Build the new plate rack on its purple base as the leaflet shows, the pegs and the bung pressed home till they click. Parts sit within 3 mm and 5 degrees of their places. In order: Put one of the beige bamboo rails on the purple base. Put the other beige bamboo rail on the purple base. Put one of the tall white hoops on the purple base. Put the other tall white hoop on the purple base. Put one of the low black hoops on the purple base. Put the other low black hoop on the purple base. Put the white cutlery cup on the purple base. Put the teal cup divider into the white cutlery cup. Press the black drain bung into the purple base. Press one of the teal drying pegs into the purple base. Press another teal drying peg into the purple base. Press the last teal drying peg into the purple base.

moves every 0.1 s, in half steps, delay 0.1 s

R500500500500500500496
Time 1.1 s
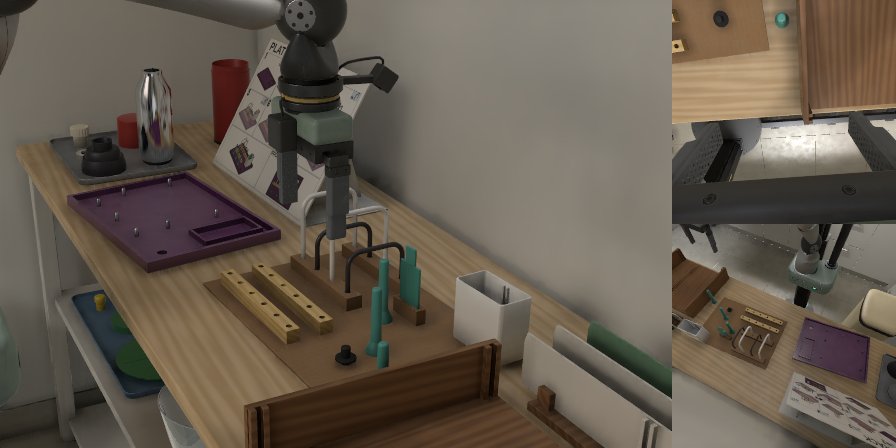C523 R492606503500600500546500411110e405541527

R498506510500506500500
R494516524500514500490
R490528539500524500500
R484536552500532500494
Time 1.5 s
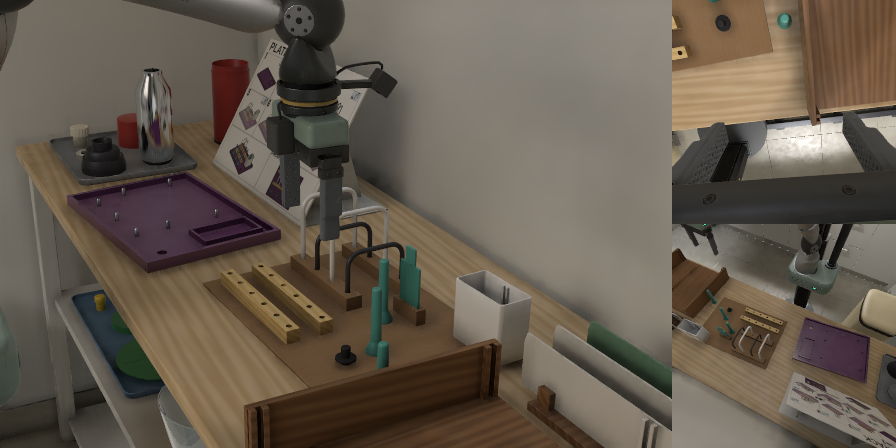C523 R491611509500600500533500406094e404540529

R483540558500534500500
R484540561500536500494
R484542561500536500500
R483542560500536500494
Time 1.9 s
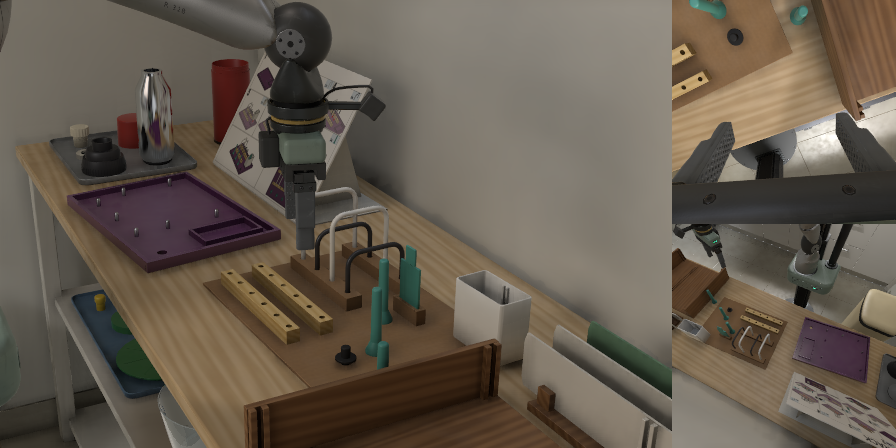C523 R488619520500600500510500401088e401538534

R483540560500536500500
R484540561500536500493
R484542561502536501500
R483542560502534501494
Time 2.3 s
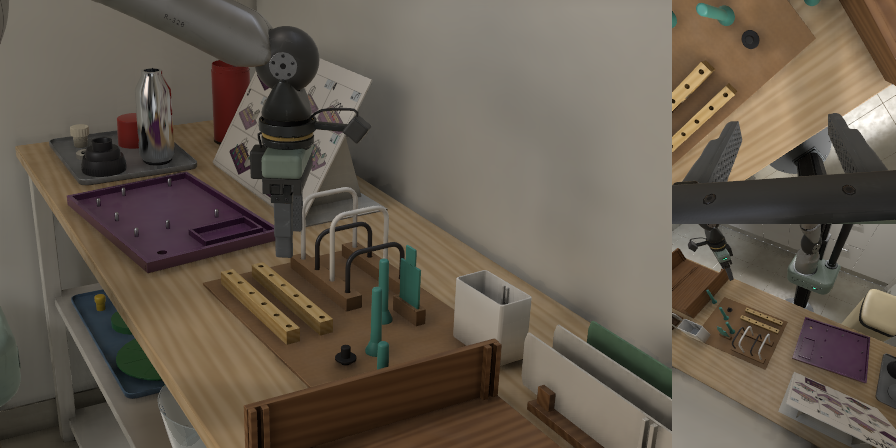C523 R483629535500600500479500402069e400537539

R483540558500534500500
R485540559500536500494
R485540559500536500500
R483542560500536500494
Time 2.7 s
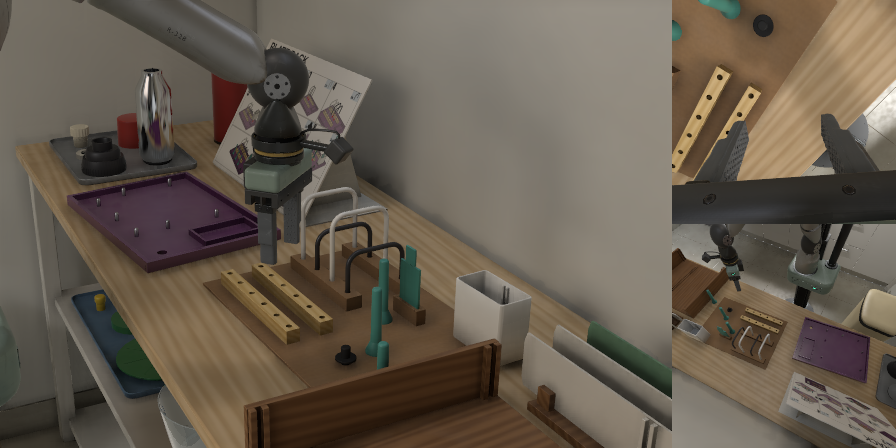C523 R480638548500600500453500412057e400537543

R483542560500536500500
R483542560500536500493
R483542558500536500500
R484540556501536498494
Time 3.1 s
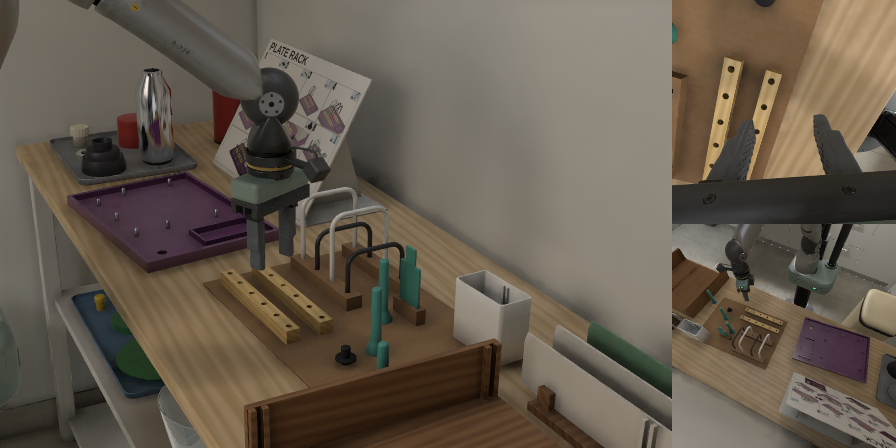C523 R477647560500600499433499425050e402538549

R488538554501536498500
R488538547500536500500
R489542541500530500500
R489548536502522501500
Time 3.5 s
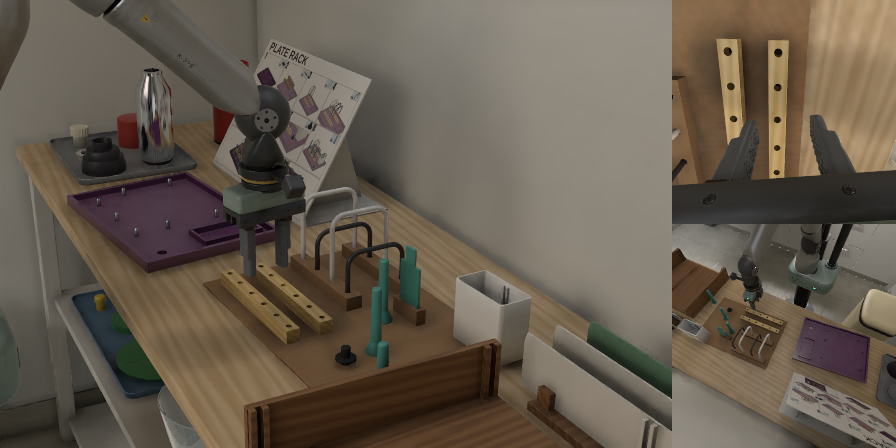C523 R474657572500600500415500447044e405540554

R492548529502512501500
R496540518500506500497
R497526507500502500497
R499510502
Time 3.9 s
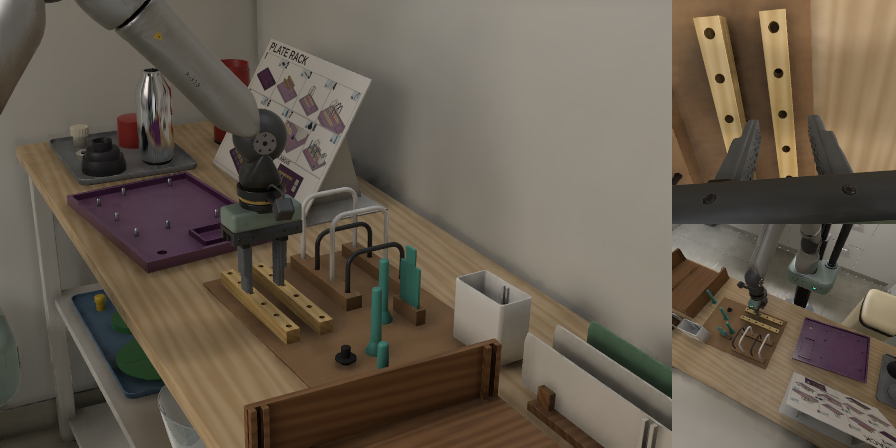C523 R473664575500600500413500451041e409543558

hold
hold
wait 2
R500522500
R500542500
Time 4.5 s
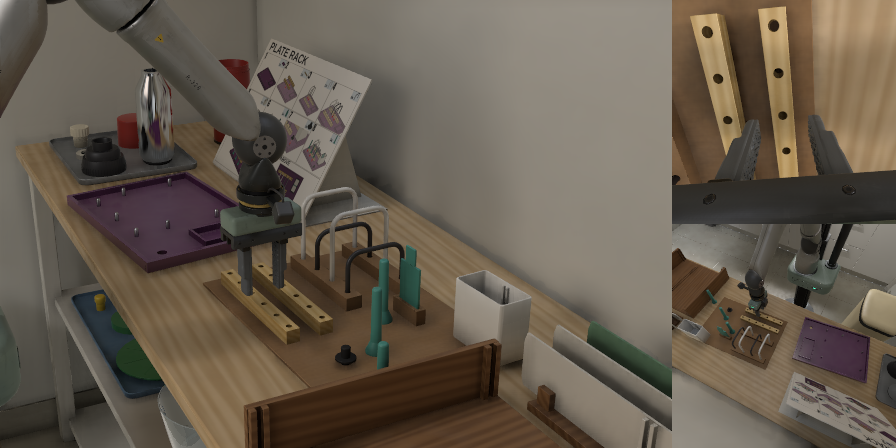C523 R473666575500600500413500450041e411544558

R502550501e530520502
R502542501
R501524498
R500508500
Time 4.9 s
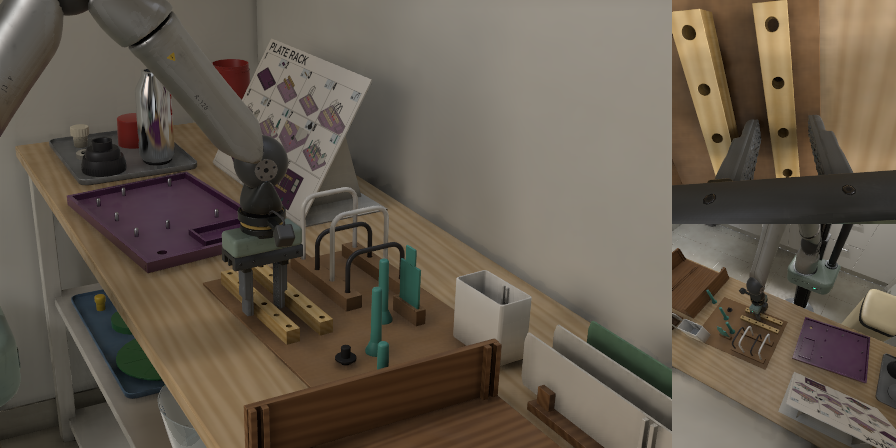C523 R473675575499600500413499450041e416548559

hold
R500500500501500498460
hold
R500498500500500500500
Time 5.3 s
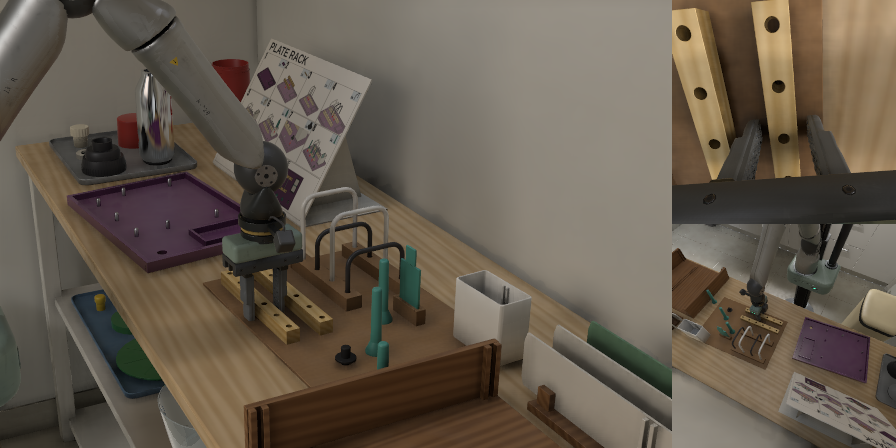C523 R473675575500600500413500450021e416548559

hold
hold
hold
R495478511
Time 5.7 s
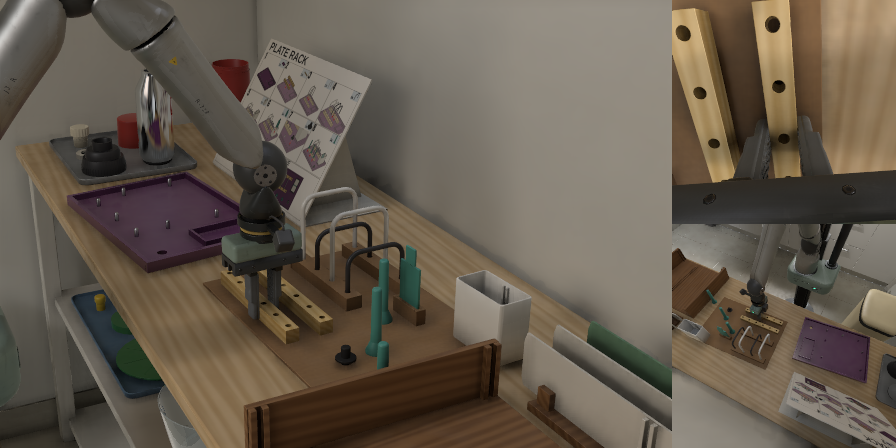C523 R473674575500600500413500450022e416548559

R485458524
R470458550500498500500
R457470573
R447482586
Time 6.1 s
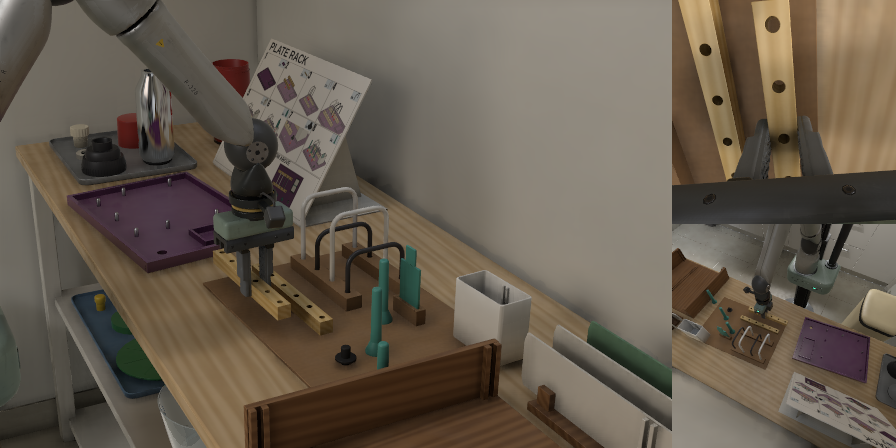C523 R467667585500600500414500450022e408543562

R445492587500498500500
R446498588
R446498588500498500500
R446498588
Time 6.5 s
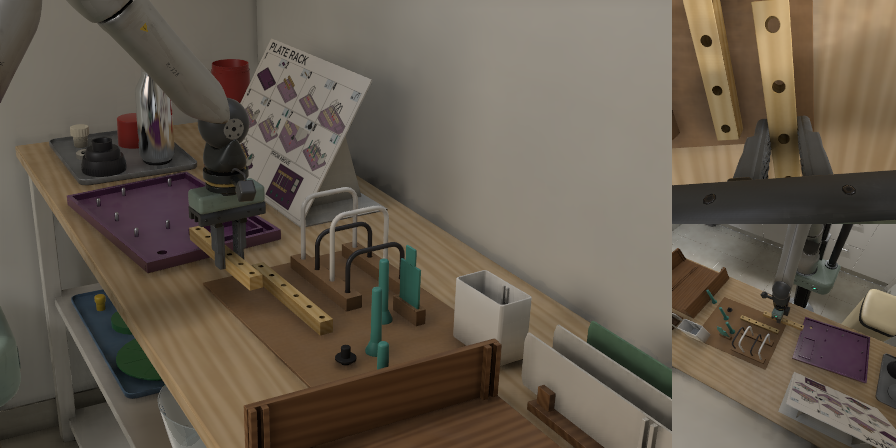C523 R455666605500600500414500449022e402542570

R446498588502498501500
R446498588502496501500
R446498590e487508534
R446500590
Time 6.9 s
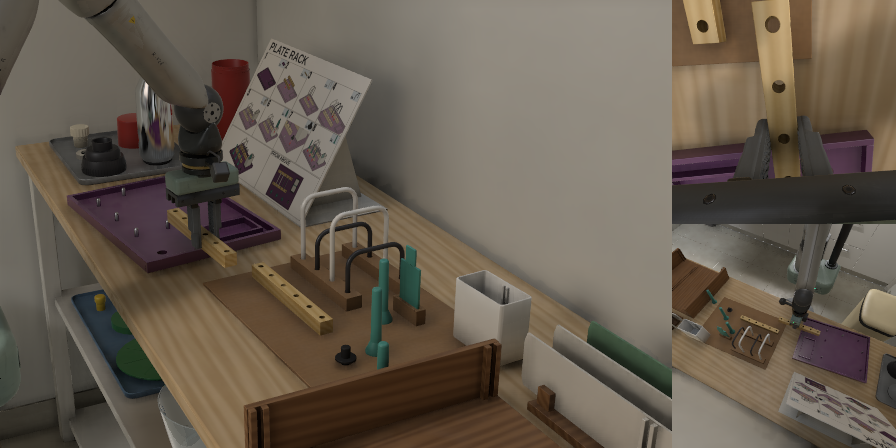C523 R442665627500600500415500447022e398543578

R446500588500498500500
R446498588
R446498588502498501500
R447500586
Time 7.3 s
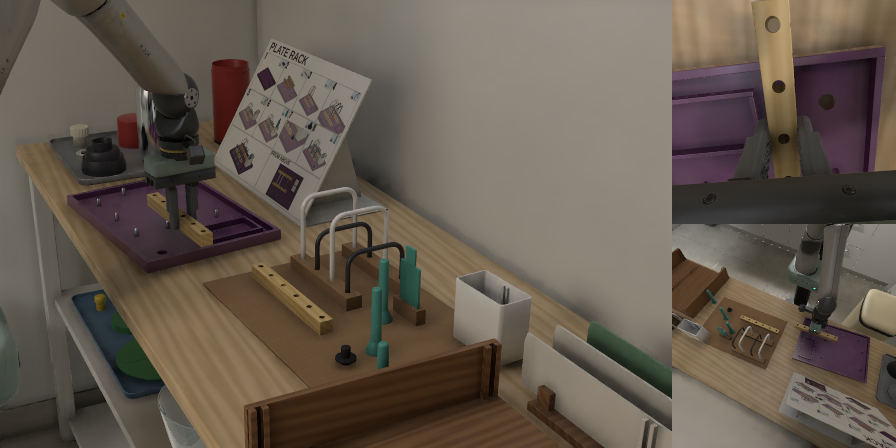C523 R431665644500600500416500446022e394546587

R448498589500498500500
R446498590
R446500588500498500500
R452500580502498501500
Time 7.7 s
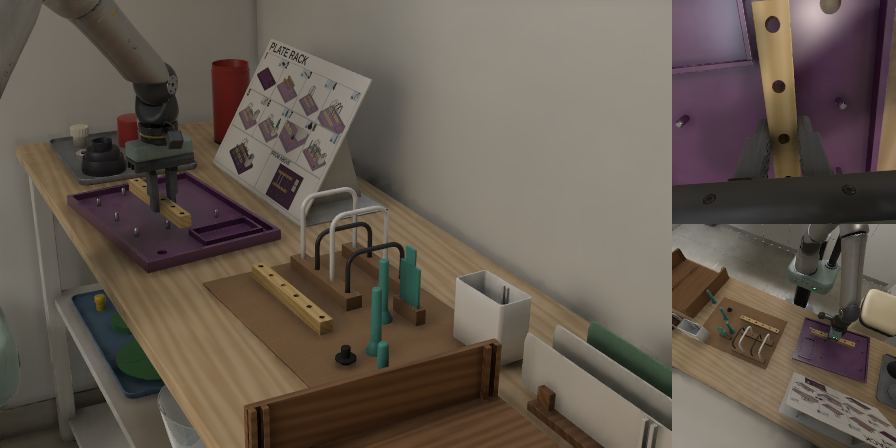C523 R418665665500600500417500445022e390551598

R459502569502498501500
R470508550
R480514531
R492510514
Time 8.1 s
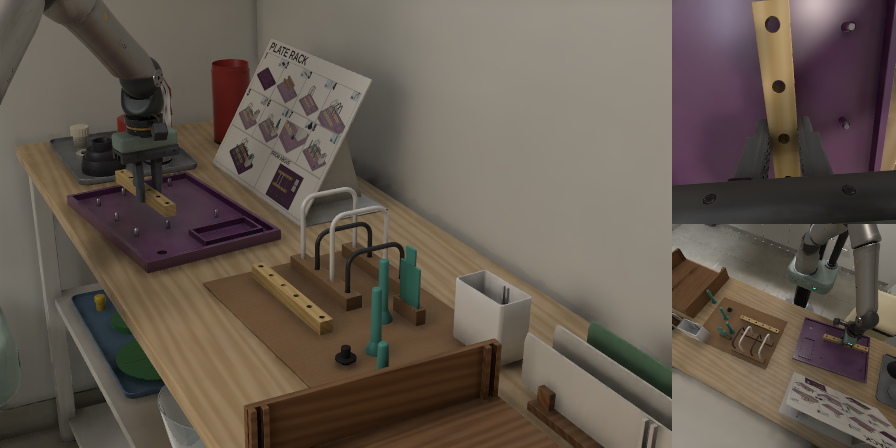C523 R412667675500600500417500444022e388556605

R498504504
hold
hold
R500502500e507502499
R502506501500498500500e508504501
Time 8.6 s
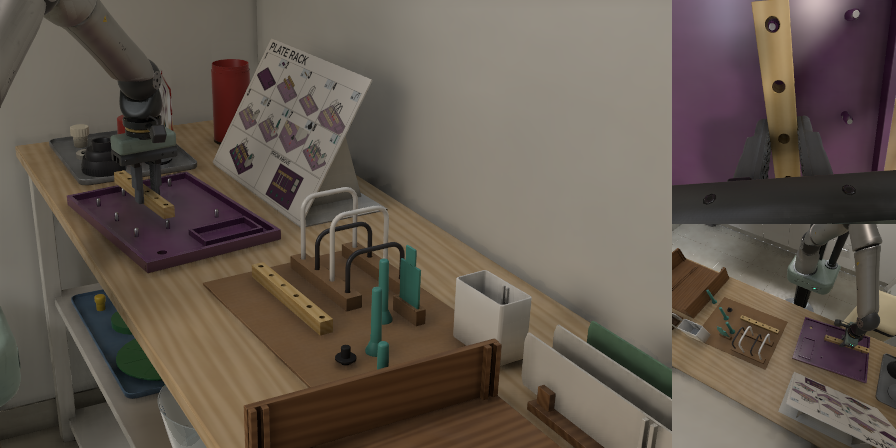C523 R412667675500600500417500444022e388557605

R502510501e505506504
R502510501e502506505
R500510500e502506505
R500510500e502504505
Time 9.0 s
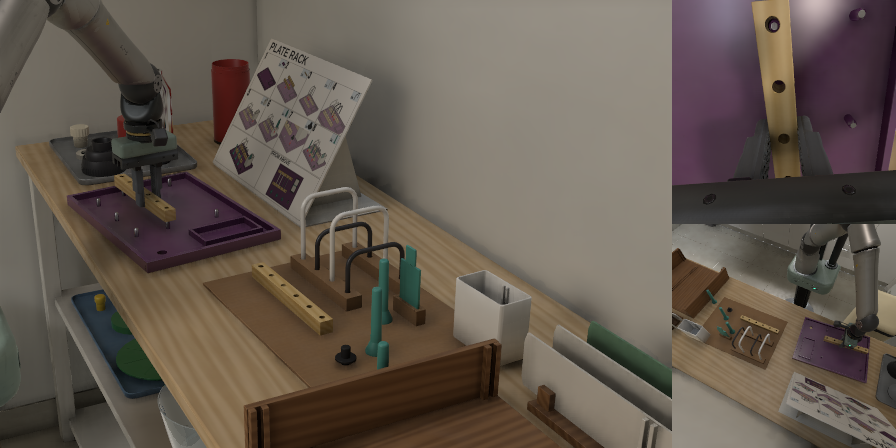C523 R413670675500600500417500444022e389558606

R500510500e502504505
R500510500498500499500e502506505
R500510500
R500510500
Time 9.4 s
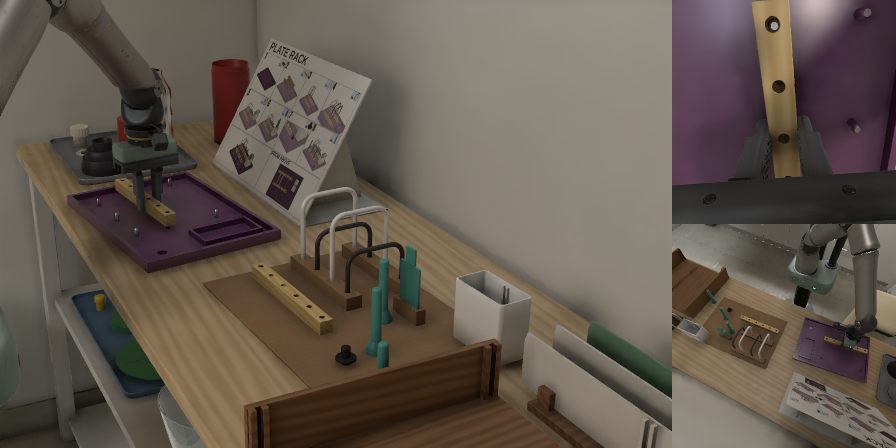C523 R412672675500600500417500444022e390559607

R500510500
R500510500
R500508500
hold
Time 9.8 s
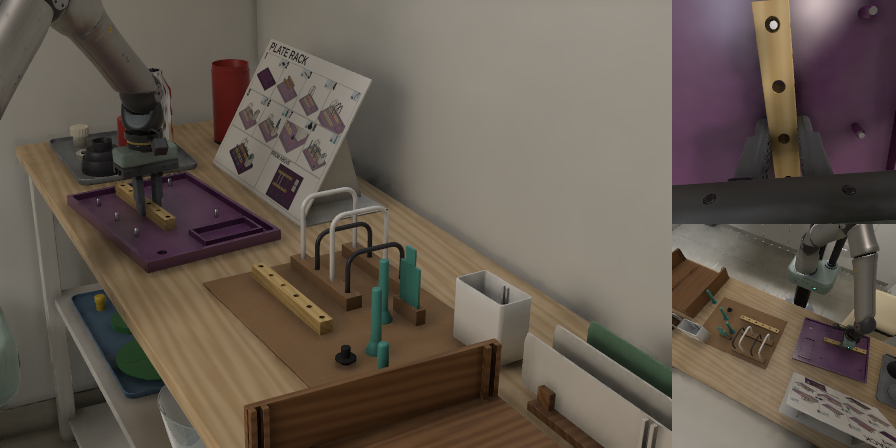C523 R412674676500600500417500444022e390560608

hold
R500500500500500500500
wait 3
R500500500500500500514
hold
hold
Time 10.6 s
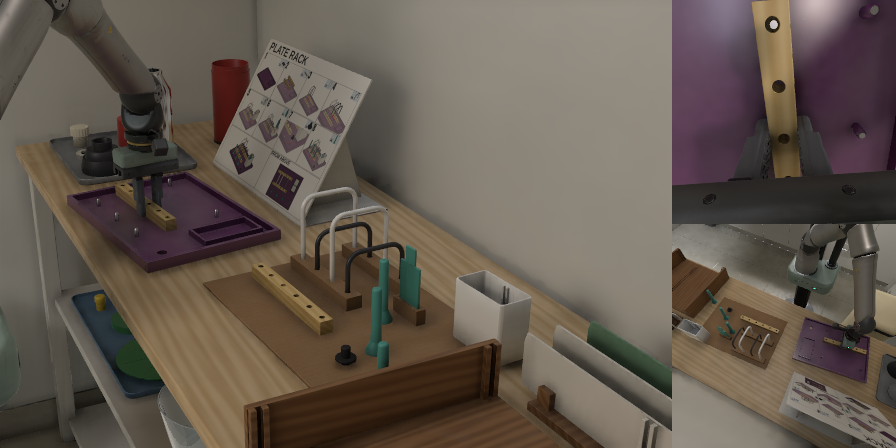C523 R412674676500600500417500444035e390560607

hold
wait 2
R503476497
R509452489
R529444463
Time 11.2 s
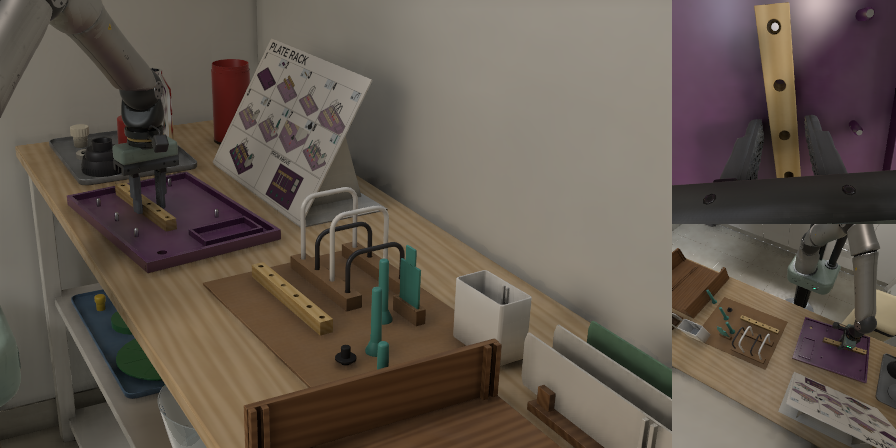C523 R414667674500600500417500444036e389557605

R549454438500502500500
R562470422
R565486417500502500503
R567496416
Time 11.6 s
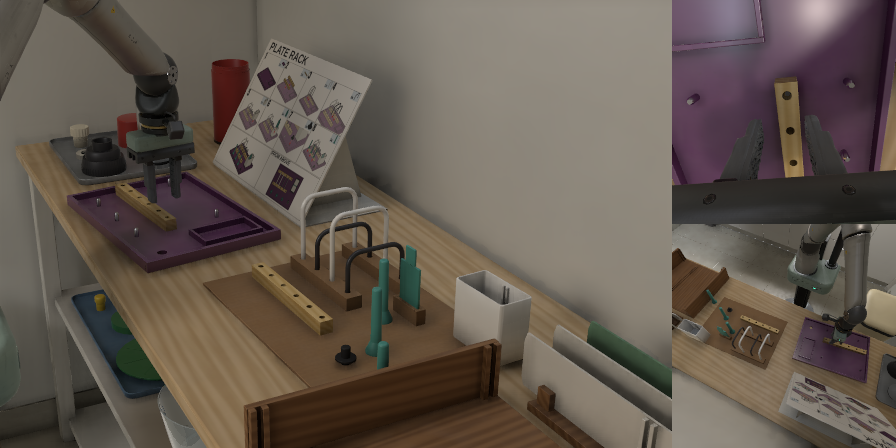C523 R426662659500600501417501445039e392549593

R567500416497504501500
R567502416
R568502414500502500500
R568500414
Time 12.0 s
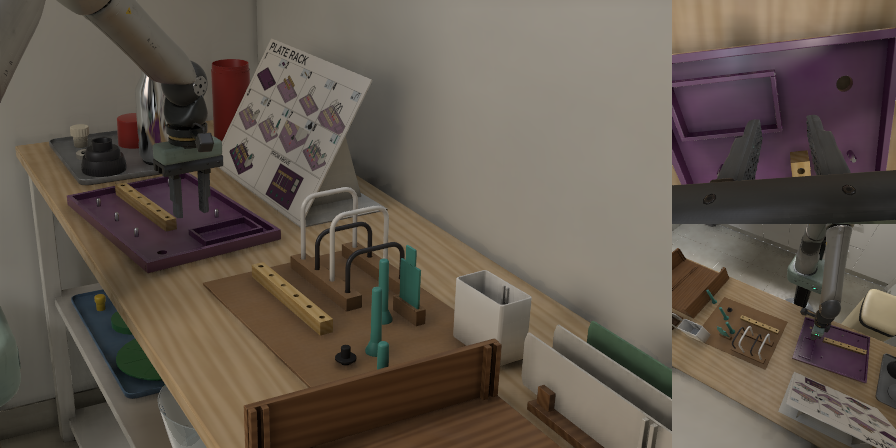C523 R441662640500600500416500446039e397546585

R567500416500502500500
R567502416e530496461
R569502417500502500503
R569500417500504500500
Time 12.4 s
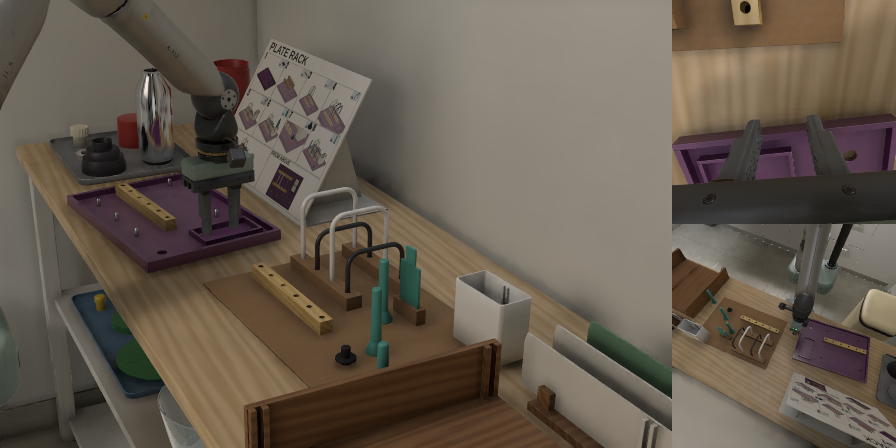C523 R456662621500600501415500448042e403545576

R567500416
R568502414498502499500
R567502416498502499500
R562502422500502500500
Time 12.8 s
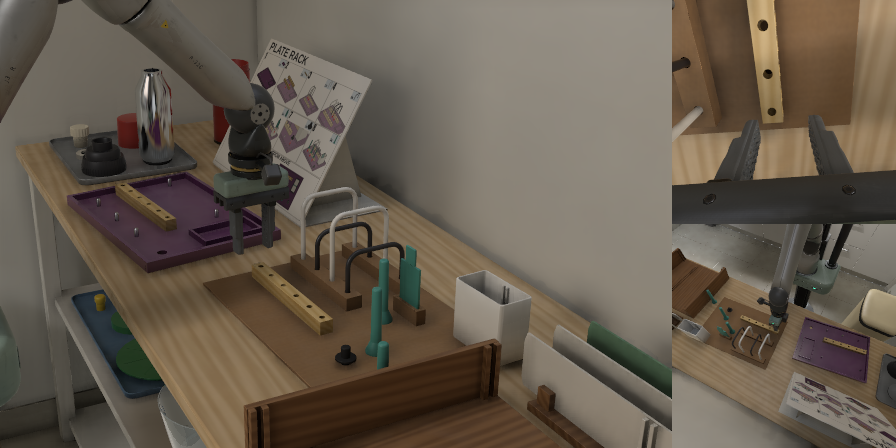C523 R470662603500600500414500449042e409546569

R554504432500502500500
R539510450
R524516469
R510512487
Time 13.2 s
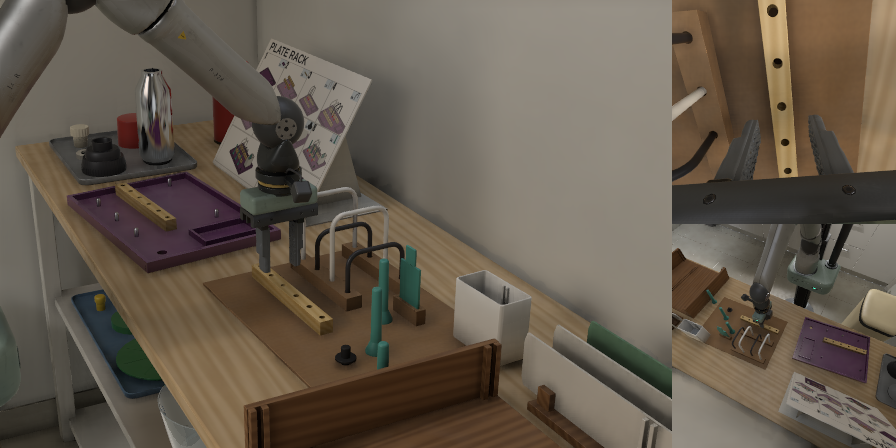C523 R479664591500600500413500450042e414548565

R503504497
hold
R500500500
R500504500
R500520500
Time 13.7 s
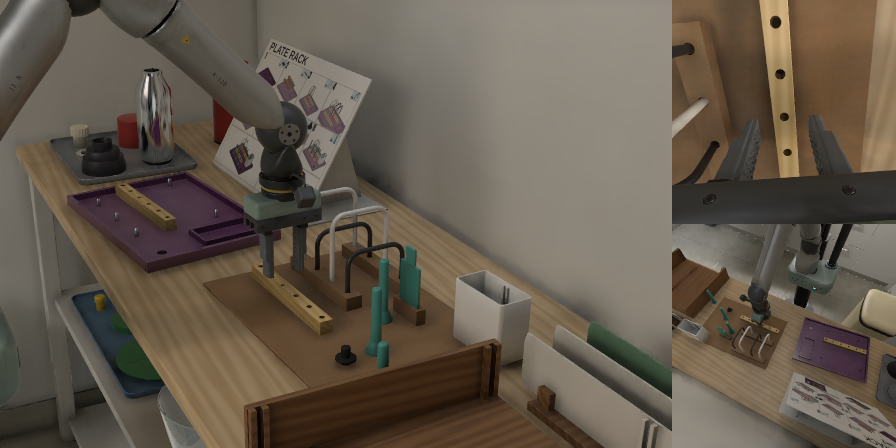C523 R480665591500600500413500450042e415549565

R500538500
R500546500
R498542499
R498524499
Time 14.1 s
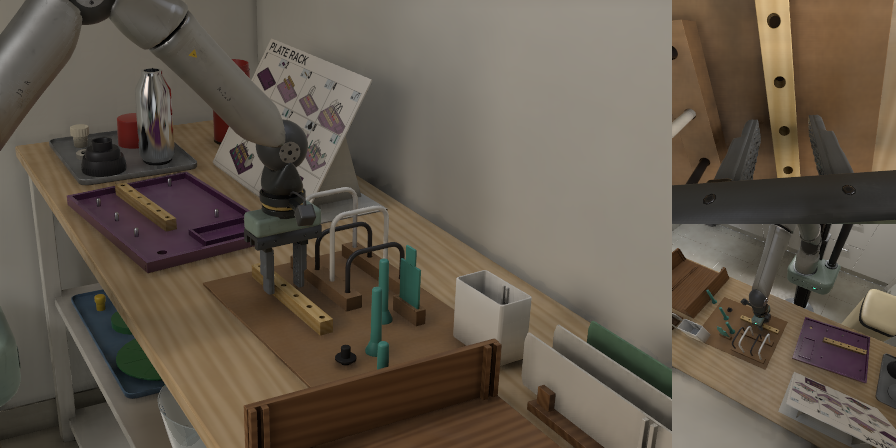C523 R480674591500600500413500450042e419552567

hold
hold
R500500500500500500460
R500500500500500500460
R500500500500500500460
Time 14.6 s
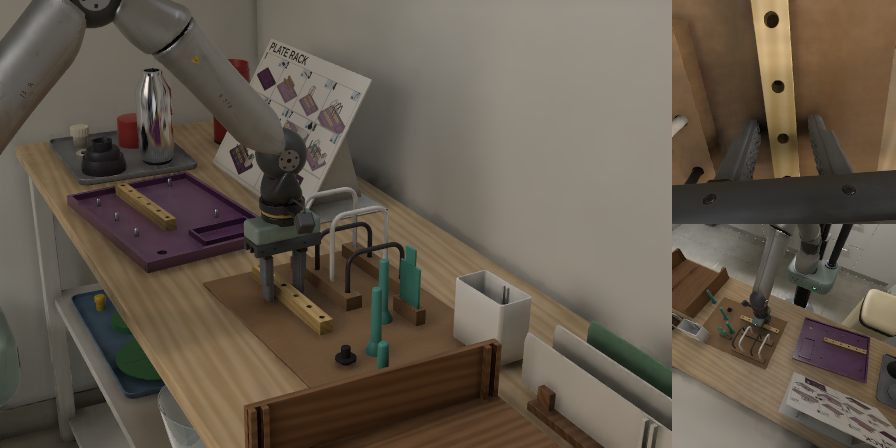C523 R480675591500600500413500450021e420553567

R500500500500500500490
R500500500500500500490
R500500500500500500490
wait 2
R498472506
R494444515
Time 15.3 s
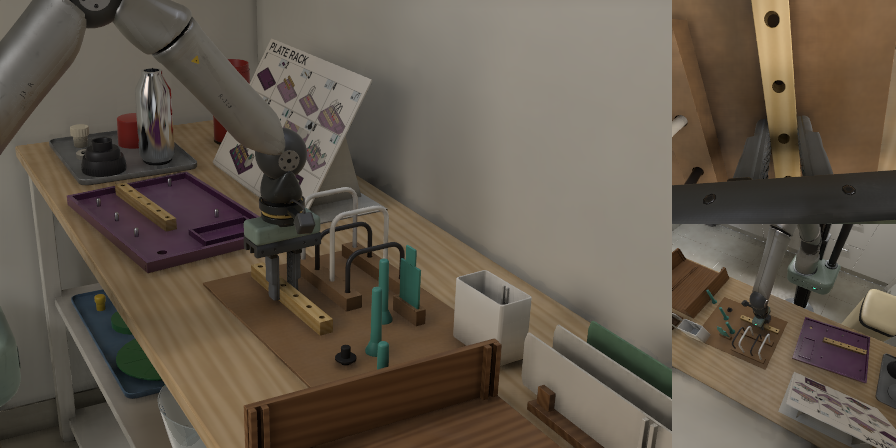C523 R479674591500600500413500450022e418552567

R481430540e462472497
R469434565
R460448583500498500500
R455466594
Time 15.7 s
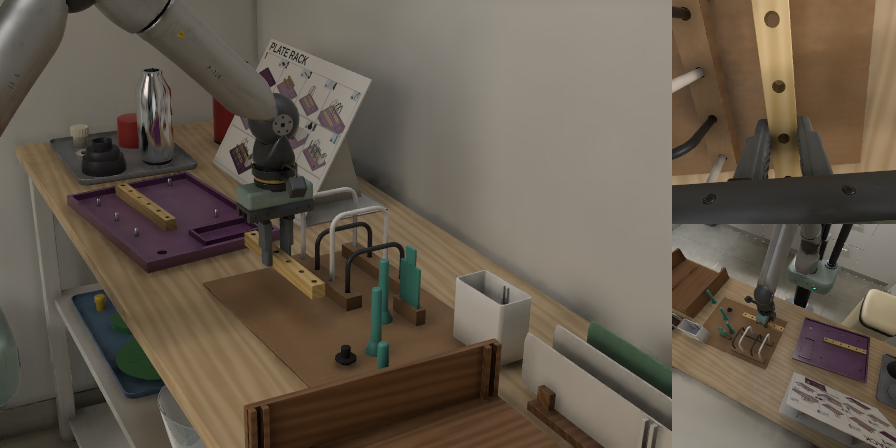C523 R475660601500600500413500450022e410546569

R453482597500498500500
R452492599500498500500
R452498599500498500500
R452504599500496500500
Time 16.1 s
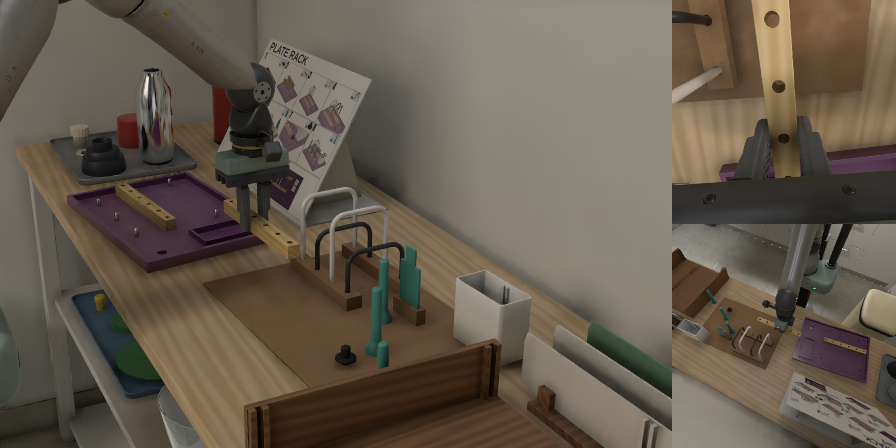C523 R464656623500600500414500448022e405547578

R451506597
R451508598
R452508599502498501500
R452508599
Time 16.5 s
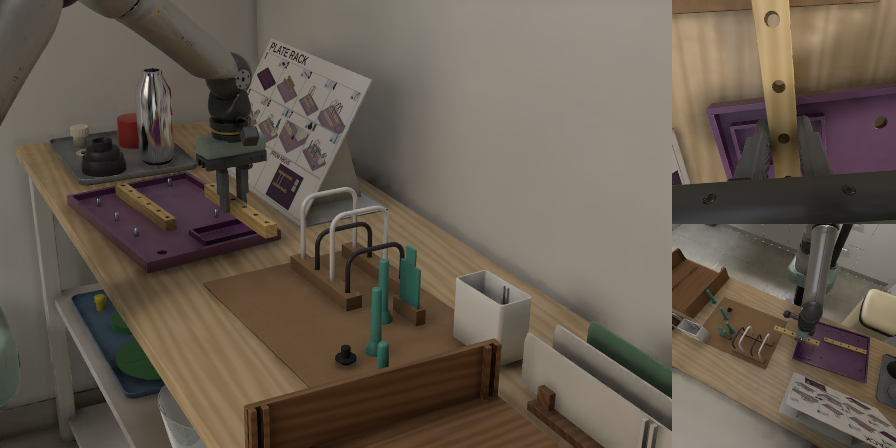C523 R453658645500600500415500447022e403551589

R451508598500498500500
R450508600e493534551
R452508599500498500500
R453508597
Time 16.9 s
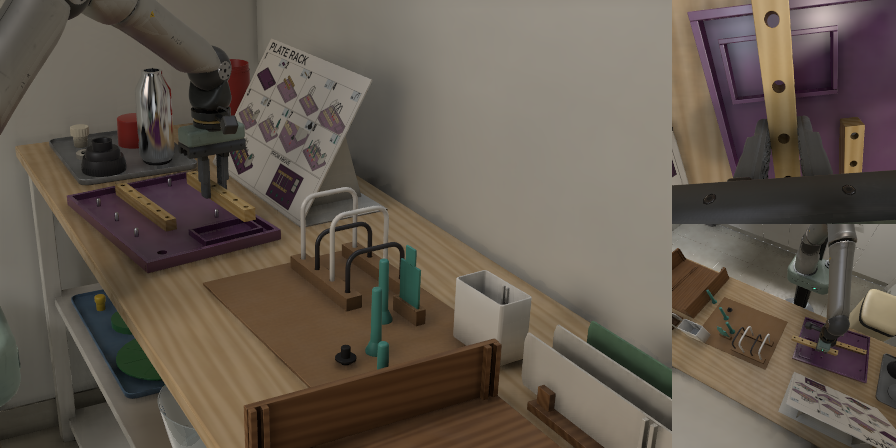C523 R442660669500600499416499446022e401559601

R451508598503498499500
R453508597
R456514590500498500500
R461520579
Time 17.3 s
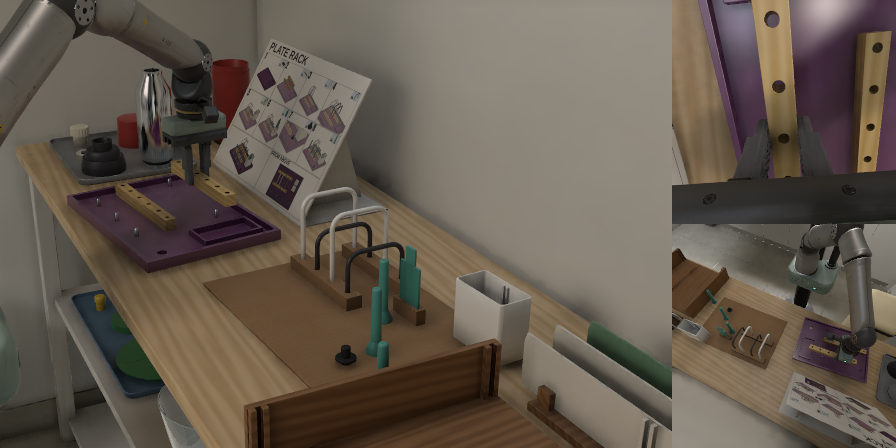C523 R432661688500600500417500445022e397570613

R474526554
R485528529
R495518511
hold
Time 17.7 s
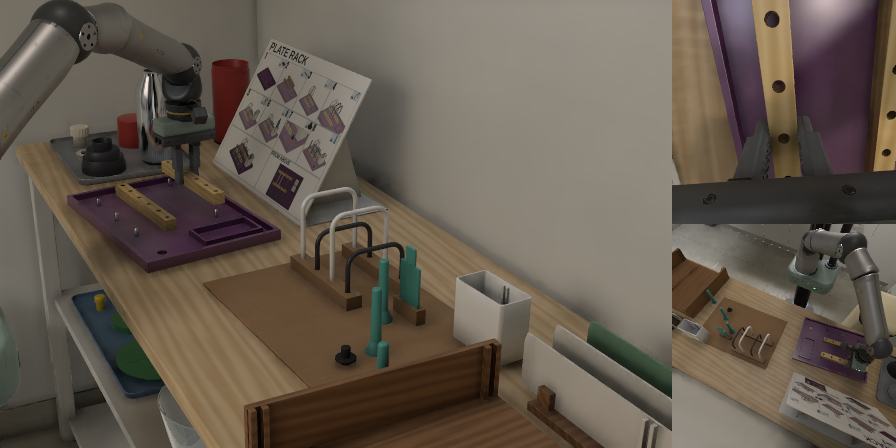C523 R427667698500600500417500444022e396578619

hold
hold
R501502498500498500500
R501506498
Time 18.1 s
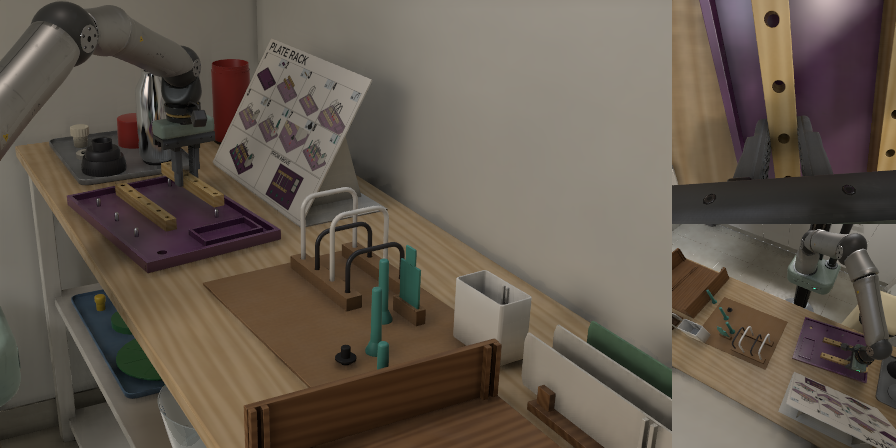C523 R427667698500600500417500444022e396578619

R501510498
R500512500
R500510500
R500510500
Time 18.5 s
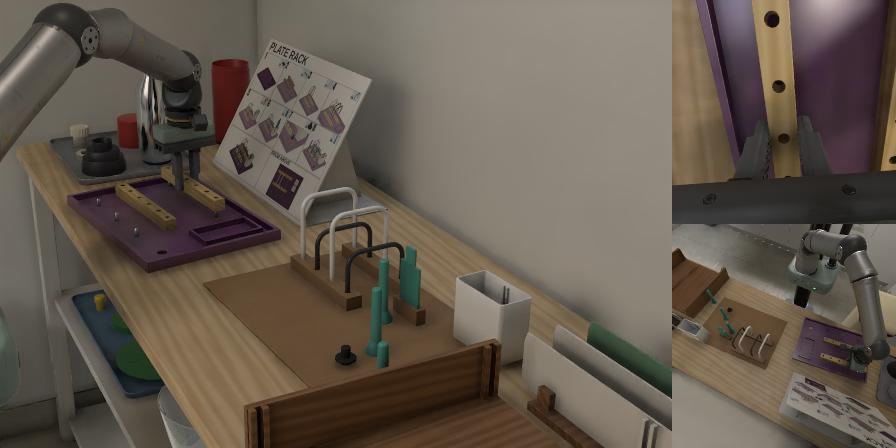C523 R427670698500600500417500444022e396579620

R500510500
R500510500
R500510500
R501510498
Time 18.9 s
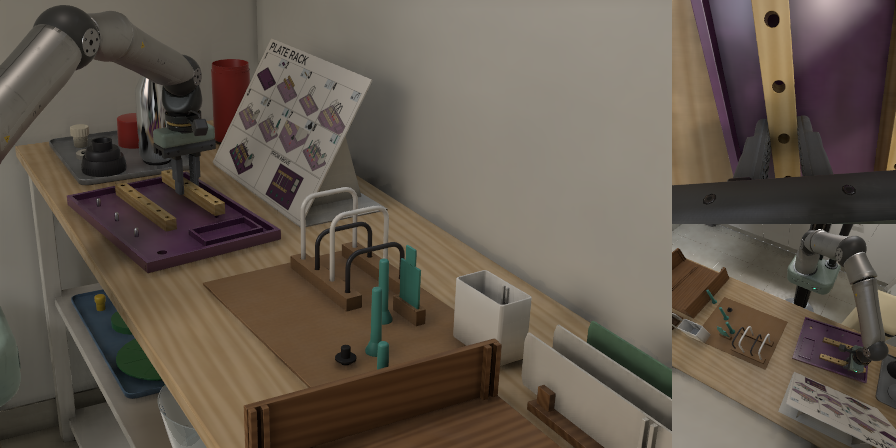C523 R427672698500600500417500444022e396580620

R501512498
R500510500
R500510500
hold
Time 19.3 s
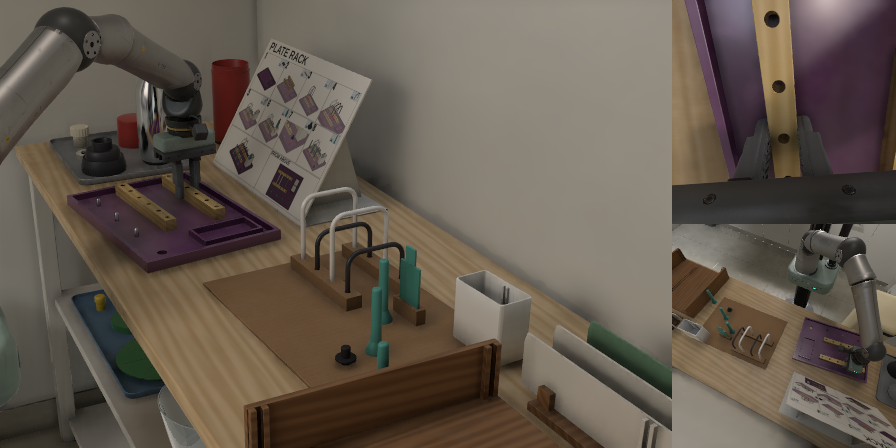C523 R427674698500600500417500444022e396580620

hold
R500500500
hold
hold
hold
R500500500500500500514
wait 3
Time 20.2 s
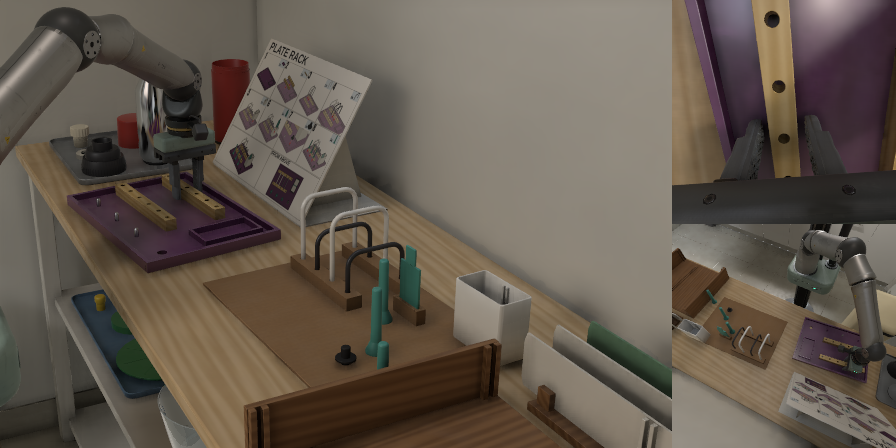C523 R427674698500600500417500444036e396580620

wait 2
R503476497498498499500
R508452492498496499500
R521440476500490500500
R535444461500482500500
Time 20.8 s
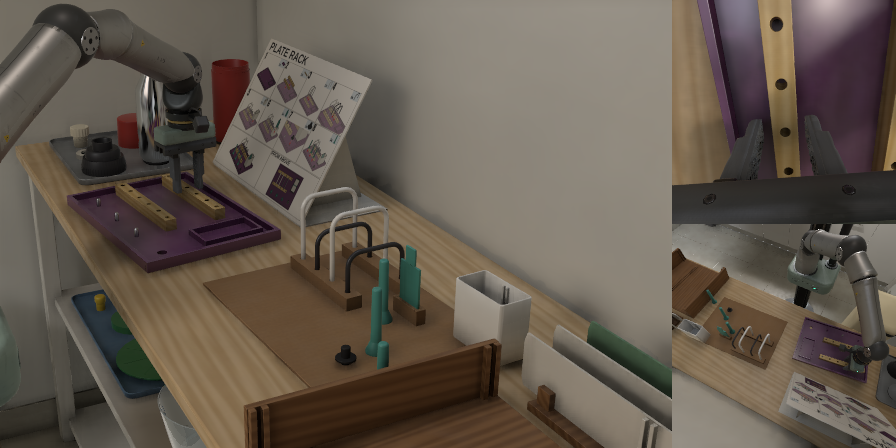C523 R429667697500600499419500442036e397576617

R540454452500472500500
R540466452500466500500
R547474446500464500500
R554476441499464502497
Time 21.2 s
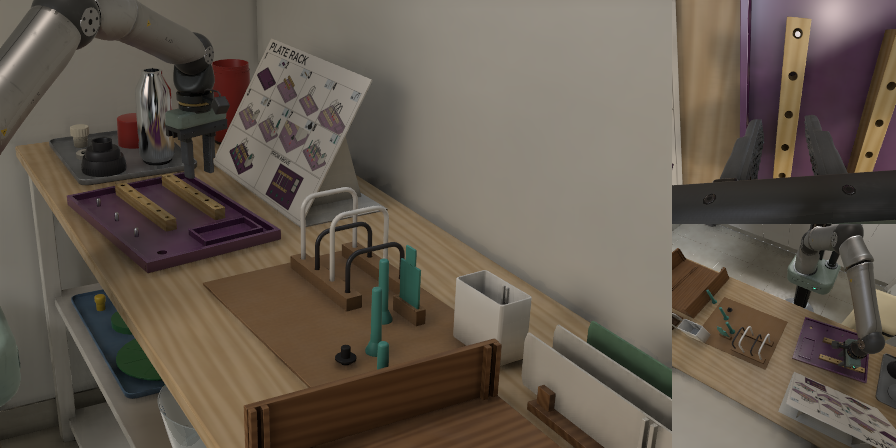C523 R438658686501600500434500425036e401567608

R557476435499464502500
R559476434500464500500
R559476434500462500500
R560478432500462500500
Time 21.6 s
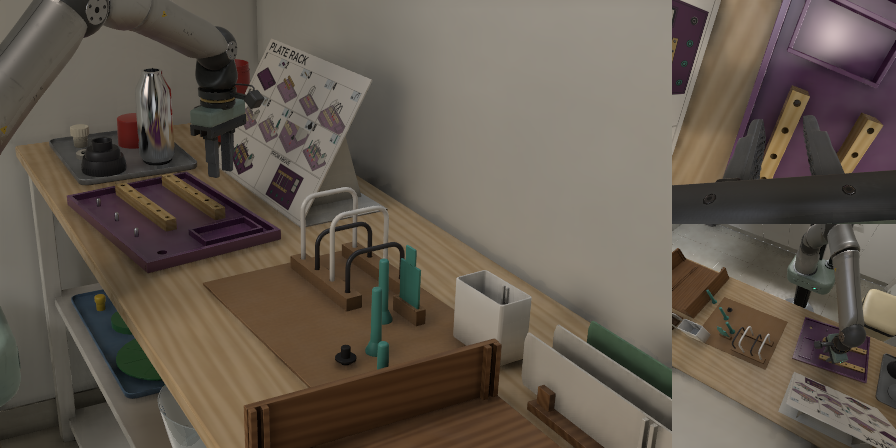C523 R450652672500600500457500410033e407561598

R560478432500464500500
R560478432500464500500
R560478432498464499500
R557478433498464499497
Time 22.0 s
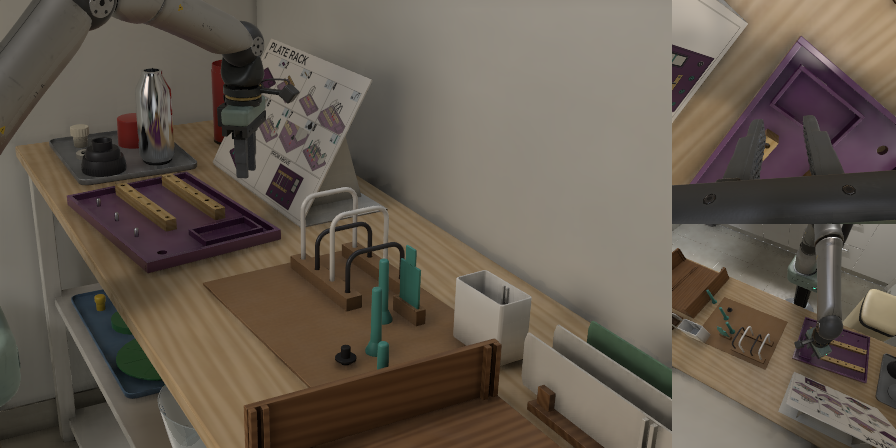C523 R464647657500600500484500401033e412557588

R557476433499464502500e529494454
R560476432499464502500e530496452
R562478433500464500500
R559478434500464500500
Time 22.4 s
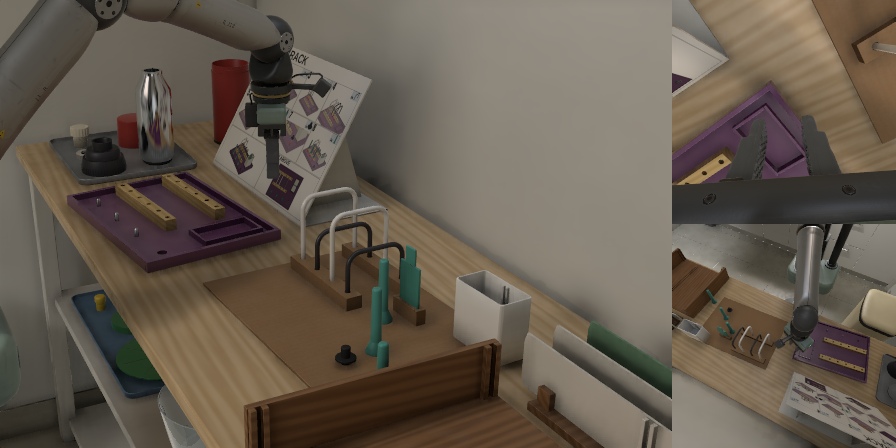C523 R478642641500600500515500401030e418556578

R558478432500464500500
R557478433500464500500
R552482442500466500500
R542490453500470500500
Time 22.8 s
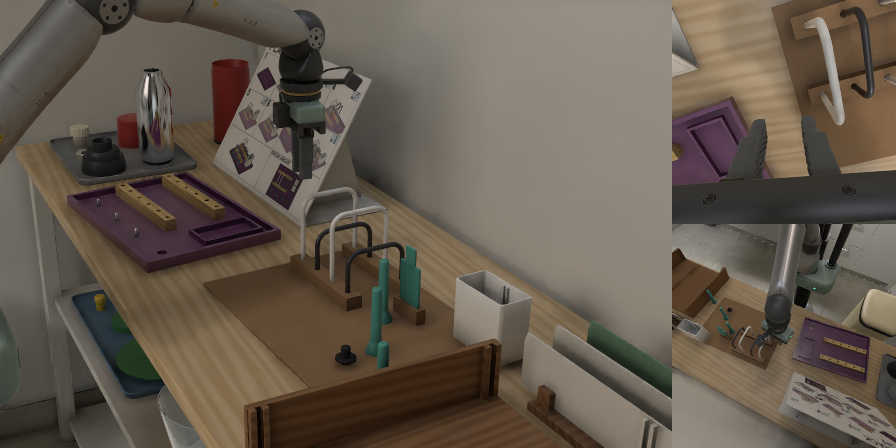C523 R489637628500600500538500408030e423556570

R530500465498480499500
R518506479498490499500
R508506491500498500500
R503502497
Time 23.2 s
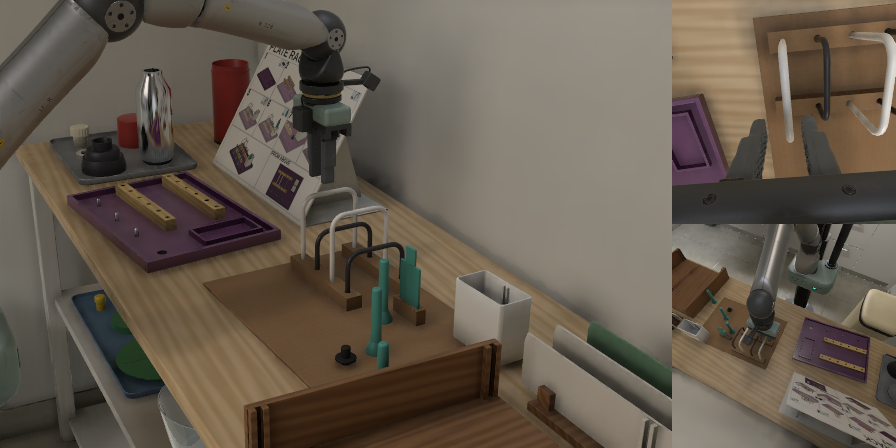C523 R495637621500600500550500413030e425558568

hold
hold
R500520500
R500540500
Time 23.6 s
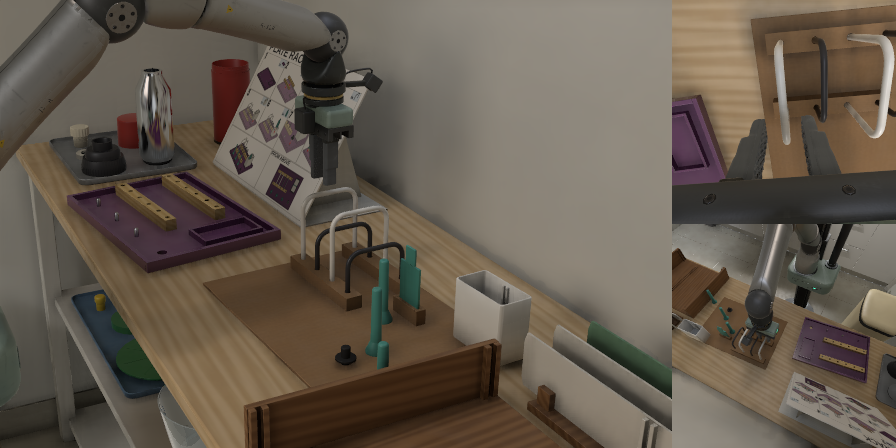C523 R495639621500600500550500413030e425558568

R500544500
R500536500
R500522500
hold
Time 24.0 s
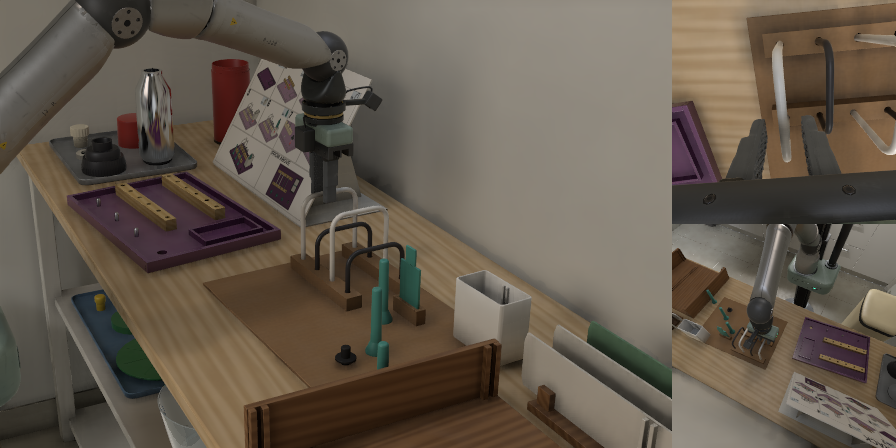C523 R495647621500600500550500413030e427560569

hold
R500500500500500500470
hold
hold
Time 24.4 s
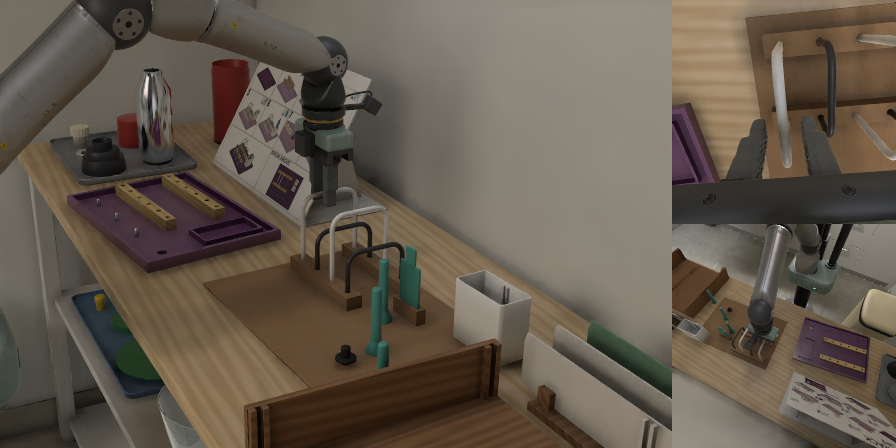C523 R495647621500600500550500413012e427560569

hold
hold
hold
R500476500
R500448500
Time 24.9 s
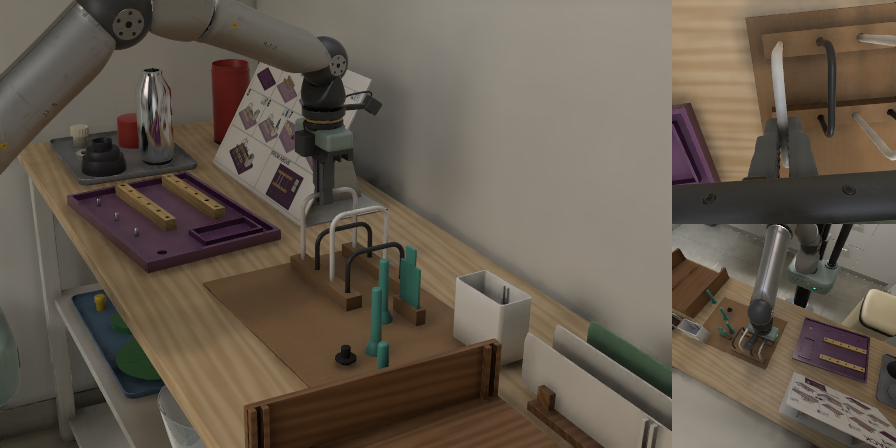C523 R495644621500600500550500413007e427559568

R497424503
R489416510
R463438534500498500500
R439470556
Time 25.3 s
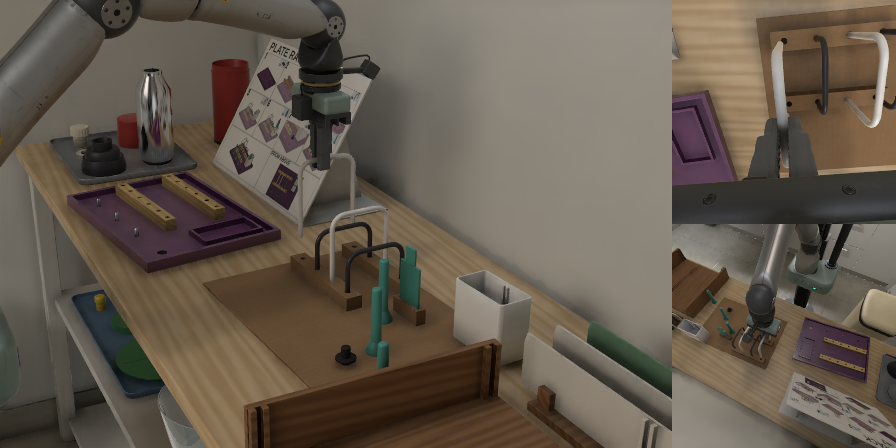C523 R492630624500600500550500413007e422555569

R424494569
R422502569500498500500
R422506569e477492523
R422508569499498502500e479496524
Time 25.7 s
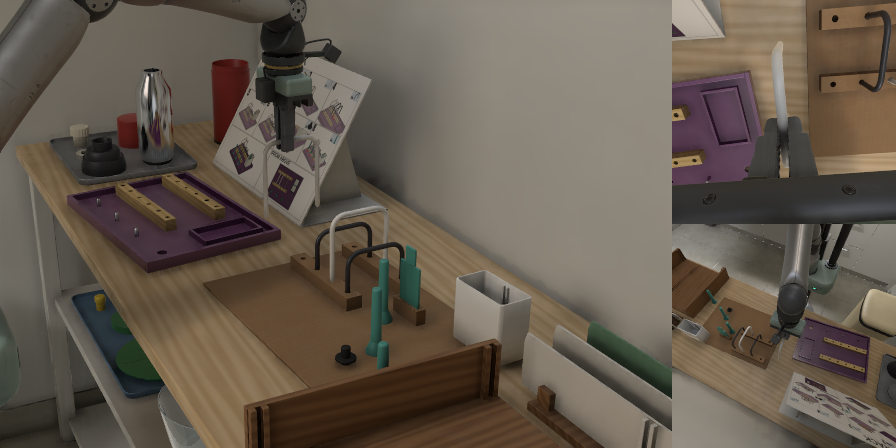C523 R475629640500600500551500414007e415552574

R422508569499498502500e479496528
R422506569500498500500
R425506568
R424506569502498501500
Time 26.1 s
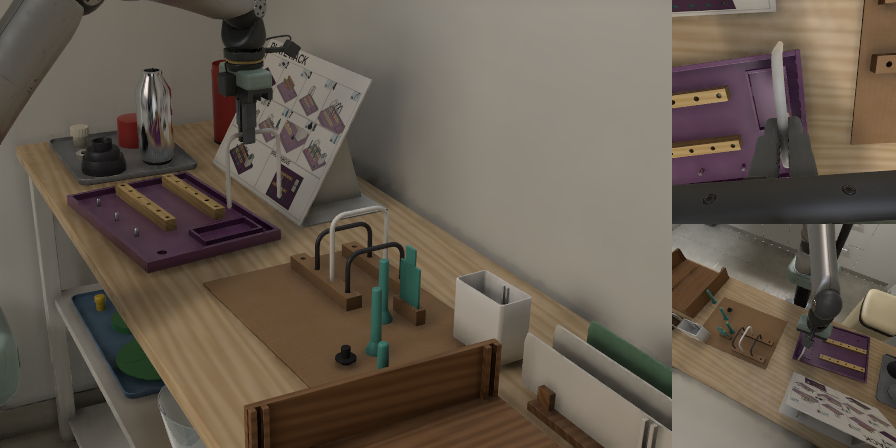C523 R458631655500600500552500415007e410551581

R421506570
R422506569500498500500
R424506569
R424506569500498500500
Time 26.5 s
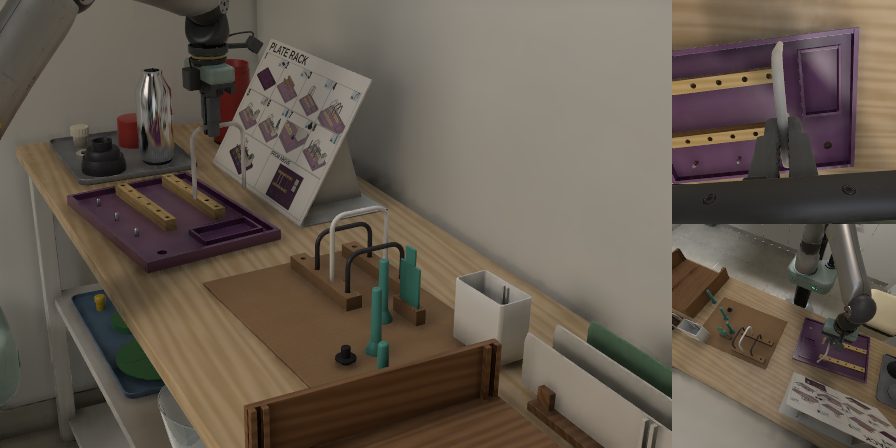C523 R441632670500600500553500415007e405553590

R422506569
R422508569500498500500
R422506569
R425506568502498501500
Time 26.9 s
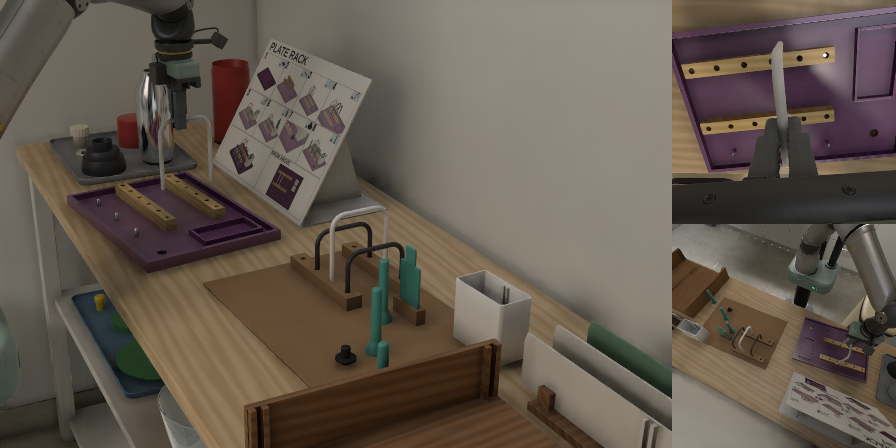C523 R424634685500600499554499416007e400558600

R429508563
R438510556500498500500
R456514540
R475516522
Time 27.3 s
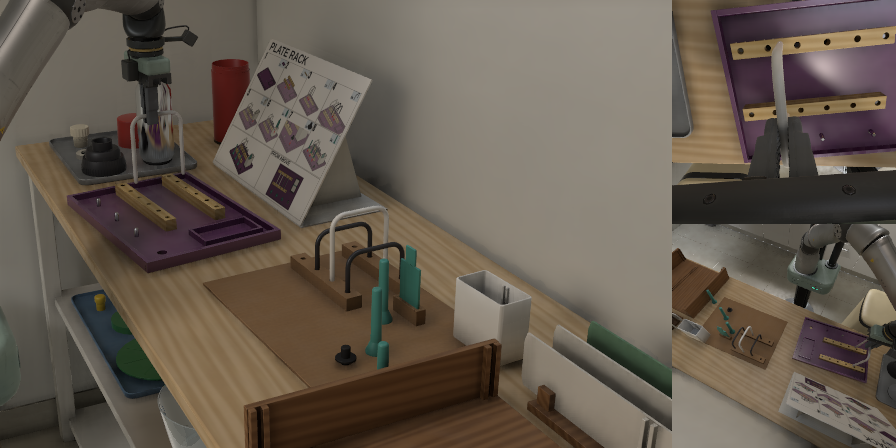C523 R410637698500600499556500417007e394564609

R490510509
R497504503
hold
hold
R500504500
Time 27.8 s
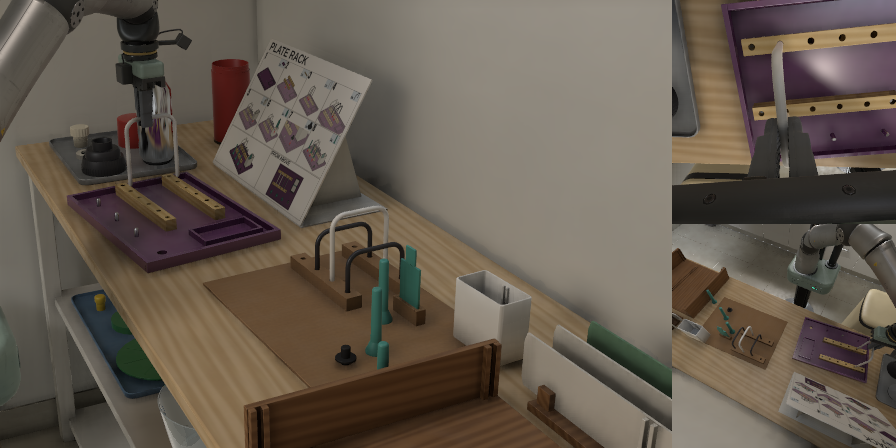C523 R409638698500600500555500417007e394565610

R500508500
R500510500
R500510500
R500510500
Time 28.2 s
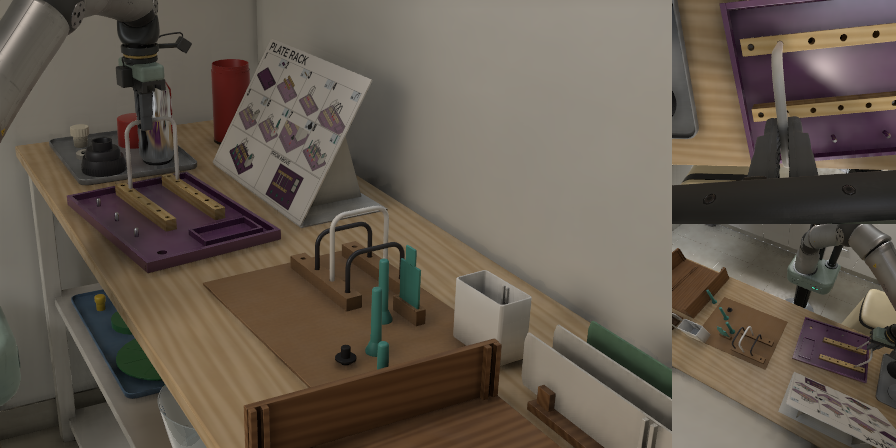C523 R409640698500600500556500417007e394565611

R500510500
R500510500
R500512500
R501512498e507504499
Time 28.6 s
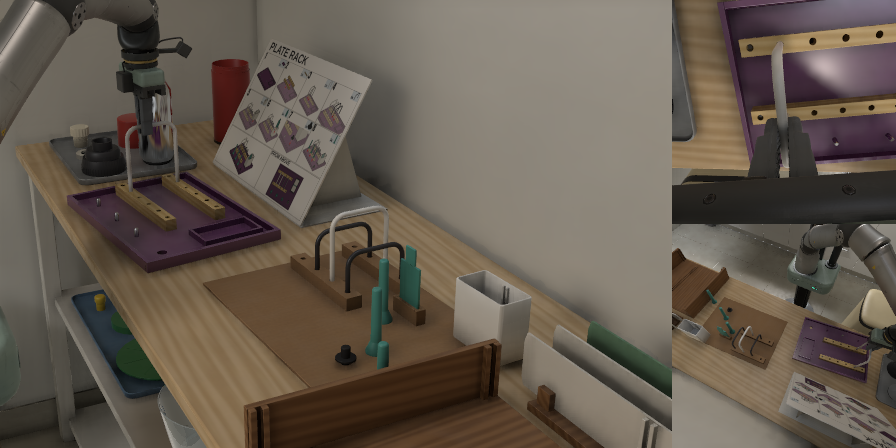C523 R409643698500600500555500417007e394566611

R501510498e508504497
R503510499
R501510498
R501512498
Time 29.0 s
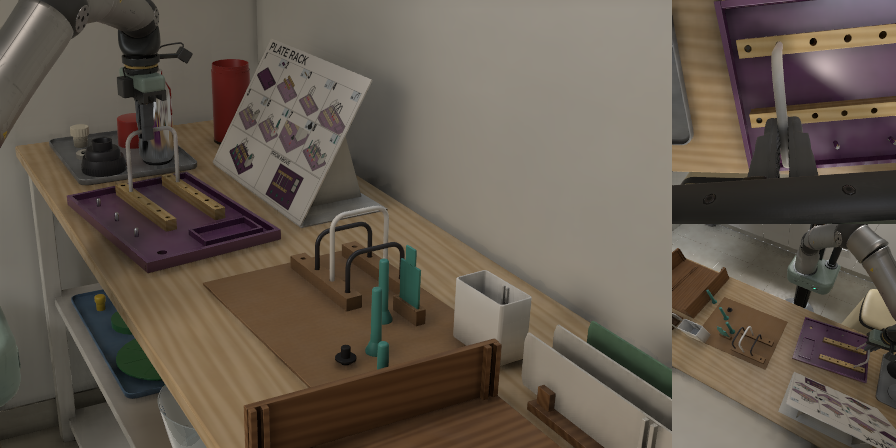C523 R409645698500600500556500417007e396566611

R501510498
R501508498
hold
R500504500
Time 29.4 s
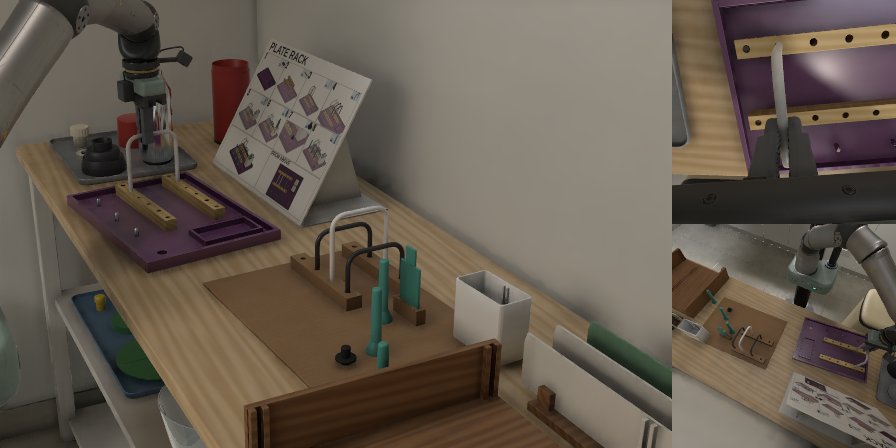C523 R409646698500600500556500417007e396566611

hold
hold
R500500500
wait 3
R500500500500500500514
hold
hold
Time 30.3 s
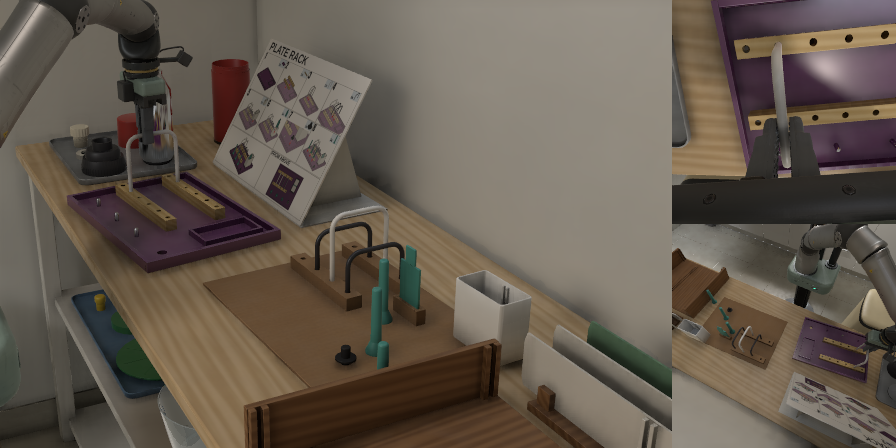C523 R409646698500600500556500417021e396567611

hold
hold
hold
R500476500
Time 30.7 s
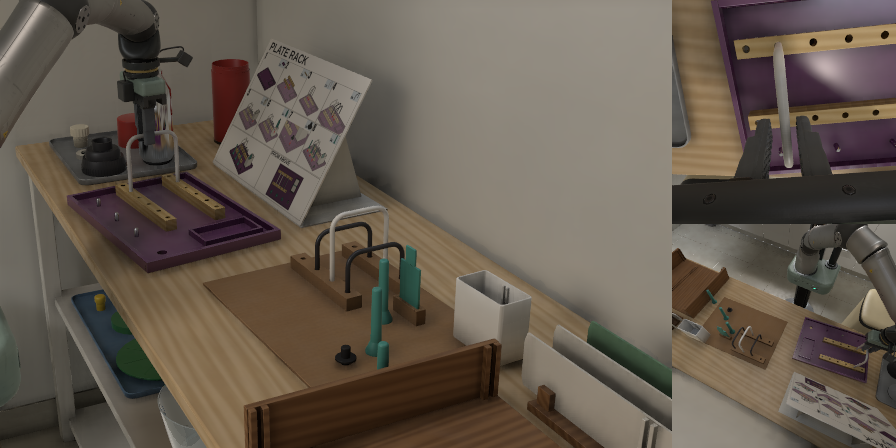C523 R409646698500600500556500417021e396567611

R504452495
R526446476
R549456452
R566474435500502500500
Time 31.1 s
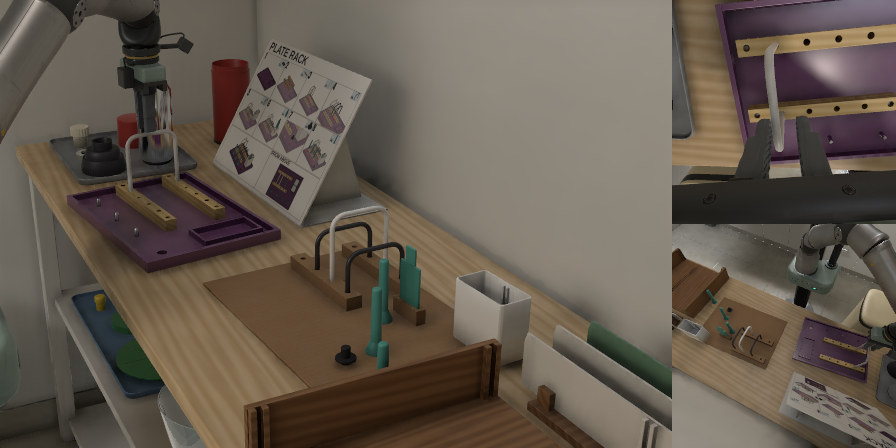C523 R413637694500600500556500417021e397561605

R572490429
R576500426
R574500425500502500503
R574500425
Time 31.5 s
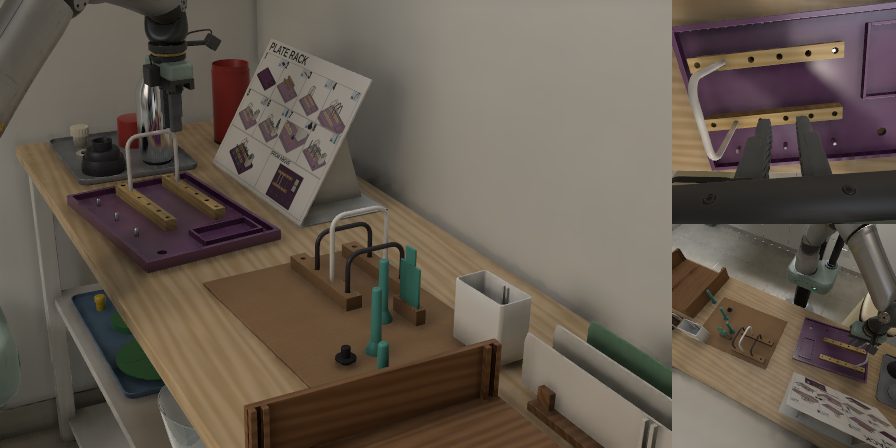C523 R429635678500600500555500416023e402554593

R576500426
R576502426498502499500
R576500426
R577500424500502500500
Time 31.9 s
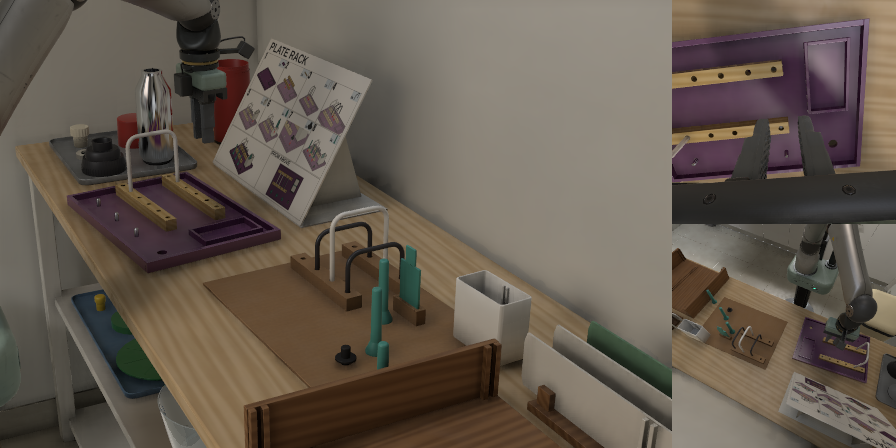C523 R445635662500600500554500416024e406550584

R577500424e525494457
R574500425500502500500e528498460
R574502425
R574500425500502500500
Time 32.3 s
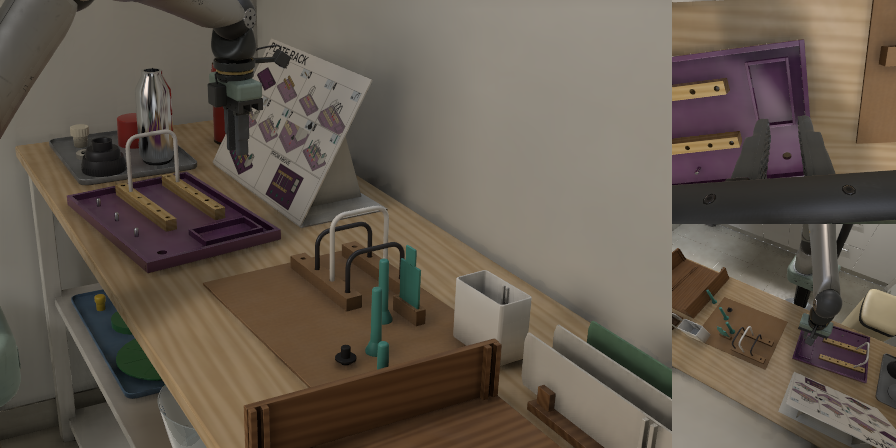C523 R462635646500600500552500415024e411549575

R576500426500502500503
R576502426
R576502426498502499500
R576500426
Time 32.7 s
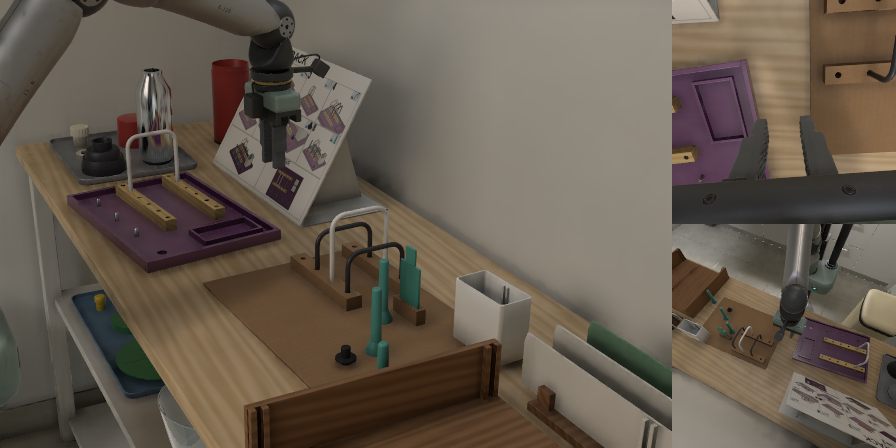C523 R478635629500600500552500414027e417551568

R574500425500502500500
R574500425
R573502427500502500500
R569502432
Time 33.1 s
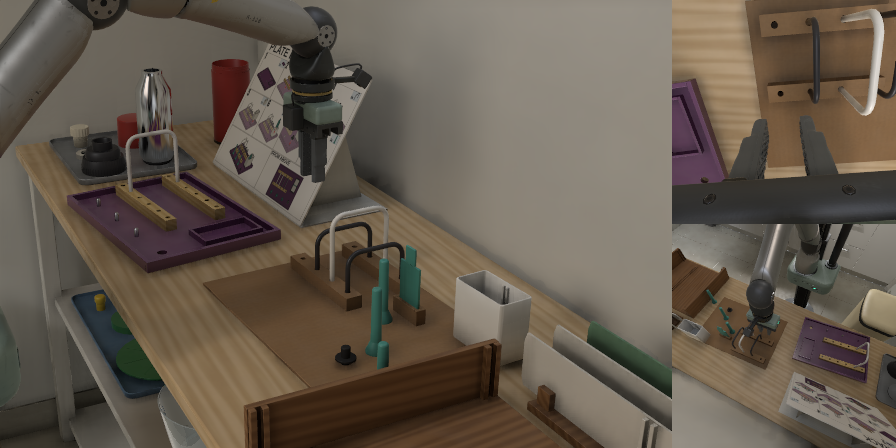C523 R495635613500600500550500414027e423554563

R561504439
R544510458
R526516474
R512512488
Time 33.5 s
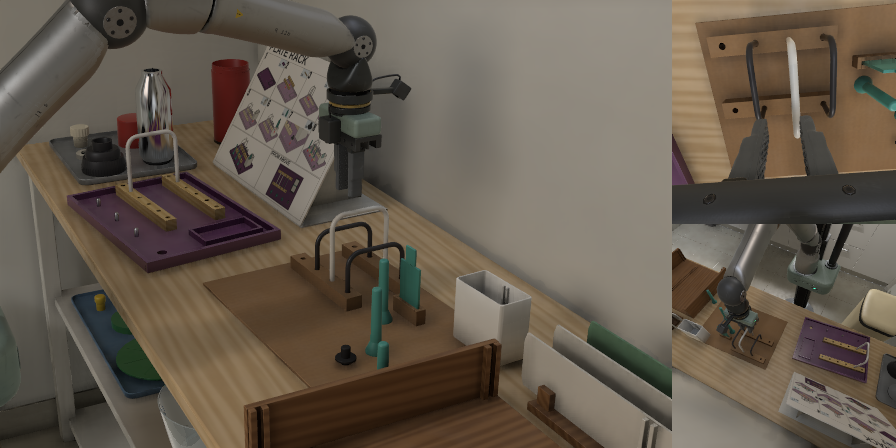C523 R506637601500600500550500413027e429559559

hold
hold
hold
R500518500
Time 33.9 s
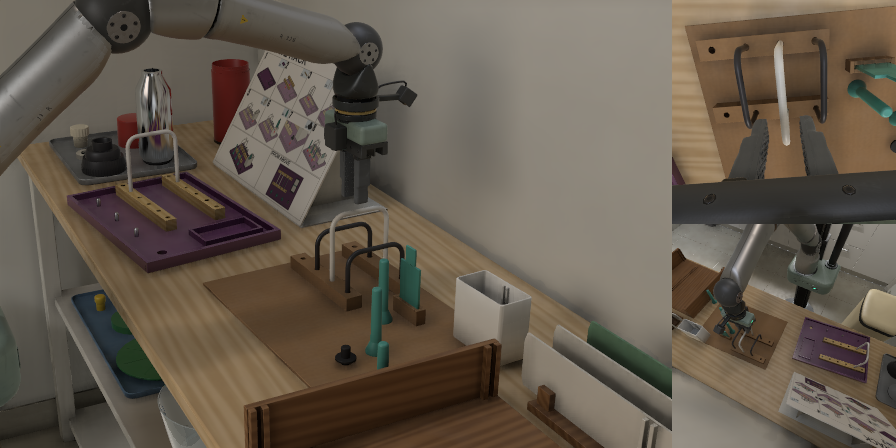C523 R507638600500600500550500413027e429559559

R500536500
R500544500
R497538501
R500522500
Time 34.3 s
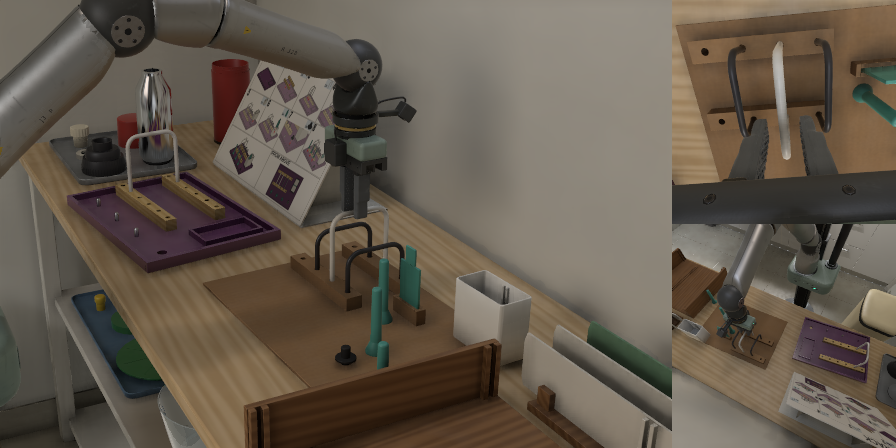C523 R507646600500600500550500413027e431561560

R500506500
hold
R500500500500500500473
hold
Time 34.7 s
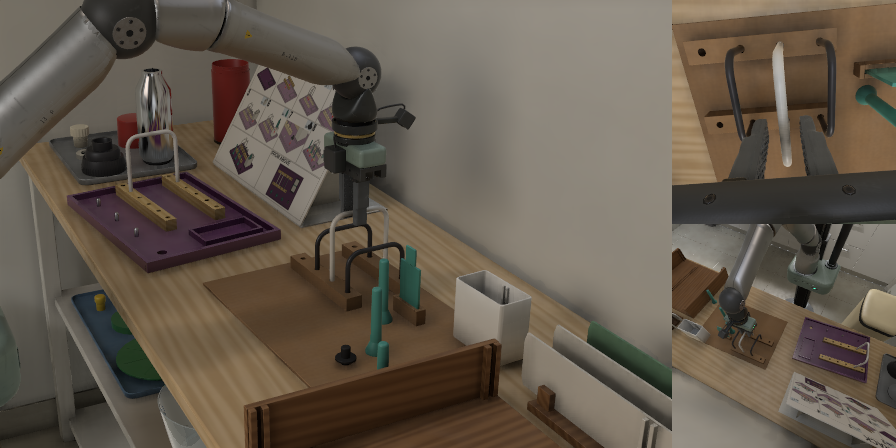C523 R507647600500600500550500413007e431561560

hold
hold
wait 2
R500474500
R500444500
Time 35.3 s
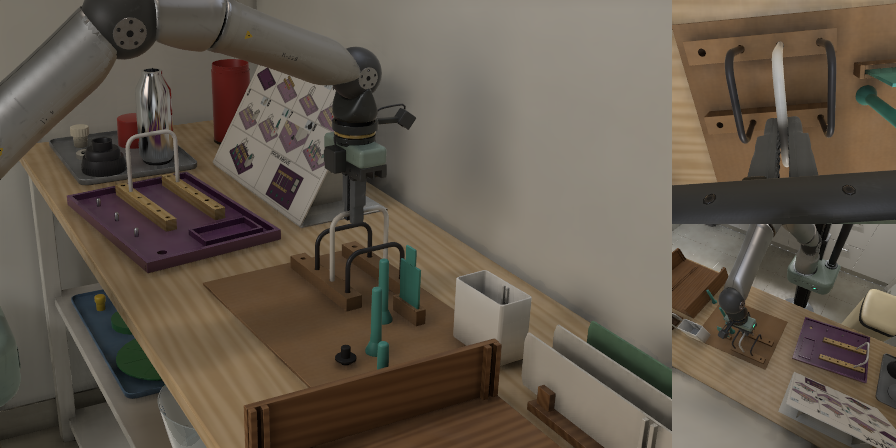C523 R507645600500600500550500413007e430561560

R500416500
R496404505e485482495
R479402519e478478501
R459416539e469474511
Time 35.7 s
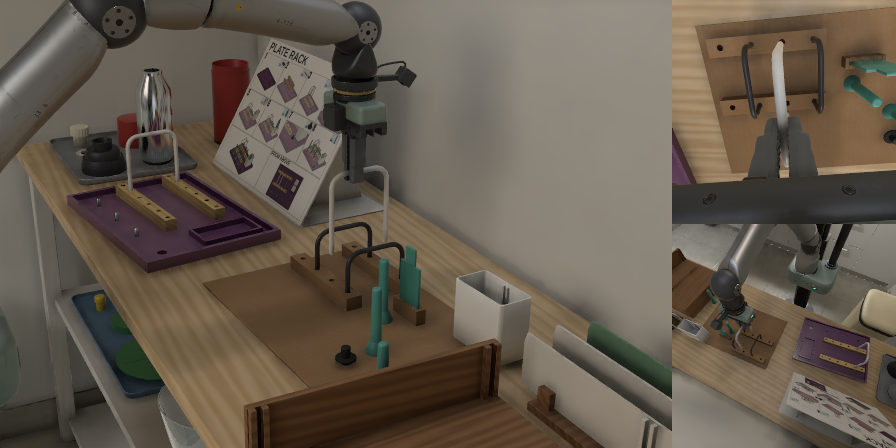C523 R505625602500600500550500413007e426556559

R441446560500498500500
R428474571
R422494575500498500500
R421504577
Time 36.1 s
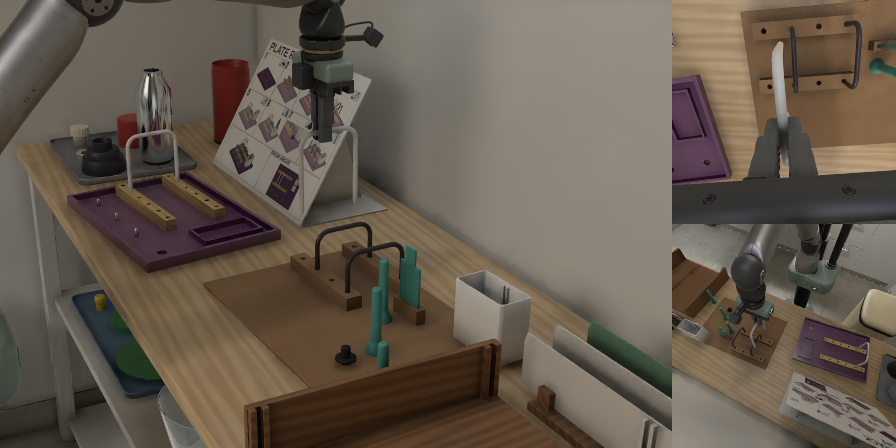C523 R490617617500600500551500414007e417550564

R423512576500498500500
R423516576
R422518575
R422518575499498502500
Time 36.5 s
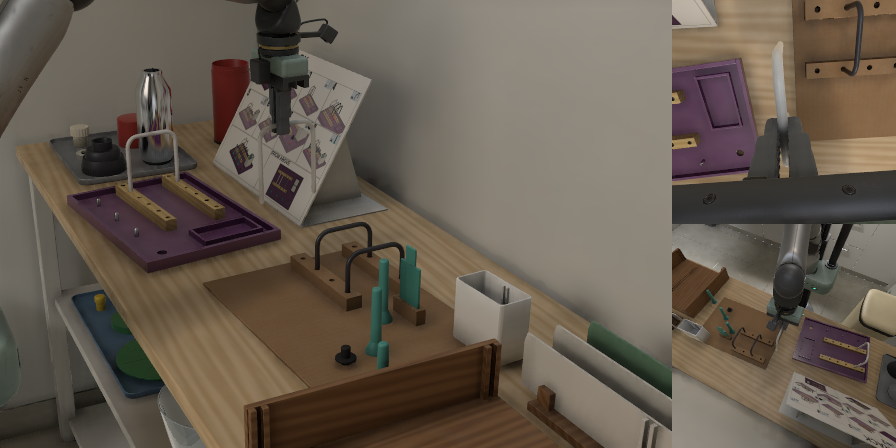C523 R473621633501600500552499414007e411547570

R421518577
R421520577502498501500
R422518575
R424518574500498500500
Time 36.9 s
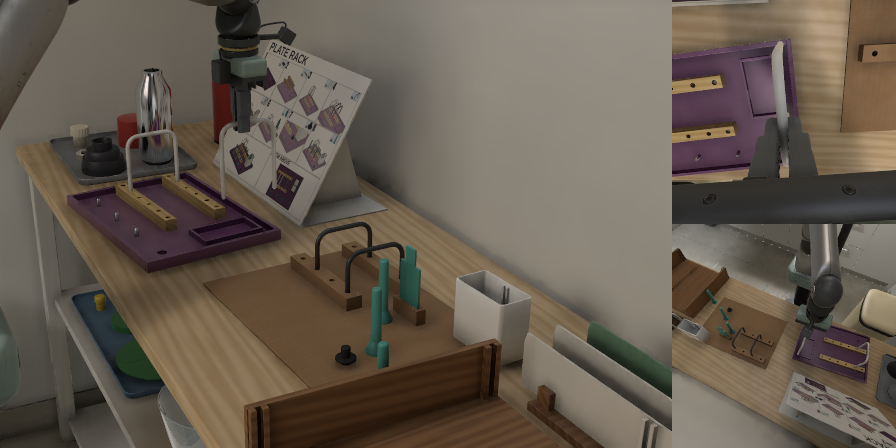C523 R454625652500600500553500415007e406547577

R423520576
R421520577500498500500e490514539
R422518575
R422518575
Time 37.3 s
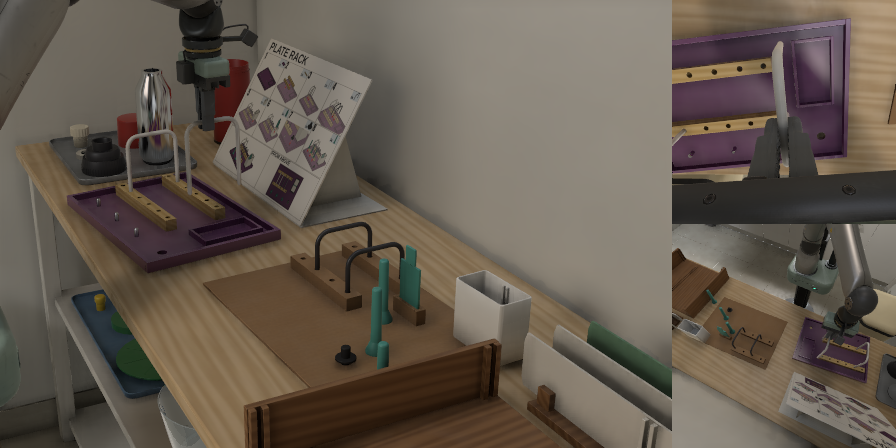C523 R439629667500600499554499416007e403550586

R422518575502498501500
R423518576
R428520569500498500500
R436520562
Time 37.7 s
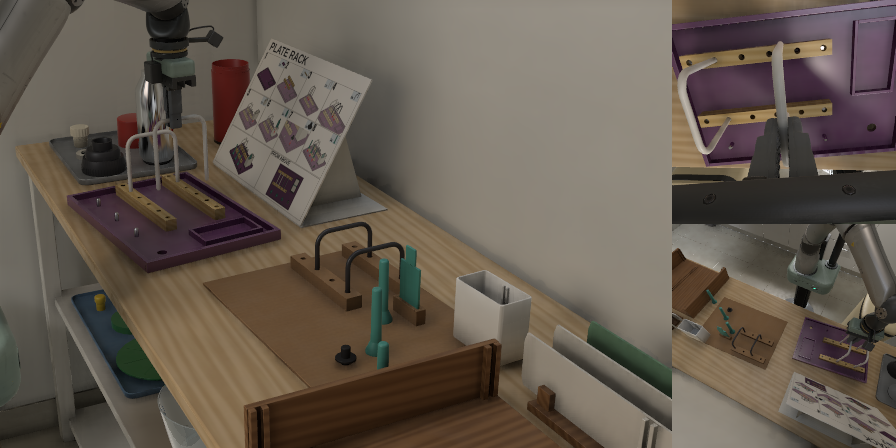C523 R422634683500600499555499417007e399556598

R455520544
R474522526
R488514512
hold
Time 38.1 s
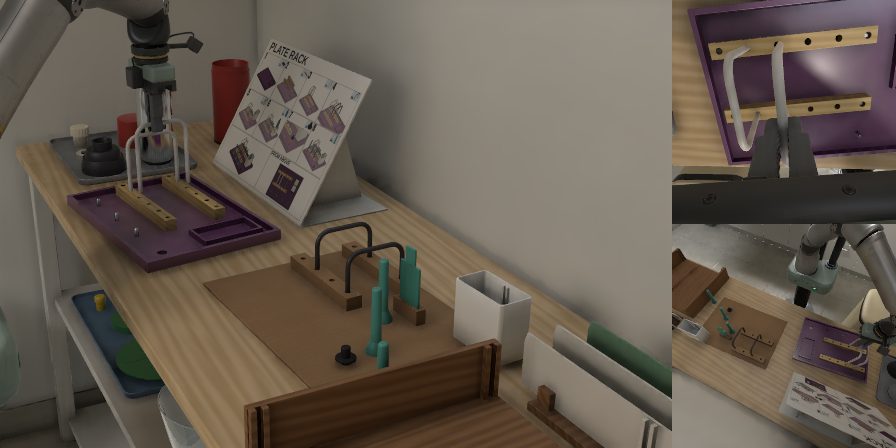C523 R415638690500600499555500417007e397560603

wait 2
R500500500
R500504500
R498510499500498500500
R498512499
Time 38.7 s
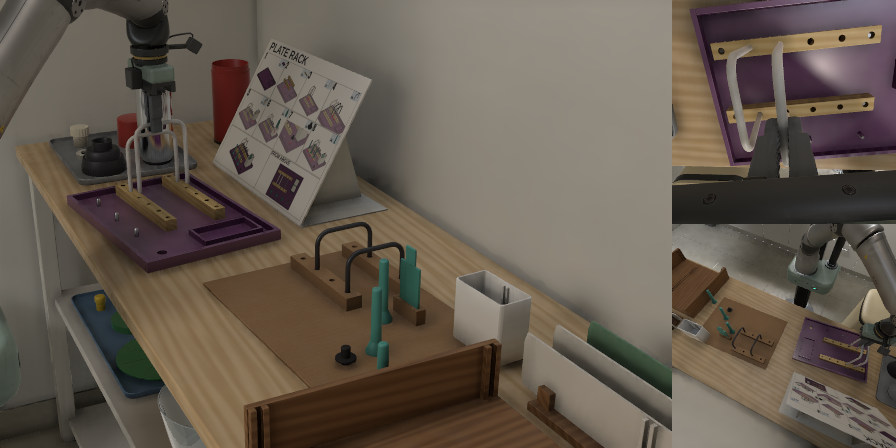C523 R415638690500600500555500417007e397560603

R498510499
R500510500
R500512500
R500512500
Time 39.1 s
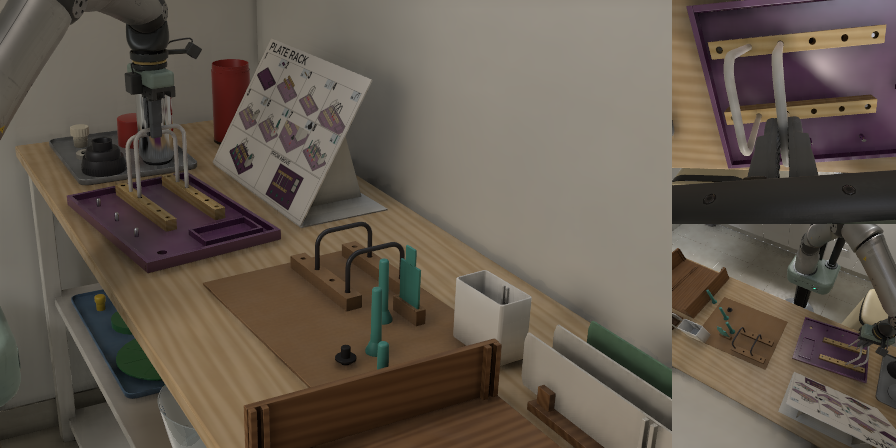C523 R415641690500600500556500417007e398560604

R501510498
R501510498
R501510498
R501510498
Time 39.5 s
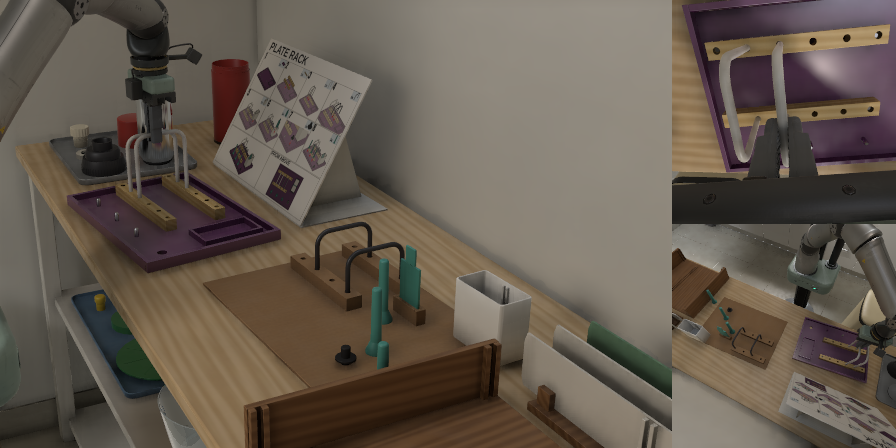C523 R415643689500600500556500417007e398560604

R503510499
R503510499
R501510498
hold
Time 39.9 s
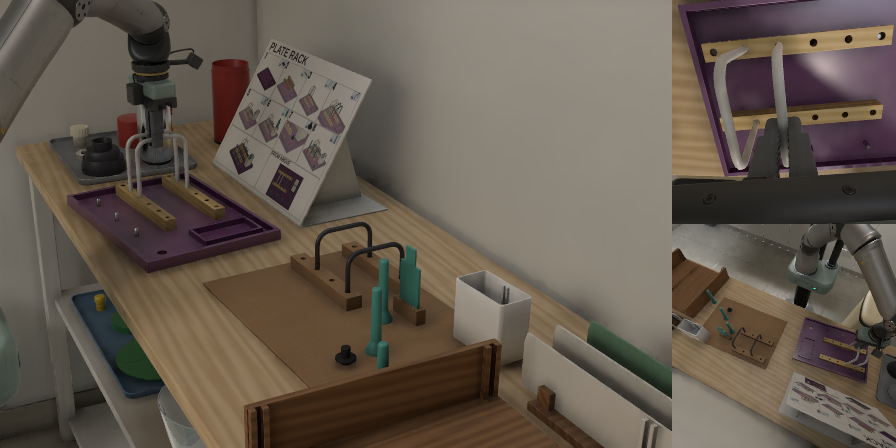C523 R415645689500600500556500417007e398561604

R500504500
hold
hold
R500500500
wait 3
R500500500500500500514
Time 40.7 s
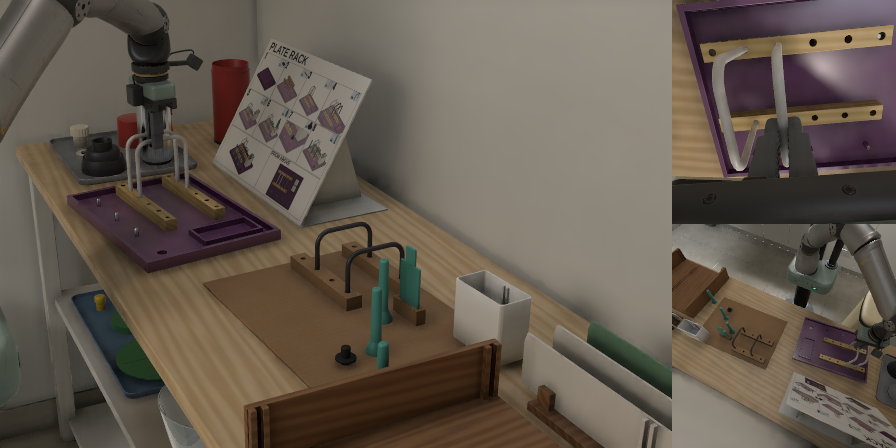C523 R415645689500600500556500417007e398561604

hold
hold
hold
hold
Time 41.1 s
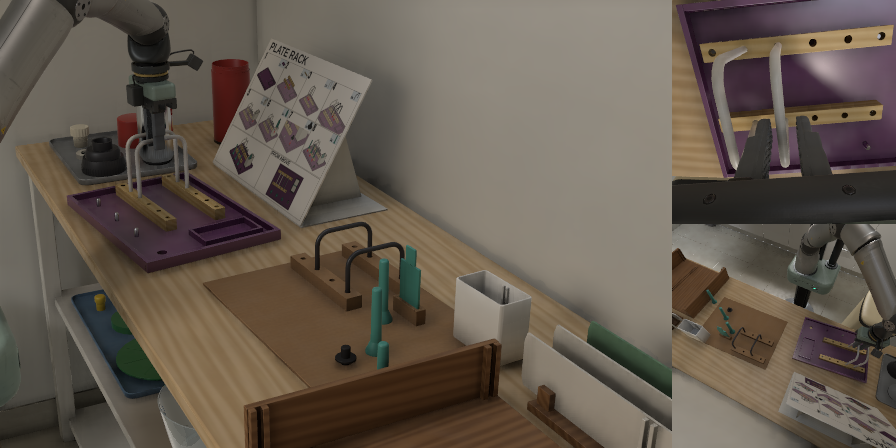C523 R415645689500600500556500417021e398561604

hold
hold
hold
R500476500
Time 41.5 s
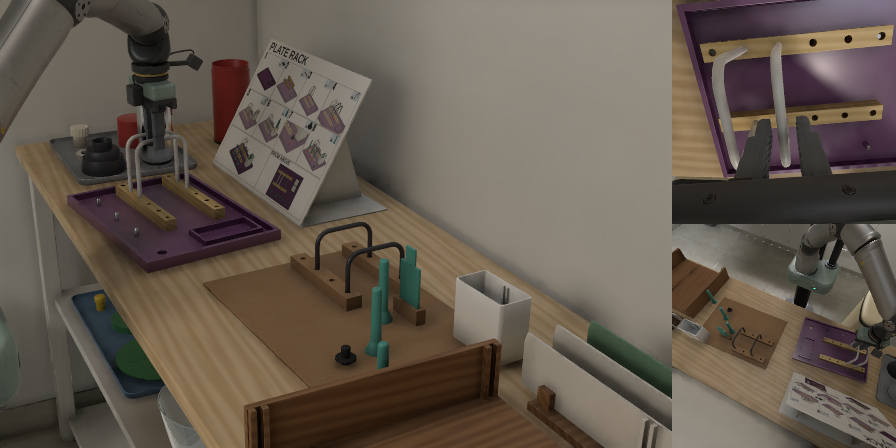C523 R415645689500600500556500417021e398561604

R504452495
R526450474
R554464451
R572484435500502500500
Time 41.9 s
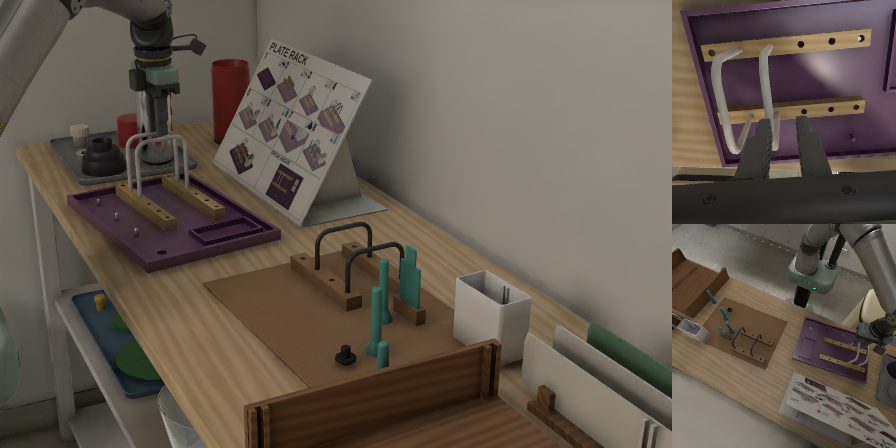C523 R421636684500600500556500417021e399556599

R576502431500502500503
R579510428500502500500
R581510428500502500500
R579510428
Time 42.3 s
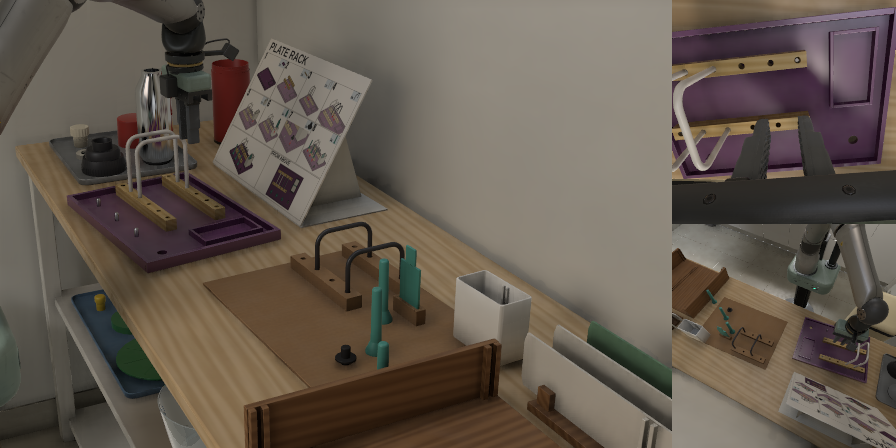C523 R438637668500600500555500416024e404552588

R579512428498502499500
R579512428498504499500
R579512430
R579512428500502500500
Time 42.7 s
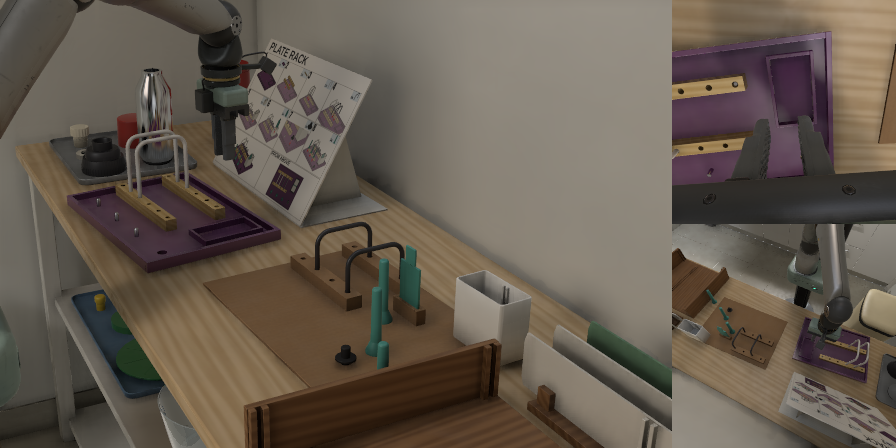C523 R456640652500600500553500415024e409551581

R579510428500502500503e534504462
R579510428
R579510428500502500500
R579512430
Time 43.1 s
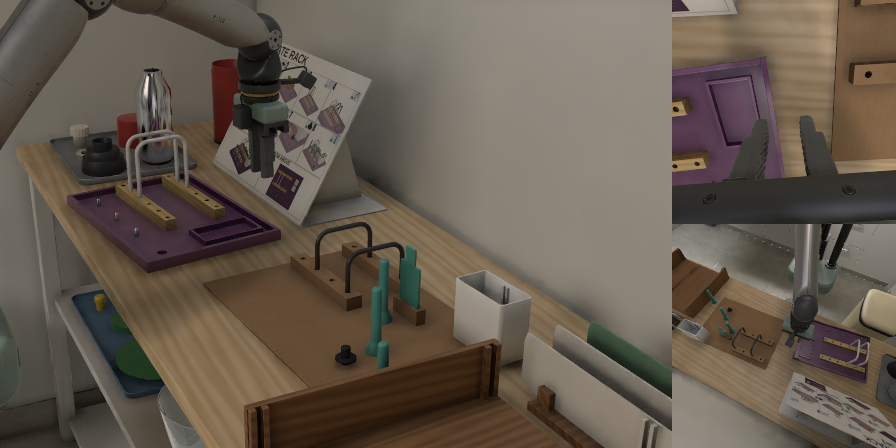C523 R473642636500600500552500415027e416552573

R579512430500502500500
R579512428
R579512428500502500500
R574512434
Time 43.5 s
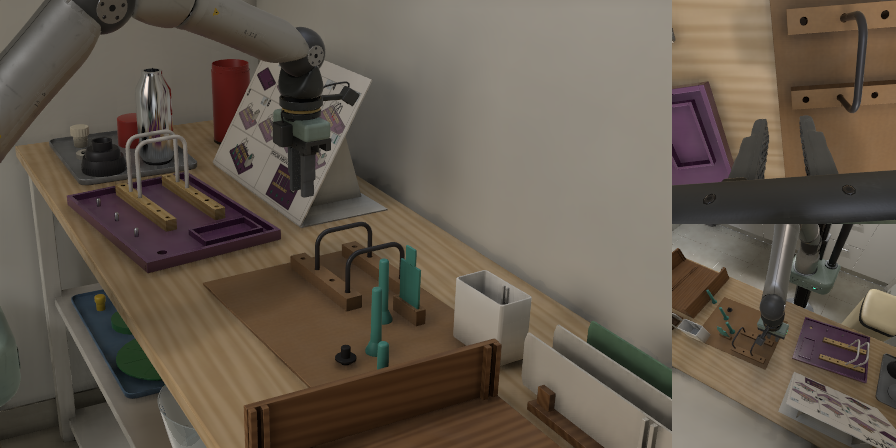C523 R491645621500600500551500414027e424556567

R564512443498502499500
R546516459
R526520474
R512514488
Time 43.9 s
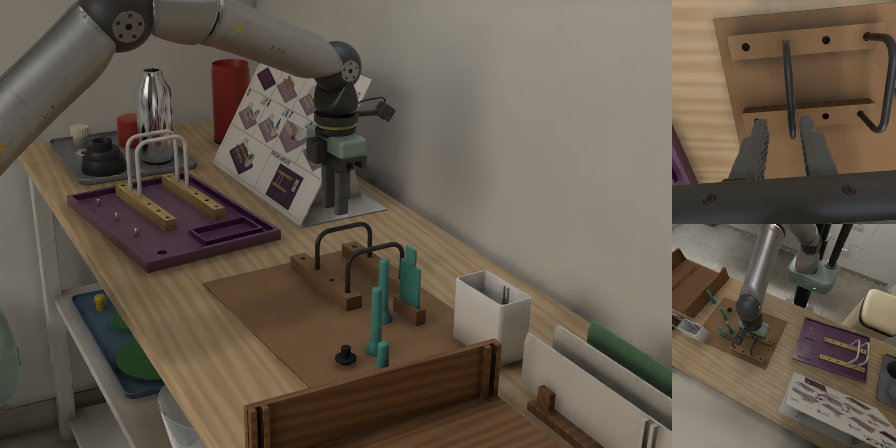C523 R501649611500600499550500413027e429561565

hold
hold
hold
R499518502
R497536501
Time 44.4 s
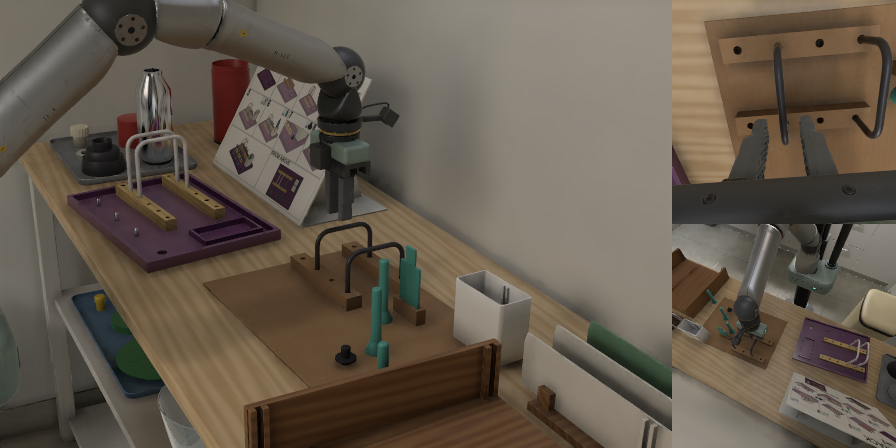C523 R501650611500600499550499413027e430561565

R497544501
R498538499
R500522500
R500506500
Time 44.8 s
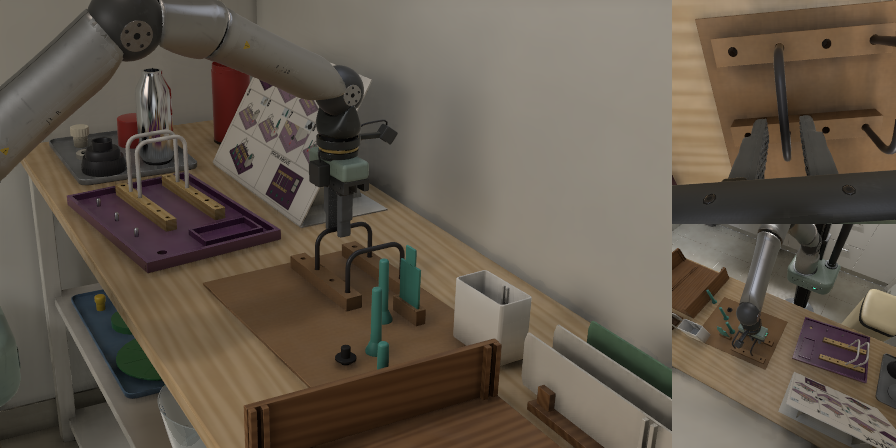C523 R501658611500600499550499413027e432564565

hold
R500500500500502500473
hold
hold
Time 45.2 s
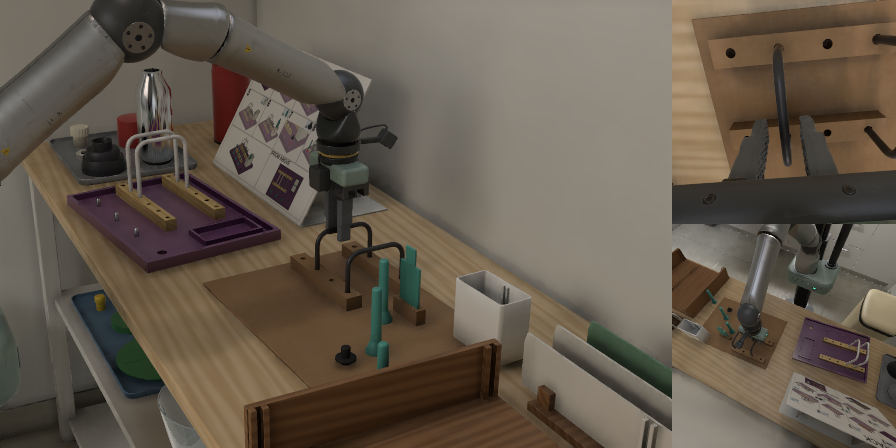C523 R501658611500600499549499413007e432564566

hold
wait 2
R500474500
R500446500
R497420501
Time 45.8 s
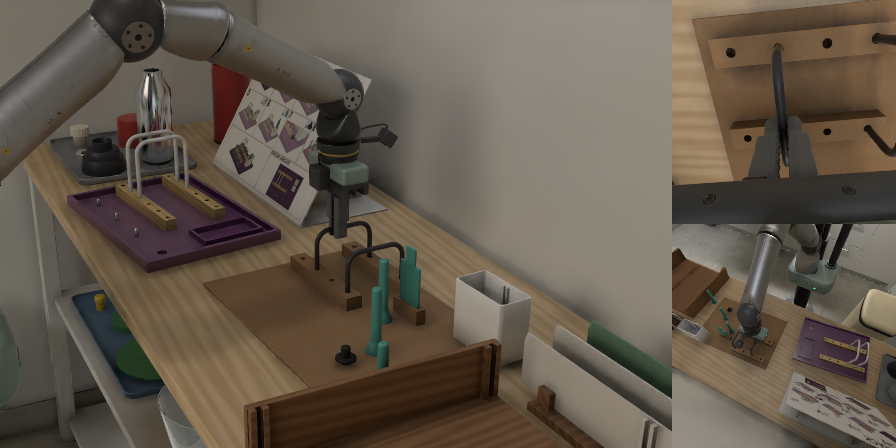C523 R501652611500600499549499413007e430562565

R493412506500498500500
R468430529
R439462554500498500500
R422490569500498500500e467476516
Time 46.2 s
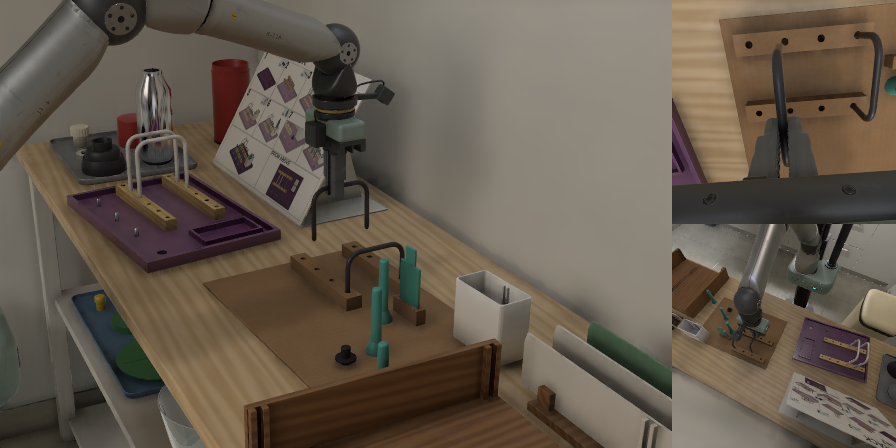C523 R496638615500600500550500413007e423555566

R420502570
R420508570499498502500
R419510572
R420510570502498501500
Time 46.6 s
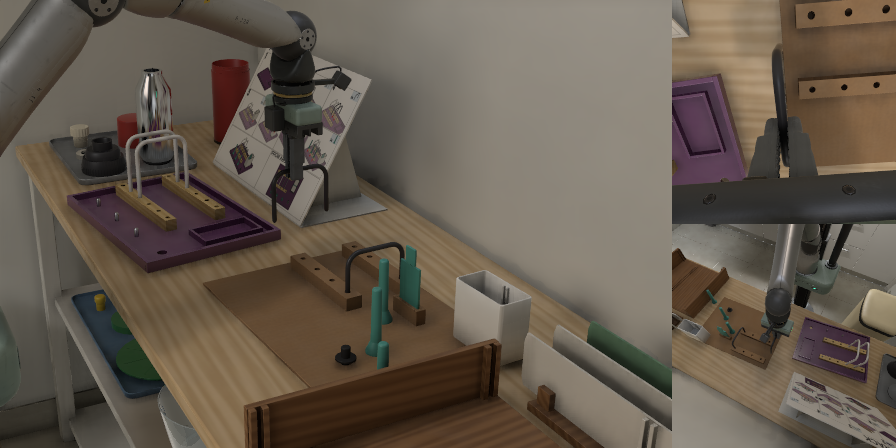C523 R478639631500600499551499414007e416552571

R420510570502498501500
R421510570500498500500
R419510572500496500500
R420510570
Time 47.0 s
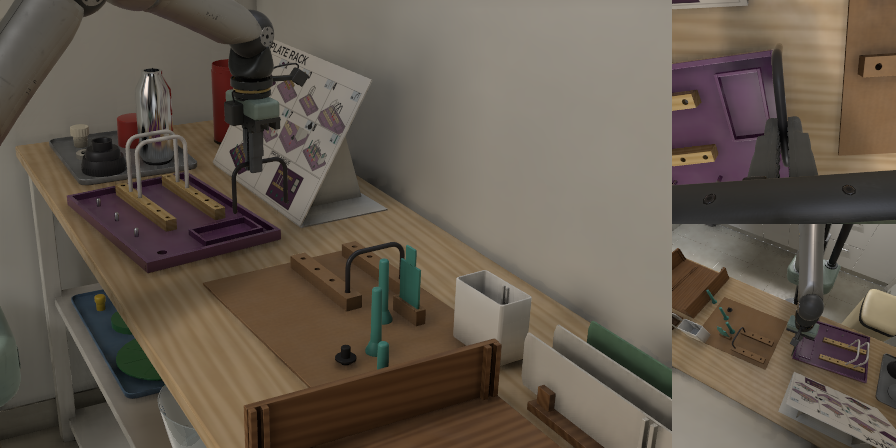C523 R458641648500600500553500415007e411551578

R420510570
R420510570500498500500
R419510572
R419510572502498501500
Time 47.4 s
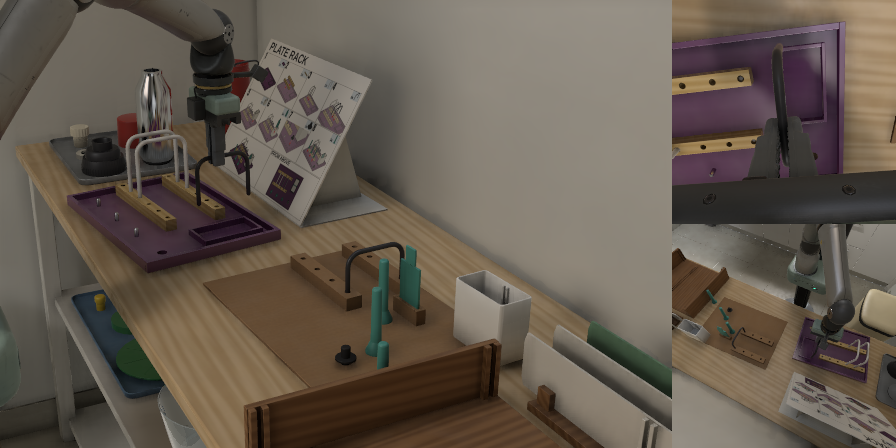C523 R443643661500600500554500416007e405552587

R421510570
R426508564500498500500
R434512556e488520538
R454516541
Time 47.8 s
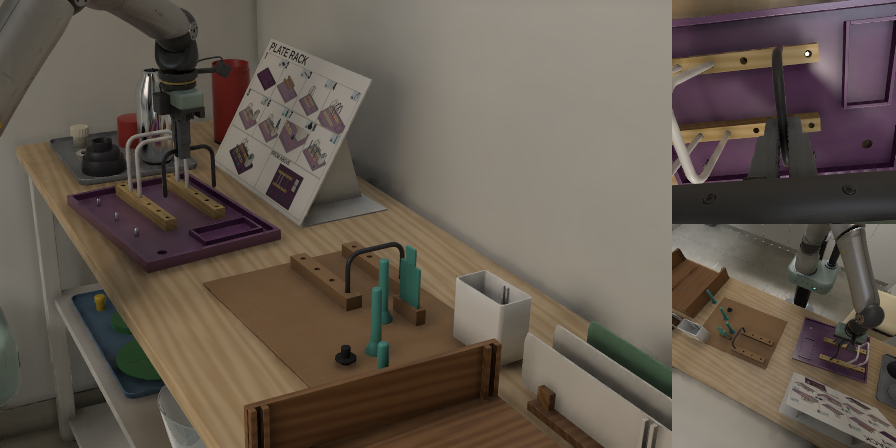C523 R424646678500600500555500417007e401556596

R474520524
R489512510502498501500
R497504503
hold
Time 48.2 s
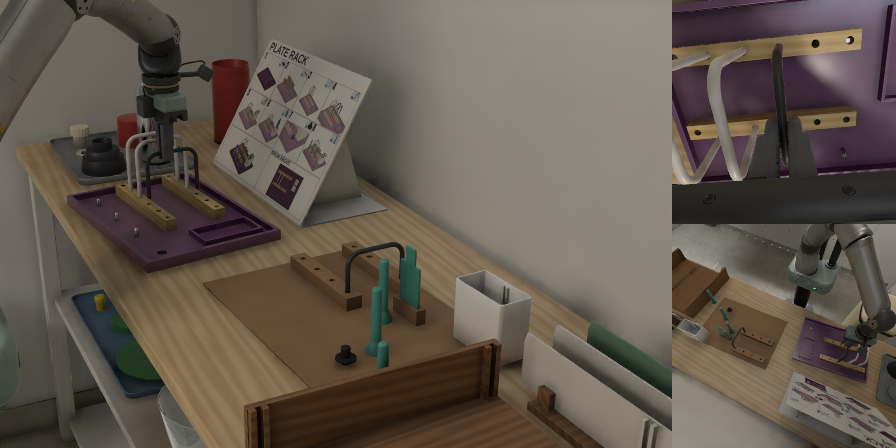C523 R421649681500600500556500417007e401558599

hold
R500502500
R498506499
R498510499
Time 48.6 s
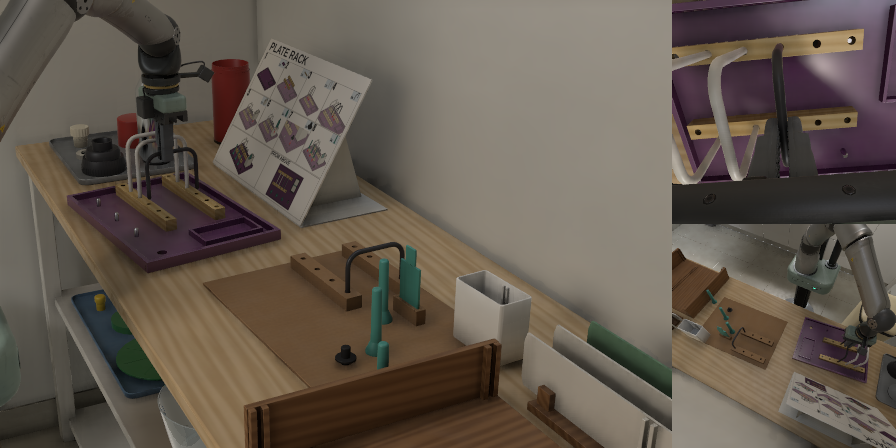C523 R421649681500600500556500417007e401558599

R498510499
R500510500
R500510500
R500512500
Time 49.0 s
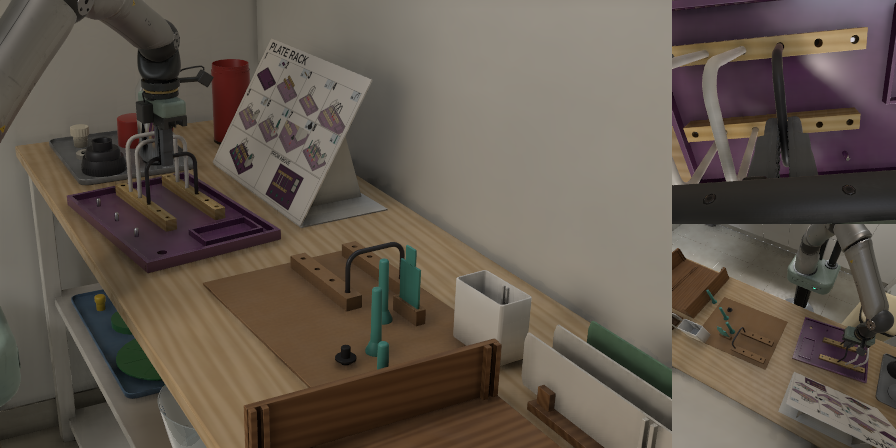C523 R421652681500600500556500417007e401558600

R500512500
R501510498
R501510498
R501510498
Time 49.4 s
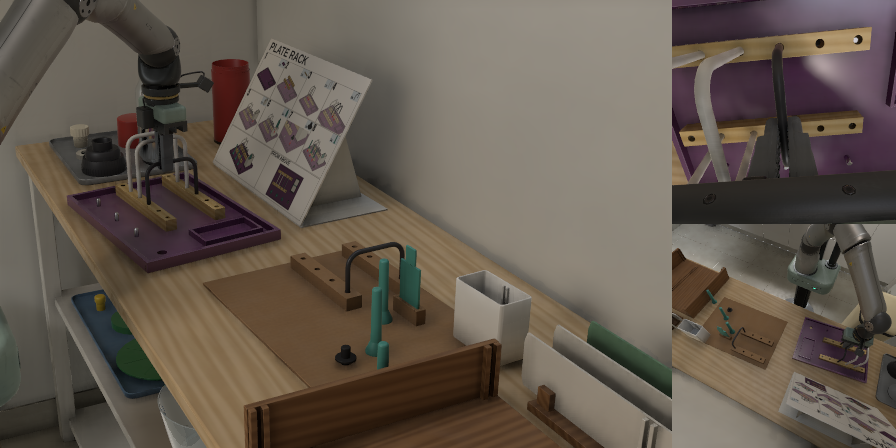C523 R421654681500600500556500417007e402559600

R500510500
R500510500
R500510500
R500508500
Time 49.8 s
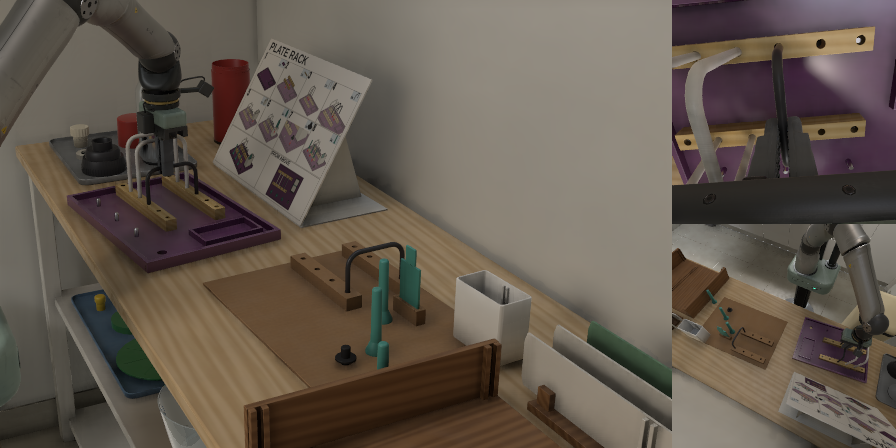C523 R421656681500600500556500417007e402560601

R500504500
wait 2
R500504500498502499514
hold
R500502500500500500500
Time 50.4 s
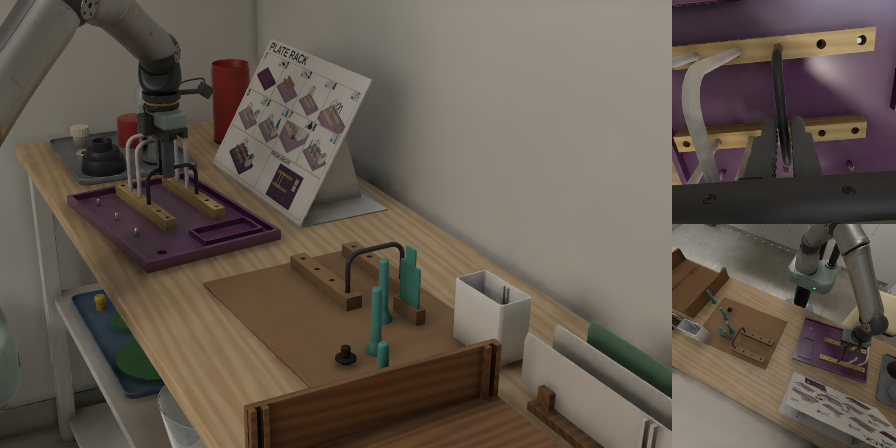C523 R421657681500600499555500417021e402560601

R500498500
hold
hold
hold
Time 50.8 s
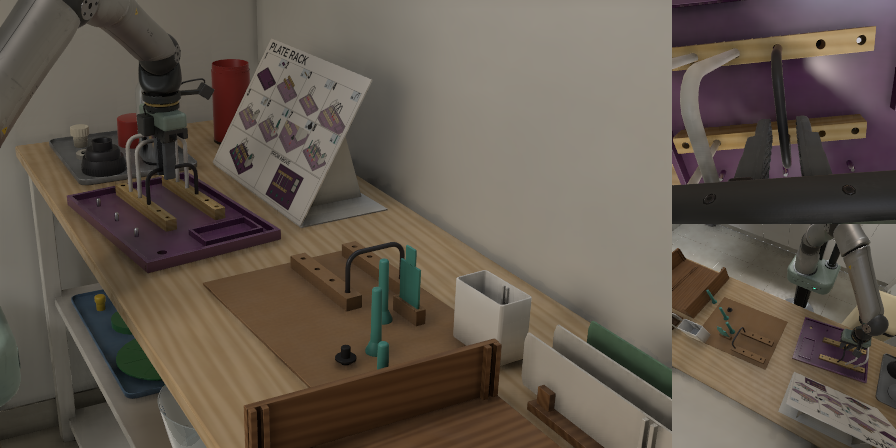C523 R421657681500600500555500417021e402560601

R500474500
R507448494
R531450470
R560470443
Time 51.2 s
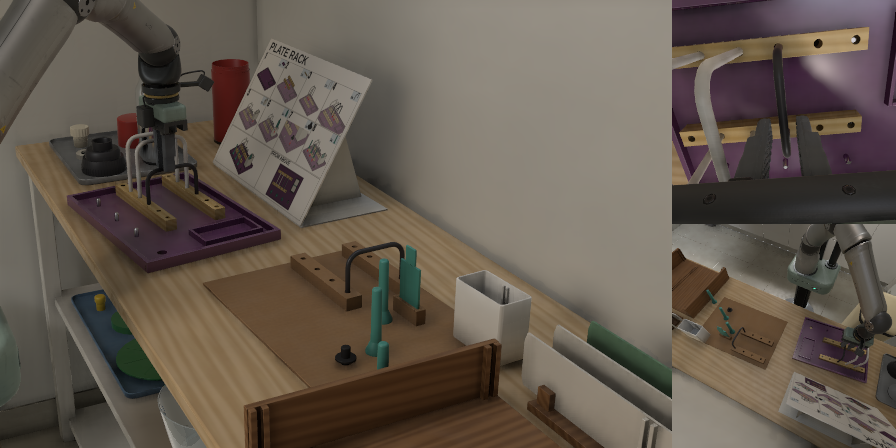C523 R422650680500600500556500417021e401556597

R575484428500502500500
R577492424500502500503
R577496424500502500500
R577498424
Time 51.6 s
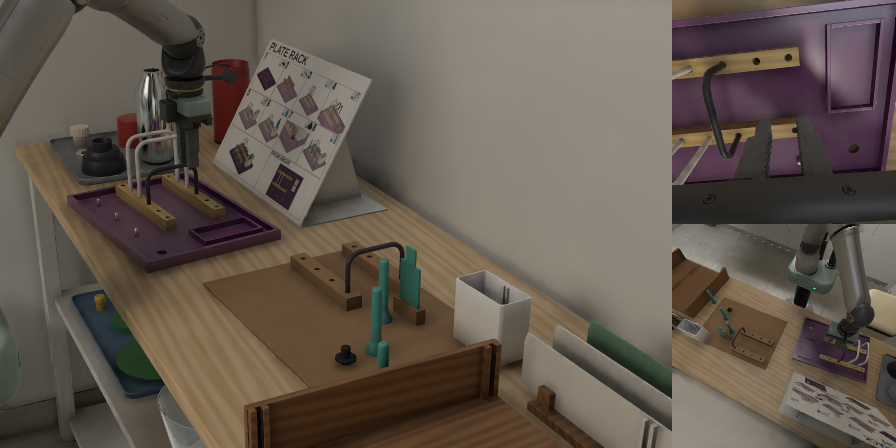C523 R438647664500600500555500416024e406552586

R576498426500502500500
R576498426
R577496424
R578496425498502499500e528500460
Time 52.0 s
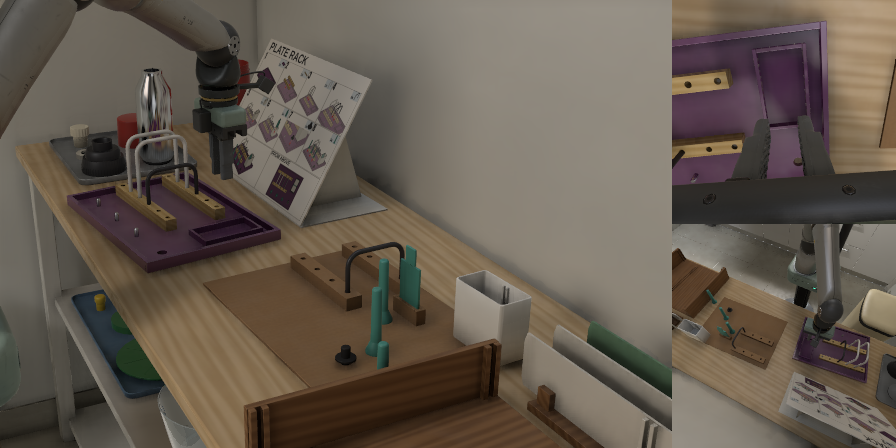C523 R455646647500600500554500416024e410550577

R578498425
R577498424500502500500
R576496426500502500500
R577496424500502500503
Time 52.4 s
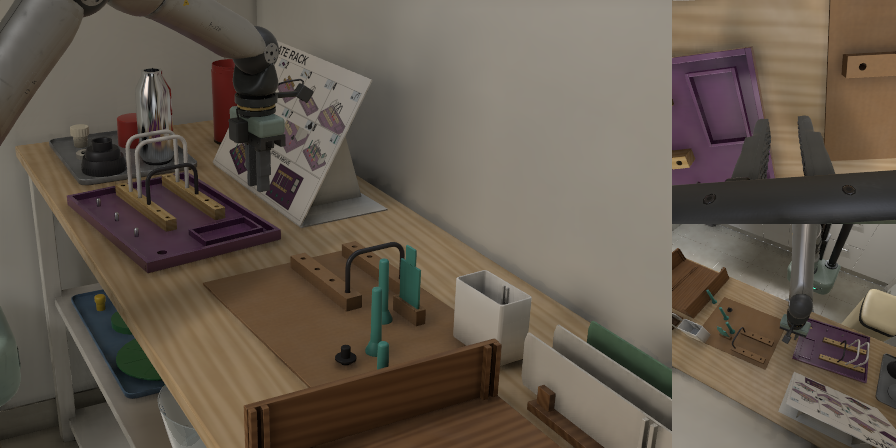C523 R472645631500600500552500415024e416550569

R577498424
R577496424500502500500
R578498425
R578498425498502499500
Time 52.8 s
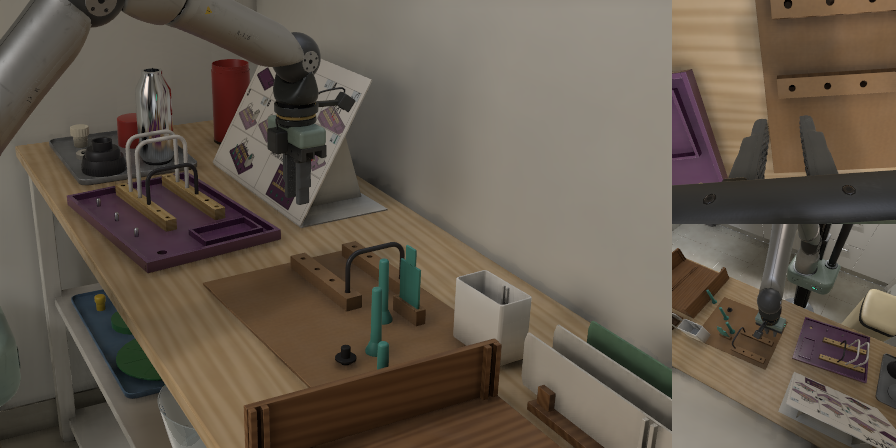C523 R491645612500600500551500414027e422554563

R577496424
R576498426500502500500
R572504431
R560512441500502500500
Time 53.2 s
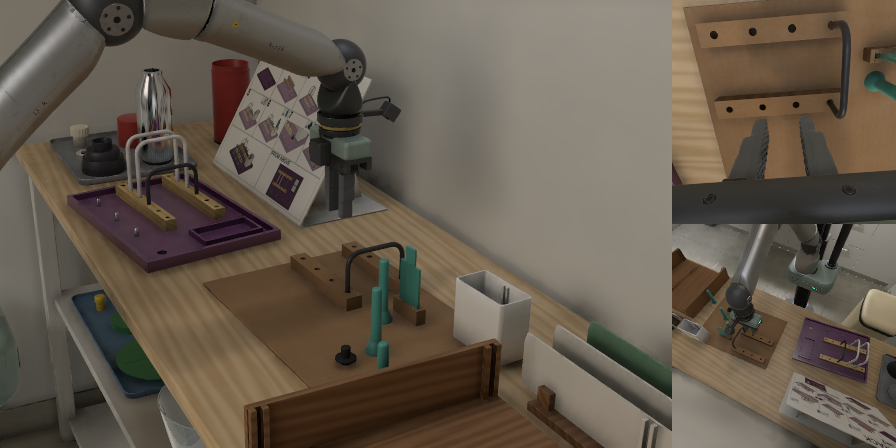C523 R506644598500600500550500414027e430560557

R541520461
R523524477
R508516491
hold
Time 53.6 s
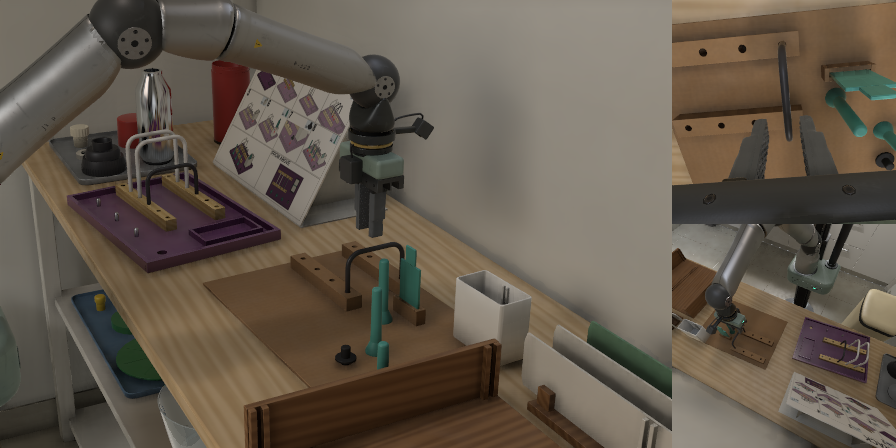C523 R513649590499600500550500413027e434564555

R499500502
hold
R500504500
R500520500
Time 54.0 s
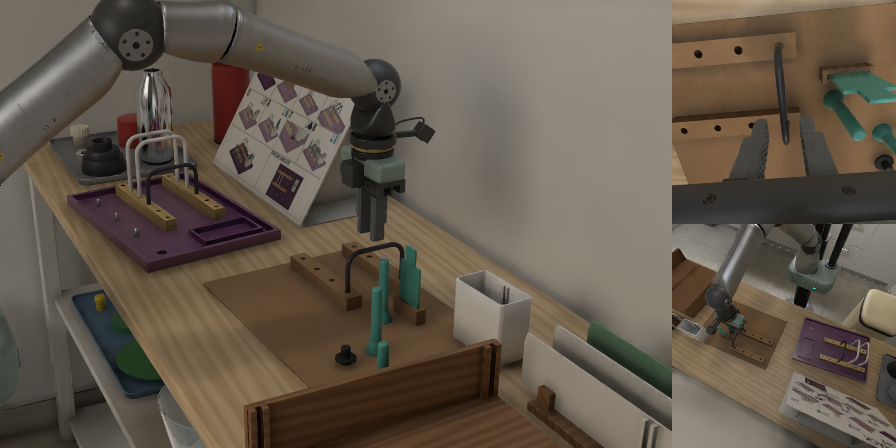C523 R513649590500600500550500413027e434564556

R500536500
R499542502
R497538501
R498522499
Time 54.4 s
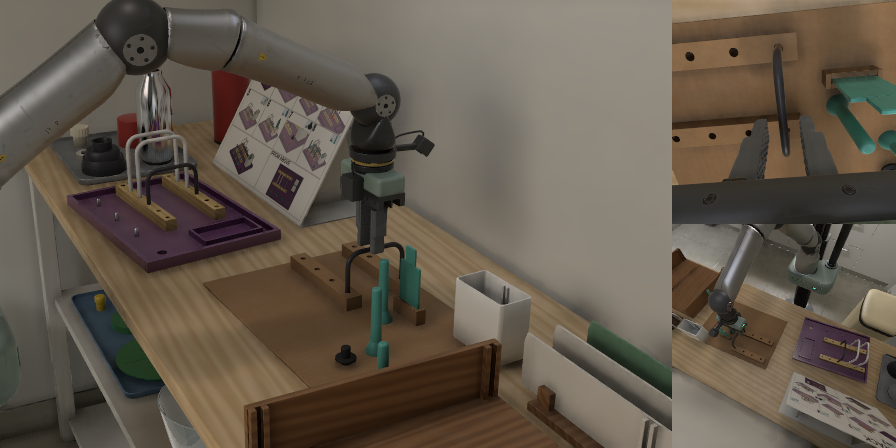C523 R513656590500600500550500413027e436566556

R500506500
R500500500
R500500500500500500473
hold
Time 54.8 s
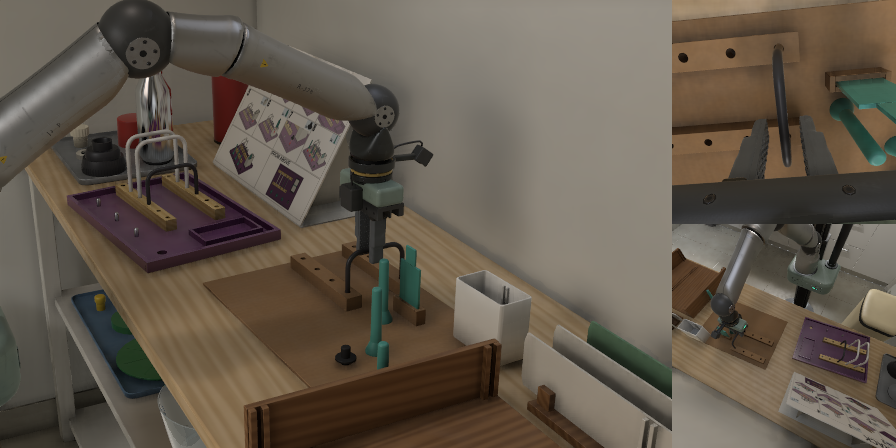C523 R513658590500600500550500413027e436566556

R500500500
hold
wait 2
R500474500
R500446500e489484491
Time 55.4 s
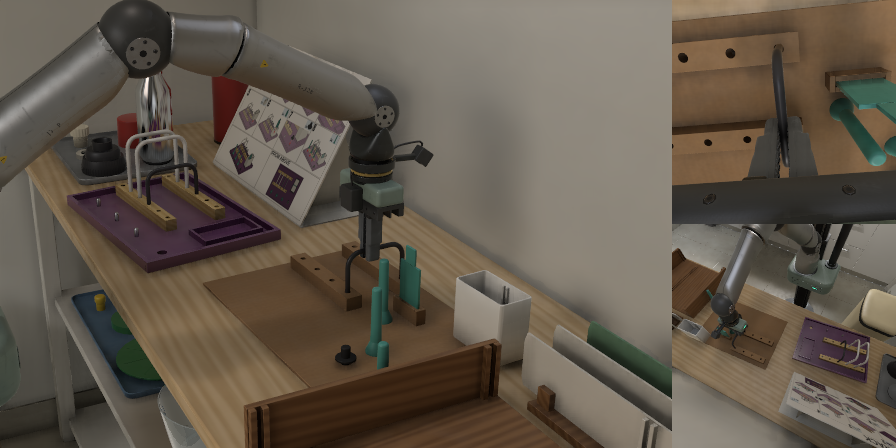C523 R513656590499600500550500413007e436566556

R499418502
R493412506
R466430533500498500500
R440462559
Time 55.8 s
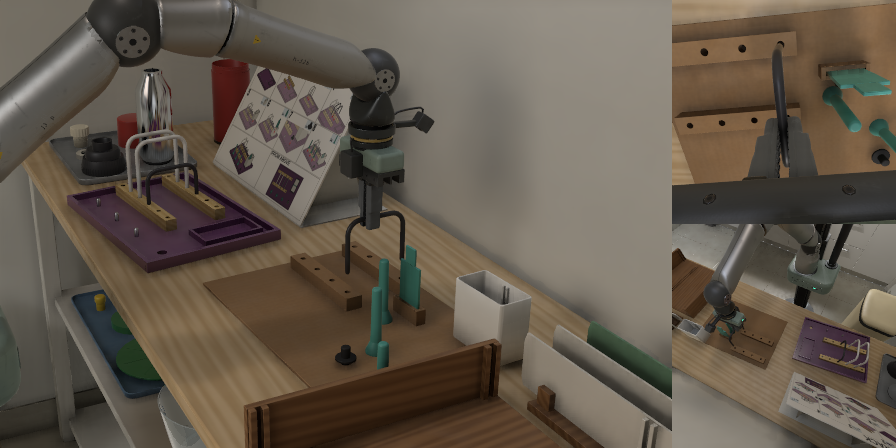C523 R510639593500600500550500413007e430559556

R425488572500498500500
R423504571500498500500
R422508573
R422508575499498502500
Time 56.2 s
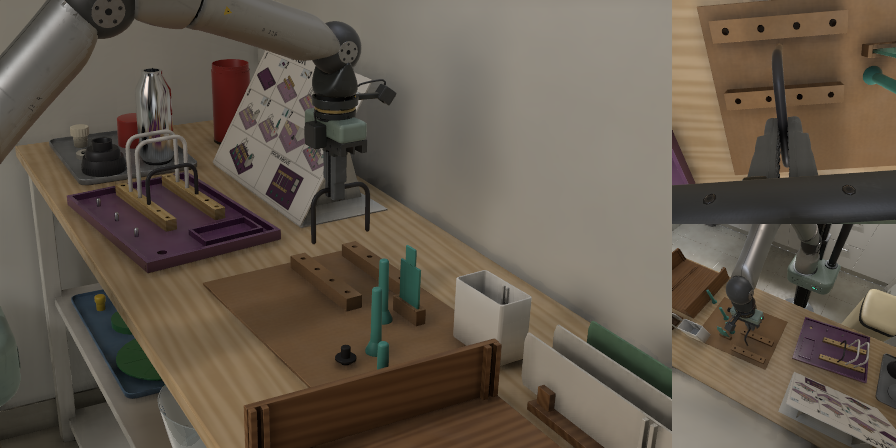C523 R495638607500600500551500414007e421552561

R422508573
R422510573500498500500
R422508575
R422508575500498500500
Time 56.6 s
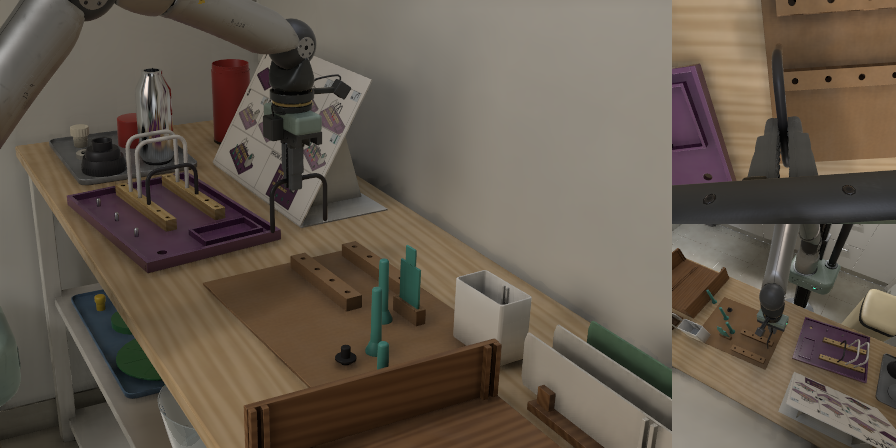C523 R478640623500600499552499415007e415549568

R422510573e481498524
R422508573502498501500e483500525
R424508574
R423508576500498500500
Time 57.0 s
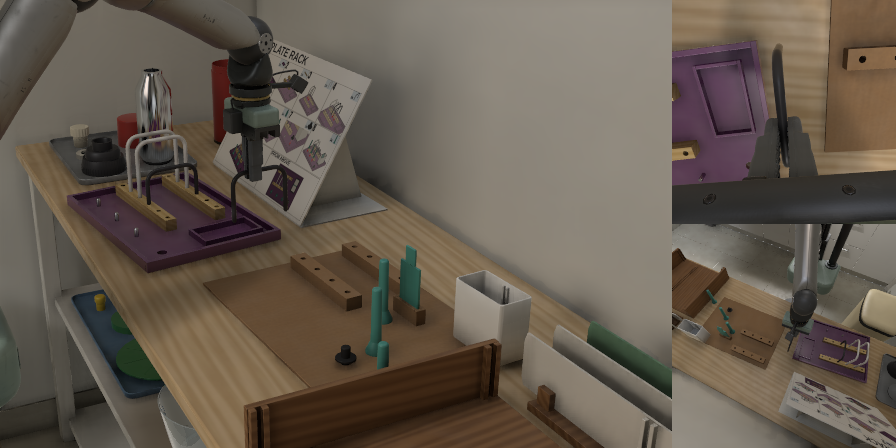C523 R459642642500600500553500415007e410549574

R422510573
R422508573500498500500
R422508573502498501500
R424510574502498501500
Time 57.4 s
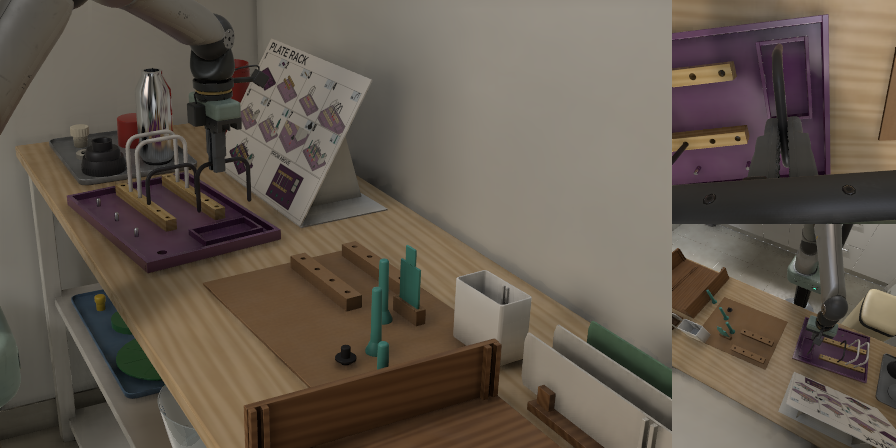C523 R444644656500600499554499416007e406550583

R428510569
R437510560500498500500
R456514542
R474520526
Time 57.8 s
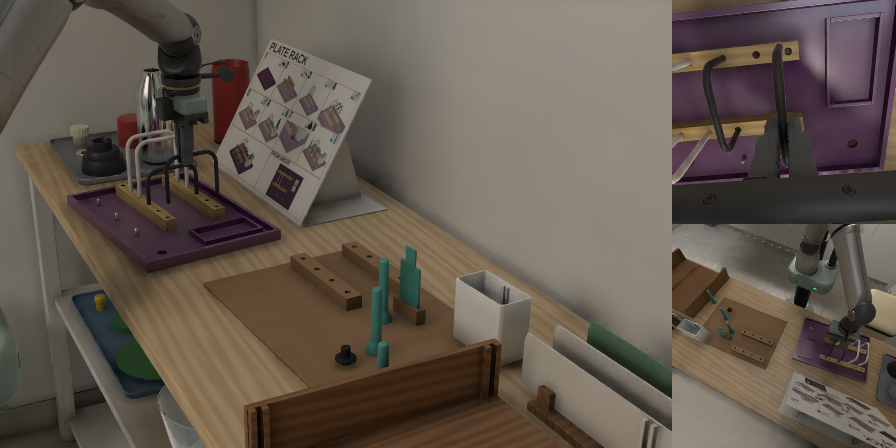C523 R429647670500600499556500417007e402553592

R488512512
hold
hold
R501500498
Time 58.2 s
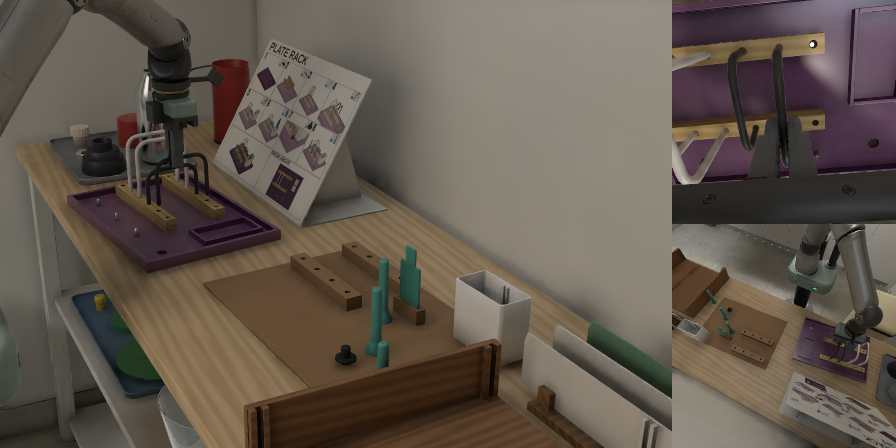C523 R427649672500600500556500417007e402554593

hold
R498504499
R498508499
R498512499500498500500
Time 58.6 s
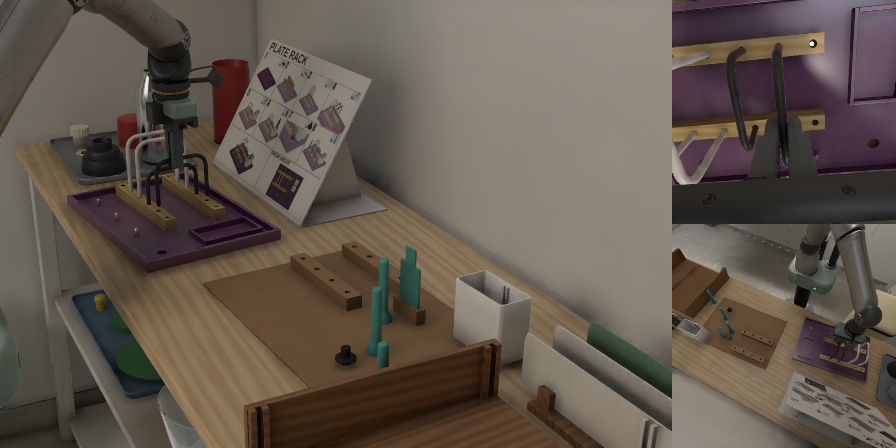C523 R427650672500600500556500417007e402554593

R500512500
R500510500
R500510500
R500510500
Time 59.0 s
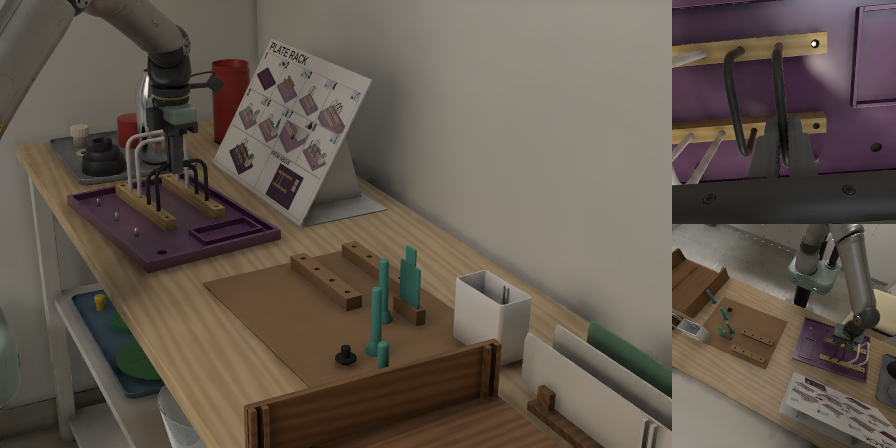C523 R427653672500600500556500417007e403555594

R500512500
R501512498
R501510498
R501510498
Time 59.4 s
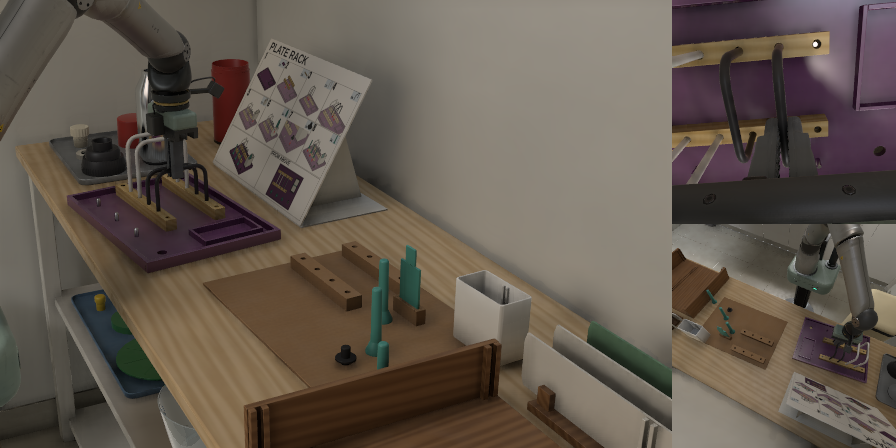C523 R427655672500600500556500417007e403556594

R501512498
R500512500
R500510500
hold
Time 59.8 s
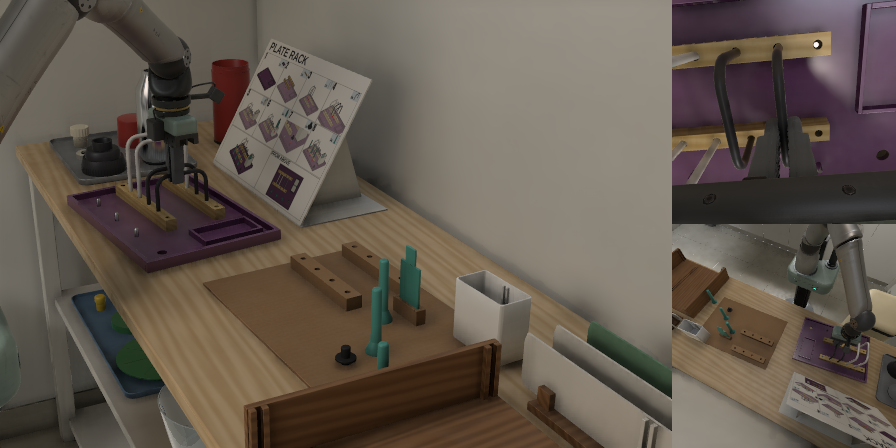C523 R427657672500600500556500417007e403556595

hold
R500500500
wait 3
R500500500500500500514
hold
hold
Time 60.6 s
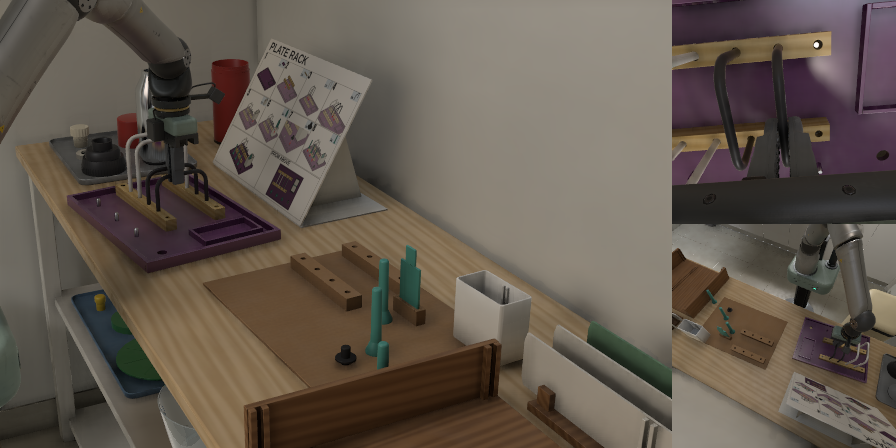C523 R427657672500600500556500417021e403556595

hold
hold
hold
hold
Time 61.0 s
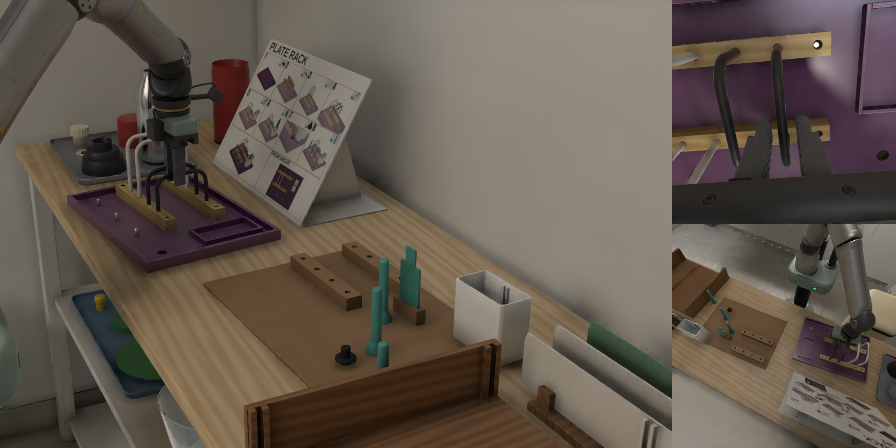C523 R427657672500600500556500417021e403556595

R501474498
R507450494500500500504
R529440473501500498500
R554446451502502496507
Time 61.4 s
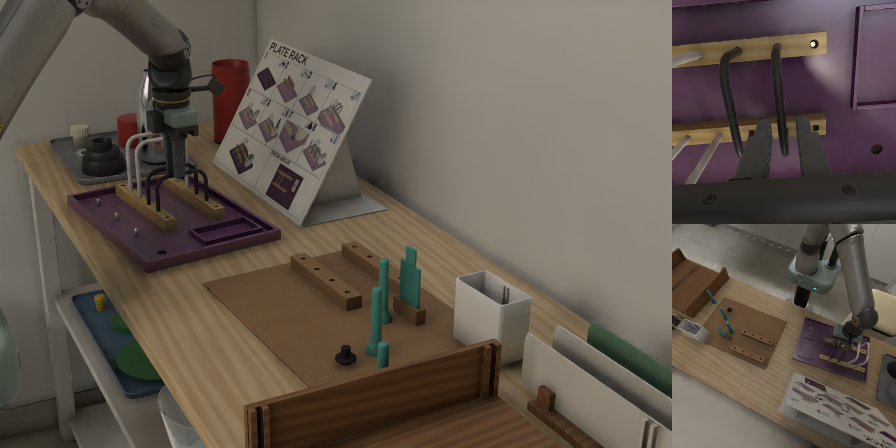C523 R428650671500600500556500417025e402553591

R569462436502502494500
R576482431502502494506
R579494428502502494500
R579498428502502494506
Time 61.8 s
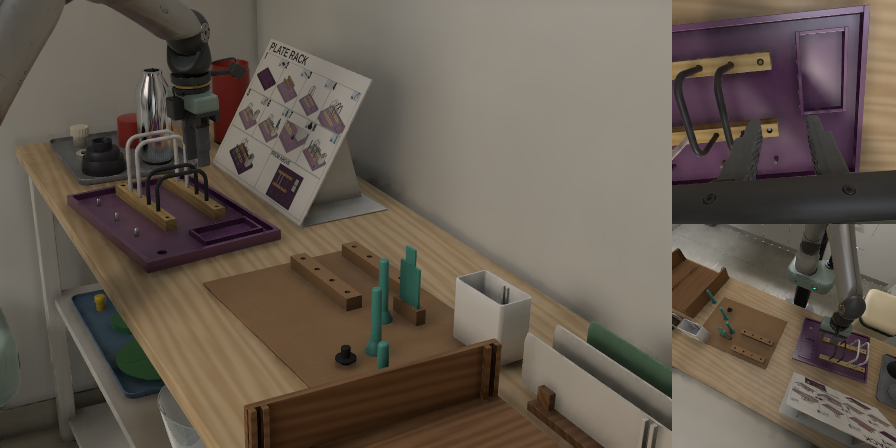C523 R443643657504600502555499416038e403547580

R579500428504502495500
R580500426502502494506
R578498427502502494500
R577500429502502494506
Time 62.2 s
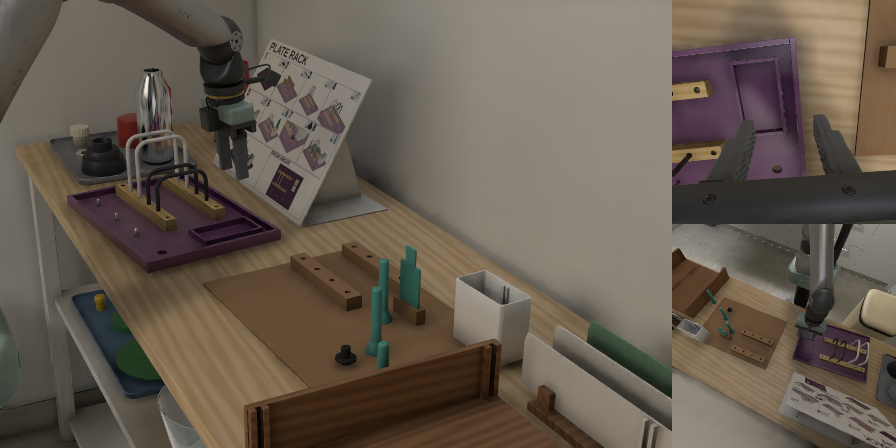C523 R461643640508600504554499416050e407546572

R580500426502502494500
R580500426502500494506
R579498428504500495500
R579498428504502495506e528508462
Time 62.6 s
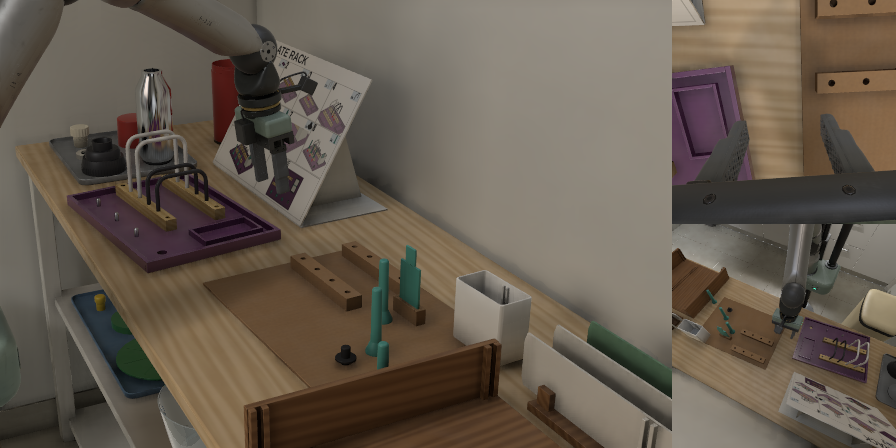C523 R478643624512599507553499415062e411546565

R579500428503502493500e529510463
R579500428503502493506
R578500427502502494500
R580500426502502494506
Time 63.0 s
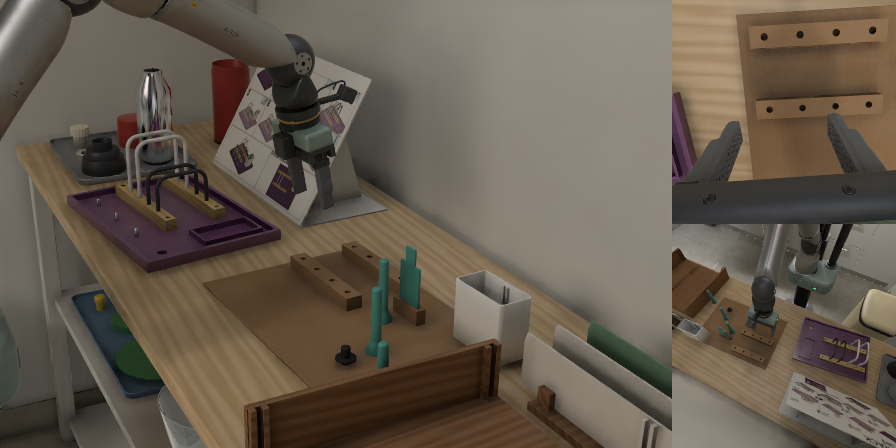C523 R498642606517598509552499415074e417549557

R580500426502502494500
R579498428502502494506
R579500428504502495500
R579500428505502493506
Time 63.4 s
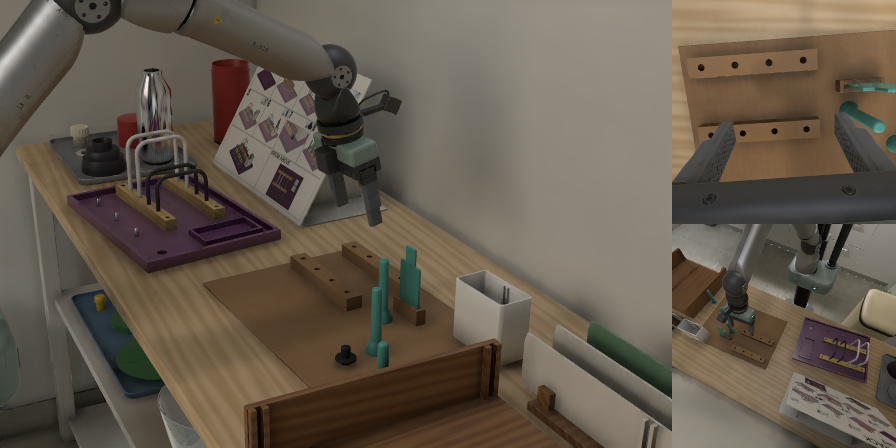C523 R513642592520597511551499414086e425554550

R579500428503502493500
R579498428502502494506
R579500428502502494500
R580500426503502493506
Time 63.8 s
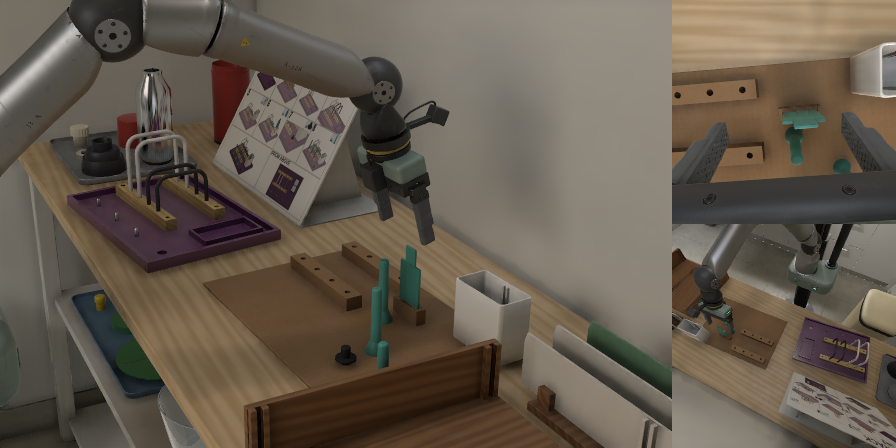C523 R531642576524596513550500413098e434563543

R578500427503502493500
R577500429502502494506
R573506433502502494500
R564514443502502494500
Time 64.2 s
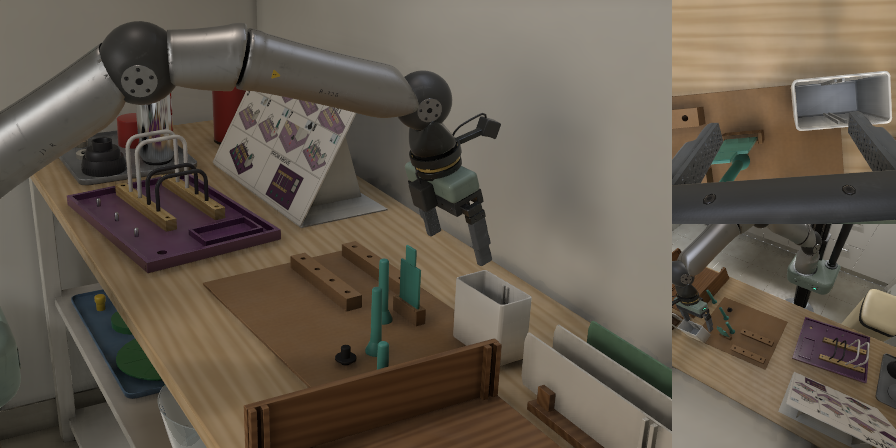C523 R548642560528595515549500413110e444577538

R544520460
R524524480501500498500
R510518491501500498500
hold
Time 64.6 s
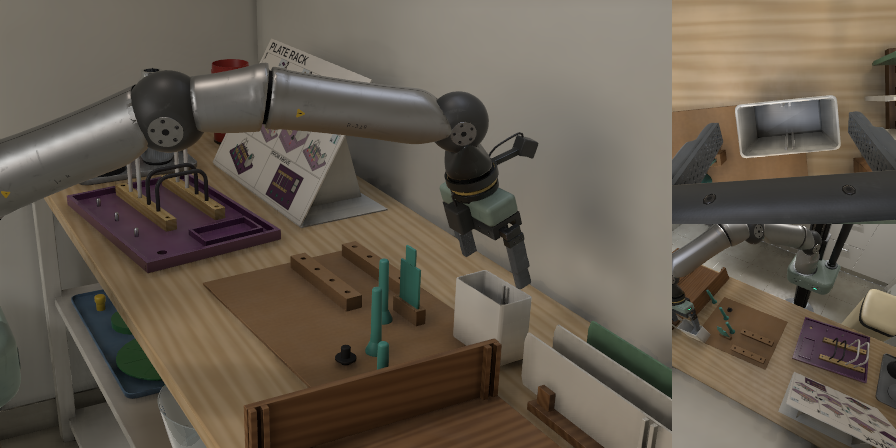C523 R556646553530594516548500412110e448586537

hold
hold
R499514502
R499530502500498500500
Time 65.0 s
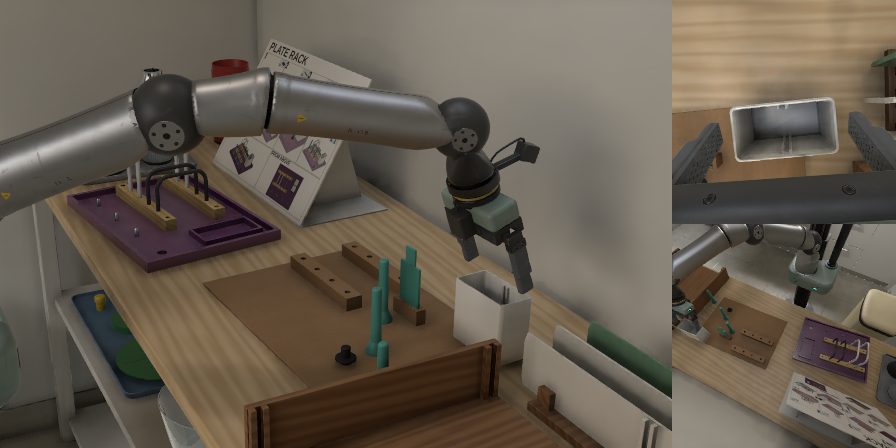C523 R556648553530594516548500412110e448586536

R500538500
R498538499500498500500
R497534501
R499528502500498500500
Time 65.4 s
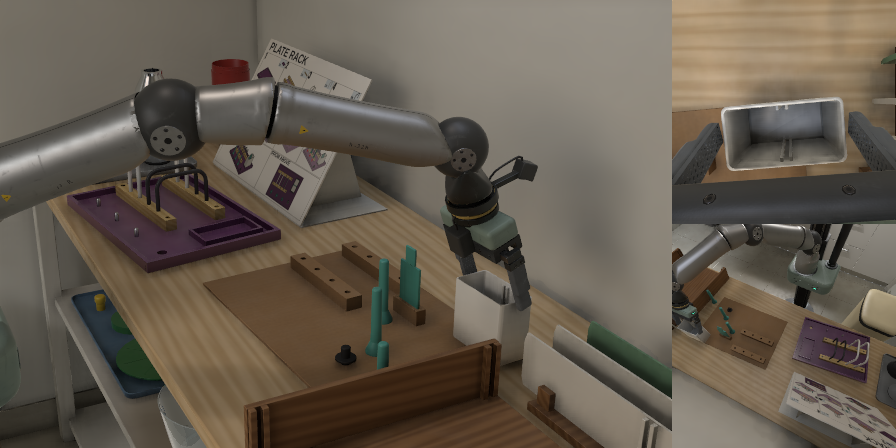C523 R556655553530594517549500413110e449587536

R500516500
R500506500
hold
R500500500500500500460
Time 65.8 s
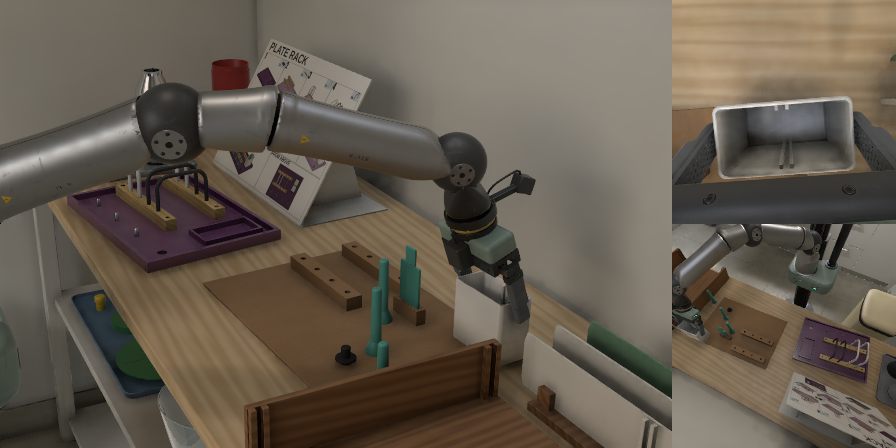C523 R556658553530594517550500413110e449588535

R500500500500500500460
R500500500500500500460
R500500500500500500490
R500500500500500500490
R500500500500500500490
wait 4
R499472502500504500500
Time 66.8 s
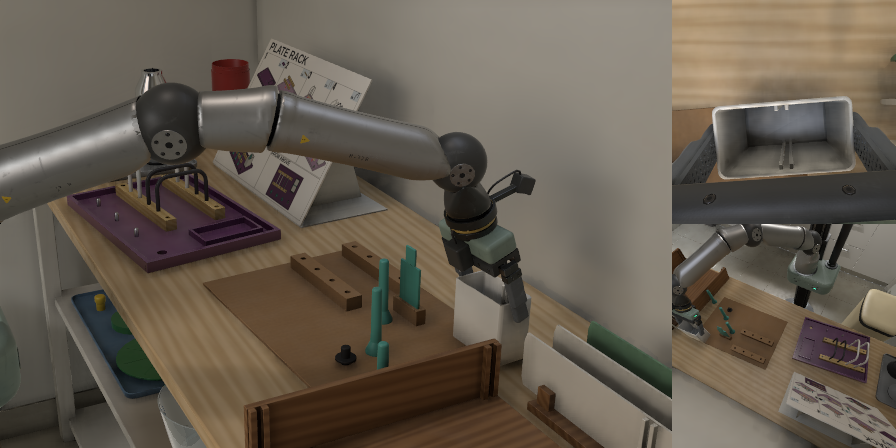C523 R556658553530594517550500413103e449588535

R498442504500510500500
R492412508500514500500
R485400513500518500500
R473398523500520500500
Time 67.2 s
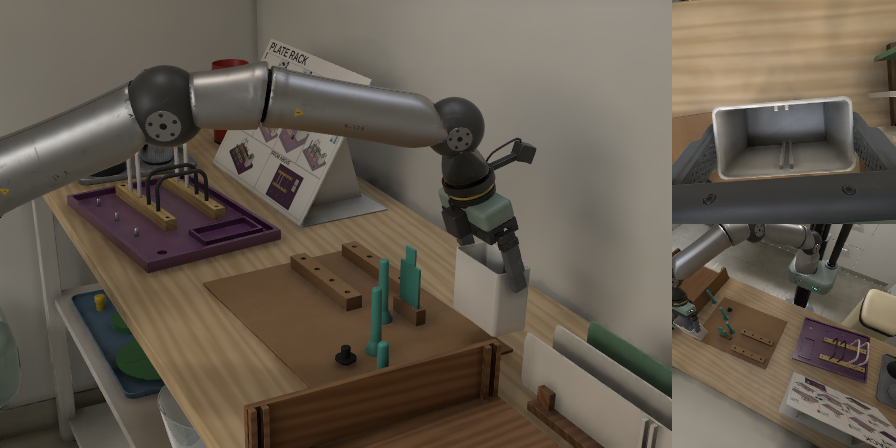C523 R554641554531594514541500409103e446580538

R463408536500522500500
R451424546500524500500e453428523
R444440554500526500500
R438458558500530500500
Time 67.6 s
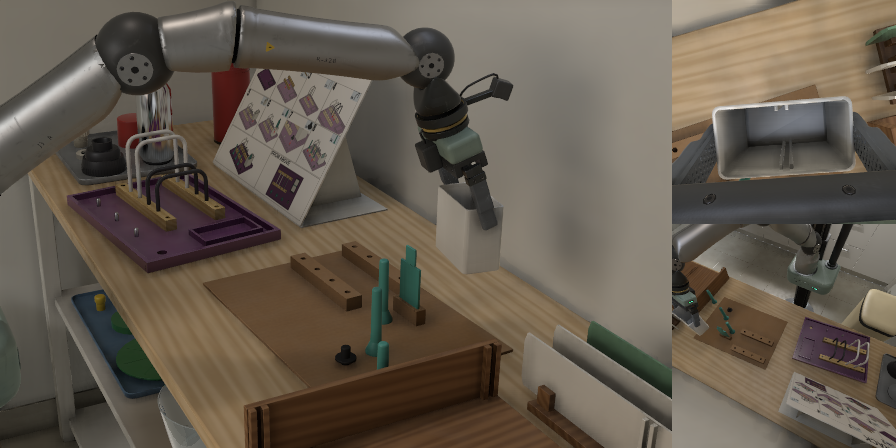C523 R542623566534594507520500402103e435564544

R434474561499534502500
R430488566499536502500
R426498570500536500500
R423506571500534500500
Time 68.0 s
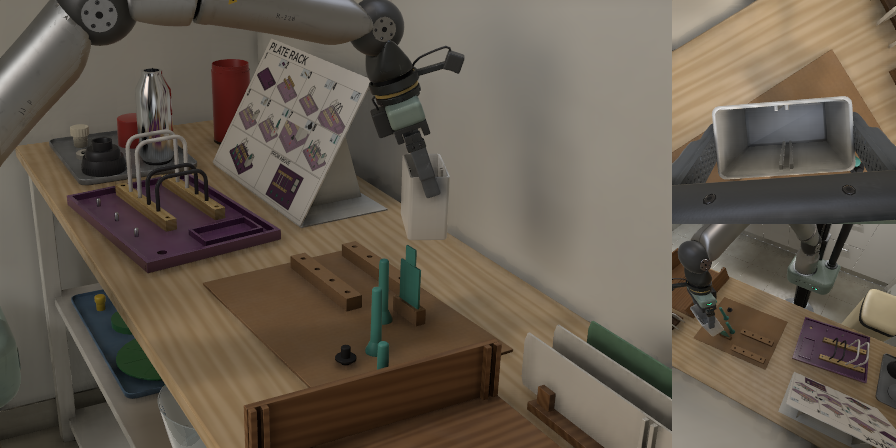C523 R529621578535594498497500400103e423552554

R422512573500532500500
R425520572500530500500
R425522572500528500500
R423526571501528503500
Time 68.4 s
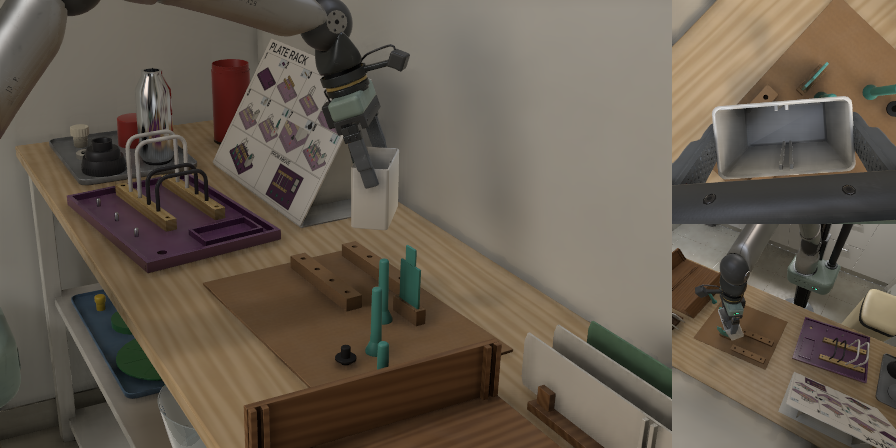C523 R512625594534594491474500404103e412547564

R423530571499526502500
R426530570500526500500
R425528572500526500500
R425530572500526500500
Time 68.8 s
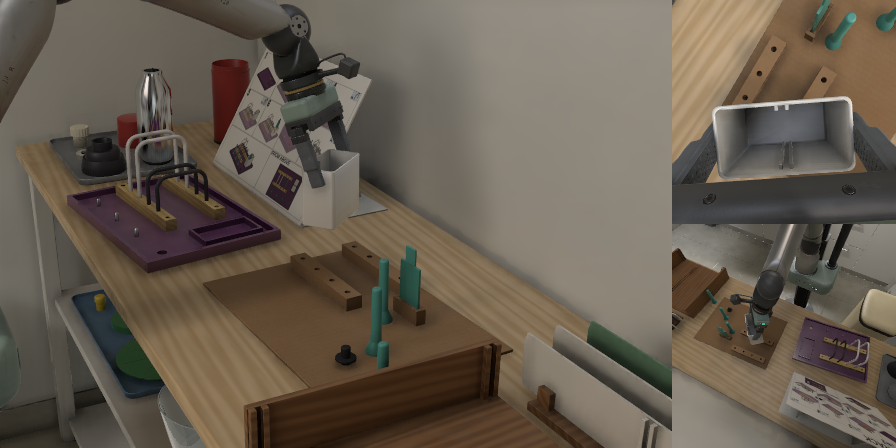C523 R495631610531594484455500411103e406546573

R423532571500526500500
R424530569500526500500e484506537
R423528571500524500500
R425530572502524501500
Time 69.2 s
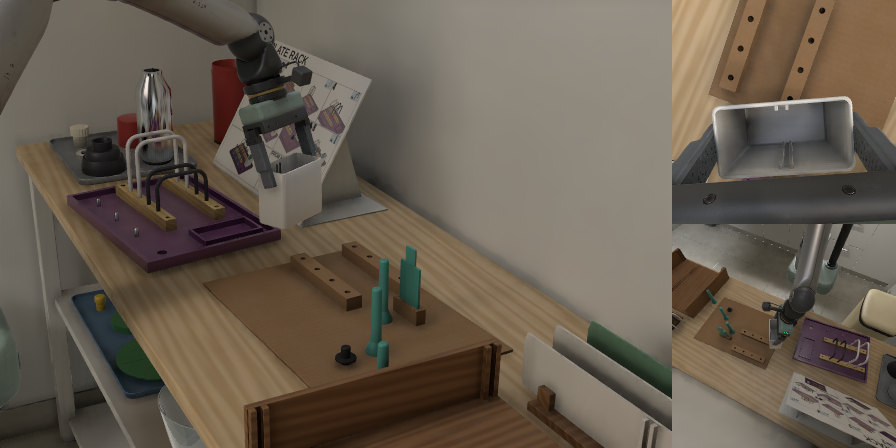C523 R479638625528594478438500421103e401547582

R422530573501526503500
R426530570500526500500
R426530570500524500500
R430528566500524500500
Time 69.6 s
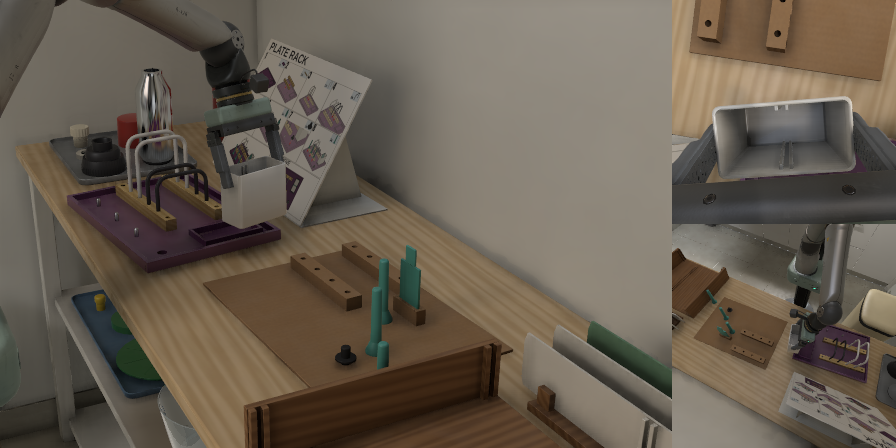C523 R462645641523594474424500435103e398551593

R438526558500522500500
R456528540500514500500
R477524523500506500500
R492516508
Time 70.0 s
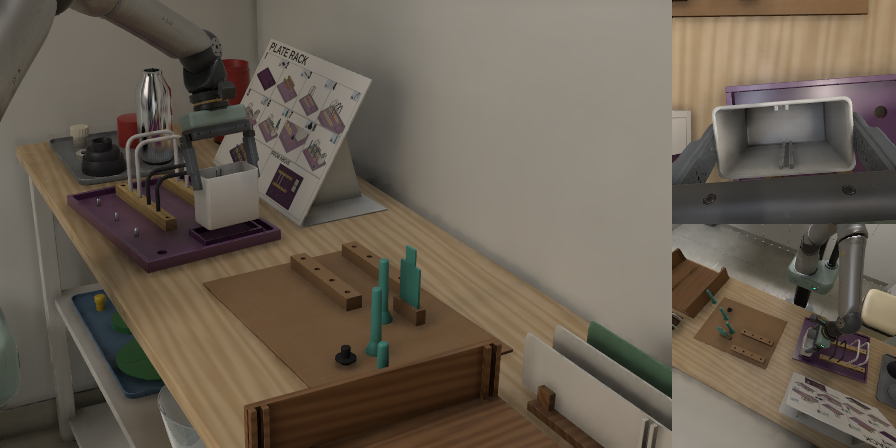C523 R452651650519594471417500444103e395556600

R497504503
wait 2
R500500500
R500504500
R500508500
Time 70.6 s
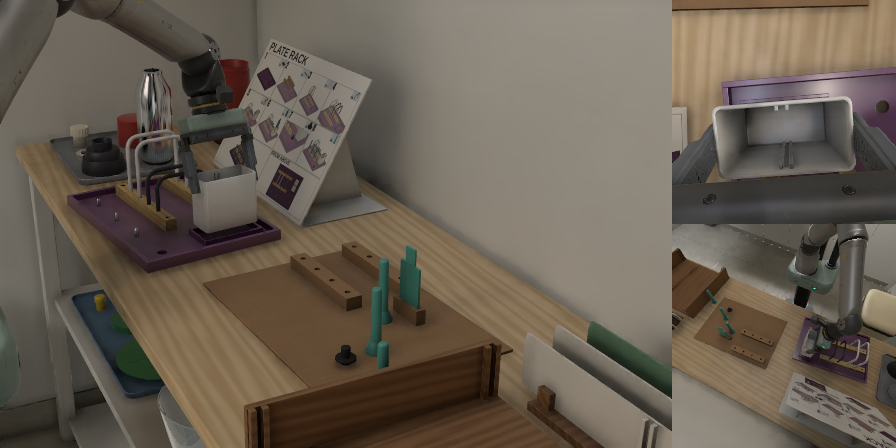C523 R452652651519594471417500444103e395556600

R500510500
R500512500
R499512502
R499510502
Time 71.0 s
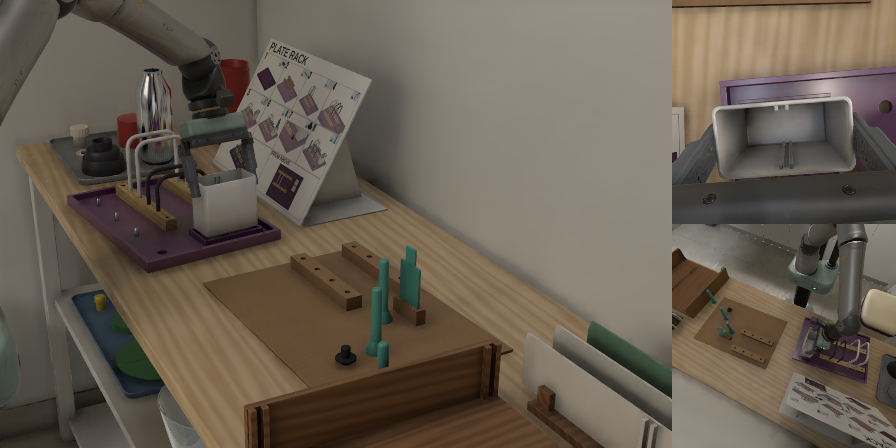C523 R452654651519594471417500444103e396557601

R500510500
R501510498
R500510500
R500510500
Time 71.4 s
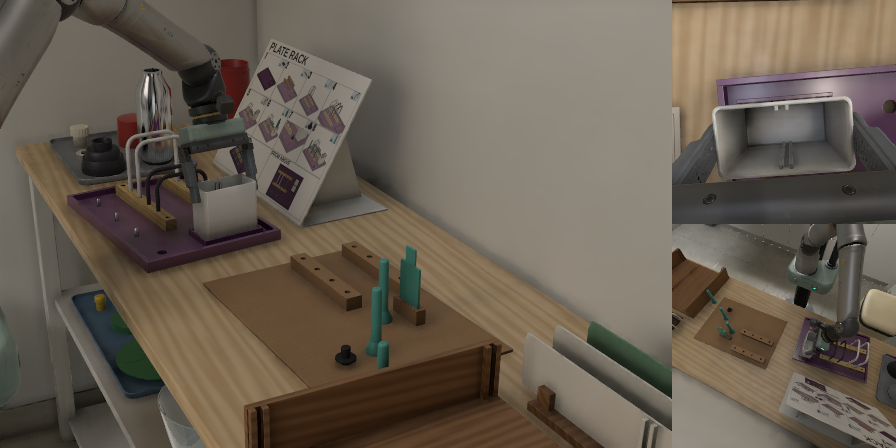C523 R452656651519594471417500444103e396558602

hold
hold
R500500500
hold
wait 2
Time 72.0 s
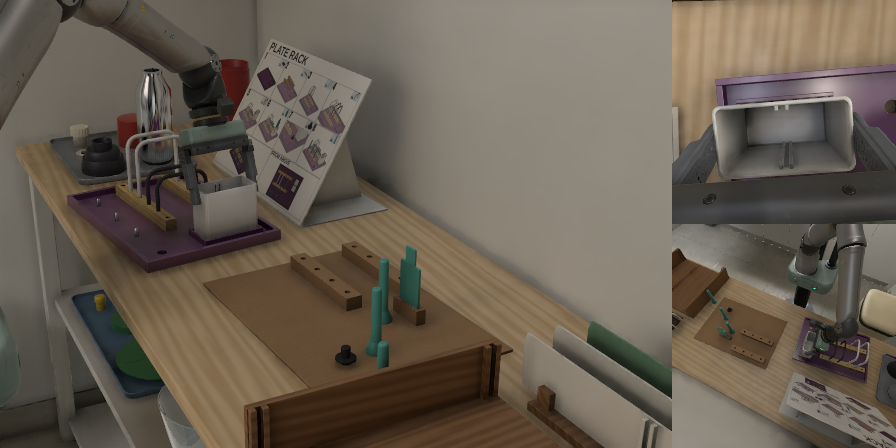C523 R452657651519594471417500444103e396558602

R500500500500500500510
hold
hold
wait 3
R500474500
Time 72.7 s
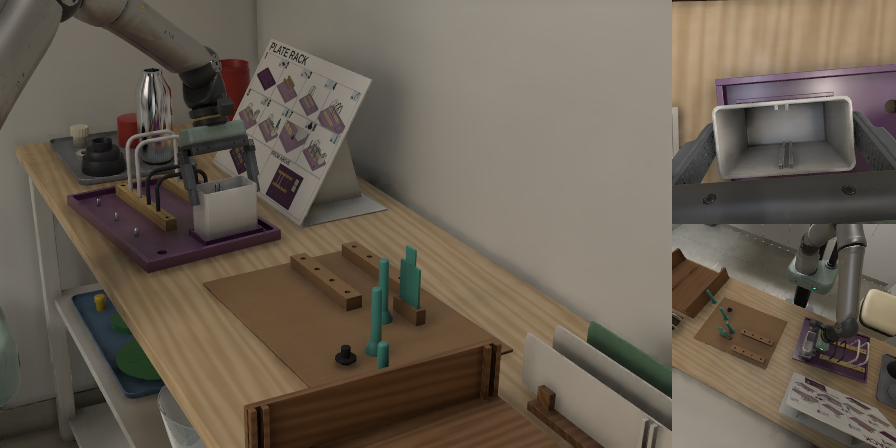C523 R452657651519594471417500444110e396558602

R498444499
R500416500502502501500
R507406494504502502491
R531428468506502502500
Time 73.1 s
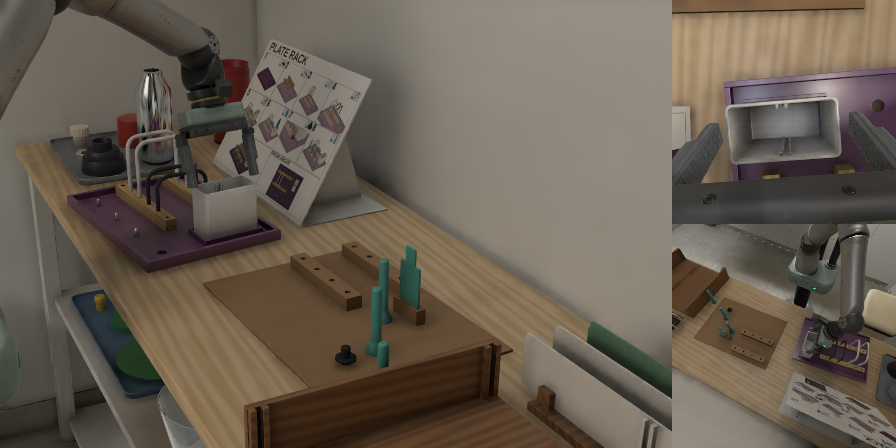C523 R452643651519594472417500445105e394553597

R559460440507502505490
R575488428508502506500
R577500424508502506491
R575504423508502506500
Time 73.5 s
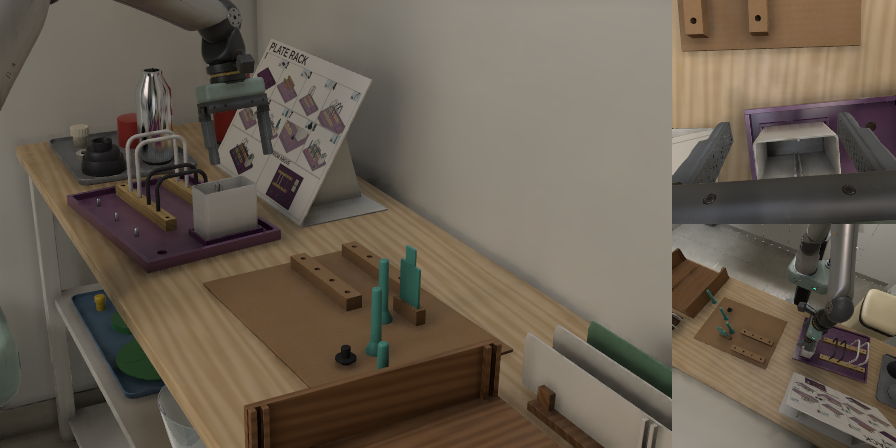C523 R464636638515596477416500446082e399549588

R577506422508502506490
R577506422508502506500
R578506425507502503491
R577504424507502503500
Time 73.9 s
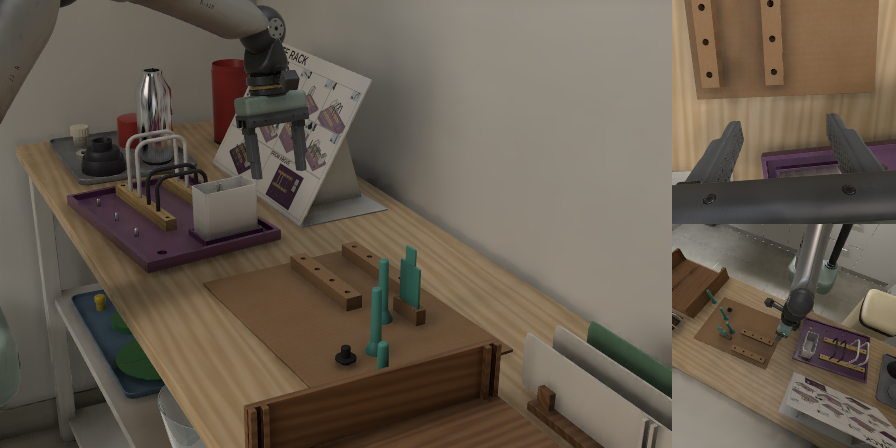C523 R481637621510598483415500447063e407549580

R575504423509502504490
R577506424508502506500
R577506424507502505491
R577506424507502503500e554526460
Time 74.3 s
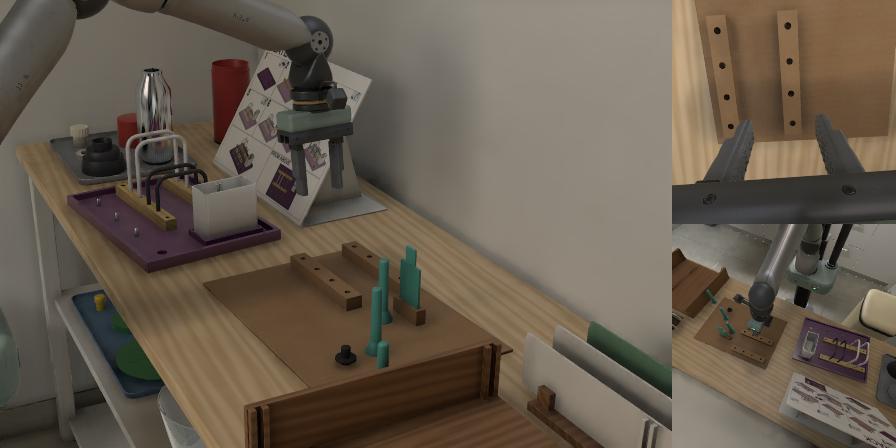C523 R498638605507599489414500448044e418554573

R577504424509502504491
R577506422508502506500
R576506426508502506491
R572506429507502503500
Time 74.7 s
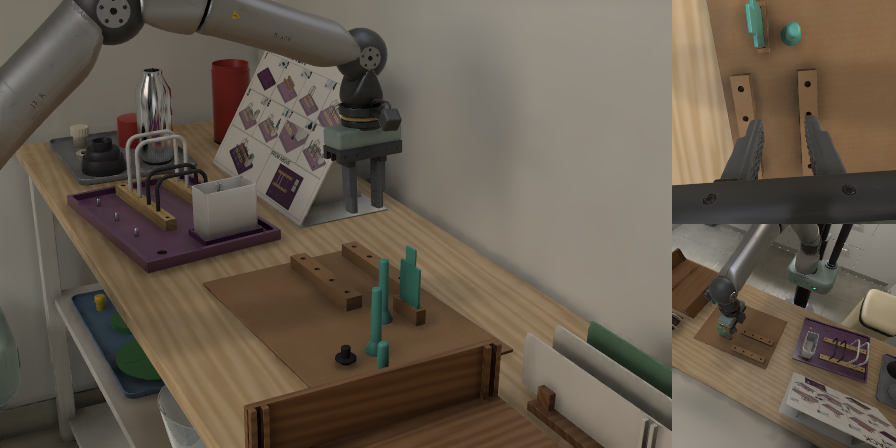C523 R515639588502600495414499449026e431562565

R563508436507500503500
R543514456
R527518473502500501500
R513512490
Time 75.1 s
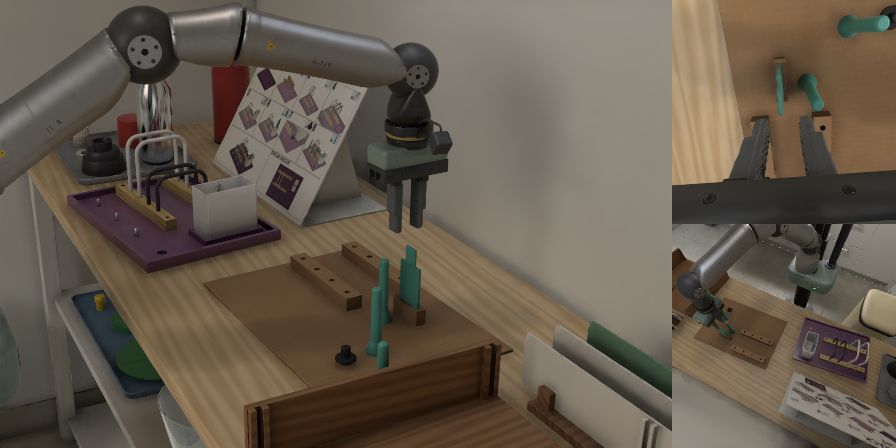C523 R527641576500600500414500450026e439572559

R504504495500502500497
R500500500500502500497
R500500500
hold
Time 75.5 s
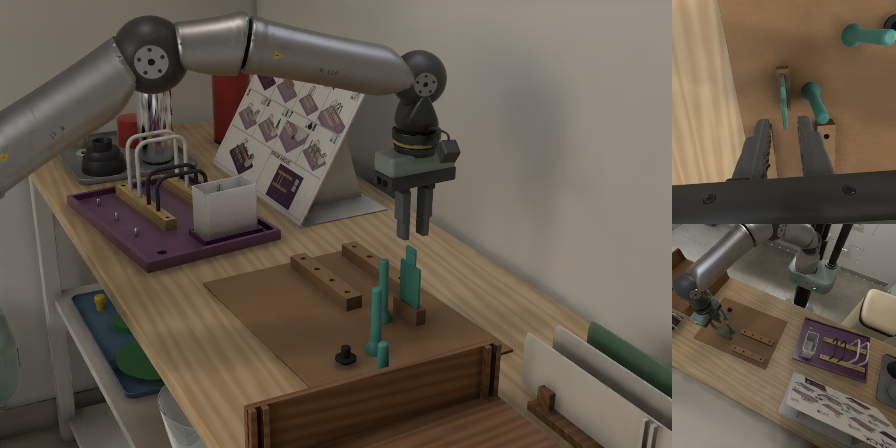C523 R528642575500600500413500451023e440572559

hold
R497520501
R497540501
R499546502
R500540500
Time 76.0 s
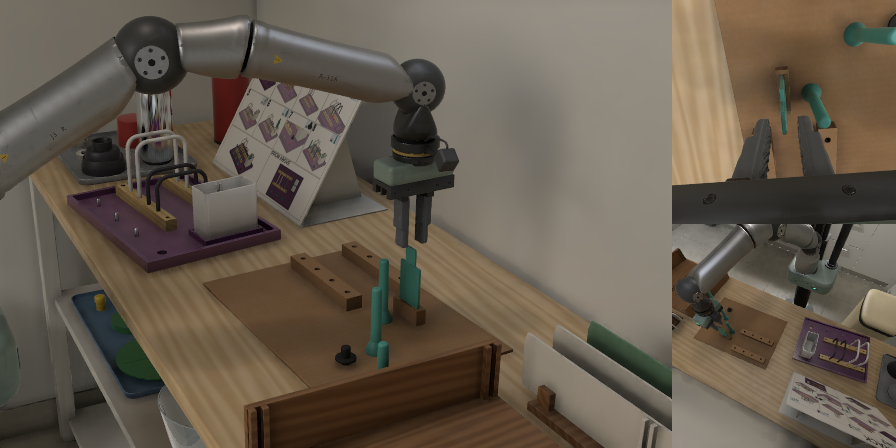C523 R528648575500600500413500451023e440573559

R498524499500498500500
hold
hold
R500500500500500500477
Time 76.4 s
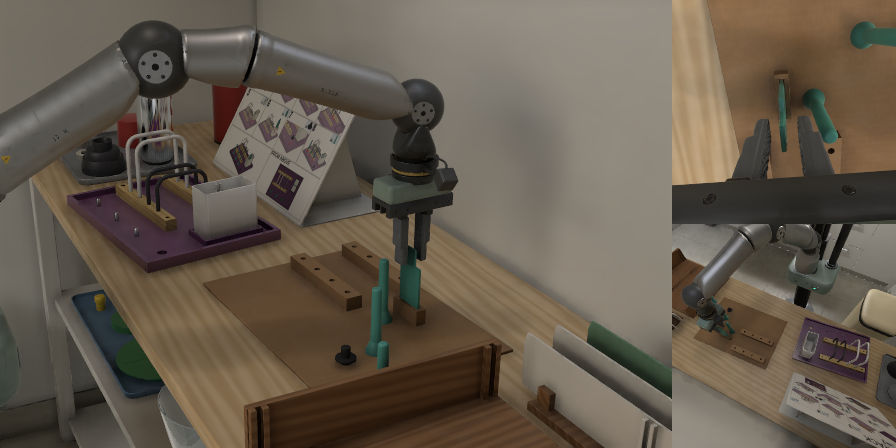C523 R527652575500600500414500450023e441574559

hold
hold
hold
hold
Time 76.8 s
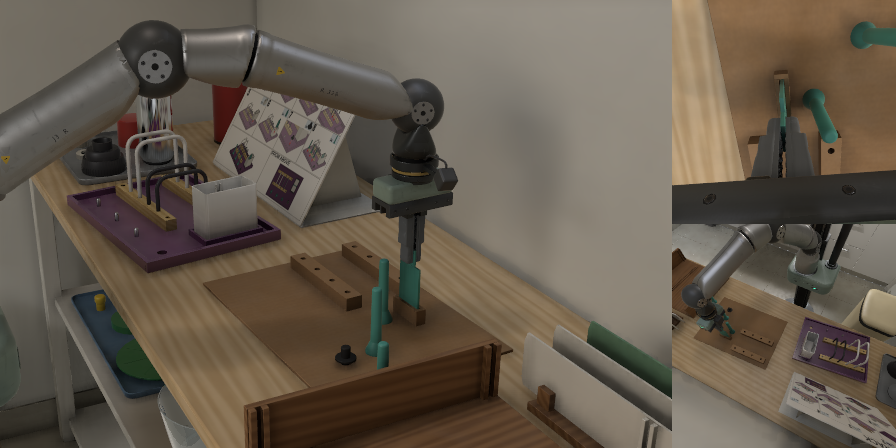C523 R528652575500600500414500450003e441574559

hold
R500474500
R499444502
R497418503
R492410509
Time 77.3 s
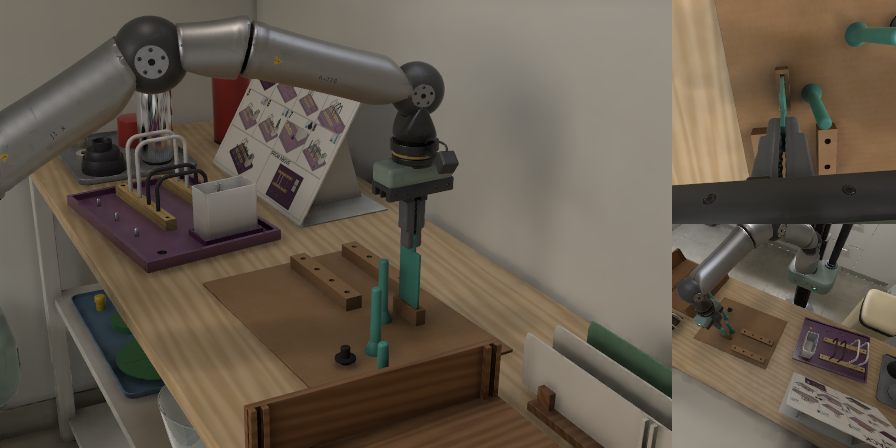C523 R527642575500600500414500450003e439571559

R469418530
R446438555500498500500
R432460571
R426476575500498500500
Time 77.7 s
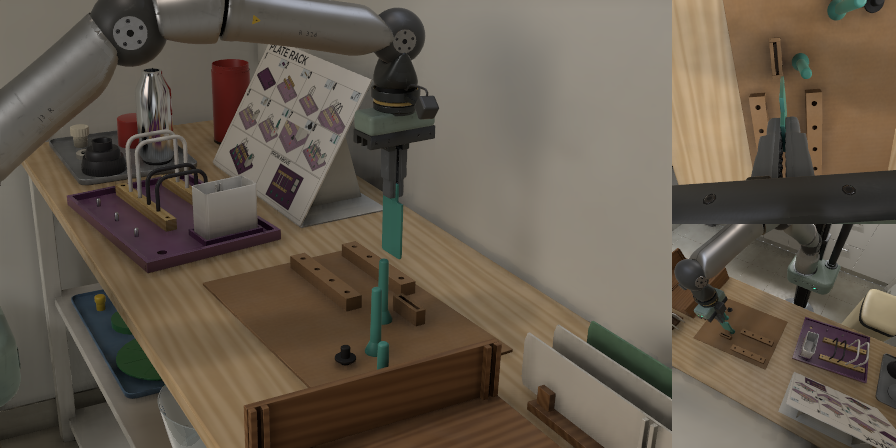C523 R517627586501600500414500449003e430561563

R423488578
R423492578500498500500
R425496577
R423494578499498502500
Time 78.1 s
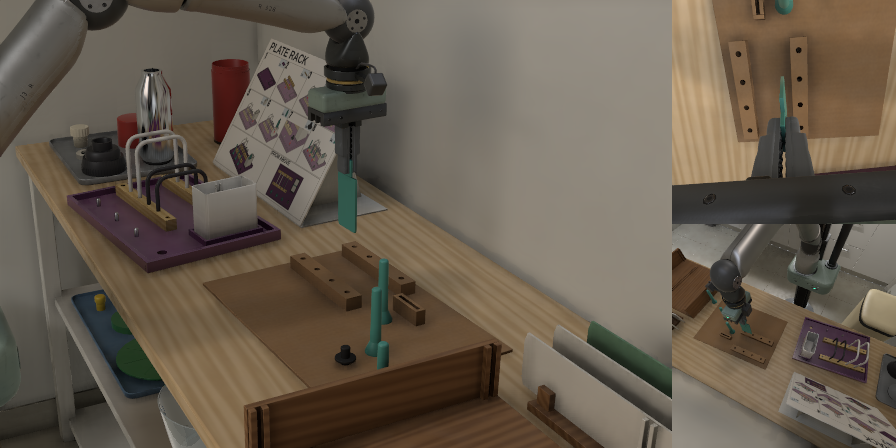C523 R500625603501600500415501448003e417552568

R423494578e459476515
R423496578500498500500
R423496578
R422494579500496500500
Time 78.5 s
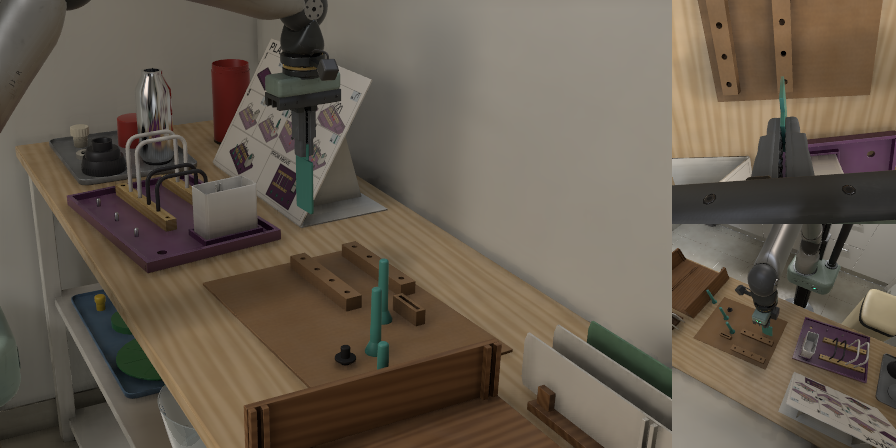C523 R481624622501600499415500447003e408547572

R424494578
R425494577
R423496578502498501500
R423496576
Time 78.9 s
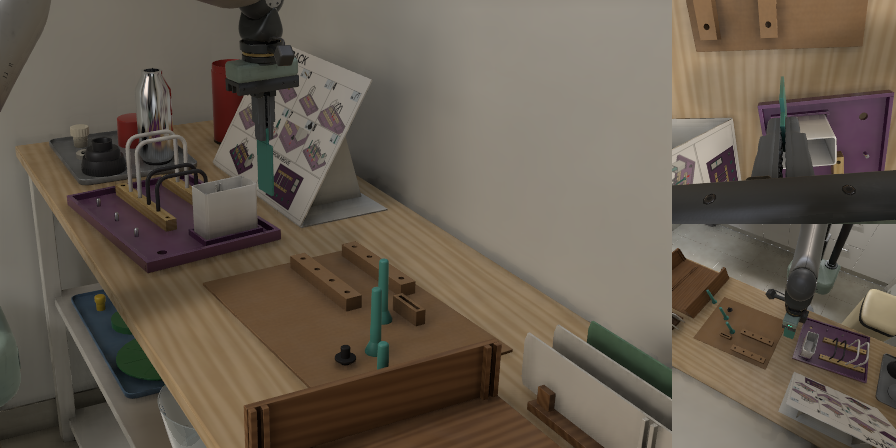C523 R466623637501600500416500445003e401545577

R429496572499498502500
R437498564
R454508545
R473514527
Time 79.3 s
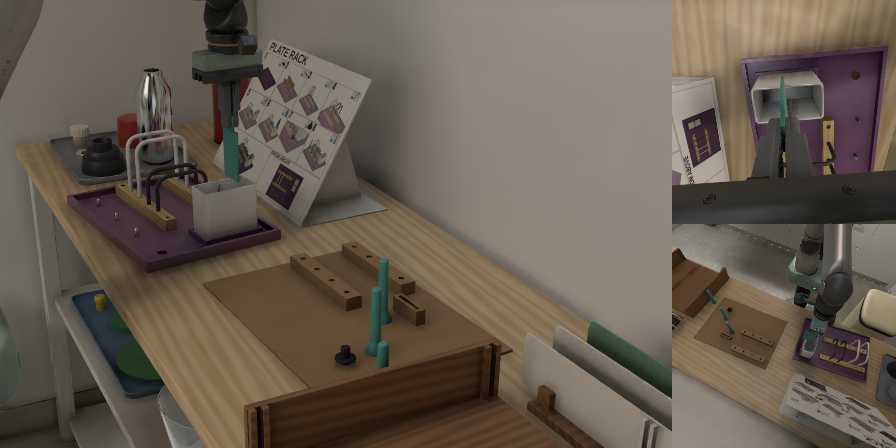C523 R452624651500600499417500444003e397545582

R487512514
hold
hold
hold
R500502500
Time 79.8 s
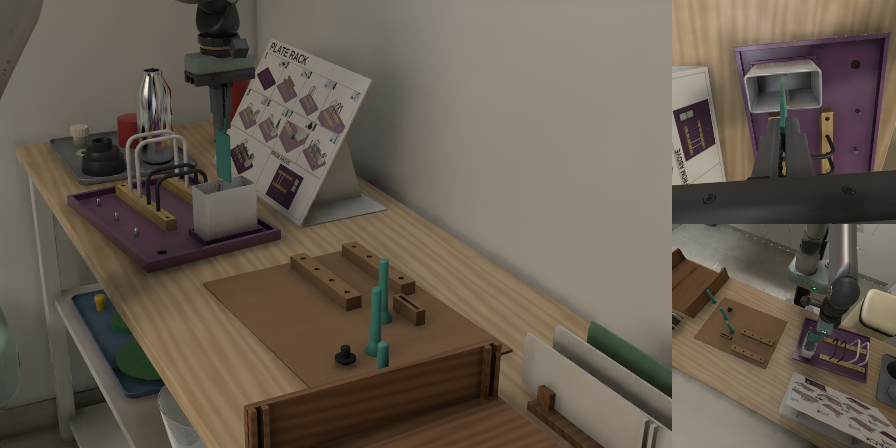C523 R451625652500600499417500444003e397545583

R500506500500498500500
R500510500
R500510500
R500510500
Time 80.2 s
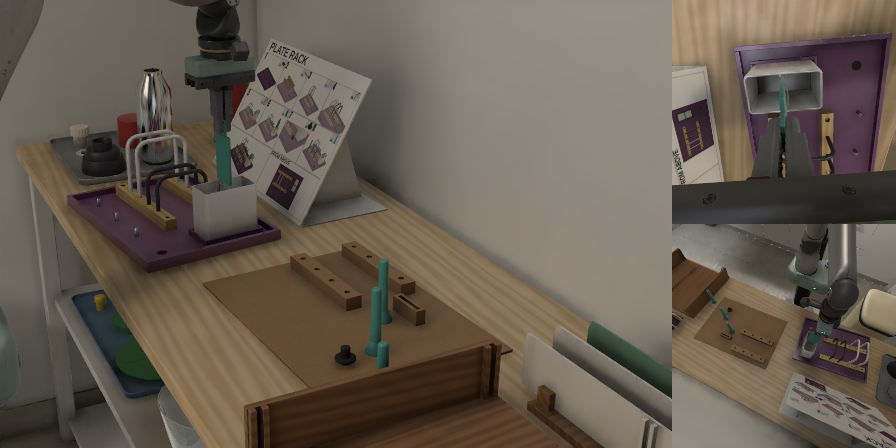C523 R451627652500600499417500444003e397546584

R500510500
R500510500
R500508500
R500508500
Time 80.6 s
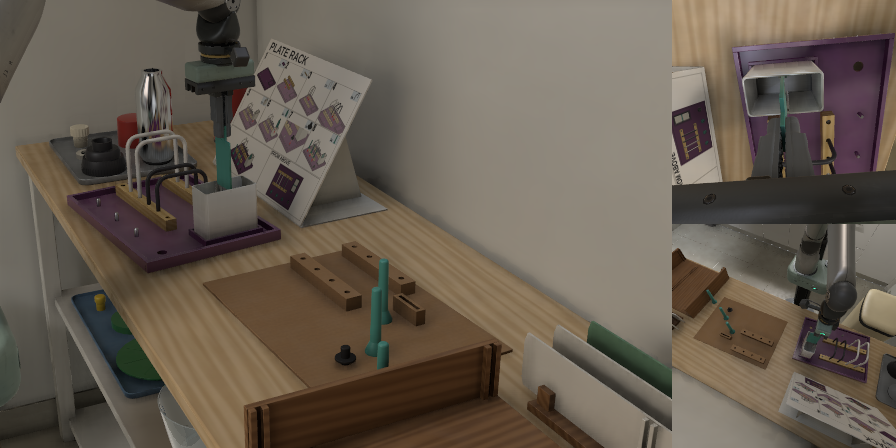C523 R451629652500600499417500444003e397546584

R500510500
R500510500
R500510500
R499508497
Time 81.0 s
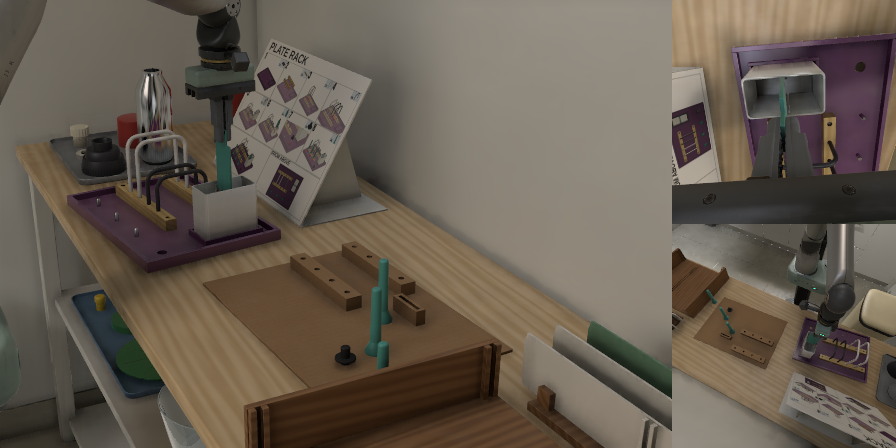C523 R451631652500600499417500444003e398546584

hold
R500500500
hold
hold
R500518500
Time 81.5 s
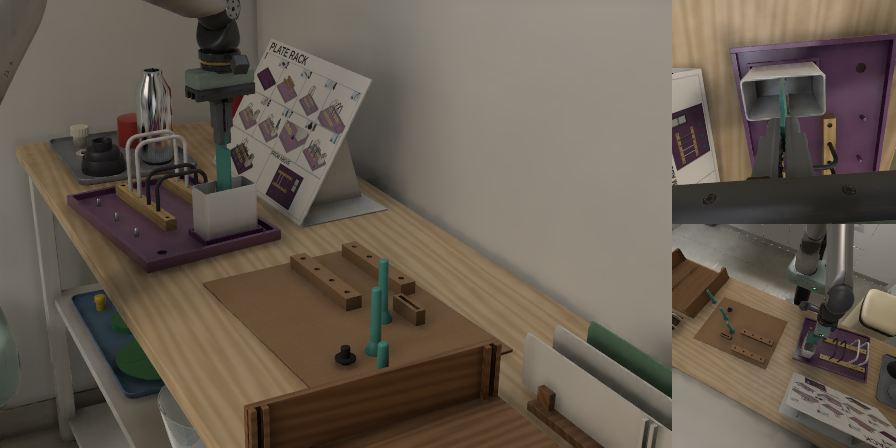C523 R451631652500600499417500444003e398546584

R500536500
R500544500
R500544500
R500546500
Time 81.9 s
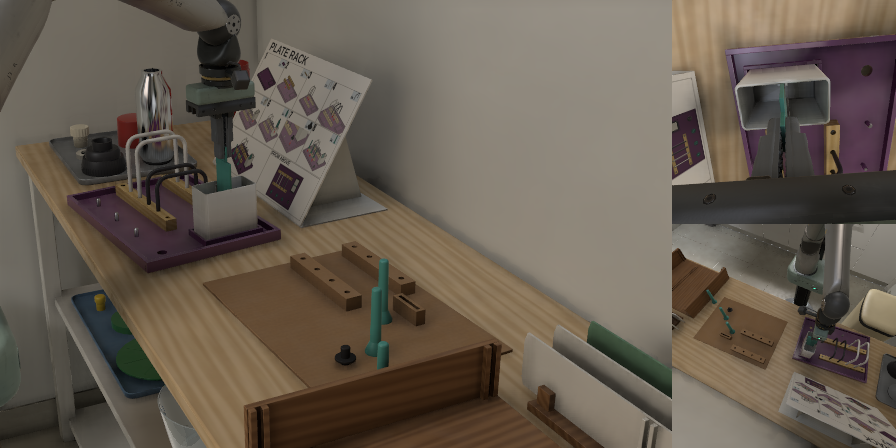C523 R451641652500600499417500444003e399548586

R500546500
R500536500
R500526500
R501520498
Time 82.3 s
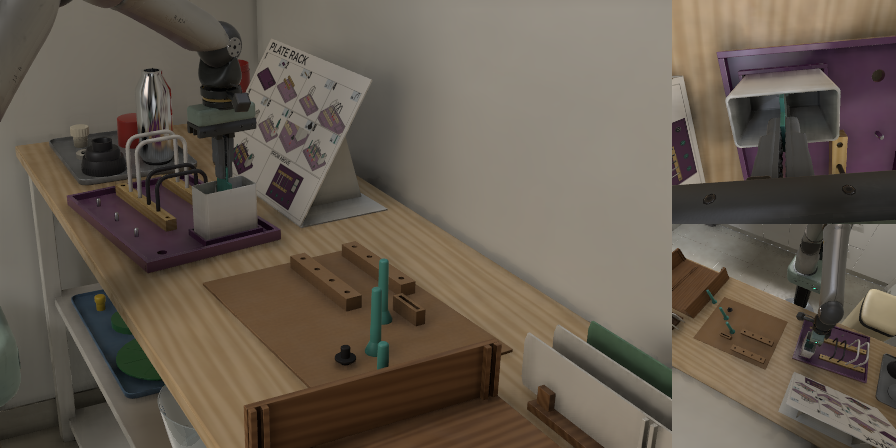C523 R451648652500600499417500444003e401550588

R500514500
R500506500
hold
hold
R500502500500500500514
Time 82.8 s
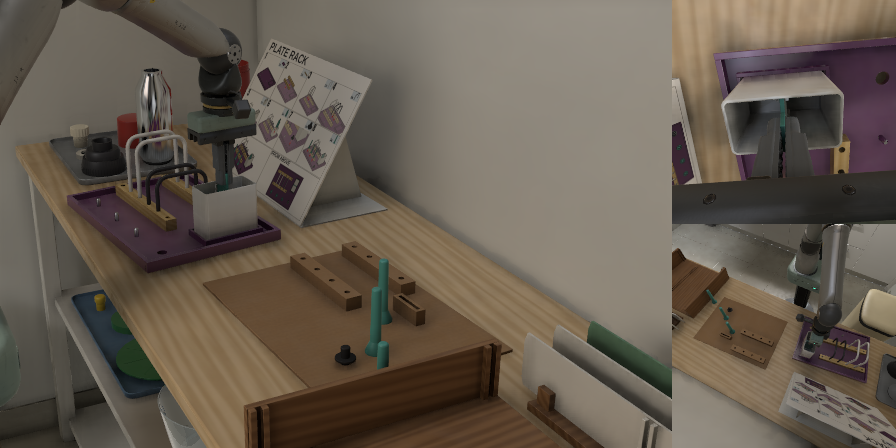C523 R451650652500600499417500444003e401551589

hold
hold
hold
R500500500
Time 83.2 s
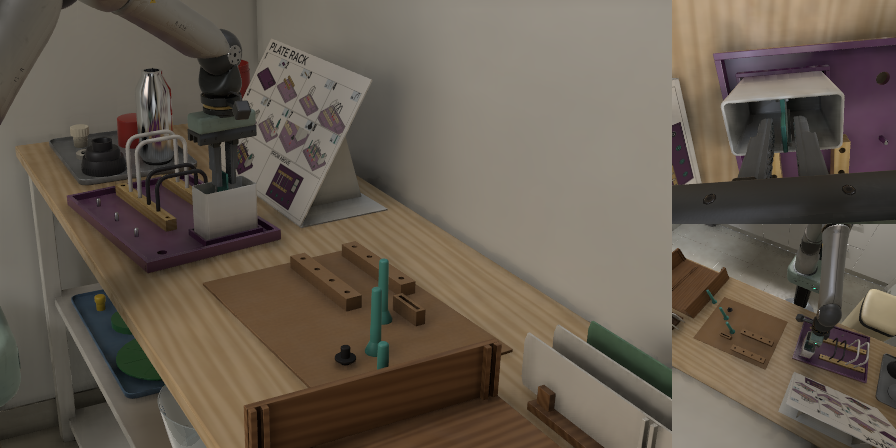C523 R451650652500600499417500444017e401551589

hold
hold
R500474500
R502448496500498500500
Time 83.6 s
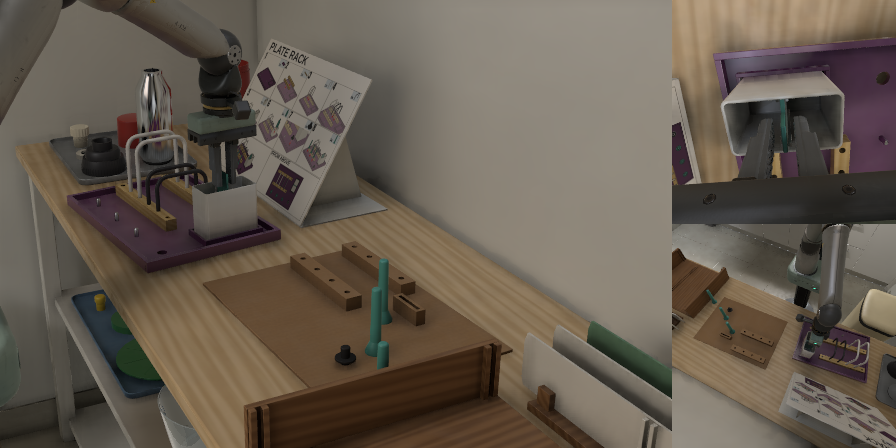C523 R451650652500600499417499444017e401550588

R513446471501492498500
R528462440499486497503e498476454
R538488418497480497500
R544510410497478497500
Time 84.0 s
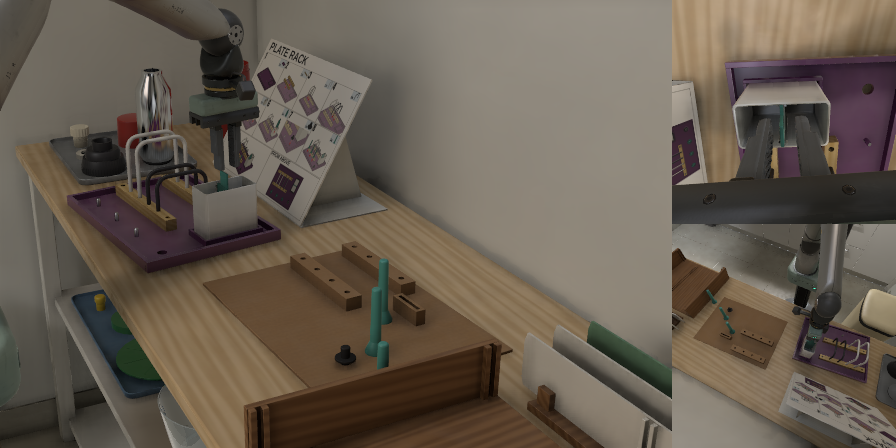C523 R455640643502600499422501437020e400545580

R544518408497478497500
R543518405497478497500
R543518405497478497500
R545520406497478497504
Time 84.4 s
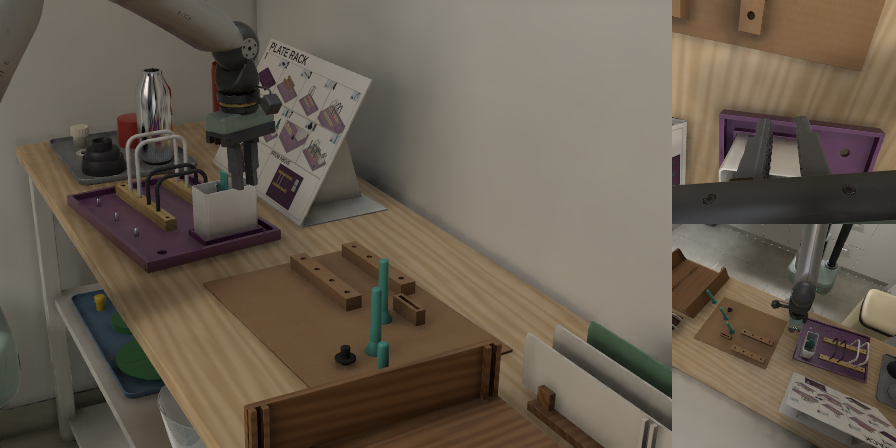C523 R465644623505600498434501425020e401543571

R545520406498478495500
R543520405498478495500
R543518405497478497500
R544518408497478497500
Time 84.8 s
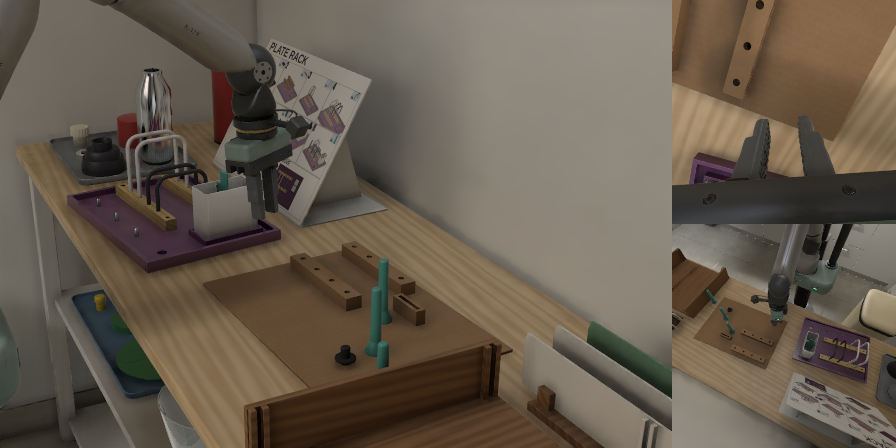C523 R476649599509600497450502414024e404542564

R543520407497478497500
R543520405497478497504
R545520406497480497500
R543518407497480497500
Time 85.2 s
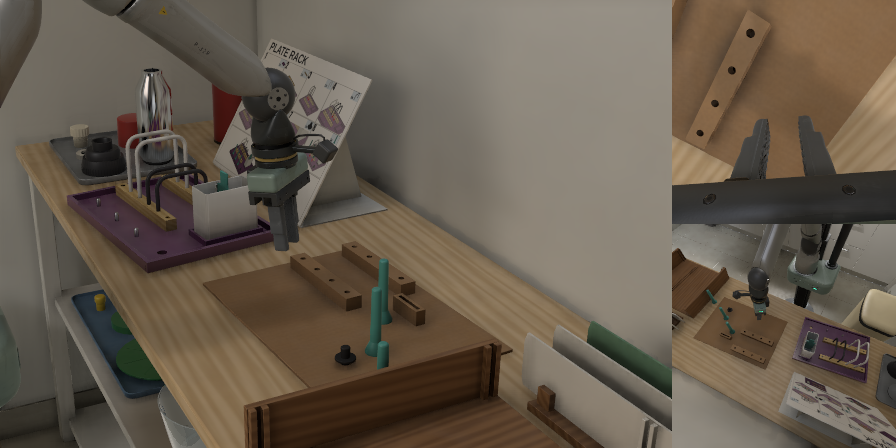C523 R484652581511599497463501407028e409543556

R544518408498478495500
R545518406498478495503e528512451
R545520406497478497500
R543518407497478497500
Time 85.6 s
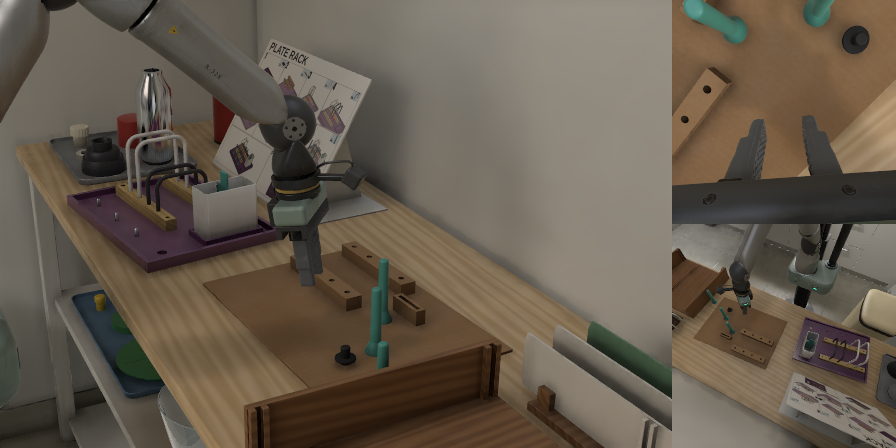C523 R495657558515599498481501402031e415546546

R539520416500478496500
R535518426500482496500
R525522448499488497500
R515522470498494499500
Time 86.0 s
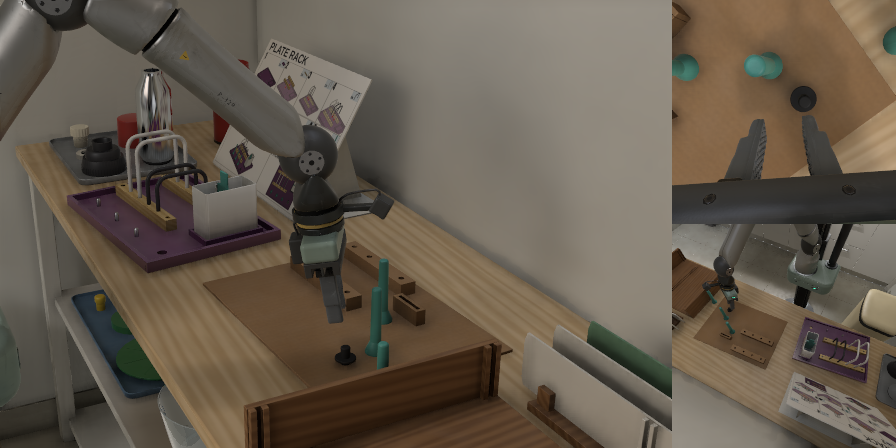C523 R502662542517598499494500400031e420550538

R506514487
hold
hold
hold
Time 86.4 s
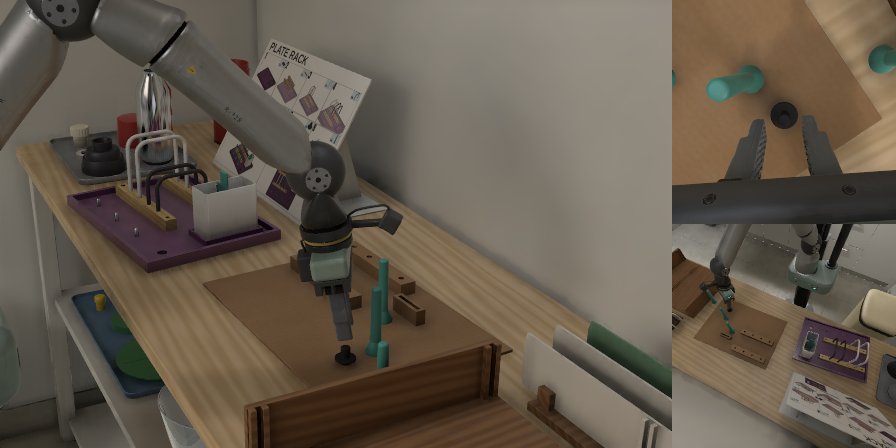C523 R503663541517598499495500400031e421551537

R500518500
R500536500
R500542500
R500536500
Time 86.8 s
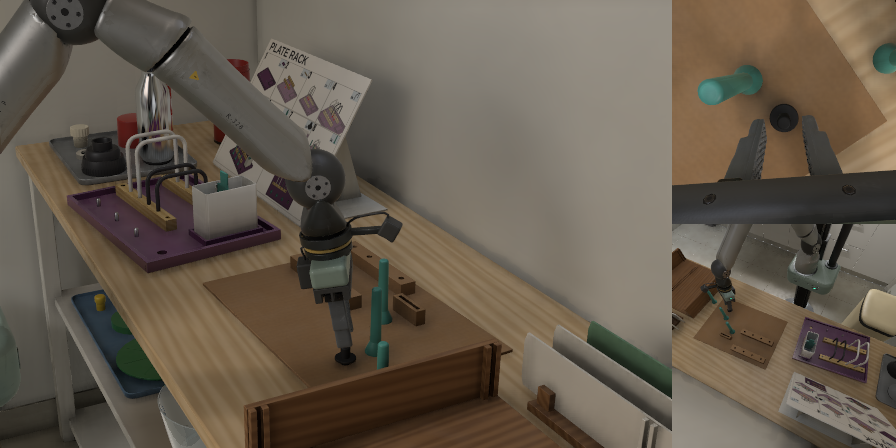C523 R503669541517598499495500400031e424553537

R498522499
hold
hold
R502500501500500500469
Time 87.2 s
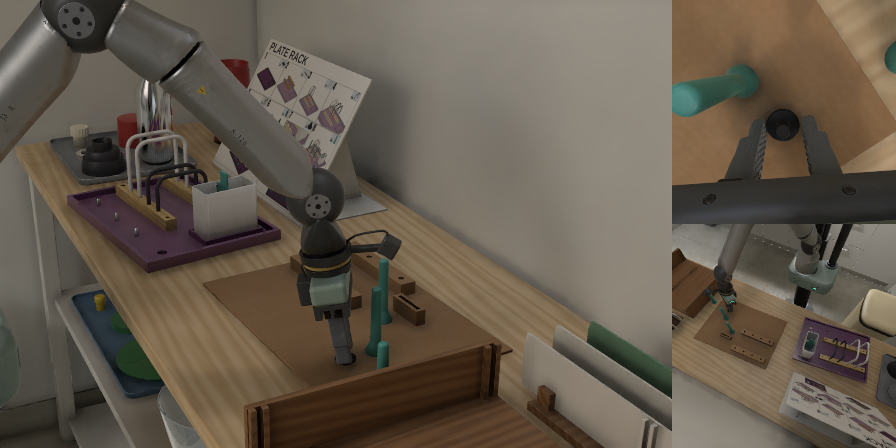C523 R503672540517598499495500400031e425554537

hold
hold
hold
hold
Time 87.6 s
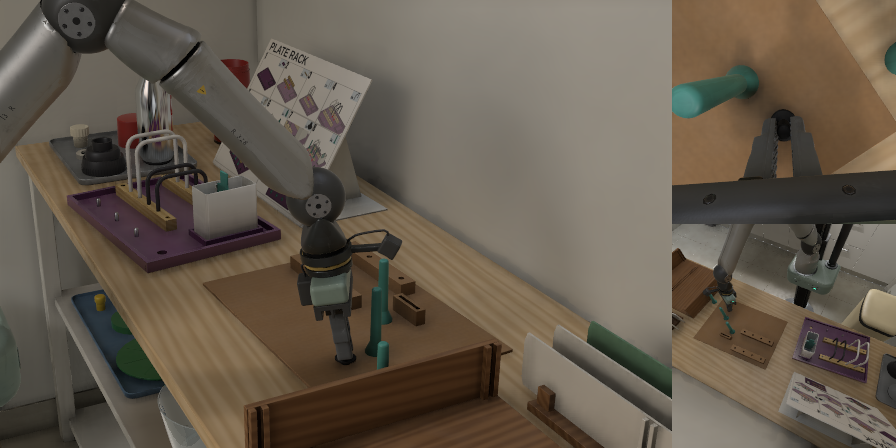C523 R503672541517598499495500400010e426554537

hold
R492478509
R479458524
R460456548
R443470567
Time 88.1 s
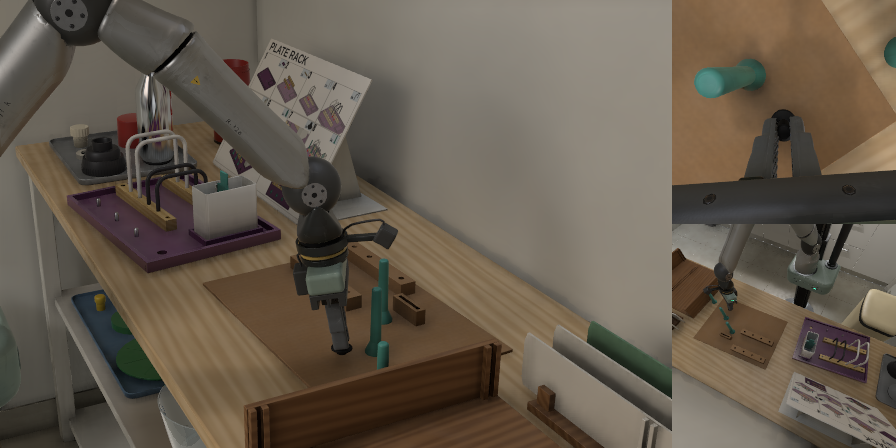C523 R500666544518598499495500400010e420549540

R433484578
R433494580
R432498582
R432498582
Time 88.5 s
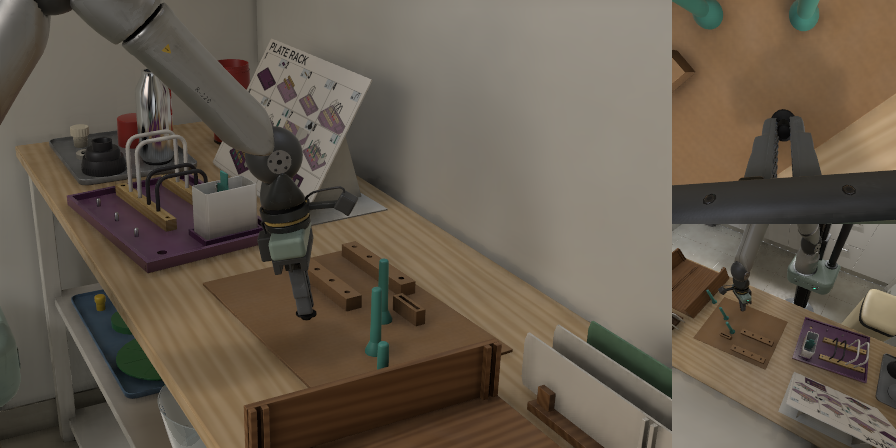C523 R486663561518598499495500400010e410543549

R430500581
R430500581
R432500582
R432500582
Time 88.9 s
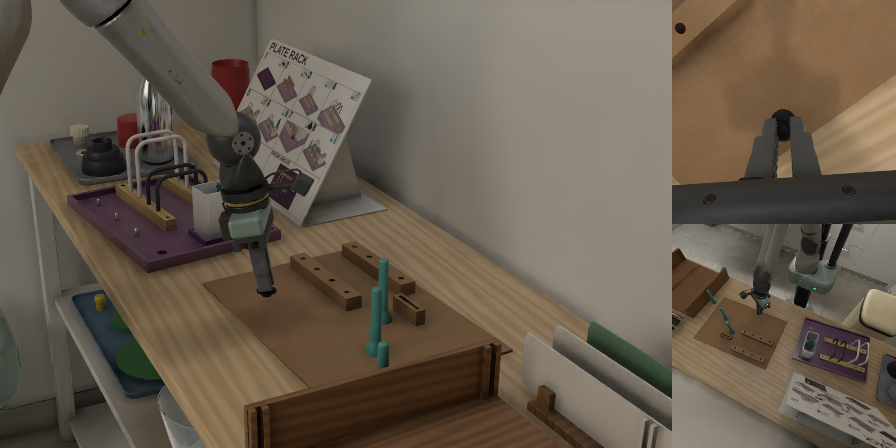C523 R470663579518598499495500400010e402539557

R432500582
R431500579
R433500580e474494524
R432500582
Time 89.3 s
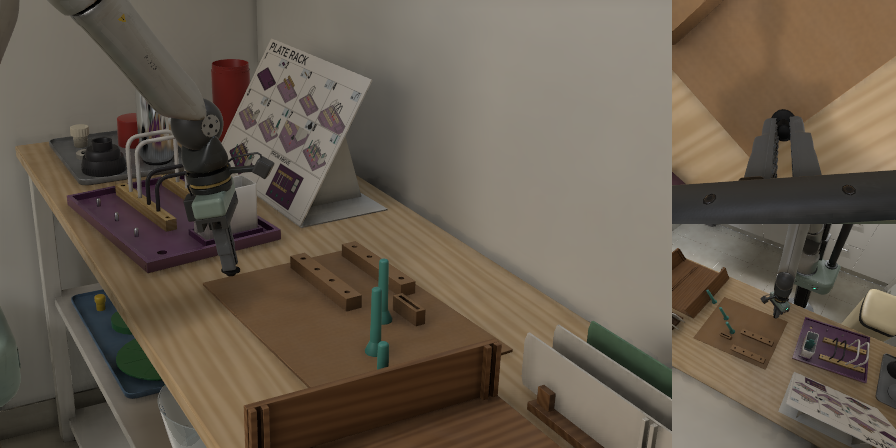C523 R455663597518598499495500400010e395538564

R432500582
R430500581
R432498582
R433500580
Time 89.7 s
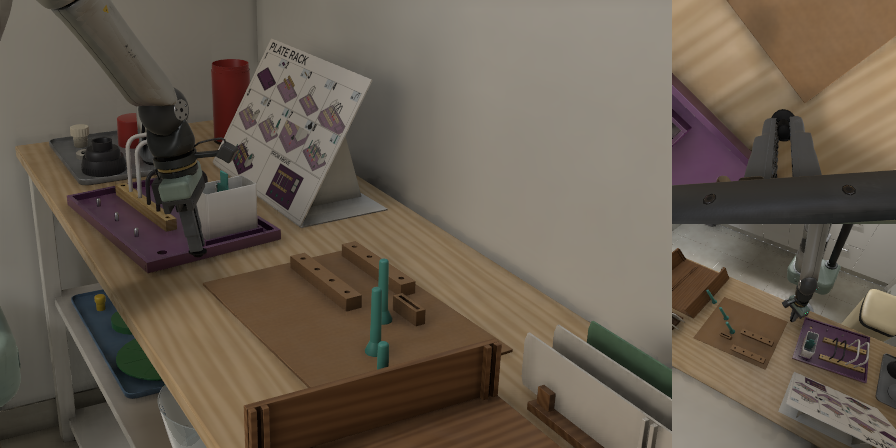C523 R440663615518598499495500400010e390538571

R438506573
R446514564
R463522545
R481526524
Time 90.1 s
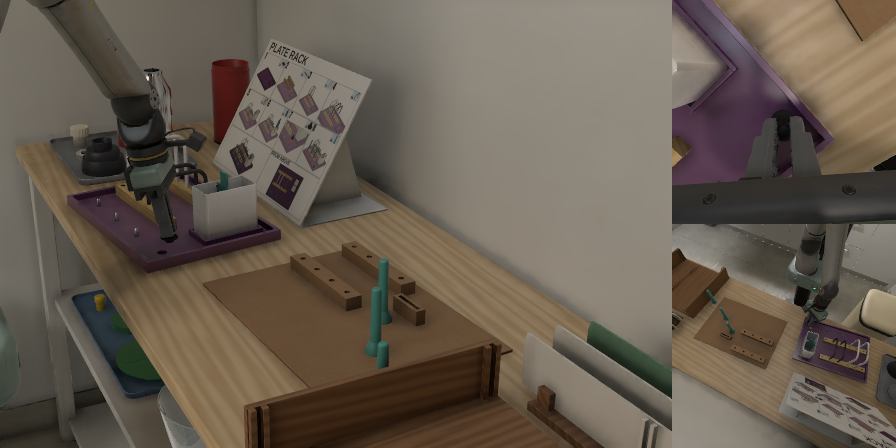C523 R427665630517598499495500400010e387540579

R492516508
hold
R500500500
hold
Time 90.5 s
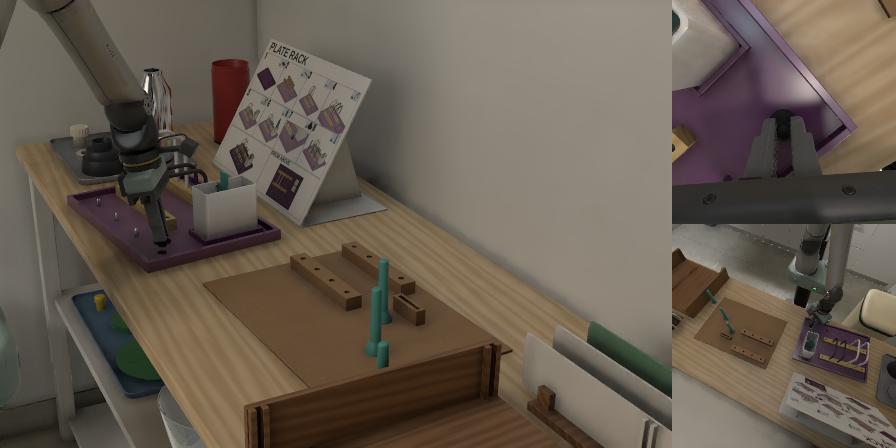C523 R426668632517598499495500400011e388541581

hold
R500504500
R500508500
R498512499
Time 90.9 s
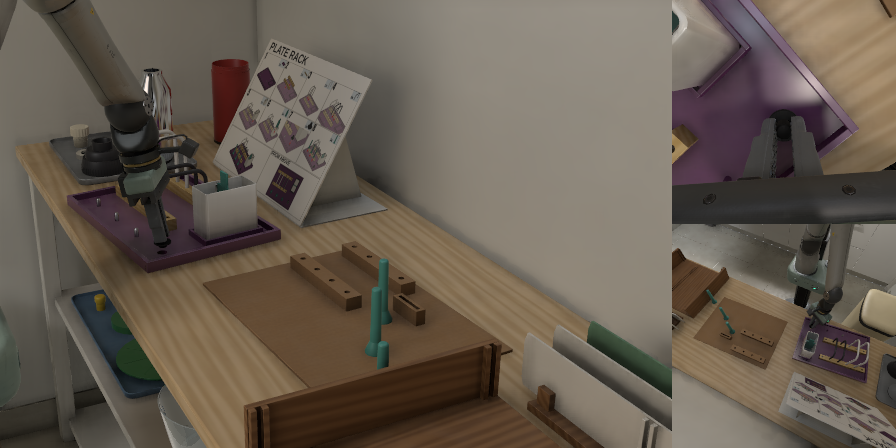C523 R426669632517598499495500400012e388541582

R498512499500498500500
R500512500
R500510500
R500510500
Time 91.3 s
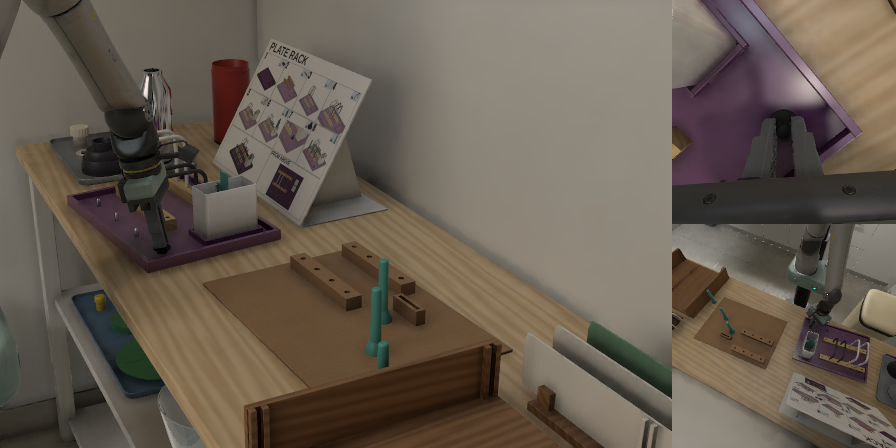C523 R425671632517598499496500400012e389542583

R502514501
R502516501
R502518501
R502520501
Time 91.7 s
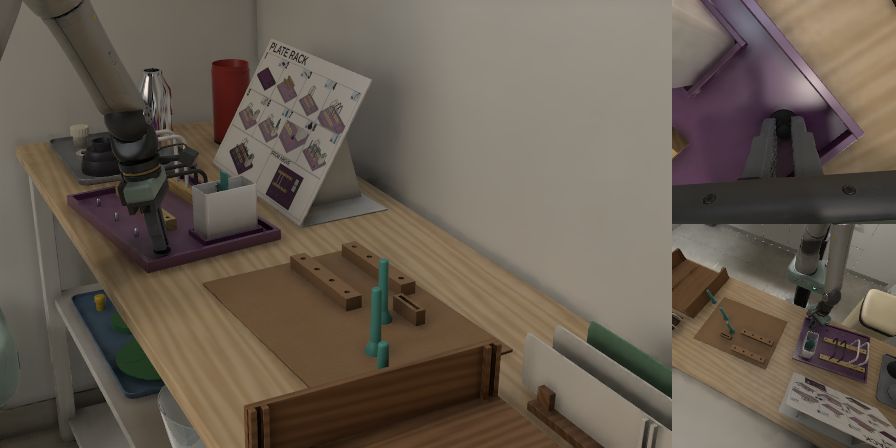C523 R425673632517598499496500400012e389543584

R502516501
R502514501
R502508501
R502506501
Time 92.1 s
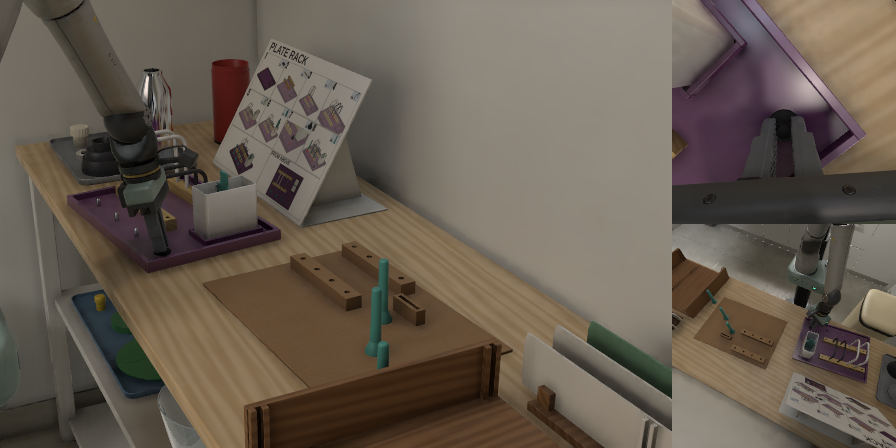C523 R425673632518598499496500400012e389543584

R502504501
hold
hold
R500500500
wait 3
R500500500500500500514
hold
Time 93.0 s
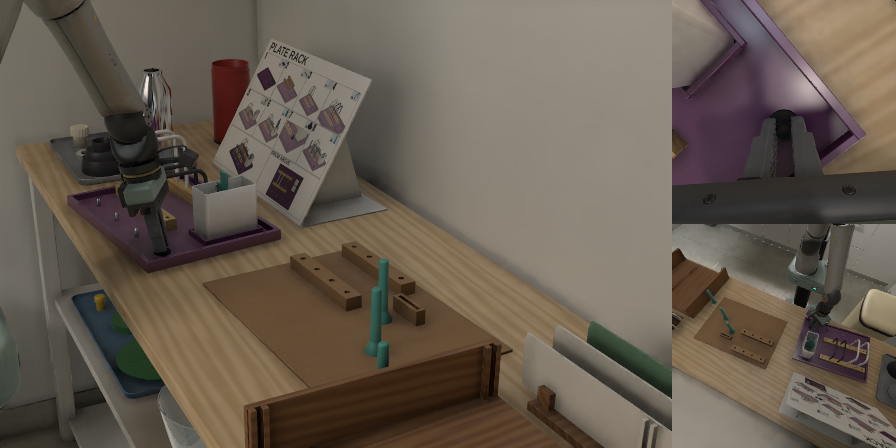C523 R425673632518598499496500400026e389543584

hold
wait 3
R506476496
R517452490
R545450472499498502500
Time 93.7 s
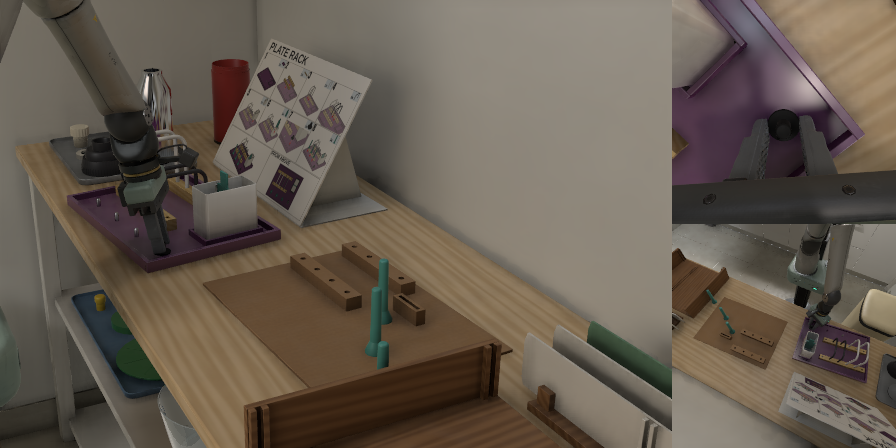C523 R426669631518598499496500400026e388541580

R572460455500496504503
R587470444499496506500
R591476441499496506500
R591480441500494504500
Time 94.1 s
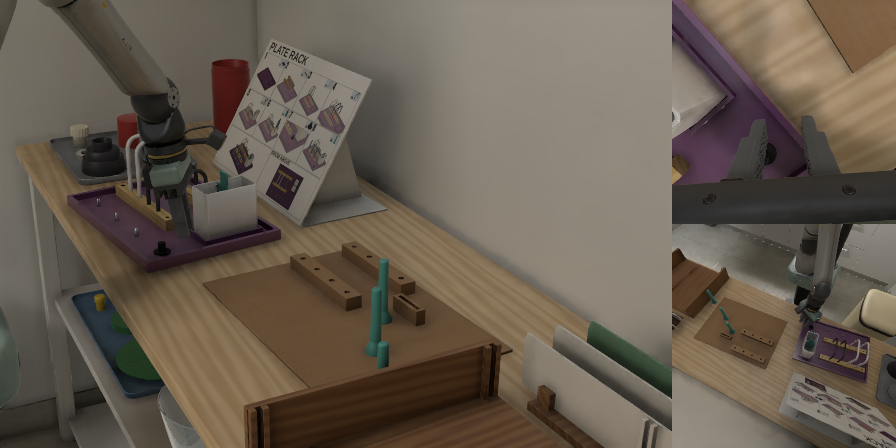C523 R442661621514599499499500400029e394539571

R591480441498494504500
R591480441498496504500
R591480441500496504503
R591478441500496504500
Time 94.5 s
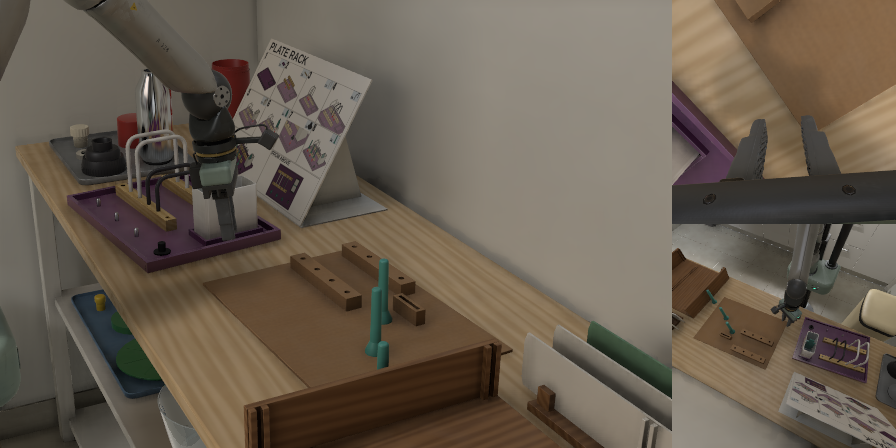C523 R465656607510599500503500400032e402541564

R591480441498496504500
R591480441498496504500
R591478441500494504500
R590480443500494504500
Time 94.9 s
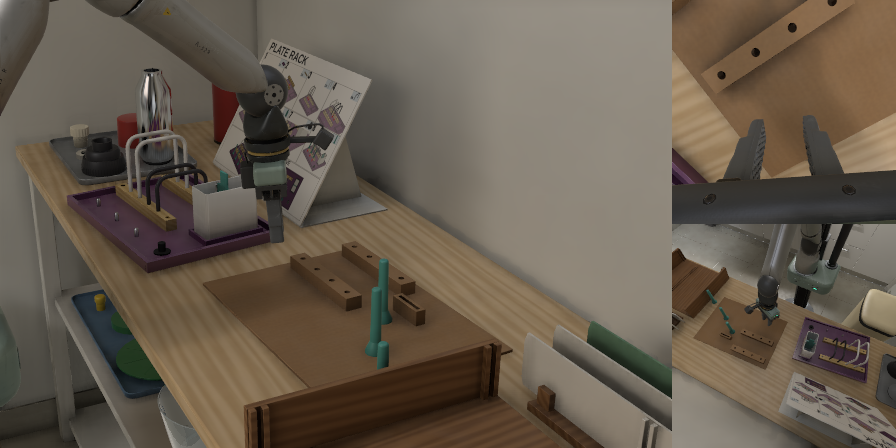C523 R485651594507600500507499400032e412545560

R591480441500496504503
R591478441500496504500
R589480441498496504500
R584482447498496504500
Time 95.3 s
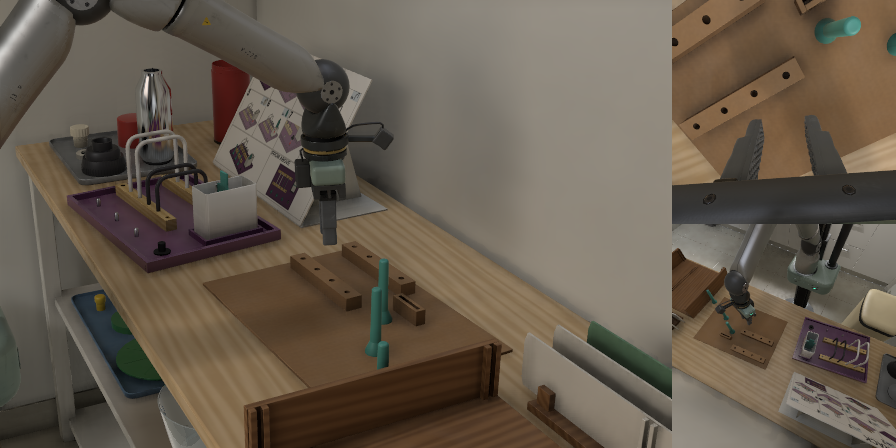C523 R502647582503600500510500400035e423553555

R575486452500496504500
R555498465
R534508478500498500500
R517508490
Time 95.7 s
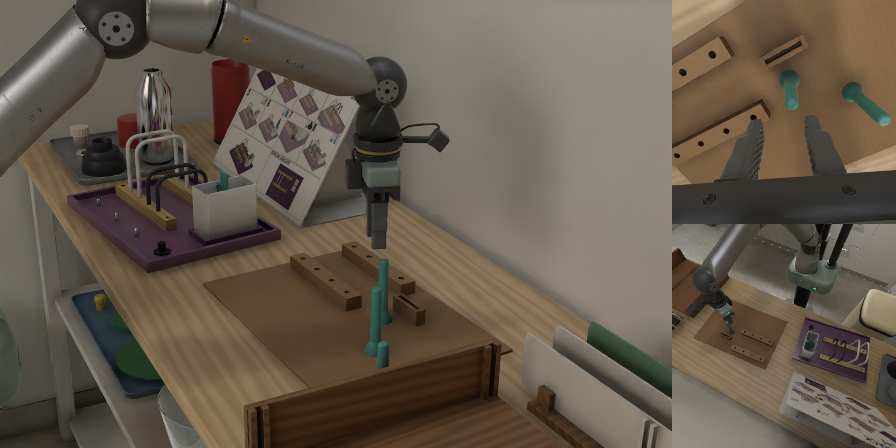C523 R516645573500600500512500401035e432561552

hold
hold
hold
R499518502
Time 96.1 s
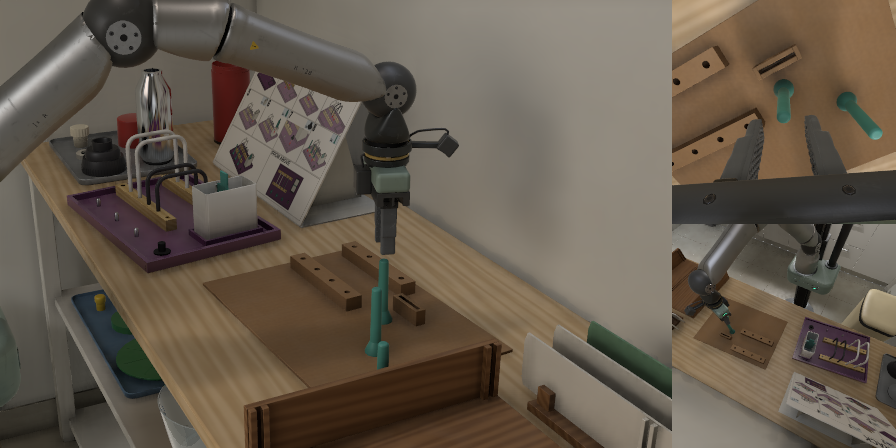C523 R518646572501600500513500401035e433562552

R499534502
R500544500e513514495
R498544499
R498542499
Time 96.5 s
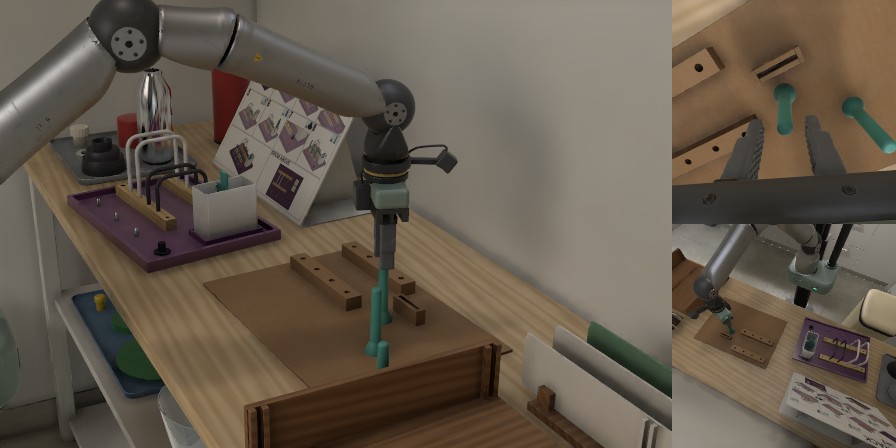C523 R517656572500600500513500401035e435564552

R499534502
R500520500
hold
R500500500
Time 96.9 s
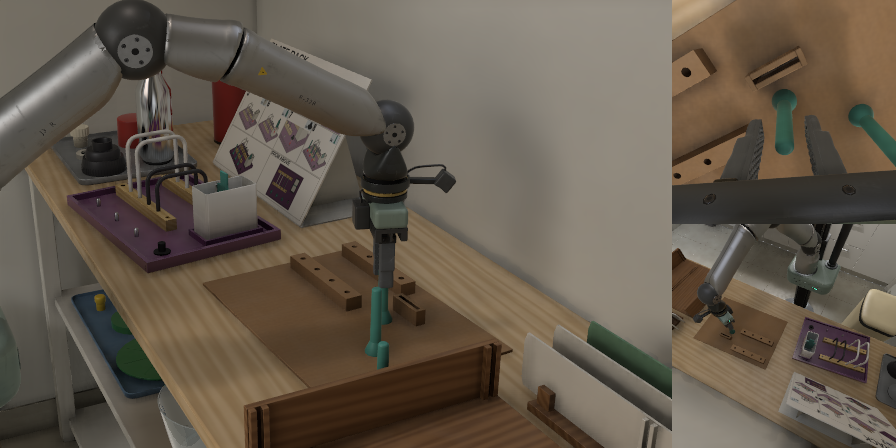C523 R517659572501600500513500401035e436566552

R500500500500500500465
hold
hold
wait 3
R497474503
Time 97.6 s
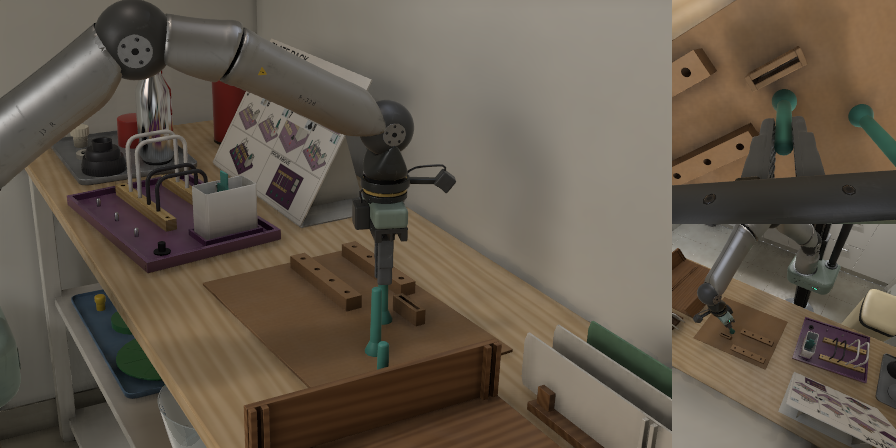C523 R517659572501600500513500401013e436566552

R490446509
R474426524
R457422538
R441432551
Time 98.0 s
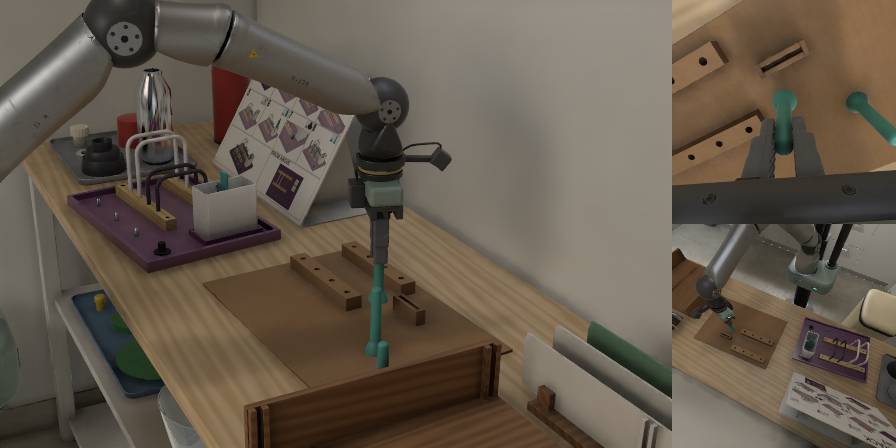C523 R514647576501600500513500401013e429558553

R431448559
R426462564
R423470567
R420478568
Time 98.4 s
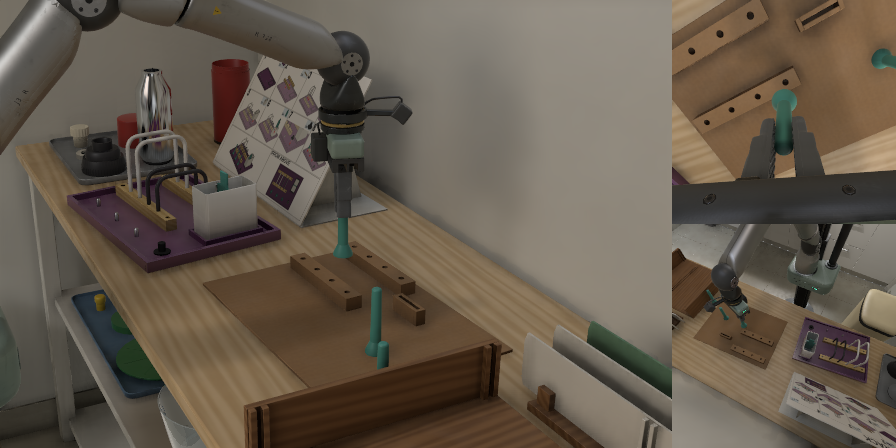C523 R498636589501600500513500401013e417548557

R420484570
R420488570
R420492570
R420494570
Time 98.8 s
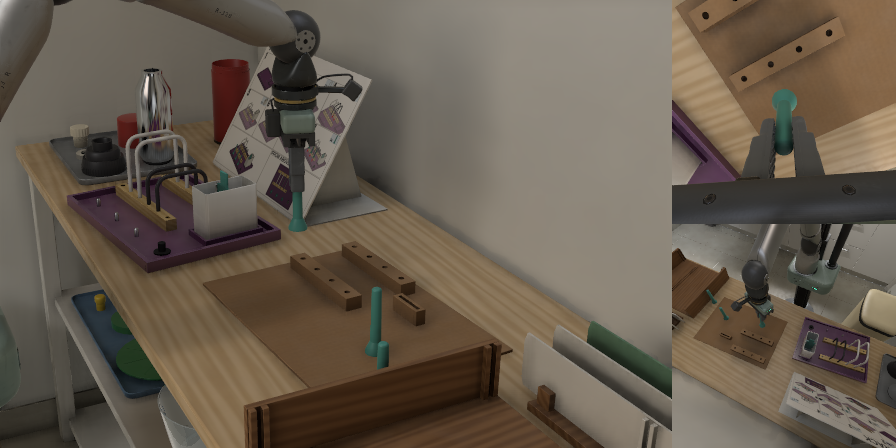C523 R478633606501600500513500401013e406542561

R419494572
R420494570
R420494570
R420494570
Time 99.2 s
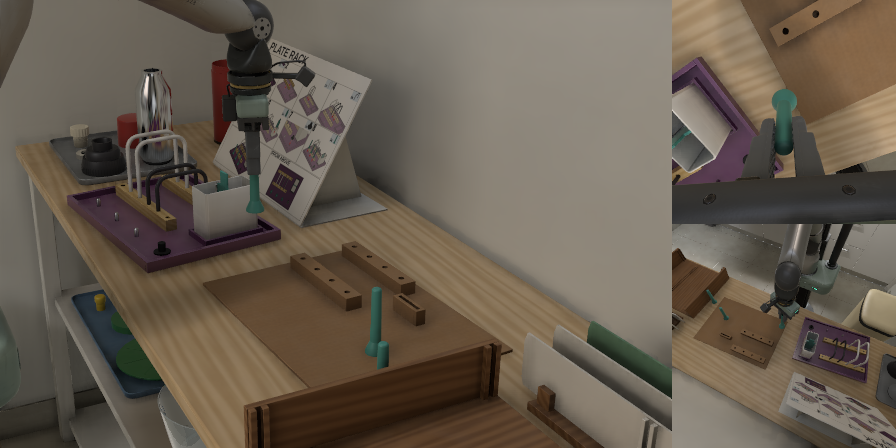C523 R463632620501600500513500401013e398539565

R419494572
R420494570
R420494570
R420494570
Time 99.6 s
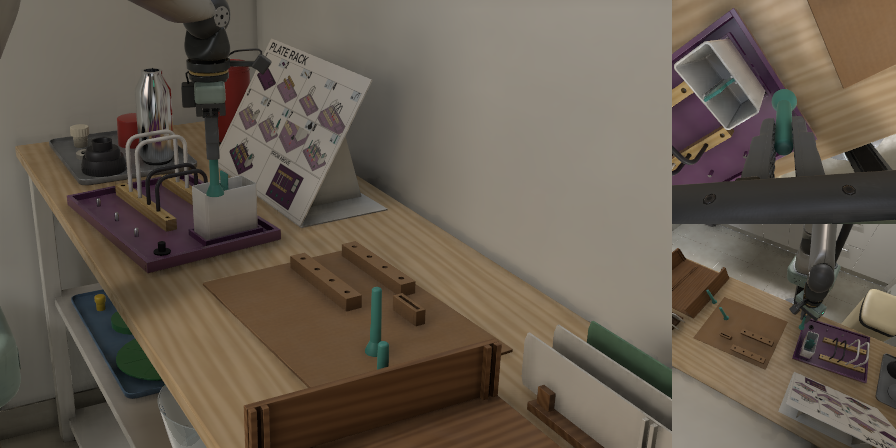C523 R443630637501600500513500401013e392538570

R420496570e490504522
R420496570
R420494570
R420496570
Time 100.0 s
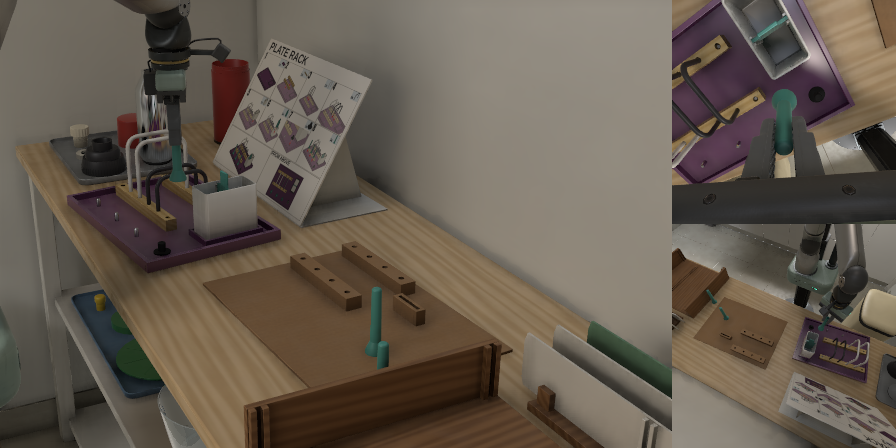C523 R427629651501600500513500401013e390539575

R421500570
R420504570
R420508570
R420516570
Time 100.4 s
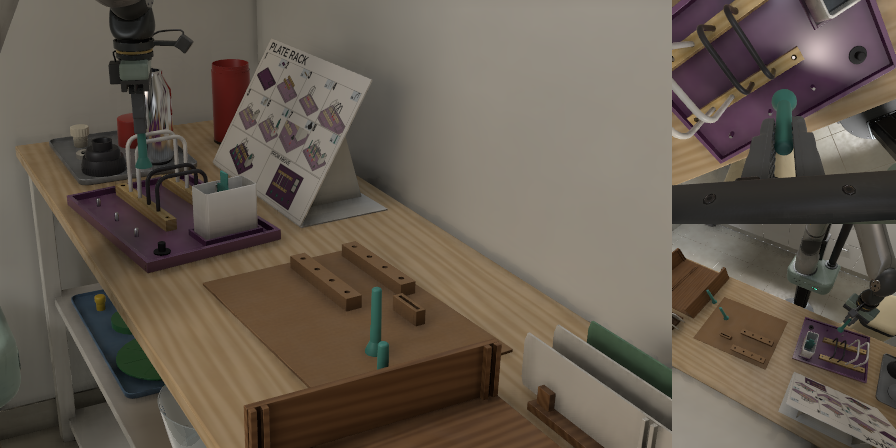C523 R409630666501600500513500401013e387543585

R422526569
R426538564
R433550558
R448564545
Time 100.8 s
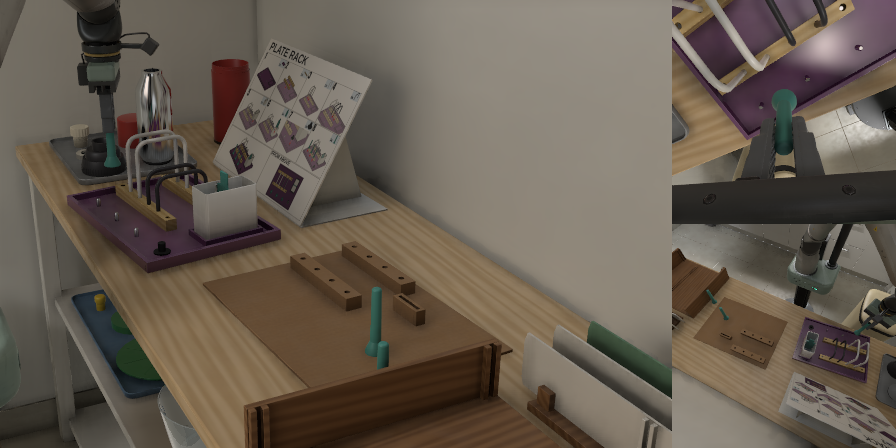C523 R391638682501600499513499401013e384549597

R465572531
R483560514
R494542504
R498520499
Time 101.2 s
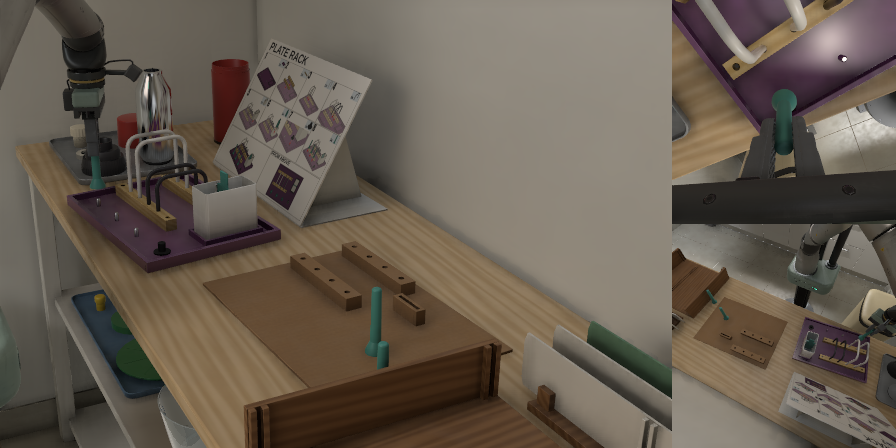C523 R386650686501600500513500401013e384555604

R500506500
hold
hold
R499502502
R499506502
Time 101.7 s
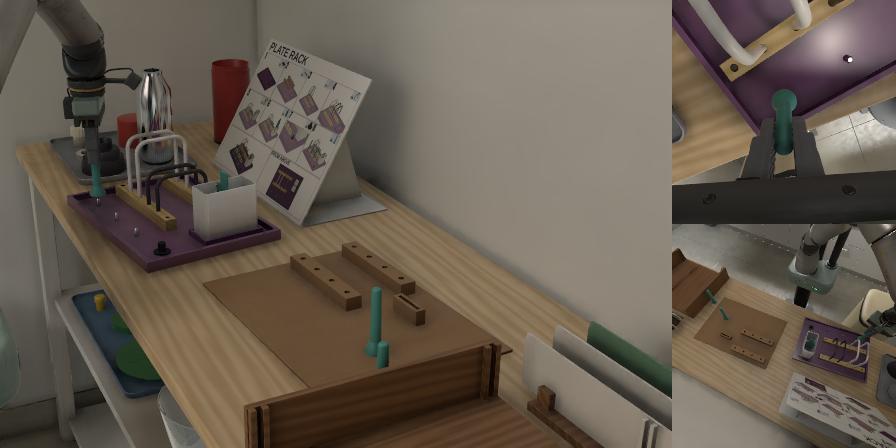C523 R386652686500600500513500401013e384555604

R499510502
R500512500
R500512500
R500512500
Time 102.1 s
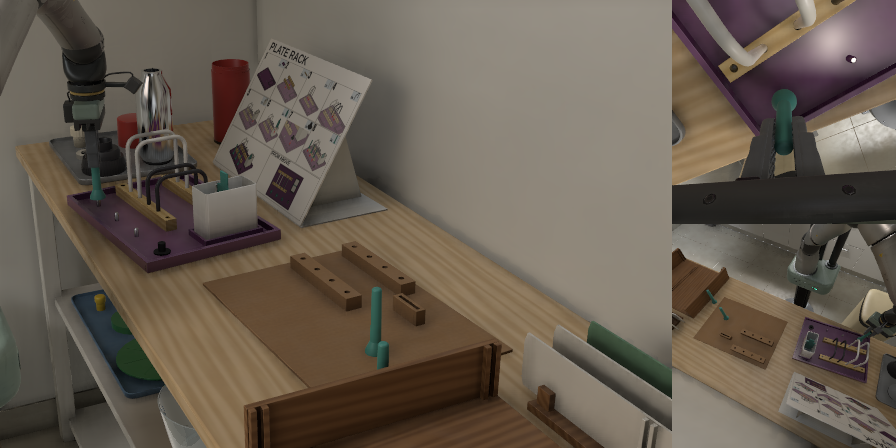C523 R386654687500600500513500401013e384556605

R500512500
R500512500
R500514500
R500516500
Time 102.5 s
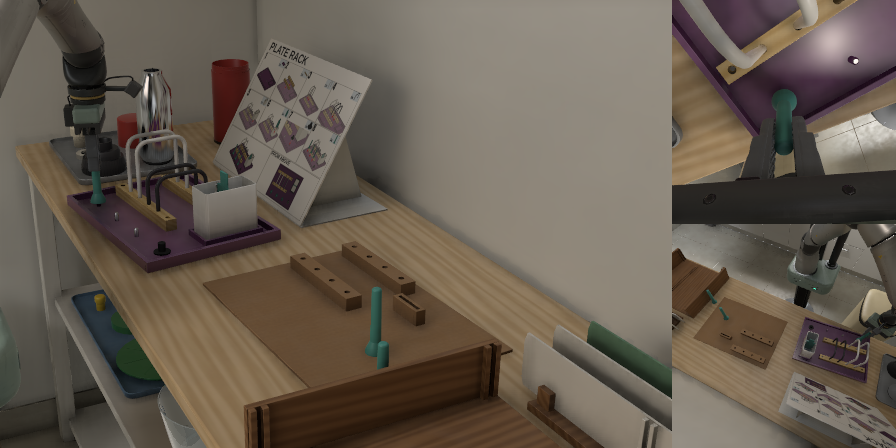C523 R386656687501600500513500401013e384557606

R500514500
R500518500
R500522500
R500524500
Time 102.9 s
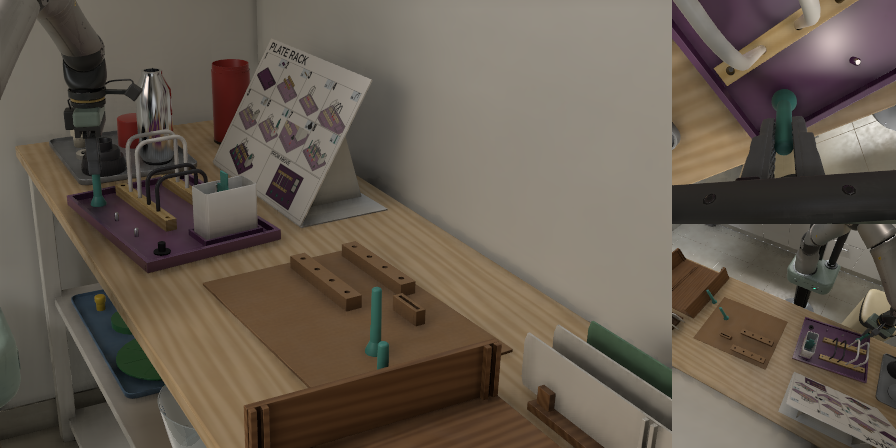C523 R386658687501600500513500401013e384557607

hold
R500512500
R500508500
R500506500
hold
hold
R500500500
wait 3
R500500500500500500514
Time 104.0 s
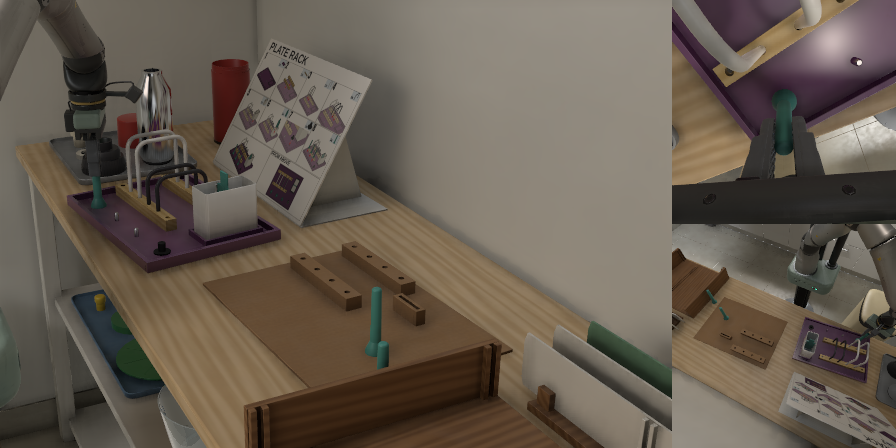C523 R386658687501600500513500401013e384557607

hold
hold
hold
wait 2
R500476500
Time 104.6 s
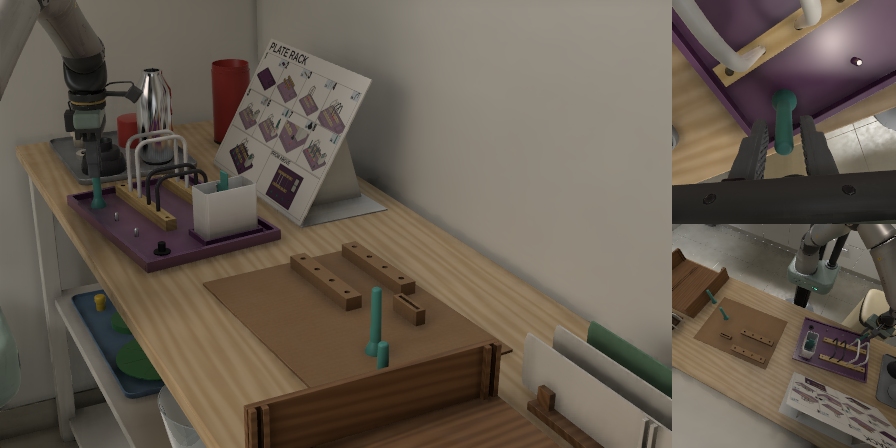C523 R386658687501600500513500401027e384557607

R503448497
R517430481500498500500
R536430463
R556448441500496500500
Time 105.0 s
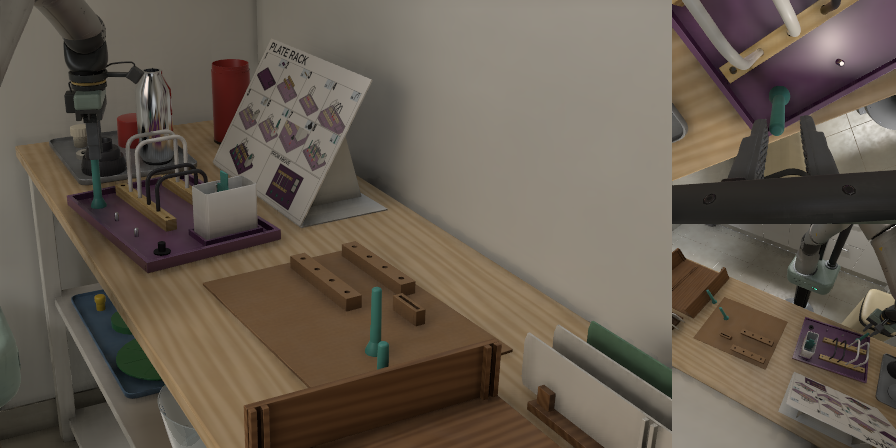C523 R390644683501600500514500401027e384551599

R567474427498494499500
R574490421497492501500
R574498419499494502503
R575502419500494500500
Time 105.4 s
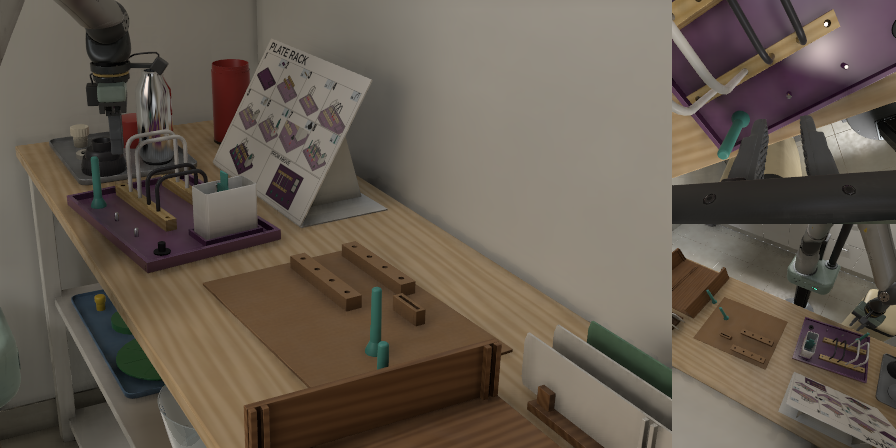C523 R406641666500600500518500402029e387543586

R574502421498494499500
R574502421498494499500
R575502419500494500500
R574500421500494500500
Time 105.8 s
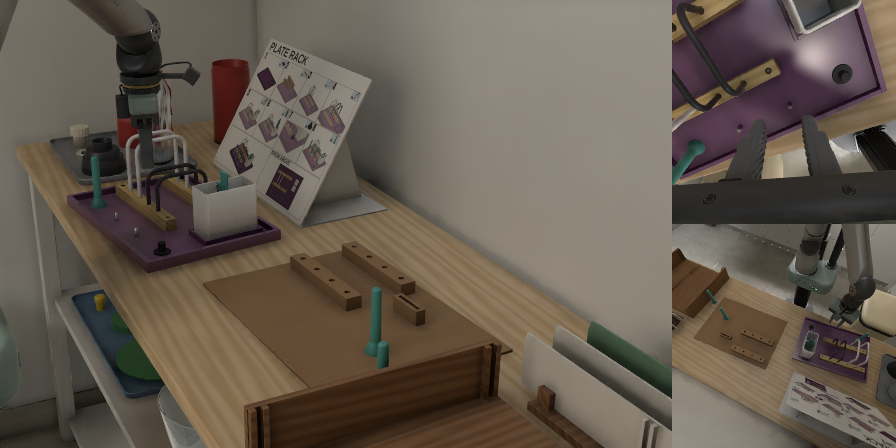C523 R422641648501600500523500403030e389539575

R574500421
R574502421500496500500
R575502419500494500500
R575502419498494499500
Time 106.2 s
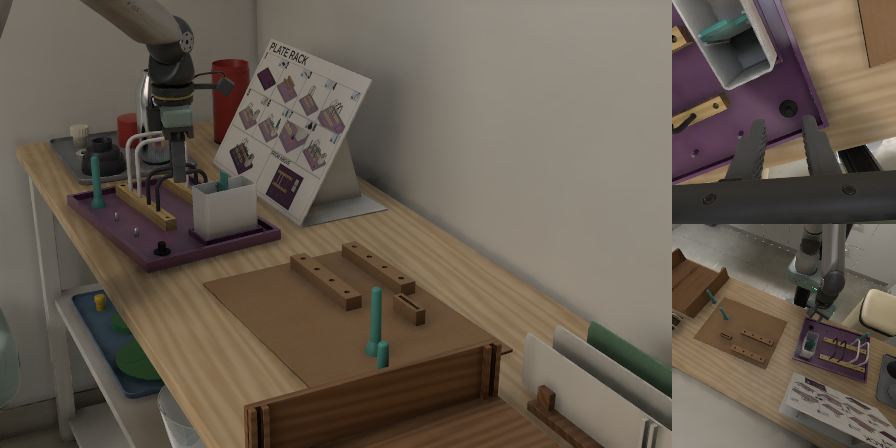C523 R440642628500600500528500404030e391537567

R574502421498494499500
R574500421500494500500
R576502420500494500503
R576502420500494500500
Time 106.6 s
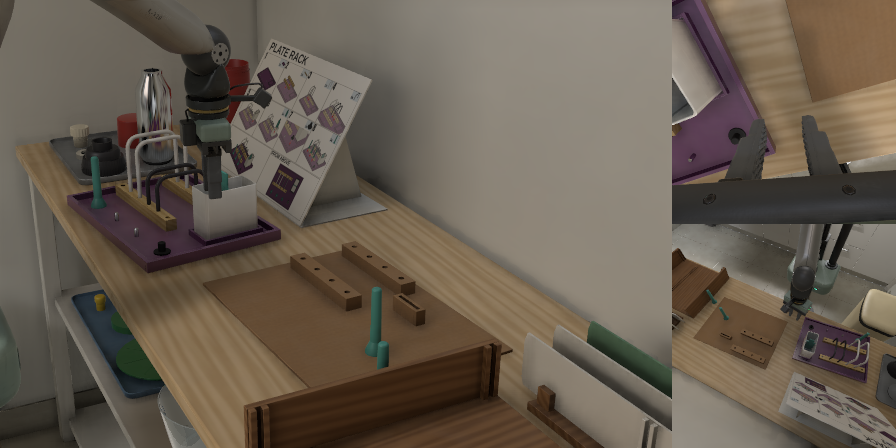C523 R454642613500600500532500405034e395537562

R574502421498496499500e530508472
R572502420498496499500e532510472
R575502419500494500500
R576500420500494500500
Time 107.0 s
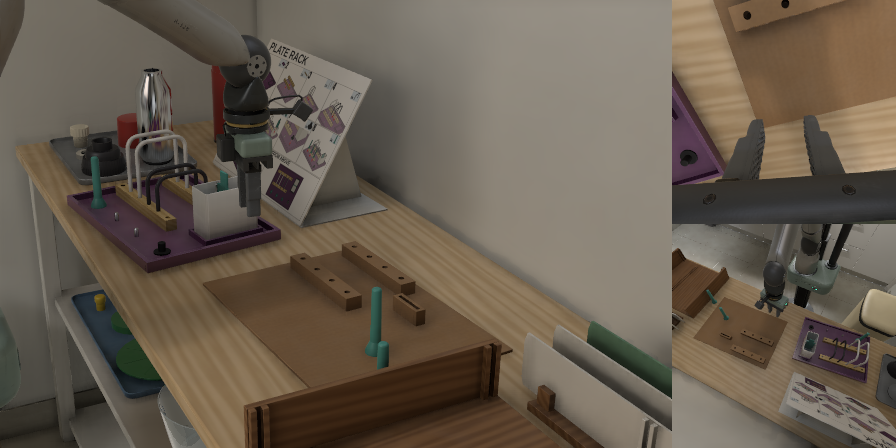C523 R473642593500600500536500407033e402539556

R575502419500494500500
R574502421500494500500
R574502421498494499500
R574502421498494499500
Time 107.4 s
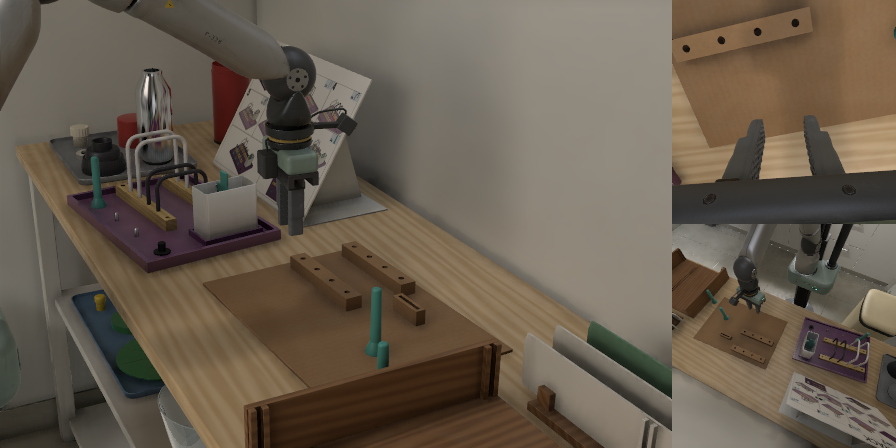C523 R487643577500600500540500408033e411544551

R574502421500496500503
R576502420501496498500
R574502421501494498500
R567502427500494500500
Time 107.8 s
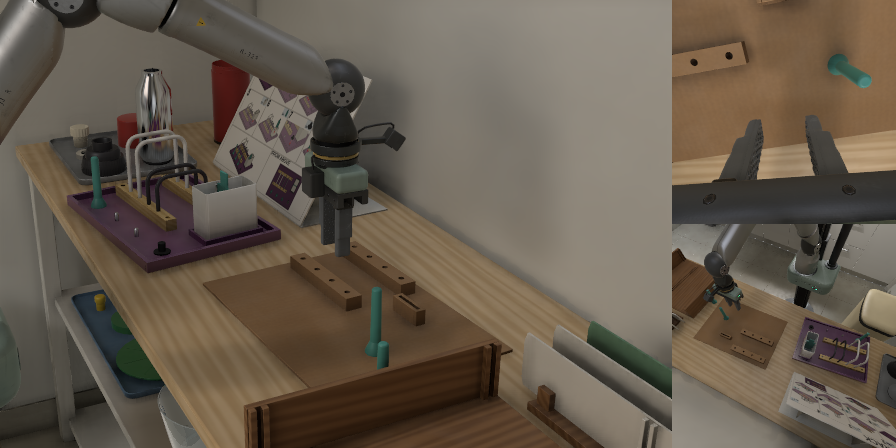C523 R505643558500600500544500410036e421550545

R561504435498496499500
R545512452498496499500
R525516472
R512512488
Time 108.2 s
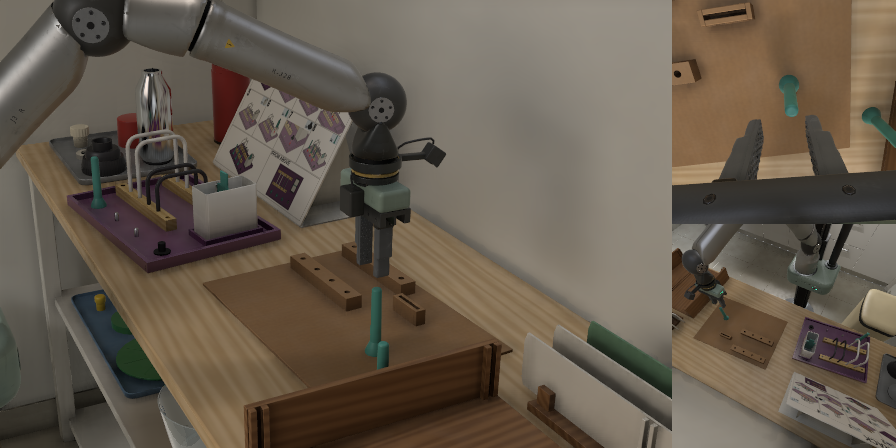C523 R514646548500600500546500411036e428557541

hold
hold
hold
R500516500
R500534500
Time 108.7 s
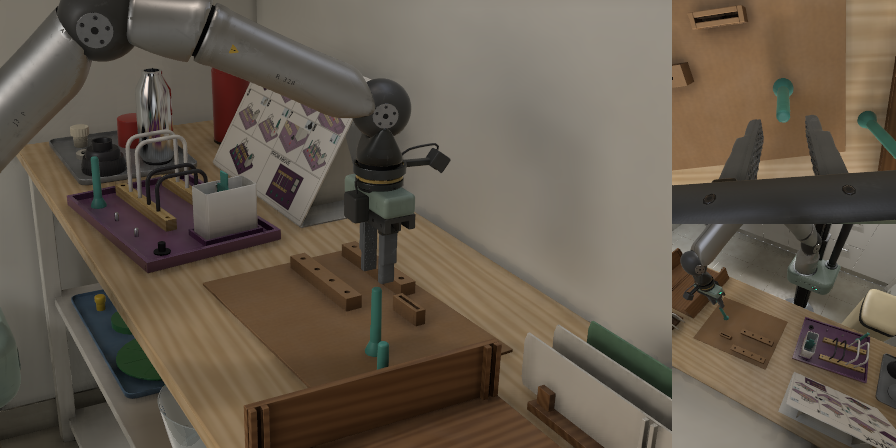C523 R514646548500600499546499411036e429558540

R500544500
R499544502
R499542502
R500536500
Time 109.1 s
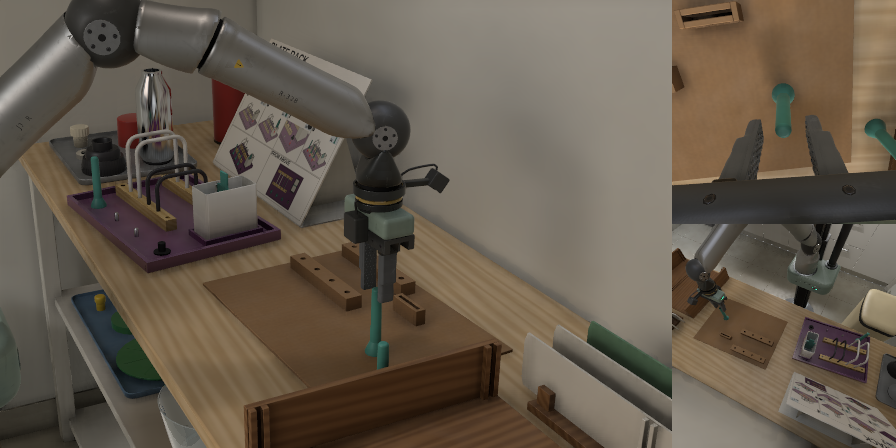C523 R514655549500600499546500411036e432561541

R500520500
R500506500
R500500500
R500500500500500500464
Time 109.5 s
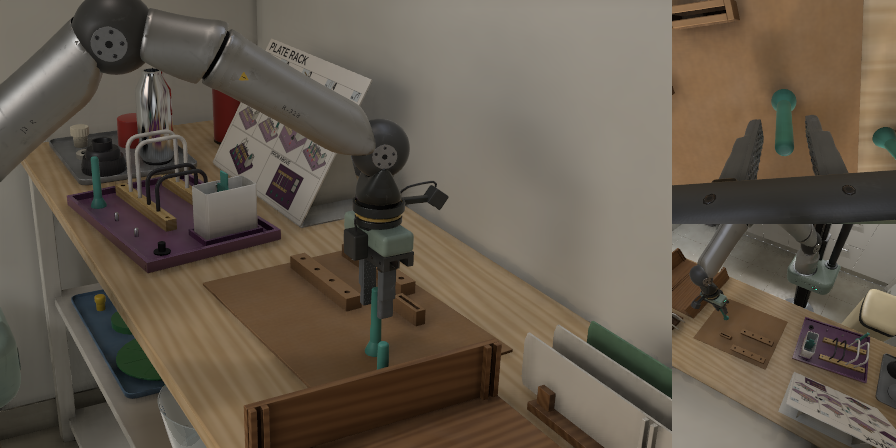C523 R514659549500600499546499411036e433561541

hold
hold
hold
hold
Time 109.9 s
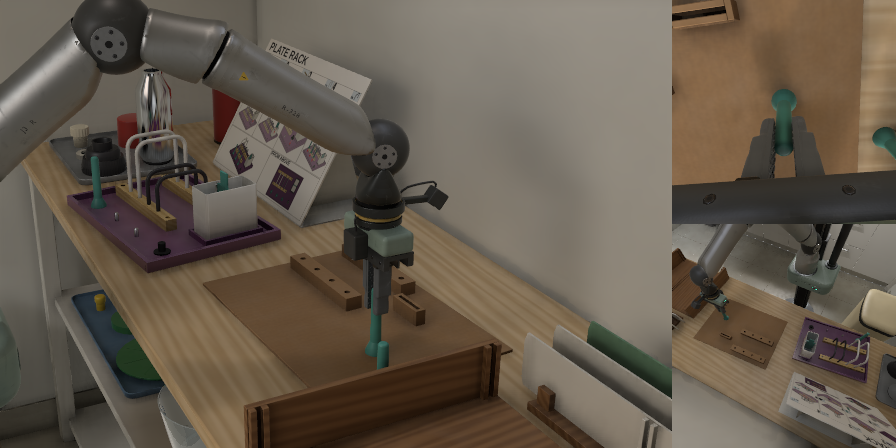C523 R514659549500600499546499411013e433561541

hold
R492478508
R480458522
R457456544
R440470563
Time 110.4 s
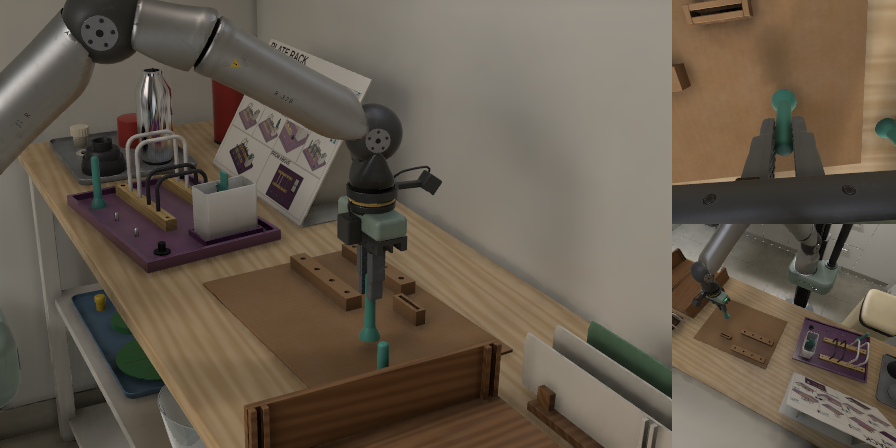C523 R509652554500600499546499411013e427556543

R429482572
R426492575
R426498575
R428500575
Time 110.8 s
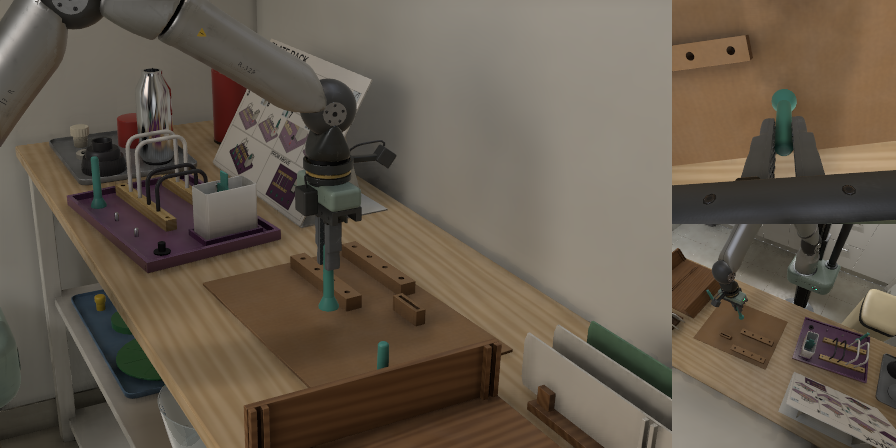C523 R493650570500600499546499411013e417547549

R428500575
R427498577
R428498575e464480517
R426500575
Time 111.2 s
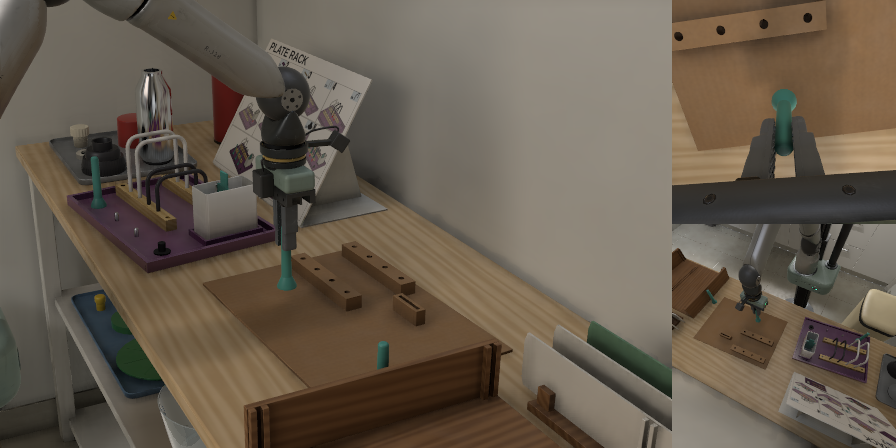C523 R475650589500600499546499411013e408542554

R428500575
R427498577
R428498575
R426500575
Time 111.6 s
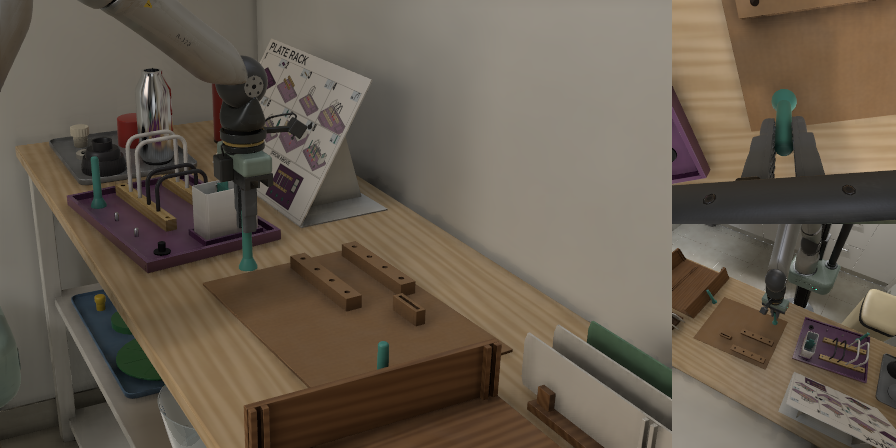C523 R461650603500600499546499411013e401540560

R426500575
R428498575
R428498575
R428500575
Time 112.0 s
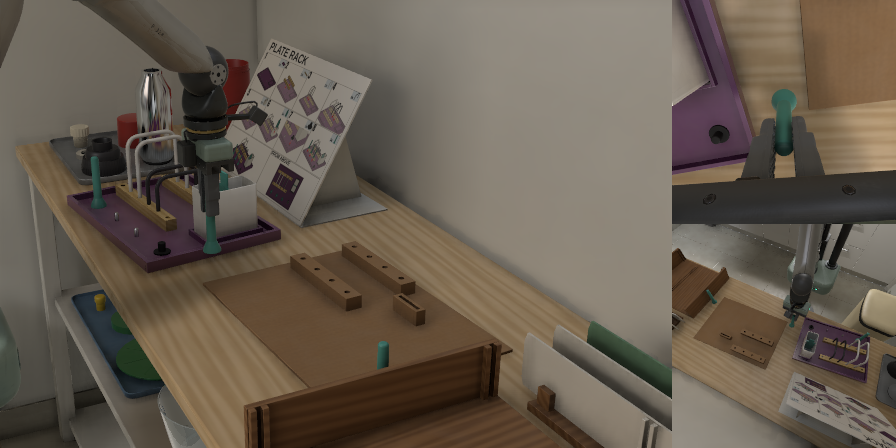C523 R445650620500600499546499411013e396539565

R427500577
R427498577
R426498575
R426500575
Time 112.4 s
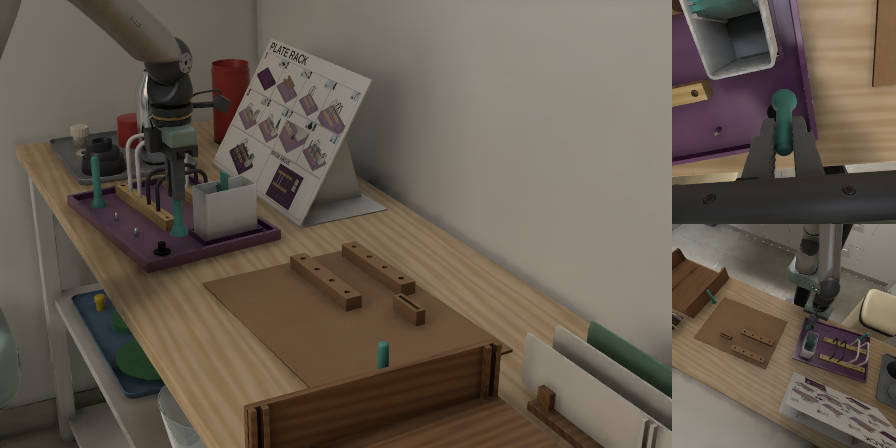C523 R429649637500600499546499411013e392539572

R428500575
R428500575
R428500575
R429500574
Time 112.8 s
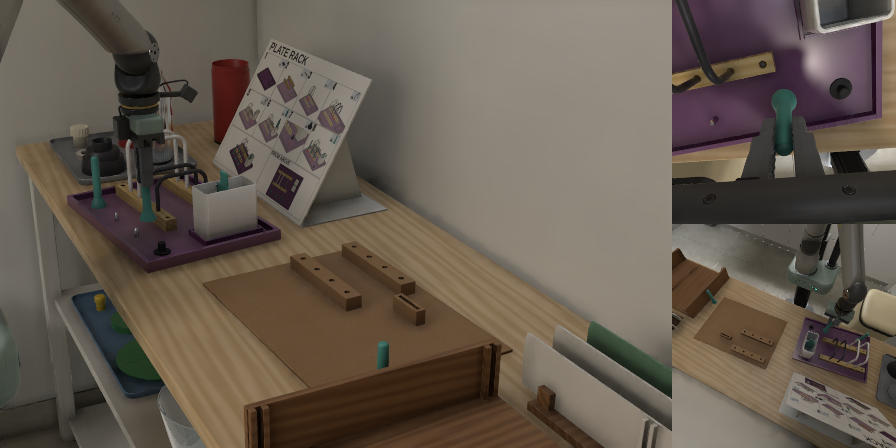C523 R413649653500600499546499411013e390542581

R433500569
R441502561
R457510543
R475516526
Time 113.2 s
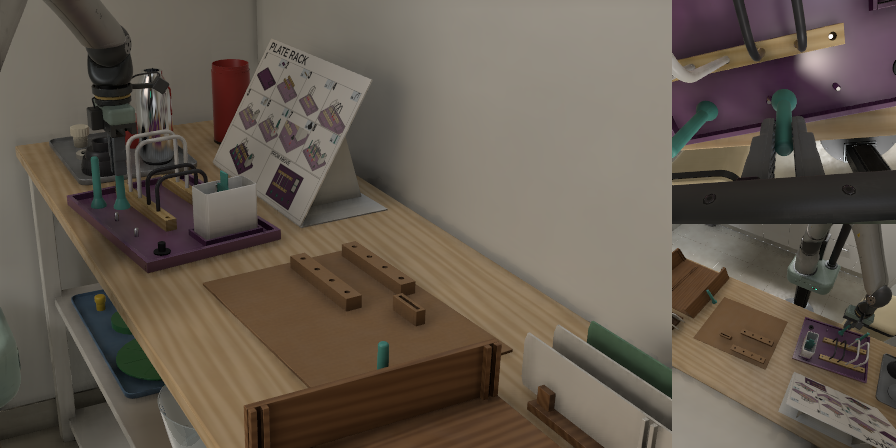C523 R400651667500600499546499411013e388546590

R490510513
hold
hold
hold
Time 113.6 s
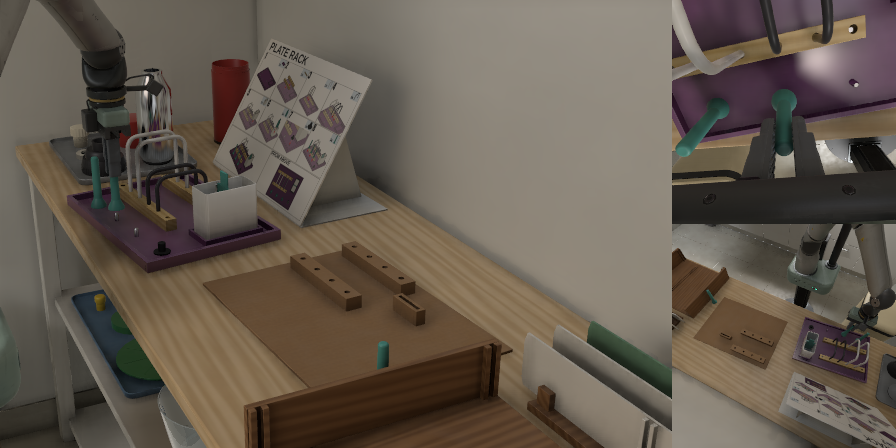C523 R399652668500600499546500411013e387547591

R500502500
R498506499
R497510501
R497510501
R500510500
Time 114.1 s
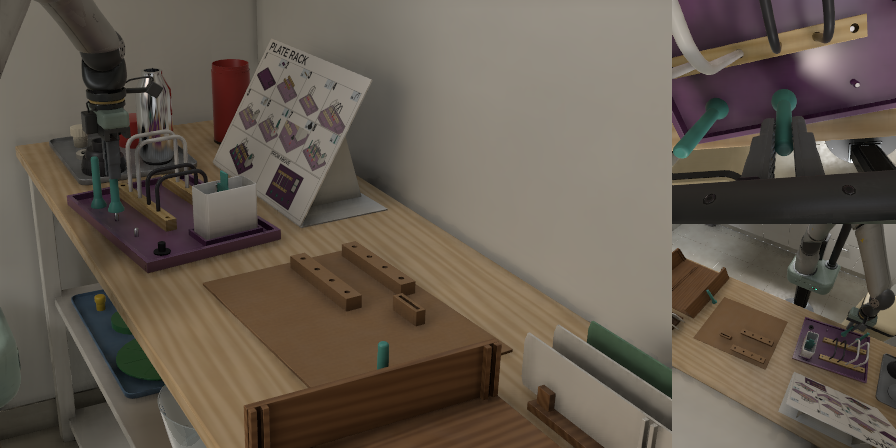C523 R398653668500600499546499411013e388547592

R500510500
R500512500e510504502
R500512500
R500512500
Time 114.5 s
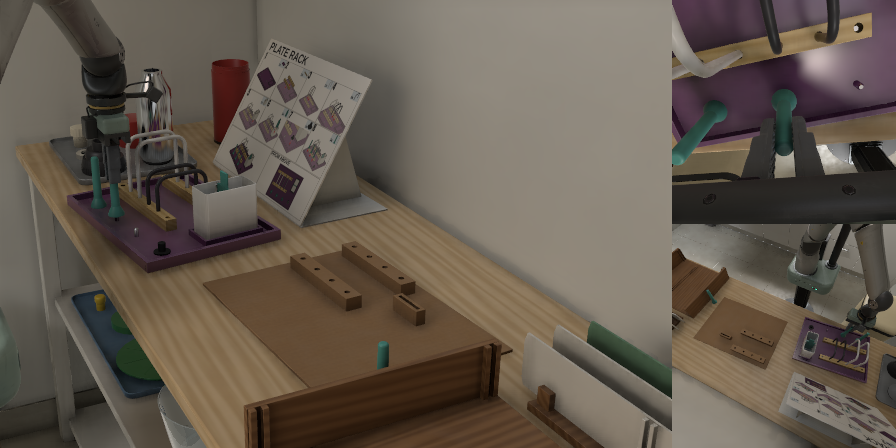C523 R398655668500600500546500411013e389548593

R500514500
R500514500
R500516500
R500520500
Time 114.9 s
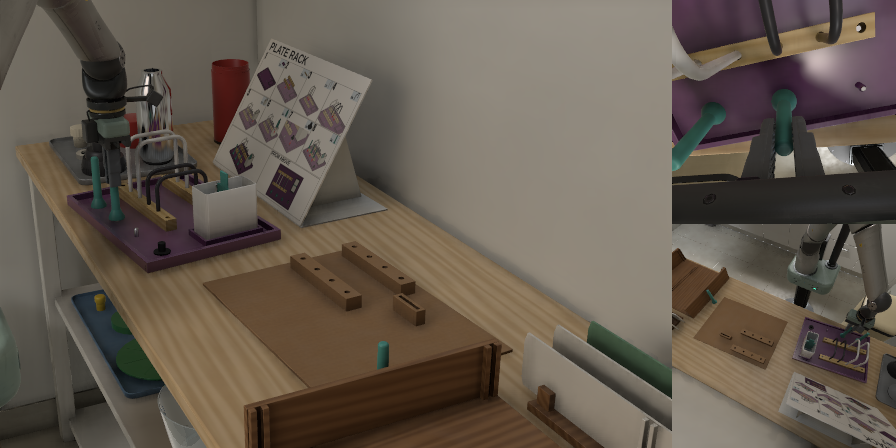C523 R398657668500600500546500411013e389548593

R500522500
R500520500
R498514499
R498510499
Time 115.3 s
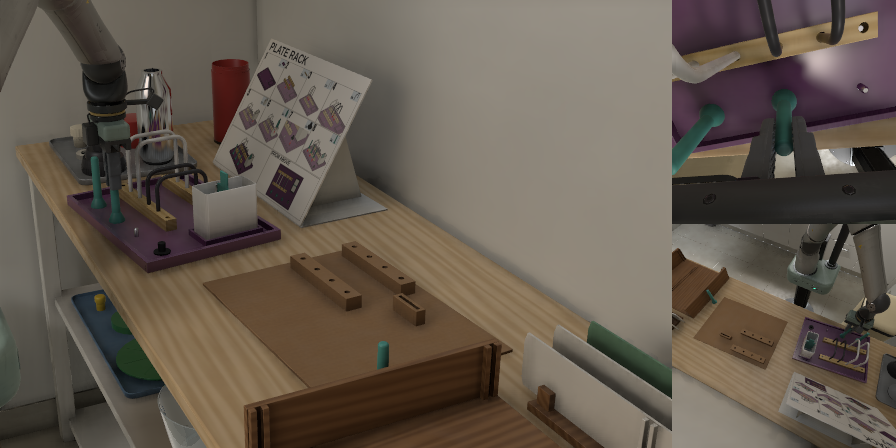C523 R398658668500600500546500411013e389549594

R498506499
hold
hold
R500500500500500500500
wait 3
R500500500500500500514
hold
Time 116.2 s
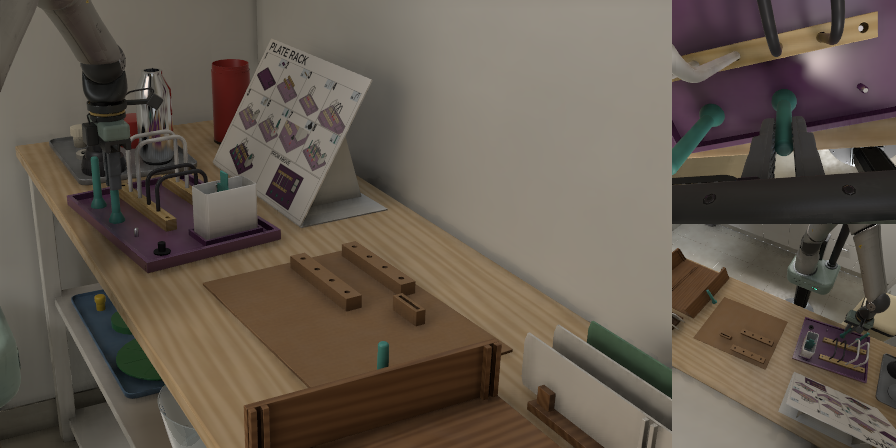C523 R398658668500600500546500411027e389549594

hold
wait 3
R500476500
R501450498
R510432487500504500500
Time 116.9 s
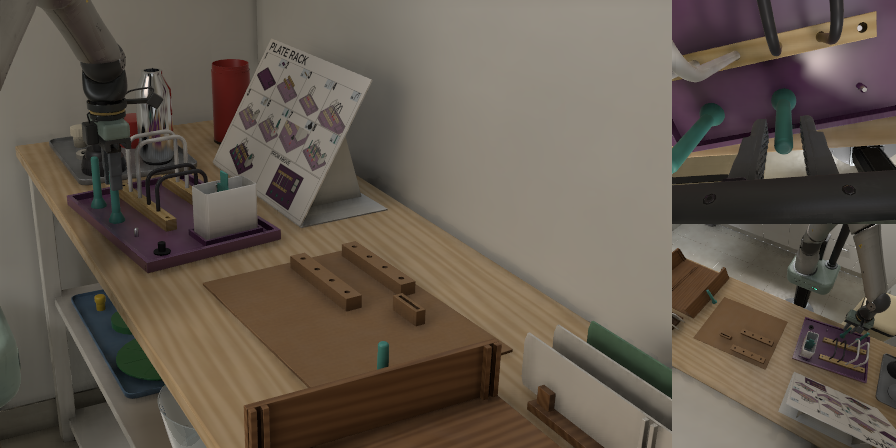C523 R398654668500600500546500411027e388547591

R524432469500510500500
R542456444500516500500
R555486424498520499500
R564500414499522502500
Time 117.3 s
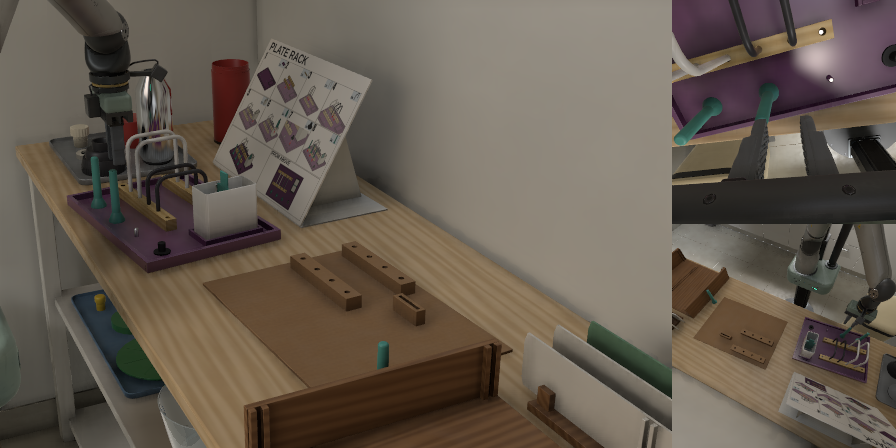C523 R407643656500600500536500407027e386540580

R564502414500522500500
R565500415500522500500
R563500414500522500503
R565502415498522499500
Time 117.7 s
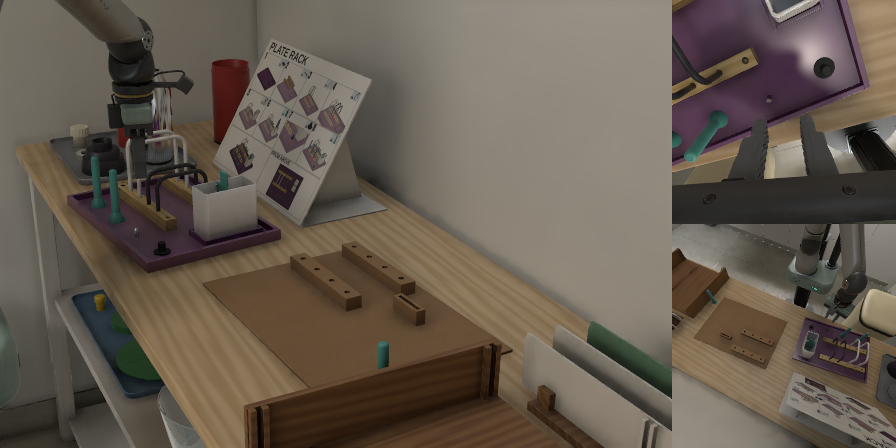C523 R419643640500600500522500402027e385536570

R564502414498522499500
R564500414500522500500
R564500414500522500500
R563502416498522499500
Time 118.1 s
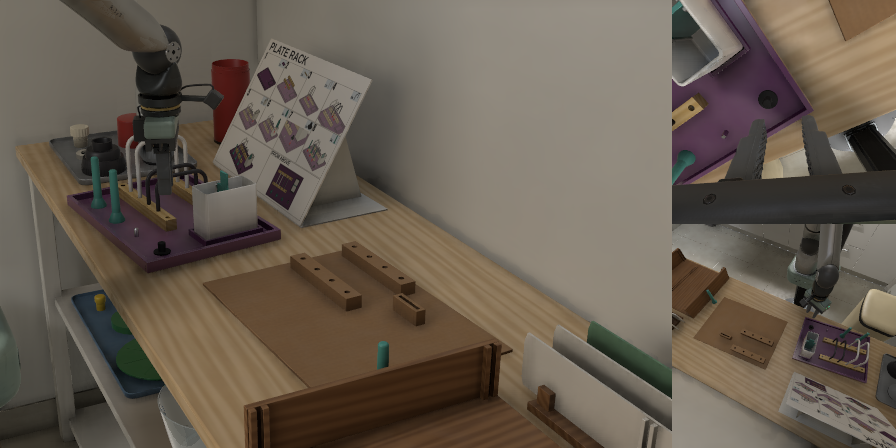C523 R435643619500600500503500400030e385534562

R564502414498522499500
R564500414500522500500
R565500415500522500500
R565500415500522500500
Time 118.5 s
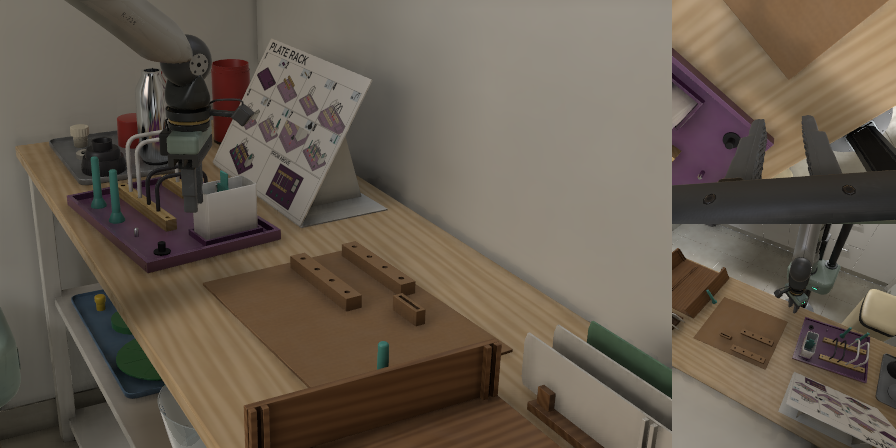C523 R447644602500600500488500401030e387534558

R564500414498522499503
R564502414498522499500
R564502414500522500500
R565500415500522500500
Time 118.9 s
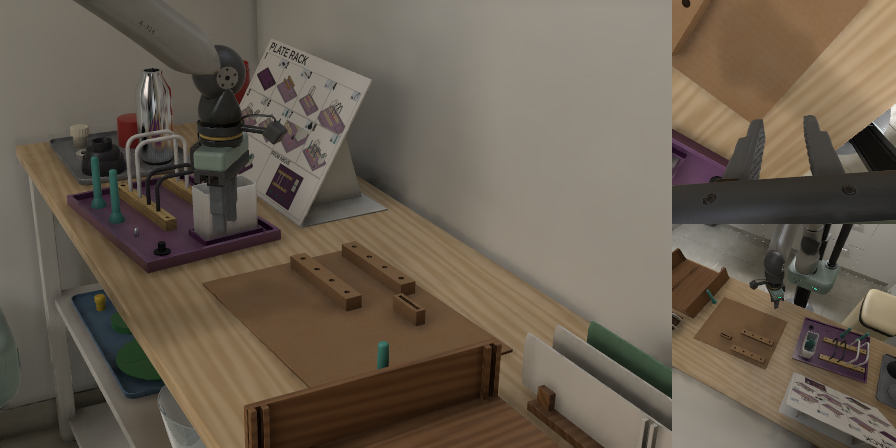C523 R463644581500600500469500405033e393535555

R565500417498522499500
R564502414498522499500
R564502414501522498500
R564500414501522498500
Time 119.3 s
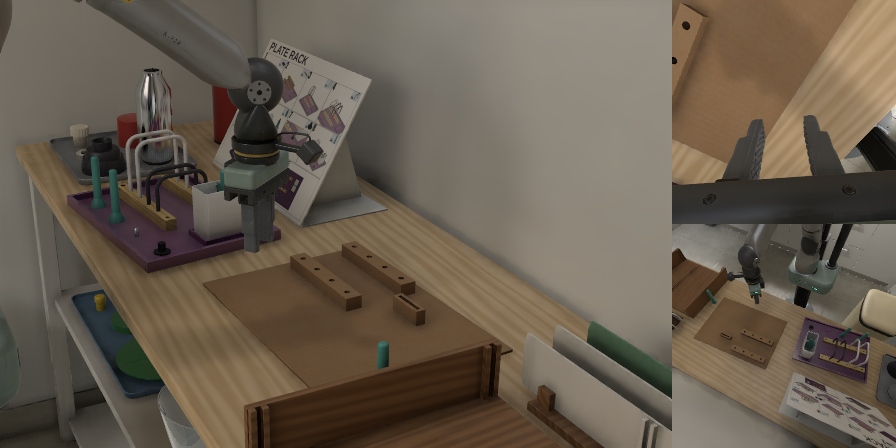C523 R476644564500600500456500410033e401538552

R564500414500522500500
R564502414500522500500
R565502415498522499500e550526471
R564500414498522499500e550530470
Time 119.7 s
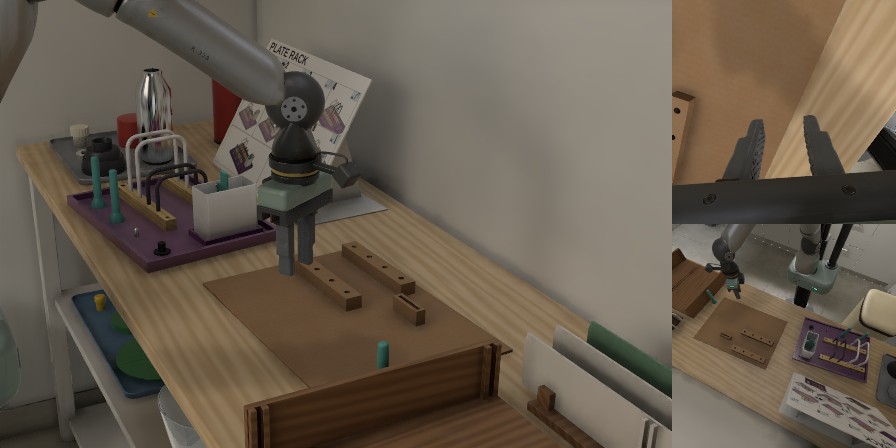C523 R490644546500600500441500419033e411543547

R564500414501522498503
R565502417501522498500
R564502414498520499500
R558502421500520500500
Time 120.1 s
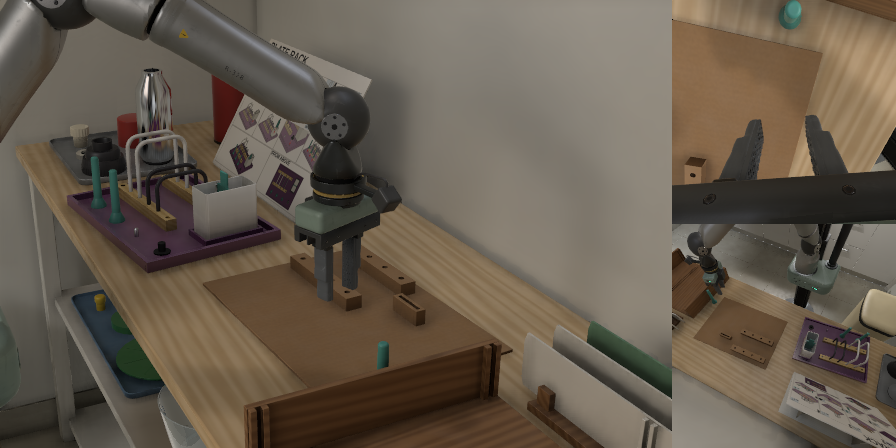C523 R504644527500600500429500430036e423552540

R552504431501520498500
R537512451499514497500
R524516471498506499500
R510510487
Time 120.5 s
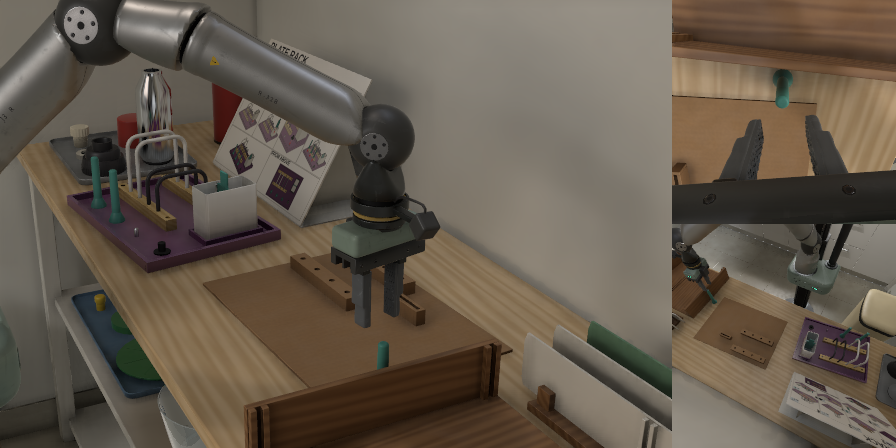C523 R513646514500600500421500439036e431560536

hold
hold
R502500501
hold
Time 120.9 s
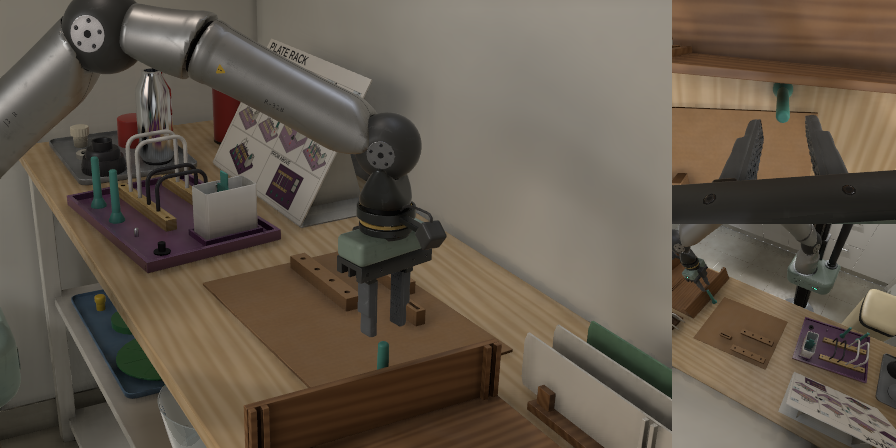C523 R514647512500600499421500439036e431560536

R500504500
R499518502
R500534500
R502544501
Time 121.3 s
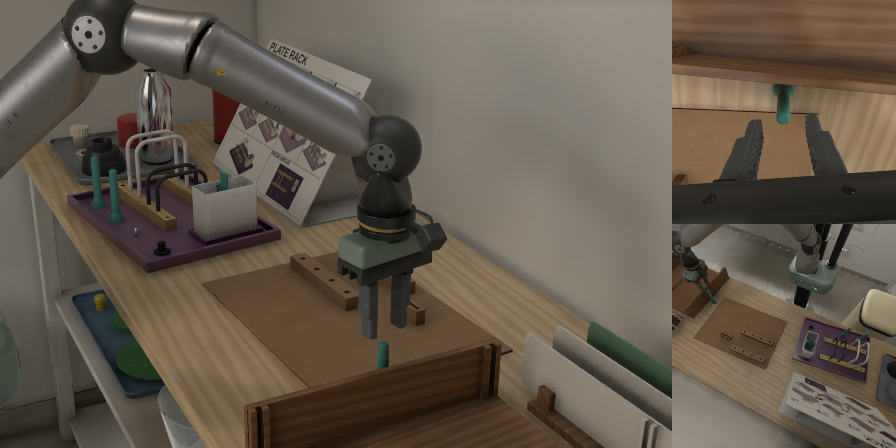C523 R514649513500600499421500439036e432561535

R500546500
R499540502
R500534500
R500520500
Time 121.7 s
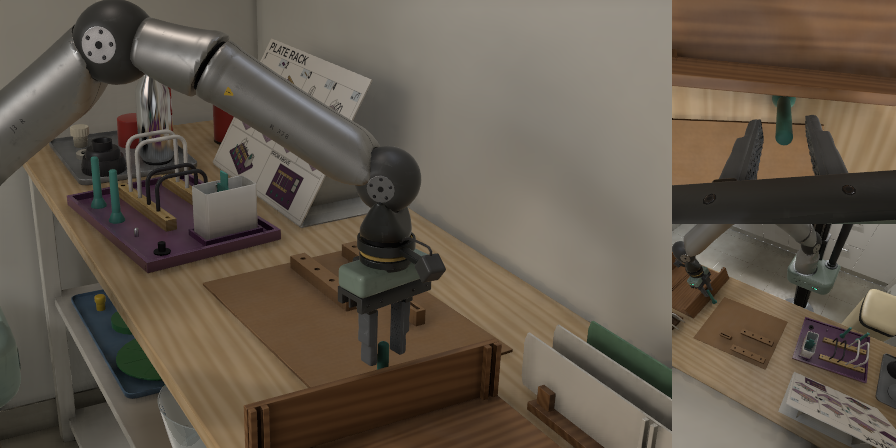C523 R514659513500600499421500439036e435564535

hold
R500500500
R500500500502500501464
hold
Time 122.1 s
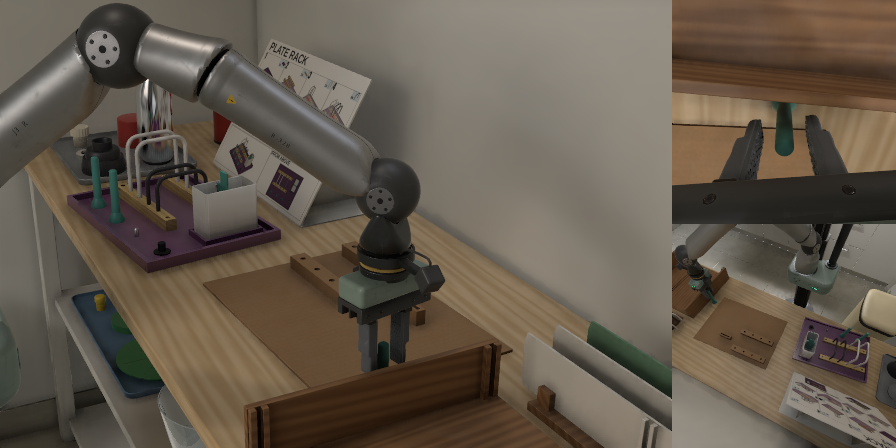C523 R514660513500600500421500439014e435565535

R500500500
hold
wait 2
R493478512
R480456526
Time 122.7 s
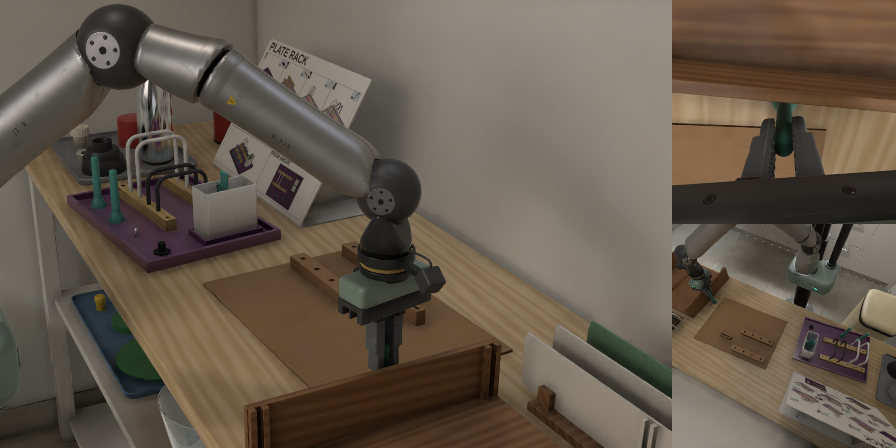C523 R514659514500600500421500439013e434563535

R461454550
R446470570
R437484584
R435492585
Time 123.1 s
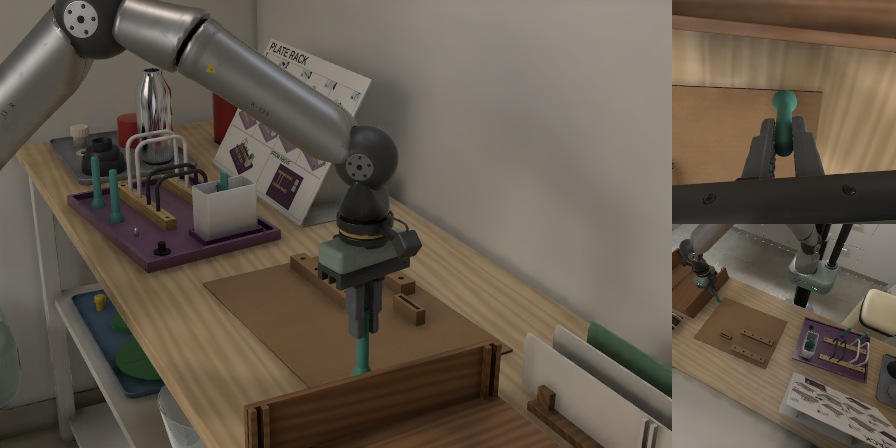C523 R505652525500600500421500439013e423552543

R435496585
R434498587
R434498587
R436498588
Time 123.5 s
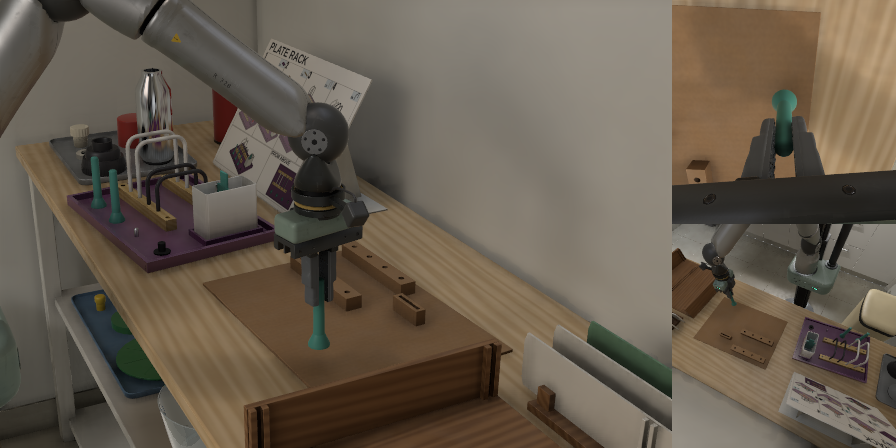C523 R489651547500600500420500439013e412544550

R435498585
R435498585
R434498587
R436498588
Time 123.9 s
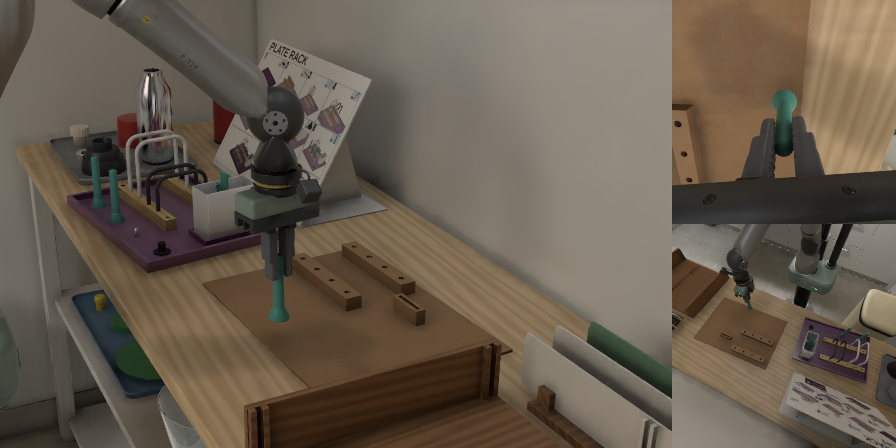C523 R474651566500600500420500439013e401539556

R436498586
R436498586
R434500587
R434500587
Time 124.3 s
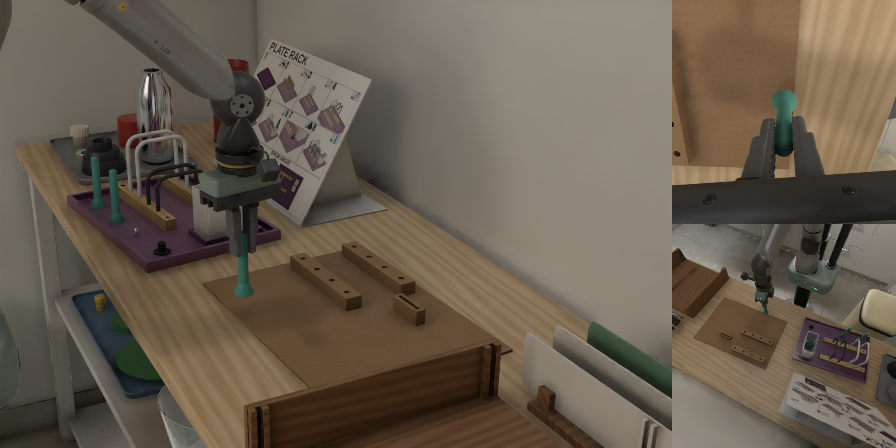C523 R462650582500600500420500439013e393536560

R435498585
R435498585
R434498587
R436498588
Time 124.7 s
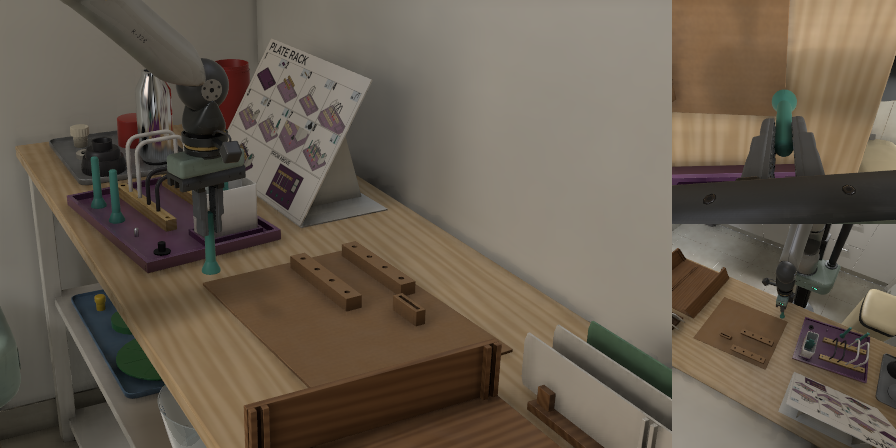C523 R447650601500600500421500439013e387535564

R436498586
R436498586
R435498585
R435500585
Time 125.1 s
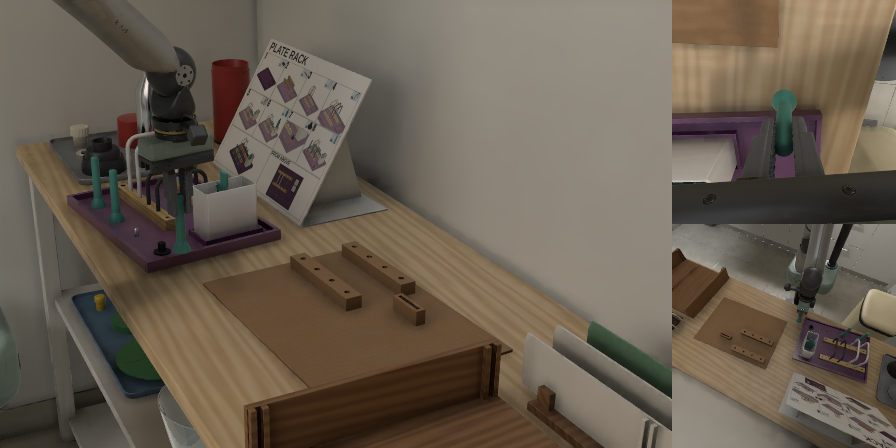C523 R431650623500600500421500439013e384536569

R434500587
R435500585
R439500580
R447502571
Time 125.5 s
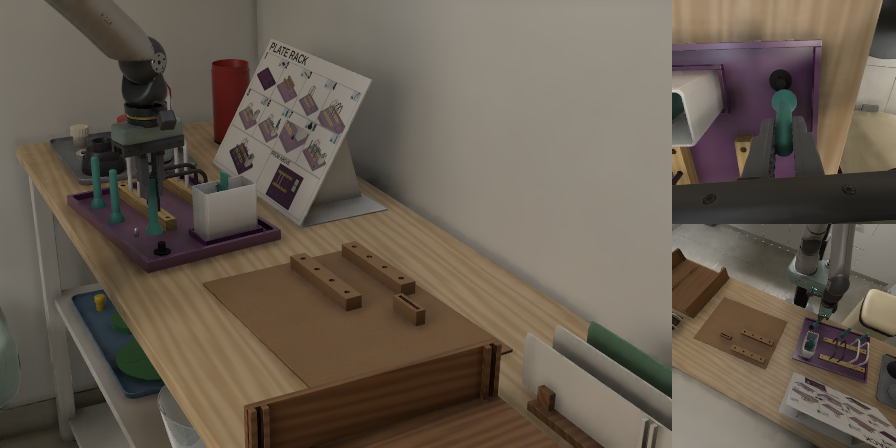C523 R417650641500600500421500439013e382538577

R463508549
R476514529e507510518
R489512515
hold
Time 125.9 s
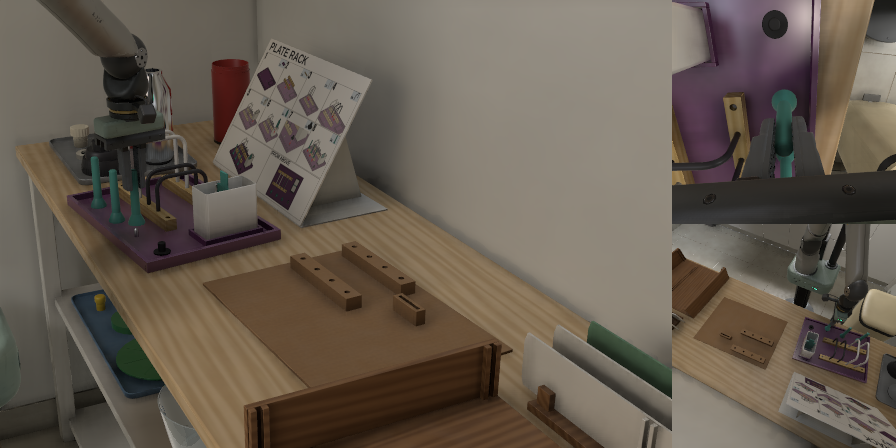C523 R411652649500600500420500439013e382540582

hold
hold
R500502500
R500506500
R500510500
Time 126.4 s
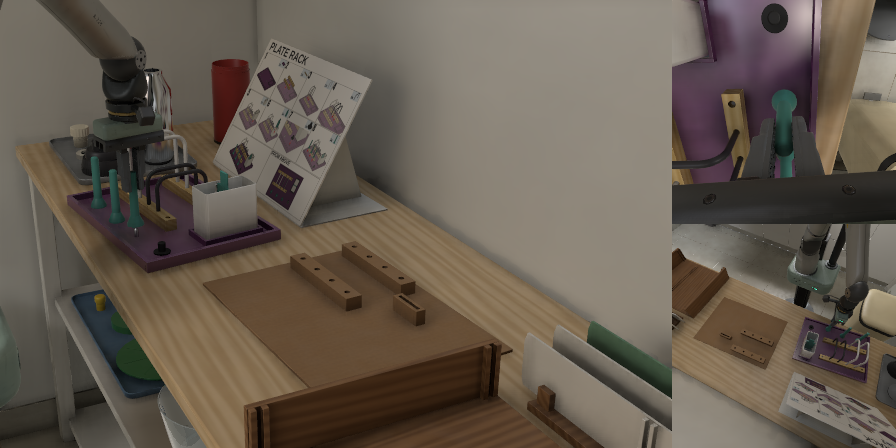C523 R411652649500600500421500439013e382540582

R500510500
R500510500
R500510500
R500510500
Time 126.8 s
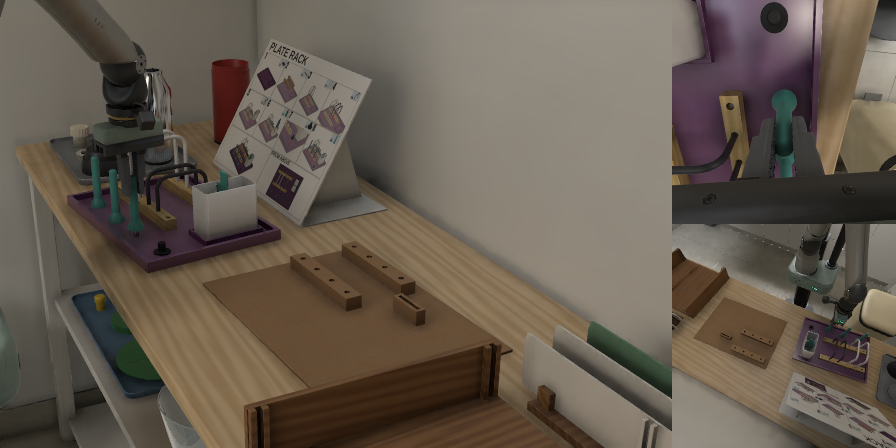C523 R411655649500600500421500439013e383541583

R500512500
R500514500
R500514500
R500512500
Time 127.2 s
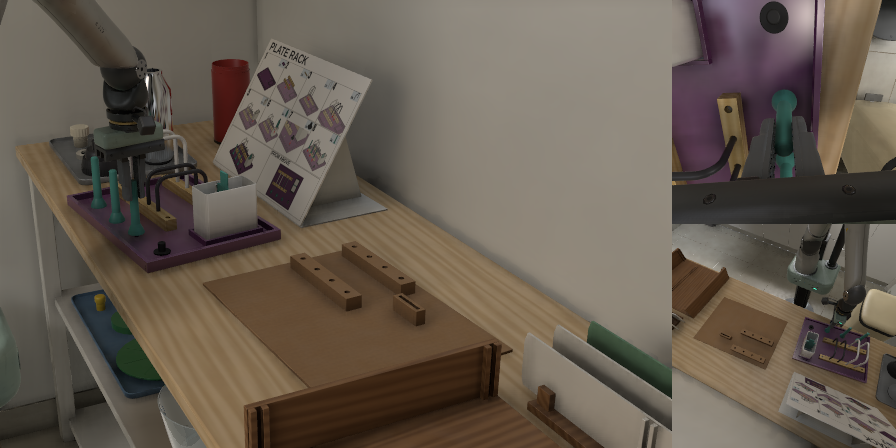C523 R411657649500600500421500439013e383541584

R500516500
R500518500
R500522500
hold
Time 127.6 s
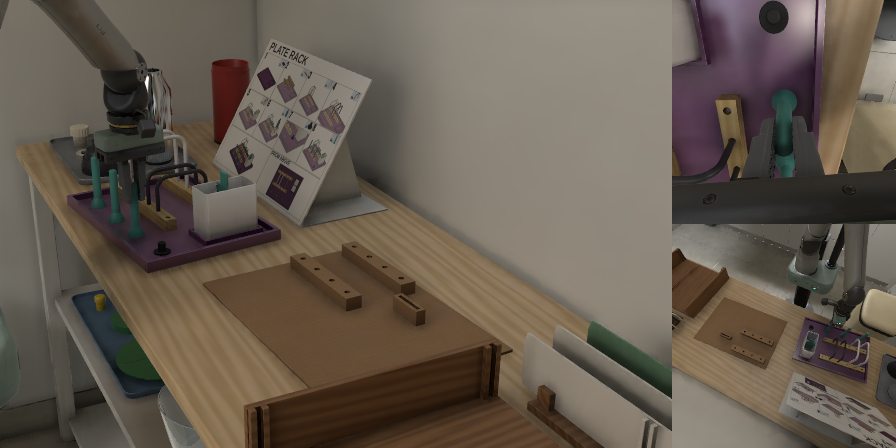C523 R411658649500600500421500439013e384542585

R500510500
R500504500
hold
hold
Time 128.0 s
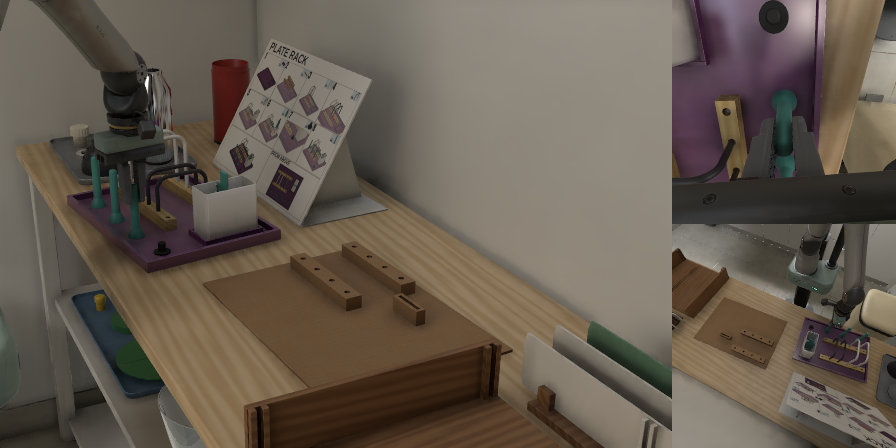C523 R411658649500600500421500439013e384542585

R500500500
hold
hold
hold
R500500500500500500514
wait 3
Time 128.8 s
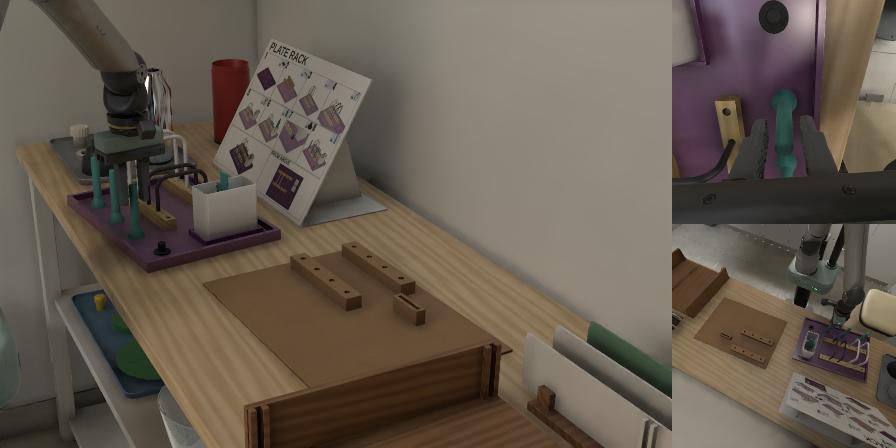C523 R411658649500600500421500439027e383542585

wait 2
R500478500
R500454500500498500500
R500428500500490500500
R499416502500480500500
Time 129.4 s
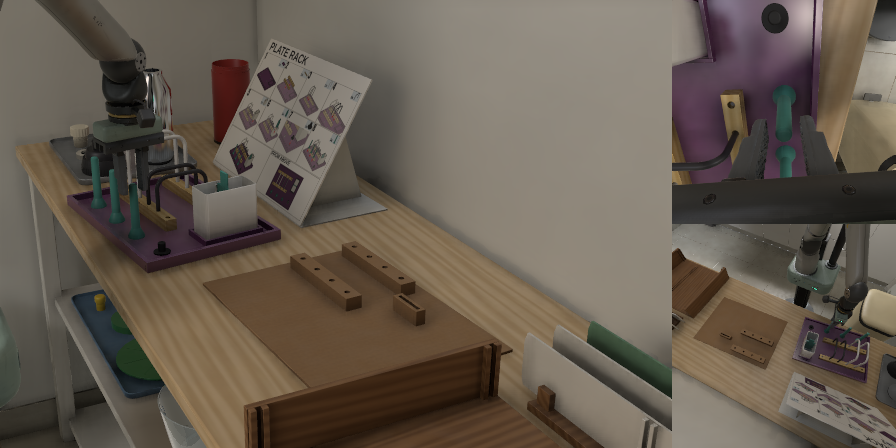C523 R411646649500600500424500435027e381539580

R497412501500472500500
R497416503498468499521
R493422506498468499500
R488428508500468500539
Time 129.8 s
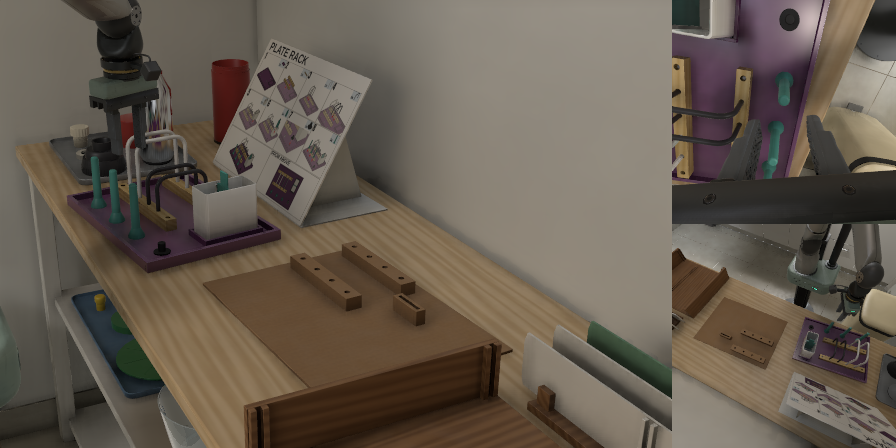C523 R410628650501600500441500419062e378536573

R484444513500466500500
R480462515499466502523
R483476514499472502500
R486484511500476500510
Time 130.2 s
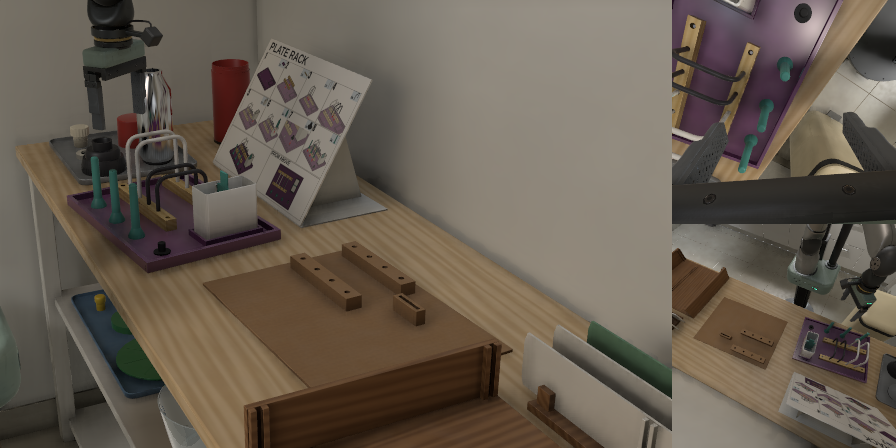C523 R407620653500600500460500408100e376535572

R487490510500480500500
R491492507500486500500
hold
R499498502
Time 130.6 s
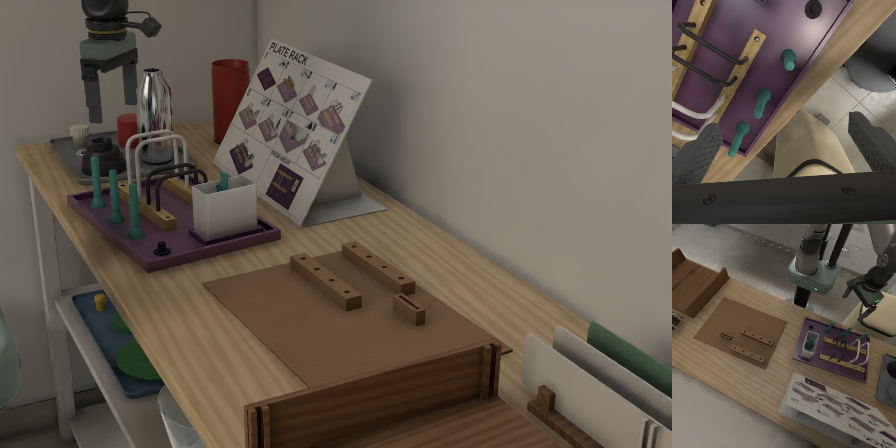C523 R405619654500600500470500405110e376535572

hold
hold
hold
hold
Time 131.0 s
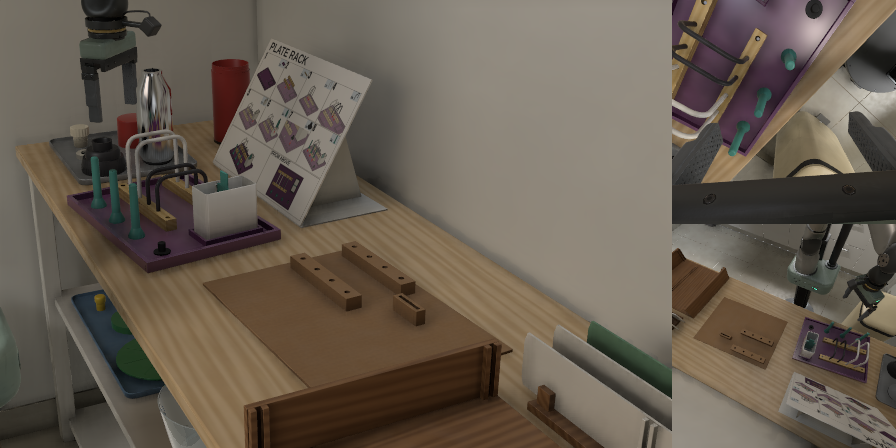C523 R405619654500600500470500405110e376535572

hold
hold
hold
hold
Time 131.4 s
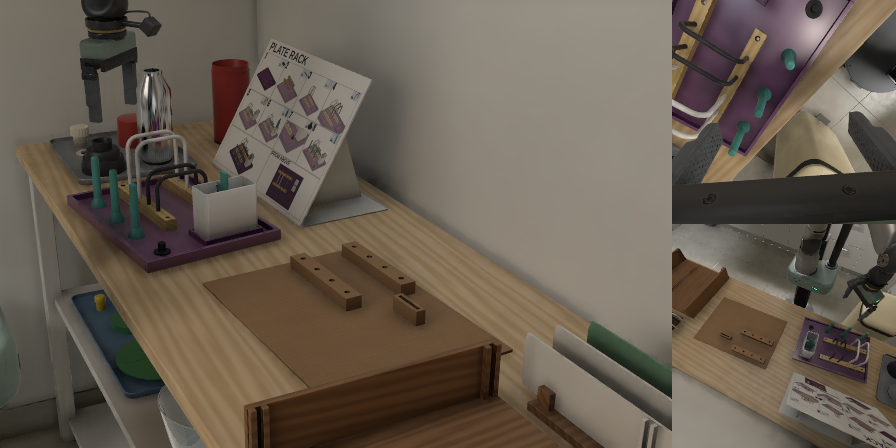C523 R405619654500600500470500405110e376535572

done
